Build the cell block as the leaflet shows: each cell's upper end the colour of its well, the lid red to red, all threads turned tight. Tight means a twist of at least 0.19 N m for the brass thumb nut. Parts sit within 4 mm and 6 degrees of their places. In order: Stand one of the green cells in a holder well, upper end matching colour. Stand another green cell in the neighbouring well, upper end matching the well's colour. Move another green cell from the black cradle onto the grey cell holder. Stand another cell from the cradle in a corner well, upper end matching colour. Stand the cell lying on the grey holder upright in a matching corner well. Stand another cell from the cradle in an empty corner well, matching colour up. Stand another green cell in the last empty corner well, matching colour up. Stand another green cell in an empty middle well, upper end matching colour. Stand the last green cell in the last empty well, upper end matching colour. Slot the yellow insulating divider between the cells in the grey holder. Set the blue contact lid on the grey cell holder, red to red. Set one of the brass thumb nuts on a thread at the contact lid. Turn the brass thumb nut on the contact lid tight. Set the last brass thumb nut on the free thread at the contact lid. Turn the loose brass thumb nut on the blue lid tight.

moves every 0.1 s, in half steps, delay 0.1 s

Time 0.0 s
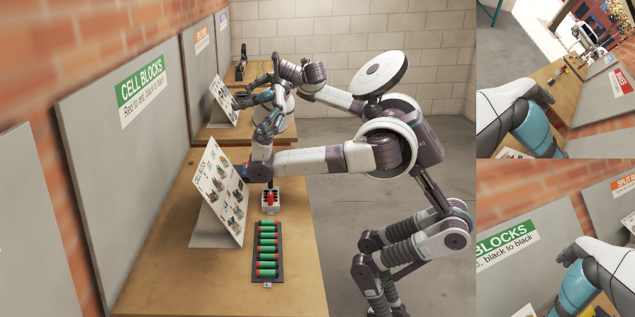C524 R521611660428550452438483576119t521486652i530630654m506630655e592635770 L507598538413534464453466581119t521513652i530370654m506370654e519676622

hold
Li499500500m500502500
Li497500500m500524498
Li494500500m500554482
Li493500499m502566454
Lm503547449
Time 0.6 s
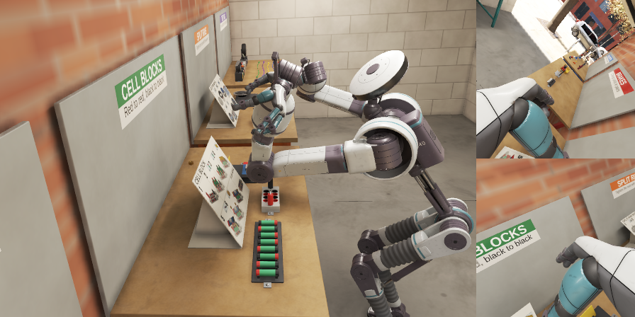C524 R521611660428550452438483576119t521486652i530630654m506630655e592635770 L507598538413534464453466581095t521514652i524372654m506425634e519676622

Lm502520464
hold
Lm500502492
Lm500501494
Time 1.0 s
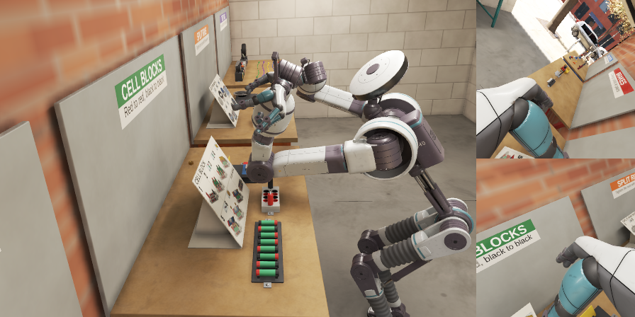C524 R521611660428550452438483576119t521486652i530630654m506630655e592635770 L507598538413534464453466581083t521514652i522375654m508446597e519676622

Ri499500500m500498500
Ri497500500m500476498 Lm500500498
Ri494500500m501446482
Ri493500499m502434454
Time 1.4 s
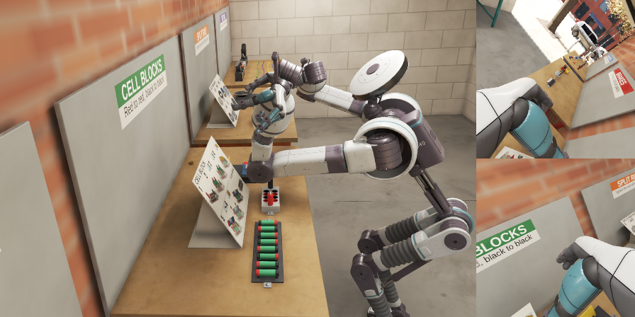C524 R521611660428550452438483576109t521486652i527630653m506602651e592635770 L507598538413534464453466581083t521514652i522375654m508446593e519676622

Rm502453449
Rm502480464
hold
Rm500498492
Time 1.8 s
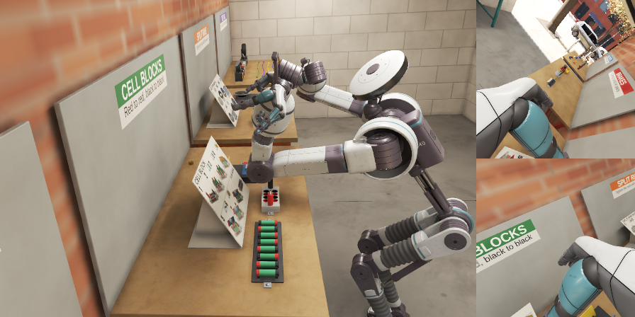C524 R521611660428550452438483576084t521486652i522626654m508555599e592635770 L507598538413534464453466581083t521514652i522375654m508446593e519676622

Rm500499494
B499500501
B498501503
B496502506
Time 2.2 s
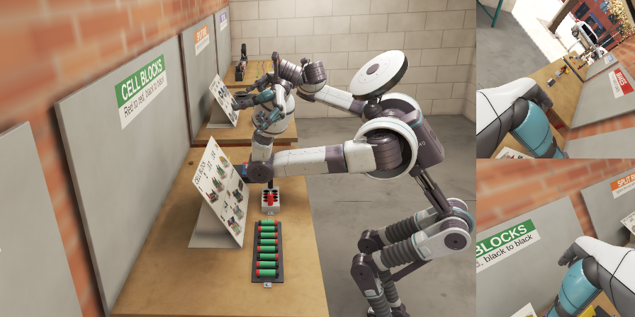C524 R522611660428550452437483576083t521486652i522625654m508554593e591635769 L508598538413534464453466581083t521514652i522375654m508446593e519676621

B494503509
B492503511
B491503512
B491503512
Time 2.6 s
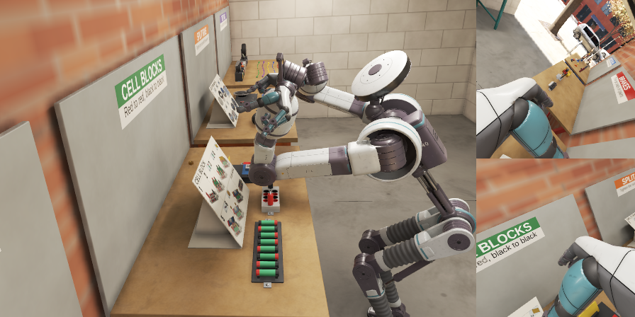C524 R523611652429550449435483574083t521486652i522625654m508554593e589635764 L513598529414534461450466580083t521514652i522375654m508446593e522676614

B492503511
B493503509
B495502507
B497501504
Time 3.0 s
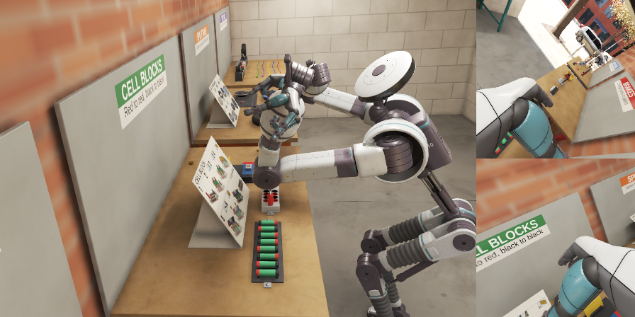C524 R525611645431550447433483572083t521486652i522625654m508554593e588635759 L518598522416534459448466578083t521514652i522375654m508446593e525676607

hold
hold
hold
hold
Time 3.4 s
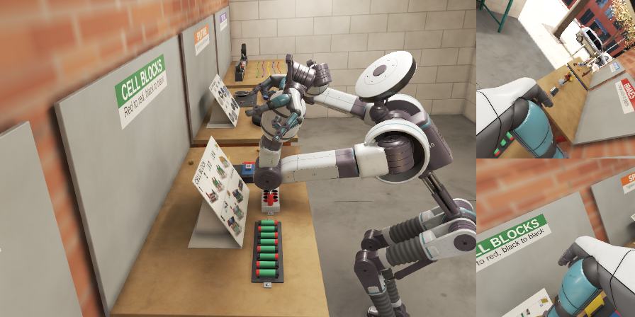C524 R525611645431550447433483572083t521486652i522625654m508554593e588635758 L519598522416534458448466578083t521514652i522375654m508446593e525676606

hold
hold
hold
hold
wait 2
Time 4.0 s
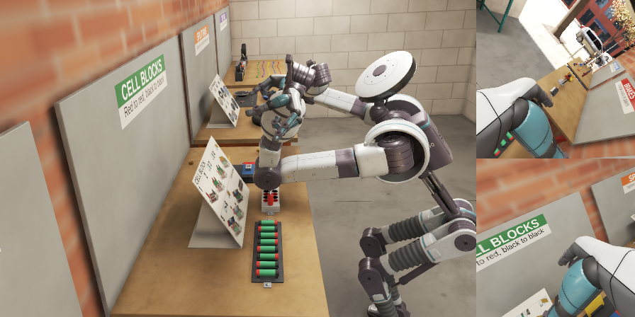C524 R525611645431550447433483572083t521486652i522625654m508554593e588635758 L519598522416534458448466578083t521514652i522375654m508446593e525676606

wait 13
L500452500
L500410500
L504430502
L502476501
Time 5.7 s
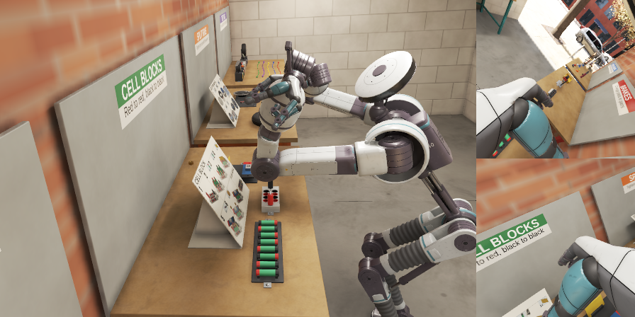C524 R525611645431549447433483572083t521486652i522625654m508554593e588635758 L519586522416534458447466578083t521514652i522375654m508446593e523663606

hold
hold
L500502500
hold
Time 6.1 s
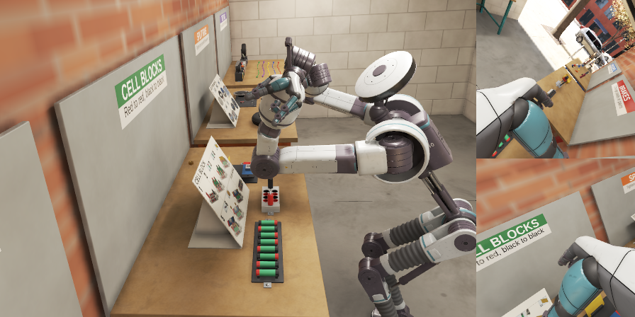C524 R525611645431550447433483572083t521486652i522625654m508554593e588635758 L518586522416534458448466578083t521514652i522375654m508446593e523663606

hold
L502500501
hold
L500500500
hold
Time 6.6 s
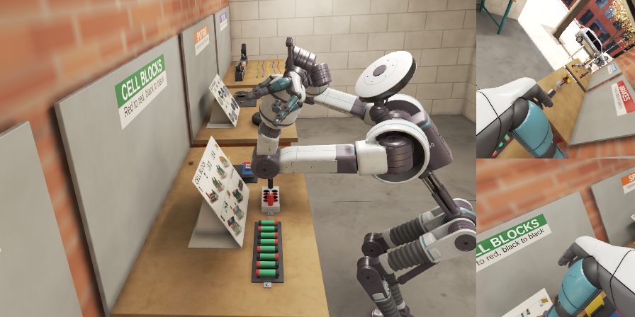C524 R525611645431550447433483572083t521486652i522625654m508554593e588635758 L519586522416534458448466578083t521514652i522375654m508446593e523663606

hold
B497501504
B487505517
B473511535
B461515551
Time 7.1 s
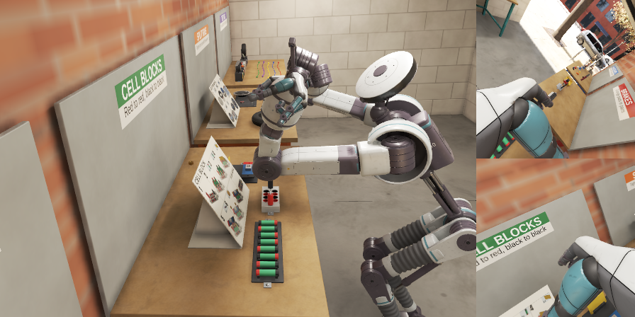C524 R527612635434549443429484568083t521486652i522625654m508554593e586636750 L527586512418534454443467575083t521514652i522375654m508446593e529663594

B453518560
B451518562
B454516558
B463513548
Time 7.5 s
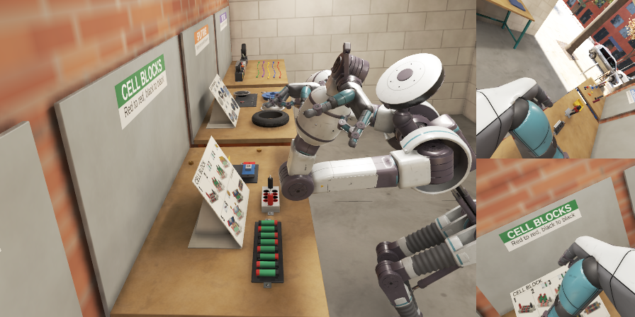C524 R547611590445550433418483554083t521486652i522625654m508554593e581635716 L570586469428534440431465564083t521514652i522375654m508446593e554663553

B475509532
B490504514
hold
hold
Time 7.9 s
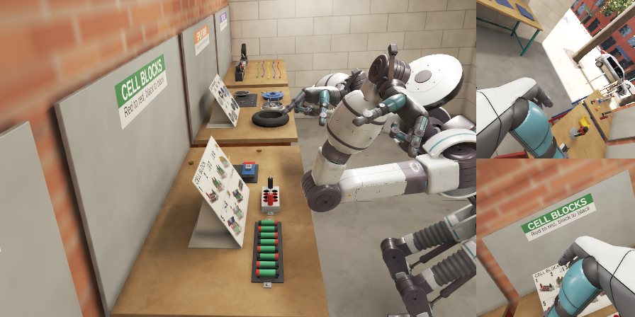C524 R555610578449550430415483550083t521486652i522625654m508554593e581635705 L585586458431534436428465560083t521514652i522375654m508446593e563663540

hold
hold
hold
hold
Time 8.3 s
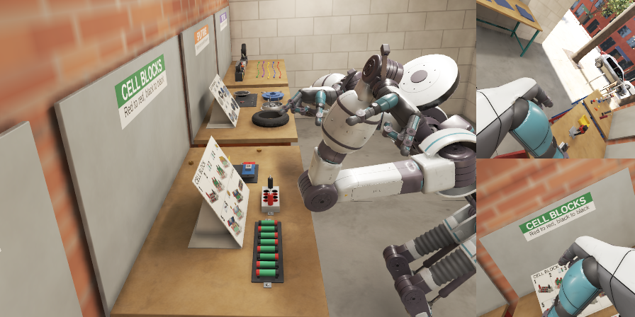C524 R554611578449550430415483550083t521486652i522625654m508554593e581635706 L583586459431534436427466560083t521514652i522375654m508446593e563663541

hold
hold
hold
hold
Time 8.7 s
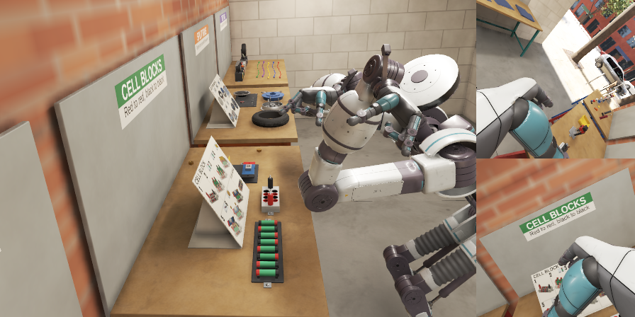C524 R553611579449550430415483550083t521486652i522625654m508554593e581635705 L583586460431534436427466560083t521514652i522375654m508446593e563663541

hold
hold
L499498497498502499500
L498494495496502498500
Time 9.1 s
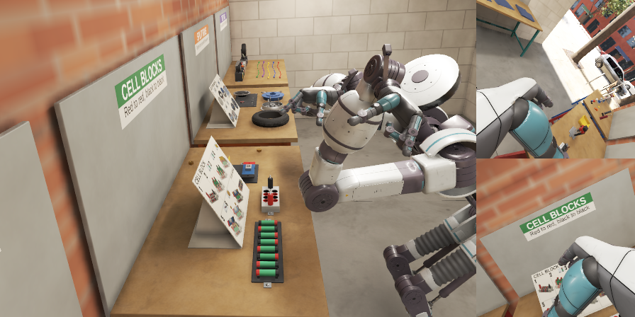C524 R553611579449550430415483550083t521486652i522625654m508554593e581635705 L583585459431534436428466560083t521514652i522375654m508446593e563663541

L501492494496502498500e501500487
L501492494495502496500e501504483
L499492493494504495500e503504479
L498490490493504497500e503504479
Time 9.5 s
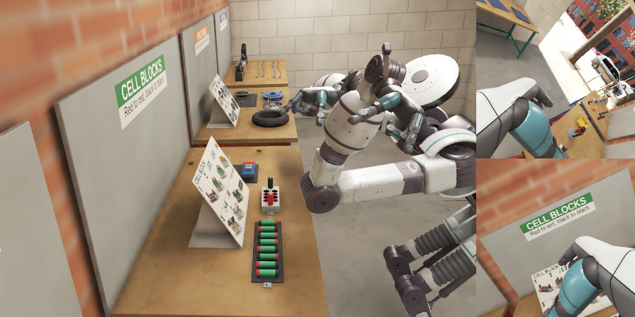C524 R554611579449550430415483550083t521486652i522625654m508554593e581635705 L583584458431534436428471563083t521514652i522375654m508446593e563664537

L499488488493504497500e503502479
L499486488492506494500e504502478
L500484487490506493500e506502474
L500482487487506494500e507502470
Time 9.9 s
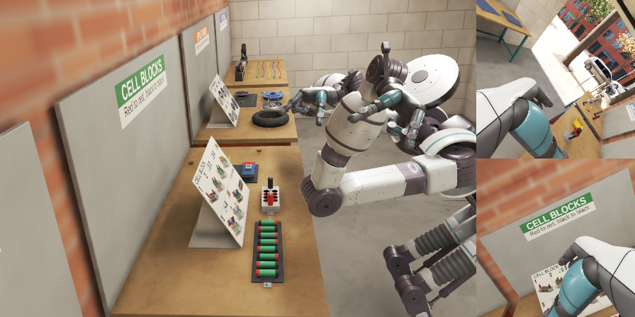C524 R554611579449549430415483550083t521486652i522625654m508554593e581635705 L583580455430532437429478567083t521514652i522375654m508446593e564664532

L498482486488506492500e506506468
L498480486486506491500e508504464
L499478484485506491500e510506460
L499476484485508491500e510504459
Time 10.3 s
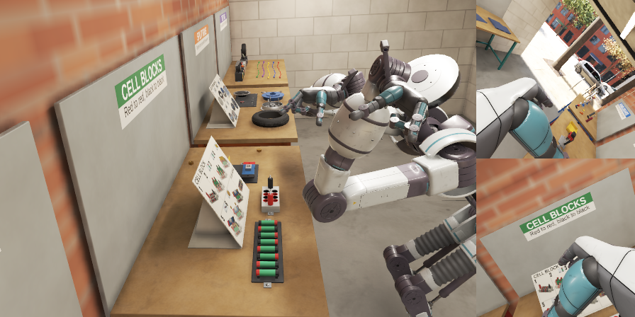C524 R553611579449550430415483550083t521486652i522625654m508554593e581635705 L582576452429531437431489572083t521514652i522375654m508446593e566665524

L499476484484508488500e512502459
L500474485484508488500e513504458
L499474484482508487500e515506454
L499472484480508486500e518502451
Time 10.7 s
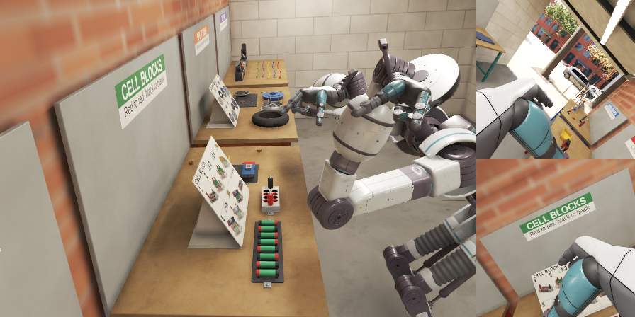C524 R554611579449549429415483550083t521486652i522625654m508554593e581635705 L582570448428530437435505576083t521514652i522375654m508446593e569665515

L499472484479508484500e519504449
L500470487479508484500e522502448
L500470487478508481500e523504447
L500470487478508481500e526502444
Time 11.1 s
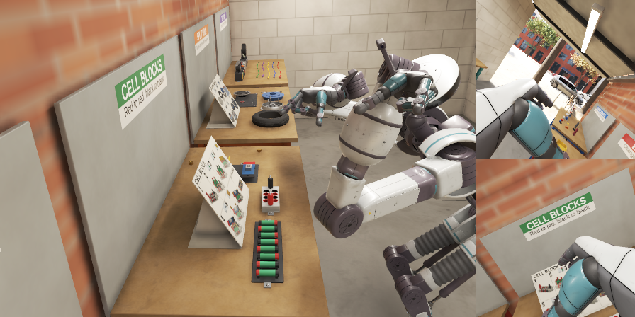C524 R554611579449549429415483550083t521486652i522625654m508554593e581635705 L582564445429530436442526577083t521514652i522375654m508446593e573666503

L497472488476508480500e528506445
L498470490474508479500e530504445
L498470490475508477500e534500441
L500470491475508477500e536500442
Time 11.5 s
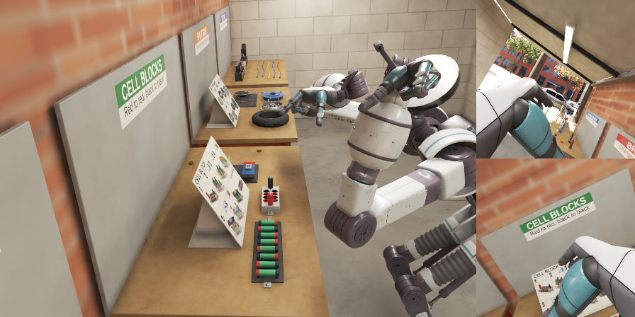C524 R553611579449550430415483550083t521486652i522625654m508554593e581635705 L581557442431530435452548573083t521514652i522375654m508446593e580666490

L500472491474508475500e538500443
L499474493472508474500e544500439
L498476495473506472500e546498440
L497476497471506471500e549496441
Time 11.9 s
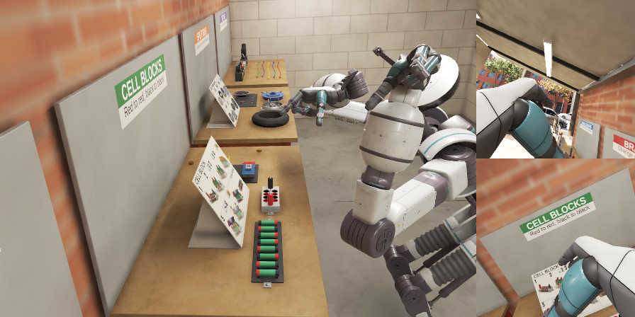C524 R554611578449550430415483550083t521486652i522625654m508554593e581635705 L581551441434531432468570563083t521514652i522375654m508446593e589665477

L496478498471508471500e551498442
L499480497472508469500e557496438
L500484496470506469500e560494442
L503492495471506467500e565498442
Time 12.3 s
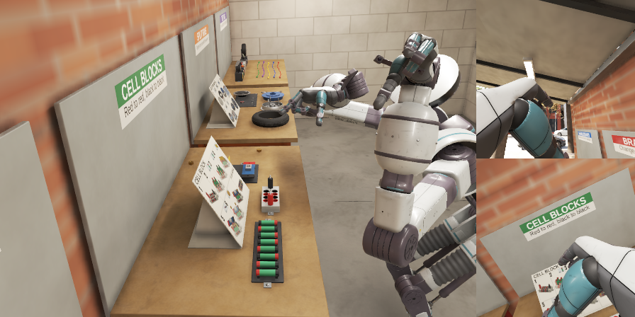C524 R554611579449549429415483550083t521486652i522625654m508554593e581635706 L581547440439531427489588547083t521514652i522375654m508446593e602663464

L506508492473508463500e568506443
L516524485476508462500e574512446
L524532482478506466500e573518452
L525526483480504473500e570520458
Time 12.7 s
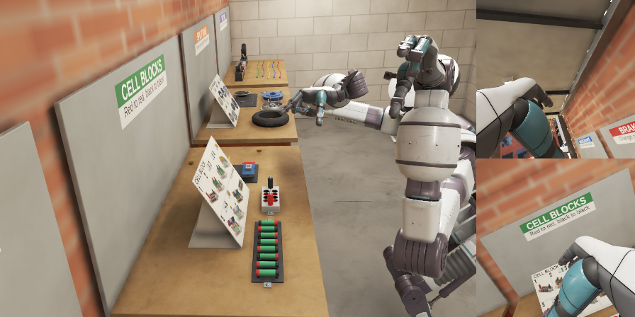C524 R554611579449549429415483550083t521486652i522625654m508554593e581635706 L584551437445533424516594530083t521514652i522375654m508446593e617666453

L520512485477500478500e569514461
L513496491474498484500e570504464
L505484498473496487500e572502463
L502478505470496488500e573494466
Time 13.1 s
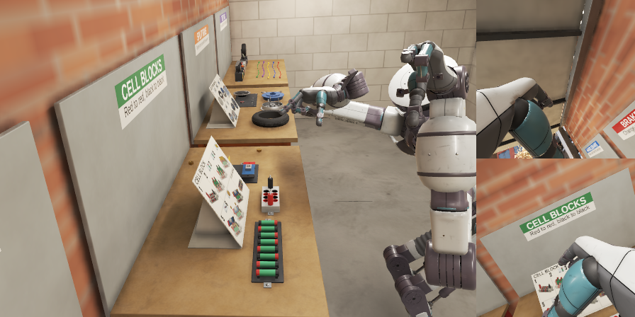C524 R553611578449549430415483550083t521486652i522625654m508554593e581635705 L588551435450527418528595514083t521514652i522375654m508446593e629668446

L498480510468498487500e571492471
L493486515469498486500e564490477
L489498515474498481500e555488481
L483514512480496477500e547492484
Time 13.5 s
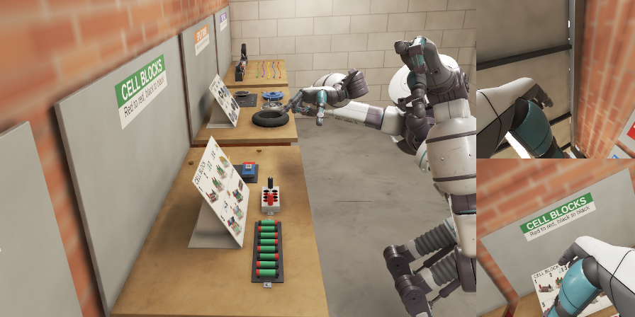C524 R554611578449550429415483550083t521486652i522625654m508554593e581635705 L587546438455511411540591491083t521514652i522375654m508446593e647665439

L482528509484494473500e539496487
L483536508488494470500e528498491
L484540506488494470500e529492494
L483540508488494470500e530494492
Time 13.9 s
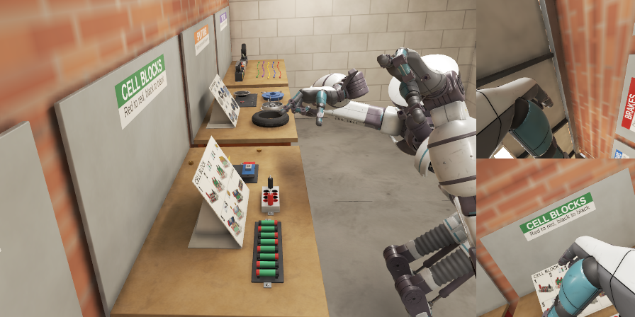C524 R553611579449549430415483550083t521486652i522625654m508554593e581635705 L583553439461510408559579484083t521514652i522375654m508446593e654664437

L484540510487494467500e528488493
L485538513487494467500e528484493
L486538516486496469500e527484495
L486536516486496469500e525484494
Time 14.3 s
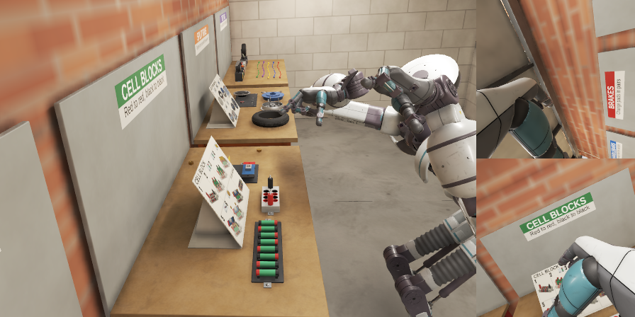C524 R554611579449549430415483550083t521486652i522625654m508554593e581635705 L580561442468507406576561478083t521514652i522375654m508446593e660662435

L486536516485496466500e520484494
L485536517484496468500e520482496
L484536519484498468500e519476498
L484534521484498468500e517474497
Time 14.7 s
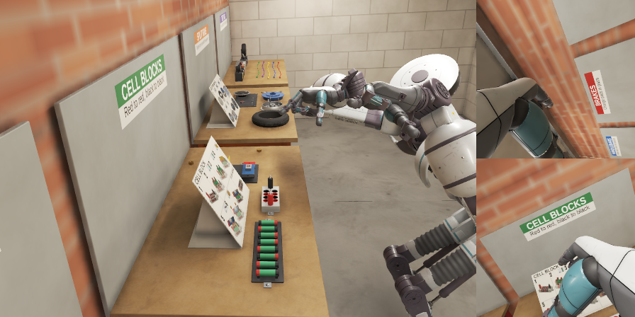C524 R553611578449549430415483550083t521486652i522625654m508554593e581635705 L577568446471503404588541475083t521514652i522375654m508446593e663659434

L483534523484500468500e512474499
L485534524484500468500e509474500
L485534524484500468500e510474498
L484534526482502467500
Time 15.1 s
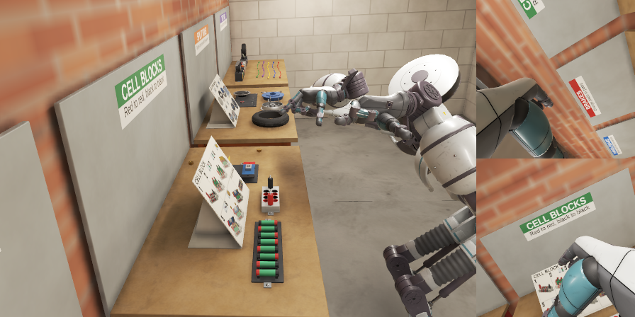C524 R554611578449549430415483550083t521486652i522625654m508554593e581635705 L573576451472496404595511472083t521514652i522375654m508446593e667653434

L483534527482502467500
L483534527483502470500
L482534529483504470500
L482534529483504470500
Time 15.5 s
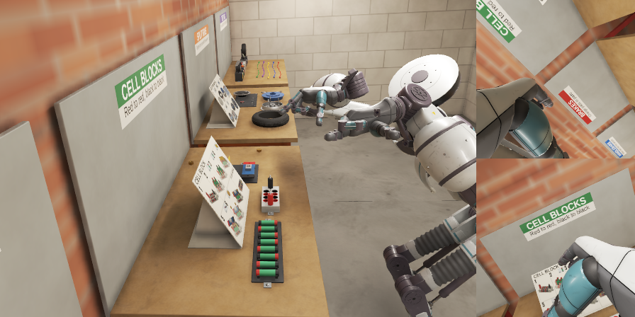C524 R553611579449550430415483550083t521486652i522625654m508554593e581635705 L569583458468489406594485470083t521514652i522375654m508446593e667649434

L480536528485506471500
L471538533488510470500
L461542537492516470500e490474502
L451546543498520471500e486476502
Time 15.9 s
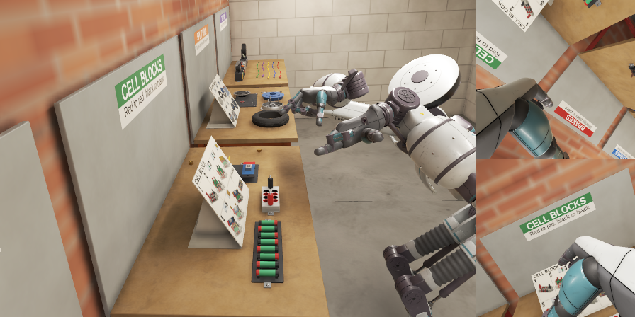C524 R554611579449550430415483550083t521486652i522625654m508554593e581635705 L563591465461487409587463468083t521514652i522375654m508446593e666643434

L435562554503528466500e481478502
L423572566508536464500
L422574574513538467500
L438564568517534473500
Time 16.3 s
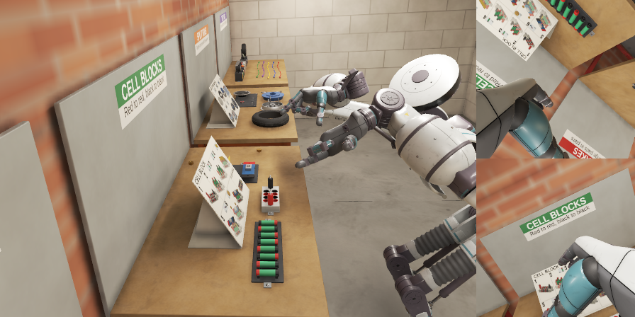C524 R554611578449550430415483550083t521486652i522625654m508554593e581635705 L548605478440502420567447449083t521514652i522375654m508446593e662637435

L450558565520530476500e480482506
L456556566522528477500e475486506
L460554567521528479500e475490506
L464550567523526480500e477488507
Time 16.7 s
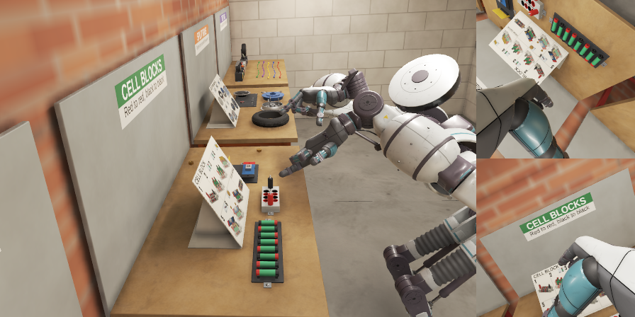C524 R554611578449550430415483550083t521486652i522625654m508554593e581635705 L537618493427524436545446429083t521514652i522375654m508446593e657633437

L470548570524524481500e477488507
L475544568525524483500e476490509
L478540567525522483500e477492507
L481538564525520483500e473492510
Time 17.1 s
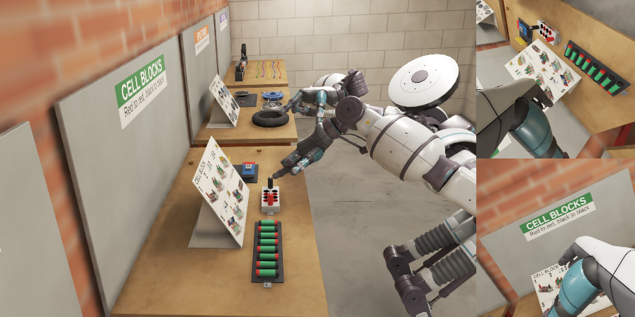C524 R554611579449550430415483550083t521486652i522625654m508554593e581635705 L531629509423545455524455414083t521514652i522375654m508446593e651630439

L482534562525518485500e473494510
L485530561525516485500e474498508
L487526560526514488500
L487522556526512488500
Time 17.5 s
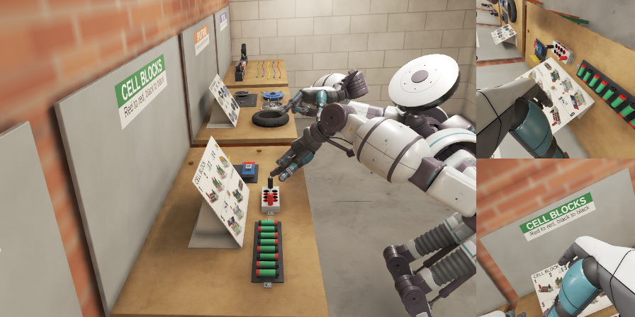C524 R553611579449550430415483550083t521486652i522625654m508554593e581635705 L528637524425560473509469405083t521514652i522375654m508446593e645629441

L490518555524512487500
L490516550523510489500e477504507
L491514549523508489500e477506507
L491514544522508490500e479504508
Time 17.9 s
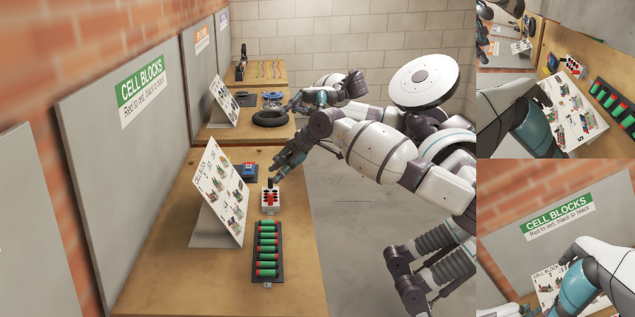C524 R554611579449550430415483550083t521486652i522625654m508554593e581635705 L526641535429569488501484401083t521514652i522375654m508446593e641628443

L491510542522508490500e481502507
L493510539520506490500e481504507
L492506536518504491500e482506505
L491506533517504492500
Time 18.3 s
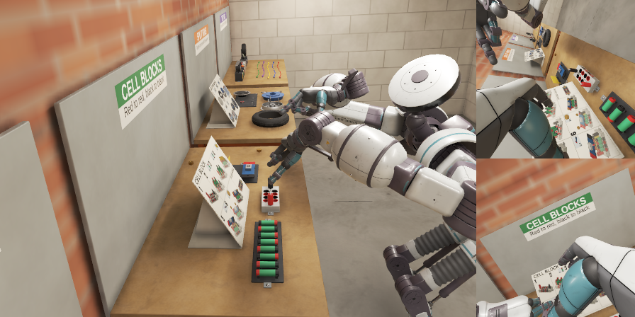C524 R554611579449550430415483550083t521486652i522625654m508554593e581635705 L524644546435576504495501400083t521514652i522375654m508446593e635629445

L492506532516504494500
L494506528516502494500
L494502523514502493500
L494502522514502493500
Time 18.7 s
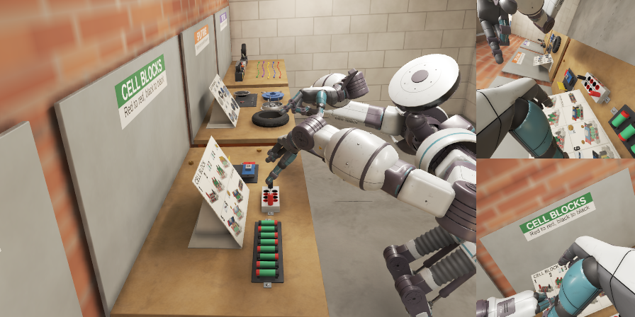C524 R554611579449550430415483550083t521486652i522625654m508554593e581635705 L523644553439578514493512401083t521514652i522375654m508446593e632629446

L493504519511502494500
L494502517509502495500
L495500515508500497500
L497502512508500497500
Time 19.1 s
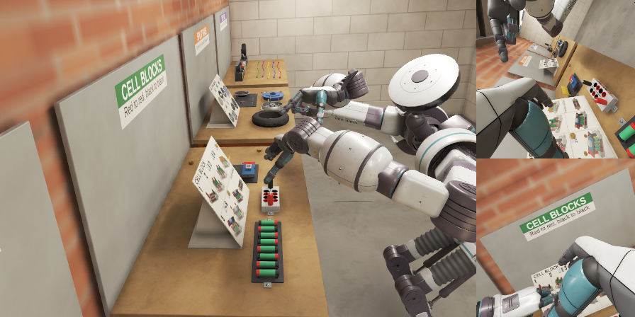C524 R553611579449550430415483550083t521486652i522625654m508554593e581635705 L522645557443579520493519402083t521514652i522375654m508446593e630630447

L498502508505500498500
L497500505505500498500
L497500505
hold
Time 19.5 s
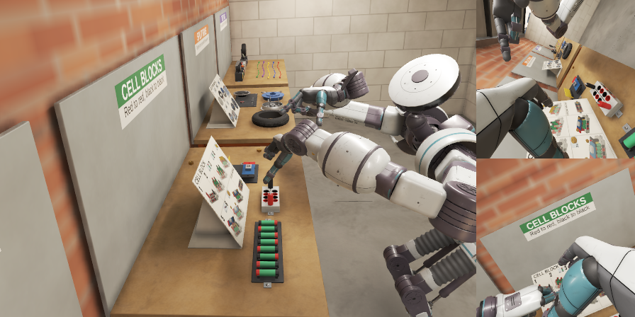C524 R554611578449550430415483550083t521486652i522625654m508554593e581635705 L521645559444580523493524403083t521514652i522375654m508446593e629630447

hold
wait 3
L498500499
Le498508499
hold
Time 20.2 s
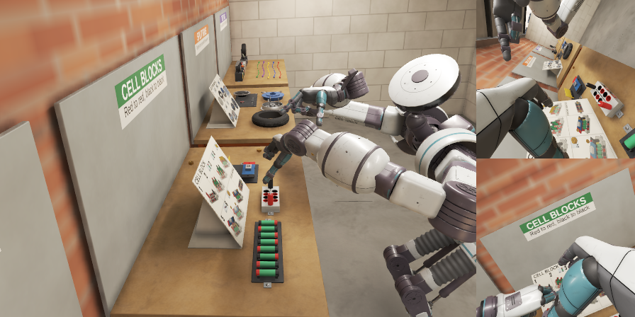C524 R554611579449550430415483550083t521486652i522625654m508554593e581635705 L521645559444579523493524403083t521514652i522375654m508446593e629631447

hold
hold
R490528535516490503500t500502501i499498501 L480538519t500498501i499502501
R480558572532478506500t500505501i499494500e551538609 L461576537t500495501i500506500
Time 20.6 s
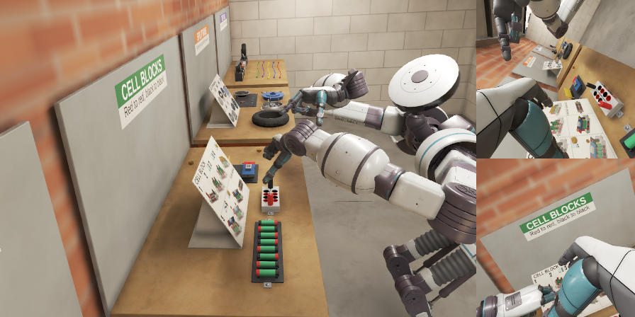C524 R553613580451553431414480546083t521486652i522625654m508554593e582637709 L520648559444579524493524403083t521514652i522375654m508446593e627631448

R470572592537474506500t500508501i500491500e565546625 L451596548501500498500t500492501i500509500
R472570593535474505500t500510501i500491500e572546620 L457594544t500490501i500509500
R477570587537474506500t500511501i500491500e577542609 L469592528t500489501i500509500
R480566581539474507500t500508499i500490500e581532601 L482590516t500492499i500510500
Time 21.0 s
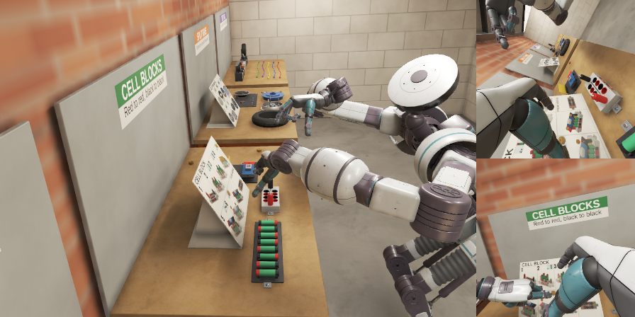C524 R547629601460569439408466522065t522499655i521613655m508554593e598646735 L510669569445580524493524403065t522501655i522387655m508446593e618635453

R477568582538474504500t500505499i500489500e580526588 L492590507t500495499i500511500
R476570584538474504500t500506499i500489500e578526578 L498584504t500494499i500511500
R476570586537474506500t500509500i500489500e578522569 L500552500t500491500i500511500
R476568584537474506500t499511500i500489500e575514561 Lt500489500i500511500
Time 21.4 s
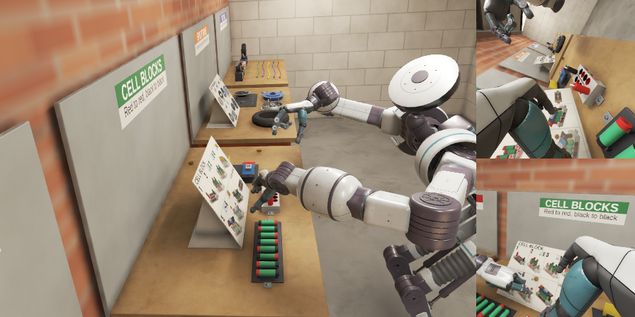C524 R543645619467583454409460493049t522507653i521599655m508554593e614651752 L509685570445580524493525403049t522493653i522401655m508446593e616640453

R477568582537476506500t500511500i501489500e569508552 Lt500489500i501511500
R477568582537476506500t500511500i501489500 Lt500489500i500505500
R478572580537476506500t500510500i500495500 Lt500489500i500505500
R478576576535476505500t500510500i500495500 Lt500490500
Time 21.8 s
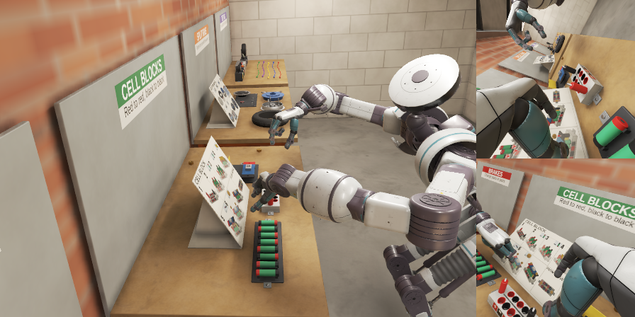C524 R538660637470591473415461465030t521520653i522587655m508554593e628654761 L509685570444580524493525403031t522479653i522410655m508446593e616640453

R485588557525482503500t500510500 Lt500500499
R491592533515490500500t500499500i500498500e528522515 L500500500t500493499i501512498m500500498
R496562514509496500500t500505499i501491499m500500498e511512505 Lt500499500i500501500m500499500
R498520504t500501500i500499500m500501500 Lt500496500
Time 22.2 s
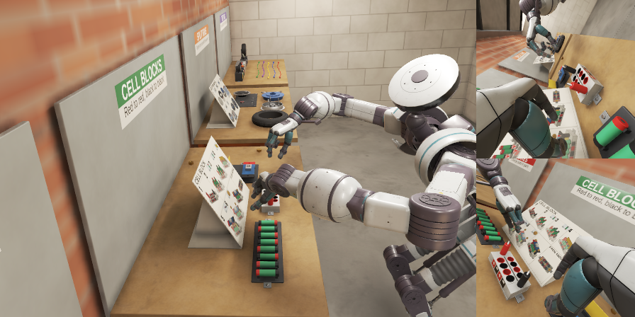C524 R536677647471594482419466452022t521526653i523583655m508554593e634658765 L509685570444580524493524403021t522473653i523418654m508446591e616640453

R501502498500500500500t500505500 Lt500499500i500498500m500500501
Rt500504500m500500501 Lt500491499i501509498m500500498
Rt501507499i501494499m500500499 Lt500500501i500499500m500500501
Rt500501500i500501500m500499500 L500506500t500499500i500499500m500500501
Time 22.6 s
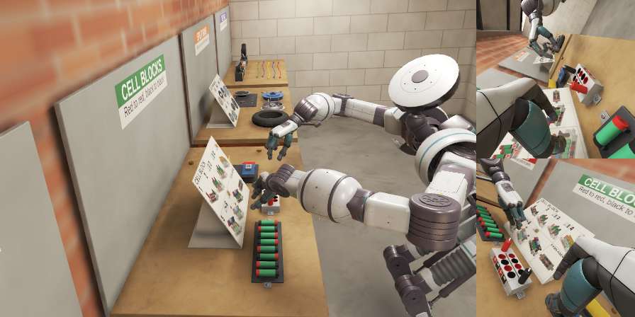C524 R536678646471594482419466452015t522532653i523582655m508554593e634658765 L509685570444580524493525403016t522468653i523419653m508446591e616640453

Rt500501500i500502500 L499534502t500502500i499494501
Rt499499501m500500501 L499562502t500501500
L499568502
L500556500
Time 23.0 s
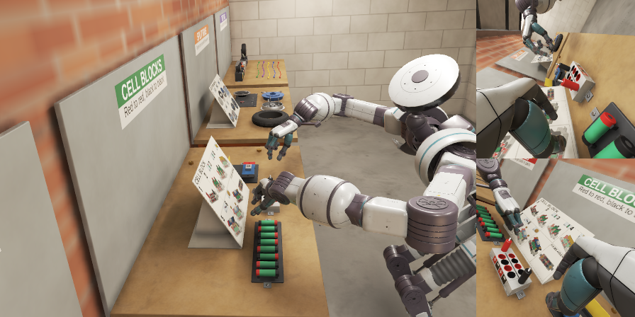C524 R536678646471594482419466452016t521533654i523583655m509554593e634658765 L509696570445580524493524403021t521471653i523414654m508446593e615644453

L503536499
L509520500
L522510499
L537504497
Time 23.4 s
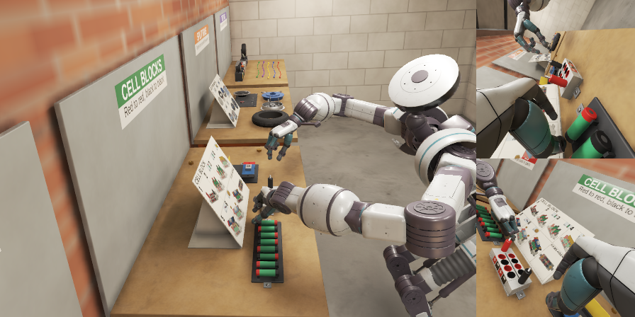C524 R536678646471594482419466452016t521533654i523583655m509554593e634658765 L511701570444580524493525403021t521471653i523414654m508446593e616646453

L544498496
L543496498
L525492498
L509486500500502500500
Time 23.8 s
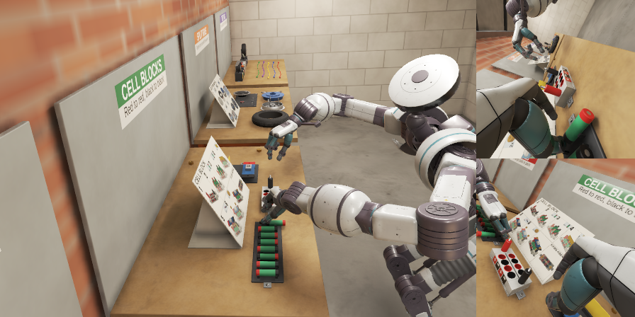C524 R536678646471594482419466452016t521533654i523583655m509554593e634658765 L519700569444579524494524403021t521471653i523414654m508446593e622644449

L510476498497502503500
L523472493495500506500
L545486483488498512500
L566506476483498518500
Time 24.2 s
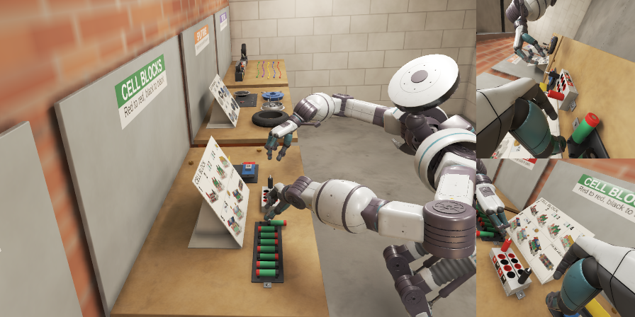C524 R536678646471594482419466452016t521533654i523583655m509554593e634658765 L524696567440578520492519402021t521471653i523414654m508446593e627642447

L574516475482498520500e562506471
L568516477481498518500e559516472
L540510485488498512500
L512504497
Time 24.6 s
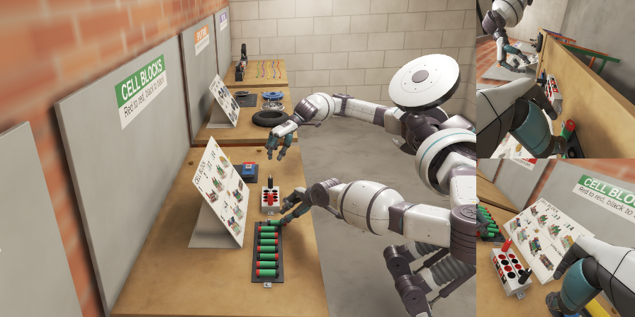C524 R536678646471594482419466452016t521533654i523583655m509554593e634658765 L537699562430570510493506400021t521471653i523414654m508446593e639644441

hold
hold
hold
hold
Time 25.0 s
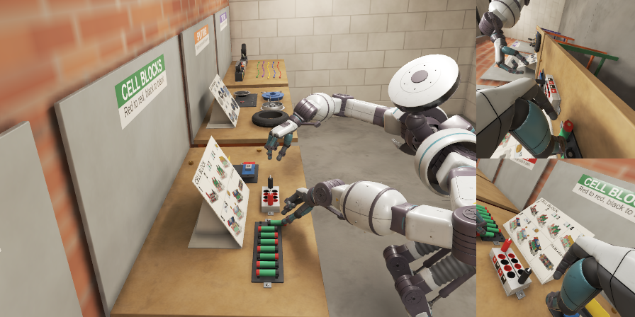C524 R536678646471594482419466452016t521533654i523583655m509554593e634658765 L537699562430570509493506400021t521471653i523414654m508446593e639644441

L502520496498500499500t500496500i500502500
L503540495t500493500i501506500
L502534496t500490500i501509500
L501518498t500493500
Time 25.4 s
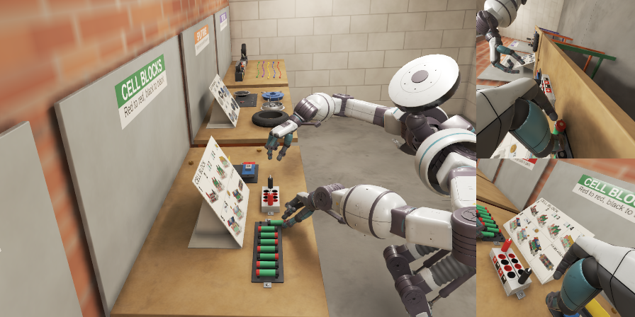C524 R536678646471594482419466452016t521533654i523583655m509554593e634658765 L537705561430571509492505400012t522465653i523419655m508446593e638645441

L501508498t500495499i500505499m500500499
Lt501486496i502513496m500500496
Lt502478493i503521493
Lt502477492i504522492m500500496
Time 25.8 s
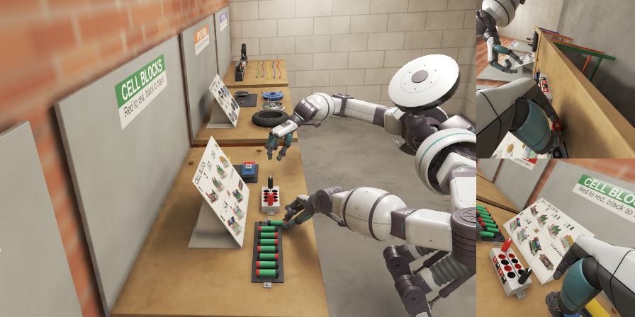C524 R536678646471594482419466452016t521533654i523583655m509554593e634658765 L538706561430571509493505400004t522459652i524424654m508445590e638645441

Li504522492m500500496
L499494502m500500496
L499462502502498496500m500500496
L497430505504496491500m500500496
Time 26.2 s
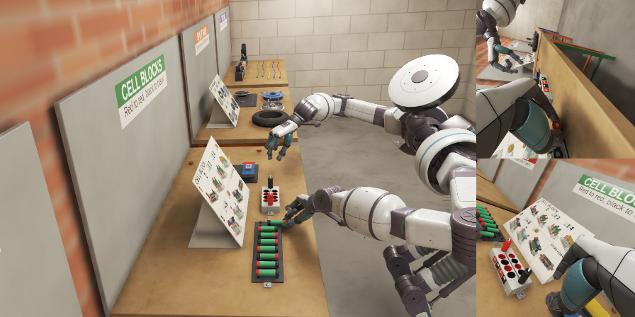C524 R536678646471594482419466452016t521533654i523583655m509554593e634658765 L537703561431572509493506400004t521459652i524424654m508445585e639644441

L491422514508488477500
L487430523515482463500m500500496
L483440527518478456500e456470524
L483452527519476454500e455472525
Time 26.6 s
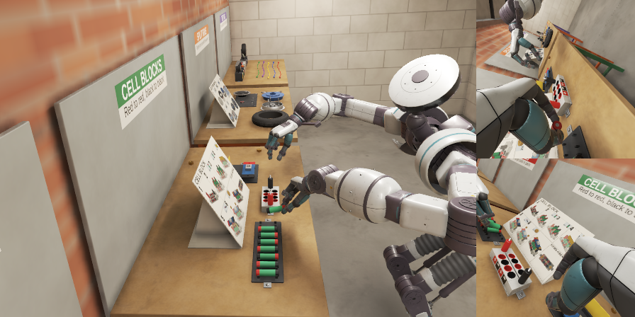C524 R536678646471594482419466452016t521533654i523583655m509554593e634658765 L536688565449585509508516402004t521459652i524424654m509445580e633637445

L483458527519476454500t503478493m500499498
L484456526519478454500
L484458526518478456500
L481460526520476456500
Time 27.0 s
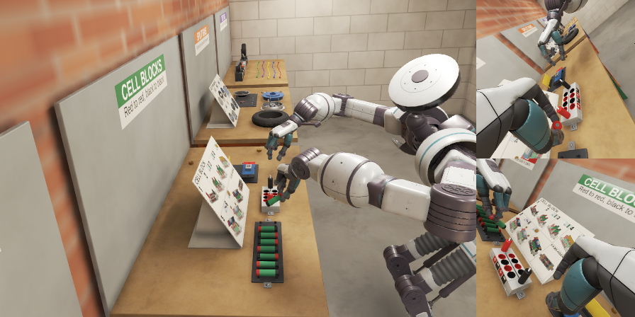C524 R536678646471594482419466452016t521533654i523583655m509554593e634658765 L534680571476596515528522407004t521459652i524424654m509444578e625632449

L480462528520476456500
L480466533518478456500
L479472541519478454500
L476478551519476454500
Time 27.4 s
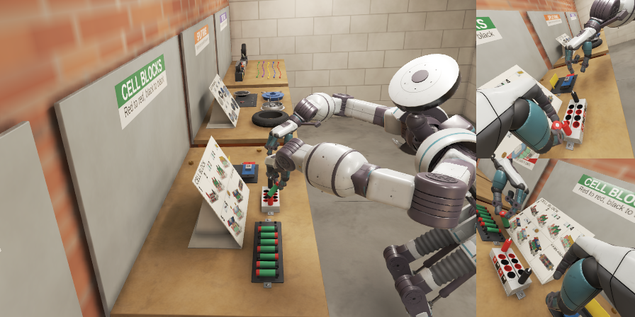C524 R536678646471594483419466452016t521533654i523583655m509554593e634658765 L531671580509595530554520418004t521459652i524424654m509444578e615625457

L473486567518476456500
L468494584518476456500e435496554
L465502599520478456500e428500564
L464512600519478460500e432502565
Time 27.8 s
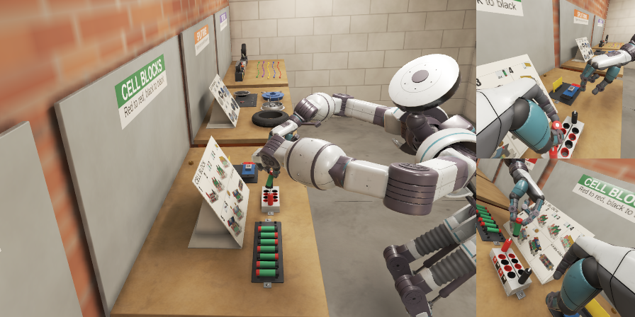C524 R536678646471594483419466452016t521533654i523583655m509554593e634658765 L526669598534582546572508431004t521459652i524424654m509444578e601623469

L472532580514482469500e448510551
L485554551509488480500e463526531
L494568522506494492500e479534512
L498570504e488534503
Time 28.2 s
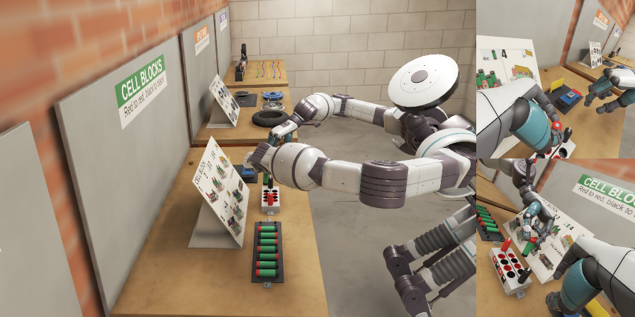C524 R536678646471594482419466452016t521533654i523583655m509554593e634658765 L522679611543571555579499439004t521459652i524424654m509444578e592628477

L501542498e497522497
Lt504478492
hold
L500498500
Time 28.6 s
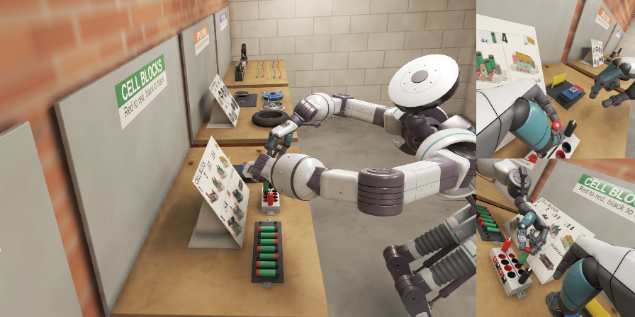C524 R536678646471594482419466452016t521533654i523583655m509554593e634658765 L522684611543571556579500439004t522459652i524424654m509444578e592631477

L500502500498500499500
L497508501494500493500
L497510503492500488500
L497508503
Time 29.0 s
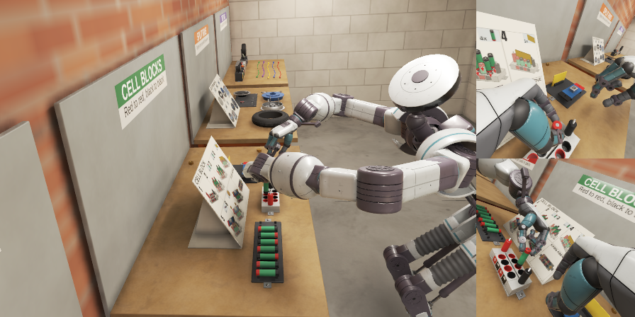C524 R536678646471594482419466452016t521533654i523583655m509554593e634658765 L522685611546571553579494439004t522459652i524424654m509444578e590630479

L499504502
L503504499
L501504498
L500504500
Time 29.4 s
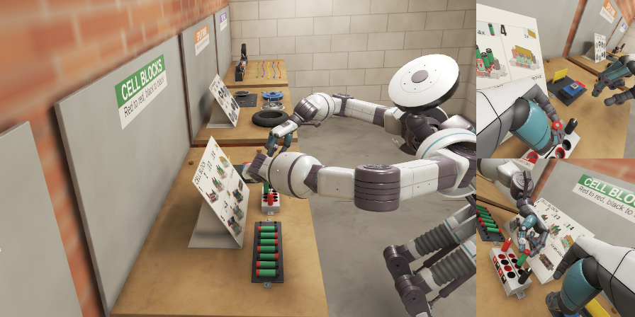C524 R536678646471594482419466452016t521533654i523583655m509554593e634658765 L522686611547571553579493439004t522458652i524424654m509444578e590630479

L499506502
L500506500
L500504500
hold
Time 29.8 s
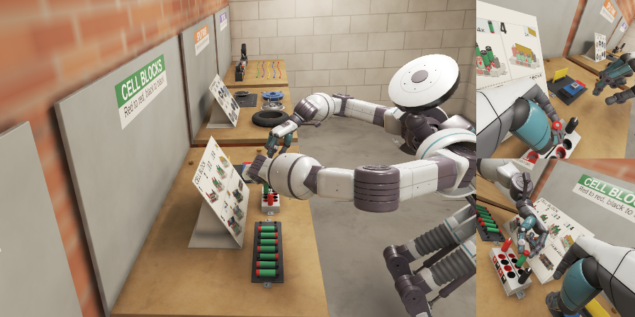C524 R536678646471594482419466452016t521533654i523583655m509554593e634658765 L522688612547571553579493439004t522458652i524424654m509444578e590630480

hold
L500516500t503483495i502517495
L500530500t501494499i500506499
L501522498t500501500i500500499
L501498498i501500500
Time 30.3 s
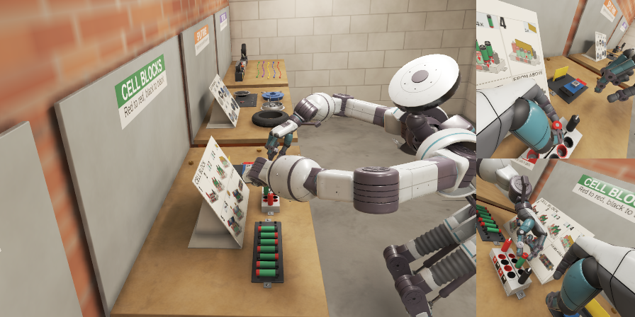C524 R536678646471594482419466452016t521533654i523583655m509554593e634658765 L522692612547571553579493439005t521459653i524423655m509444578e589632480

L500464496498502504500t500500499i501500500
L497436488497506512500t501500500i500499500
L494444466494514528500t501502500i500498500
L492472446489522543500t500509500i498493499m500501504
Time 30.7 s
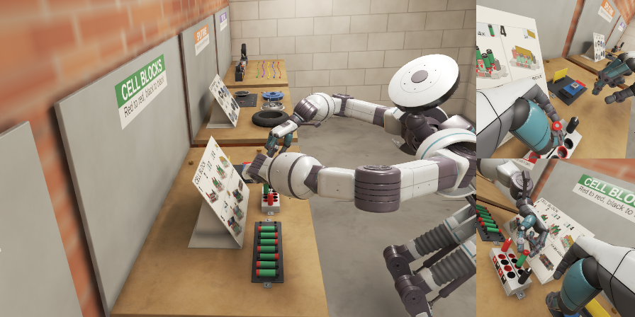C524 R536678646471594482419466452016t521533654i523583655m509554593e634658765 L521683609543575550577498436008t522461653i524421654m509444578e592628477

L490490436488524550500i498493500m500500507
L490496436487526551500m500500507
L492498437487526551500t500503501m500500508
L492500437487526551500m500500503
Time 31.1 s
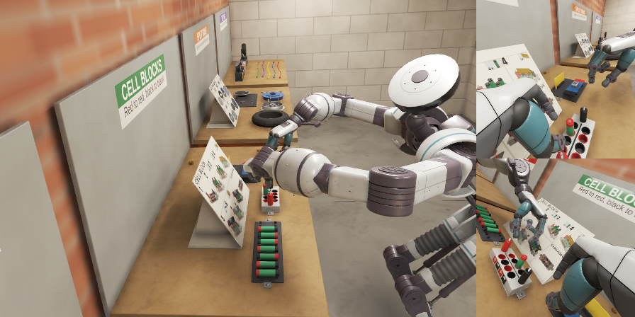C524 R536678646471594482419466452016t521533654i523583655m509554593e634658765 L518681597523589538564516425019t521469653i523414654m509445585e597629471

L490504431487526551500i500499500m500500503
L491508425487526551500m500500503
L489514420488526550500
L487520414488526550500m500500503
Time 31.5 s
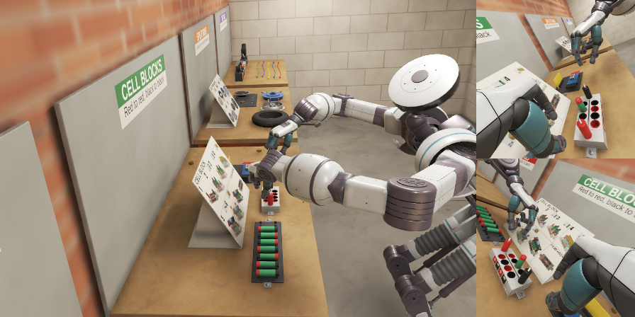C524 R536678646471594482419466452016t521533654i523583655m509554593e635658765 L515682581492596528539529412021t521471654i523413654m509445589e606634462

L485526409485526551500
L486528407485524551500
L487534410488524550500m500500501
L488544417489522543500
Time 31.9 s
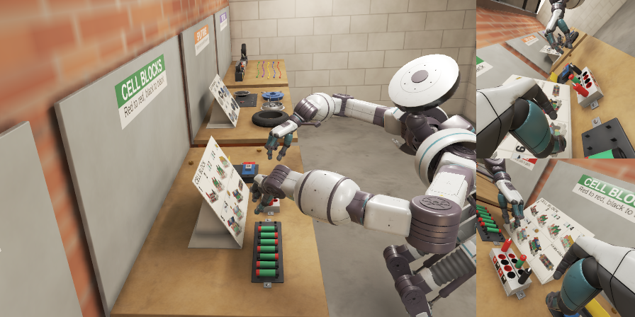C524 R536678646471594482419466452016t521533654i523583655m509554593e634658765 L510688559457587523506528404021t521471654i523413654m509445592e621646449

L491556447492514527500
L495562478497506512500e512516492
L500548496e500504500
L506524501
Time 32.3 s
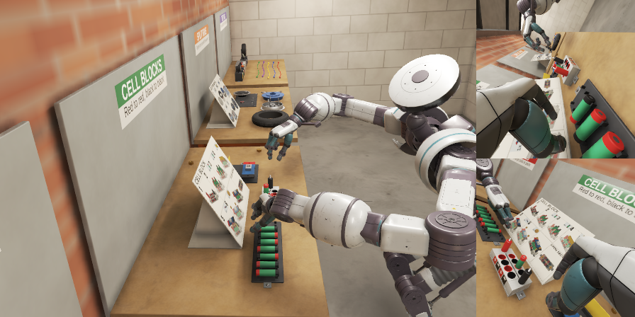C524 R536678646471594482419466452016t521533654i523583655m509554593e634658765 L508700549444579524493524403021t521471654i523413654m509445593e625650447

L522508499
L537502497
L546498497
L541498497
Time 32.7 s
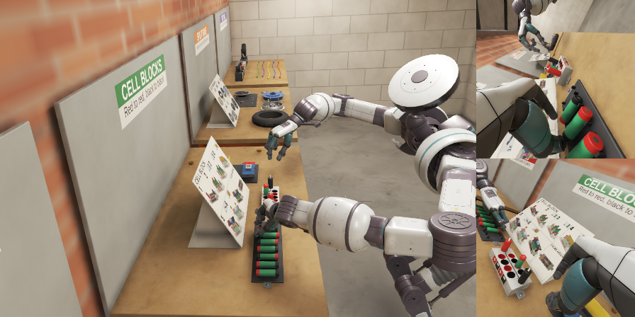C524 R536678646471594482419466452016t521533654i523583655m509554593e634658765 L513701549444579524493524403021t520470653i523413654m509445593e631650444

L525494498
L511486501
L512476499497500503500
L523472493493500506500
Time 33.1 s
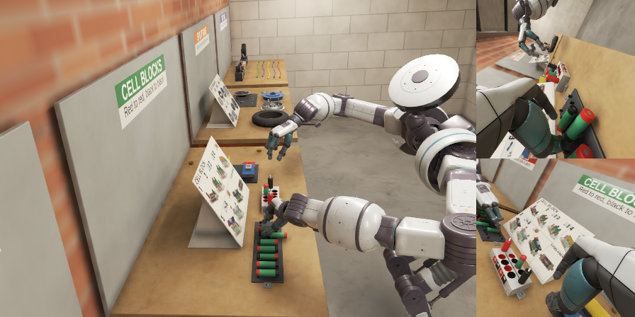C524 R536678646471594482419466452016t521533654i523583655m509554593e634658765 L518699549444579523493524403021t521470654i523413654m509445593e634649443

L545486483488498512500
L564504477483498518500
L572514474482498520500
L568516477483498518500
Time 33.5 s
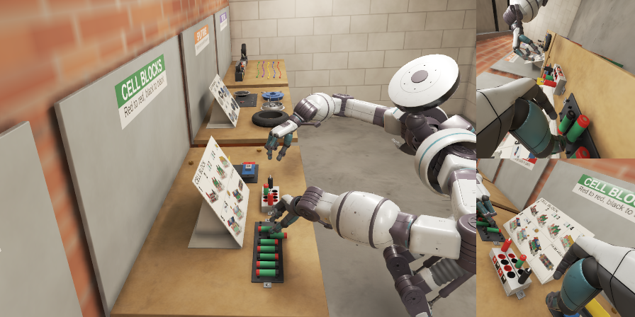C524 R536678646471594482419466452016t521533654i523583655m509554593e634658765 L529697544435575514492512401021t521470654i523413654m509445593e648650438

L542512486488500512500
L513504495
hold
hold
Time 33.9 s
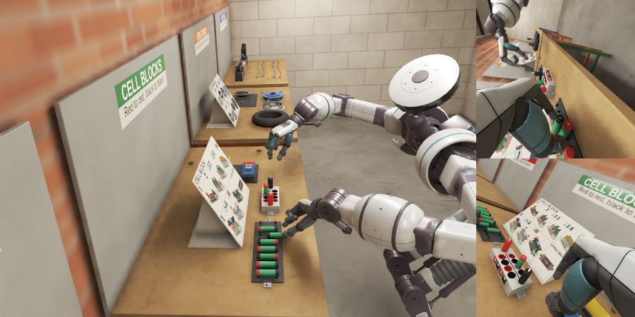C524 R536678646471594482419466452016t521533654i523583655m509554593e634658765 L536699541429570509492505400021t521470654i523413654m509445593e654651436

hold
hold
L500522500t500496500i500502501
L500542500500498500500t500492500i500506501
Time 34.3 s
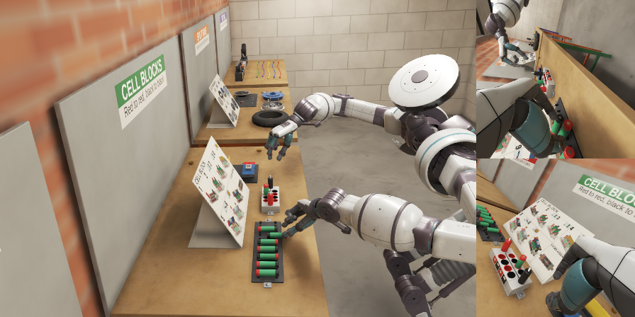C524 R536678646471594482419466452016t521533654i523583655m509554593e634658765 L536699541430571509492505400021t521470654i523413654m509445593e654651436

L500534500t500489500i501509500
L501516498t500495500
L503506499t500495500i501507500
Lt500497499i500504499
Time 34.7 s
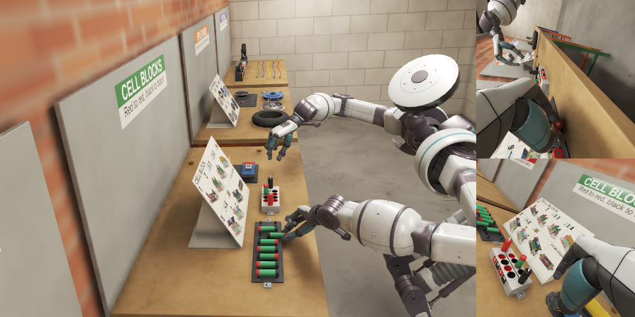C524 R536678646471594482419466452016t521533654i523583655m509554593e634658765 L536706541430571508493505400008t522461654i523421655m509445593e654652436

Lt501488496i502512496m500500497
Lt502480493i503520493m500501496
Lt502479493i503521493
L499494502501500498500t503477492i504522492m500500496
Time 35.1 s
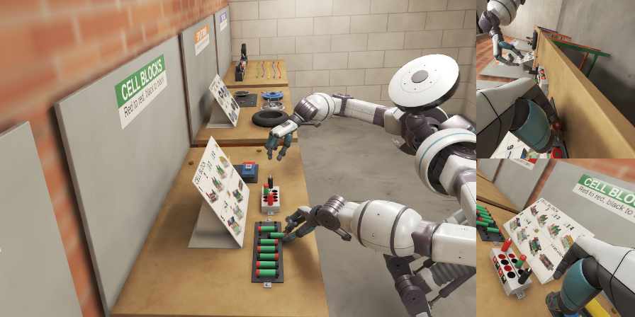C524 R536678646471594482419466452016t521533654i523583655m509554593e634658765 L536706541430571508493505400004t521459653i524424654m509446590e654652436

L497460505502500496500t503476491i504524491m500500496
L497426512502496490500m500500496
L493416534506490472500m500500496
L489426557511484457500e420466525
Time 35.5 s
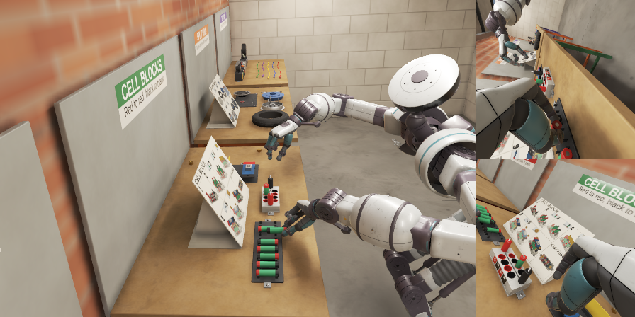C524 R536678646471594482419466452016t521533654i523583655m509554593e634658765 L536696543434575508496507400003t522458653i524424654m509446585e649648437

L484438568513482449500t503477492m500500496e408464532
L484450568515480445500
L485450566515480445500i504523491m500499497
L488450565514480447500
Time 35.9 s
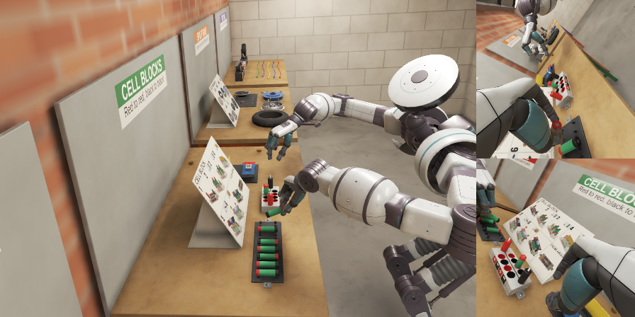C524 R536678646471594483419466452016t521533654i523583655m509554593e634658765 L534683557467594510514515402003t522458653i524424654m509446581e629639446

L485452566514480447500
L485456566514480447500
L485460570514480447500
L484466577514480447500e431482554
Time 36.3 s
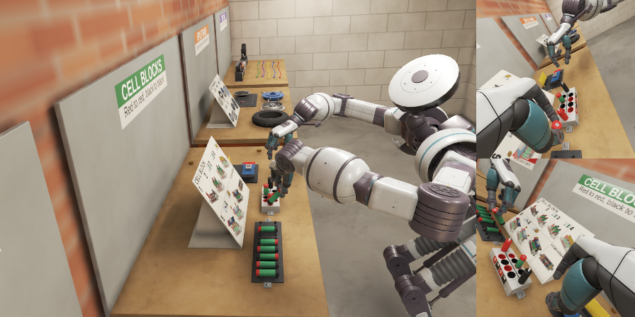C524 R536678646471594483419466452016t521533654i523583655m509554593e634658765 L533673572505598518535515407004t521459653i524424654m509445580e613631457

L486476588514480447500
L484490601515480448500
L484500611515480449500
L485512612514482451500
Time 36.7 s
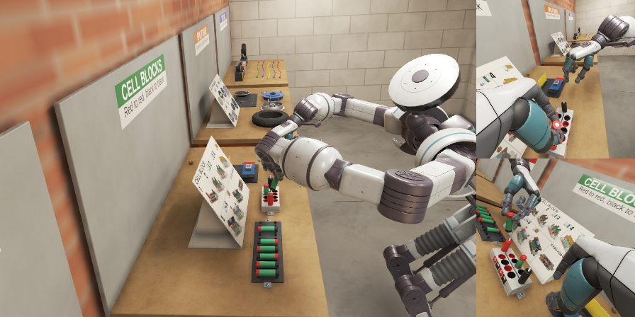C524 R536678646471594483419466452016t521533654i523583655m509554593e634658765 L532668590536589529551507414004t521459653i524424654m509445580e601629468

L491536591511486461500
L495560557507490475500
L498574523505494489500
L500574504
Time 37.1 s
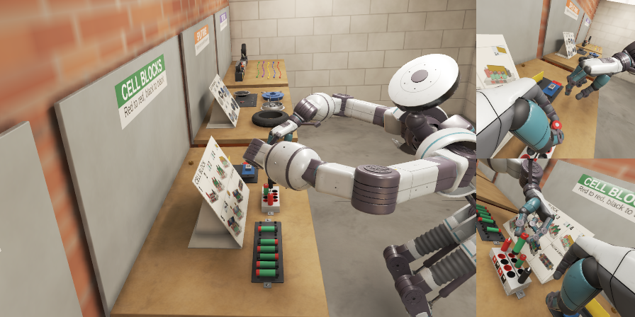C524 R536678647471594482419466452016t521533654i523583655m509554593e634658765 L531677611558571540560496420004t521458653i524424654m509445580e588634481

L501546498
L501516498
hold
hold
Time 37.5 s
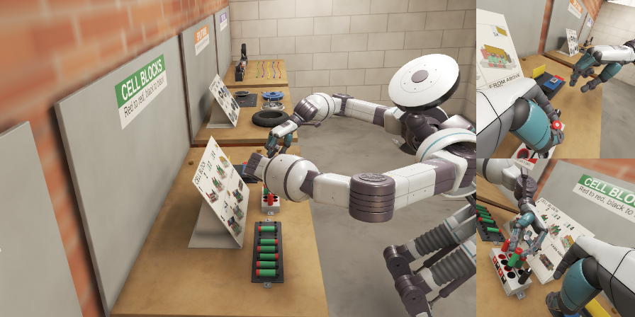C524 R536678646471594482419466452016t521533654i523583655m509554593e634658765 L531685611557571541561497421004t521459653i524424654m509445580e588637480

L500504500498500499500
L500510500496500498500
L500510500
L500508500
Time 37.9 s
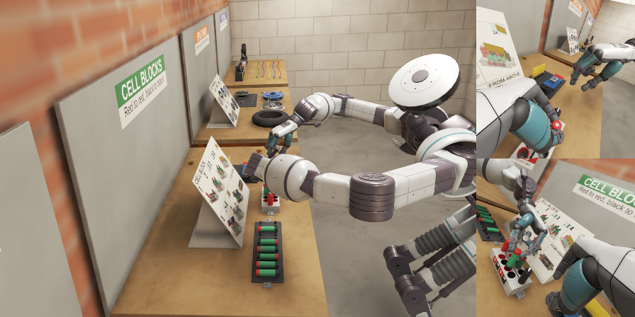C524 R536678646471594482419466452016t521533654i523583655m509554593e634658765 L531686611558571540561495421004t521459653i524424654m509445580e587637481

L500506500
L500504500
L500504500
L500504500
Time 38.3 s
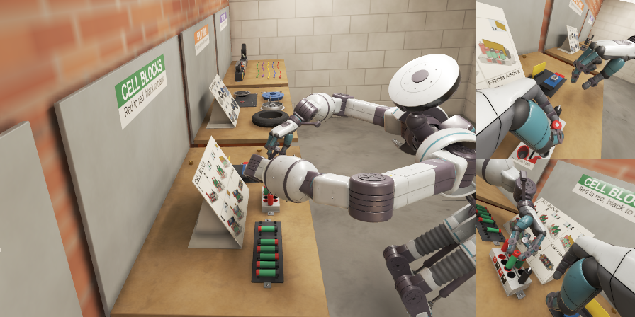C524 R536678646471594482419466452016t521533654i523583655m509554593e634658765 L531688611558571540561495421004t521459653i524424654m509445580e587638481

hold
hold
hold
L500514500t502488497i502512497
L500524500t501500500i500501500
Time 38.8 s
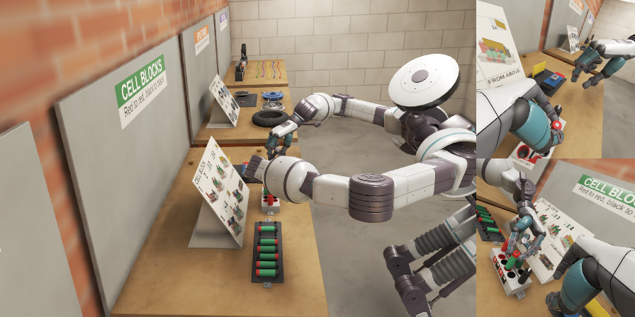C524 R536678646471594482419466452016t521533654i523583655m509554593e634658765 L531688611558571540561495421004t521459653i524424654m509445580e587638481

L500518500t500501500i500499500
L498498499
L498466495500500504500t500500499i500500499
L498438486499504513500t500500499i500499500
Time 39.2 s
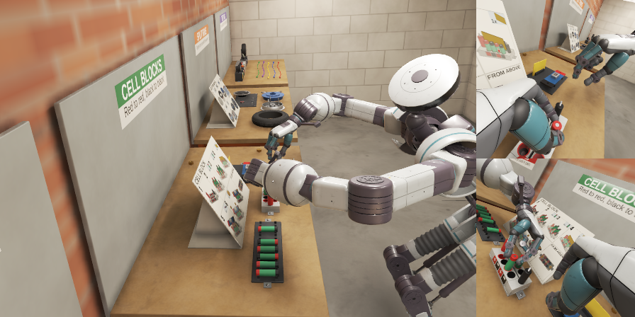C524 R536678646471594482419466452016t521533654i523583655m509554593e634658765 L531690611558571540561495421007t521461653i523422655m509445580e587638481

L493444464495510529500t500505500i499495500m500500501
L487470443494516546500t500510500i499491500m500501506e532486464
L485490433493518554500t500509501i499493500m500501505e539502454
L484496431493518554500m500503506e541502455
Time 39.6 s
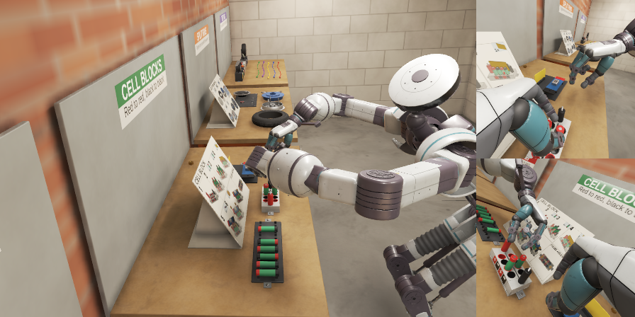C524 R536678647471594482419466452016t521533654i523583655m509554593e635658765 L528681602540585533553508416017t521467653i523415654m509445583e594634473

L484498431493520554500m500500507e544508452
L484500426493520554500m500499507e546510453
L481504418494518555500m500500503e552518449
L477510408494518555500m500499502e559530444
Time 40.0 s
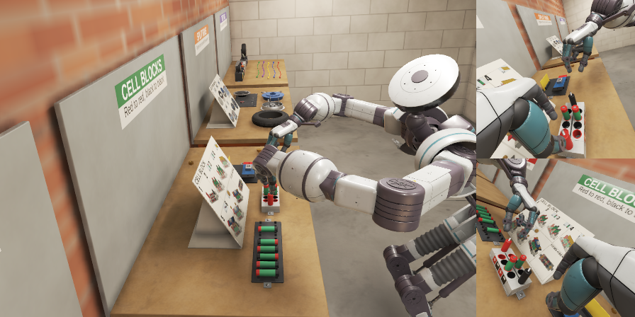C524 R536678646471594482419466452016t521533654i523583655m509554593e634658765 L522681585506597525534522409021t521471653i522413655m509446591e605637463

L474520395493518552500
L470522389492518549500
L470528385492516549500
L469528386493516548500
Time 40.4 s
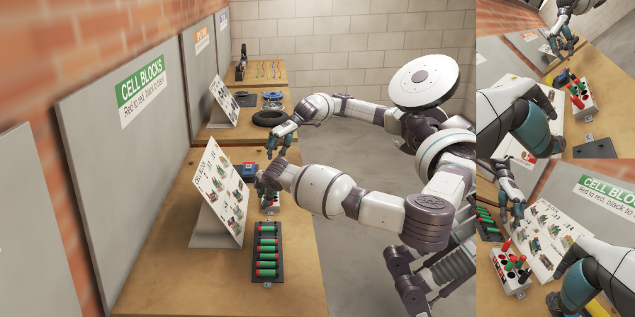C524 R536678646471594482419466452016t521533654i523583655m509554593e634658765 L514685562471593523512527404021t521471653i522413655m509445592e619645451

L472536394495514544500m500500501
L474542409496512538500e548526474
L484554444495508524500e529514485
L495560478498504510500e509502495
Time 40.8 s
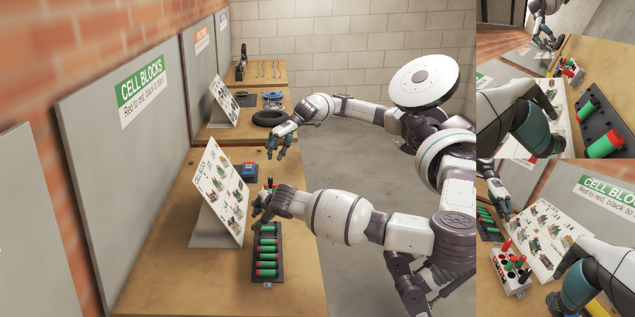C524 R536678646471594482419466452016t521533654i523583655m509554593e634658765 L507693541446581524494525403021t521471653i522413655m509446593e629651445

L501548498
L506524501
L522508499
L537502497
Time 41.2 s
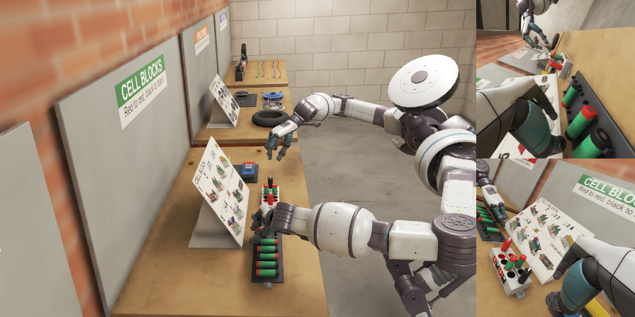C524 R536678646471594482419466452016t521533654i523583655m509554593e634658765 L508702540445580524493524403021t521471653i522413655m509446593e631651444

L544498496
L541498497
L527494499
L509486500500500500500t502501500
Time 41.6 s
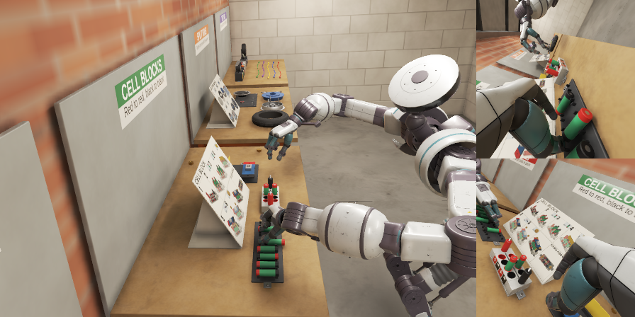C524 R536678646471594482419466452016t521533654i523583655m509554593e634658765 L516701539444580524493524403021t520470653i522413655m509446593e637651442

L510476498497500503500t501500500
L524472491492500507500
L545484483488498512500
L564504477483498517500
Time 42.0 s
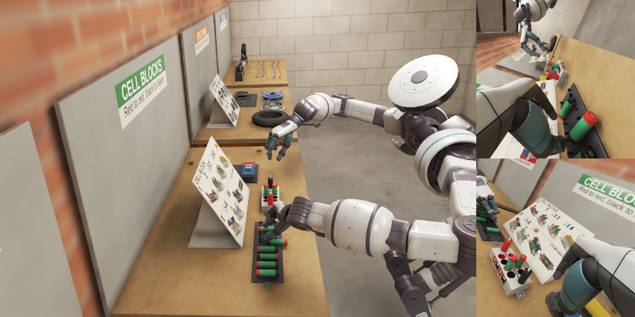C524 R536678646471594482419466452016t521533654i523583655m509554593e634658765 L520696537441578521492520402021t522471653i522413655m509446593e644650439

L572516474482498520500
L568516477482498520500
L542512486488498512500
L513504495
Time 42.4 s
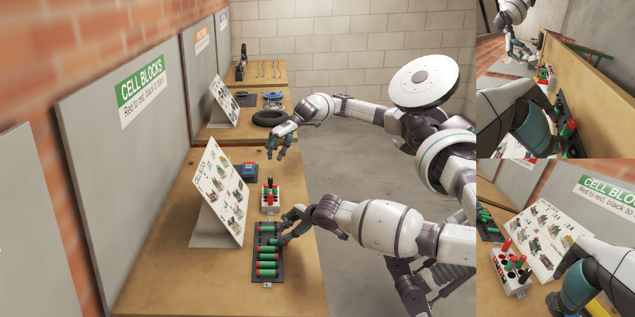C524 R536678646471594482419466452016t521533654i523583655m509554593e634658765 L535699531430571509493506400021t522471653i522413655m509446593e660653435

hold
hold
hold
hold
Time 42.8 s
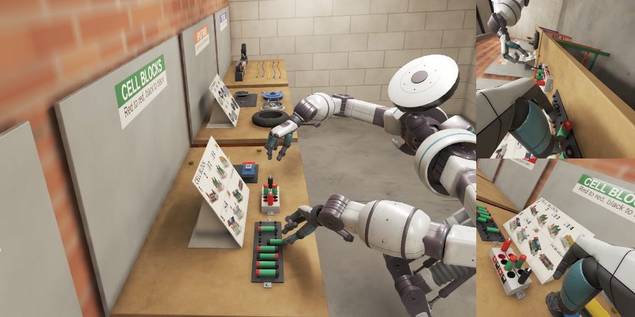C524 R536678646471594482419466452016t521533654i523583655m509554593e634658765 L535699531430571509493505400021t522471653i522413655m509446593e660653435

L501520498t499496500i500503500
L501538498t500493500i501506500
L501534498t500490500i501509500
L500518500t500497500i500505500
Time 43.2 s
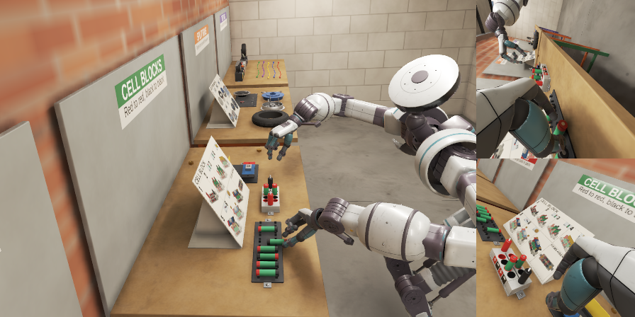C524 R536678646471594482419466452016t521533654i523583655m509554593e634658765 L535704531430571509493505400014t522466653i523417655m509445593e660653435

Lt500494499i501506499m500500498
Lt499500500i500501500m499500500
Lt499497500i500503500
Lt501494499i501505499m500500499
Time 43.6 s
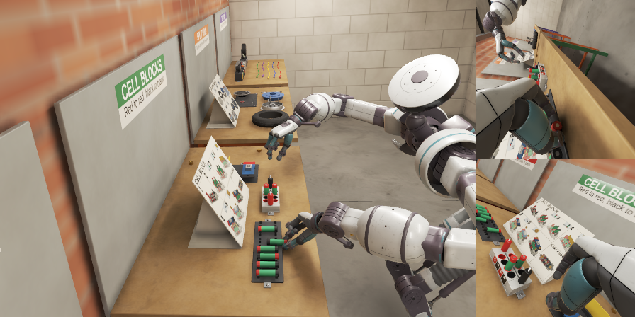C524 R536678646471594482419466452016t521533654i523583655m509554593e634658765 L535706531430571509493505400008t521462653i523422655m508446592e660653435

Lt502485495i503515495m500500496
L500494500t503476491i504523491
L500462504502498496500m500500496
L497428512505494494500i503523492m500500496
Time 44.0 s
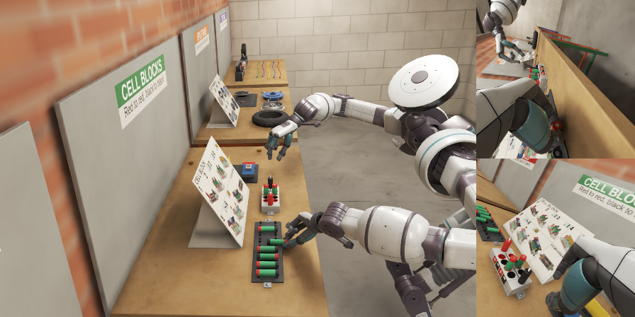C524 R536678646471594482419466452016t521533654i523583655m509554593e634658765 L535704531430571509493505400004t522459652i524424654m508445589e660653435

L491422533517482483500m500500496
L485438555527472471500m500500496
L481452564529468465500
Re502500501 L481460564529466465500i504523491m500500496e442482515
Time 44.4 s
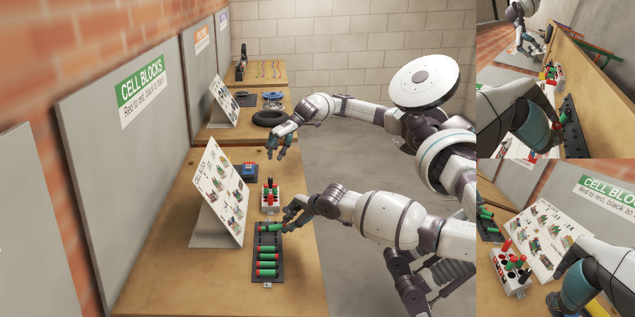C524 R536678646471594482419466452016t521533654i523583655m509554593e634658765 L533690539441580509510519402004t522459652i524424654m508445584e651649437

L482462562531464466500e446486517
L485464561531464466500m500500496
L483462560531464466500
L483464560531464466500
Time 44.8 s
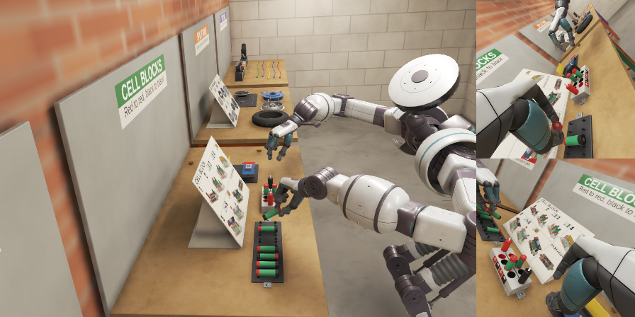C524 R536678646471594483419466452016t521533654i523583655m509554593e634658764 L531682553461591516542533415004t522459652i524424654m509445580e639644441

L483464560531464466500
L483466560531464466500
L483466560531464466500
L486470559531466466500e456484524
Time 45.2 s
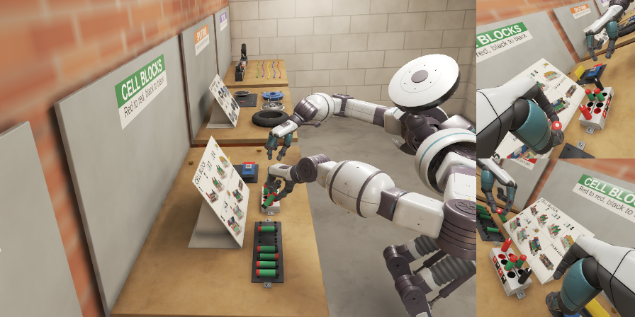C524 R536678646471594483419466452016t521533654i523583655m509554593e634658764 L528674567480593529571534439004t522459652i524424654m509445579e628638447

L486474559531464466500e454486527
L484480559531464466500e453490529
L484486559531464466500
L486494559531464466500
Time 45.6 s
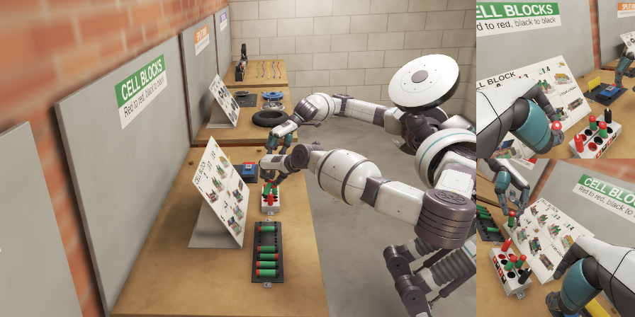C524 R536678646471594483419466452016t521533654i523583655m509554593e634658765 L525669581494588548592523468004t522459652i524424654m509445579e618636453

L486500559531464466500
L487510556530466468500
L492534547524472472500
R500500500e502500501 L493556534518480480500e472526518
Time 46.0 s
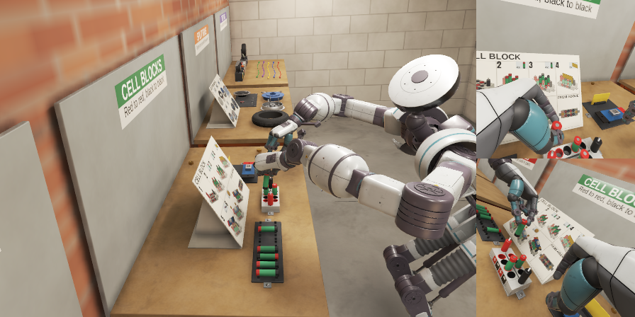C524 R536678646471594482419466452016t521533654i523583655m509554593e634658765 L522670595501575566600503496004t522459652i524424654m509445579e609635459

Re502498501 L496572518510488489500e483536508
L500572504e494532499
L503544499
hold
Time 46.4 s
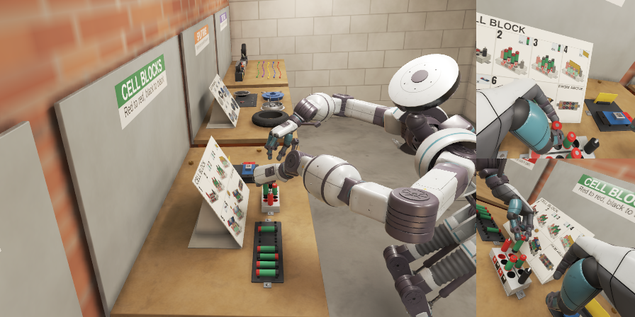C524 R536678646471594482419466452016t521533654i523583655m509554593e634658765 L522684598501571570600495503004t521459652i524424654m509445579e606641460

hold
hold
L500506500
L498510499
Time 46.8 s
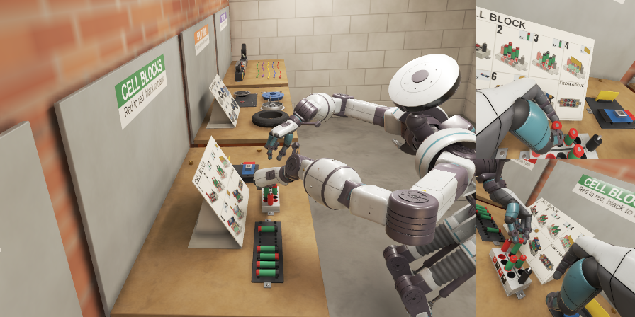C524 R536678646471594482419466452016t521533654i523583655m509554593e634658765 L522685598501571570600496503004t521459652i524424654m509445579e606641460

L500508500498500499500
L500504500
L500504500
L500506500
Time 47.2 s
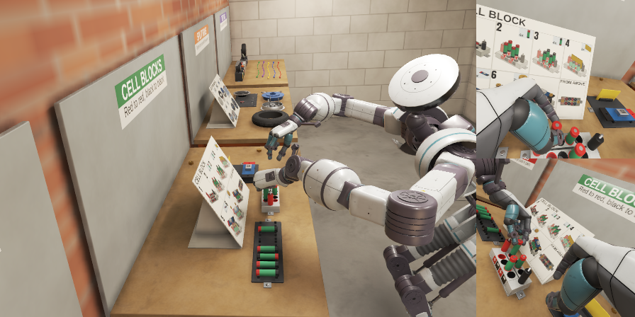C524 R536678646471594482419466452016t521533654i523583655m509554593e634658765 L522687598501572569600495503004t521459652i524424654m509445579e606642461

L500506500
L500504500
hold
hold
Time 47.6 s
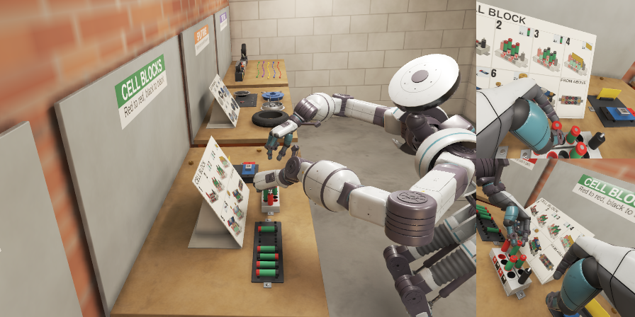C524 R536678646471594482419466452016t521533654i523583655m509554593e634658765 L522688598501572569600495503004t521459652i524424654m509445579e606642461

L500516500t503483495i503518494m500499500
L500528500t501494498i501506498
L500522500t500501500i500499500m500501500
L500502500m500501500
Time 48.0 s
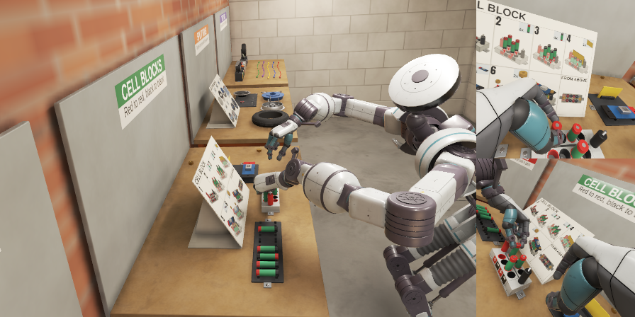C524 R536678646471594482419466452016t521533654i523583655m509554593e634658765 L522691598501572569600495503006t522460652i524423654m509444579e606643461

L501468498498504504500
L501442494493510510500t500501500i500500499e509478495
L498448486486520520500t500503500i499498500
L494470480479528530500t500508500i499493500m500500502
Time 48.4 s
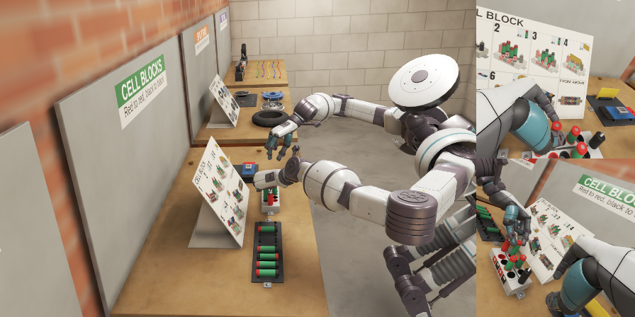C524 R536678646471594482419466452016t521533654i523583655m509554593e634658765 L522684597501574567600501498008t521462653i524422654m509445579e607640460

L494484475478534534500t500509500i499491500m500501505
L497494474478536534500i499494500m500500507
L495496473477536536500m500500508
L495500473477534536500t500501501m500500508
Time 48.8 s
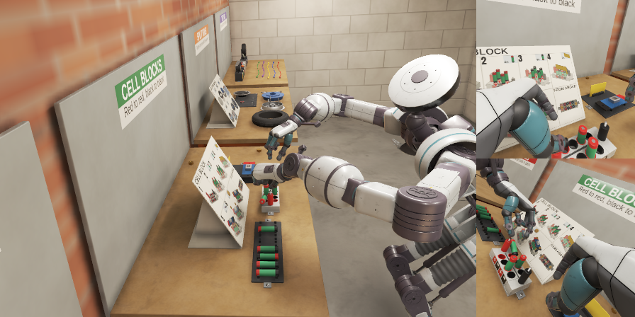C524 R536678646471594482419466452016t521533654i523583655m509554593e634658765 L520681591496585553593523471020t521470653i522414654m509446585e611637457

L496500471477534536500m500500506e517502488
L496502465477536536500m500500503e520506485
L493502457478536534500m500499502e524506482
L492504450478534534500e527512480
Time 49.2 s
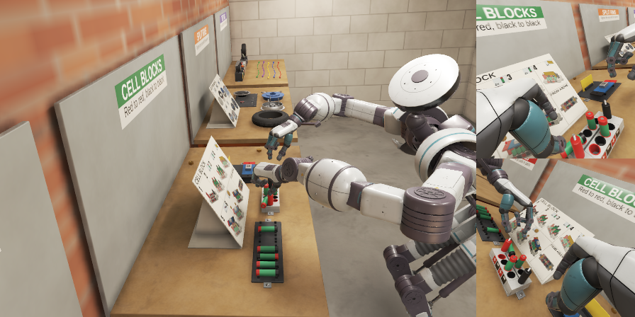C524 R536678646471594482419466452016t521533654i523583655m509554593e634658765 L519682584484590540573538443021t521471654i522413654m509446592e616637454

L489506438479532532500e531528475
L486512425480528528500e532540473
L483514413481528526500e539542474
L482516401480528528500e540538475
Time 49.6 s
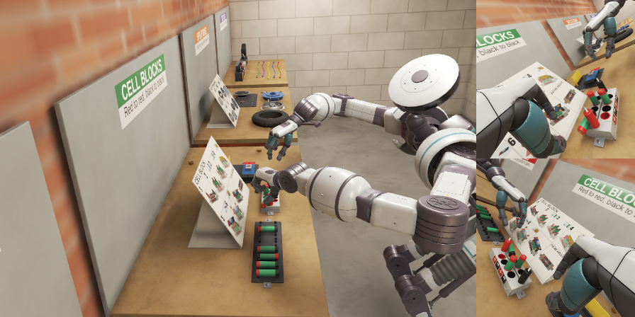C524 R536678646471594482419466452016t521533654i523583655m509554593e634658765 L516683571473591532551542425021t521471654i522413654m509445593e621642450

L482516392480528528500e542534476
L482518388480530528500e535524481
L480516387480530528500e534508483
L478516386479530530500e528504487
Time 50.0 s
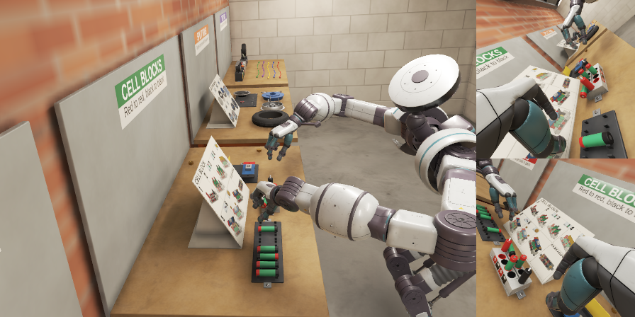C524 R536678646471594482419466452016t521533654i523583655m509554593e634658765 L511687545458587526521538410021t521471654i522413654m509445593e632650444

L480522391478528527500
L481532403480524524500
L485542427484518519500e508504497
L492554461491510509500e503504499
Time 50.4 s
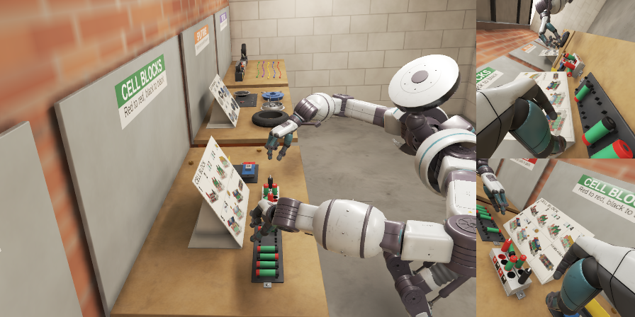C524 R536678646471594482419466452016t521533654i523583655m509554593e635658765 L506692523446580524496527404021t521471654i522413654m509445593e635652442

L499552488497504503500
L503538499
L512516499
L529504498
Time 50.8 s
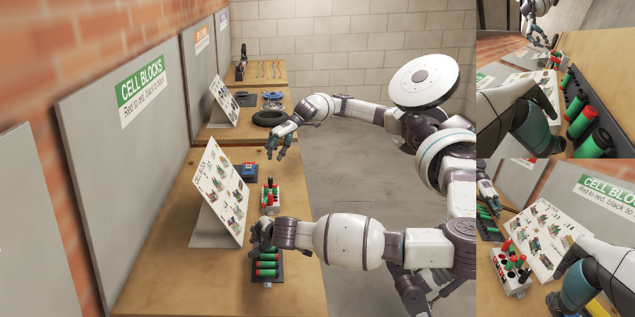C524 R536678646471594482419466452016t521533654i523584655m509554593e634658765 L506701520444579524492524403021t521471654i522413654m509445593e636653442

L541500497
L545498499e538490485
L536498499
L518492499
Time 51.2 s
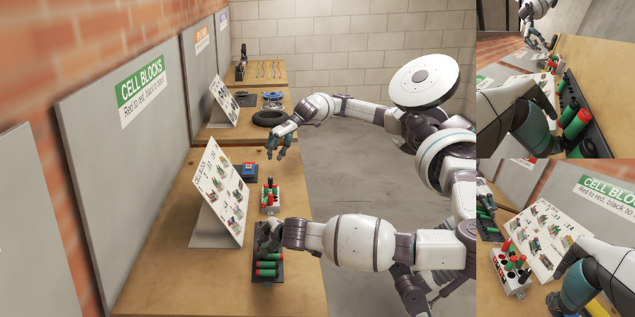C524 R536678646471594482419466452016t521533654i523584655m509554593e634658765 L513701519444579524492524403021t520471653i522413654m509445593e642652440

L508482497500500500500
L514472493497500503500
L532476488491498509500
L555494481486498516500
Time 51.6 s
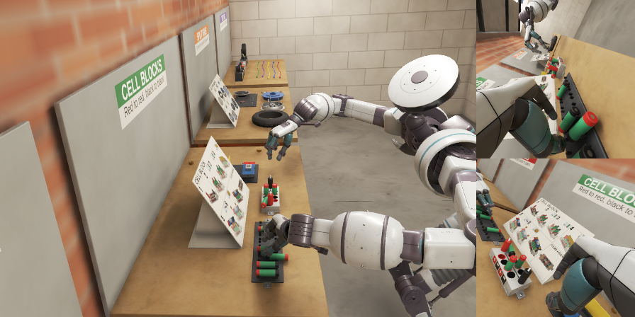C524 R536678646471594482419466452016t521533654i523584655m509554593e634658765 L518697518443579522492522403021t521471654i522413654m509445593e649651437

L570510477482498520500
L572516474480498519500
L558514479483498517500
L529508489
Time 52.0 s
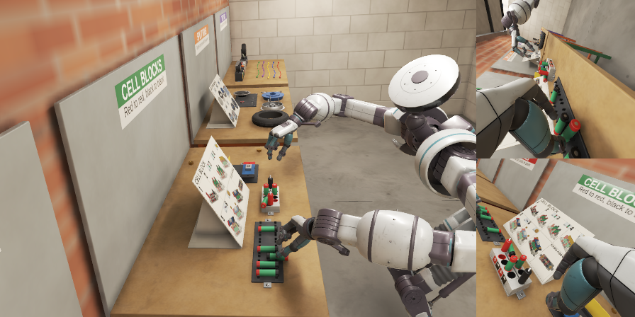C524 R536678646471594482419466452016t521533654i523584655m509554593e634658765 L531698512431572510493507401021t521471654i522413654m509445593e668655434

hold
hold
hold
hold
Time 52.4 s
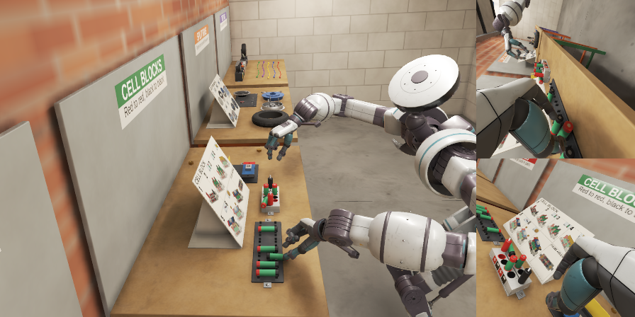C524 R536678646471594482419466452016t521533654i523584655m509554593e634658765 L533699511430571509493505400021t521471654i522413654m509445593e669655434

L502522496t500497499
L501540494t500494500i500504501
L500534496t500491500i501507501
L498516499t500490500i501510500
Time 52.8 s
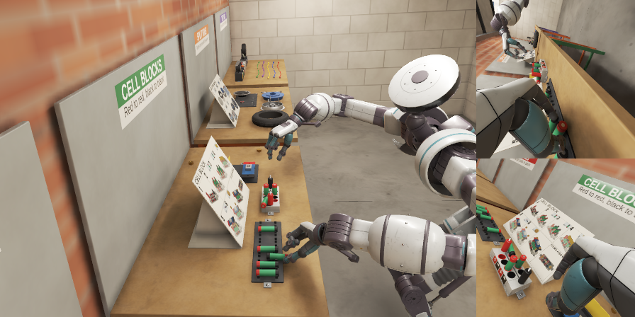C524 R536678646471594482419466452016t521533654i523584655m509554593e634658765 L534703511430571509493505400018t521468653i522414655m509445593e669655434

L500506500t500496500
Lt500496500i501506500
Lt501495498i501507498m500500499
Lt502485495i503516495m500500496
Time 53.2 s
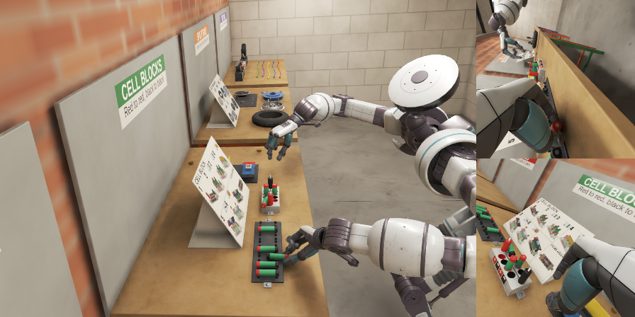C524 R536678646471594482419466452016t521533654i523584655m509554593e634658765 L533706510430571509492505400007t521461654i523422655m509445593e669655434

Lt503480493i504521492
L500494500t502481494i503520493m500500496
L500462504501498498500t502480493i503522492m500500496
L499426517502496492500t502479492i503523491m500500496
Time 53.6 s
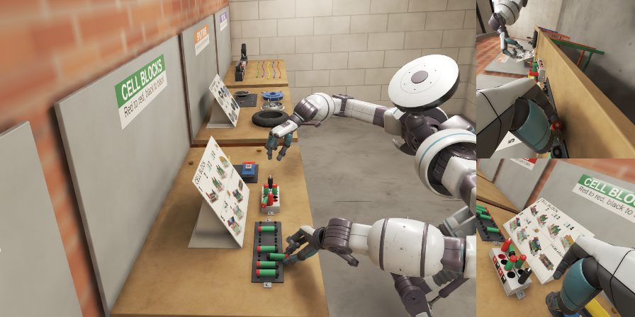C524 R536678646471594482419466452016t521533654i523584655m509554593e634658765 L533705511430571509493505400004t521459653i524424655m509445588e669655434

L496420551506492474500m500500496
L489432585510486459500t503479493m500500496
L485446603513482449500t503478492m500500496
Re502500501 L483452607514480447500m500500496e385464530
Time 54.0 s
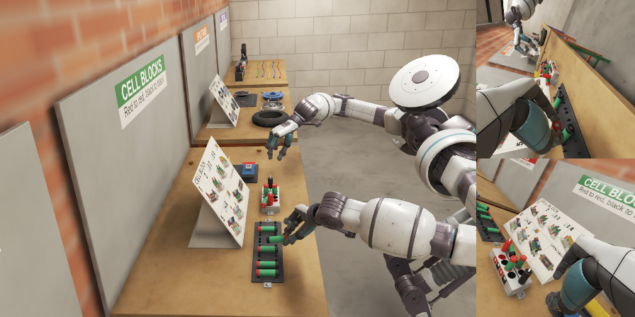C524 R536678646471594483419466452016t521533654i523584655m509554593e634658765 L533689524447584508503511401004t521459652i524424655m509445583e653649437

L486454606515478445500
L488458607515478445500i504523491m500499498
L486456606514480447500
L484458605514480447500
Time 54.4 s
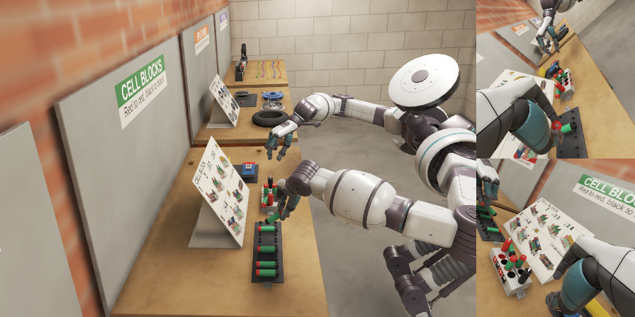C524 R536678646471594483419466452016t521533654i523584655m509554593e634658764 L532680547484598512524516404004t521459652i524424655m509444579e628640446

L485460603514480447500e407468558
L485460603515480448500e416476558
L488468602515480448500e421480560
L488476602515480448500
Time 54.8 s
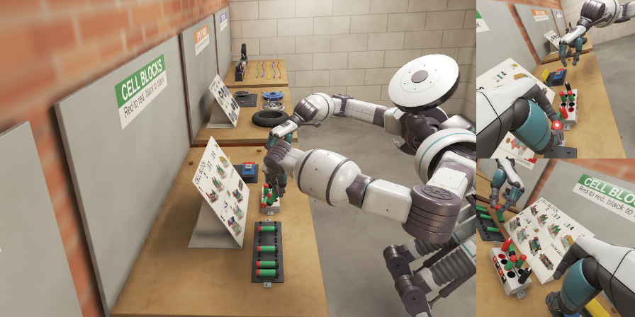C524 R536678646471594483419466452016t521533654i523584655m509554593e634658764 L530671571522595523544511411004t521459652i524424655m509444579e609633460

L488490602514478447500
L489502601513480449500
L492534578512484459500
L496560551508488473500
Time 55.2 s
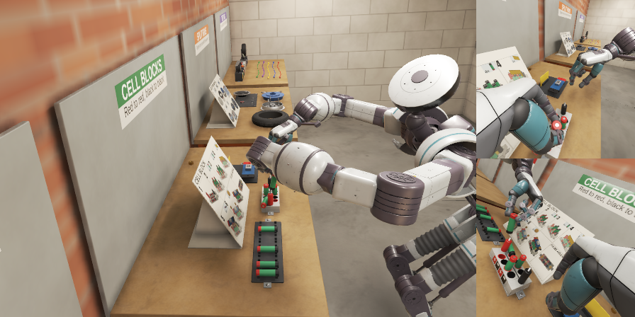C524 R536678646471594483419466452016t521533654i523584655m509554593e634658764 L530669591549580535557500418004t521459652i524424655m509444579e598632470

L499574522
L502572505503498497500
L503546499
L501516498
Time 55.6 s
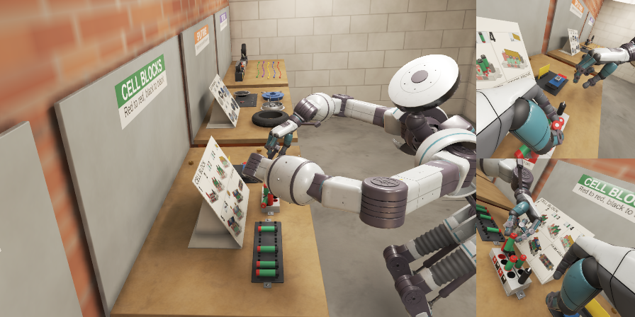C524 R536678646471594482419466452016t521533654i523584655m509554593e634658764 L530684598558571540561496421004t521459652i524424655m509444579e593640474

hold
hold
L499504502493500497500
L499508502487500494500
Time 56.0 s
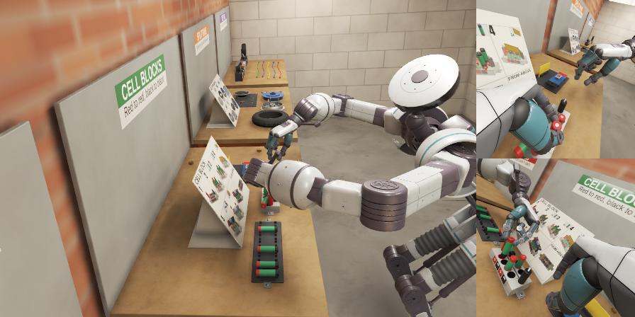C524 R536678646471594482419466452016t521533654i523584655m509554593e634658765 L530685598557571540561495421004t521459652i524424655m509444579e593639474

L500506504
L502506501
L501504498e501506498
L501504498e502510496
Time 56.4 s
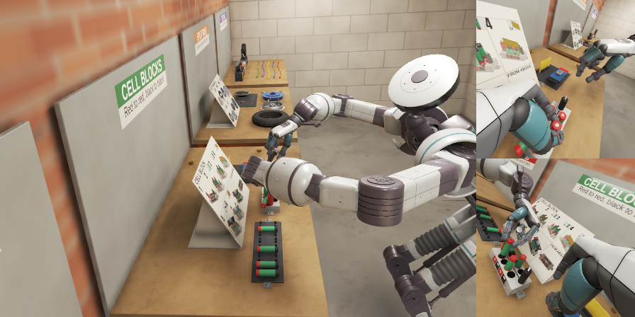C524 R536678647471594482419466452016t521533654i523584655m509554593e634658765 L530686599559572537561490421004t521459652i524424655m509444579e592638475

L500506500
L500506500
L500504500
L500504500
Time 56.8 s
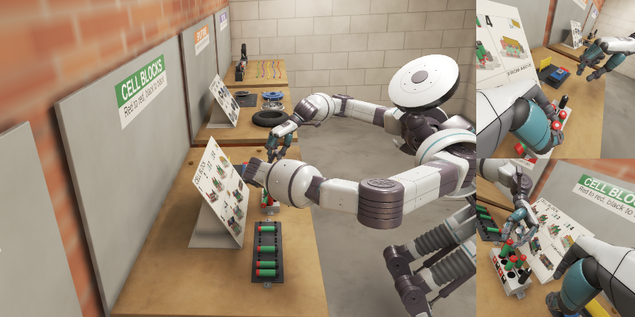C524 R536678646471594482419466452016t521533654i523584655m509554593e634658764 L530687598559572537561490421004t521459652i524424655m509444579e592639475

hold
hold
hold
L500512500t502489497i502512496
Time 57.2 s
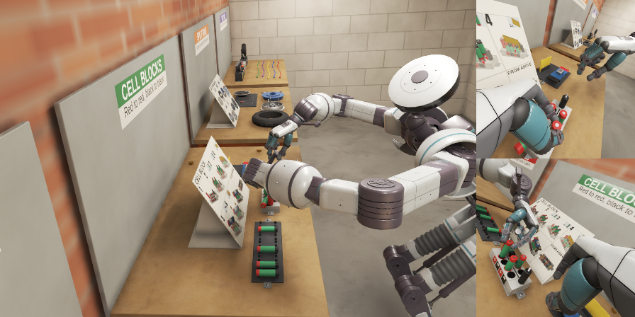C524 R536678646471594482419466452016t521533654i523584655m509554593e634658764 L530688598559572537561490421004t521459652i524424655m509444579e591639475

L500524500t499500500i500501500
L500520500t500501500i500499500
L500506500
L500498500t501500500
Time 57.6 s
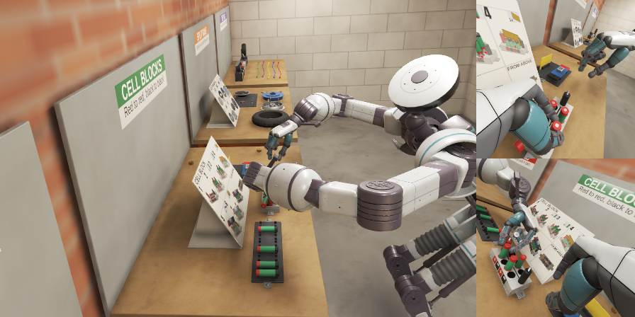C524 R536678646471594482419466452016t521533654i523584655m509554593e634658765 L530691598559572537561490421008t521461652i523422655m509444579e591641475

Lt501501500i500499500
L500498500t500505500i499495500m500500501
L500492500t500510500i498491499m500499504
L499464497500496500500t500508501i499493500m500501508
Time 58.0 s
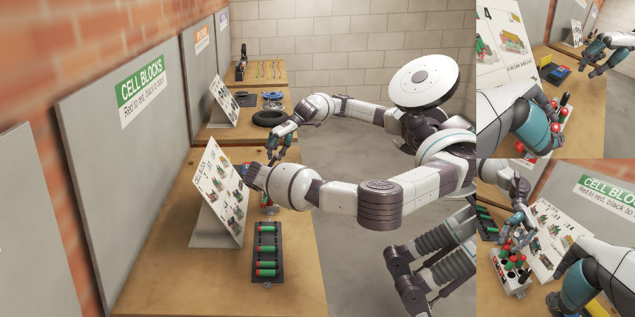C524 R536678646471594482419466452016t521533654i523584655m509554593e634658765 L530691598559572537561490421012t521464652i523419655m509444579e591641475

L495438491502490501500m500500507
L487446476505472504500m500501505
L477474459506452507500m500500503
L473492450507442510500m500500503
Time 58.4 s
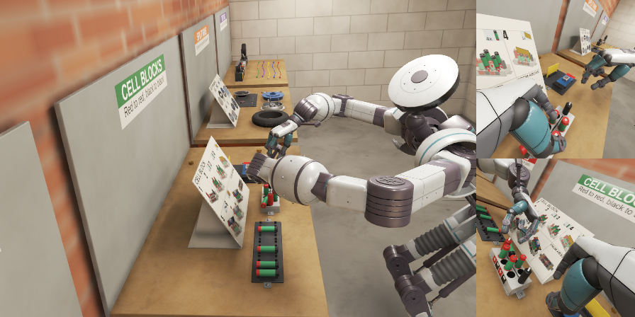C524 R536678647471594482419466452016t521533654i523584655m509554593e634658765 L526681594548572550576494435021t521471653i522413655m509445588e599635468

L472500452507440510500m500500503
L476514458507444508500
L479526464507450508500m500500502
L489548477504468506500m500500502
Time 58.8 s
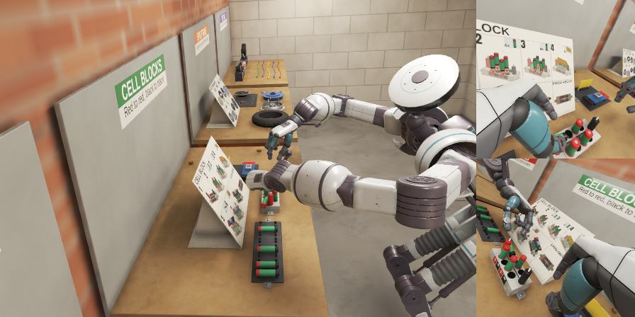C524 R536678646471594482419466452016t521533654i523584655m509554593e634658764 L520682586523571566594500467021t521471653i522413655m509445591e610630460

L496564489501486503500
L499552497m500501501
L498522499
hold
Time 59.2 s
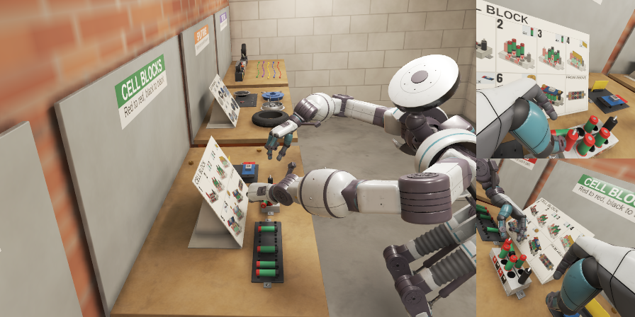C524 R536678646471594482419466452016t521533654i523584655m509554593e634658765 L518693584514571569597502477021t521471653i522413655m509446593e612627459

hold
L499524502499504502500t500498500i500502500
L498548504500508500500t500494500i500505500
L497542503t500491500i501509500
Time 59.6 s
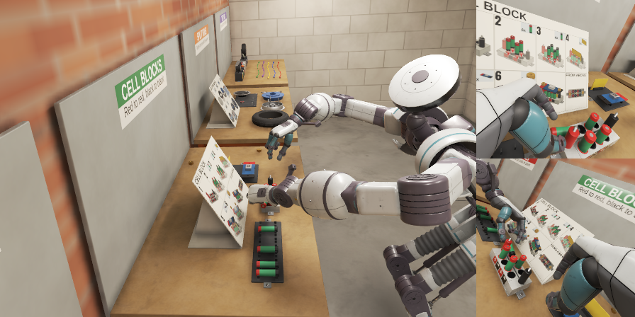C524 R536678647471594482419466452016t521533654i523584655m509554593e634658765 L519697585516571569597503474018t521469653i522415655m509446593e611631459

L497520501i501506500
L502504501t500495500i501506500
Lt500496500i500505500
Lt501494498i501507498
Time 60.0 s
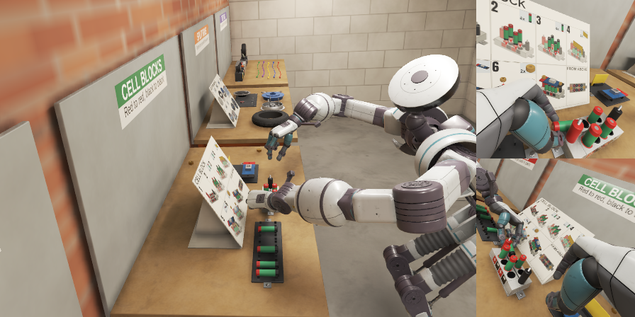C524 R536678646471594482419466452016t521533654i523584655m509554593e634658764 L518700585517571569597503474007t521461654i523422655m509446593e610633459

Lt502485495i503516495m500500497
Lt502479492i504521492m500501496
L500500500t502479493i503521492
Lt502478492i503523491m500500496
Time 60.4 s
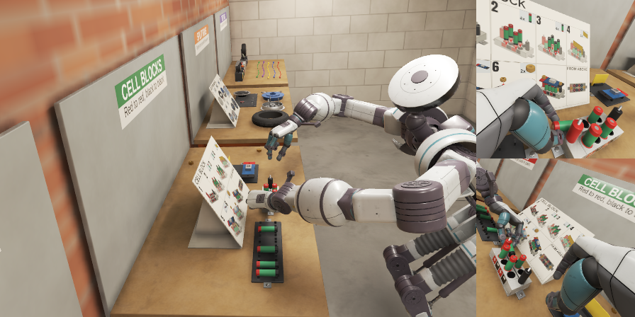C524 R536678646471594482419466452016t521533654i523584655m509554593e634658765 L518700585517571569597503474003t521459652i524424655m509447589e610633459

Li504523491m500500496
Lt503477492m500500496
L500494500m500500496
L498462499
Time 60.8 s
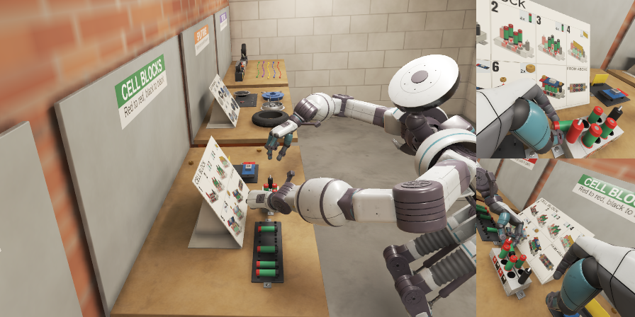C524 R536678646471594482419466452016t521533654i523584655m509554593e634658765 L518700585517571569597503474003t521459652i524424655m509446585e610633459

L497428501499502502500m500500496
L497414503496508509500
L497420507494514517500
L499444511489524528500t504478492m500498498
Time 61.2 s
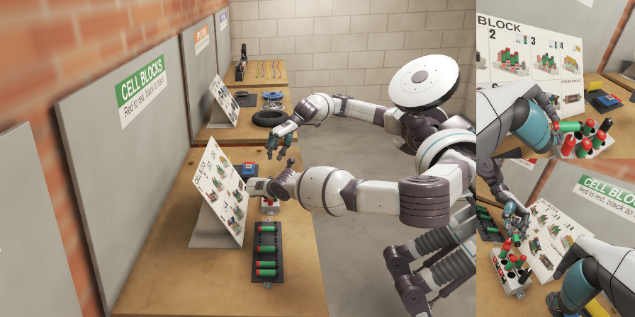C524 R536678646471594482419466452016t521533654i523584655m509554593e634658765 L518683585515574566595508469003t520459652i525424655m509446580e612629458

L502466514485534537500
L506480516483538541500
L508484517483536541500
L508486517485536542500
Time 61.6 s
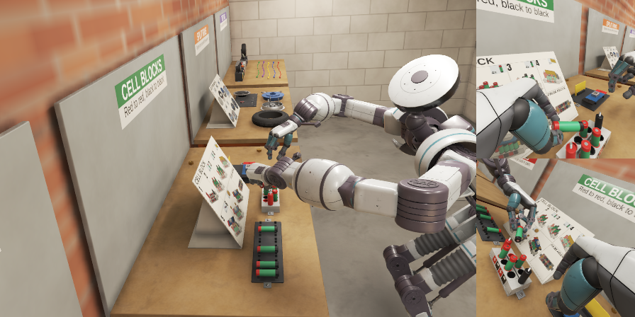C524 R536678646471594482419466452016t521533654i523584655m509554593e634658765 L518678588507585553577529443004t520459652i525424655m509444579e610633459

L508488517485538542500
L508488515483538541500
L508488515483536541500
L508488515483536541500t505477492i503523491
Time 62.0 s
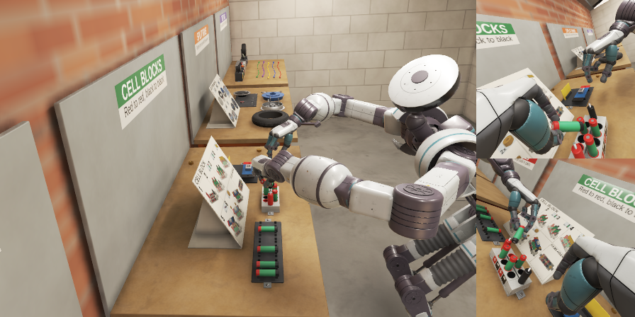C524 R536678646471594482419466452016t521533654i523584655m509554593e634658764 L519676591494590543551539423004t520459652i525424654m509444579e608636460

L508490515483536541500
L508488515483538541500
L508490515483538541500
L508490515483536541500e487518509
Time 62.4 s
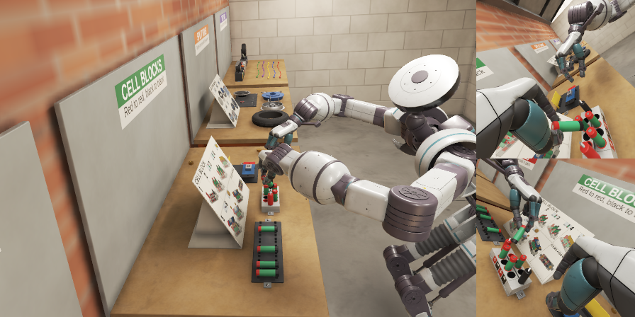C524 R536678646471594482419466452016t521533654i523584655m509554593e634658764 L521673594474590534510538408004t521459652i524424654m509444579e605640462

L509490513483536541500e487516509
L508490512483536541500
L509492513483536541500
L509494513483538541500
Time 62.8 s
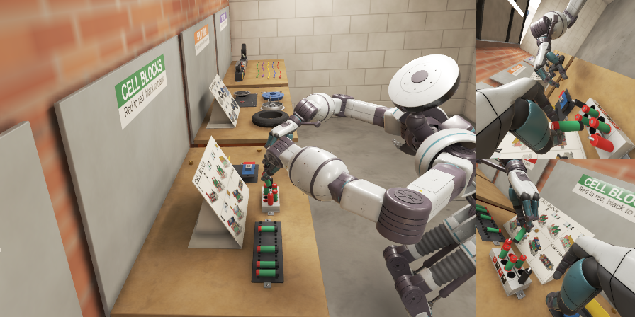C524 R536678646471594482419466452016t521533654i523584655m509554593e634658764 L522671597455583533474524406004t521459652i524424654m509444579e602642464

L508500510481536540500
L507518510483532536500
L505540509487526529500
L505560504492516516500
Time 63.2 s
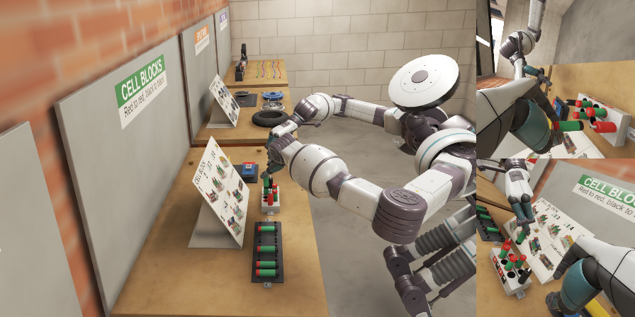C524 R536678646471594482419466452016t521533654i523584655m509554593e634658765 L523675599442573536449502414004t521459652i524424654m509444579e600644465

L502566501e501510498
L501546498e503496497
hold
Lt506477492
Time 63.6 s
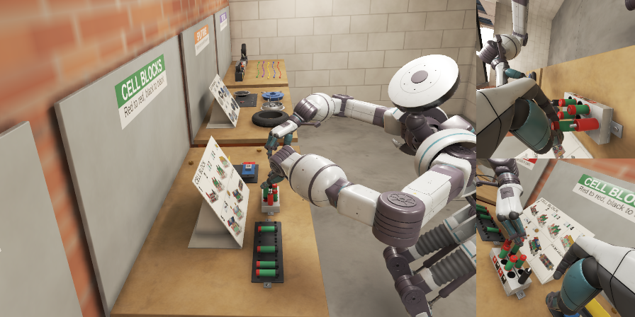C524 R536677646471594482419466452016t521533654i523584655m509554593e634658764 L523684599441572537446500416004t521459652i524424654m509444579e601645465

hold
L500502500
L498508499503500497500
L499516497506500496500
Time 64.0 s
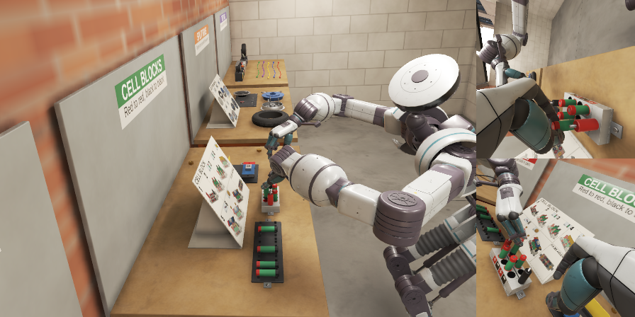C524 R536678646471594482419466452016t521533654i523584655m509554593e634658765 L523685599442572538447501416004t523459653i524425654m509444579e601645465

L499514497505500498500
L500508500
L502504501
L502506501
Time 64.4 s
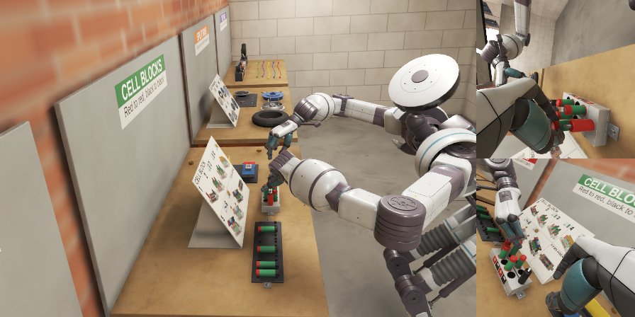C524 R536678646471594482419466452016t521533654i523584655m509554593e634658764 L523687599442571540447504416004t523459653i524425654m509444579e601647464

L500508500
hold
L500508500
hold
Lt504477492
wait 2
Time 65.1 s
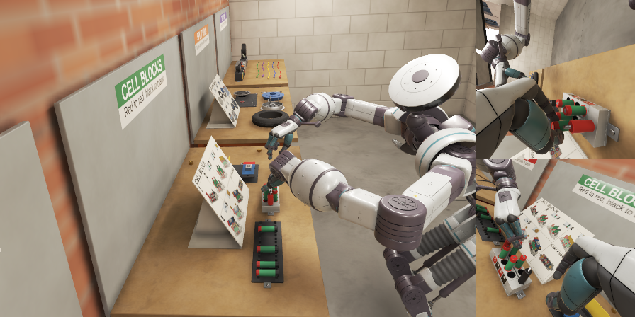C524 R536678646471594482419466452016t521533654i523584655m509554593e634658765 L523687599442571540447504416004t522459652i524424654m509444579e601648464

L498504499499500502500
L497498501496500505500
hold
L500500500499500502500
hold
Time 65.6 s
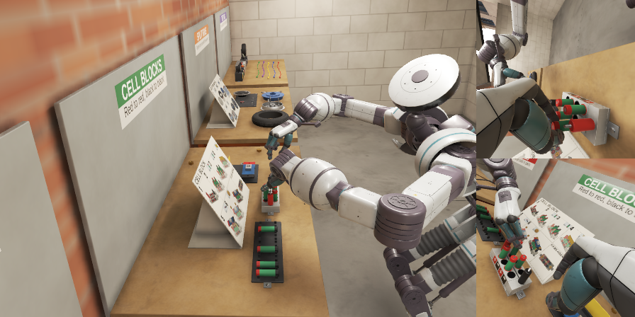C524 R536678646471594482419466452016t521533654i523584655m509554593e634658764 L522687599441571538447501415004t522459652i524425654m509444579e601647464

L500500500
L500502500
L500504500
L500506500
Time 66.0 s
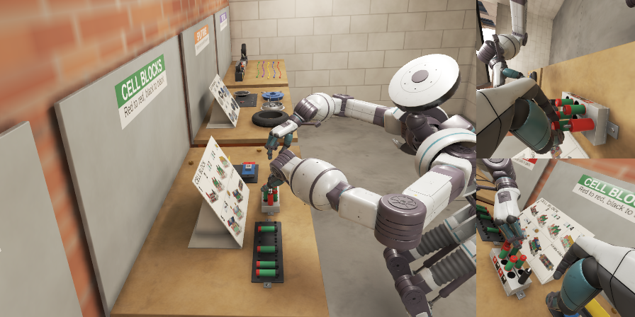C524 R536678646471594482419466452016t521533654i523584655m509554593e634658764 L522687599440571538447501415004t522459652i524424654m509444579e601647464

hold
L500502500
hold
hold
L500510500t502488497i502512497
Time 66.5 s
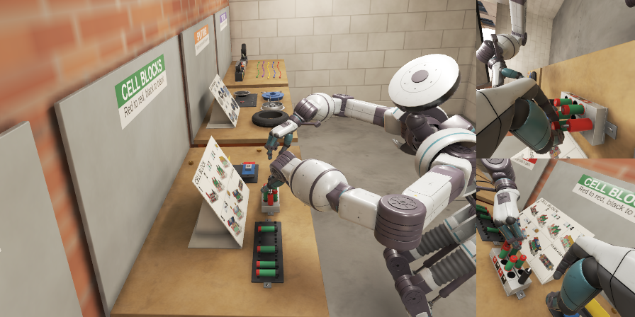C524 R536678646471594482419466452016t521533654i523584655m509554593e634658765 L522688599440571538447501415004t522459652i524425654m509444579e601647464

L500518500t501500500i500501500
L500514500t500501500i500499500
hold
Lt500500499i500500499
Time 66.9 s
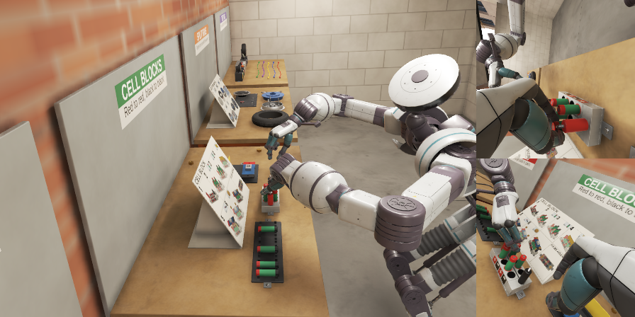C524 R536678646471594482419466452016t521533654i523584655m509554593e634658765 L522690599440571538447501415007t522461653i524423655m509444579e601648464

L500498500t500501500i500499500
L500498500t500505500i499495500m500500501
L499492497t499510500i498490500m500501506
L495468487502494496500t499508500i499492500m500502509
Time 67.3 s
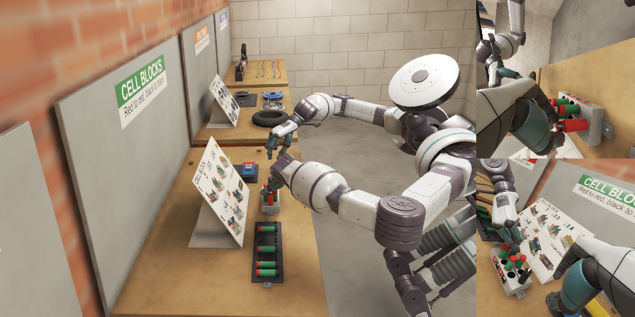C524 R536678646471594482419466452016t521533654i523584655m509554593e634658765 L522690599440571538447501415012t522464653i523419655m509444579e601648464

L489446471505486494500m500502509
L478460434511472485500m499500507
L467490401515460478500m500500503e557506454
L461516385515458478500m500499503e562518452
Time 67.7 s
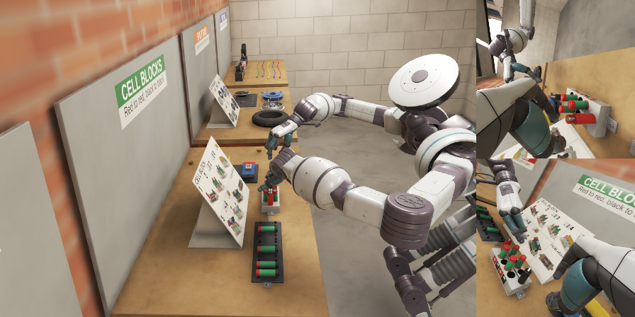C524 R536678647471594482419466452016t521533654i523584655m509554593e634658765 L519682589441573533461510409021t521471653i522413655m509446590e609646458

L460532387513464482500i500501500
L462542396511470485500
L469552411509476486500e538506476
L481558445505486494500e522504486
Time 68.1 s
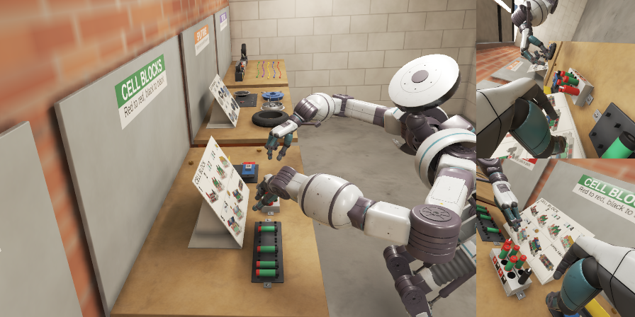C524 R536678646471594482419466452016t521533654i523584655m509554593e634658765 L510690565444579526487523403021t521471653i523413655m509446592e620649450

L492560479501494498500
L502548496
L507526499e503498499
L522510499e515486492
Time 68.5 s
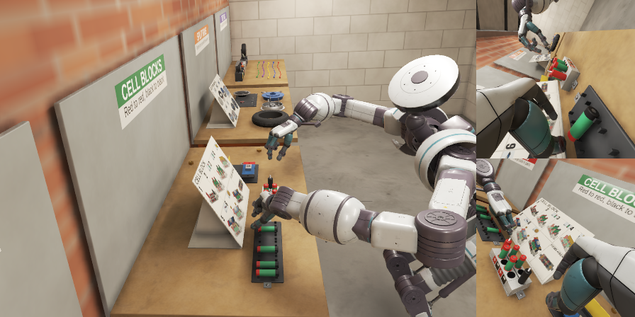C524 R536678646471594482419466452016t521533654i523584655m509554593e634658765 L509701560445580524492524403021t521471653i523413655m509446592e621650449

L538500498
L546500497t500500501
L540498499
L525496498
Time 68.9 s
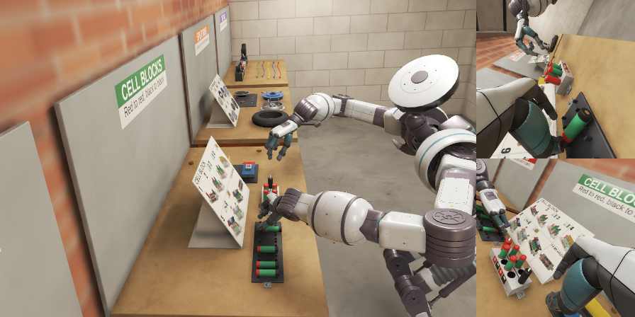C524 R536678646471594482419466452016t521533654i523584655m509554593e634659765 L517701559444579524492524403021t520471653i523413655m509446592e627649446

L509486500500500500500
L511474496498500504500
L524470491495500506500
L545486483488498512500
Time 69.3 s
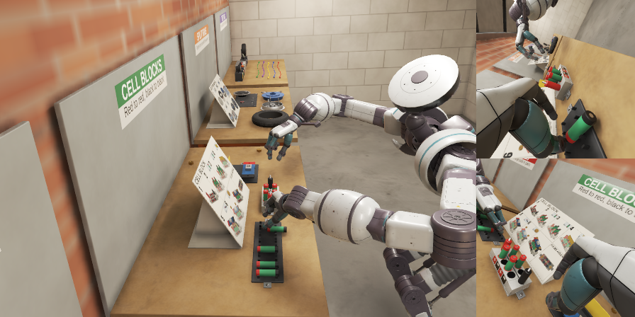C524 R536678646471594482419466452016t521533654i523584655m509554593e634659765 L520698558443579523492522403021t521471654i523413655m509446592e631647444

L564506477483498518500
L572516474480498519500
L568516477483498518500
L542510486488498512500
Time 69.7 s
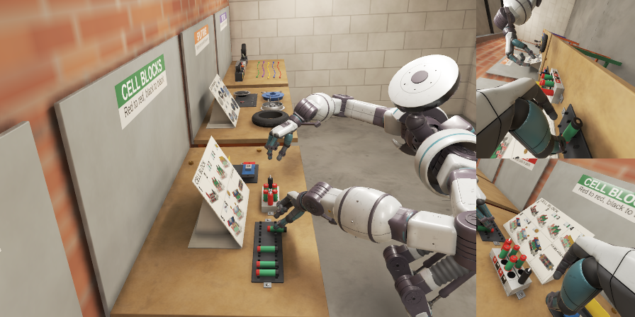C524 R536678646471594482419466452016t521533654i523584655m509554593e634659765 L533698552432573512492509401021t521471654i523413655m509446592e645648439

hold
hold
hold
hold
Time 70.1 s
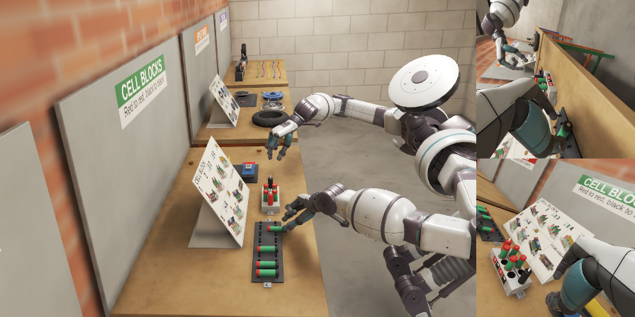C524 R536678646471594482419466452016t521533654i523584655m509554593e634659765 L537699551430570509492505400021t521471654i523413655m509446592e647648438

hold
L501520498t500495500i500503500
L500540496t500492499i500507500
L500534496t500489499i501510500
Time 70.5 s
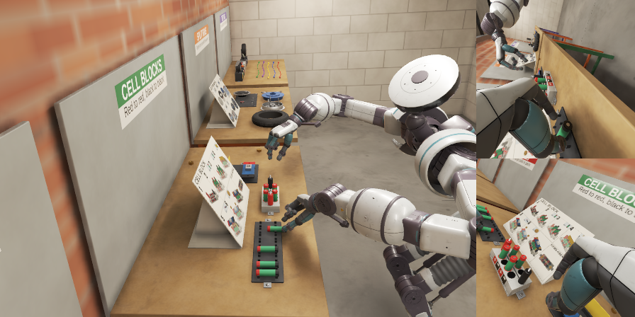C524 R536678646471594482419466452016t521533654i523584655m509554593e634659765 L537702551430571509492505400018t521469654i523415655m509446592e647649438

L501516498t500495500i500505500
L502506501t500497500i500505500
Lt500502500i500501500
Lt501492497i501510497m500500499
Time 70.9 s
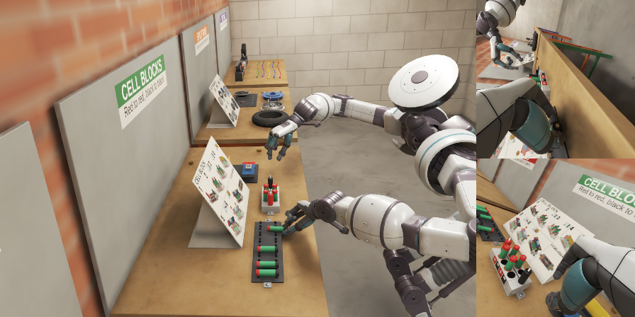C524 R536678646471594482419466452016t521533654i523584655m509554593e634659765 L537706551430570509492505400008t521462653i523422655m509446592e647649438

Lt502482495i503518494m500500496
Lt503476492i504524491
L500494500501500498500m500500496
L499462502502498496500i504524491m500500496
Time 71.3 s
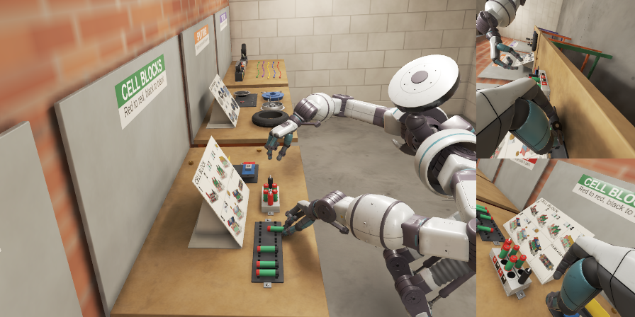C524 R536678646471594482419466452016t521533654i523584655m509554593e634659765 L537706551430571509492505400004t521460652i524425654m509446589e647649438

L496426509506494492500m500500496
L491418524513484477500m500500496
L485430537518476462500e447470519
L482444544521472455500m500500496
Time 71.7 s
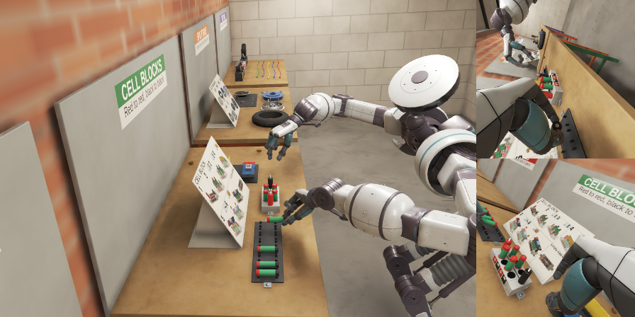C524 R536677646471594482419466452016t521533654i523584655m509554593e634659764 L536694553436576509499510401004t521460652i524425654m509445584e645646439

L482454544523470455500
L482456543523470455500
L485456542523470455500m500499498
L485458542522470457500
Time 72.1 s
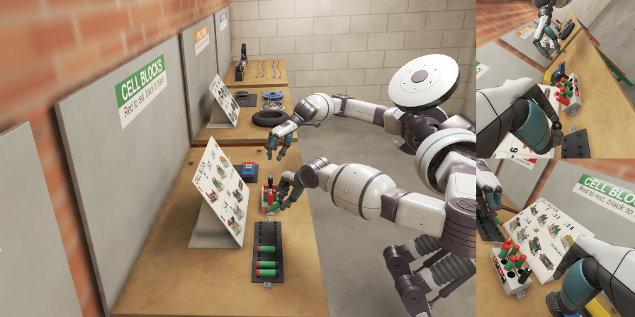C524 R536678646471594482419466452016t521533654i523584655m509554593e634658764 L533682564467594513530523407004t521460652i524425654m509445580e629636446

L483460541522470457500
L482462544523470455500
L480464548525470456500
L481470555525472456500e453480535
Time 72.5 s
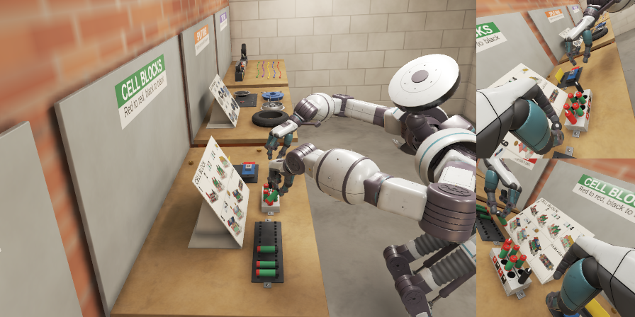C524 R536678646471594483419466452016t521533654i523584655m509554593e634658764 L531673574496597525557523421005t521460652i524425654m509444579e620629453

L480476566522472457500e449484538
L476486586522470457500
L473494602521470459500
L472502613521472459500
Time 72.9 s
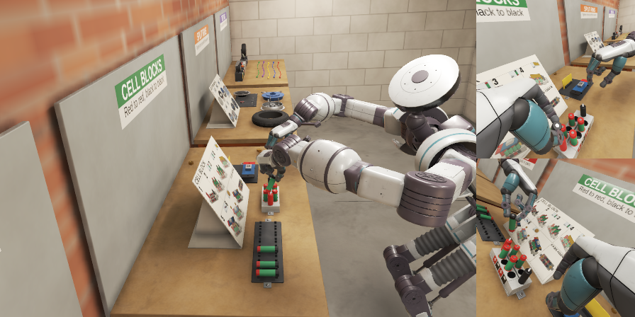C524 R536678646471594483419466452016t521533654i523584655m509554593e634658764 L528669591520588543579511439005t521460652i524425654m509444579e607624464

L472508613520474463500
L478524595516478470500
L484534572513482477500
L491526538508490488500
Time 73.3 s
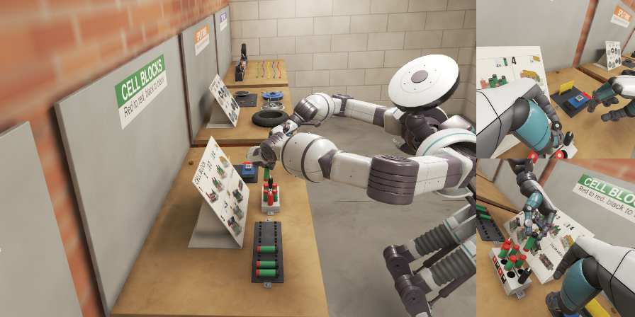C524 R536678647471594482419466452016t521533654i523584655m509554593e634658765 L523672615534575558589495455005t521460652i524425654m509444579e594621478

L497508512503496497500
hold
hold
L502502501501500498500
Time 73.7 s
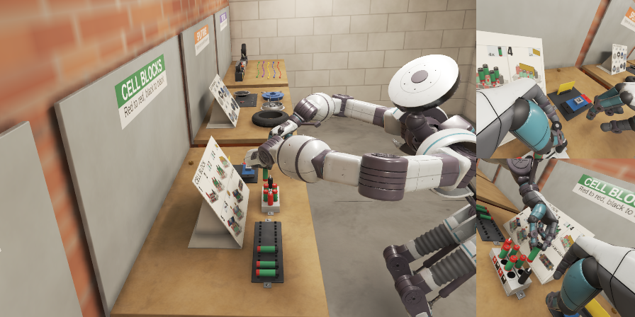C524 R536678646471594482419466452016t521533654i523584655m509554593e634658764 L522674618534572560590493457005t521460652i524425654m509444579e593621479

L499508502500500496500
L500526500500500496500
L500540500
L501548498
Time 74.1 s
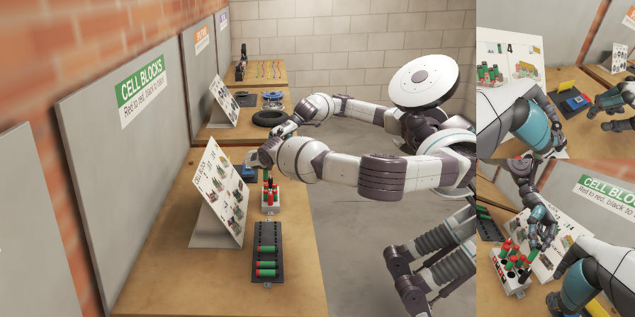C524 R536678646471594482419466452016t521533654i523584655m509554593e634658765 L523677618536571561590491457005t521460652i524425654m509444579e592624479

L500544500
L500532500
L500518500
L500510500
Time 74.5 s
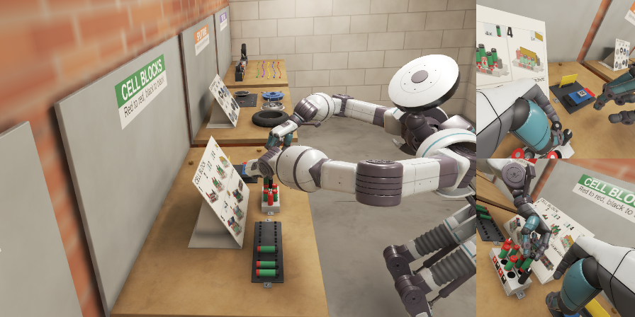C524 R536678646471594482419466452016t521533654i523584655m509554593e634658764 L522685618536571561590491457005t521460652i524425654m509444579e591626479

L501506498
L500504500
L500504500
L502506501
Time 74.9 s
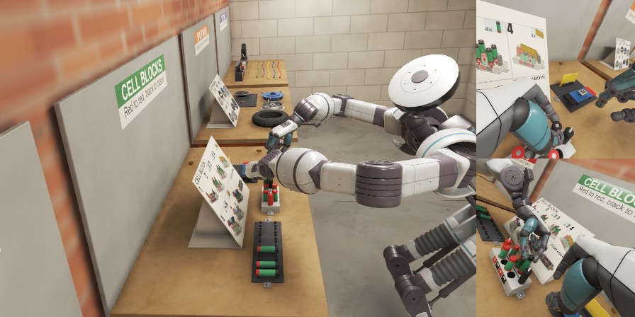C524 R536678646471594482419466452016t521533654i523584655m509554593e634658764 L522687618536571561590491457005t521460652i524425654m509444579e591627480

L500506500
hold
L500500500
hold
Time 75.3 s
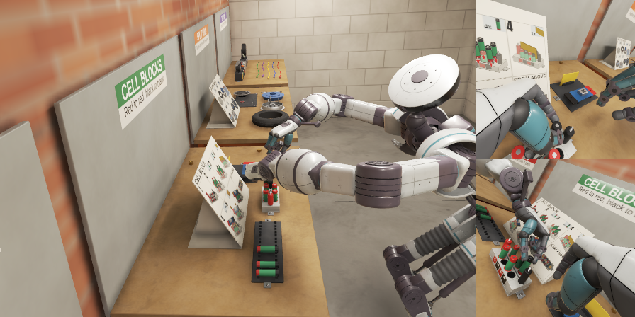C524 R536678646471594482419466452016t521533654i523584655m509554593e634658764 L522688618536571561590491457005t521460652i524425654m509444579e591627480

hold
L500514500t502483495i503518494
L500528500t501494498i501506498
L500522500t500501500i500499500
hold
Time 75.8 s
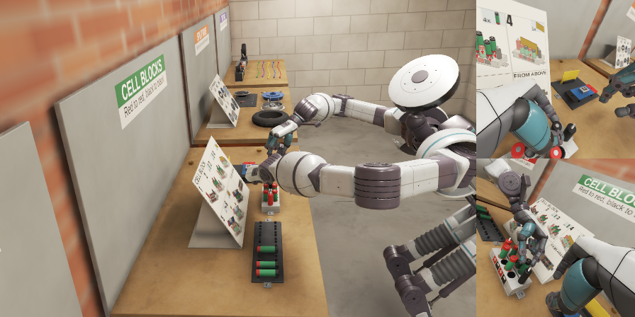C524 R536678646471594482419466452016t521533654i523584655m509554593e634658765 L522692618536571561590491457006t521461652i524423655m509444579e590629480

Lt500501500
Li500500499
L500498500t500503500i499498500
L499492497t501507500i499492500m500501503
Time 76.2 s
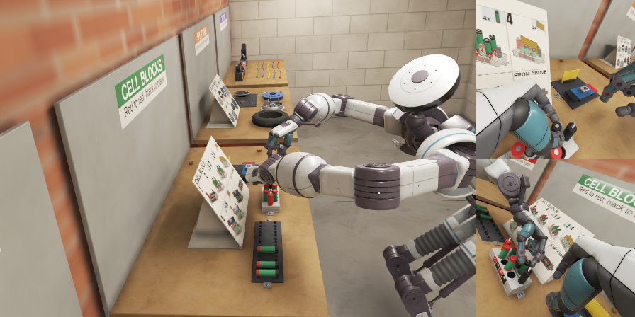C524 R536678646471594482419466452016t521533654i523584655m509554593e634658765 L523691618536571561590491457009t521463652i523422654m509444579e590629480

L499464493498504504500t501509500i499491500m500503505
L499438484495508511500t500506500m500502509
L495448463490516526500m500501509
L493474439486526540500t500501501m499499507
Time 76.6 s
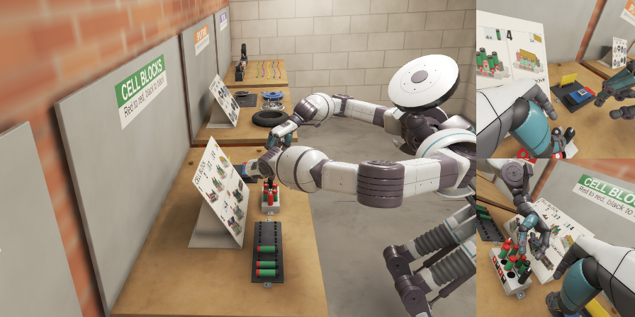C524 R536678647471594482419466452016t521533654i523584655m509554593e634658764 L522682614532577555588498452020t521470653i522413654m509447588e593626477

L490492427485530546500m499499504
L488498426484530548500
L492498428484532548500m500499502
L494498427483532547500
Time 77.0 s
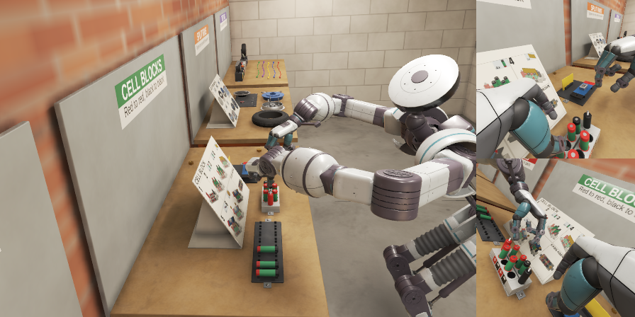C524 R536678646471594482419466452016t521533654i523584655m509554593e634658764 L519681597512591540571520432021t521471653i523413654m508446592e601631467

L492502421483530547500e541538455
L488504413484530548500
L485512398485530546500
L486516388484530543500
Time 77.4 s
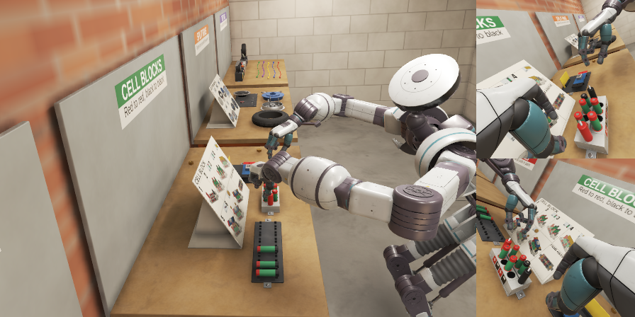C524 R536678646471594482419466452016t521533654i523584655m509554593e635658765 L515683577486595529544532416022t521471654i523413654m508446593e611640457

L484518382484528543500
L483522380485528542500
L483524380485528542500
L483524380486526540500
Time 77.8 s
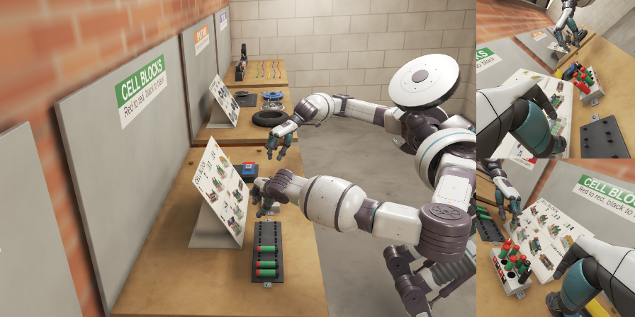C524 R536678646471594482419466452016t521533654i523584655m509554593e635658765 L510687551461589524514532406022t521471654i523413654m508446593e624648448

L482530386487524538500
L485540400487522533500e534508483
L490552440491514520500
L498558477496504509500
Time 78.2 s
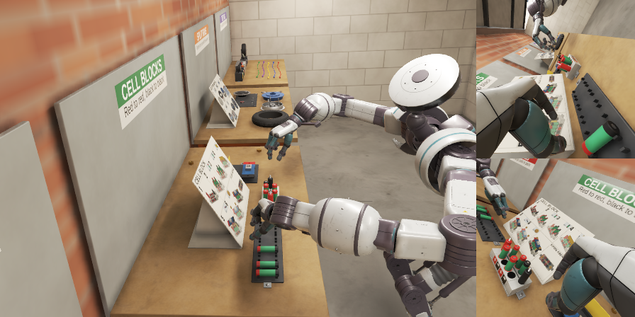C524 R536678646471594482419466452016t521533654i523584655m509554593e634658765 L507695530445580525493525404022t521471654i523413654m508446593e633651443

L502548496
L506526501
L522508499e514488493
L537502497
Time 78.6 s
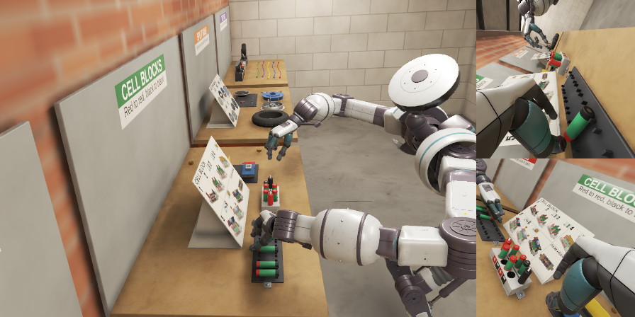C524 R536678646471594482419466452016t521533654i523584655m509554593e634658765 L509702530444579524492524403022t521471654i523413654m508446593e634652443

L544498496
L541498497
L525494498t502500500
L509486500500502500500
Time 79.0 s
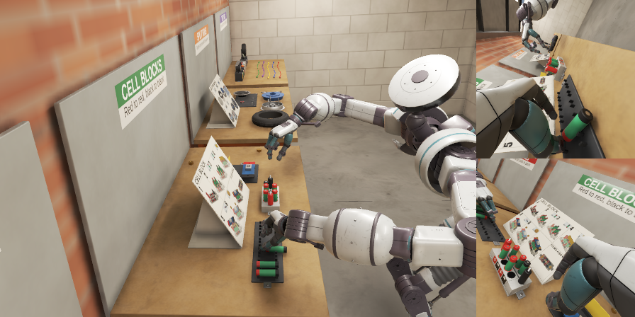C524 R536678646471594482419466452016t521533654i523584655m509554593e634658765 L516701529444579524493524403021t521471653i523413654m508446593e642651440

L511476496497502503500
L524472491493500506500
L547484484488498512500
L564506477483498518500
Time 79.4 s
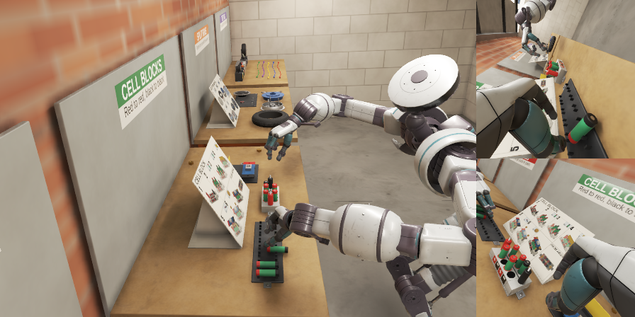C524 R536678646471594482419466452016t521533654i523584655m509554593e634658765 L522697527440577520492518402021t521471653i523413654m508446593e648651438

L572516474482498520500
L566518476483498518500
L540510485488498512500
hold
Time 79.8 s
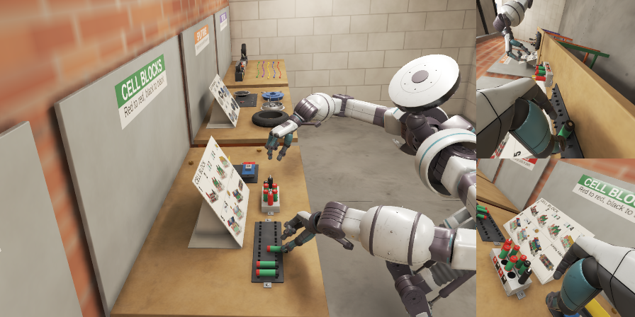C524 R536677646471594482419466452016t521533654i523584655m509554593e634658764 L534699521429570509492505400021t521471653i523413654m508446593e665654434

L499502502
hold
hold
hold
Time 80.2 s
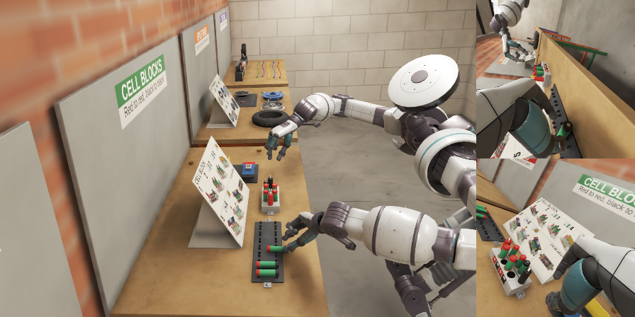C524 R536678646471594482419466452016t521533654i523584655m509554593e634658765 L534699521430571509492505400021t521471653i523413654m508446593e665654434

L503520495t500496500i500502501
L503538493t500493500i500505501
L503532495t500490500i501508500
L501516498t500496500i501507500
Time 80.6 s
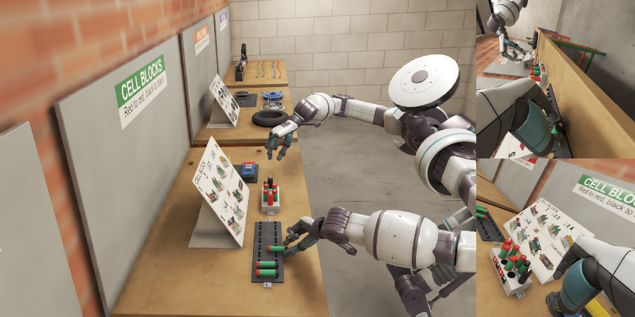C524 R536678646471594482419466452016t521533654i523584655m509554593e634658765 L535704520430571509492505400015t522466653i523415655m508446593e665654434

Lt500496500i501506500
Lt500496500i501505500
Lt500498499i500503499
Lt500491497i501510497m500500497
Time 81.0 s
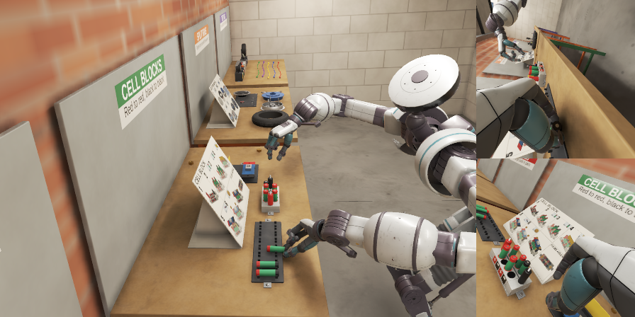C524 R536678646471594482419466452016t521533654i523584655m509554593e634658765 L535706520430571509492505400007t522461654i524422655m508445593e665654434

Lt502482494i503519493m500501496
L500494500t502477492i504523491
L498462504501498498500i504523491m500500496
L498428514503496493500t503477492i504523492m500500496
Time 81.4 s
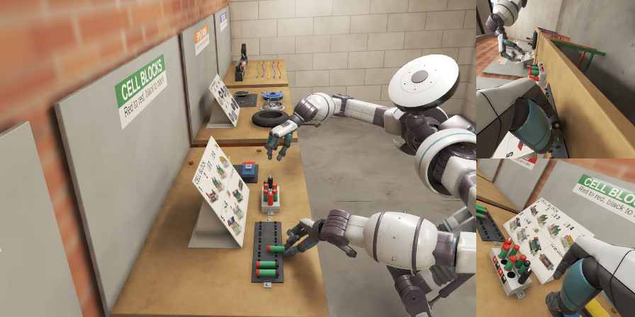C524 R536678646471594482419466452016t521533654i523584655m509554593e634658765 L534702521430571509493505400004t522459652i524424654m508446589e665654434

L497422545510488478500m500500496
L492432574515480463500m500500496
L488444587517476455500
L488452592517474453500i502524491m500500496e408470523
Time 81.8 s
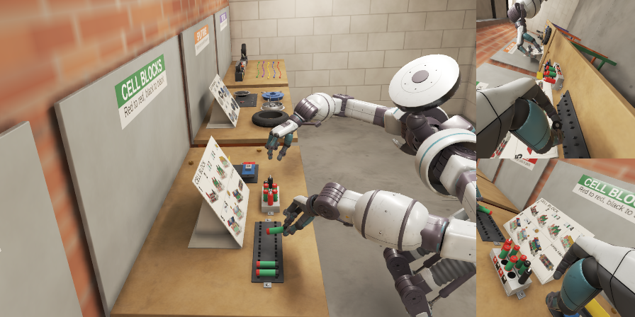C524 R536678646471594482419466452016t521533654i523584655m509554593e634658764 L534688534448585508508515401003t522459652i526424655m508446584e652649437

L490456592519474454500e410470529
L491456591522472453500m500499497e414468533
L489456590522472453500e416462538
L489460590519474454500e420466540
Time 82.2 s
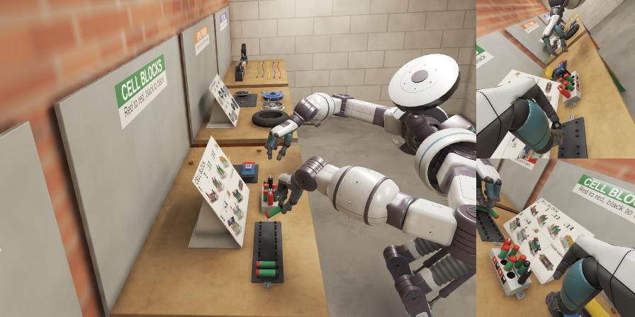C524 R536678646471594483419466452016t521533654i523584655m509554593e634658764 L534679554479597515534521409004t522459652i524424654m509445580e633641444

L487460589519474454500i504523491m500499499
L489460590519472454500
L489466594519472454500
L490472601519474454500
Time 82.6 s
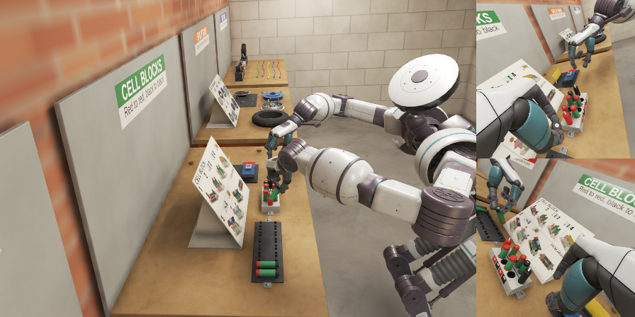C524 R536678646471594483419466452016t521533654i523584655m509554593e634658764 L533671575510596527559516421004t522459652i524424654m509444579e617633454

L490486608520474456500e430482556
L491498615520474456500e431488558
L492506617518474457500e435486560
L492508613516476461500
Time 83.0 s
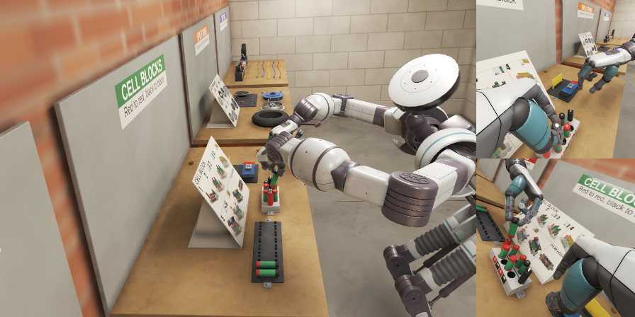C524 R536678646471594483419466452016t521533654i523584655m509554593e634658764 L532668601535583543576502435005t522459652i524424654m509444579e601629467

L495522597515480467500
L496534571514484475500
L498526537508490488500
L500510509
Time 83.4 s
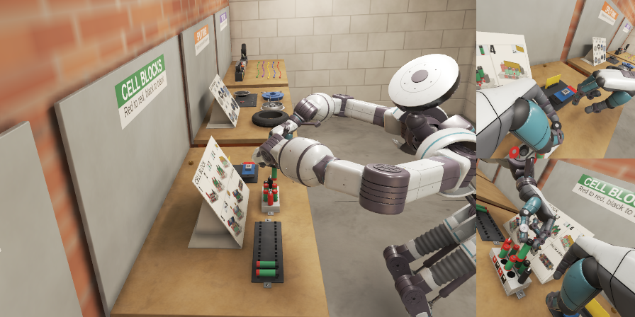C524 R536678647471594482419466452016t521533654i523584655m509554593e634658765 L531673618544571554582492444005t522459652i524424654m509444579e593629476

hold
hold
L500502500499500497500
L498510499497500497500
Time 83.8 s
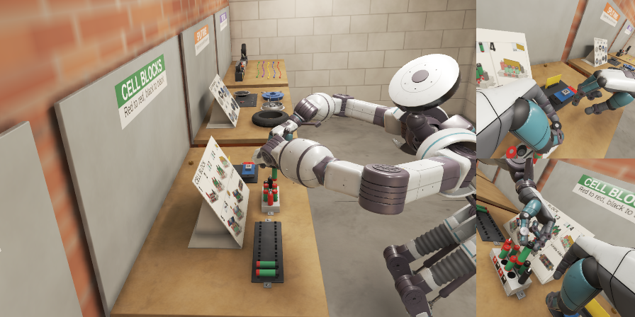C524 R536678646471594482419466452016t521533654i523584655m509554593e634658764 L532673617544571555583492444005t522459652i524424654m509444579e593629476

L498526499497500497500
L500540500
L502546501
L502544501
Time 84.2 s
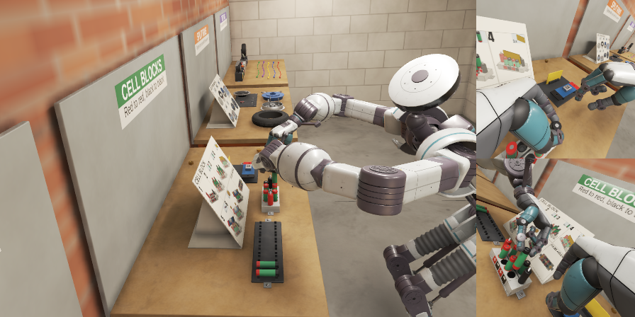C524 R536678646471594482419466452016t521533654i523584655m509554593e634658765 L532681617545571554582489444005t522459652i524424654m509444579e592631477

L500530500
L500518500
L500510500
L501508498
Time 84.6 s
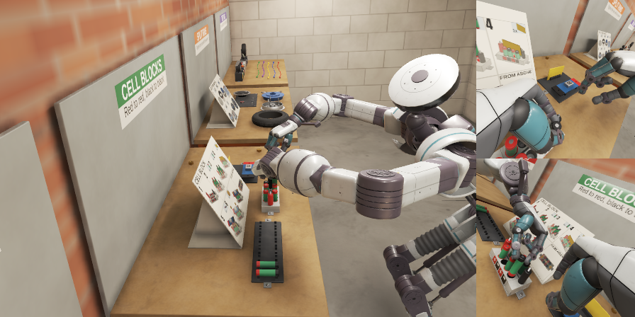C524 R536678646471594482419466452016t521533654i523584655m509554593e634658765 L532686617545571554582489444005t522459652i524424654m509444579e591633477

hold
L500504500
L500504500
L500506500
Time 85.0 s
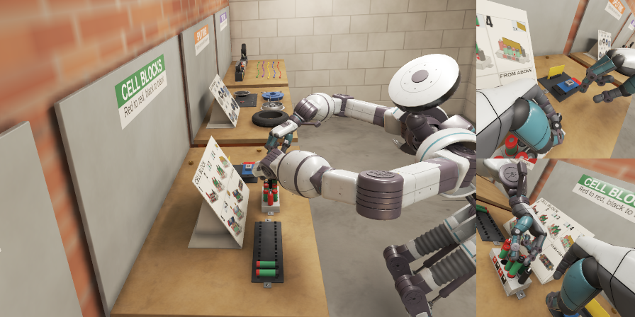C524 R536678646471594482419466452016t521533654i523584655m509554593e634658765 L532687617545571554582490444005t521459652i524424654m509444579e591634477

hold
hold
hold
L500510500t502488497i502512497
L500518500t501500500i500501500
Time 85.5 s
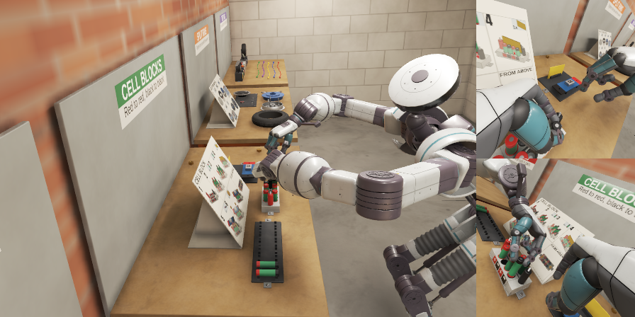C524 R536678646471594482419466452016t521533654i523584655m509554593e634658765 L531688617545571554582490444005t521459652i524424654m509444579e591634477

Lt500501500i500499500
hold
Lt500500499i500499500
Lt500501500
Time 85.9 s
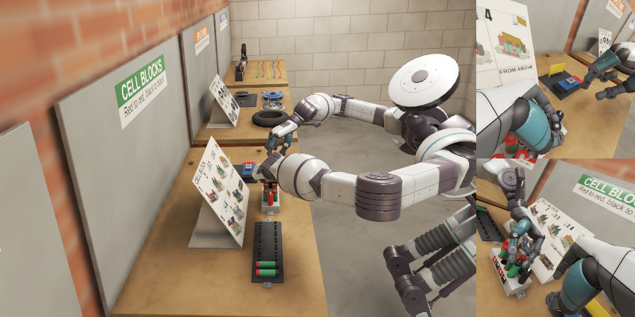C524 R536678646471594482419466452016t521533654i523584655m509554593e634658764 L531690617545571554582490444008t521461653i523422655m509444579e591635477

L500498500t500505500i499495500m500500501
L500492500499502502500t500510500i498490499m500499504
L498468490498504508500t500508500i498489499m500502508
L496444476496510518500i498489500m500504507
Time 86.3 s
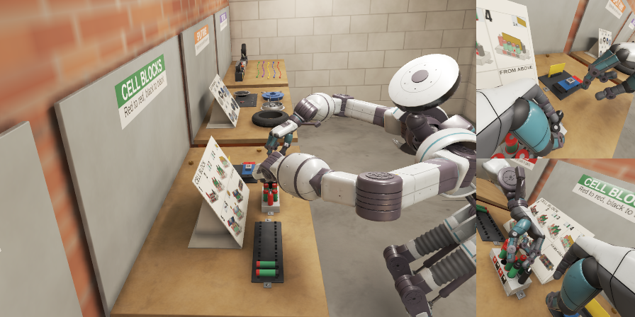C524 R536678646471594482419466452016t521533654i523584655m509554593e634658765 L531689617545572553582490444017t521468653i523417654m509444582e591634476

L491454454492518532500i499497501m500501507e526492472
L487478432489524543500t500501501i500502501m500500506e534510461
L485494423486528549500m500499505e538516456
L485496423487528551500i500503500e541518455
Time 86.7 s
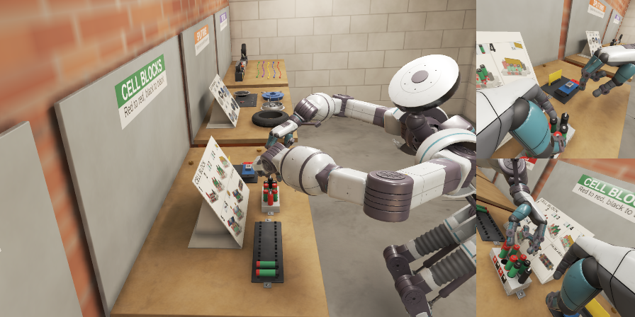C524 R536678647471594482419466452016t521533654i523584655m509554593e634658765 L529681605530585542574507433022t521471653i522411655m509446591e598634469

L487500423488528550500
L488502417488528550500
L485504405486528549500
L481506394487526547500
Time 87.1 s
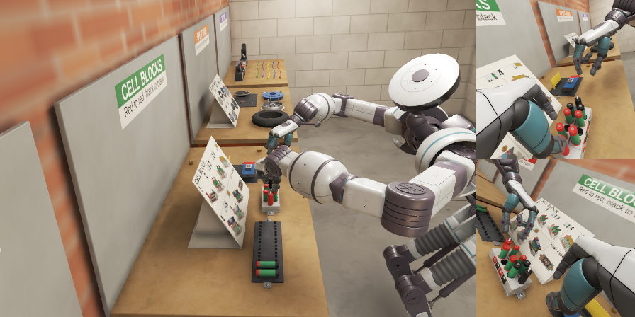C524 R536678646471594482419466452016t521533654i523584655m509554593e635658765 L525681589506595532554523419021t521471654i522413655m509446593e606637462

L478510386490524541500e559538454
L476514381490520535500e560538457
L473518377492518532500e557532463
L473516377493518530500e558528465
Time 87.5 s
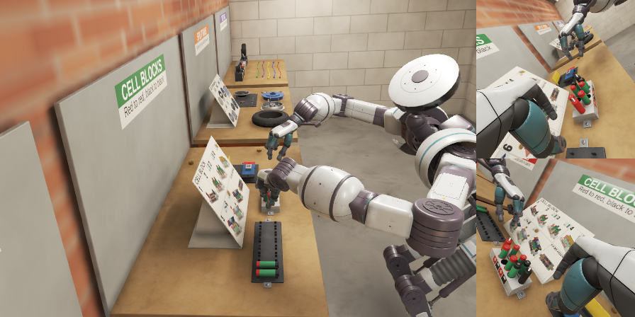C524 R536678646471594482419466452016t521533654i523584655m509554593e634658765 L518684561478594525528530409021t521471654i522413655m509446593e622646449

L475518378491516529500e550516473
L475516378490516531500e549508474
L475518378490516531500
L474520380491516529500e536508484
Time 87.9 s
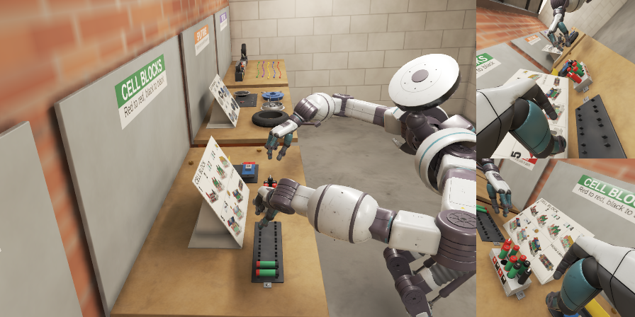C524 R536677646471594482419466452016t521533654i523584655m509554593e634658765 L512686537462589524512530405021t521471654i522413655m509446593e631649444

L473522386491516529500e527504488
L478534400493514525500
L487550439495508515500
L493558477e503506499
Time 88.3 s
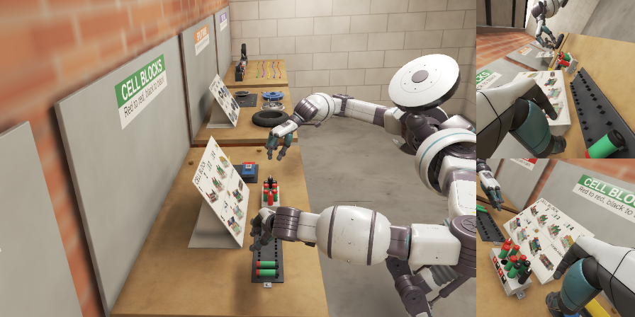C524 R536678646471594482419466452016t521533654i523584655m509554593e634658765 L506693511445580525493525404021t521471654i522413655m509446593e638652441

L500546496497500501500e500498500
L507526499
L522510499
L537502497
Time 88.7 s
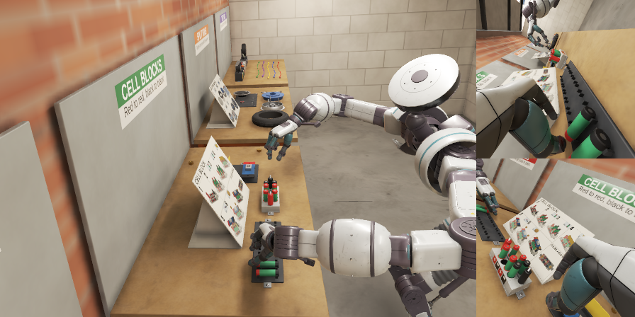C524 R536678646471594482419466452016t521533654i523584655m509554593e634658765 L506701510445580524492524403021t521471654i522413655m509446593e639652441

L544498496
L543498498
L527494499t502500500
L509486500500500500500t502500500
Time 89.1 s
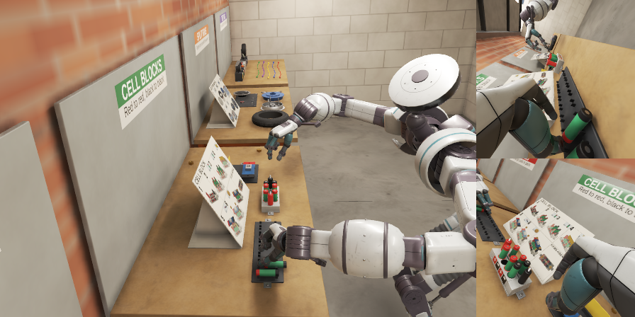C524 R536678646471594482419466452016t521533654i523584655m509554593e634658765 L515701509444579524493524403021t520471654i522413655m509446593e647652438

L510476498498500504500t501500500
L523472493495500506500
L545484483488500512500
L565506475483498518500
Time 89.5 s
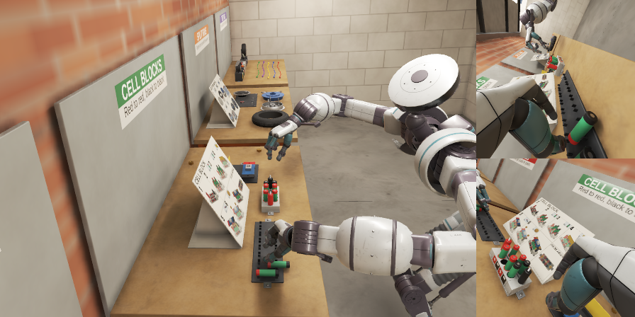C524 R536678646471594482419466452016t521533654i523584655m509554593e634658765 L519696507441578521492520402021t522471653i522413655m509446593e654652436

L573516472481496522500
L566516476483498518500
L542510486489500510500
hold
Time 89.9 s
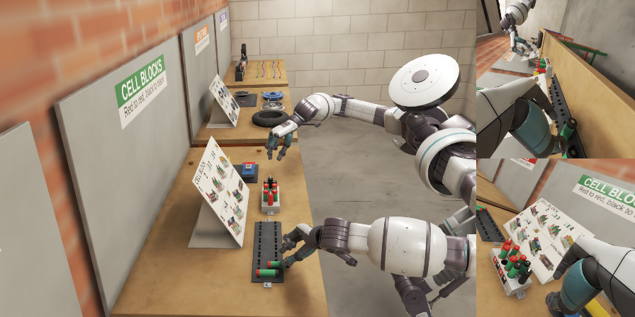C524 R536677646471594482419466452016t521533654i523584655m509554593e634658765 L533699501430571510492506401021t522471653i522413655m509446593e672654433

hold
L497502501
hold
hold
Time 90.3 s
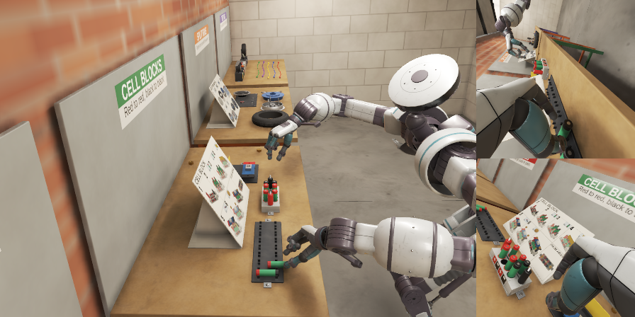C524 R536678646471594482419466452016t521533654i523584655m509554593e634658765 L533699501430571510492505400021t522471653i522413655m509446593e672654433

hold
hold
L501502498
hold
L500500500
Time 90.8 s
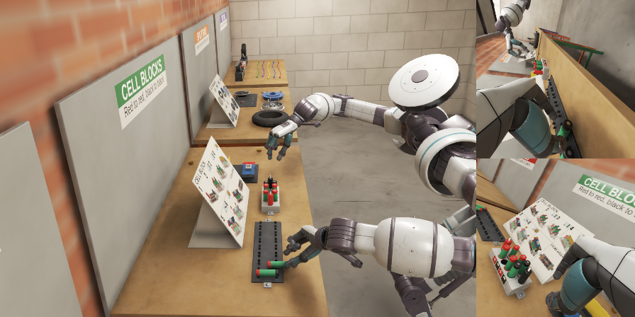C524 R536678646471594482419466452016t521533654i523584655m509554593e634658765 L533699501430571510492505400021t522471653i522413655m509446593e672654433

hold
L500510500t500496500i501505500
L503530497t500492500i501508500
L503536497t499490500i501511500
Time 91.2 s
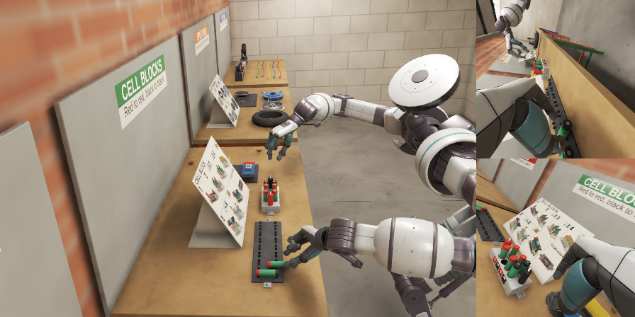C524 R536678646471594482419466452016t521533654i523584655m509554593e634658765 L533701501430571510492505400018t522469654i523415655m509446593e672655433

L503524499t500495500i501506500
L502510501t500495500i501505500
L502504501t501496499i501505499
Lt501486496i502514496m500500497
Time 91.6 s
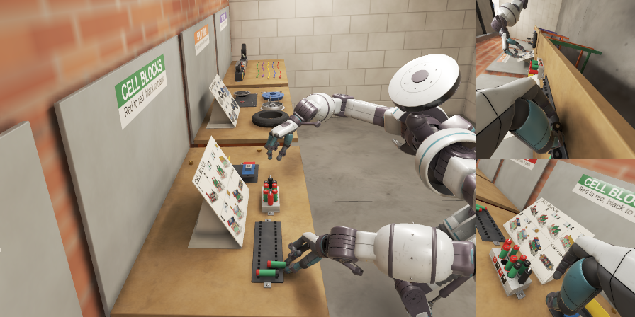C524 R536678646471594482419466452016t521533654i523584655m509554593e634658765 L534705501430571510492505400007t521462654i524423655m509446593e673655433

L500500500t502478492i503522491m500501496
Lt502481494i503520493
Lm500500496
L498480504t503480494i504521493m500500496
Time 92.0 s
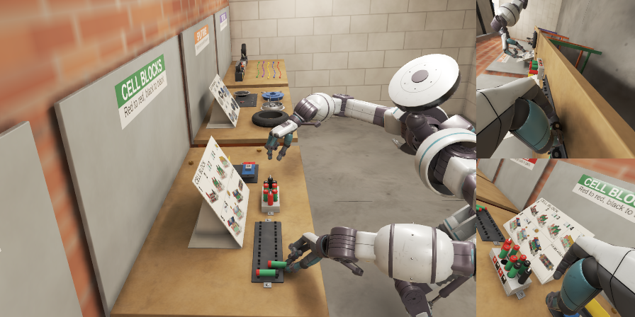C524 R536678646471594482419466452016t521533654i523584655m509554593e634658765 L534706501430571510492505400004t521460653i524425655m509447589e673655433

L497442507501498498500m500500496
L494422532506492487500i503520493m500500496
L489430570513482471500t502482495i502518494m500500496
L481444597519474460500t502483495i502517494m500500496
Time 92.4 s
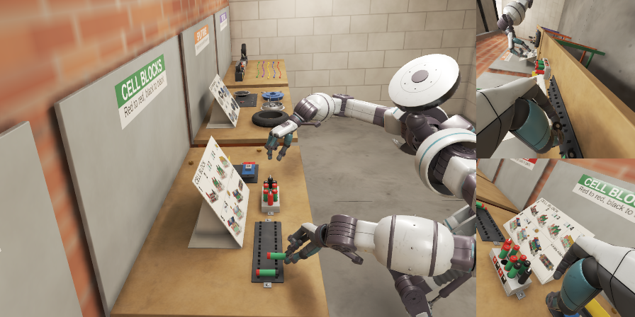C524 R536677646471594482419466452016t521533654i523584655m509554593e634658764 L534694506435575509497509400004t521460653i524425655m509446584e667653434

L479454607522472457500t502484495i502516495
L480458610522470457500t502486496i502515496m500499498
L483460609523470455500i502514496m500499498
L483460609523470455500t502488497i502513496m500498498e407470530
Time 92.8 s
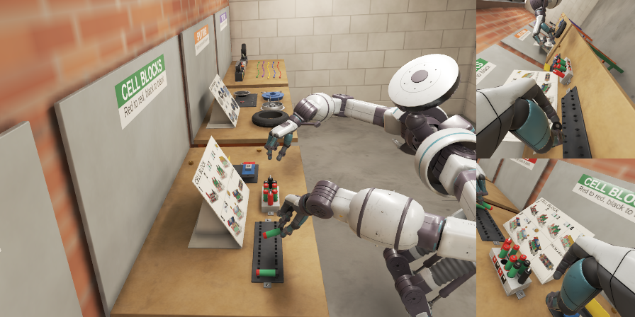C524 R536678646471594483419466452016t521533654i523584655m509554593e634658764 L530685529460591510523521405005t521460653i524425655m509446580e647647438

L481460608523470455500t501490497i501511496e412474532
L479464607523470455500t501491498i501510497e414468537
L480462605525470456500t501492498i501508498
L482464606525470456500t501490497i501510497
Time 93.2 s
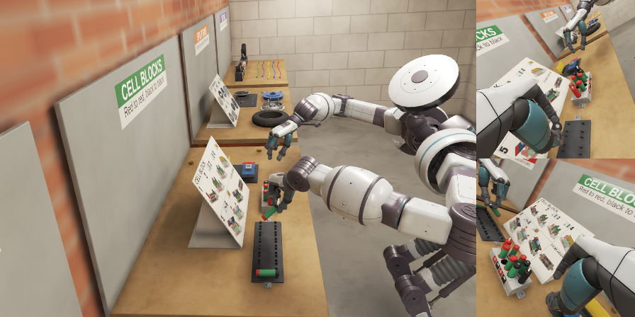C524 R536678646471594483419466452016t521533654i523584655m509554593e634658764 L528676553490597521551523417006t521461653i524425655m509444578e628639447

L480464605522470457500i502511497
L482472606522470457500i501510497
L482478606523470455500i502511497e433478550
L482490604523470455500t502488497i502512496
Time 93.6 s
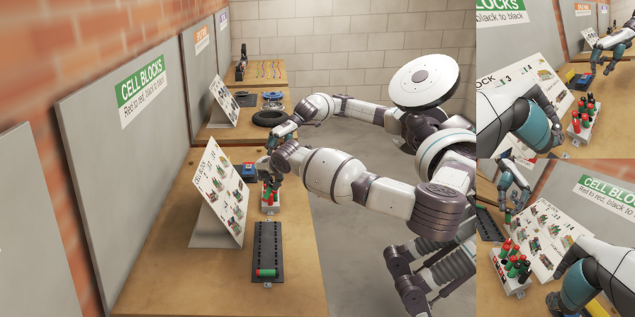C524 R536678646471594483419466452016t521533654i523584655m509554593e634658764 L525669578516591537574514435006t522461653i524425655m509444578e612632458

L483500602523468455500i502513496
L485512594520472461500t502487497
L488530578517476468500t502486496
L492534551512484479500i502514496
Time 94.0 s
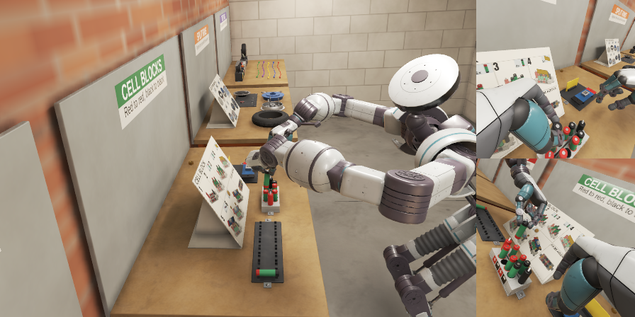C524 R536678646471594483419466452016t521533654i523584655m509554593e634658764 L522670600534576555588496453006t522461653i524425655m509444578e600629469

L497518521506492492500t501487497i502513496
hold
hold
Lt502489497i502511496
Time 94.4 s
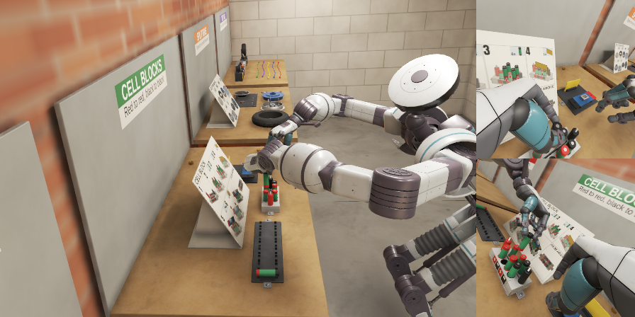C524 R536678646471594482419466452016t521533654i523584655m509554593e634658764 L522673605536572560590491457006t521460653i524425655m509444578e598629470

L498502499504500502500t502491497i502510497
L499506497510500502500t501492498i501509498
L500518496510500502500t501490497i501511497
L500532496506500501500t502486496i502514495
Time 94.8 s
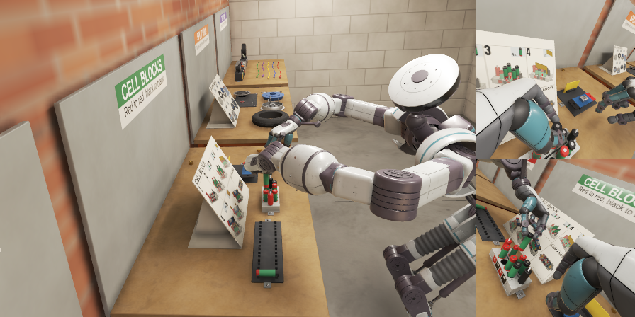C524 R536678647471594482419466452016t521533654i523584655m509554593e634658765 L522674605534570563590494457006t522461653i524424655m509444578e599632468

L500544500t502488497i502513496
L499548502i502512496
L502540501t502486496i502514496
L500524500
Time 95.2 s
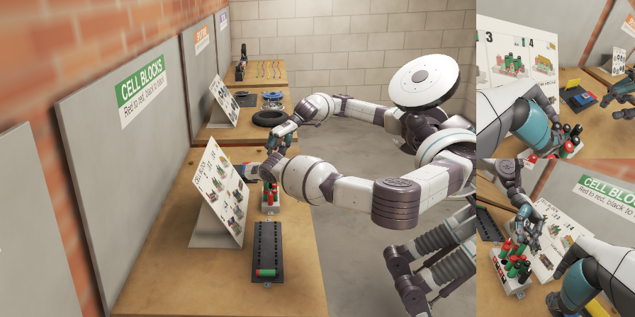C524 R536678646471594482419466452016t521533654i523584655m509554593e634658765 L521683605535568564590495457006t522461653i524425655m509444578e598637468

L501512498
L500508500
L500506500t501488497i502513496
L500506500
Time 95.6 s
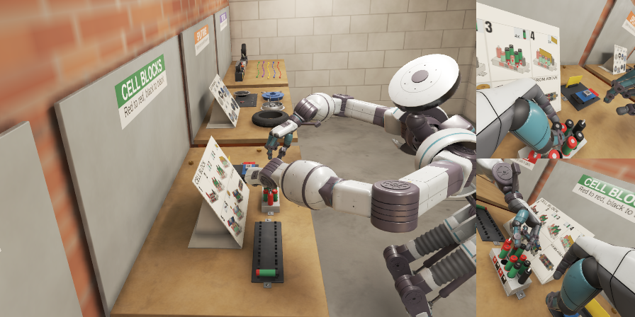C524 R536678646471594482419466452016t521533654i523584655m509554593e634658765 L521686604535568564590495457006t522460653i524425655m509444578e598637468

L500504500i502512496
L500506500t501489497
hold
L500506500t501487496i502513496
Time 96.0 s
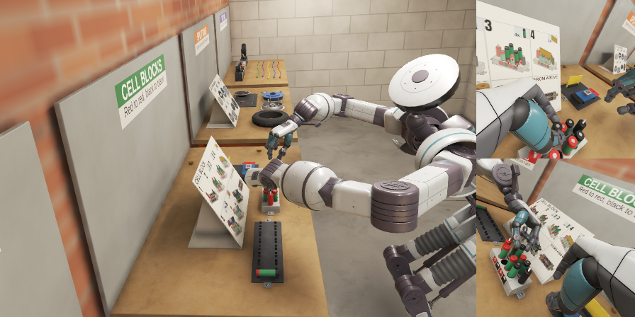C524 R536678646471594482419466452016t521533654i523584655m509554593e634658765 L521687605534568564590495457006t522461653i524425655m509444578e598638468

Lt501485496i502514496
Li502515495
Lt501484496i503516495
L500504500500500500500t501485496
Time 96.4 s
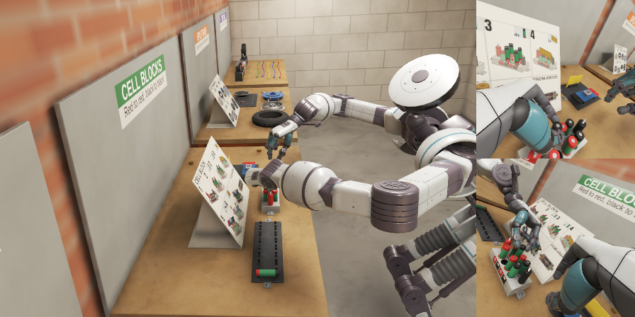C524 R536678646471594482419466452016t521533654i523584655m509554593e634658765 L522687605534568564590495457005t522460653i524425655m509444578e598638468

L500500500502500501500i502515495
L498498499504500502500t500487496
Li501514495
L500500500i502513496
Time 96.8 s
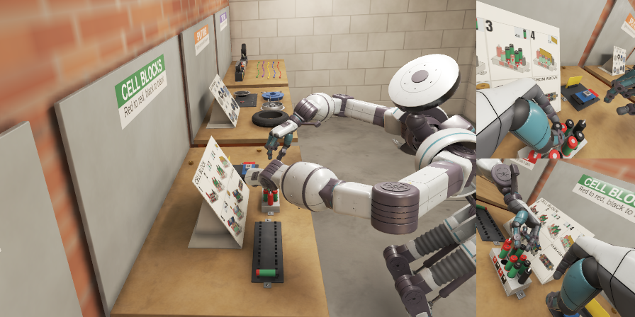C524 R536678646471594482419466452016t521533654i523584655m509554593e634658764 L521686604534568565590497457006t522461653i524425655m509444578e598639468

hold
L500502500t502486496i502514496
L500504500
L500504500
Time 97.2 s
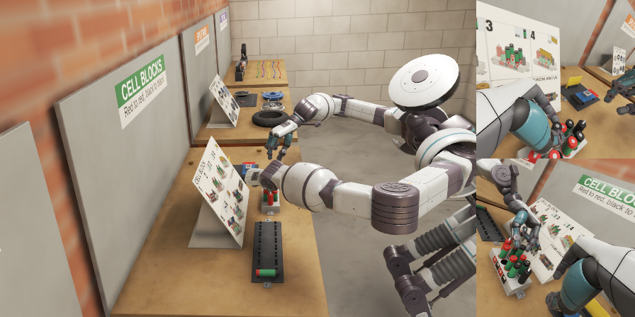C524 R536678646471594482419466452016t521533654i523584655m509554593e634658765 L521687605534568565590497457006t521460653i524425655m509444578e598639468

L500504500
L500504500t501488497i502513496
hold
Lt502489497i502512496
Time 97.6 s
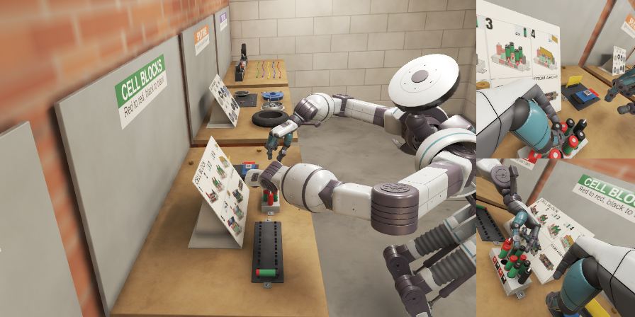C524 R536678646471594482419466452016t521533654i523584655m509554593e634658765 L521688605534568565590497457006t521460653i524425655m509444578e598639468

hold
hold
Lt501488497i502513496
Lt501486496i502514496
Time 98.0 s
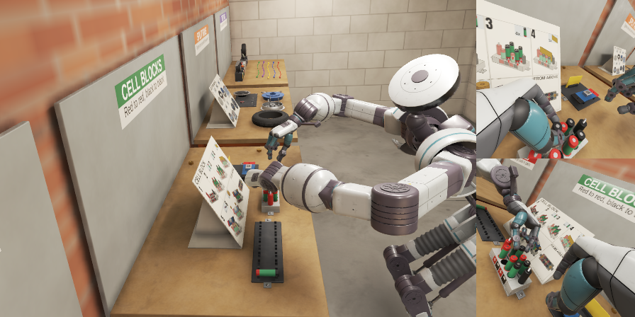C524 R536678646471594482419466452016t521533654i523584655m509554593e634658765 L521688605534568565590497457006t522461653i524425655m509444578e598639468

hold
L499500502
Lt502487497e501508498
L500500500
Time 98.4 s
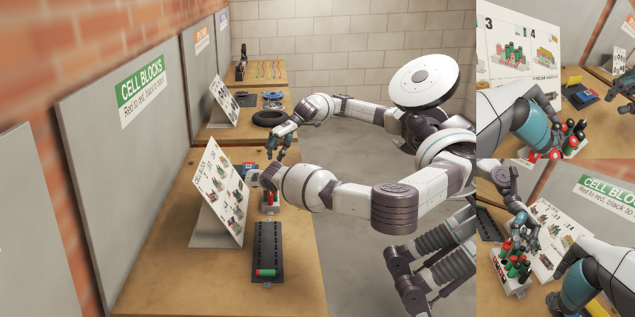C524 R536678646471594482419466452016t521533654i523584655m509554593e634658765 L521688605534568565590497457006t521460653i524425655m509444578e598640468

Lt502489497i502512496
L500502500t501492498i501509498
L500516500t500497499i500503499
L500528500t500500499i500499500
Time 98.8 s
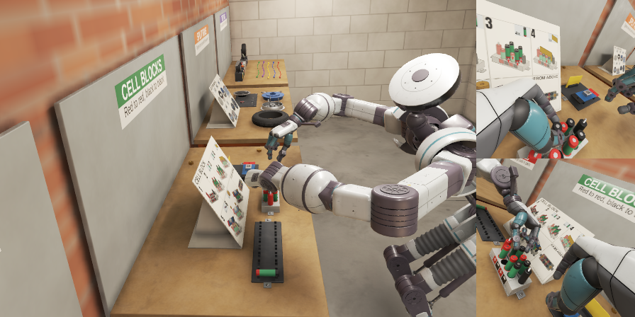C524 R536678646471594482419466452016t521533654i523584655m509554593e635658765 L521689605534568565590497457006t522461653i524424655m509444578e598641468

L500520500t500501500
hold
Lt500501500i500499500
Lt500503500i499497500
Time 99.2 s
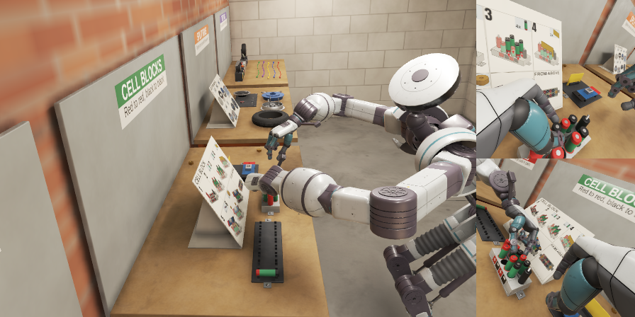C524 R536678646471594482419466452016t521533654i523584655m509554593e635658765 L521692605534568565590497457009t521463653i524423655m509444578e598642468

L500498500t500507500i499493500m500502503
L498492499t500510500i499491499m500501505
L498464495498502504500t500509500m500501510
L499440488495508511500t500508500
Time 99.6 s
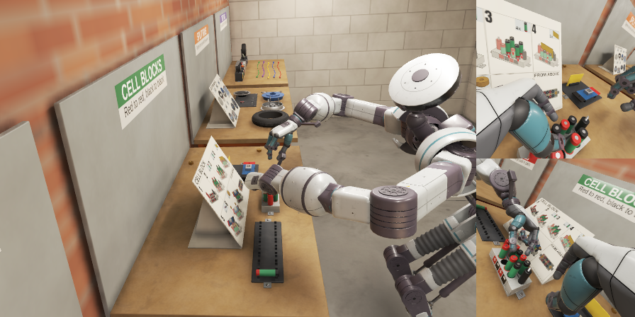C524 R536678646471594482419466452016t521533654i523584655m509554593e635658765 L521688604534568565590497456021t521471653i522414654m509446584e598640468

L500448476489516528500t500501500i500499500m500500504
L498472462485524542500t500498500m500500503
L496490456483528547500t500497500m500500503
L496496456481530546500
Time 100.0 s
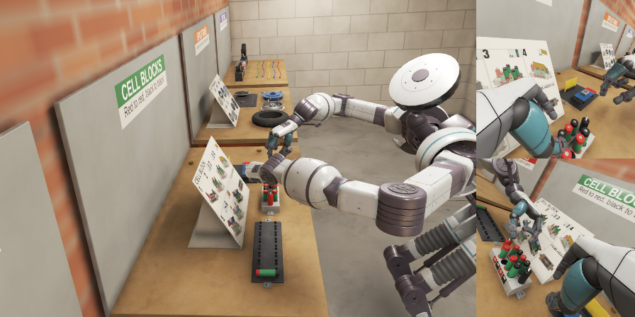C524 R536678646471594482419466452016t521533654i523584655m509554593e635658765 L520681597522582553580516442022t521472653i522413654m509446590e602639464

L497498454481528546500t500499500m500500503
L497498450483528547500
L496500437483528547500e534526469
L495504425483528547500e540530466
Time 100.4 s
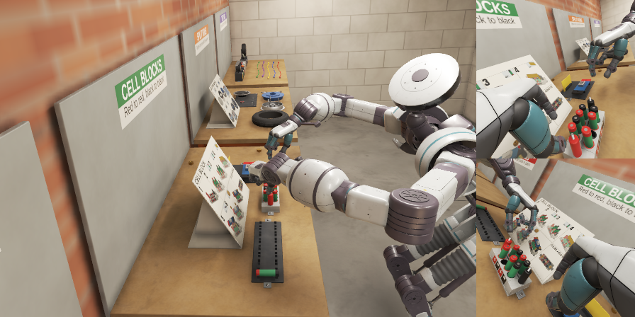C524 R536678647471594482419466452016t521533654i523584655m509554593e635658765 L518681585499593538556532424021t522471653i522413654m509446593e608642459

L491508405482526543500e548528463
L487508390485522537500e553526463
L485512381488520530500e557512463
L484516378488518525500
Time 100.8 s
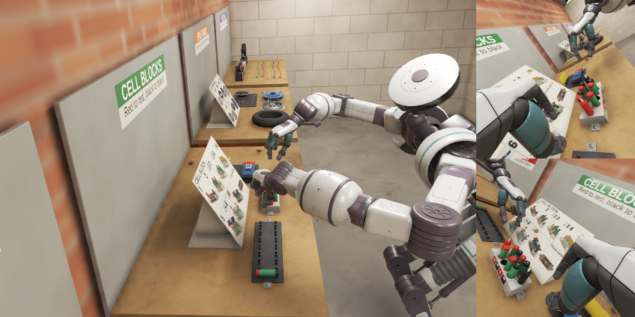C524 R536678646471594482419466452016t521533654i523584655m509554593e635658765 L515684561478593530532536412021t522471653i522413654m509446593e620647450

L482512377490516526500
L484516378488516525500e550508473
L484516378488516525500e546504477
L484514378487516527500
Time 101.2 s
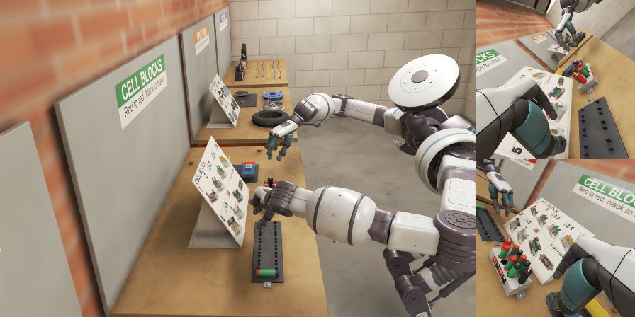C524 R536678646471594482419466452016t521533654i523584655m509554593e634659765 L510686534463589526514533407021t522471653i522413654m509446593e631650444

L482514377487516527500
L483516380488514525500
L484522387491514524500
L486532401491512520500
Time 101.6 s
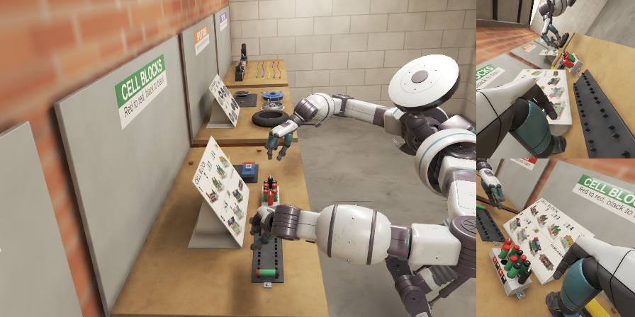C524 R536678646471594482419466452016t521533654i523584655m509554593e634658765 L506690508448582525497528404021t522471653i522413654m509446593e638652441

L491548439492508512500
L496558476e500502500
L501546498499500502500e500498500
L506524501e508494497
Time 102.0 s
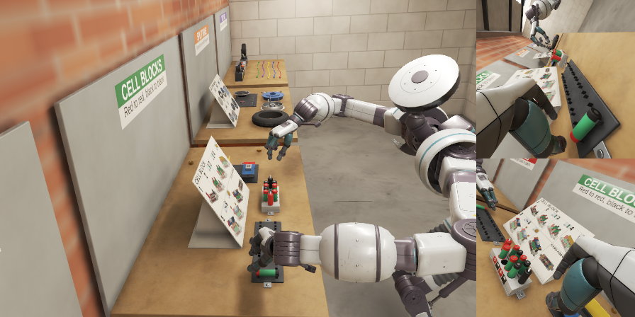C524 R536678646471594482419466452016t521533654i523584655m509554593e634658765 L505700500445579525492525403021t522471653i522413654m509446593e639653441

L523510498
L537502497
L543500498
L541500497
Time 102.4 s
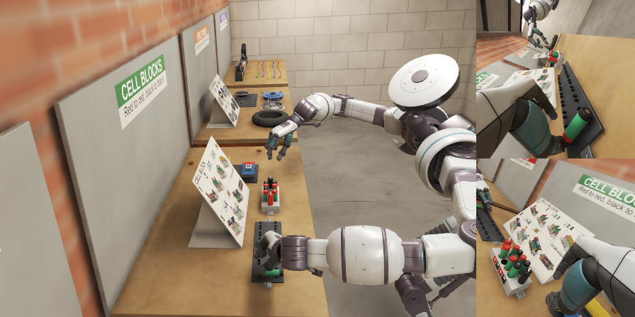C524 R536678646471594482419466452016t521533654i523584655m509554593e634658765 L511701499444579525492524403021t521471653i522413654m509446593e645652439

L527494499
L511486501
L510476498497500503500
L522472490493500506500
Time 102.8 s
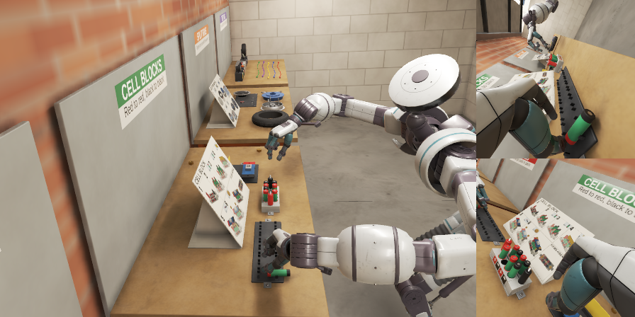C524 R536678646471594482419466452016t521533654i523584655m509554593e634658765 L516698499443579524492523403021t521471653i522413654m509446593e650652437

L546484482488498512500
L566506478483498518500
L572516474481498522500
L566516476482498520500
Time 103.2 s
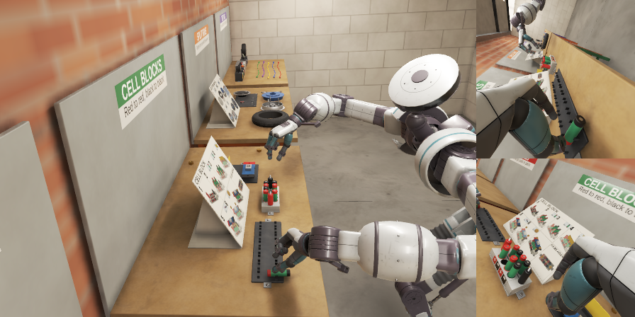C524 R536678646471594482419466452016t521533654i523584655m509554593e634658765 L527698493433573513492510401021t521471653i522413654m509446593e667654434

L540510485
L513504495497500503500
hold
hold
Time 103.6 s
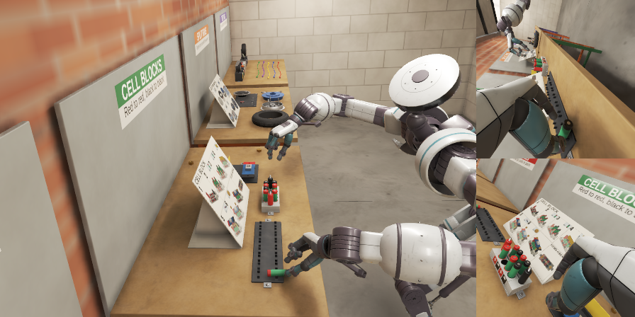C524 R536678646471594482419466452016t521533654i523584655m509554593e634658765 L532699491429570509492505400021t521471653i522413654m509446593e674655433

hold
hold
hold
hold
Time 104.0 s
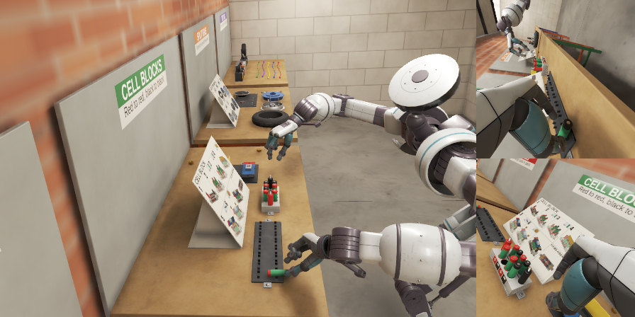C524 R536678646471594482419466452016t521533654i523584655m509554593e634658765 L532699491430570509492505400021t521471653i522413654m509446593e674655433

L501502498
hold
hold
hold
L502520501t500497500i500502500
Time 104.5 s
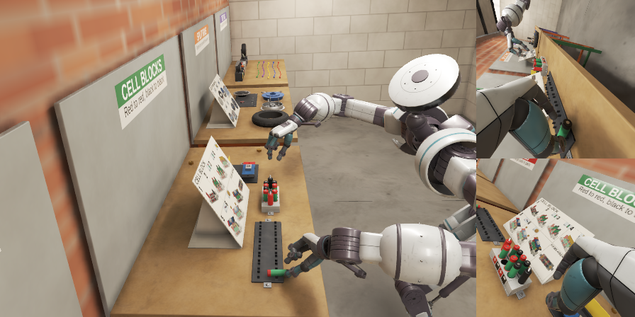C524 R536678646471594482419466452016t521533654i523584655m509554593e634658765 L533699491430570509492505400021t521471653i522413654m509446593e674655433

L501538503t500493500i500506500
L502534501t500490500i501509500
L502516501t500490500i501511500
L502506501t501495499i501505499m500500499
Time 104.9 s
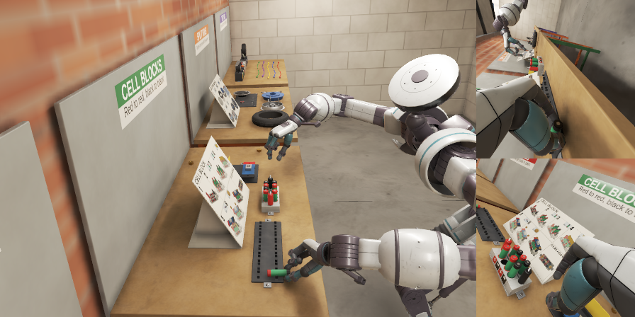C524 R536678646471594482419466452016t521533654i523584655m509554593e634658764 L533705491430570509492505400008t521462653i523421655m509446593e674655433

Lt500501500i500499500m500499500
Lt501493498i501507498m500500499
L498500499t502483495i503517495m500500496
Lt502475491i504525491
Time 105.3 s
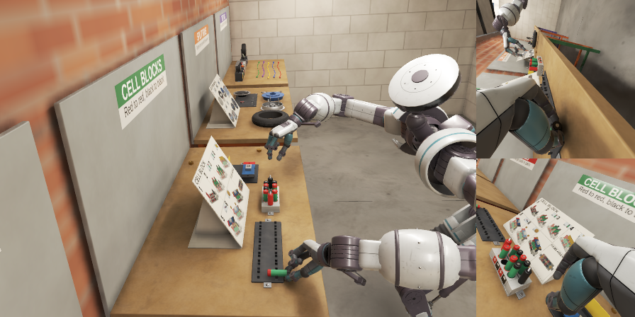C524 R536678646471594482419466452016t521533654i523584655m509554593e634658765 L533706491430570509492505400005t522460653i524424654m509446591e674655433

L500494500m500500496
L499462506501500498500m500500496
L499428517503496493500t503478492m500500496
L497422554507490479500m500500496
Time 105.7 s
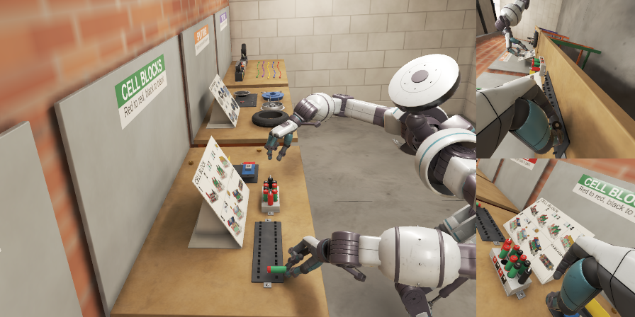C524 R536678646471594482419466452016t521533654i523584655m509554593e634658764 L533698493431572509493506400004t521459652i524424654m509446586e674655433

L493438591513482467500
L489452614516478457500m500500496
L489458618517478453500
L489460618519476454500m500500497
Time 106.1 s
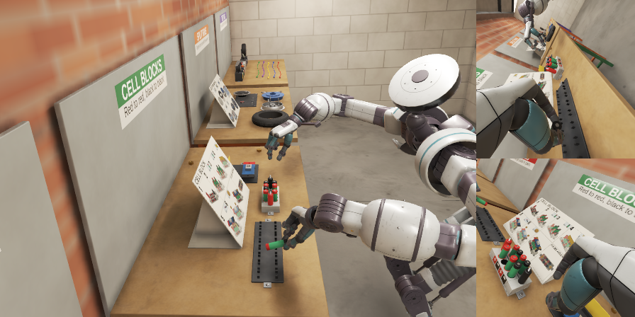C524 R536678646471594482419466452016t521533654i523584655m509554593e634658765 L532687515454589509512516402004t521459652i524424654m509445581e658650435

L490460617519476454500m500499498
L492460617519476454500e408472528
L489462618518476456500e409472535
L490464617518476456500e412472538
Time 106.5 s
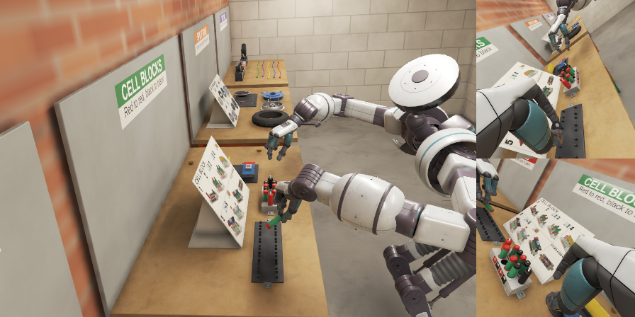C524 R536678646471594483419466452016t521533654i523584655m509554593e634658764 L532679541485598516536521409004t521459652i524424654m509445579e637644442

L490462617519476454500
L491466615519476454500
L491466615518476456500
L490472617519474454500
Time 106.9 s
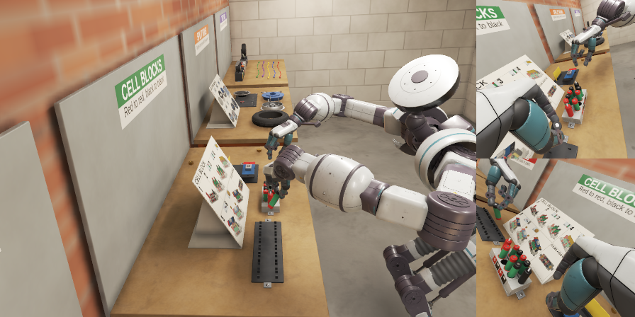C524 R536678646471594483419466452016t521533654i523584655m509554593e634658764 L531671567516594529558515420004t521459652i524424654m509444579e619636452

L490482617517474453500e429478553
L492492617517474453500e430488556
L493504616519476454500
L495524597518478462500
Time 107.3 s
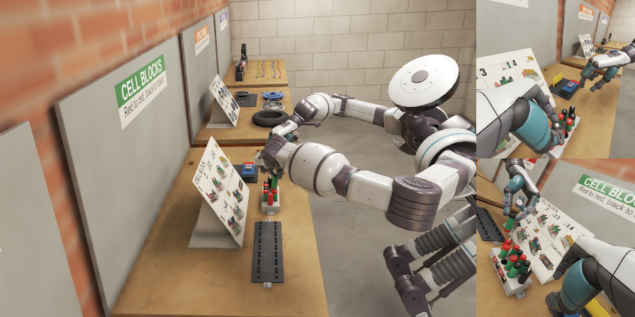C524 R536678646471594483419466452016t521533654i523584655m509554593e634658764 L531668594541579546575500433004t521459652i524424654m509444579e603632465

L496534571513482473500
L498526537507490485500
L499510511504496495500
L501500498
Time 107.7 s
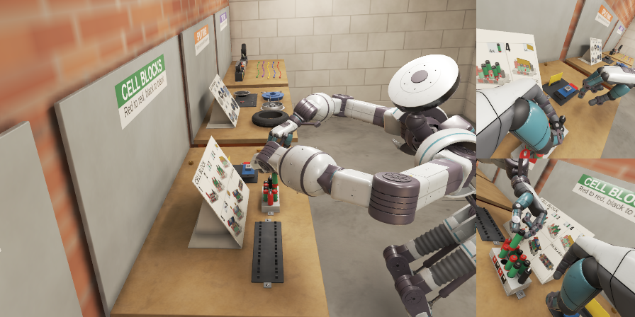C524 R536678646471594482419466452016t521533654i523584655m509554593e634658764 L530673605547570553579493439004t521459652i524424654m509444579e598632470

hold
L501500498
L500504500502500505500
L501510498503500508500
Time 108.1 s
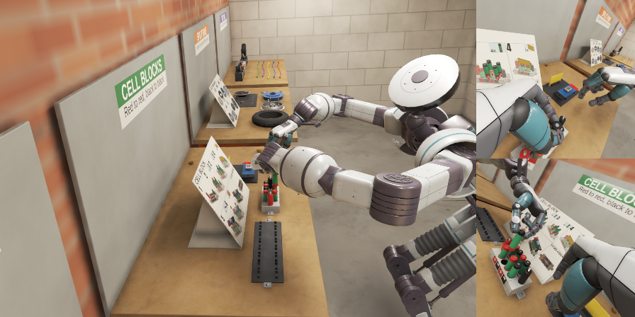C524 R536678646471594482419466452016t521533654i523584655m509554593e634658765 L530673604546570554580495440004t521459652i524424654m509444579e599633469

L503526499
L501542498
L500550500
L500546500
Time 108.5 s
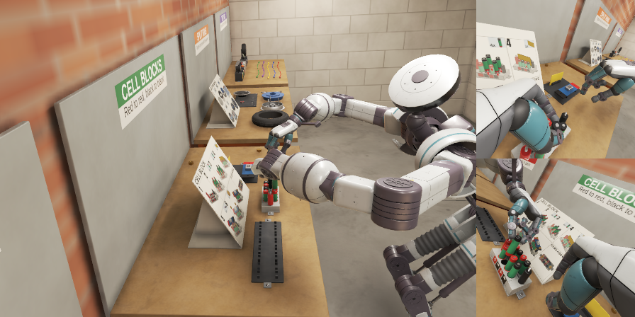C524 R536678646471594482419466452016t521533654i523584655m509554593e634658765 L531681604544571555580497440004t521459652i524424654m509444579e599637468

L500532500
L500518500
L500508500
L500508500
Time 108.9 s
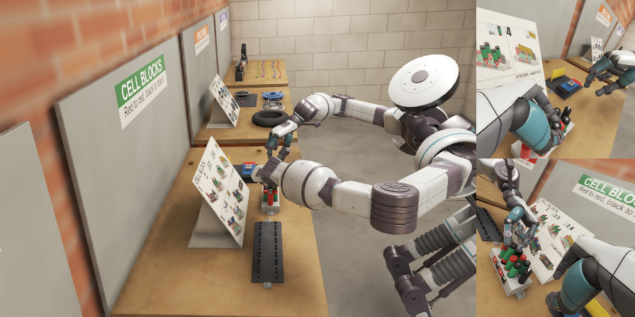C524 R536678646471594482419466452016t521533654i523584655m509554593e634658764 L530686604544571555580497439004t521459652i524424654m509444579e598639468

L500506500
L500504500
L500504500
L500506500
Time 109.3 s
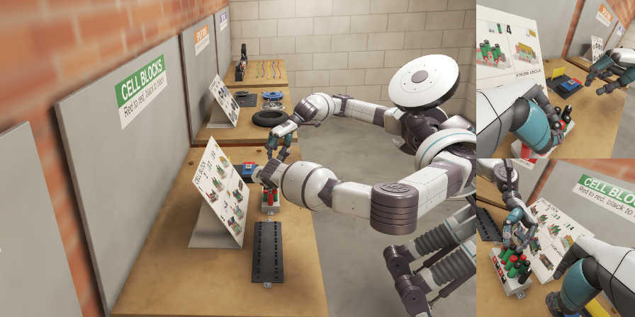C524 R536678646471594482419466452016t521533654i523584655m509554593e634658765 L530687604544571555580497440004t521459652i524424654m509444579e598639468

hold
hold
hold
R460502525493516492500 L502510501t502489497i502512497
R419504551486532483500e477498487 L502520501t501500500i500501500
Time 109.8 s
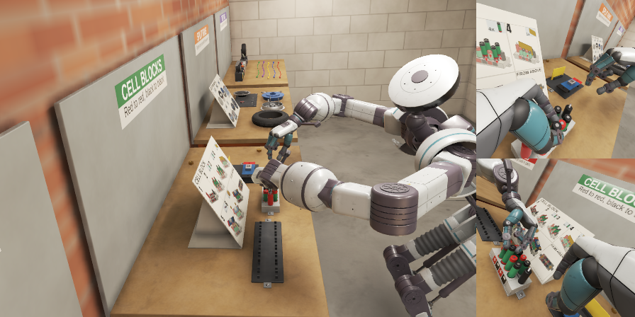C524 R535678647471594482418466453016t521533654i523583655m509554593e634659764 L530688604544571555580497440004t521459652i524424654m509444579e598640468

R403506561485538480500e472496485 Lt500501500i500499500
R402504558485538480500e464498479
R406504560485538480500e459500474 Lt500500499
R406504560485540480500e459500474 L501496498t500501500i500499500
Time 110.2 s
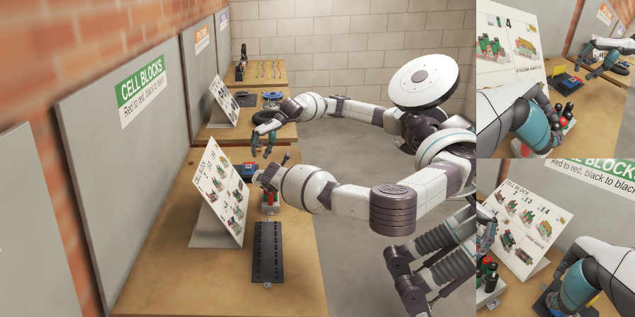C524 R517679658479595478406475478016t521533654i523584655m509554593e628658761 L530690604544571555580497440007t521461653i524422655m509444579e598640468

R405504562484540482500e456498471 Lt500505500i499496500m500500501
R404506559486540483500e453498467 L498494499t501510501i499491500m500501506
R407508558486538483500e451496464 L500468496499500502500t501508501m500500507
R413512554488536483500e453496463 L500440487496500509500i499496500m500500507
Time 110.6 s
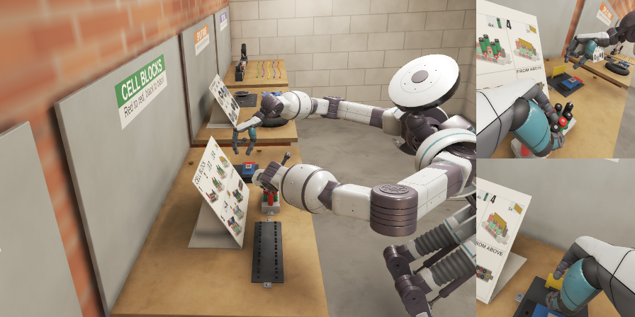C524 R495680672488595471401491512016t521533654i523584655m509554593e616658753 L530689604544571555580497440017t521468653i523416654m509445583e598639468

R442526539492526488500 L503444460488498525500i500499500m499500507e537462473
R470540521496514494500 L506464435479496541500m500502505e557460458
R490532508 L508482422476494546500m500501504
L506486421475494548500m500500502
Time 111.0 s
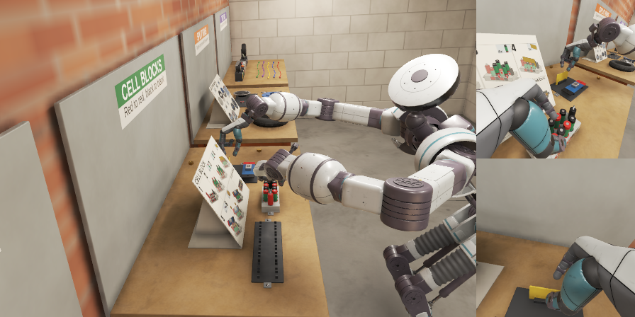C524 R484686679492594467404501527016t521533654i523584655m509554593e612659749 L530680593526584547580508441021t522471653i523413655m509446591e610631460

L505490423475494548500
L507492424474494547500
L507496424474496547500e571510456
L504496429474496545500e566526458
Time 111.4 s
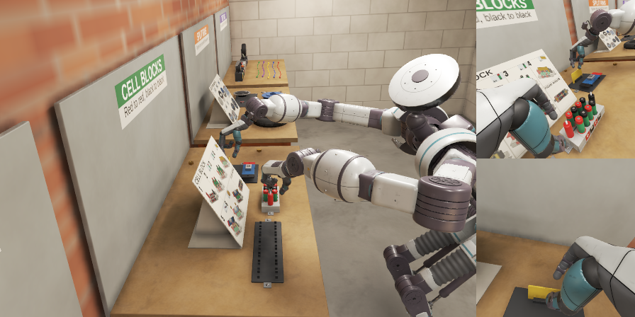C524 R484686679491594467404500528016t521533654i523584655m509554593e612659749 L530678575490595531577527442021t522471653i523413655m509446592e626629450

L502498457485496528500e540518475
L500498487e512504492
L498502499497500501500
hold
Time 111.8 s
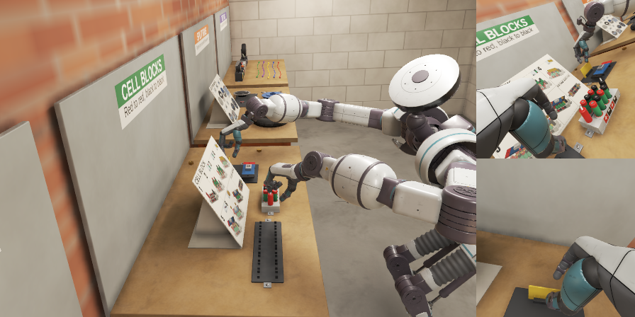C524 R484686679491594467404500528016t521533654i523584655m509554593e612659749 L529677567473594522573535441021t522471653i523413655m509446592e631631446

hold
hold
R500500500
R498508499t500506499i500497500
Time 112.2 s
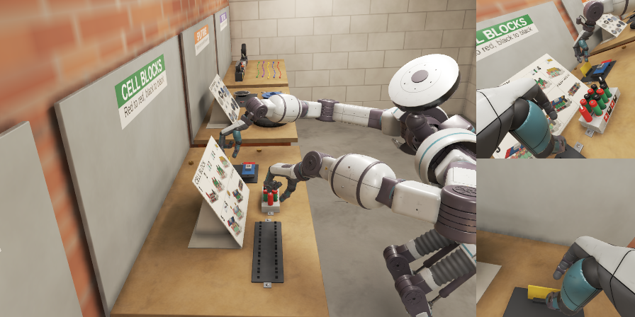C524 R484686679491594467404500528016t521533654i523584655m509554593e612659749 L529677567473594522573534440021t522471653i523413655m509446592e631631446

R498522495500502500500t500507499i500496500 L499500502
R498530495i500496500
R497530497t500504500i500496500
R498522499i500496500
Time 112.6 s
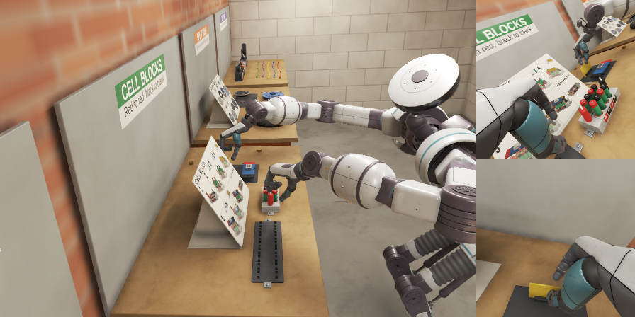C524 R483691678490594467404500528008t521539653i523580655m509554593e612662749 L529677567473594522573534440021t522471653i523413655m509446592e631631447

R500512500t500503500i500496500
R502506501t500503500i500496500
Rt500504500i500496500
R500502500i500495500
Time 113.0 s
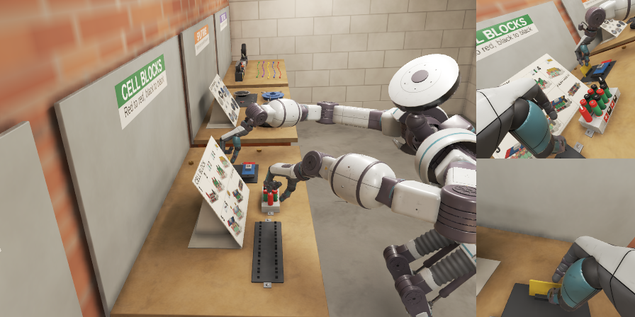C524 R483694678490594467404500528002t521542653i524575655m509554593e612663749 L529677567473594522573534440021t522471653i523413655m509446592e631631447

Rt500504500i501495500
Rt500504500i501495500
Rt500504500i501495500
R500490500t500504500i500495500
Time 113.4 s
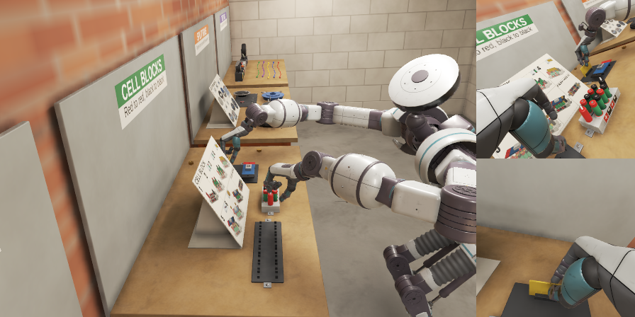C524 R483694678490594467404500528000t521547653i525569655m509554593e612663749 L529677567473594522573534440021t522471653i523413655m509446592e631631447

R500472500t500499500i500499500
R506456492t501506498i501493497m500500498
R514448480t501513495i502487494m500499496e495476497
R527444457t502518493i503484493e495470497
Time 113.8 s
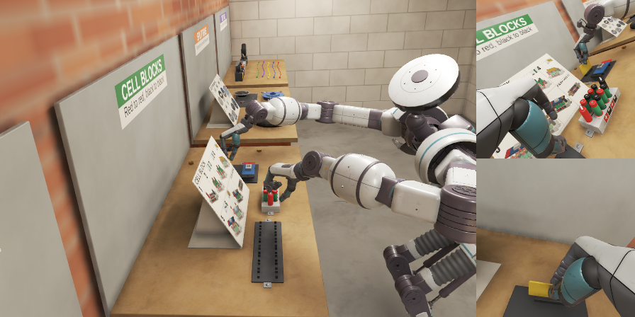C524 R484687677490594467404500529000t521548653i525566655m509554592e611660749 L529677567473594522573534440021t522471653i523413655m509446592e631631447

R544444430m500500496e492474494
R556446413t502515494m500500496e487476490
R558448408t502515495m500500496e483476485
R559456406m500500496e480478482
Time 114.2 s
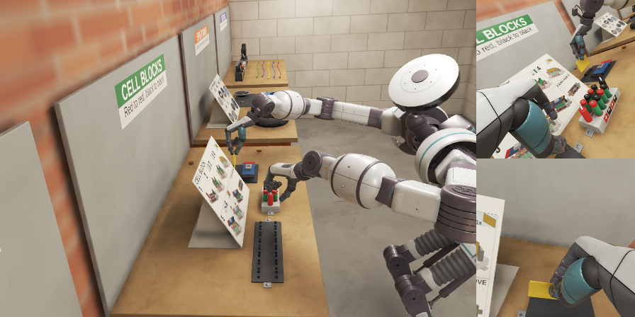C524 R494675662490594467404500529000t521549652i525566654m509554587e609654747 L529678567473594522573534440021t522471653i523413655m509446592e631631447

R562466405e477480478
R563478402m500500496e474484475
R564490400e471488471
R564498400m500500497e468488465
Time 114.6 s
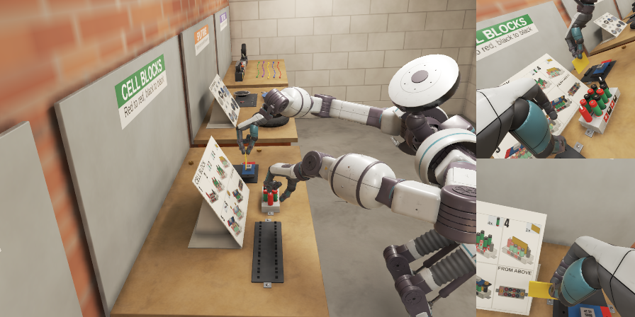C524 R508669641490594468404499529000t521549652i525566654m509554582e603651741 L529677567473594522573534440021t522471653i523413655m509446592e631631447

R564500400m500501498e465492462
R564500400e461494455
R564500400m500502498e459490450
R553510414e464496455
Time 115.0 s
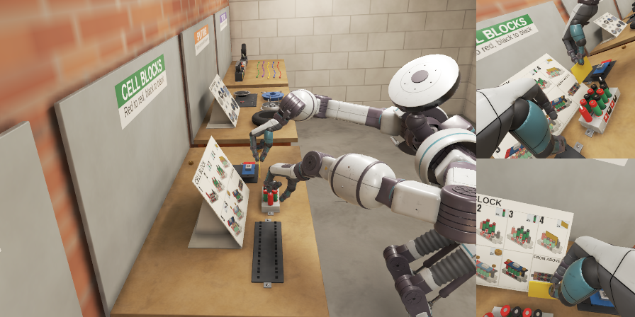C524 R522669619490594468404499529000t521549652i525566654m509555580e595649732 L529677567473594522573534440021t522471653i523413655m509446592e631631447

R536530442e477506469
R519536469
R507518490498498499500
hold
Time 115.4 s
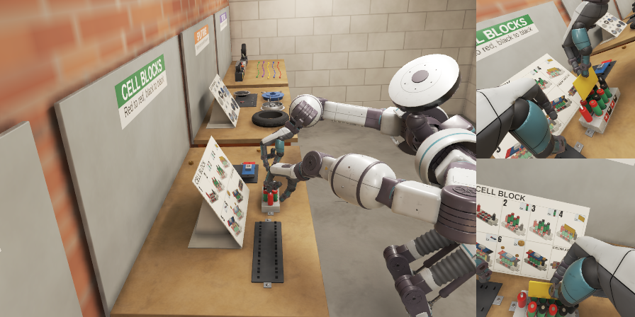C524 R529674608490594468404500529000t521549652i525566654m509556578e592650727 L529677567473594522573534440021t522471653i523413655m509446592e631631447

hold
R500500500
R498506499501502498500
R495518497504506500500
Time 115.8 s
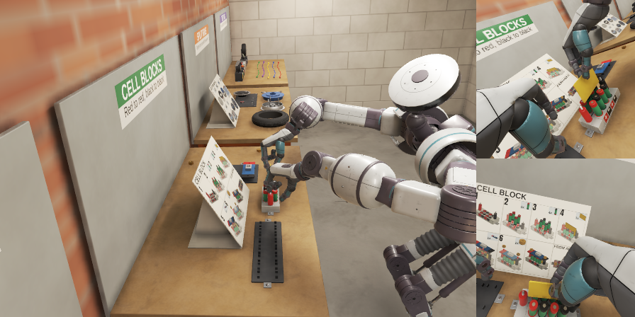C524 R529674608490594467404500528000t521549652i525566654m509556578e592651727 L529677567473594522573534440021t522471653i523413655m509446592e631631447

R495530497504508500500
R496538498
R500544500
R502546501e503520503
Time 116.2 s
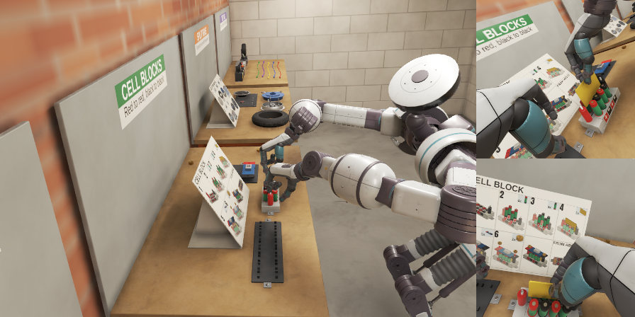C524 R528681608489595470405500532000t521549652i525566654m509556578e591654726 L529677567473594522573534440021t522471653i523413655m509446592e631631447

R500534500
R500516500
hold
hold
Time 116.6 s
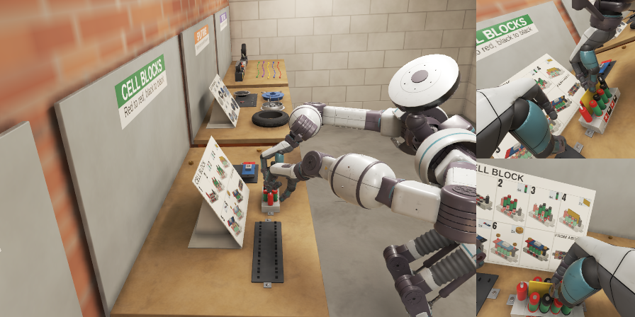C524 R528687608489595470405500532000t521549652i525566654m509556578e591656726 L529677567473594522573534440021t522471653i523413655m509446592e631631447

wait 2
R500502500
R500504500t503516494
R500506500
R500506500
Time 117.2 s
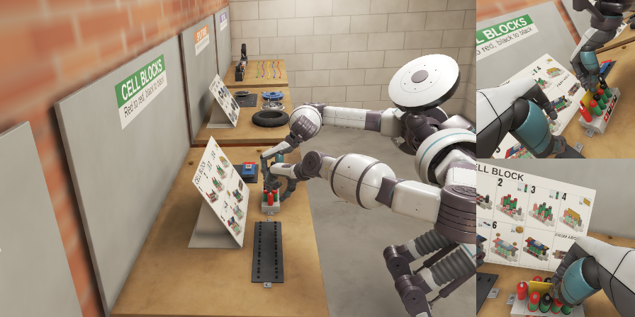C524 R528688608489595470405500532000t521549652i525566654m509556578e591657726 L529677567473594522573534440021t522471653i523413655m509446592e631631447

R500504500
R500506500
R500508500
hold
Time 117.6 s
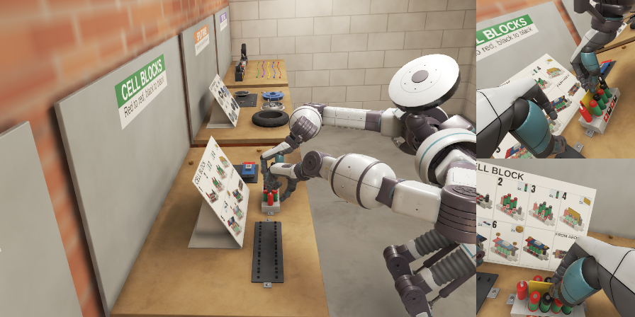C524 R528689608489595470405500532000t522550652i525566654m509556578e591657726 L529677567473594522573534440021t522471653i523413655m509446592e631631447

hold
R500500500
hold
Rt502511496i501488496
Rt501504499i501496499
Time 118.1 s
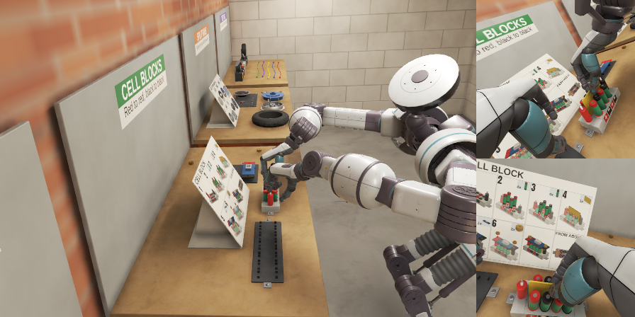C524 R528689608489595470405500532000t522550652i525566654m509556578e591658726 L529677567473594522573534440021t522471653i523413655m509446592e631631447

Rt500499500i501500500
Ri500501500
Rt500499500
Ri499501500
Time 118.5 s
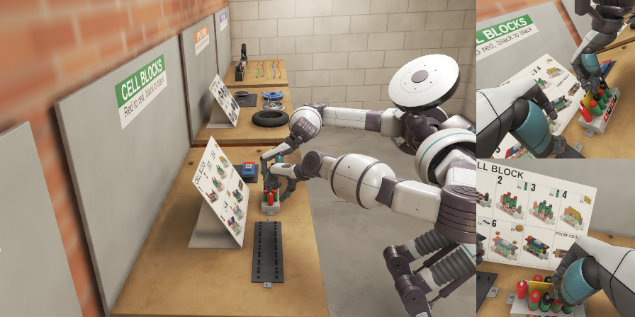C524 R528689608489595469405500532000t521548653i525569655m509556578e591657726 L529677567473594522573534440021t522471653i523413655m509446592e631631447

Rt500497500i500502499
Rt500492500i499508499m500498503
Rt500486500i498513499m500499505
Rt500481500i498513500m500499510
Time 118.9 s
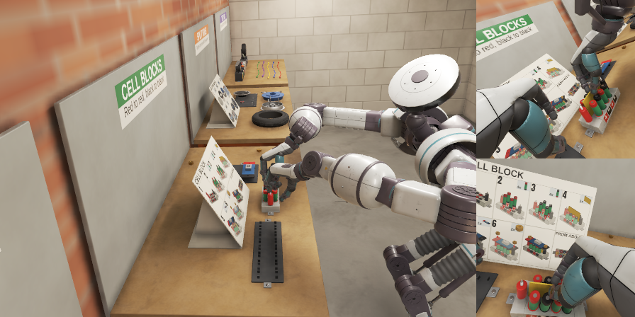C524 R528689608489595469405500532000t522545652i524573654m509555580e591657726 L529677567473594522573534440021t522471653i523413655m509446592e631631447

Rt500478500i498511501m500501506
Rt500479500i498510501m500500503
Rt500490501i498512501m500500503
Ri499514500m500500503
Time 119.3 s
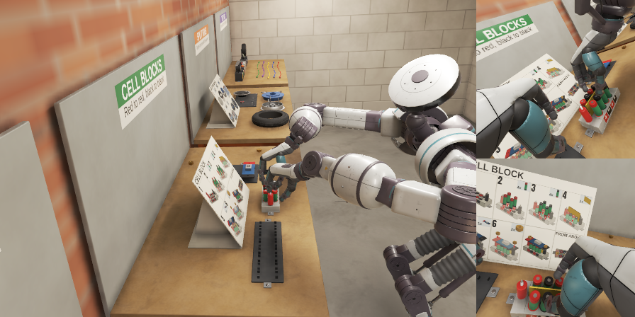C524 R528689608489595470405500532031t521520652i522587655m509555587e591657726 L529677567473594522573534440021t522471653i523413655m509446592e631631447

Rt500501501
Ri500503499m500500504
Rt500501500i500498500
hold
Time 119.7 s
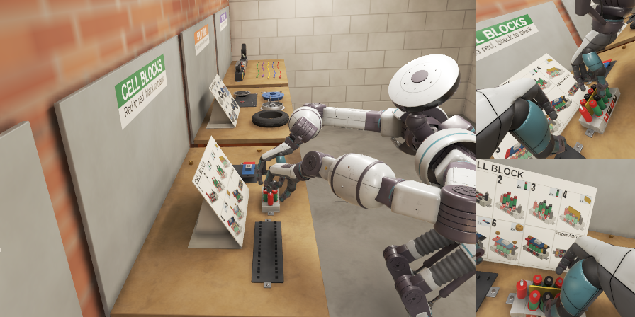C524 R528689608489595470405500532037t521519653i521598654m509555592e591658726 L529677567473594522573534440021t522471653i523413655m509446592e631631447

hold
hold
hold
hold
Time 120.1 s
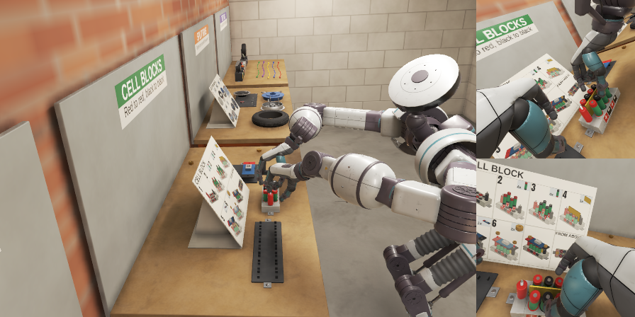C524 R528689608489595470405500532036t521520653i521596655m509555593e591658726 L529677567473594522573534440021t522471653i523413655m509446592e631631447

R500498500
R500492500
R499484502
R498468510500506500500
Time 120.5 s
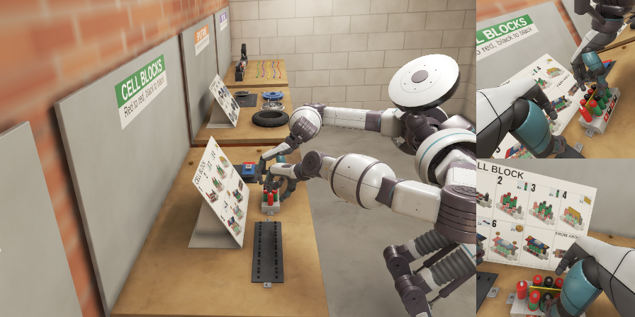C524 R528688608489595469405500532036t521520653i521596655m509555593e591657726 L529677567473594522573534440021t522471653i523413655m509446592e631631447

R494456523500514500500e501470503
R485466551500528500500e507472510
R478484580501544498500e512482517
R474498594501552498500e512492517
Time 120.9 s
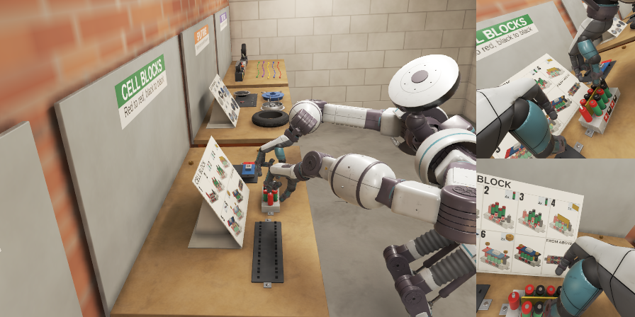C524 R526681616485595471411500546036t521520653i521596655m509555593e593652729 L529677567473594522573534440021t522471653i523413655m509446592e631631446

R473502596501552498500e511494514
R474508594503552499500e508494510
R475508592503554499500e511464514
R473514591503554499500e511436510
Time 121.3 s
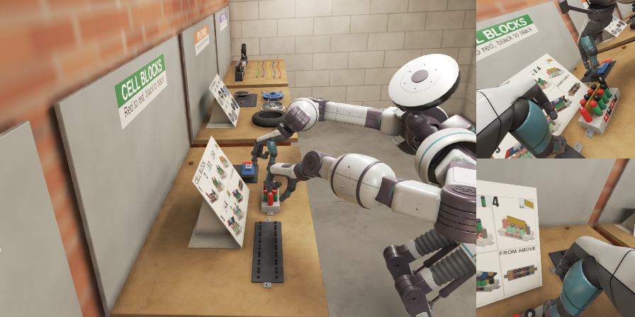C524 R520681637476595479436501577036t521520653i521596655m509555593e595649732 L529678567473594522573534440021t522471653i523413655m509446592e631631447

R472514593503554499500e514424509
R472516593501554498500e514424504
R472518593501552498500e510432498 Le499494502
R472520593503552499500e507446494
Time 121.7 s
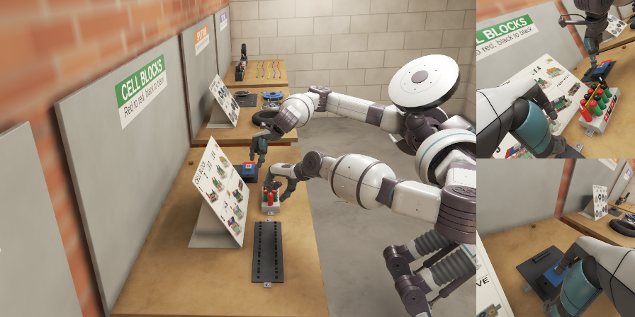C524 R513684658470595490472501596036t521520653i521596655m509555593e599633733 L529677567473594522573534440021t522471653i523413655m509446592e631631447

R472524588503550499500e499466488
R479532565501540498500e493496490
R488542541500526500500e490518493
R495534520e495514497
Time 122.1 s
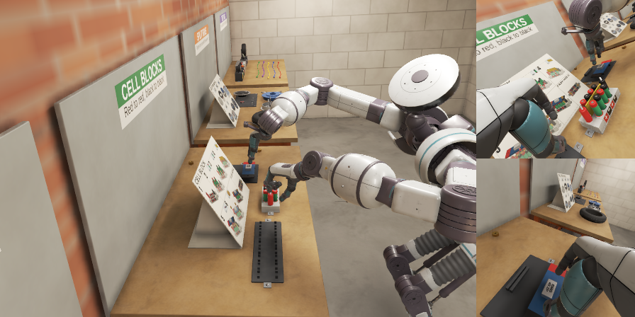C524 R508691675469595501504501600036t521520653i521596655m509555593e598631732 L529678567473594522573534440021t522471653i523413655m509446592e631631447

R497510505502502501500e500500500
Re497500497
hold
hold
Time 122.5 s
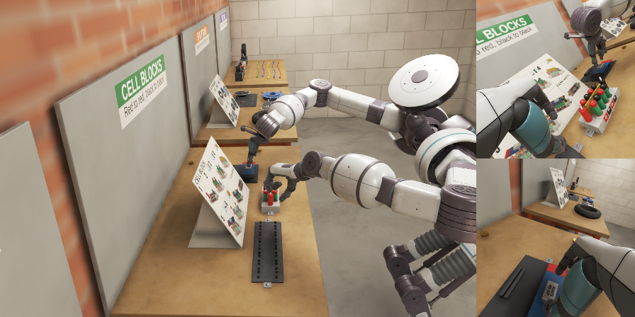C524 R508693676469595502507500600036t521520653i521596655m509555593e598631732 L529677567473594522573534440021t522471653i523413655m509446592e631631447

hold
R496518500t500503500i500496500
R494534499t500507500i501493500
R495538497t500510500i501490500
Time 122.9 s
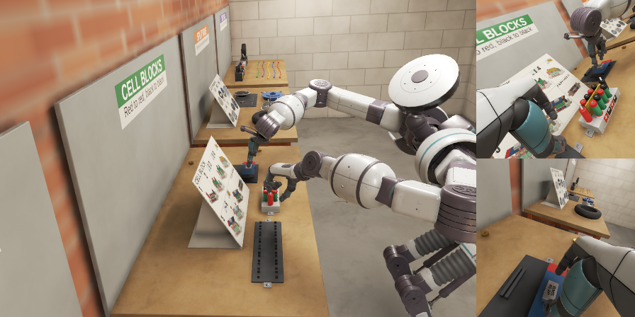C524 R507696676469595502507500600033t521521653i521594655m509555593e597633732 L529677567473594522573534440021t522471653i523413655m509446592e631631447

R496528498t500510500i501495500
R500516500t500503500i499500500
R502510501t500502499i500495499m500500499
Rt501511497i502484497m500500496
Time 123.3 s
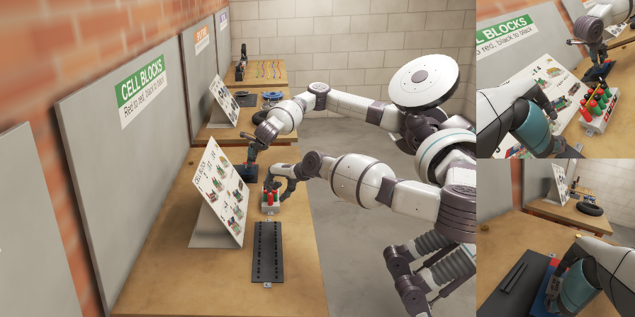C524 R507701676469595502507500600024t522528653i522590655m509555593e597636732 L529677567473594522573534440021t522471653i523413655m509446592e631631447

R500504500t501521495i504475494
R498500499t501524494i504474493m500500496
R498494499t501525494i504474493m500500496
R501470498m500500496
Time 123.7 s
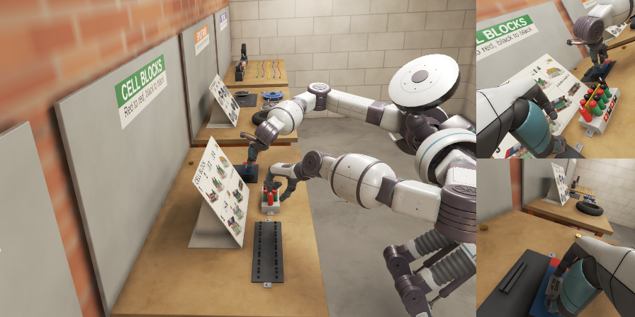C524 R507701676469595502507500600022t522528653i523587655m509555589e597636732 L529677567473594522573534440021t522471653i523413655m509446592e631631447

R503444495500494500500m500500496e508468502
R507436481500474500500t503526493m500500496e518464513
R513444468500456500500e528466524
R514460465500446500500m500500496
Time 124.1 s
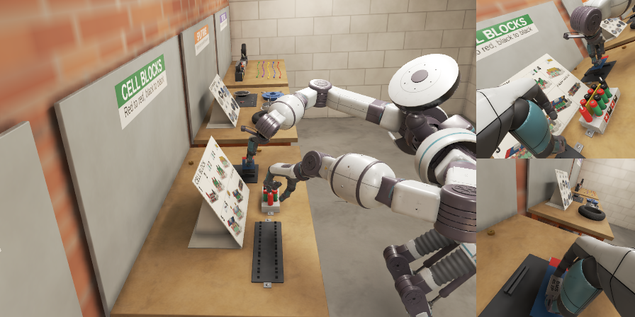C524 R507692674469595499498500600022t521528653i523586655m509555584e598631733 L529677567473594522573534440021t522471653i523413655m509446592e631631447

R512468464500444500500
R511474461500444500500
R512474459499444502500m500501498e535492534
R511476461499444502500e535496534
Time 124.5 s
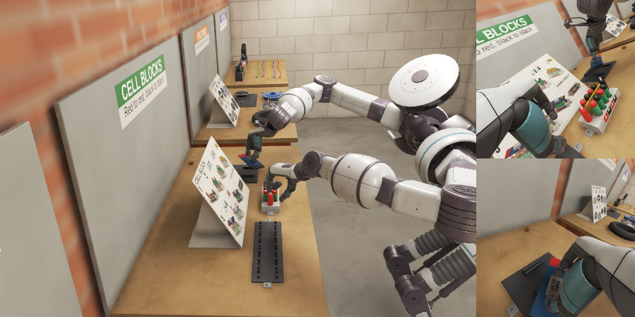C524 R510684664473595486454500589022t521529653i523586655m509555580e607627741 L529677567473594522573534440021t522471653i523413655m509446592e631631447

R511478461497444501500e532500530
R511482461497444501500e532502530
R511486461497442501500
R510490460498442499500
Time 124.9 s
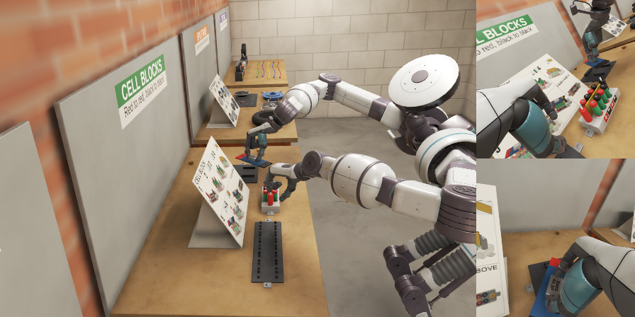C524 R513680655481595476422500562022t521529653i523586655m509556579e613627747 L529677567473594522573534440021t522471653i523413655m509446592e631631447

R510492460498444499500
R510494460499444502500e515512516
R510498460497444501500e512510512
R510500460497444501500e504516506
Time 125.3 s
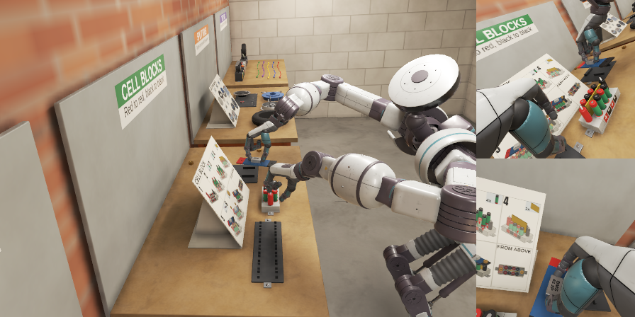C524 R516678646493596471403500524022t521529653i523586655m509556579e616630750 L529677567473594522573534440021t522471653i523413655m509446592e631631447

R508500460497444501500e500516504
R509498458497444501500
R509498458498444499500
R509502458498444499500
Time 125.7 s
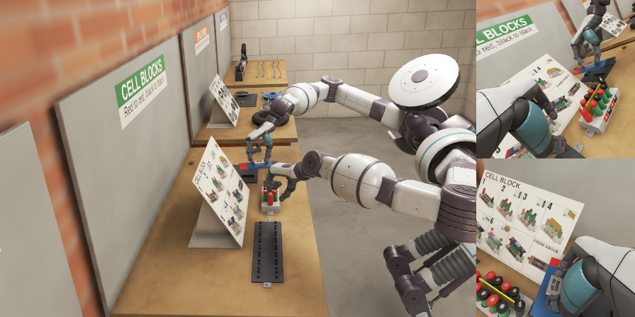C524 R519678636505595471402500482022t521529653i523586655m509556579e614633749 L529677567473594522573534440021t522471653i523413655m509446592e631631447

R507500457498444499500
R508502455498444499500
R509500456498444499500e459528465
R510500454498444499500e457522460
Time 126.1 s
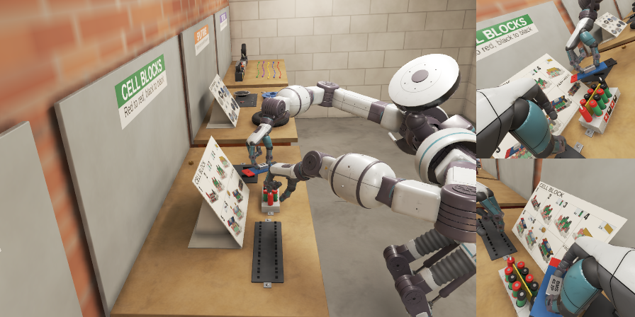C524 R521678627517595475418500443022t521529653i523586655m509556579e606639743 L529677567473594522573534440021t522471653i523413655m509446592e631631447

R510500454498444499500
R510500454500444500500
R510502454501444498500
R510500454501444498500e449518434
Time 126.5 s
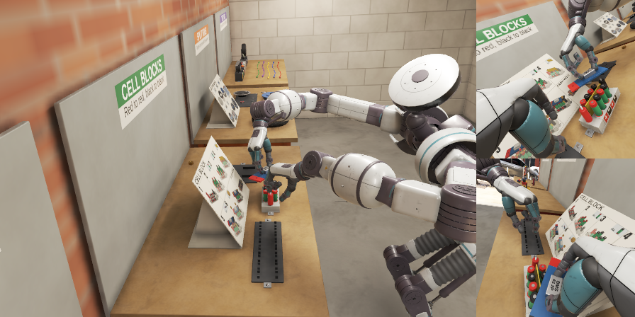C524 R524678618526595484449500414022t521529653i523586655m509556579e595644731 L529677567473594521573534440021t522471653i523413655m509446592e631631447

R510502454500446500500e449516430
R510510459500450500500e454516432
R510518465501458498500e462516438
R505512480501476498500t504525494e476510460
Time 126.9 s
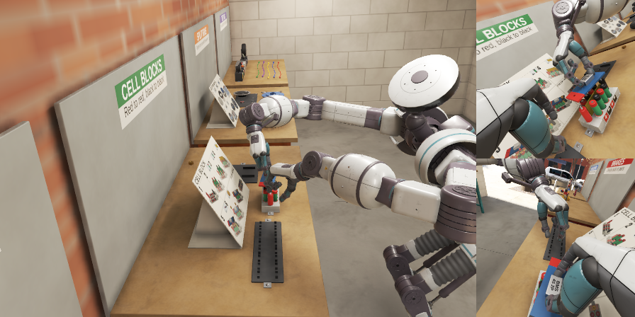C524 R527680609530595495486500401022t521529653i523586655m509556579e586648718 L529678567473594522573534440021t522471653i523413655m509446592e631631447

R503506495500492500500e492504488
hold
hold
R498502499503502499500
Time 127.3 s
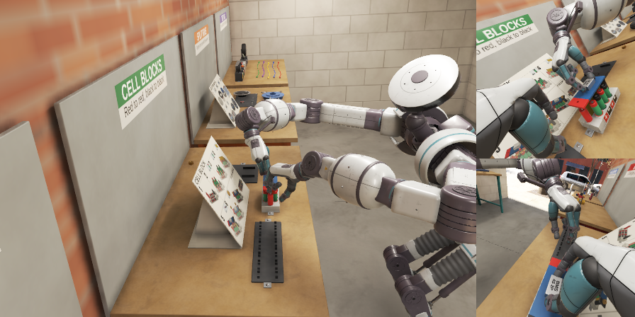C524 R527681608531595498493500400022t522528653i523586655m509556579e585649716 L529677567473594522573534440021t522471653i523413655m509446592e631631447

R498506499503502497500
R498508499
R500508500
R500506500502500501500
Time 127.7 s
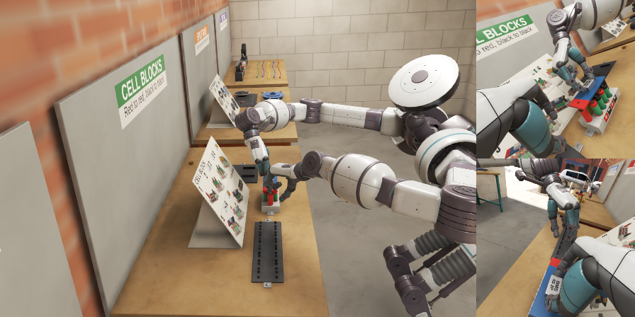C524 R527682607532595499492501400022t522528653i523586655m509556579e584649715 L529678567473594522573534440021t522471653i523413655m509446592e631631447

R500506500
R500506500
R500506500
hold
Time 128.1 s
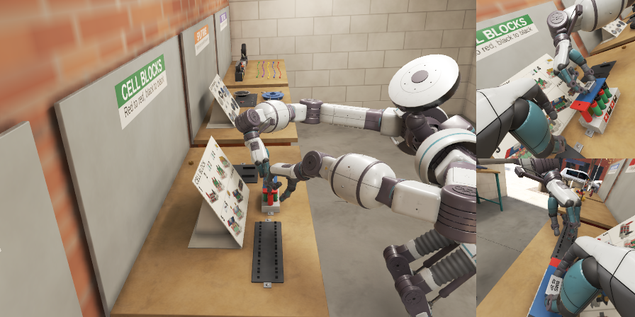C524 R527684607532595500492502400022t522528653i523586655m509556579e584649715 L529677567473594522573534440021t522471653i523413655m509446592e631631447

hold
hold
R500508500t501513497i502487497
R500516500t499500500i500499500
R500512500t500499500i500501500
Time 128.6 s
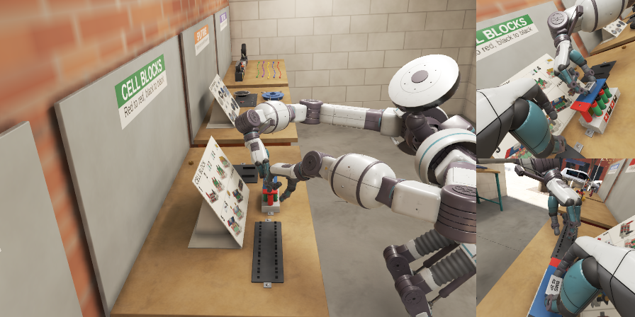C524 R527686607531595500492502400023t522528653i523587655m509556579e584651715 L529677567473594522573534440021t522471653i523413655m509446592e631631447

hold
Rt501500500i500501500
R500494500t501499500
R500474500t500496500i499504500m500500501e499484497
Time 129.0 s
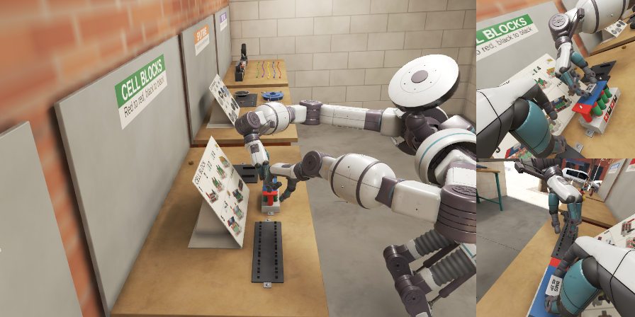C524 R527686607531595500492502400026t522526653i522589655m509556579e584651715 L529677567473594522573534440021t522471653i523413655m509446592e631631447

R500454500t500491500i499509500m500499506e501472498
R500444500i499509500m500498509e500470496
R502444501t500495500m500498509e500472496
R502444501i500502500m500500507e500474496
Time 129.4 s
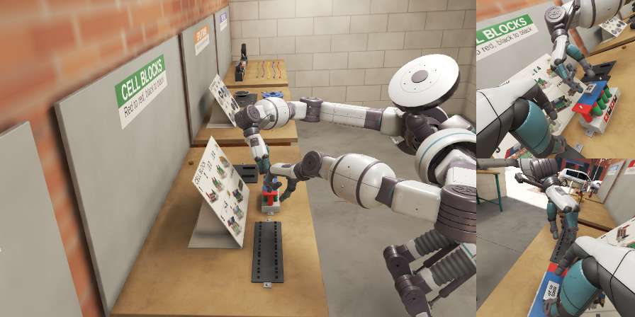C524 R527677607531595500492502400037t522518653i521598655m509554586e584645715 L529677567473594522573534440021t522471653i523413655m509446592e631631447

R500448500m500501505e499472493
R498468499
R500488500m500500502
hold
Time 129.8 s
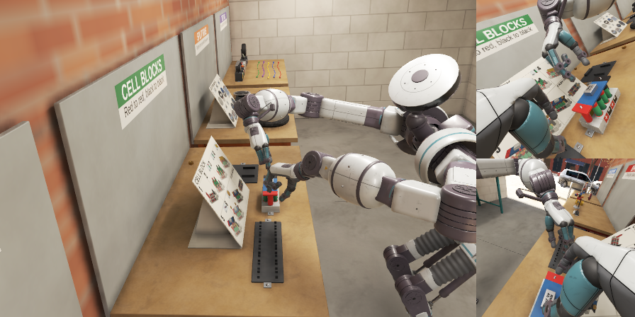C524 R527668607531595500492502400039t522517653i521598655m509555592e584641714 L529677567473594522573534440021t522471653i523413655m509446592e631631447

hold
hold
Rt499497501i501505501m499500505
Rt499488501i504515501m499502524
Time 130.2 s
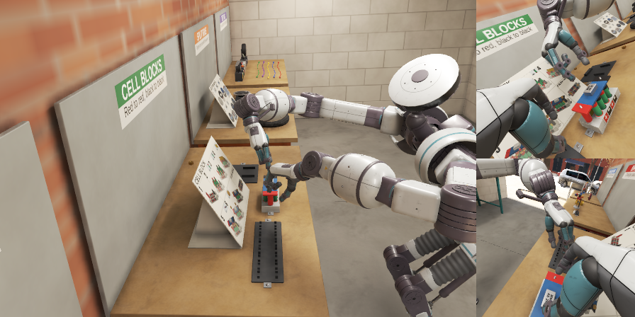C524 R527668608531595500492502400040t522516653i521600655m509554594e584641714 L529677567473594522573534440021t522471653i523413655m509446592e631631447

Rt500478501i506524500m498527550
Rt500475498i508521499m500567553
Rt500482497i507512499m501564534
Ri506507498m503545510
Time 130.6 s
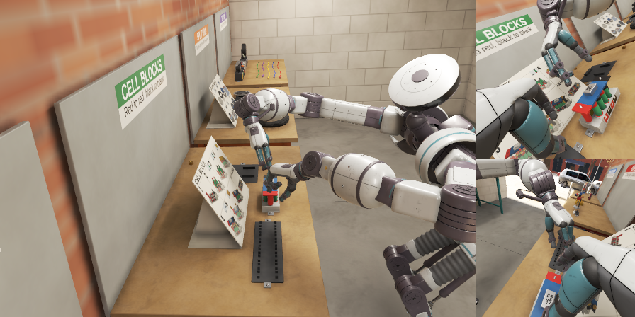C524 R527668608531595500492502400107t521490653i530626655m507610654e584641714 L529677567473594522573534440021t522471653i523413655m509446592e631631447

Rt500496499m502520500
hold
hold
R499500506499504502500i501503499m499500500 L500500496
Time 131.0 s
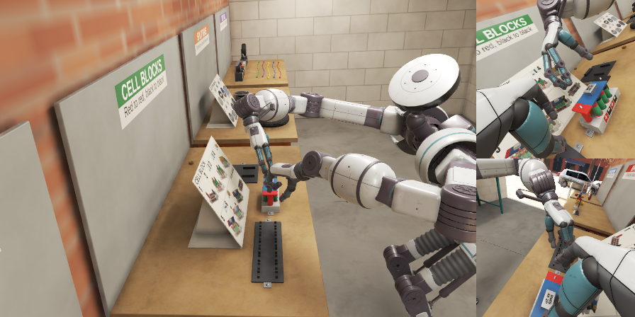C524 R527668608531595500492502400119t521486652i533625655m509629654e584641714 L529677567473594522573534440021t522471653i523413655m509446592e631631447

R499502535501524507500t500503501i501500499m500496500 L498500477
R501506569501544512500t500507501i500496499m500492500 L498500457
R503506588501554516500t500510501i500494499m500490500e579484614 L499498449
R504506590501558518500t500511500i500494498m500489500 L498498446
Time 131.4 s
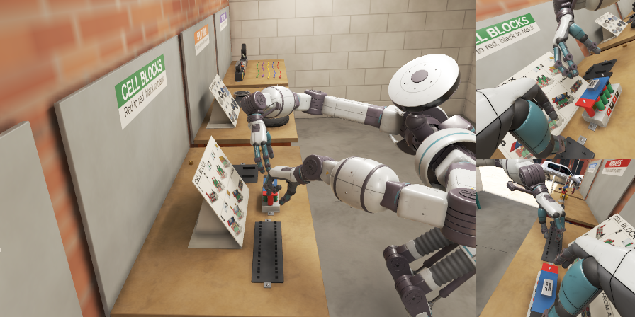C524 R527669617525597495470502405110t521492653i533620656m509624654e590640724 L529678561473594522573534440021t522471653i523413655m509446592e634632445

R502506585501558518500t500510500i500494499m500489500 L495500445
R501510582501556516500t500510500i500492500m500489500 L493504444
R501508582503554517500t500510500i500490500m500489500e583480572 L493504444
R501508582503554517500t500511500i500489500m500489500e581482564 L495500445
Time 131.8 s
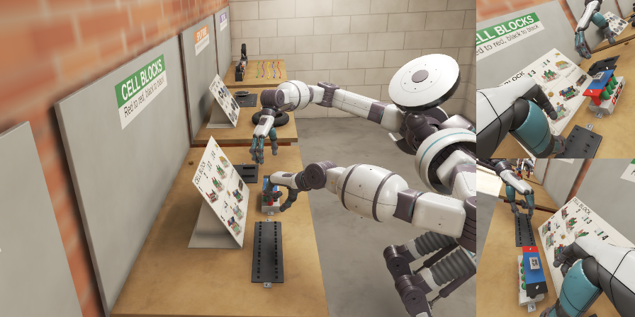C524 R526671638506599489429496430082t521506653i533609655m509608654e614636749 L527678547473594522573534440021t522471653i523413655m509446592e644638440

R501508582503556517500t500511500i500489500m500489500e574488554 L497498446
R501510582504556515500t500510500i500495500m500495500e567494546 L495500449
R501510584504556515500t500503500i500495500m500496500e559498539 L495502467
R499512588504556515500t500502500i500496500e551508533
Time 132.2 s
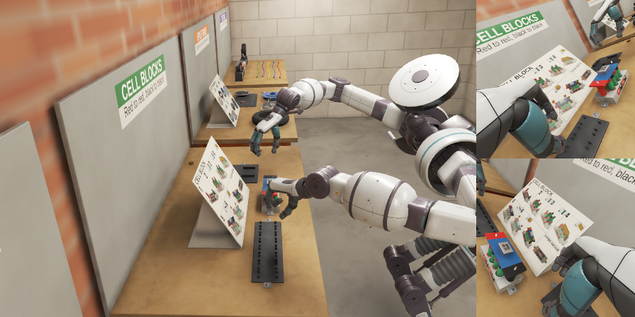C524 R526673656490599491407487465061t521518653i533600655m509598654e629634760 L527678537473594522572535440021t522471653i523413655m509446592e649642438

R499516601504554515500i500499500e550516530
R498520614504548511500t501510499i500496500m500495499e551516528
R497524620505536504500t500502500i500499500m500499500e556518531
R495526621504522500500t500505500i500496500m500497500e557522529 L500498500
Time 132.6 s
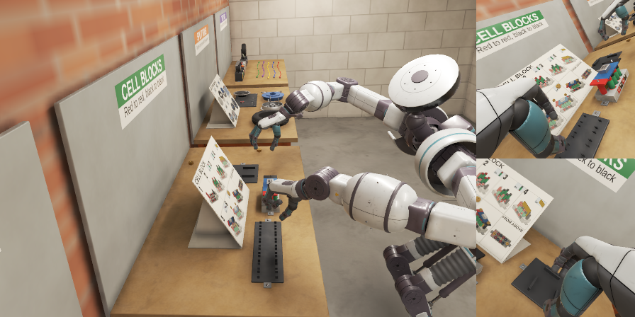C524 R525677680480598498402480498052t522523653i533596655m509594654e641638767 L527678537473594522572534440021t522471653i523413655m509446592e649642438

R493530625505506494500t499497500i500501500m500502500e560524528
R493532625502494490500e560518523
R493532625501488487500t500497500m500502500e552518520
R493530625501486487500e544516514
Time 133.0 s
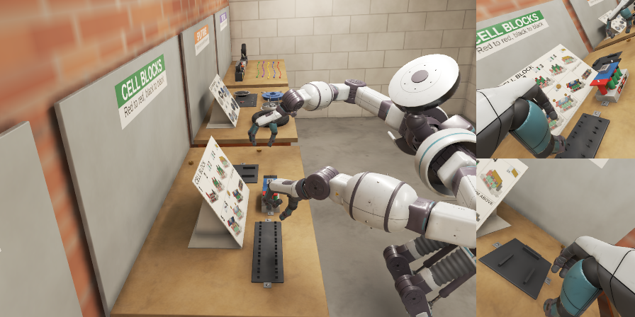C524 R524684707486599500401486496056t521520653i533596655m509596654e654643772 L527678537473594522573534440021t522471653i523413655m509446592e649642438

R492530622501486487500e533514511
R492530622501486487500e523512508
R494534618501486487500e511510505
R493538609501488487500e504508502
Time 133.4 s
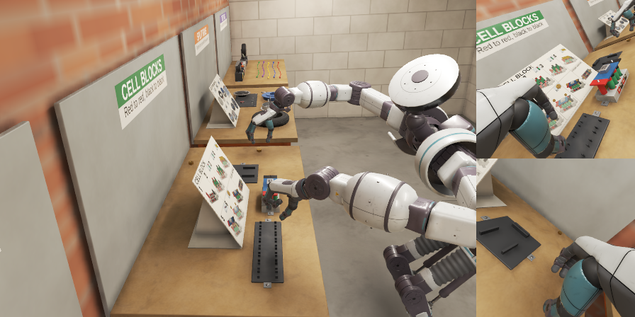C524 R523691733496600499401496485056t521520653i533596655m509596654e659645774 L527678537473594522573534440021t522471653i523413655m509446592e649642438

R497554573502492492500e502512501
R497564534502496496500e502514501
R499544513e502508501
R499514502
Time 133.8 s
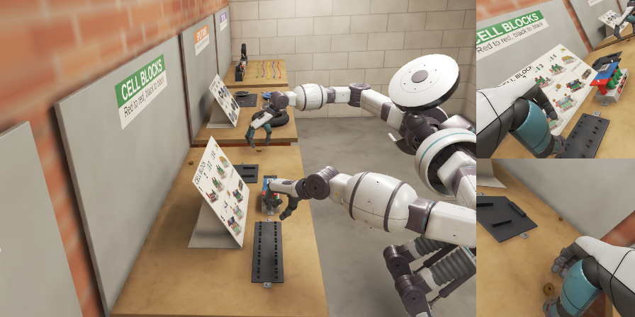C524 R522702744500600499402500481056t521520653i533596655m509596654e659648774 L527678537473594522573534440021t522471653i523413655m509446592e649642438

hold
hold
hold
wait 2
L499502502
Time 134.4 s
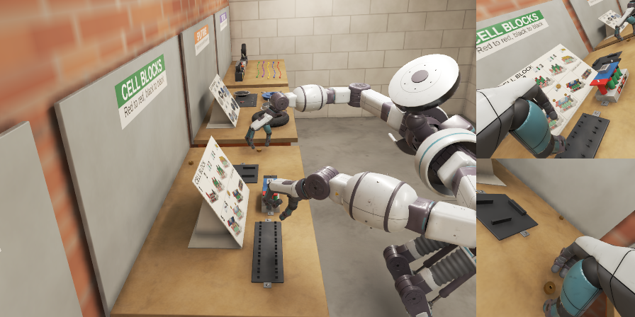C524 R522702744500600500402500481056t521520653i533596655m509596654e659648774 L527678537473594522573534440021t522471653i523413655m509446592e649642438

hold
hold
hold
R496512498t500504500i500497500m500497500
R492524498t500505500i500495500m500495500
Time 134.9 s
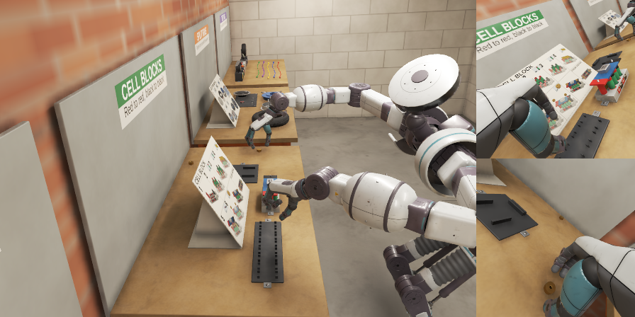C524 R522702744500600500402500481056t521520653i533596655m509596654e659648774 L527678537473594522573534440021t522471653i523413655m509446592e649641438

R494528499t500505500
R497522501t500504500i500495500m500496500
R500516500t500503500i500495500m500496500 L500498500
R502510501t500503500i500495500m500496500
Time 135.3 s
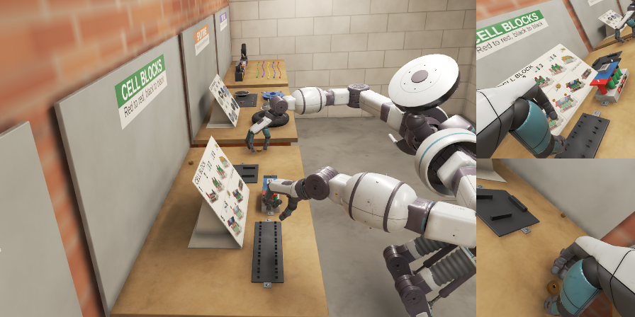C524 R521707743500600500402500481044t522526653i533590655m509590654e658649774 L526678537473594522573534440021t522471653i523413655m509446592e649641438

Rt500503500i500495500m500496500
R500504500t500503500i500495500m500496500
Rt500504500i500495500m500496500
Ri500495500m500496500
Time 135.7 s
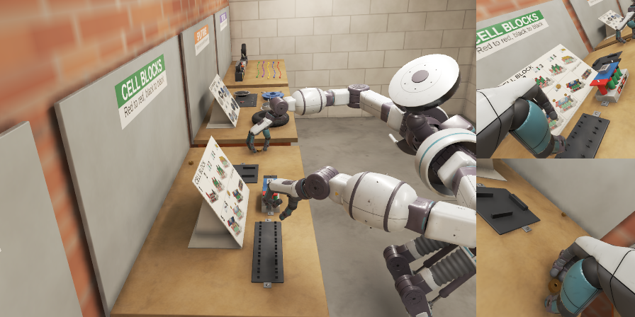C524 R521708743500600500402500481037t521527653i533584655m509585654e658649774 L527678537473594522573534440021t522471653i523413655m509446592e649641438

Rt500505500i500495500m500496500
Rt500505500i500495500m500496500
Rt500506500i500495500m500496500
Rt500506500i500495500m500496500
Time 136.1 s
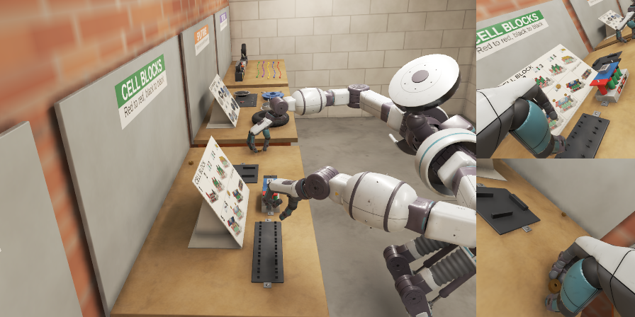C524 R521708743500600500402500481029t521530654i533578655m509580654e658649774 L527678537473594522573534440021t522471653i523413655m509446592e649641438

Rt500507500i500495500m500496500
Rt500507500i500494500m500496501
Rt500508499i500494499m500496500
R497504501t500503499i500500499m500495500
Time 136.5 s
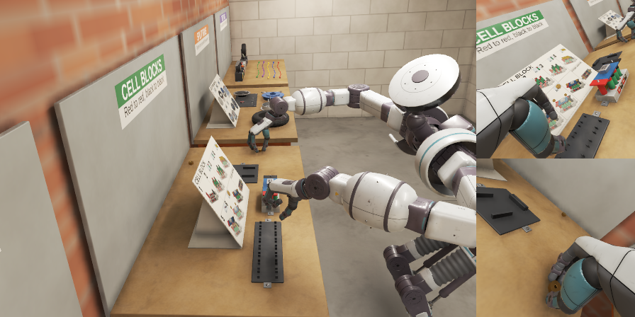C524 R521707743500600500402500481020t521534654i534572655m509575655e658649774 L527678537473594522573534440021t522471653i523413655m509446592e649641438

R497500501t500505499i500498499m500499499
R500492500t501516496i499493498m500495498
R502468496t502526492i498487496m499491495
R501442487500498500500m499489496
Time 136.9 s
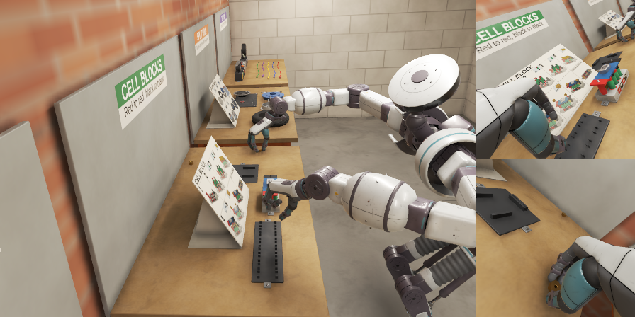C524 R521706743500600500402500481017t521536654i534572655m509574655e658649774 L526678537473594522573534440021t522471653i523413655m509446592e649641438

R503430455500496500500t503525492i497487495m499488495e490478498
R504434420500492500500e485476495
R505440399500490500500t504526492i497485495m500487494e477478492
R507446391501490498500t505530490i497484494m500486493e470478488
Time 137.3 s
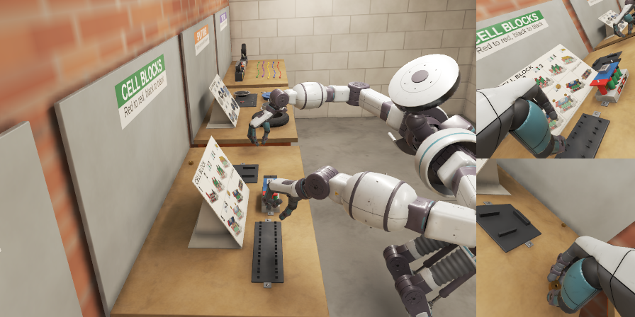C524 R522692731500600500403500477015t520537653i534571655m508574655e655644773 L527678537473594522573534440021t522471653i523413655m509446592e649641438

R508446389500492500500t505531489i496483493m499485492e468476487
R507450386498490499500m499485493
R507454384498490499500
R506462382500490500500
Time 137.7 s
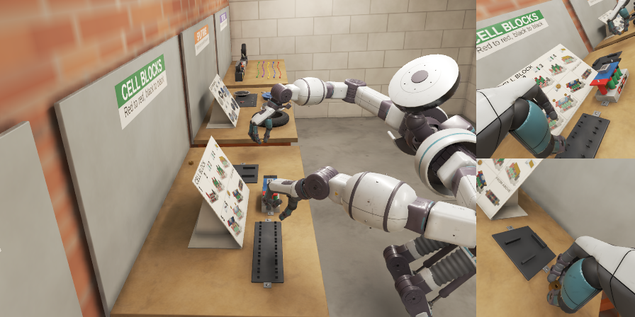C524 R524681707500600500404500470014t520537653i534570655m509574654e647640770 L527678537473594522573534440021t522471653i523413655m509446592e649641438

R507474380500490500500e448472474
R508484378498490499500e445470470
R509492376498488499500e444480469
R509500376500488500500e439484465
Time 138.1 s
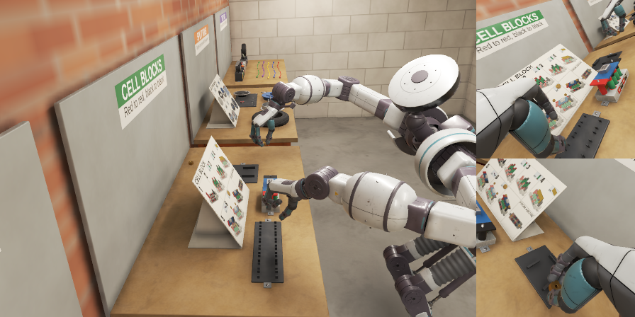C524 R525676680500600500407500464014t520537653i534570655m509574654e635634764 L527678537473594521573534440021t522471653i523413655m509446592e649641438

R506504377500490500500e438484462
R506504377498490499500e436482457
R509504376498490499500e434482452
R509504376500488500500e432484446
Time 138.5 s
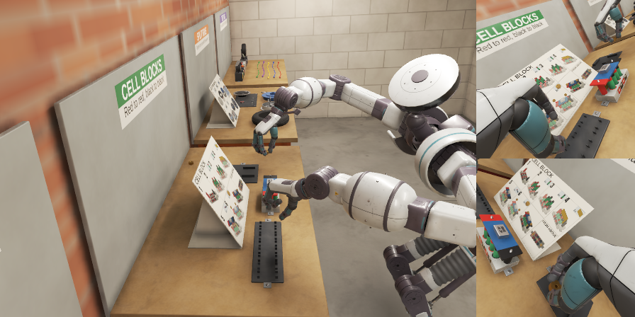C524 R527676657500600500410501457014t520537653i534570655m509574654e625631757 L526678537473594521573534440021t522471653i523413655m509446592e649641438

R509504376499488502500e431484439
R507508384497490501500e436488439
R505524418t507532489i497485494m499485493e457498460
R503538460498496499500
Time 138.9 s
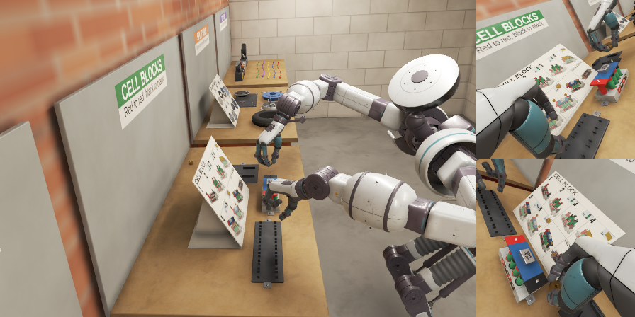C524 R529678628500600500414500449014t520537653i534570655m509574654e608628742 L526678537473594521573534440021t522471653i523413655m509446592e649641438

R501530487
R500510500
L500500500
hold
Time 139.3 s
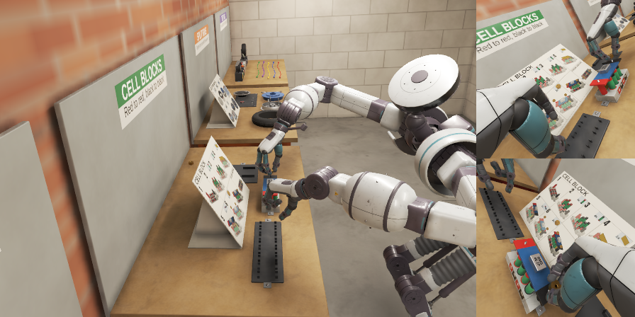C524 R529683625501600500414500448014t522537653i534570655m509574654e606629741 L526678537473594521573534440021t522471653i523413655m509446592e649641438

hold
R498506499499500502500
R498510499
R500510500
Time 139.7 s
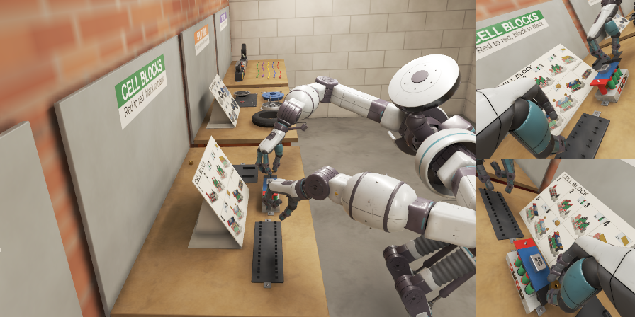C524 R529684624500600499414500448014t522538653i534570655m509574654e606630741 L526678537473594522573534440021t522471653i523413655m509446592e649641438

R500508500
R500510500
R500510500500504500500
R499506502500526500500
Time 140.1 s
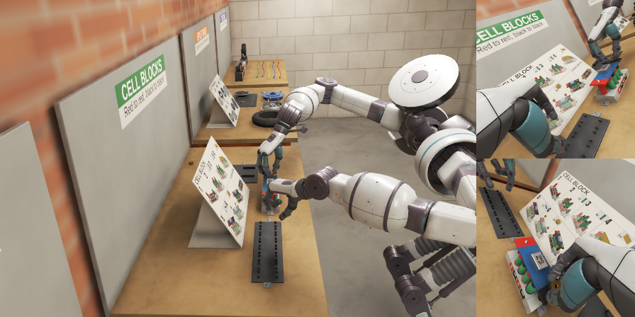C524 R529686625500600499414499449014t522537654i534570655m509574654e606631741 L526678537473594522573534440021t522471653i523413655m509446592e649641438

R500502500500550500500
R500502500500562500500t504531489e480472471
R500504500500564500500
R500504500501564498500
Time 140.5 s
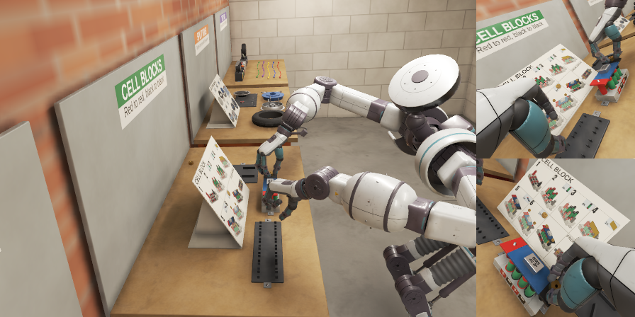C524 R529686625499600499402499482014t522538653i534570655m509574654e602627736 L526678537473594522573534440021t522471653i523413655m509446592e649641438

R500502500501564498500e466472449
R500504500503564499500
R500504500503564499500
R500504500503564499500e462484438
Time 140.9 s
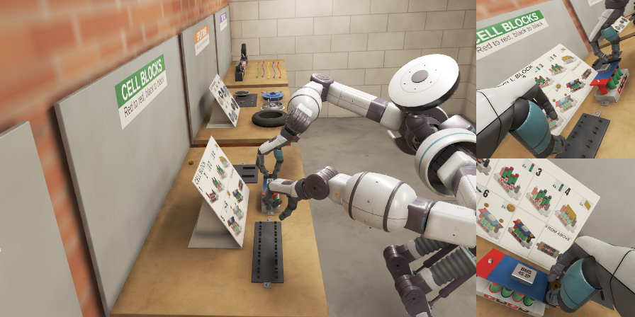C524 R529686625499600499404500530014t522538653i534570655m509574654e595623725 L526678537473594521573534440021t522471653i523413655m509446592e649641438

R500504500501564498500
R502504501501562498500e467490438
R503504499503562499500e473472435
R503504499503564499500e482442425
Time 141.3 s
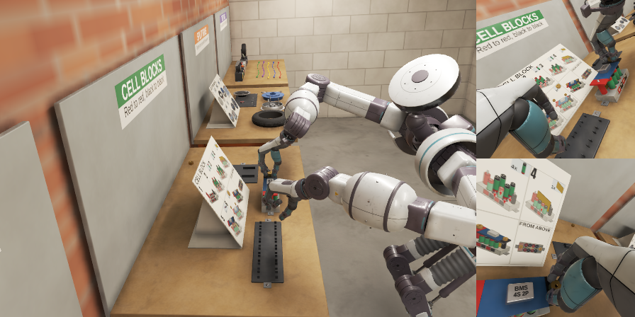C524 R529686625499600499424500565014t522538653i534570655m509574654e590621716 L526678537473594521573534440021t522471653i523413655m509446592e649641438

R503504499501560498500e488440431
R503504499501538498500
hold
hold
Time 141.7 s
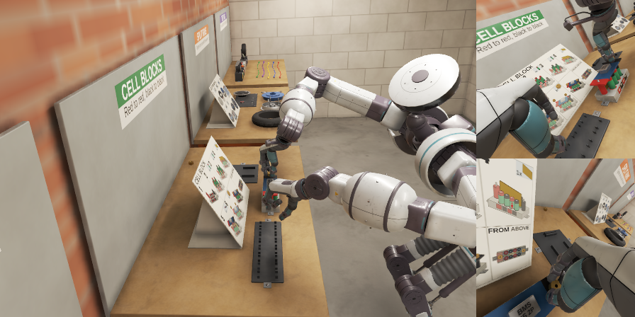C524 R528686625499600500456499590014t522538653i534570655m509574654e587611704 L526678537473594522573534440021t522471653i523413655m509446592e649641438

hold
Rt502523493i497488496m499489495
Rt501508498i499496498m500496498
R503502499t500499500i500500499m501500500
Ri500500499m501500500
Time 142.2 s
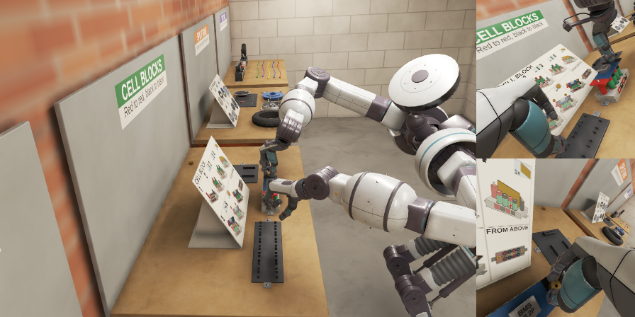C524 R528686625499600500456499590015t522538653i534571655m509575654e587611703 L526678537473594522573534440021t522471653i523413655m509446592e649641438

Rt500499500i499500500m499500500
Ri499500500m499500500
Rt500497500i499502500m500502500
Rt500494500i500508500m500507500
Rt500492499i500514499m500511499
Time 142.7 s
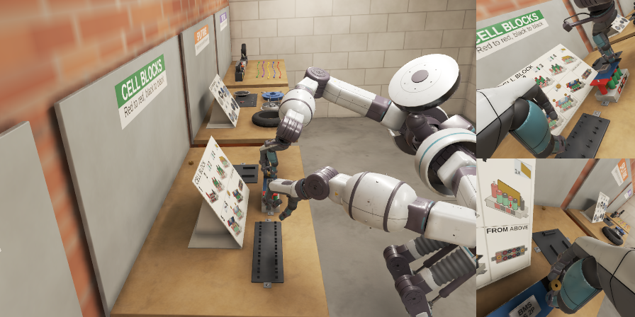C524 R529686625499600500456499590024t522533654i534576655m509579655e587611703 L526678537473594522573534440021t522471653i523413655m509446592e649641438

Rt500492499i500517499m500512499
Rt500491500i499513500m500510500
Rt500490500i500509500m500509500
Rt500491500i500507500m500508500
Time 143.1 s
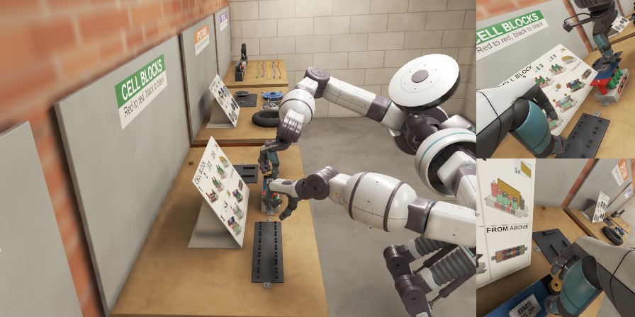C524 R529686625499600500456499590050t522522653i534593654m509593654e587611703 L526678537473594522573534440021t522471653i523413655m509446592e649641438

Rt500495500i500505500
hold
hold
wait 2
R500498500500492500500
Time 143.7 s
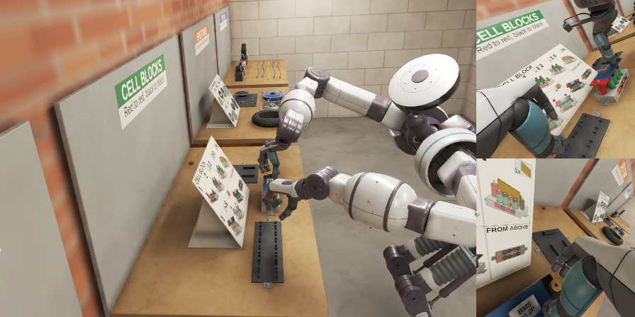C524 R529686625499600500456500590061t522517653i534598654m509598654e587611703 L526678537473594522573534440021t522471653i523413655m509446592e649641438

R498498499500454500500e519494535
R500498500500414500500
R502496501499394502500e550508596
R502496501499390502500
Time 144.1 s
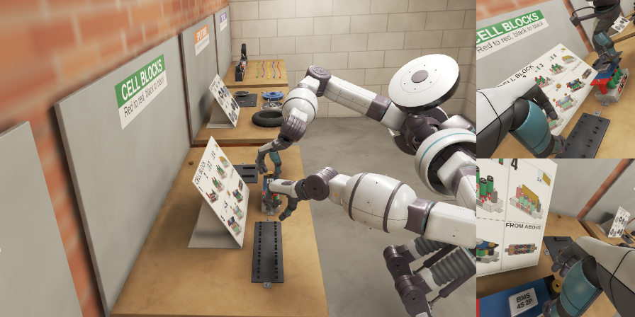C524 R529686625500600501423500563061t522517653i534598654m509598654e593611716 L526678537473594522573534440021t522471653i523413655m509446592e649641438

R502498501499392502500e556530599
R502500501497398501500
R500498500497408501500e550526574
R500500500497418501500e539520553
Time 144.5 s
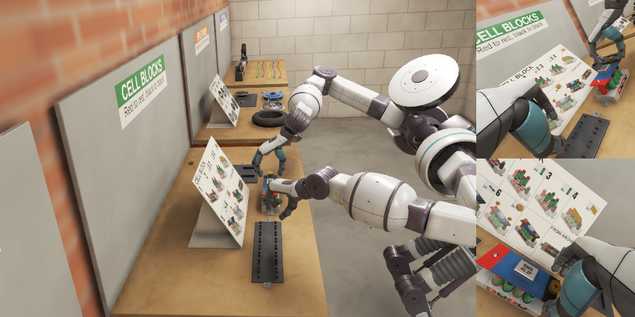C524 R529686625500600502400500499061t522517653i534598654m509598654e602616731 L526678537473594522573534440021t522471653i523413655m509446592e649641438

R498498499496426500500
R487502494496452500500e509524519
R475508488498482499500e491510496
R475508473e478500476
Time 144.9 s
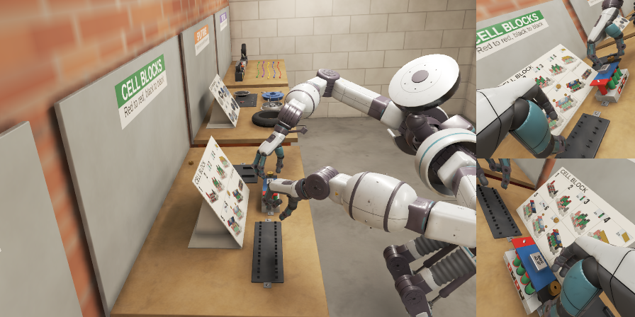C524 R528686624500600500414500450061t522517653i534598654m509598654e607621739 L527678537473594522573534440021t522471653i523413655m509446592e649641438

R480504458e471496467
R476500460t500501500e470496464
R465498471t500506500e473500468
R458500491t498509500e482506481
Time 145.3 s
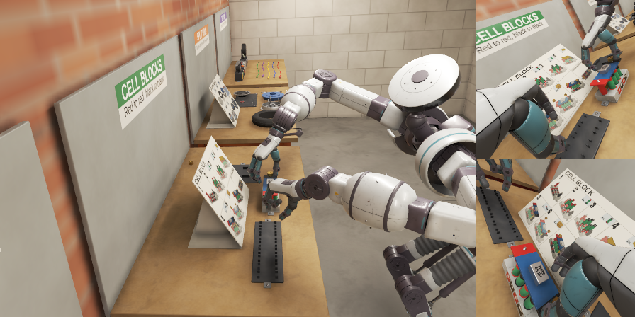C524 R523687616501600500414501449067t524510653i534598654m509598654e600620730 L527678537473594522573534440021t522471653i523413655m509446592e649641438

R459502512t495510499e494506495
R472502531t493508499
R491502544t491504499
R516502543t493499500
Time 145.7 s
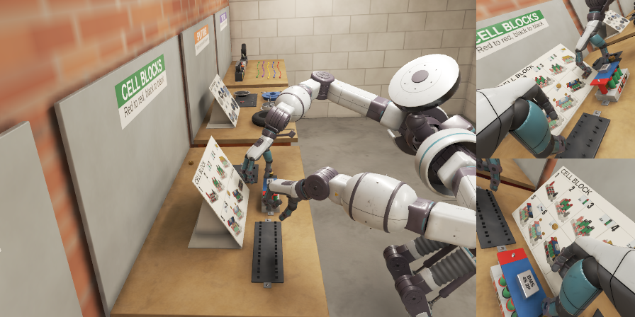C524 R516687619501600500414501449053t524525652i534598654m509598654e600622731 L526678537473594522573534440021t522471653i523413655m509446592e649641438

R534502531t495494500
R542500509t499491501e522496524
R541500488t502491501e510490507
R524500472t505493501e495490491
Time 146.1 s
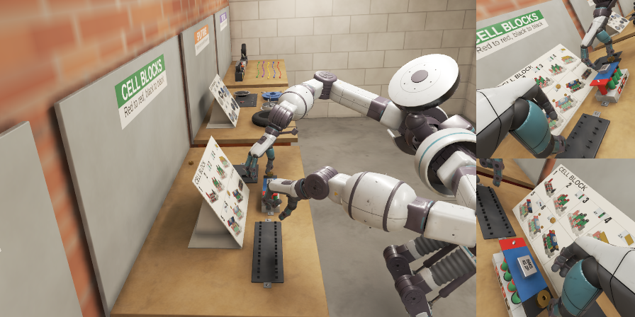C524 R522687624500600500414500449057t514520652i534598654m509598654e604621736 L526678538473594522573534440021t522471653i523413655m509446592e648642438

R507500461t507497501e482492476
R487500461t509502501e475496469
R469500468t509508501e473500468
R459500490t505512500e481502478
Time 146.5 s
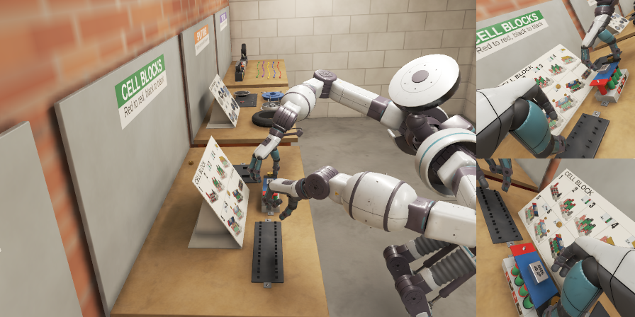C524 R523687617500600500414500449072t523506653i534598654m509598654e600620730 L527678537473594521573534440021t522471653i523413655m509446592e649641438

R457502511t499514500e494506495
R472502531t495510499e506510511
R491502542t492506500e519506526
R516502541t492500500
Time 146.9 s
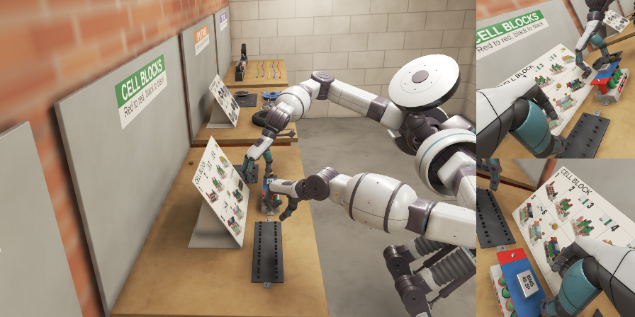C524 R516687619501600500414501449053t527525653i534598654m509598654e600621731 L526678537473594522573534440021t522471653i523413655m509446592e649641438

R534502531t493495500
R541502510t496489501
R543502489t500487501
R529500471t505488501
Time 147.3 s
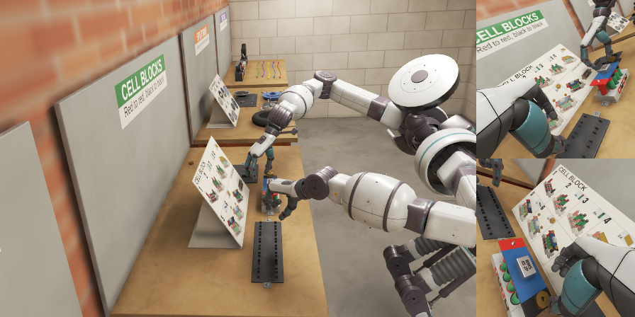C524 R521687624500600500414500449055t514523652i534598654m509598654e604622736 L526678538473594522573534440021t522471653i523413655m509446592e648641438

R510500459t508494501e484488477
R488500459t509499501
R469502468t508506500
R458502491t504510500
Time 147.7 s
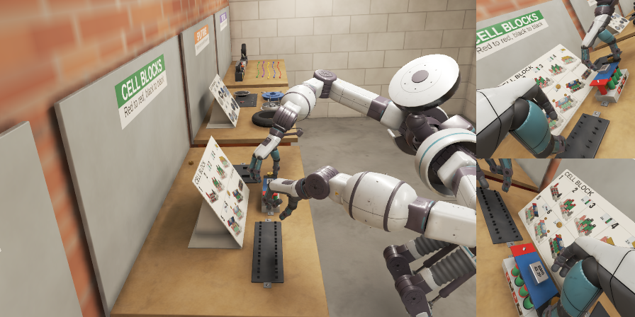C524 R523687617500600500414500448071t520507653i534598654m509598654e601620732 L527678537473594521573534440021t522471653i523413655m509446592e649641438

R459502512t500512500
R472500531t496510500
R491502544t492507500e519506526
R514502542t490501499e527498532
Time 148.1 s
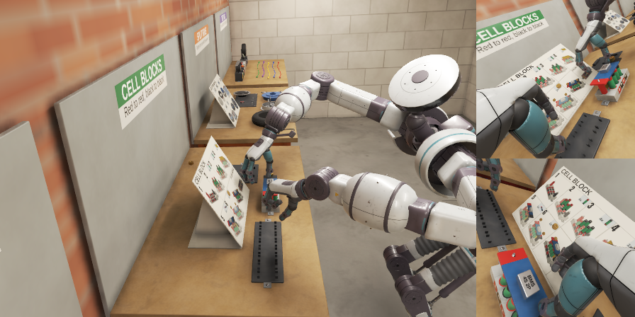C524 R516687619501600500414501449054t529524653i534598654m509598654e600622731 L526678537473594522573534440021t522471653i523413655m509446592e649641438

R531502532t491494500
R529502518t494489501
Rt499486501
Rt501489501
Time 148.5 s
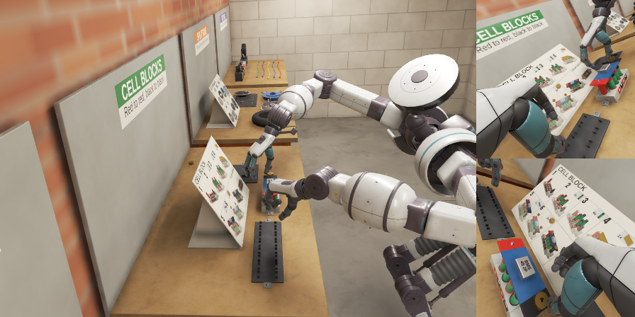C524 R520687625500600500414500449055t517523653i534598654m509598654e604622736 L526678538473594522573534440021t522471653i523413655m509446592e649641438

Rt503492500
Rt504495500
Rt504498500
R508500497t504500500
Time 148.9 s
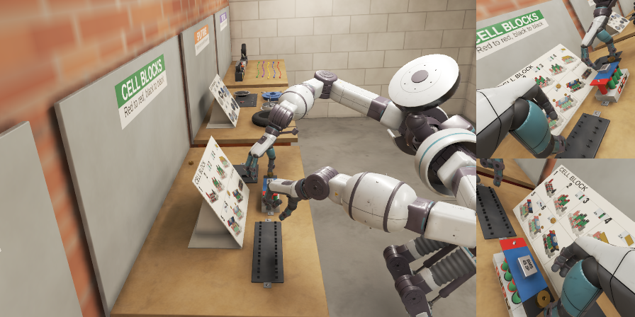C524 R520687624500600500414500449065t519513653i534598654m509598654e604622736 L526678537473594522573534440021t522471653i523413655m509446592e649641438

R523500489t504502501
R528500478t504503501
R516500466t504504501
R495500463500500500500t503506500
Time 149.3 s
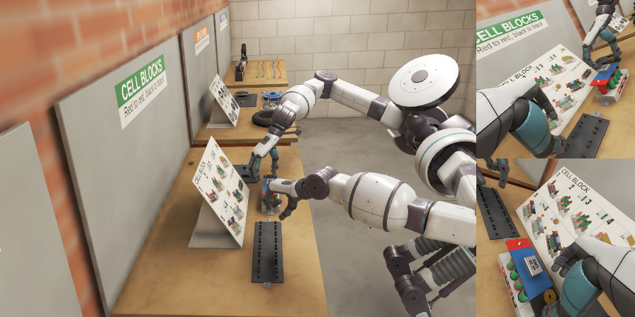C524 R524687622500600500414500449066t521512653i534598654m509598654e604621736 L526678537473594522573534440021t522471653i523413655m509446592e649641438

R474500466t502507500e475496469
R461500480t500509500e480494473
R457500502
R468502522t496506499
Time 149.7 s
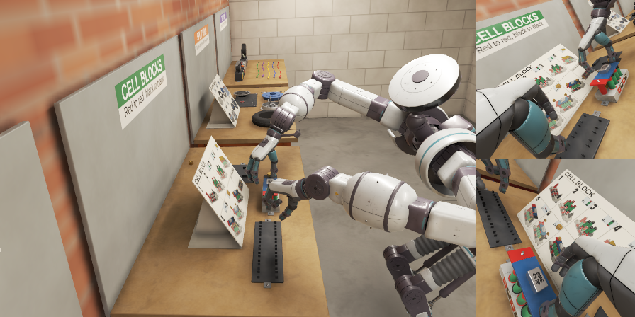C524 R519687615500600500414500449061t527517654i534598654m509598654e599621729 L526678537473594522573534440021t522471653i523413655m509446592e649641438

R482502538t493504499
R503500541t493500499
R525500536t493495500
R539500520t496492500e525496527
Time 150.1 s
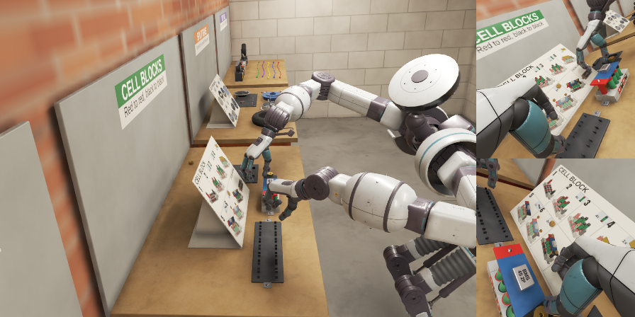C524 R517687622500600500414500449050t521528652i534598654m509598654e602622734 L526678537473594522573534440021t522471653i523413655m509446592e649641438

R542502500t500488501e517494517
R535500487t503489501e508492506
Rt507492501
R505500494t507497501
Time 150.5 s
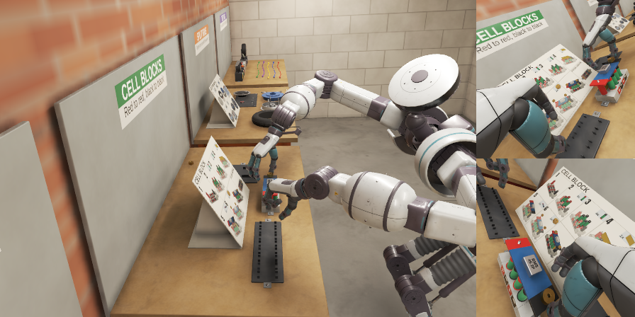C524 R524687623500600500414500448062t516515653i534598654m509598654e605621736 L526678537473594522573534440021t522471653i523413655m509446592e649641438

Rt505499501
Rt504501501
R501498503t501501500i500497500m500497500
R500496500i500495501m500496501
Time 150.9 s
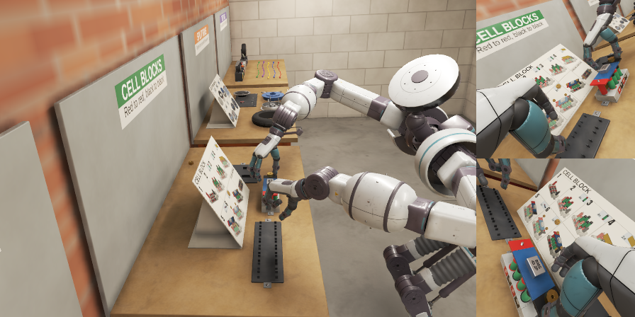C524 R524687622500600500414500448065t522513654i534598654m509598654e604621736 L526678537473594522573534440021t522471653i523413655m509446592e649641438

R509494504i500495500m500496500
R527496513t499500500i500495500m500495500
R532498517500488500500i500494500m500495500
R520500509500462500500m500495500
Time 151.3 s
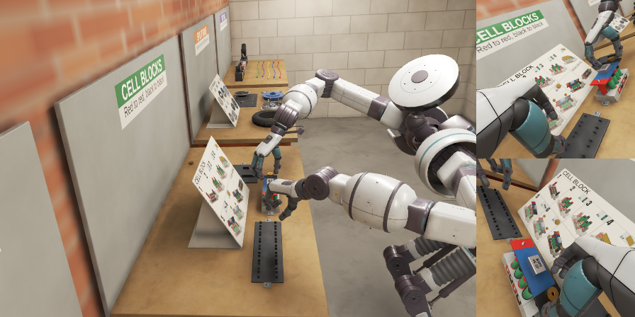C524 R528686624500600500415500448058t522513653i534592654m509592654e608622740 L526678537473594522573534440021t522471653i523413655m509446592e649641438

R505502504500442500500i500495500m500495500
R497502501500432500500i500495500m500495500e490560508
R497502501500430500500i500495500m500495500
R499502502499430497500i500495500m500495500
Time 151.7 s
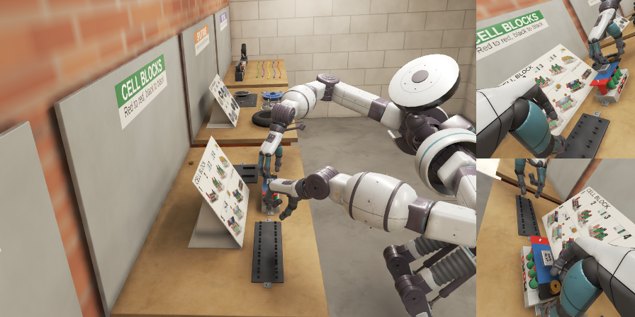C524 R530686625499600501445500417052t521513653i534585655m509586654e606632742 L526678537473594522573534440021t522471653i523413655m509446592e649641438

R500500500499426497500i500494500m500495500
R498502499500422500500i500495500m500495500
R498506499500416500500i500494500m500495500e452540451
R498508499501422498500i500494500m500495500
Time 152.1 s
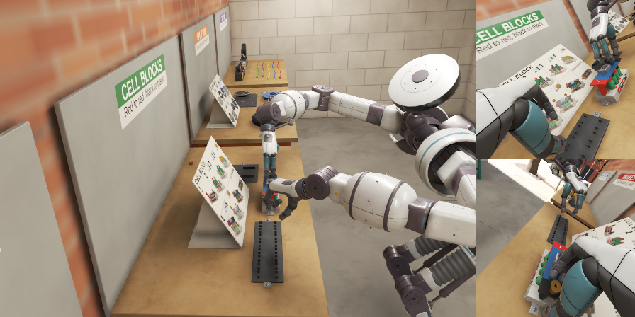C524 R530686625499600500491500400046t521513653i534579655m509580654e601641738 L527678537473594521573534440021t522471653i523413655m509446592e649641438

R499504497501452498500i500494500m500495500
Ri500494500m500501500
Rt500509499i500498499m500499499
Rt501520498i499494497m500494497
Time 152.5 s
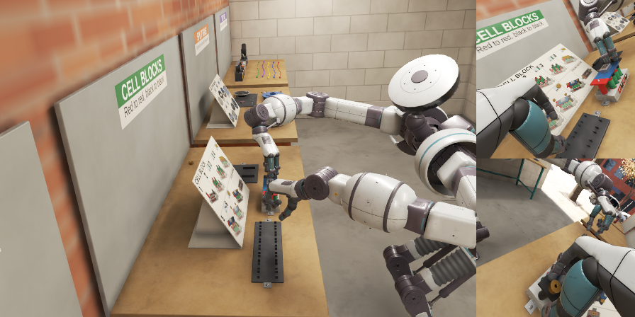C524 R530687625500600499528500404041t521513653i534573655m509576655e594645730 L526678537473594522573534440021t522471653i523413655m509446592e649641438

Rt502530495i498489495m499488495
R497502501500508500500t502531493i497486494m499486494
R497500503500536500500t502520494e524486529
R498498504500564500500t501522494i497483495m499484495
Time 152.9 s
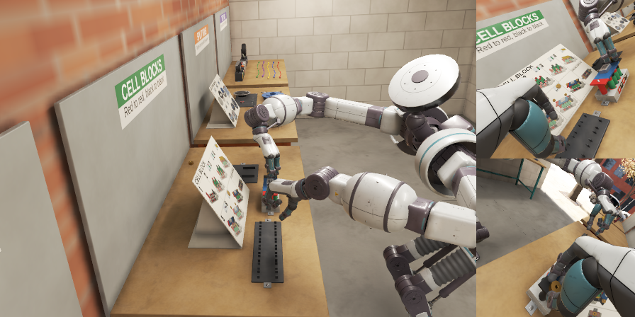C524 R530687624500600500522500402015t523535651i533570653m508572653e596644733 L526678537473594522573534440021t522471653i523413655m509446592e649641438

R498498504500578500500m499484494e544464547
R498498504499578502500
R498498504499576502500m500484492e540450532
R500498504497574501500
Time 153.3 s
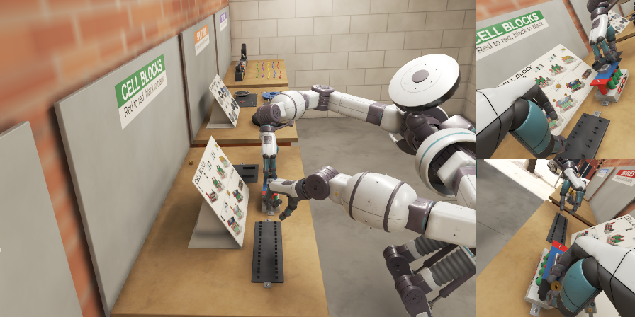C524 R530687624500600501474501403013t523536651i534567654m508572654e603638739 L527678537473594522573534440021t522471653i523413655m509446592e649641438

R500498504497572501500
R500498504499570502500
R503500503500570500500e501478494
R503500503500572500500e491490487
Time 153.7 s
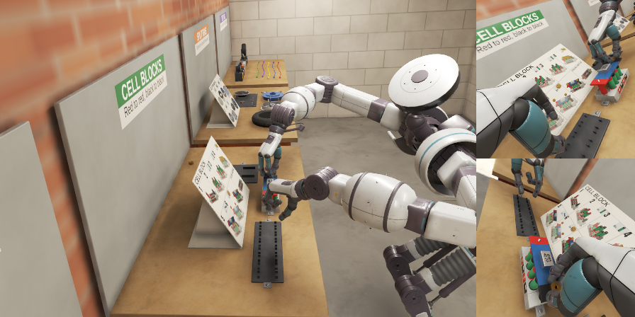C524 R529687624500600500424500436014t522536652i534567654m509572654e607628741 L526678537473594522573534440021t522471653i523413655m509446592e649641438

R503498503500576500500
R503498503502578501500
R504500502502580501500e467466452
R504500502503580499500
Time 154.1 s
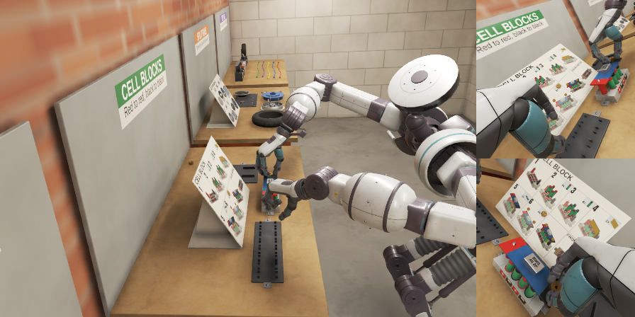C524 R528687625500600499401500487014t522536652i534567654m509572654e602623734 L526678537473594522573534440021t522471653i523413655m509446592e649641438

R504500502501580498500e460468435
R504500502501580498500
R504500500503580499500e459466422
R504500500503580499500e462464416
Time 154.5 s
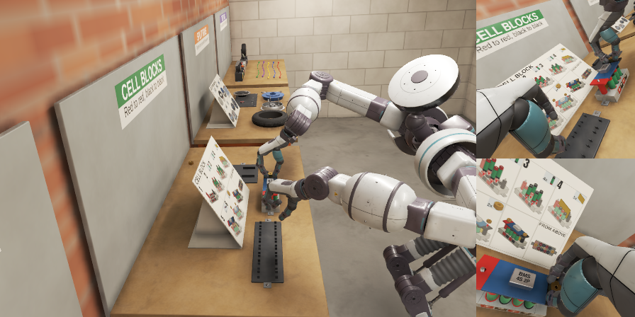C524 R528687625500600498411501545014t522536652i534567654m509572654e593618720 L526678537474594521573534440021t522471653i523413655m509446592e649641438

R504500500503580499500t503527491i495481493m498477491
R504500500503580497500e468476421
R505500498502562496500e482460430
R506502496501530498500t506529490i495483493m493476489
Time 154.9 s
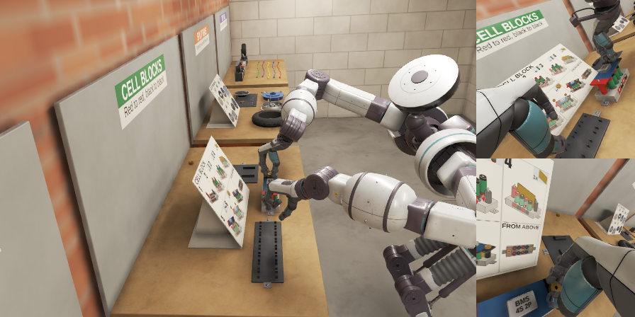C524 R528687626500600500450500586014t520534652i534564655m514573656e587611705 L526678537474594521573534440021t522471653i523413655m509446592e648641438

hold
R508502497t507529491i496486494
hold
Rt504515497i498493498m498487495
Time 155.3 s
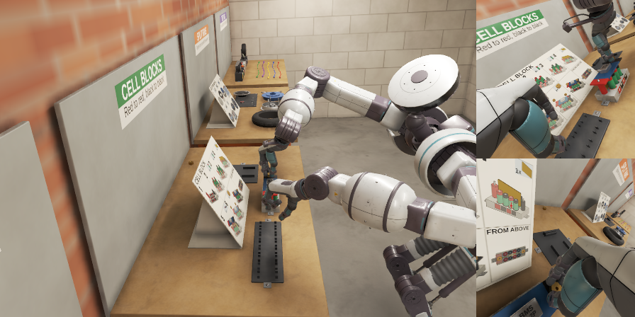C524 R527687626500600500456500590012t521535652i535563654m511573656e587610703 L526678537474594522573534440021t522471653i523413655m509446592e649641438

Rt499500500i500501500m501500500
R508502497t499499500
Rt499499499i499500499m500500499
Rt499499499i499499499m499499499
Rt499498499i499499499m499499499
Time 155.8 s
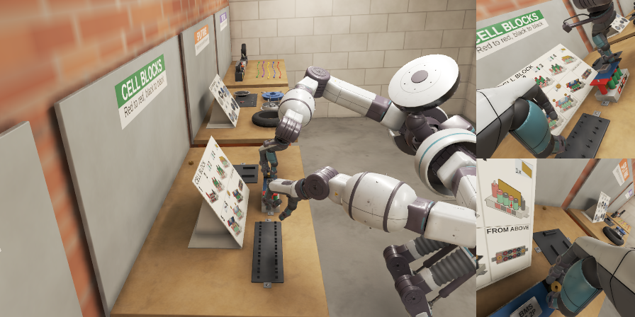C524 R528687626500600500456500590018t520534652i535567655m512576656e587610703 L526678537473594522573534440021t522471653i523413655m509446592e649641438

Rt500495500i499504499m499503499
Rt501493501i500513500m499509498
Rt501492502i498518499m498512498
Rt501496501i498518498m498508499
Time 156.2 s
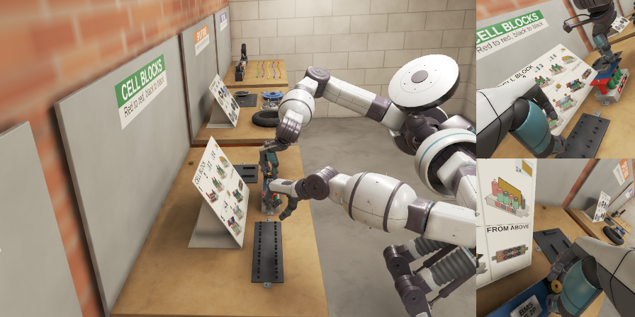C524 R529687625500600500456500590034t521527652i535578654m511585654e587611703 L526678537473594522573534440021t522471653i523413655m509446592e649642438

Ri498511499m498502500
Rt501502500i500502500m499498500
Rt500502500i501497501
Rt500503500
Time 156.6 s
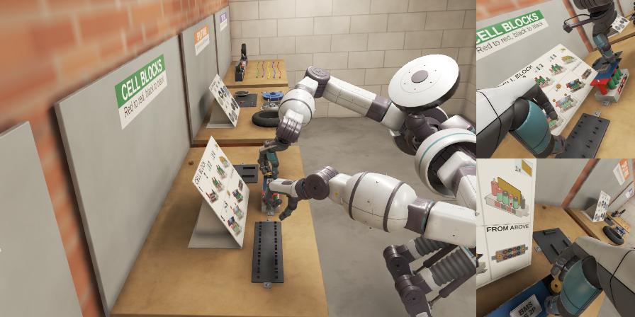C524 R528687625500600500456500590041t521526653i533588654m509586654e587611703 L526678537473594522573534440021t522471653i523413655m509446592e649641438

Rt500503501i500498501
Rt500503501
Rt500503500
hold
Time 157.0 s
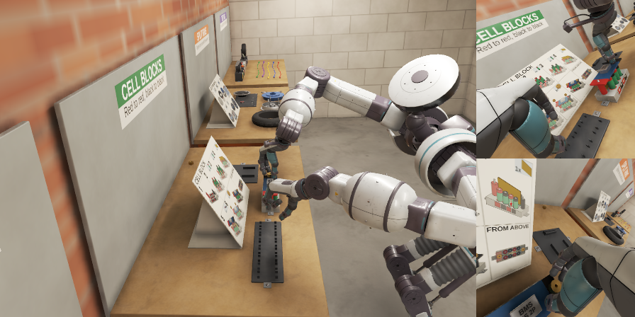C524 R528687625500600500456500590035t521530653i534585655m509586654e587611703 L526678537473594522573534440021t522471653i523413655m509446592e649641438

R500498500
hold
R500496500500478500500
R501494498500438500500e526494549
R503494499499410502500
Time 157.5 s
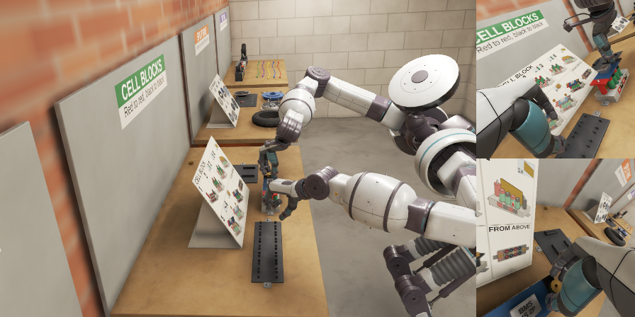C524 R528686625501600500445500584034t522531653i534585655m509586654e589610708 L526678537473594522573534440021t522471653i523413655m509446592e649641438

R504496502499400502500e547512593
R504500502499398502500e552522597
R502500501499398502500e555528596
R502500501497404501500
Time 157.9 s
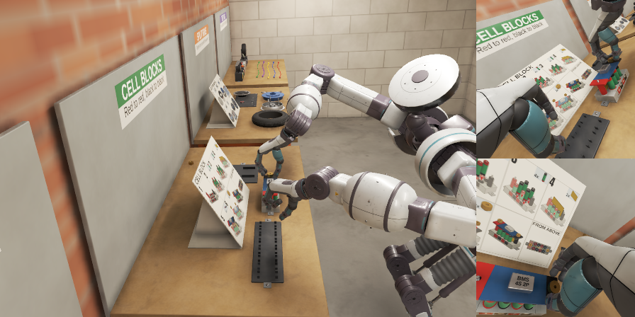C524 R529686625501600501406500534034t521531653i534585655m509586654e597612722 L527678537473594522573534440021t522471653i523413655m509446592e649641438

R502500501497410501500e546532572
R502500501497416501500e540522556
R502498501497422501500
R502500501497428501500e518534533
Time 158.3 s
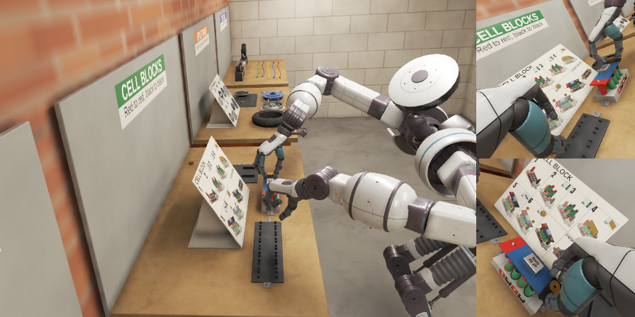C524 R529686625500600502408501460034t521531653i534585655m509586654e607619738 L526678537473594522573534440021t522471653i523413655m509446592e649641438

R499502502496432500500
R499502502498432499500
R499502502498432499500
R498500499498442499500e486540498
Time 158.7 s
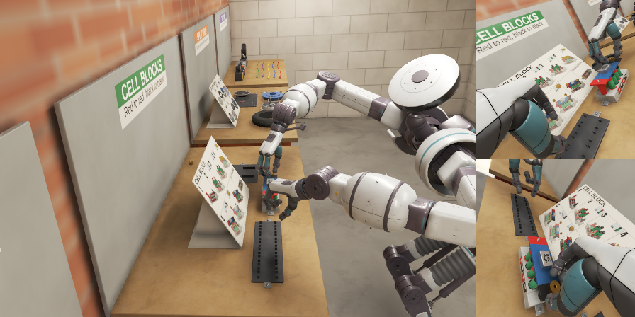C524 R530686625499600501441500419034t521531653i534585655m509586654e607628742 L526678537473594522573534440021t522471653i523413655m509446592e649641438

R498500499498468499500
hold
R503500499499498497500
hold
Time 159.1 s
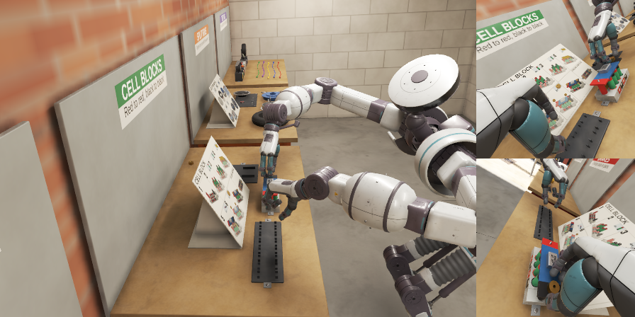C524 R529685625500600500458500409034t521531653i534585655m509586654e606631741 L526678537473594522573534440021t522471653i523413655m509446592e649641438

R500502500500500500500
hold
hold
R499502502500468500500t500501500i500497500m500498500
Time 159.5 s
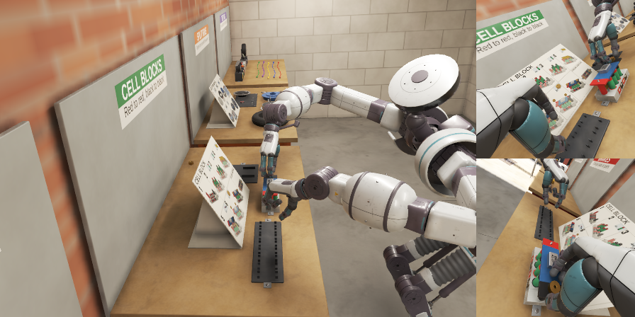C524 R530686625500600500459500409034t521531653i534585655m509586654e606631741 L526678537473594522573534440021t522471653i523413655m509446592e649641438

R499504502502436501500t500504500i500495500m500496500
R497508501500420500500i500495500e458544463
R498508499501412498500t500504500i500495500m500496500e446538444
R501506498501432498500t500503500i500495500m500496500e457526451
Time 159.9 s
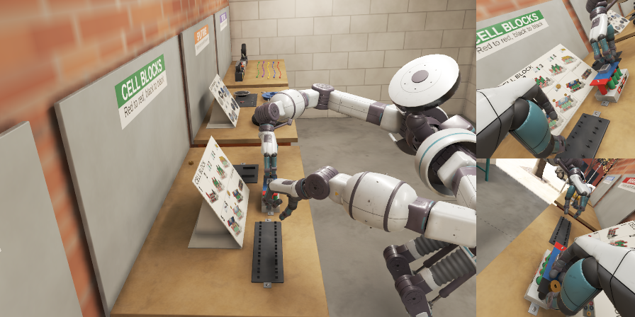C524 R530687625499600500505500400026t522534653i534580655m509582654e598640734 L526678537473594521573534440021t522471653i523413655m509446592e648642438

R501504498501468498500t500503500i500494500m500496500
Rt500499500i500494500m500497501
R502500501i500494500m500496501
R500500500500520500500i500499500m500496500
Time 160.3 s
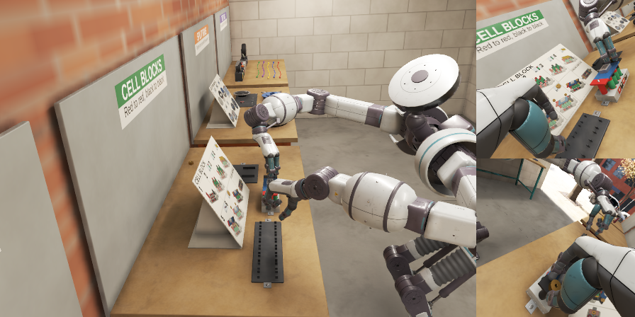C524 R530687625500600500527500404020t521535653i534574655m509577654e595642731 L527678537473594522573534440021t522471653i523413655m509446592e649641438

R498500499500552500500t500507499i499496499m500498499
R499500502500574500500t502520495i498491497m500493497e544464547
R499500502500580500500t503531490i497486495m499488494
R500500500499576502500t505531489i497484494m499485493
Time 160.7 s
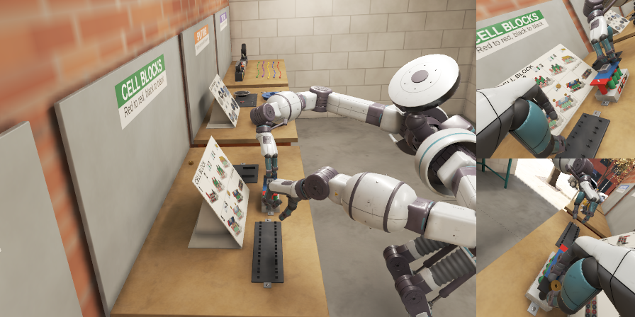C524 R530687625501600501487501401015t520538653i534572655m509576655e602635738 L527678537473594522573534440021t522471653i523413655m509446592e649641438

R496498498499572502500m499484492e534448522
R496498500499570502500t510531489i497485494m499482492
R496498500499568502500i497487495
R495498502499568502500t513532489
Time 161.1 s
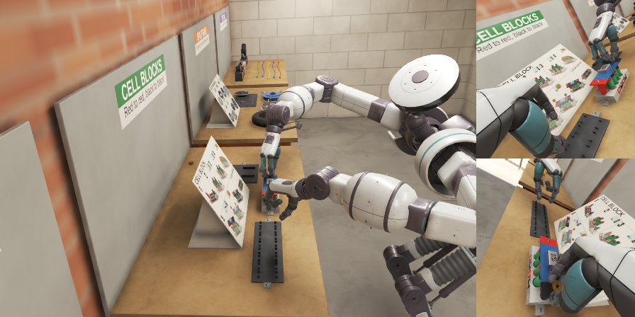C524 R530687624501600501439501421013t515539652i534568654m509577655e608625741 L527678537473594522573534440021t522471653i523413655m509446592e649642438

R497498503499570502500e495500496
R497498503499574502500t515532488m498481491e482518487
R494500504500578500500
R494500504502580501500
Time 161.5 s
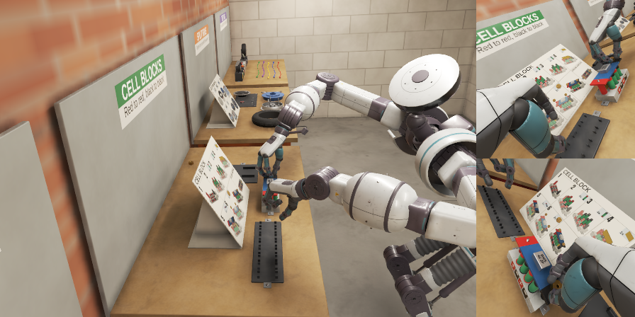C524 R530687624501600499407500463012t518540653i534566654m509578655e605625738 L527678537473594522573534440021t522471653i523413655m509446592e649641438

R495500506502582501500t505528489i498491496m499478490
R495500511503582499500t498524491i498493497m499476489e462464438
R499500513503582497500t494519492i498491496m499481492e460464430
R503500512503582497500t494520492i497489495m497481492e459474428
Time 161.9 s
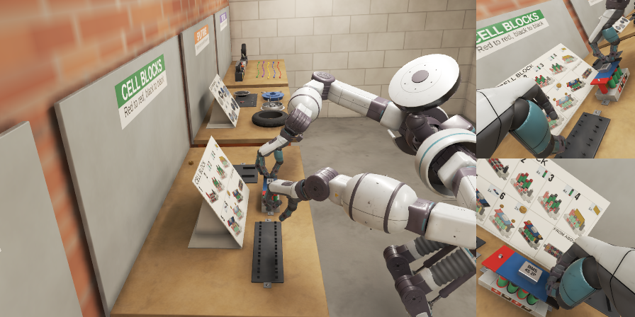C524 R528687623500600498402500521000t532551650i533565653m511576655e596619725 L526678537474594522573534440021t522471653i523413655m509446592e649641438

R506502511503580497500t494521491i498487495m497481492e463468423
R506504511503580497500e466464420
R508504512503580497500e467480425
R511506510503578497500i496486494m498480491e469486428
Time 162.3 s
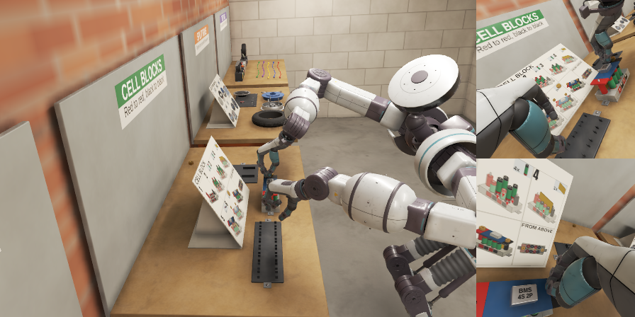C524 R527686624499600498431500572000t532554649i535566654m509575655e589613710 L526678537474594522573534440021t522471653i523413655m509446592e648641438

R511508505504554495500e481486447
Re492492474
hold
R514508502502502496500
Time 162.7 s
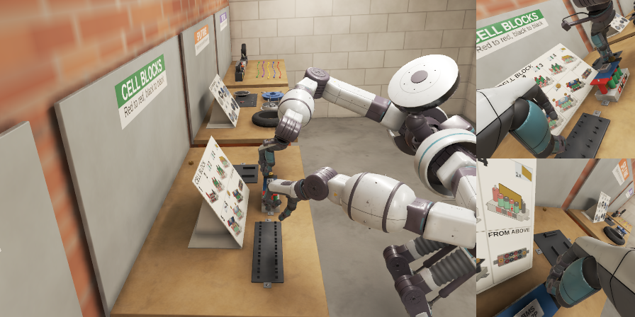C524 R527686625498600500456500590000t532554649i534567655m509575655e587611704 L526678537474594522573534440021t522471653i523413655m509446592e648642438

hold
hold
Rt496517493
Rt494509497i498491496m499487494
R513508501t490489503i500508500m500503498
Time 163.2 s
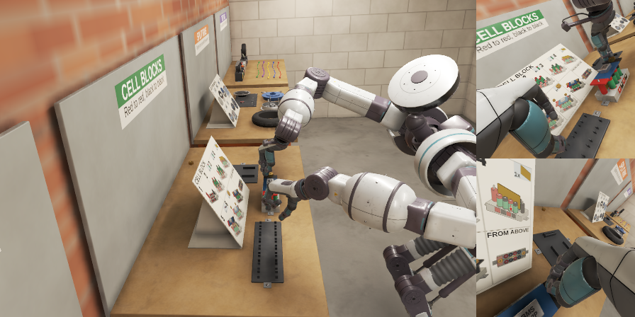C524 R527686625498600500457499590000t533554649i534568655m509575655e587611703 L526678537474594522573534440021t522471653i523413655m509446592e649642438

Rt488471505i502521500m500512499
R511508501t487468505i501518500m500513499
Rt485463504i500517500m500516501
Rt490478500i499509500m500509501
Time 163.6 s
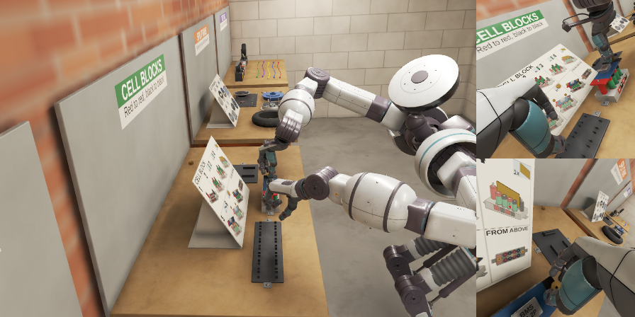C524 R528686625499600500457500590037t524529654i535586655m509587654e587611703 L526678537473594522573534440021t522471653i523413655m509446592e649642438

Rt499496500
Rt502504500m500501500
hold
hold
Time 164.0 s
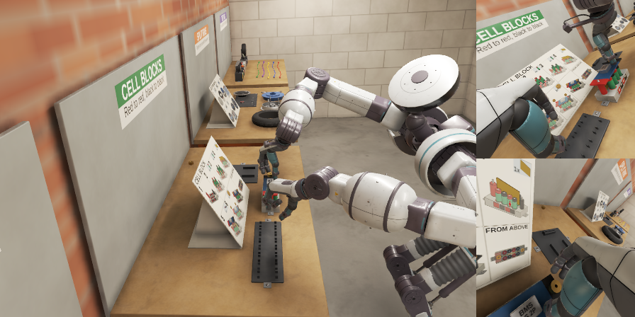C524 R528687625500600500457500590051t521522653i534593655m509593655e587612703 L526678537473594522573534440021t522471653i523413655m509446592e649642438

hold
R500502500
R500500500t500501500
R500492500
R500474500
R499456502500498500500
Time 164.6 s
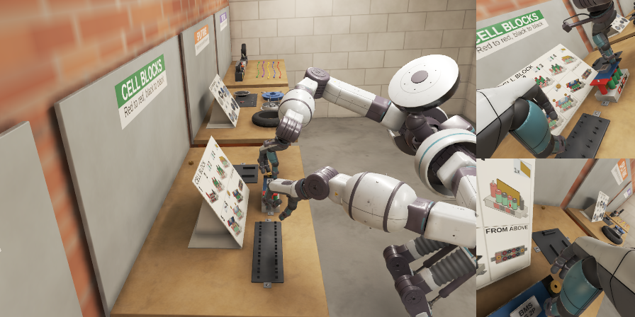C524 R528684625500600500457500590050t521523653i534593655m509593655e587611703 L526678537473594522573534440021t522471653i523413655m509446592e649642438

R490450513501482503500
R478458529500464504500e533478548
R470476541501452507500e540488567
R466492546500446509500e541506578
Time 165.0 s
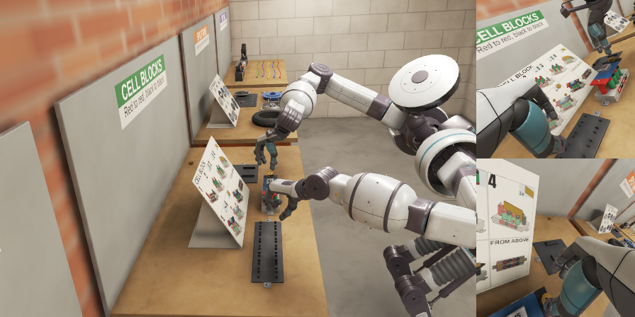C524 R524676631497600501437498578050t521523653i534593655m509594655e593607712 L526678537473594522573534440021t522471653i523413655m509446592e649641438

R463502547500442509500e543520584
R461504546500442509500e546526585
R463504547499442511500e549532584
R463502547499442511500
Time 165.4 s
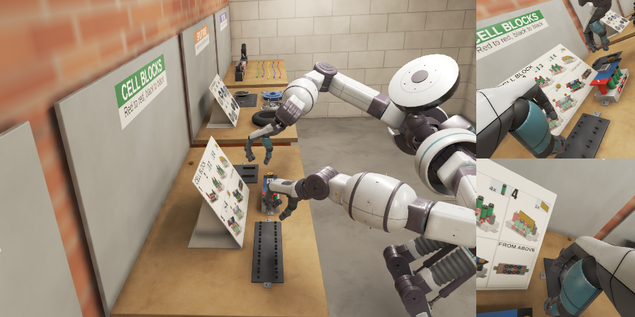C524 R517676639492600499413494549050t521523653i534593655m509594655e600610725 L526678537473594522573534440021t522471653i523413655m509446592e649641438

R464502549499444511500
R462504549499444511500e552542573
R462504549499442511500e550538563
R463502547500442509500
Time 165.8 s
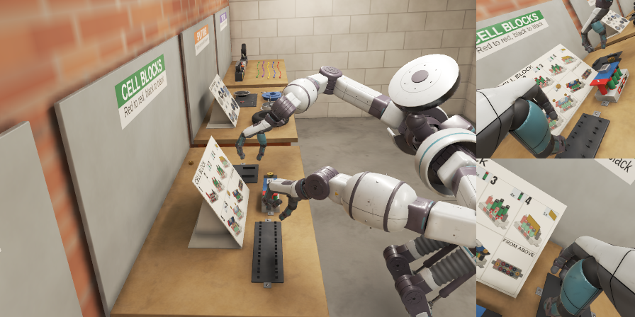C524 R507676650486599495401486503050t521523653i534593655m509594655e613620744 L526678537473594522573534440021t522471653i523413655m509446592e649641438

R463502547500444509500
R463504547498446508500
R464504545498448508500
R465502541498452510500e508532515
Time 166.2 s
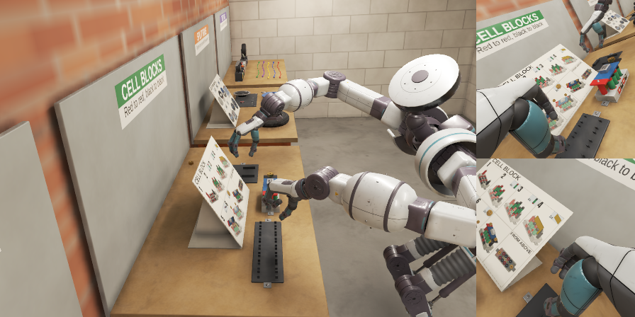C524 R499676660484598490409481463050t521523653i534593655m509594655e619628751 L526678537473594522573534440021t522471653i523413655m509446592e649641438

R466502539498454508500e501544512
R466502539500454509500e487572505 Le501504498
R466502539501454507500e478586496
R478508527500470504500e477564492
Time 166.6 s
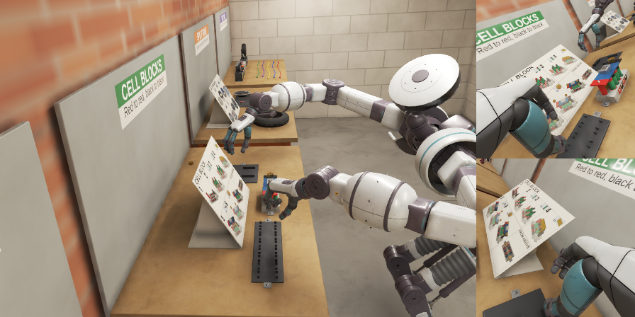C524 R492677668483597484428477434050t521523653i534593655m509594655e616641752 L527678537473594522573534440021t522471653i523413655m509446592e649642438

R490502508499488502500
hold
R503500499500500500500
hold
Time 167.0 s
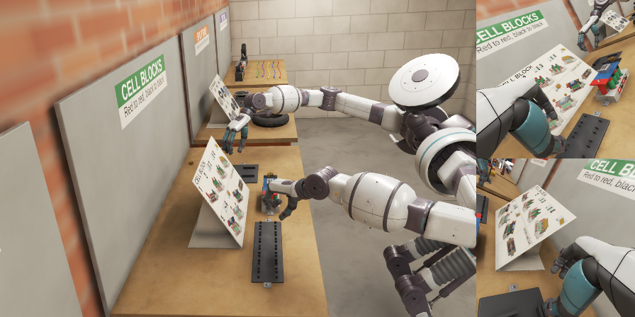C524 R491677669483597483432476430050t521523653i534593655m509594655e615644752 L527678537473594522573534440021t522471653i523413655m509446592e649642438

hold
L500500500
L503500497 B502499500
L507500494 B503497500
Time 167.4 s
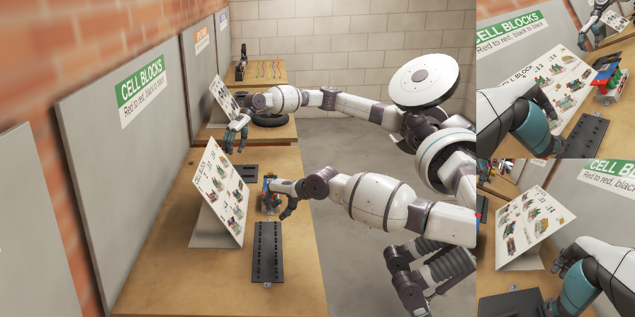C524 R491677669483597483432476431050t521523653i534593655m509594655e615644752 L527678537473594522573534440021t522471653i523413655m509446592e649642438

R500500500 L506500492 B504496500
L508500493 B505496500
L511500490 B506495500
L513500486 B506493500
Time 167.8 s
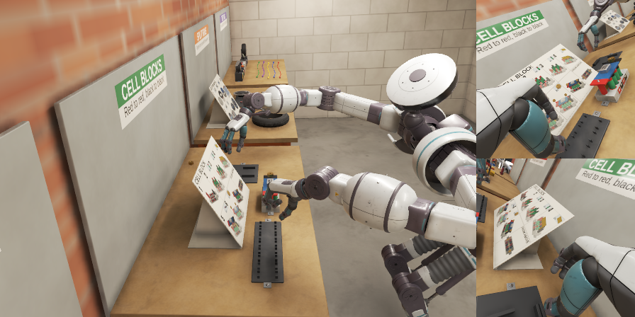C524 R489677671483597483432476431050t521523653i534593655m509594655e613644754 L526678537473594521573534440021t522471653i523413655m509446592e649643439

L514500484 B507492500
L516500485 B509492500
L517500482 B510492500
L517502477 B510491500
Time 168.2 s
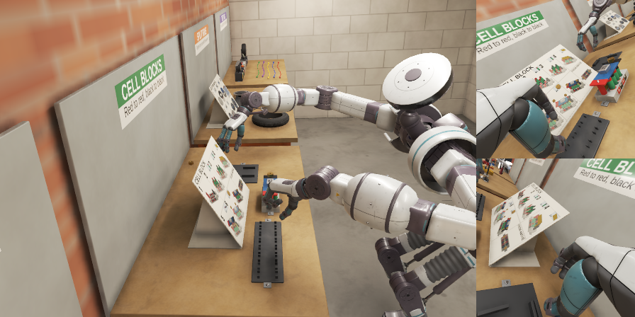C524 R486677675483597483432475431050t521523653i534593655m509594655e610644758 L527678537473594522572534440021t522471653i523413655m509446592e651646442

L519502478 B511490500
L521498479 B511489499
L521498479 B511489499
L522500477 B512489500
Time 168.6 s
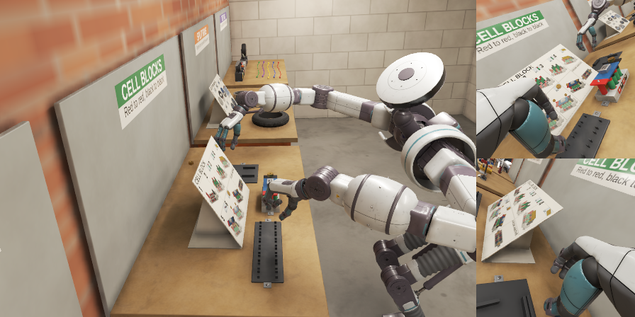C524 R481677680483597483432476431050t521523653i534593655m509594655e606644763 L526678537473594522572534440021t522471653i523413655m509446592e653650445

L523500475 B512489500
L521502474 B512489500
L522500477 B512489500
L522498477 B512489500
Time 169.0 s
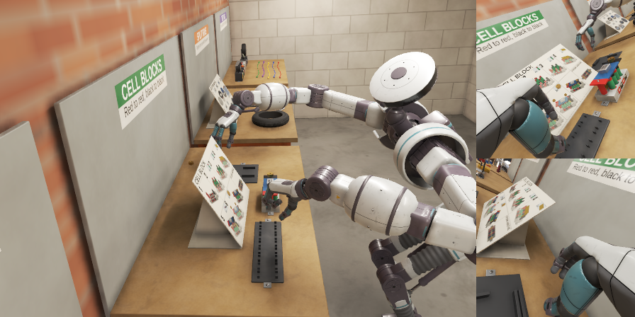C524 R476677685483597483432476431050t521523653i534593655m509594655e600644768 L526678537473594522572534440021t522471653i523413655m509446592e654655450

L522500477 B512489500
L521500479 B511490500
L519500478 B511490500
L519500478 B510490500
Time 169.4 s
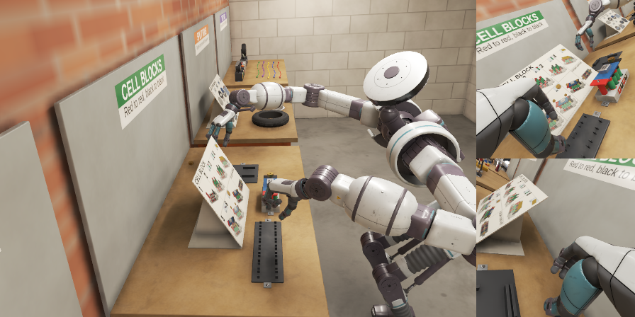C524 R472677690483597483432476431050t521523653i534593655m509594655e596644773 L526678537473594522572534440021t522471653i523413655m509446592e656659454

L517500482 B509491500
L516500485 B509492500
L514500484 B508493499
L511500485 B507494500
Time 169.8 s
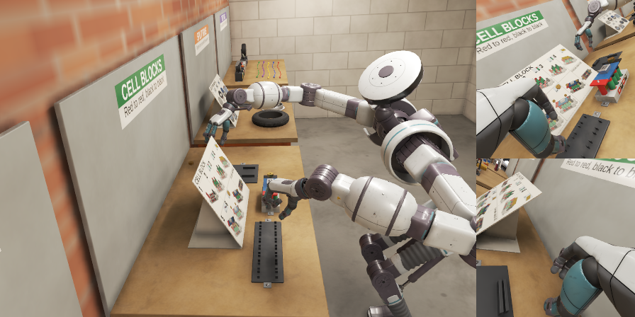C524 R468677694483597483432476431050t521523653i534593655m509594655e592644777 L526678537473594521572534440021t522471653i523413655m509446592e657663458

L510500487 B506495500
L510500489 B505495500
L508500493 B504496500
L506500496
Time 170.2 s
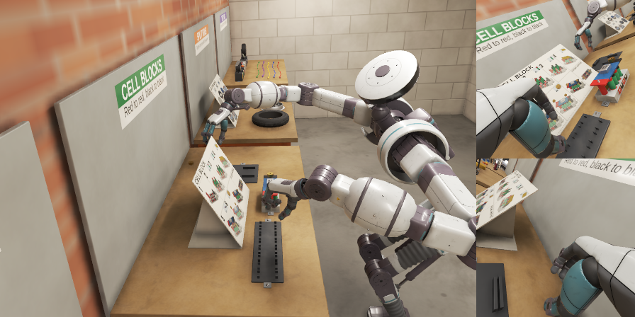C524 R466677696483597483432476431050t521523653i534593655m509594655e590644779 L526678537474594522572534440021t522471653i523413655m509446592e657665461

B501499500
L502500496
hold
hold
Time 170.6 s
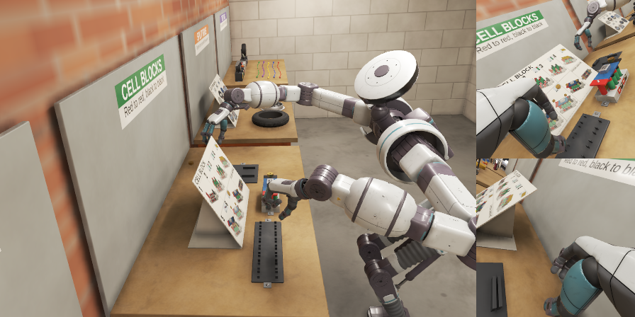C524 R466677697483597483432476431050t521523653i534593655m509594655e590644780 L526678537474594522572534440021t522471653i523413655m509446592e657665461

R461522522510484498500
R424544540519470493500
R410556542521464492500
R413554541521466492500e407506397
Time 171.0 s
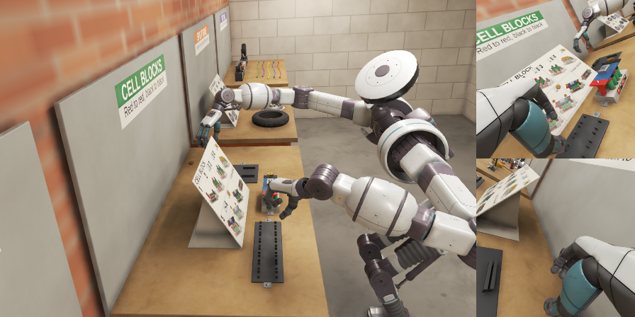C524 R453684704489599490445485418050t521523653i534593655m509594655e577648768 L526678537474594521573534440021t522471653i523413655m509446592e657665461

R426548536520470494500e417500393
R438542529517476497500e424504392
R446548521512484497500e436510395
R455558512507492499500e448516412
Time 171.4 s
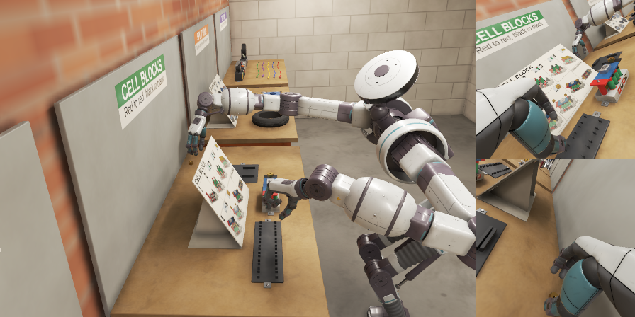C524 R440694711493600498461496408050t521523653i534593655m509594655e560649745 L526678537474594521573534440021t522471653i523413655m509446592e657665461

R467554505504496500500e469516435
R484528501
hold
hold
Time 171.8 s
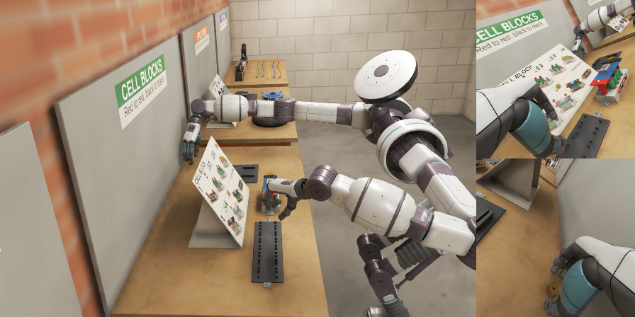C524 R435701711493600500463497407050t521523653i534593655m509594655e556652736 L526678537474594521573534440021t522471653i523413655m509446592e657665461

hold
R487514499502500501500t500503500i500496500m500496500
R478528496t500505500i500494500m500495500
R483532494i500494500m500495500
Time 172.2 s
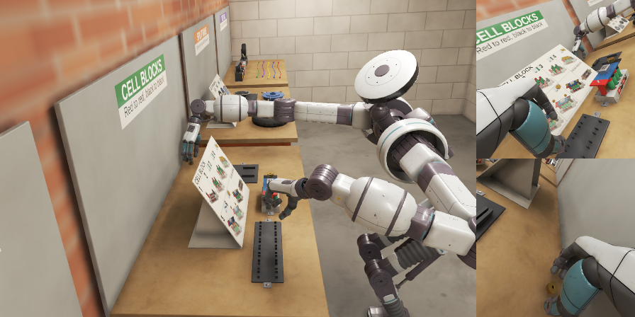C524 R433703711493600500463497407045t521525653i534590655m509590655e553652730 L526678537474594521573534440021t522471653i523413655m509446592e657665461

R493524497t500504500i500494500m500495500
R499516502t500504500i500494500m500495500
R501510503t500504500i500494500m500495500
Rt500504500i500494500m500495500
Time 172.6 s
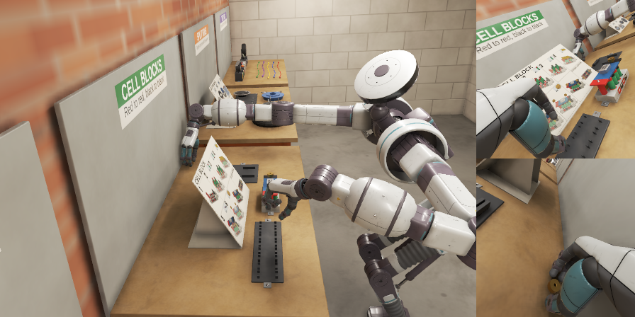C524 R432707711493600500463498407033t521530653i534582655m509584655e552654728 L526678537474594521572534440021t522471653i523413655m509446592e657665461

R500506500t500504500i500494500m500495500
Rt501505500i500494500m500494500
Rt501506500i500494500m500494500
Rt501506500i500493500m500494500
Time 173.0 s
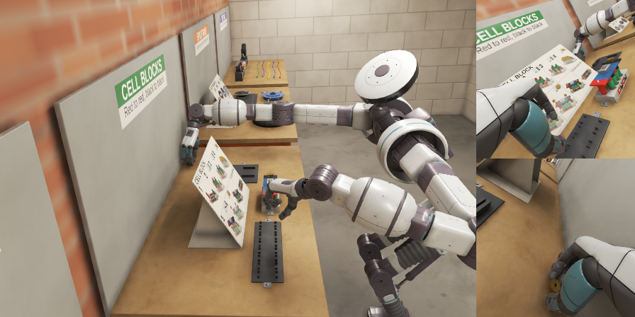C524 R432707711493600501463498407023t521533654i534575655m509577655e552654728 L526678537473594522572534440021t522471653i523413655m509446592e657665461

Rt500506500i500493500m500494500
R498506499t500507499i500493499m500494499
Rt501508498i499496498m500497498
Rt502520494i498492496m500493496
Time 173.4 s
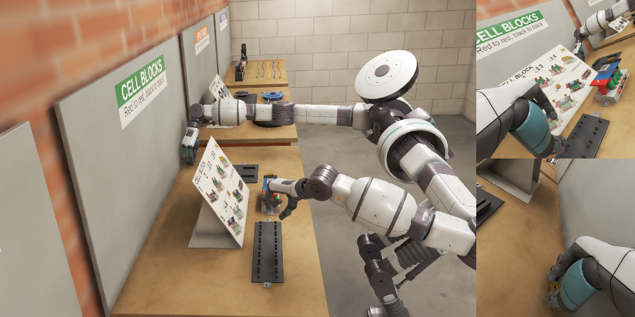C524 R432707711493600501463498407017t521534654i535570655m509573655e552654728 L526678537473594522572534440021t522471653i523413655m509446592e657665461

Rt503531490i497487495m499489494
Rt504533488i497485494m499487494
R498504499i496484494
R500500500t504531489m499486494
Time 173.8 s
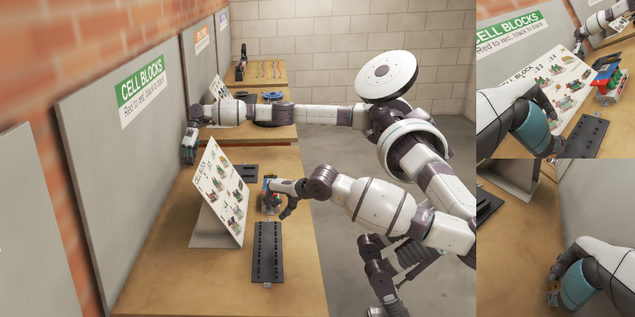C524 R432707711493600501463498407014t521537653i535570655m508573654e552654728 L526678537474594522572534440021t522471653i523413655m509446592e657665461

R501492498
R503468499
R507444494500502500500
R522444486500504500500
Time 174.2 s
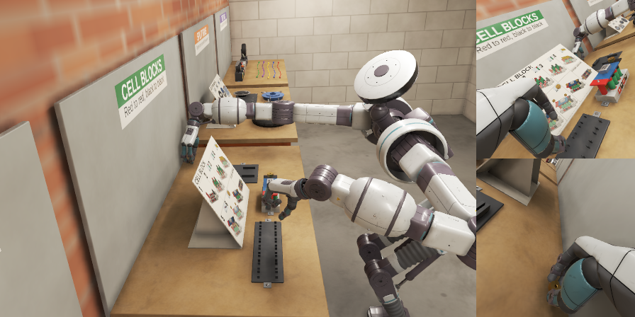C524 R433703711493600501463498407014t521537653i534571655m508573654e553653729 L526678537474594522573534440021t522471653i523413655m509446592e657665461

R540460476500504500500e542484590
R549470476498506499500e547484593
R556470471498508499500
R570468460498508499500
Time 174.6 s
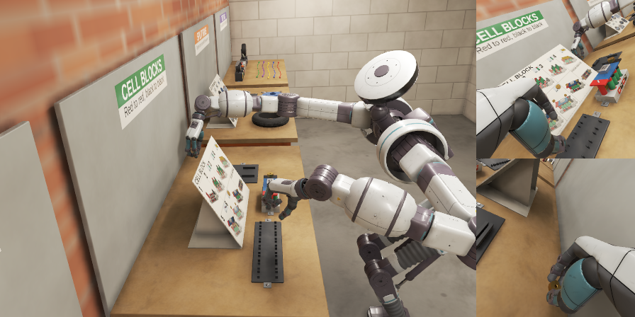C524 R441694706493600502458499409014t521537653i534571655m508573654e561649746 L526678537474594522572534440021t522471653i523413655m509446592e657665461

R584462451496510498500
R596462445496512498500e561474577
R599460443496512498500e561468568
R603458440497512497500t502530489i497483493e557470557
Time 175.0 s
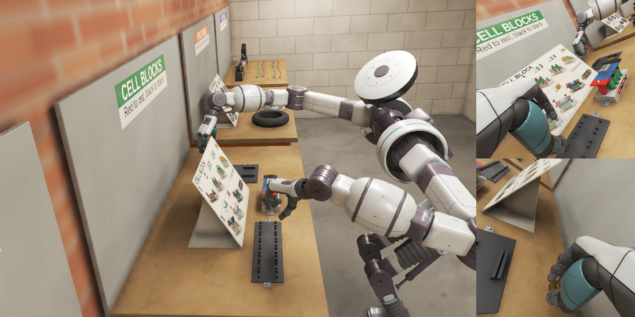C524 R462685694493600502450498413014t521537653i534571655m508573654e576642767 L526678537474594522572534440021t522471653i523413655m509446592e657665461

R602462437497514497500e548466544
R596464430497514497500
R591468423496512498500
R582480413499514497500e513472506
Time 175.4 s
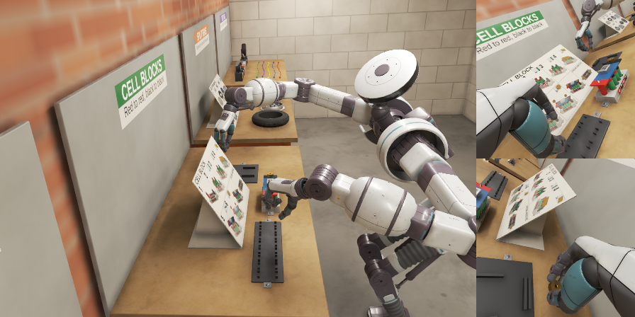C524 R484678679495600501441498419014t520537653i535571655m508573655e585636774 L526678537474594522572534440021t522471653i523413655m509446592e657664461

R574484402499514497500e500460491
R563492393500514500500
R554498388500514500500
R550502387498512499500e464468455
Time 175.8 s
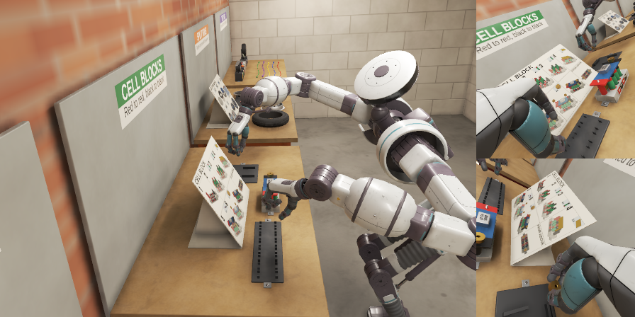C524 R498676657495600503432498426014t520537653i535571655m508573655e582628770 L526678537474594522573534440021t522471653i523413655m509446592e657665461

R549502386498512499500e459466446
R549500384500514500500e453466434
R549504384500514500500e452466427
R549504386500514500500e453466421
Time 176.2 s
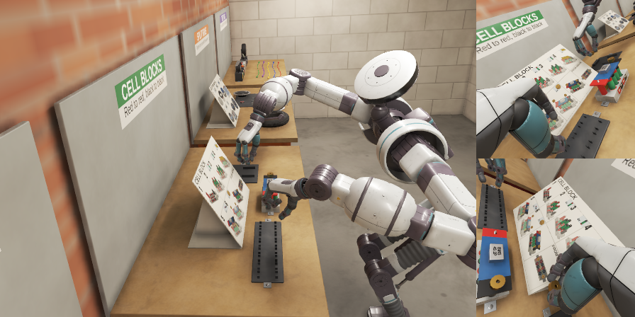C524 R509677632495600503425499434014t520537653i535571655m508573655e573621756 L526678537474594521573534440021t522471653i523413655m509446592e657665461

R549502386499514502500e453468412
R549502386499514502500e454466404
R549502386500514500500
R549504386500514500500t505530490m500486493
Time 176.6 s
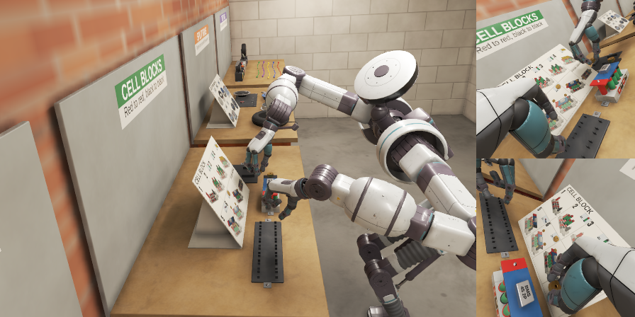C524 R519677607495600504418498442014t520537653i535571655m508573655e562613735 L526678537474594521573534440021t522471653i523413655m509446592e657665461

R545508393499512502500e466476392
R532524427499508502500
R518538462500504500500
R506528487500502500500
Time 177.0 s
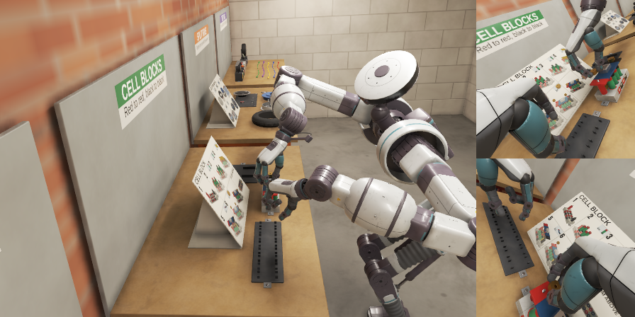C524 R527682590495600505415498448014t521537653i535571655m508573654e556612718 L526678537474594522573534440021t522471653i523413655m509446592e657665461

hold
hold
hold
R499504502498500499500
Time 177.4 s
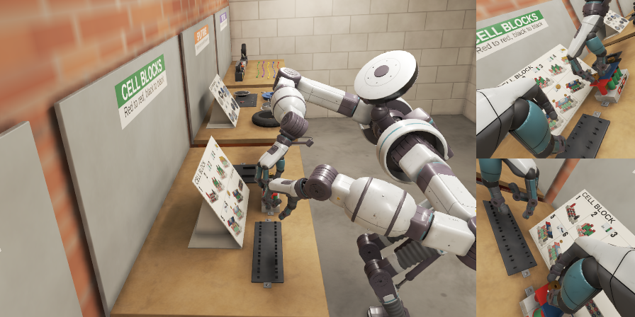C524 R527683590495600505414498448014t521537653i535571655m508573654e556612717 L526678537474594521572534440021t522471653i523413655m509446592e657665461

R497510505
R497510505498500499500
R499508502
R501508498
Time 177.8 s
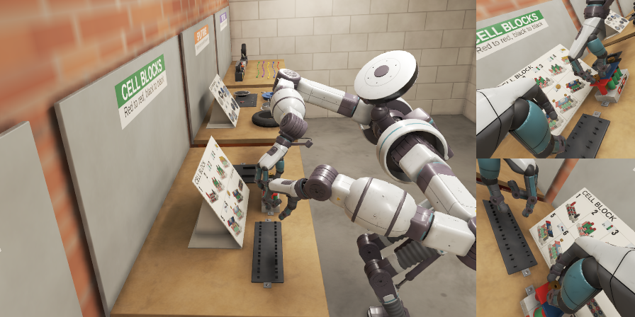C524 R526685591495600503414498449014t521537653i535571655m508573654e556614718 L526678537474594522572534440021t522471653i523413655m509446592e657665461

R501510498500504500500
R500508500500526500500e497490474
R499504502500550500500e496476452
R500504500500562500500
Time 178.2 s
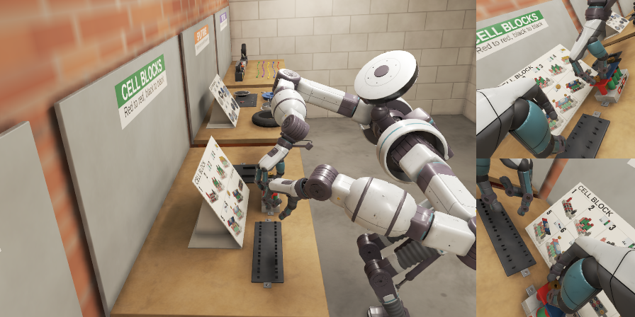C524 R527686590496600504408498460014t521537653i535571655m508572654e555614716 L526678537474594521573534440021t522471653i523413655m509446592e657665461

R500504500501564498500e494476431
R499504502501564498500
R499504502502564501500
R499504502502562501500e497490426
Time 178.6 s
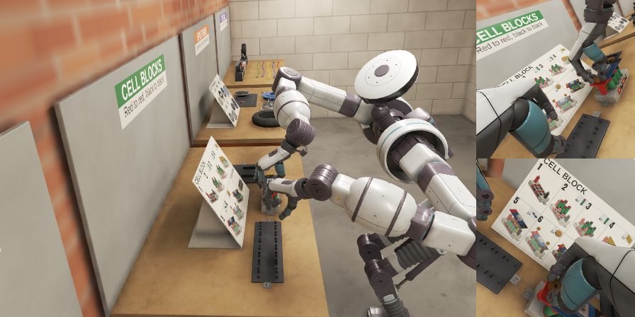C524 R526686591498600504401498513014t521537653i535571655m508572654e554609699 L526678537474594521573534440021t522471653i523413655m509446592e657665461

R499504502503562499500
R499504502503564499500e497500430
R499504502503564499500
R499506502503564499500e491524443
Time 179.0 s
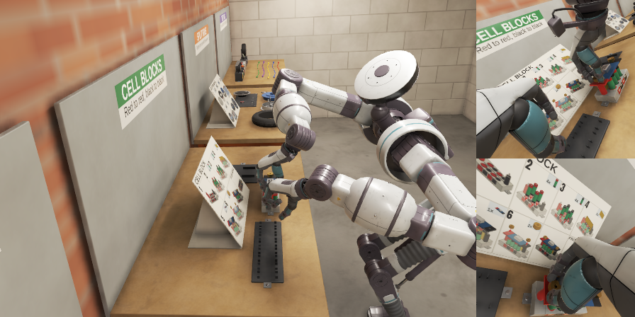C524 R526686591501600505417498556014t521537653i535570655m508572654e553609686 L526678537474594521573534440021t522471653i523413655m509446592e657665461

R501506503503564499500
R501506503501564498500
R501506503501558498500
R501506503503536499500
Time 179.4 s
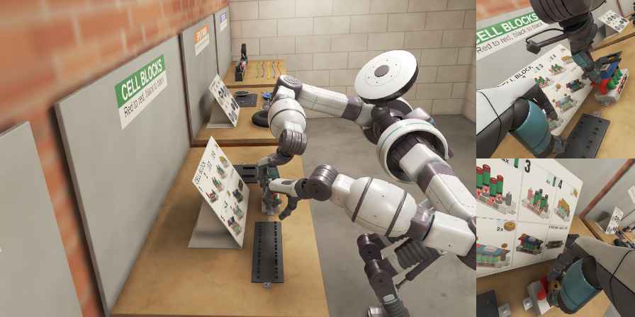C524 R526686591503600503451499587014t521537653i535570655m508572654e551614677 L526678537474594521573534440021t522471653i523413655m509446592e657665461

R502506501503514499500
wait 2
Rt502516496i498491497m500494498
R501504503t500501500i500499500m500499500
Rt500499500i500501500m500501500
hold
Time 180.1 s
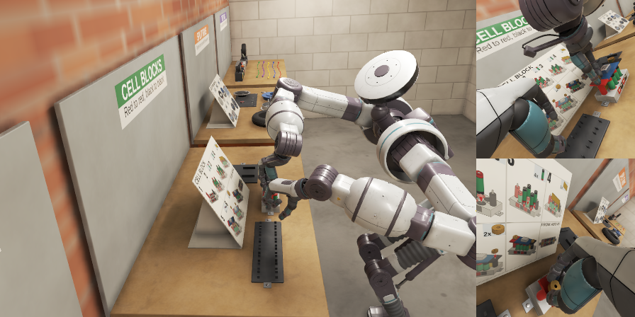C524 R526686591504600504456498590017t521535654i535571655m509573654e551615675 L526678537474594522572534440021t522471653i523413655m509446592e657665461

Rt500500499i500501500m500501500
Ri500501500m500501500
Rt500497500i500505500m500505500
Rt500494500i500513500m500509500
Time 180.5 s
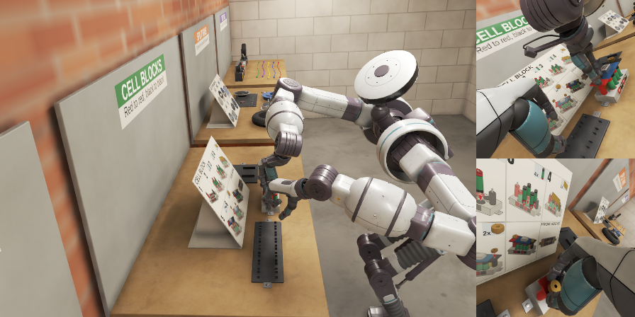C524 R526686591504600504456498590020t521533653i535573655m509574654e551615675 L526678537474594522572534440021t522471653i523413655m509446592e657665461

Rt500491500i499515499m500512500
Rt500491500i499514500m500512501
Rt500491500i499511500m500512500
Rt500491500i499510500m501515500
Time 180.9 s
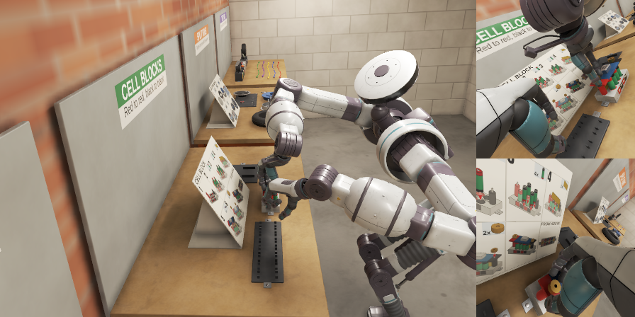C524 R526686591504600504456498590044t521524653i534590655m509587654e551615675 L526678537474594522572534440021t522471653i523413655m509446592e657665461

Rm501516500
Rt501497500i500504500m501515501
Rt501500500m500513501
R498504504m500513502
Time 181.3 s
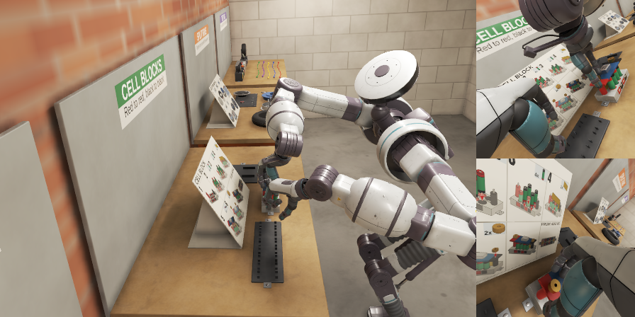C524 R527686591504600505456497590059t521517653i534598655m510595653e551615674 L526678537473594522573534440021t522471653i523413655m509446592e657665461

Rt500501500
R497502505m499513502
R497502505498476499500m499513502
R498502504498432499500m499513502e503480550
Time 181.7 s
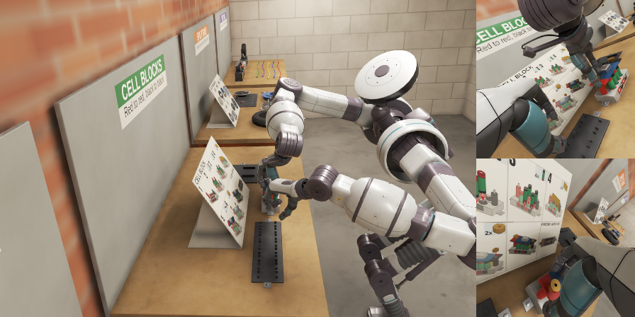C524 R527686590504600505450497587060t522518653i534598655m509598653e551615675 L526678537474594522572534440021t522471653i523413655m509446592e657665461

R498500504499400502500m500511503
R501498503497390501500m500500501e505480597
R502496501497390501500m500491499
R502498501497388501500m500490499e508506621
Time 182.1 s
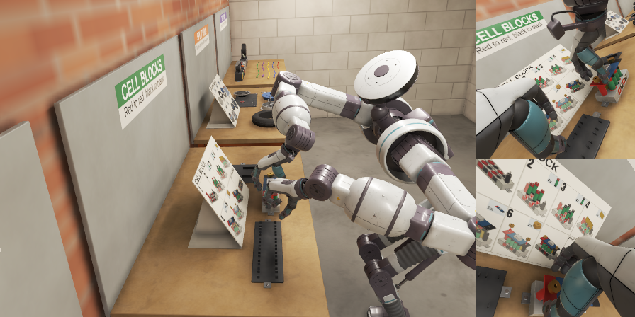C524 R526686591500600507404498527064t522518653i534598655m509605655e552611694 L526678537473594522572534440021t522471653i523413655m509446592e657665461

R502500501497390501500
R502498501497392501500e511536620
R494500499494414499500
R480502495490456493500
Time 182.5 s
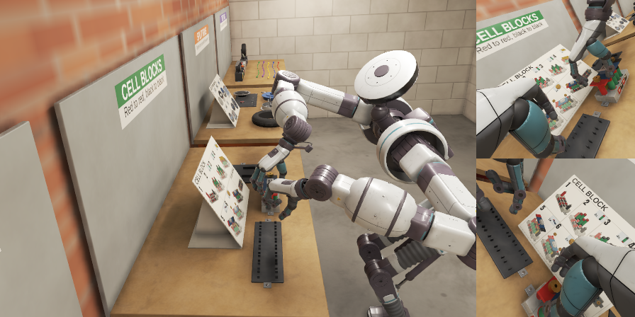C524 R526686590496600505411498453060t521518653i534598655m509599655e554617716 L526678537473594522572534440021t522471653i523413655m509446592e657665461

R473506483491488491500
R477504465e490512478
R477502459496500498500e491500463
R470498464e491504467
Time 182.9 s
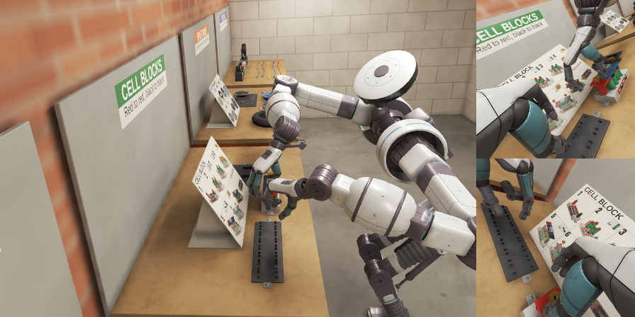C524 R522687584500600500414501449069t521509653i534598655m509599655e553620714 L526678537474594521572534440021t522471653i523413655m509446592e657665461

R460500481t500510500e493508481
R454502503t497512500
R460502524t493512500
R477502540t489509499
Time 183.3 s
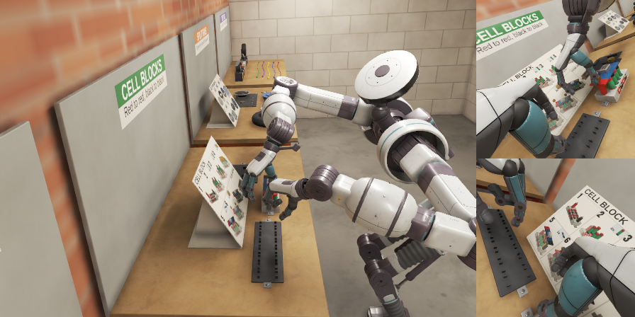C524 R514687582501600500414500450057t529521654i534598655m509599655e552622712 L526678537473594522573534440021t522471653i523413655m509446592e657665461

R501502545t489503499
R524502538t492497499
R537500520t496496500e510490522
R541500497t501495501
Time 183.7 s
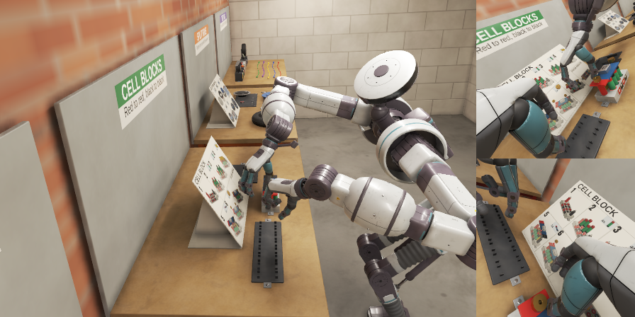C524 R518687590500600499414500449055t517523652i534598655m509599655e554622720 L526678538474594521572534440021t522471653i523413655m509446592e657665461

R532500479t504495501
R514500465t507495501
R494500460t509499501
R475500464t509505500
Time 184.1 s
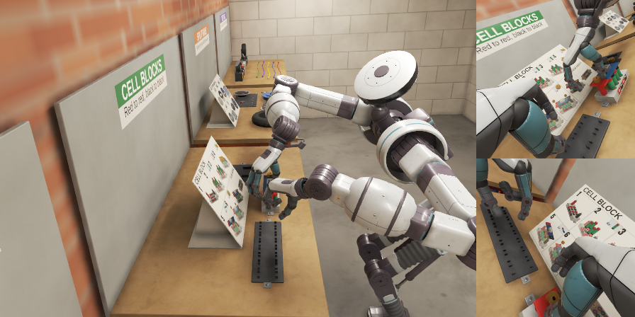C524 R522687586500600500414500448068t517510653i534598655m509599655e553621717 L526678538474594521572534440021t522471653i523413655m509446592e657665461

R462500478t507510500
R453500500t501514500e499500497
R461500522t496513499
R478500538
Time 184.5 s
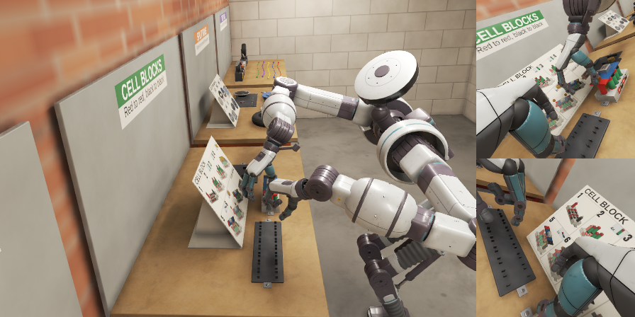C524 R514687583500600500414500449057t531521653i534598655m509599655e552622712 L526678537474594522573534440021t522471653i523413655m509446592e657665461

R500502542t491502499
R523502537t490496500
R537502520t492491501
R543502498t496489502e504490502
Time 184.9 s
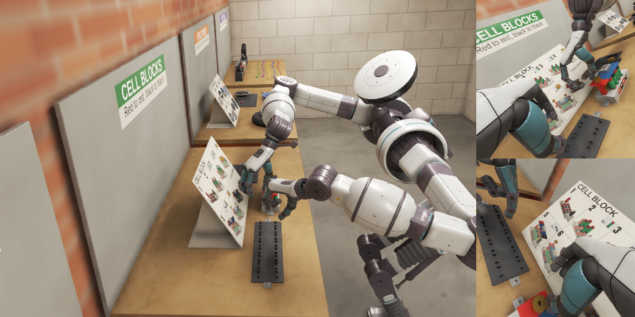C524 R517687590500600499414500449052t518526652i534598655m509599655e554622720 L526678538474594522572534440021t522471653i523413655m509446592e657665461

R534500478t500490501
R519500465t504492501
R496500461t507496501
R474500466t508502501
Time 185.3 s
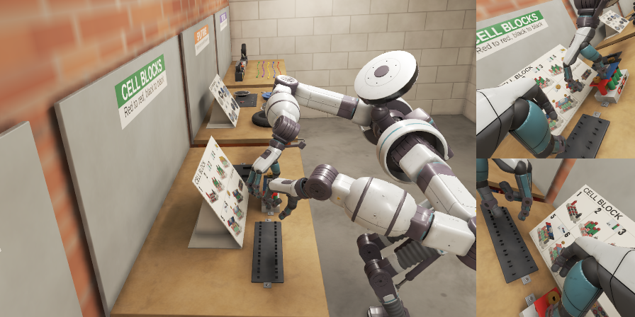C524 R522687585500600500414500448070t516508653i534598655m509599655e552621715 L526678537473594521572534440021t522471653i523413655m509446592e657665461

R459500479t507509501
R454500499t503515500e498502495
R460500519t496518500
R476500537t493513499
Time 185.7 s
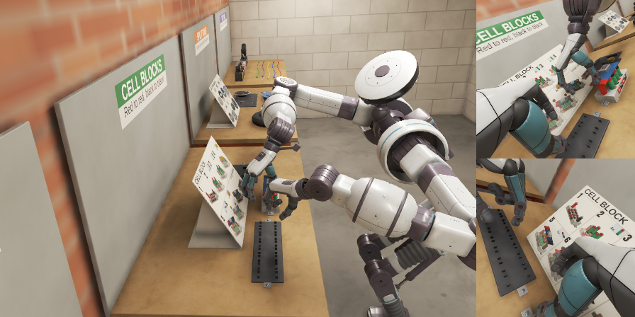C524 R515687582500600500414500449062t534516654i534598655m509599655e552622712 L527678537473594522573534440021t522471653i523413655m509446592e657665461

R496502547t487508499
R521502541t488499499
R530502525t491493500
R520502509t495490501
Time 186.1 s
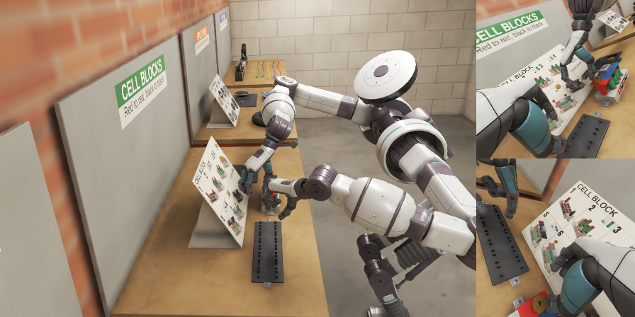C524 R517687590500600499414500449052t519526652i534598655m509599655e554622720 L526678538474594522572534440021t522471653i523413655m509446592e657665461

Rt498492501
Rt500493500
Rt502495500
Rt504498500
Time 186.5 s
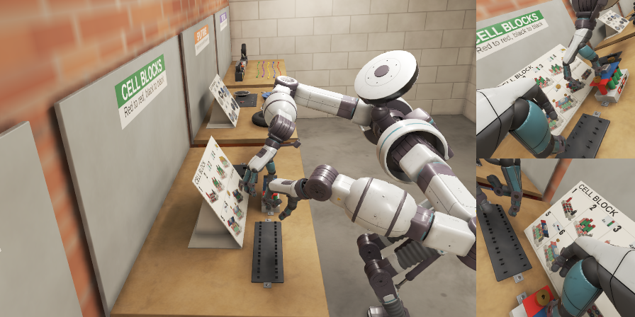C524 R518687590500600500414500449061t517517653i534598655m509599655e554623720 L526678537474594522573534440021t522471653i523413655m509446592e657665461

R502498501t504501501
R514500493e502488496
R527500484
R522500471t503501500
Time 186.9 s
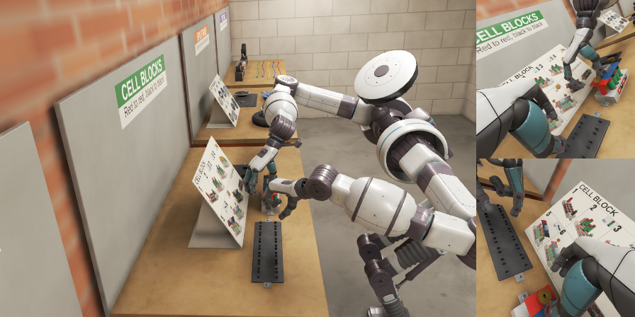C524 R520687589500600500414500449062t518516653i534598655m509599655e554621719 L526678537474594521572534440021t522471653i523413655m509446592e657665461

R508500460t505502500
R485500462
R466500469t505509500
R456500491t501513500
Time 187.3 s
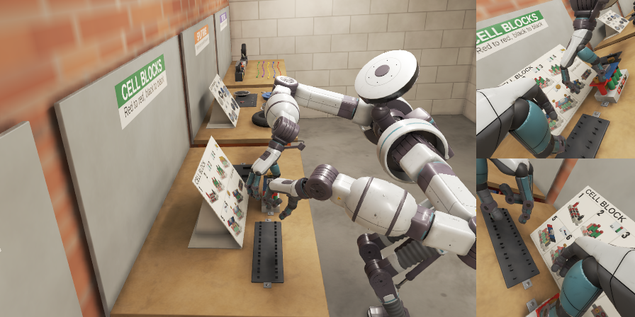C524 R519687582500600500414500449068t527510654i534598655m509599655e552622712 L527678537473594521573534440021t522471653i523413655m509446592e657665461

R457500513t496514499e501500503
R470502530t493510499
R490502541t490505499
R515502540t494499500
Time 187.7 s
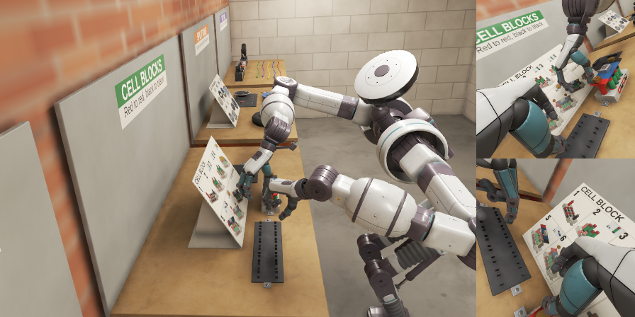C524 R513687585500600500414500449053t524525653i534598655m509599655e552622713 L526678537474594522572534440021t522471653i523413655m509446592e657665461

R530500530t496496500
R525500514t499493501
R510500502t501493501
Rt502494501
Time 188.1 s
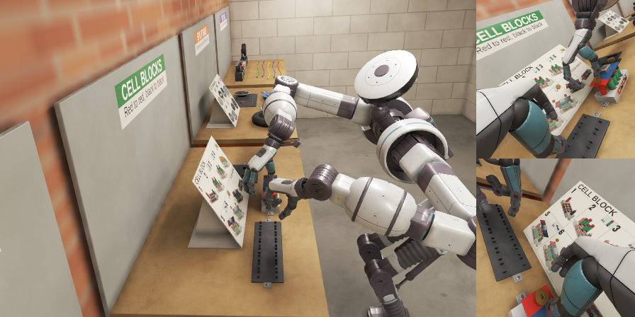C524 R518687590500600500414500449057t518521653i534598655m509599655e554622720 L526678537473594522572534440021t522471653i523413655m509446592e657665461

Rt502495500
R503500499t503496500
R517500492
R527500484t503499500e499490484
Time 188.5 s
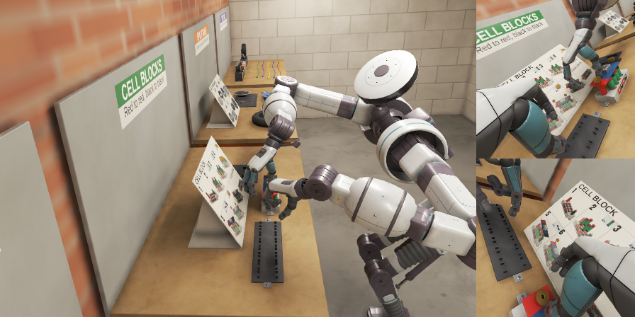C524 R519687590500600500414500449063t520515653i534598655m509599655e554622720 L526678537474594521572534440021t522471653i523413655m509446592e657665461

R522500471t503501500e496488471
R507498461
R484498464t503504501
R464500472t503507501
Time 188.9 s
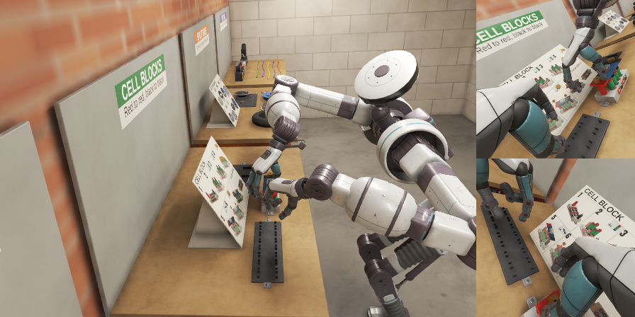C524 R521687583500600500414500448069t523509653i534598655m509599655e552621713 L527678537473594521572534440021t522471653i523413655m509446592e657665461

R455500492t500511500
R456502510t496513500
R471502515t492510499
hold
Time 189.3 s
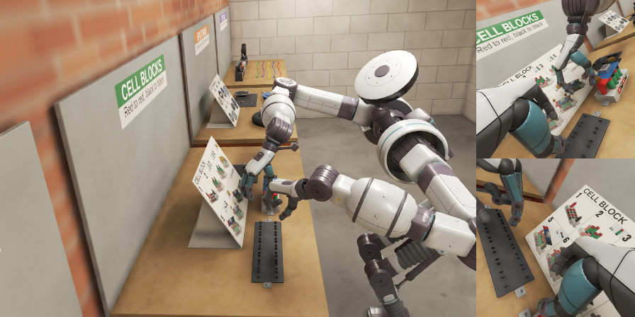C524 R514687583500600500414500449056t525522654i534598655m509599655e551623712 L526678537474594522573534440021t522471653i523413655m509446592e657665461

Rt493501499
R500498500t498496500
Rt500495500
hold
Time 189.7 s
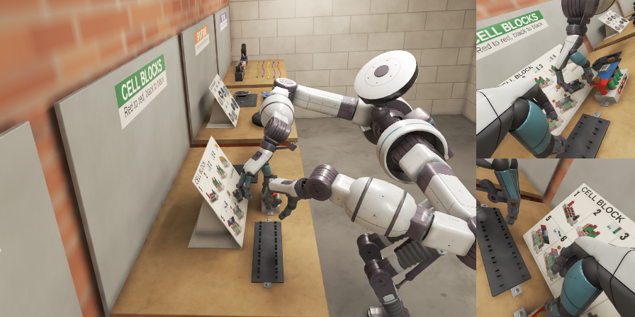C524 R513687583500600500414500449056t520522653i534598655m509599655e551623713 L526678537474594522572534440021t522471653i523413655m509446592e657665461

Rt502496500
Rt502495501
Rt502499501i500499500m500498500
R503490499t501503500i500495500m500495500e503484497
R506478501t501505500m500494500e506478501
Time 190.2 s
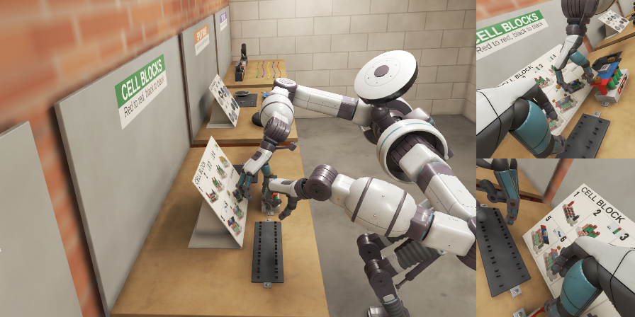C524 R513687583500600500414500449057t521520653i534598655m509598655e551623713 L526678537474594522573534440021t522471653i523413655m509446592e657665461

R545478523i500495500m500494500
R590492548500498500500t500504500i500495500m500494500
R578500545500472500500t499499501i500495500m500494500e520500567
R536508523502440501500t499500501i500495500m500494500e514514555
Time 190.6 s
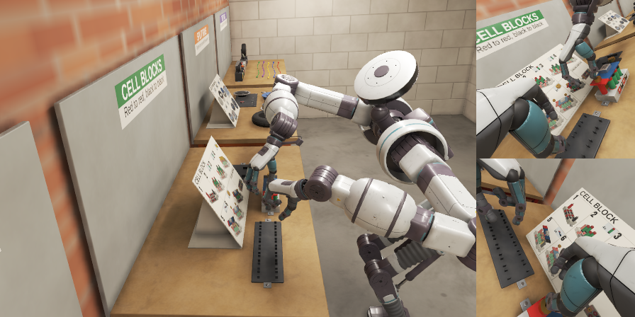C524 R523683588500600499414500448040t522531653i534592655m509591655e554619719 L526678537474594522573534440021t522471653i523413655m509446592e657665461

R505510504503426499500t500503500i500495500m500494500e507522541
R496510498501426498500t500505500i500495500m500494500e499540526
R496506500498428499500t500505500i500495500m500494500e493554519 Le500500500
R497506503498430499500t500505500i500495500m500494500
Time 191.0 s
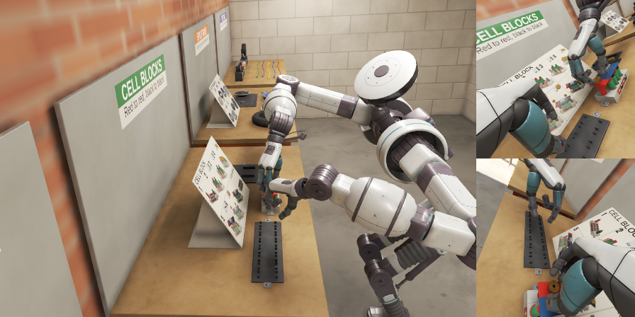C524 R527685590499600501455500411031t521532653i534584655m509582655e555627729 L526678537474594522573534440021t522471653i523413655m509446592e657665461

R497506503498432499500t500505500i500494500m500494500
R497510501501428498500t500505500i500494500m500494500
R498512499501424498500t500505500i500494500m501500500
R500510500501438498500t500505500i500499500e482552463
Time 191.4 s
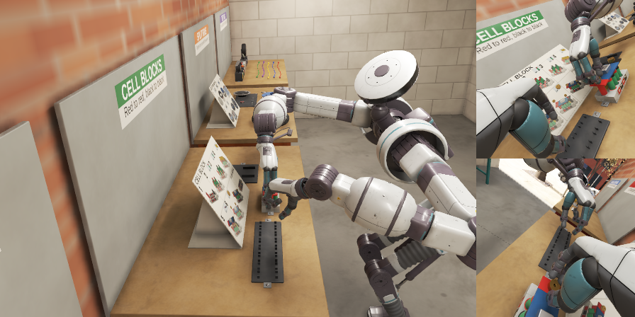C524 R527686591499600500507500400019t522538654i534578655m508576655e552643725 L526678537473594521573534440021t522471653i523413655m509446592e657665461

R500506500501470498500t500506498i499497499m500496498e492516479
Rt501518494i498492497m499488495
Rt503528489i498485495m499482493
Rt503528489m499484493
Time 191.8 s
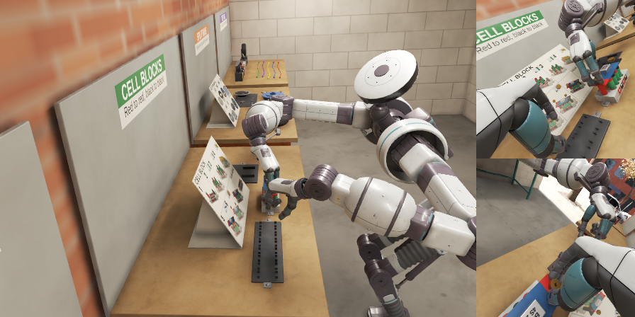C524 R527687591500600500527500404016t521540653i533576654m509576655e551645722 L526678537474594521572534440021t522471653i523413655m509446592e657665461

Rt503531488i498486495m499483492
R502500501500518500500
R502500501500548500500m499484493
R503498499500568500500t504530488e518438533
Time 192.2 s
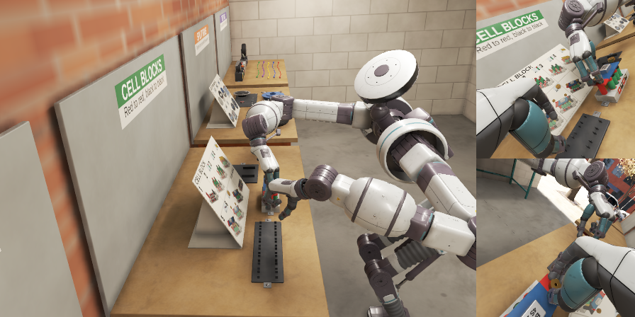C524 R527687591500600500517500402014t521540653i534575654m509575654e552642725 L526678537474594522573534440021t522471653i523413655m509446592e657665461

R503498499500572500500
R501498498500570500500
R501498498497570501500
R501498498497570501500e504474495
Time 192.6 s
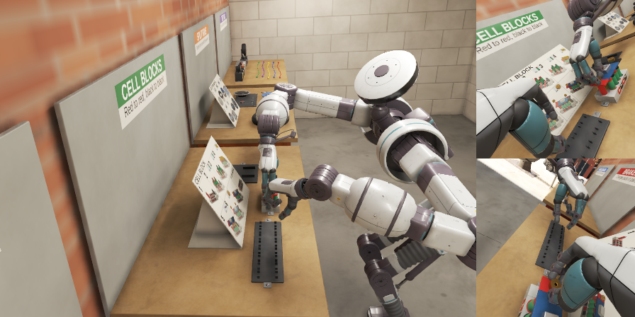C524 R527687591501600501465501406014t521540653i534575654m508575654e555627729 L526678537474594522572534440021t522471653i523413655m509446592e657665461

R501498498500572500500e492502479
R499498497500576500500
R500498496499580502500
R500498496501580503500
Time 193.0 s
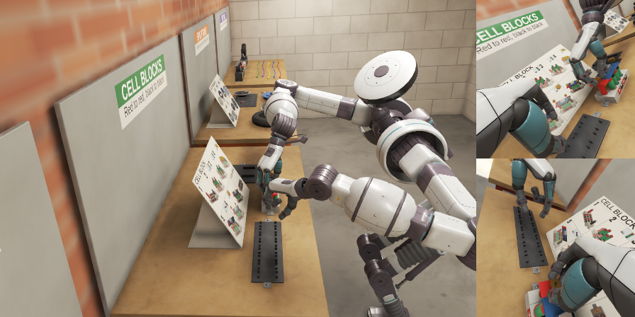C524 R527687591501600500421501438014t521541653i534575654m508574654e554625723 L526678537474594521572534440021t522471653i523413655m509446592e657665461

R499498497502580501500e490460427
R497498497502580501500
R496498498502580501500e490470416
R496498498502580501500e497458411
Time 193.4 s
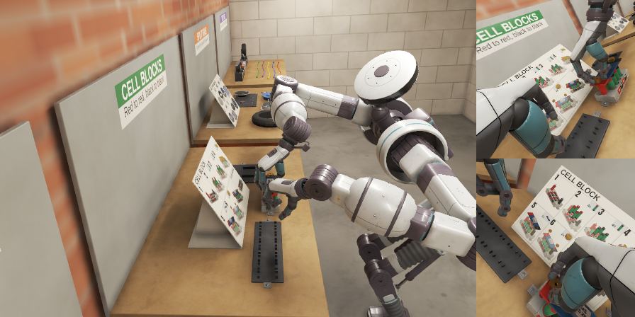C524 R527687591501600499400501492014t518541652i535574654m508575654e551619707 L526678537474594521573534440021t522471653i523413655m509446592e657665461

R497500501502582501500t509531488e501458408
R497498503502582501500
R498500504503580499500t511530489m499482492e503478418
R498500504501580498500e509470418
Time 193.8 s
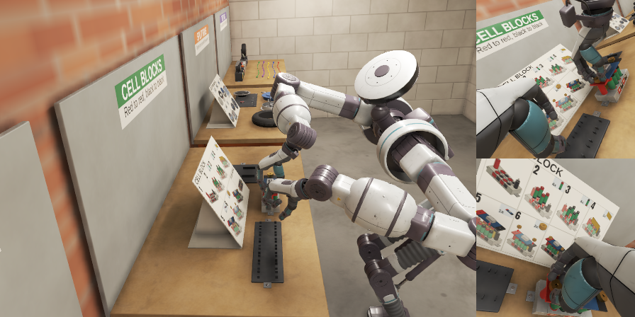C524 R527687590500600499413500550013t515541652i535573654m508575654e551613689 L526678537474594521573534440021t522471653i523413655m509446592e657665461

R497498501503580499500t514530488i496487495m500485493
R498498504503576499500
R496500500500550500500t517530489i496485495m500489495
R494500499500520500500
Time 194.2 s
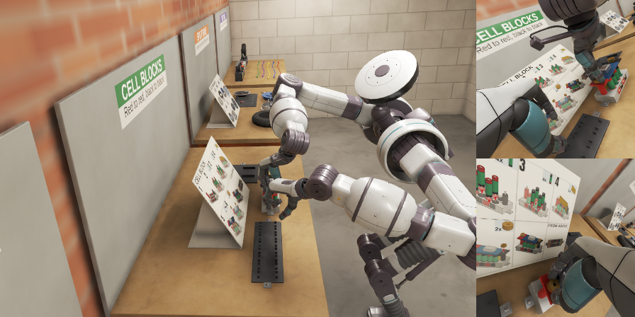C524 R527687591500600500452500588010t513542651i534575654m509570653e552613678 L526678537474594521572534440021t522471653i523413655m509446592e657665461

Rt519530489i497484494m499491496
hold
R493500497500502500500t515524492i498487495m500495498
R491498496t506509498i499494499m500500499
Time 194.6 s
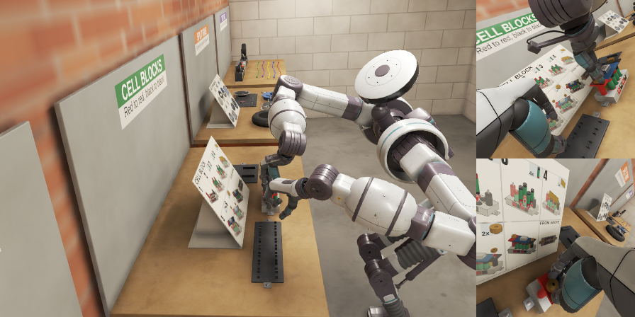C524 R528687591500600500456500590008t514543652i534576654m508566651e552613677 L527678537473594521572534440021t522471653i523413655m509446592e657665461

Rt499499500i499500500m500502501
Rm500502501
Rt501499500i500500499m500502501
Rt502499500i500501500m500502500
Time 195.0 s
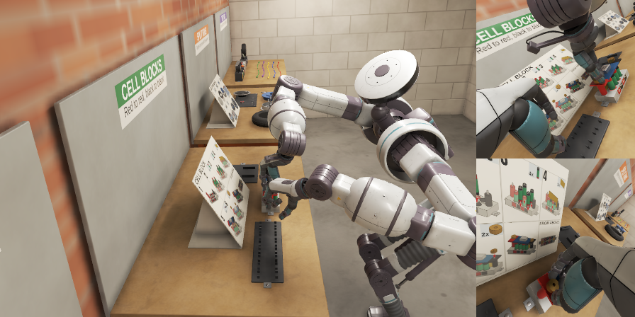C524 R527687591500600500457500590012t512540652i533577655m508568652e552613677 L526678537473594521572534440021t522471653i523413655m509446592e657665461

Rt502498500i500503500m501504500
Rt504494500i500506500m501510500
Rt508491501i500508500m501515501
Rt510491501m501516501
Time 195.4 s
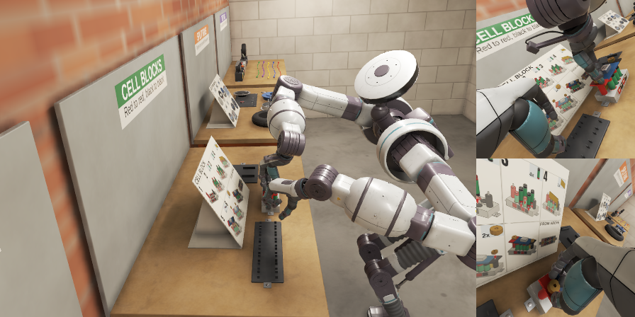C524 R527687591500600500457500590023t514535652i533581654m509577653e552613677 L526678537474594522573534440021t522471653i523413655m509446592e657665461

Rt506496501i500502500m500507501
Rt502500501
Rm500501502
R499500502
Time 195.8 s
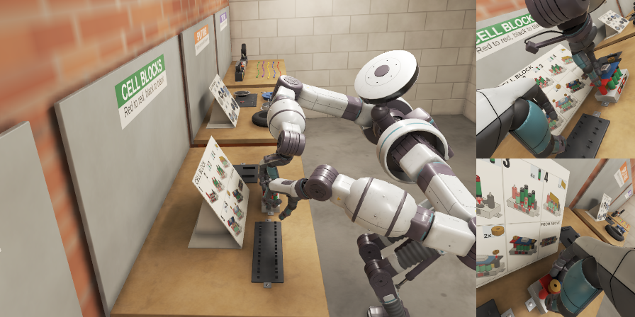C524 R527687591500600500457500590035t522530653i533585655m509586653e552613677 L526678537474594522573534440021t522471653i523413655m509446592e657665461

R499500502500494500500
R500498500500460500500
R499494497498420499500m499502501
R501494498498398499500m499500500e505482584
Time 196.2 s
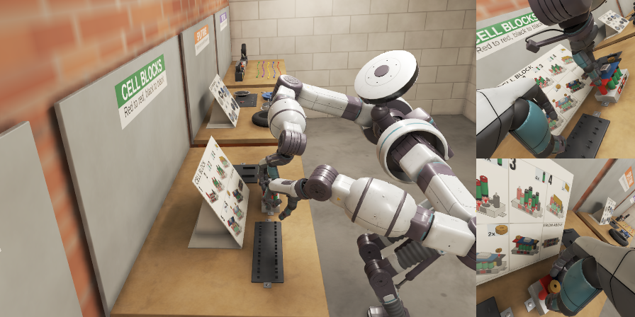C524 R526686591500600501439499579035t522530654i533585655m509586655e552612683 L526678537474594522572534440021t522471653i523413655m509446592e657665461

R502496501499392502500m500499499
R503498499499392502500e506504611
R503500499497398501500
R502500501497434501500
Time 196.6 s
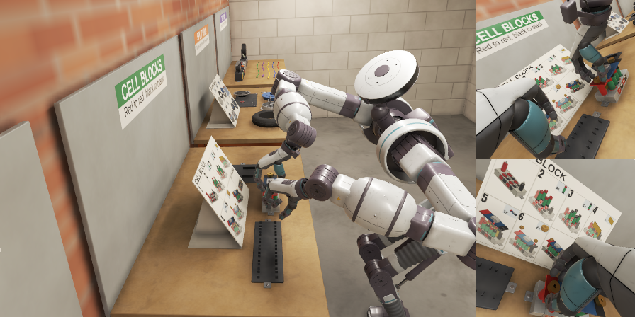C524 R527686590500600501401500512035t521530654i534585655m509585654e553612704 L526678537473594522572534440021t522471653i523413655m509446592e657665461

R499500502497474501500
hold
hold
hold
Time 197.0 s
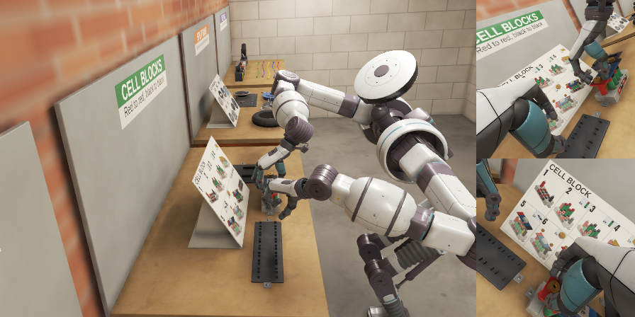C524 R527686590500600500400500492035t521530654i534585655m509585654e553614708 L526678537474594522572534440021t522471653i523413655m509446592e657665461

hold
R502502501500462500500t500505499i500497500m500497500e506508540
R502504501500424500500t500507499i500495500m500496500
R502504505500410500500t500506500i500495500m500496500e509544586
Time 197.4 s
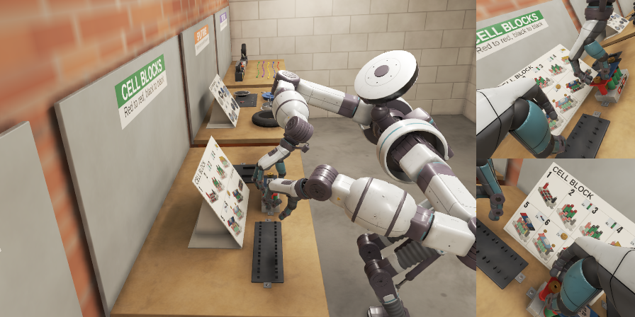C524 R527686590500600501404500473031t522533653i534583655m509584654e554616715 L526678537474594522572534440021t522471653i523413655m509446592e657665461

R500506504498414499500i500495500m500496500e511534571
R499504502497444501500t500503500i500495500m500496500e511510543
R500502500498478499500t500504500i500495500m500496500
Rt500502500i500495500m500495500
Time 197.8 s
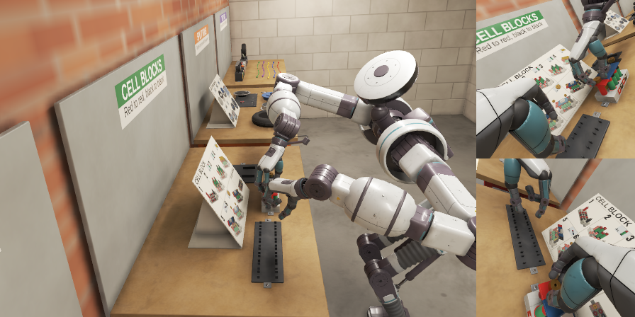C524 R527687591499600501428500430020t522537653i534577655m509579654e556620724 L526678537474594521572534440021t522471653i523413655m509446592e657666461

R501500498498504499500t500501500i500499500m499500500
R498500499498528499500t501512497i499496498m500496498
R500500500500554500500t503524492i498490496m499491495e496472461
R499500497500568500500t504533487i498485494m499486493
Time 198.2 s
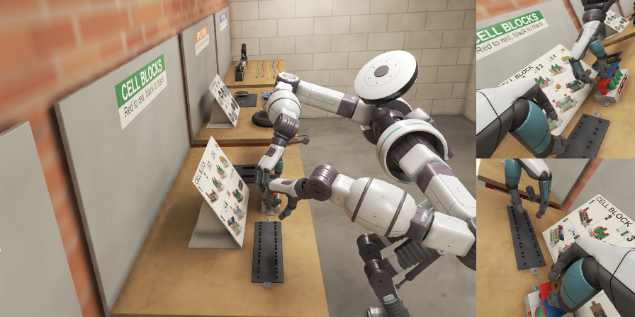C524 R527687591500600500420500440017t521539653i534575654m509577654e555617721 L526678537474594521573534440021t522471653i523413655m509446592e657665461

R497500497500572500500t506531488e494462431
R496500498500574500500t508531488m500484494
R496498498502574501500t510531488i497488496e494468418
R496498500503574499500
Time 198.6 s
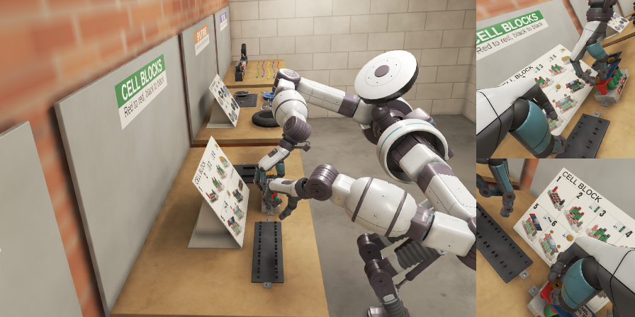C524 R528687590500600499401500490013t516541652i535571653m509578654e554611706 L526678537474594521573534440021t522471653i523413655m509446592e657665461

R495500502503574499500t513530488m498482492e496482419
R496500505503572499500
R496500505503574499500t517531488i497492497e499492422
R496500505503574499500
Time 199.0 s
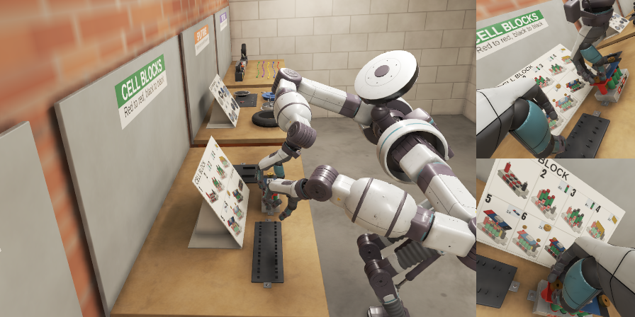C524 R527687590500600499409501542012t512542652i535571653m508577654e553609691 L526678537474594521573534440021t522471653i523413655m509446592e657665461

R496500505503574499500
R498500508503574499500e498508442
R499500511503572499500e498510446
R504500511503548499500t506529488m500481491
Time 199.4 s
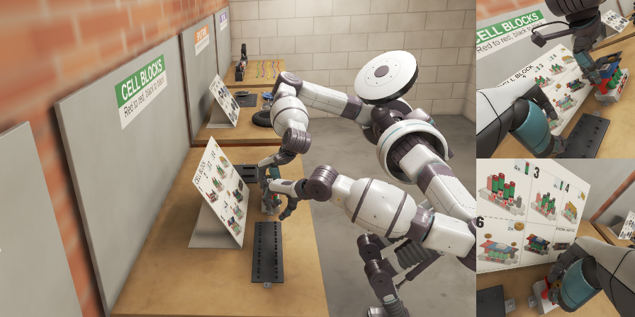C524 R525687589499600499444500583007t528545652i533567652m508579654e552611678 L526678537474594522573534440021t522471653i523413655m509446592e657665461

Rt494523490i499493497m500483493
Rt492513495i499490496
R510500498501500498500m500489496
Rt492512495
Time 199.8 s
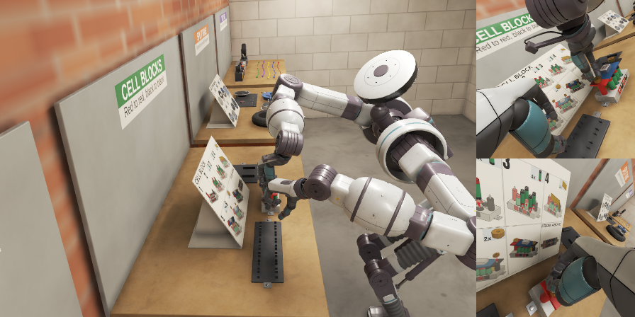C524 R525687591499600500457500590000t535559647i534571654m508572652e552612677 L526678538474594521573534440021t522471653i523413655m509446592e657665461

Rt493499501i498496498m500498499
Rt488473506i501517501m500518501
Rt487457506i503532501m501533502
Rt486454507i501527501m500530502
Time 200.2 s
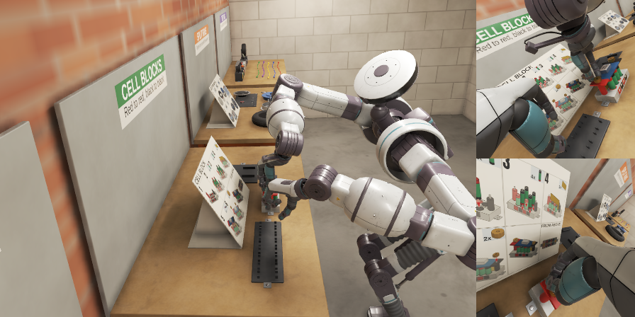C524 R525687591499600500457499590004t535557647i534581655m509582653e552611677 L526678537474594521573534440021t522471653i523413655m509446592e657665461

R513504495t484451504i499520499m500520500
Rt492473499i498509499m498516500
Rt498490499m498514500
Rt501500500m497514500
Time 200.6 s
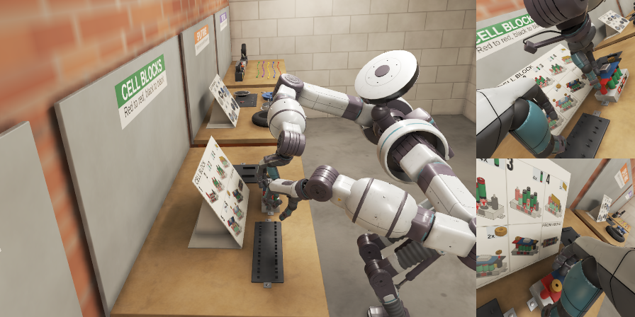C524 R526686589499600500456499590079t519504652i534607655m511601654e552611675 L527678536474594522573534440021t522471653i523413655m509446592e658665461

Rt502504501m497516501
Rm496517501
Rm495518501
R501506512m495519501
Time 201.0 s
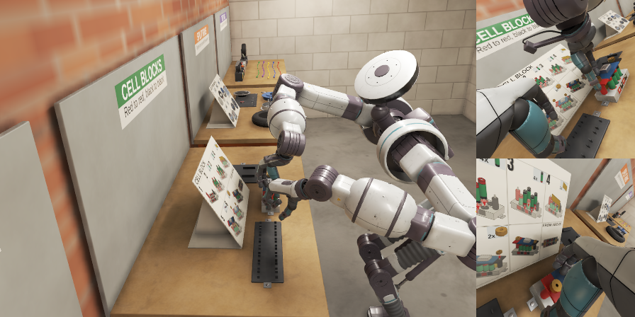C524 R526686589499600501455499590078t521507653i534608655m511603653e552611675 L526678537474594522573534440021t522471653i523413655m509446592e657665461

R501504512m495519501
R501496512m495520501
R503478512m495521500
R504458515m495520500
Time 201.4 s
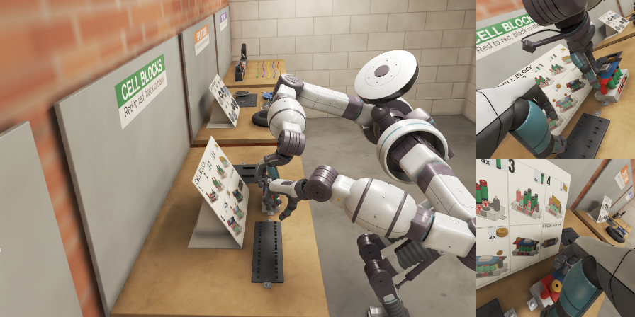C524 R526685589499600501455499589079t521508653i534608655m509606654e552611675 L526678537474594522573534440021t522471653i523413655m509446592e657665461

R507446528499488502500
R511440538501470507500m502491500e527432556
R517456554504456511500m504485500e540414571
R521472565507448514500m503487500e537432592
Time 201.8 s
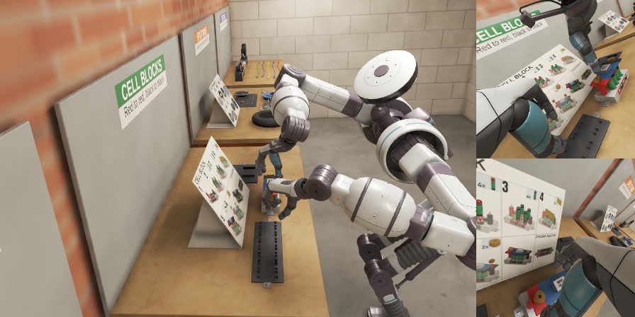C524 R528673598494600501439495579084t521507653i534608655m508615654e558597687 L526678537474594522572534440021t522471653i523413655m509446592e657665461

R522482572507444514500m501494500e522474609
R519484573505444513500e519496621
R516484574506444511500e529496628
R519482573505444513500e540496631
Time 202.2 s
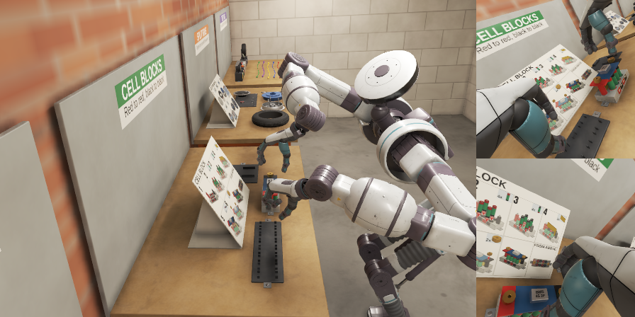C524 R532669614483599501413485546081t521507653i534608655m509609654e564593713 L526678537474594522572534440021t522471653i523413655m509446592e657666461

R522482572505444513500e538522641
R522484572507444514500e528570654
R518486575505444513500e545578660
R515488577505446513500
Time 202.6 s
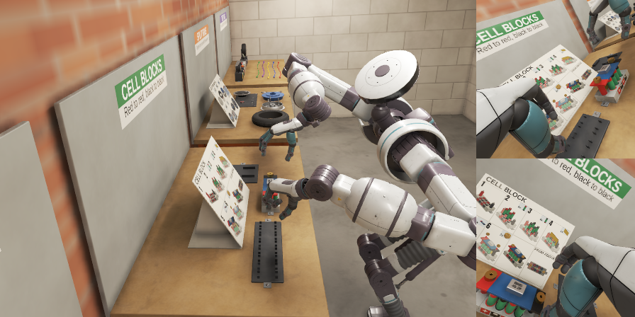C524 R536665629473596496404473504081t521507653i534608655m509609654e573603745 L526678537473594522572534440021t522471653i523413655m509446592e657666461

R516484574505446513500
R519484568505448513500
R511488547503466508500
R502496519499486502500e537512539
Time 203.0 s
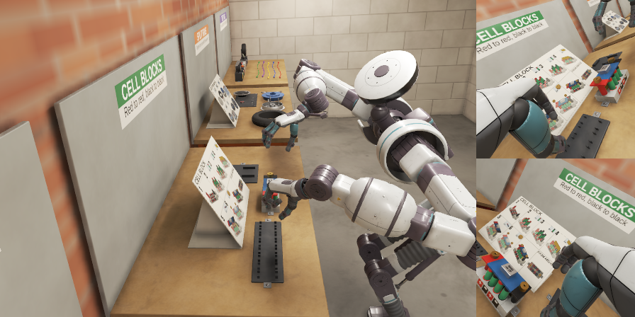C524 R540662643467594490411465470081t521507653i534608655m509609654e591614772 L527678538473594522572534440021t522471653i523413655m509446592e657666461

Re509500509
hold
hold
hold
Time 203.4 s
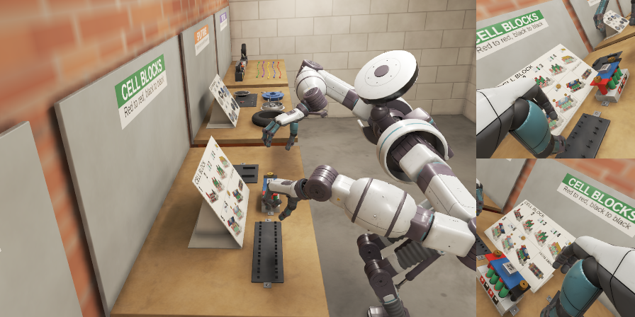C524 R539662642467594489412465469081t521507653i534608655m509609654e592614773 L526678537474594522573534440021t522471653i523413655m509446592e657665461

hold
hold
hold
hold
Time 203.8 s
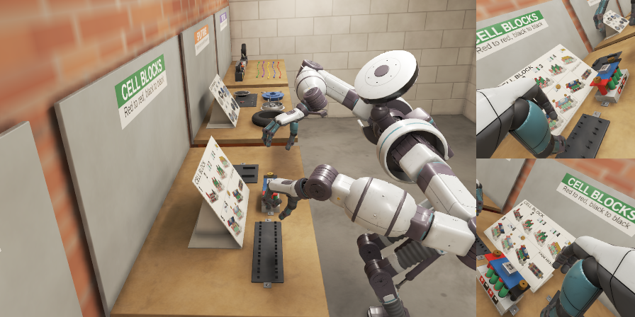C524 R539662643467594489411465469081t521507653i534608655m509609654e592614774 L526678537474594522573534440021t522471653i523413655m509446592e657665461

hold
hold
hold
hold
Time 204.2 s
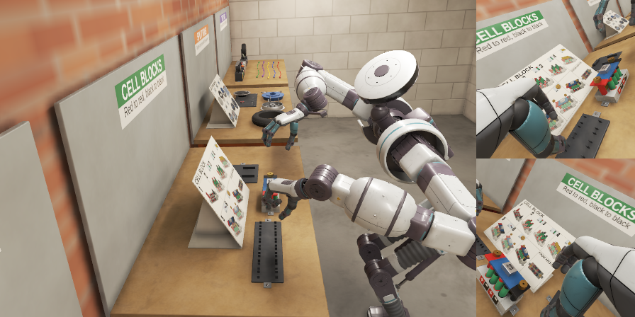C524 R539662643467594489411465469081t521507653i534608655m509609654e592614774 L526678537474594522572534440021t522471653i523413655m509446592e657665461

hold
hold
hold
hold
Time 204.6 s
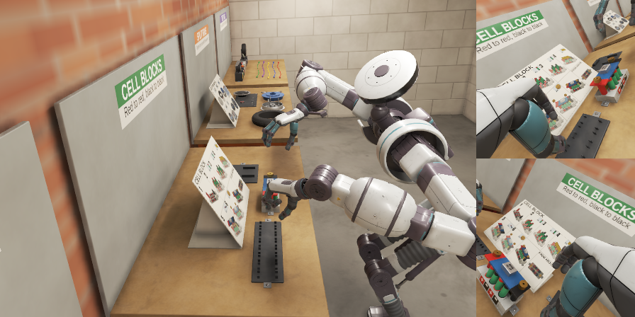C524 R539662643467594489411465469081t521507653i534608655m509609654e592614773 L526678537474594522572534440021t522471653i523413655m509446592e657665461

done
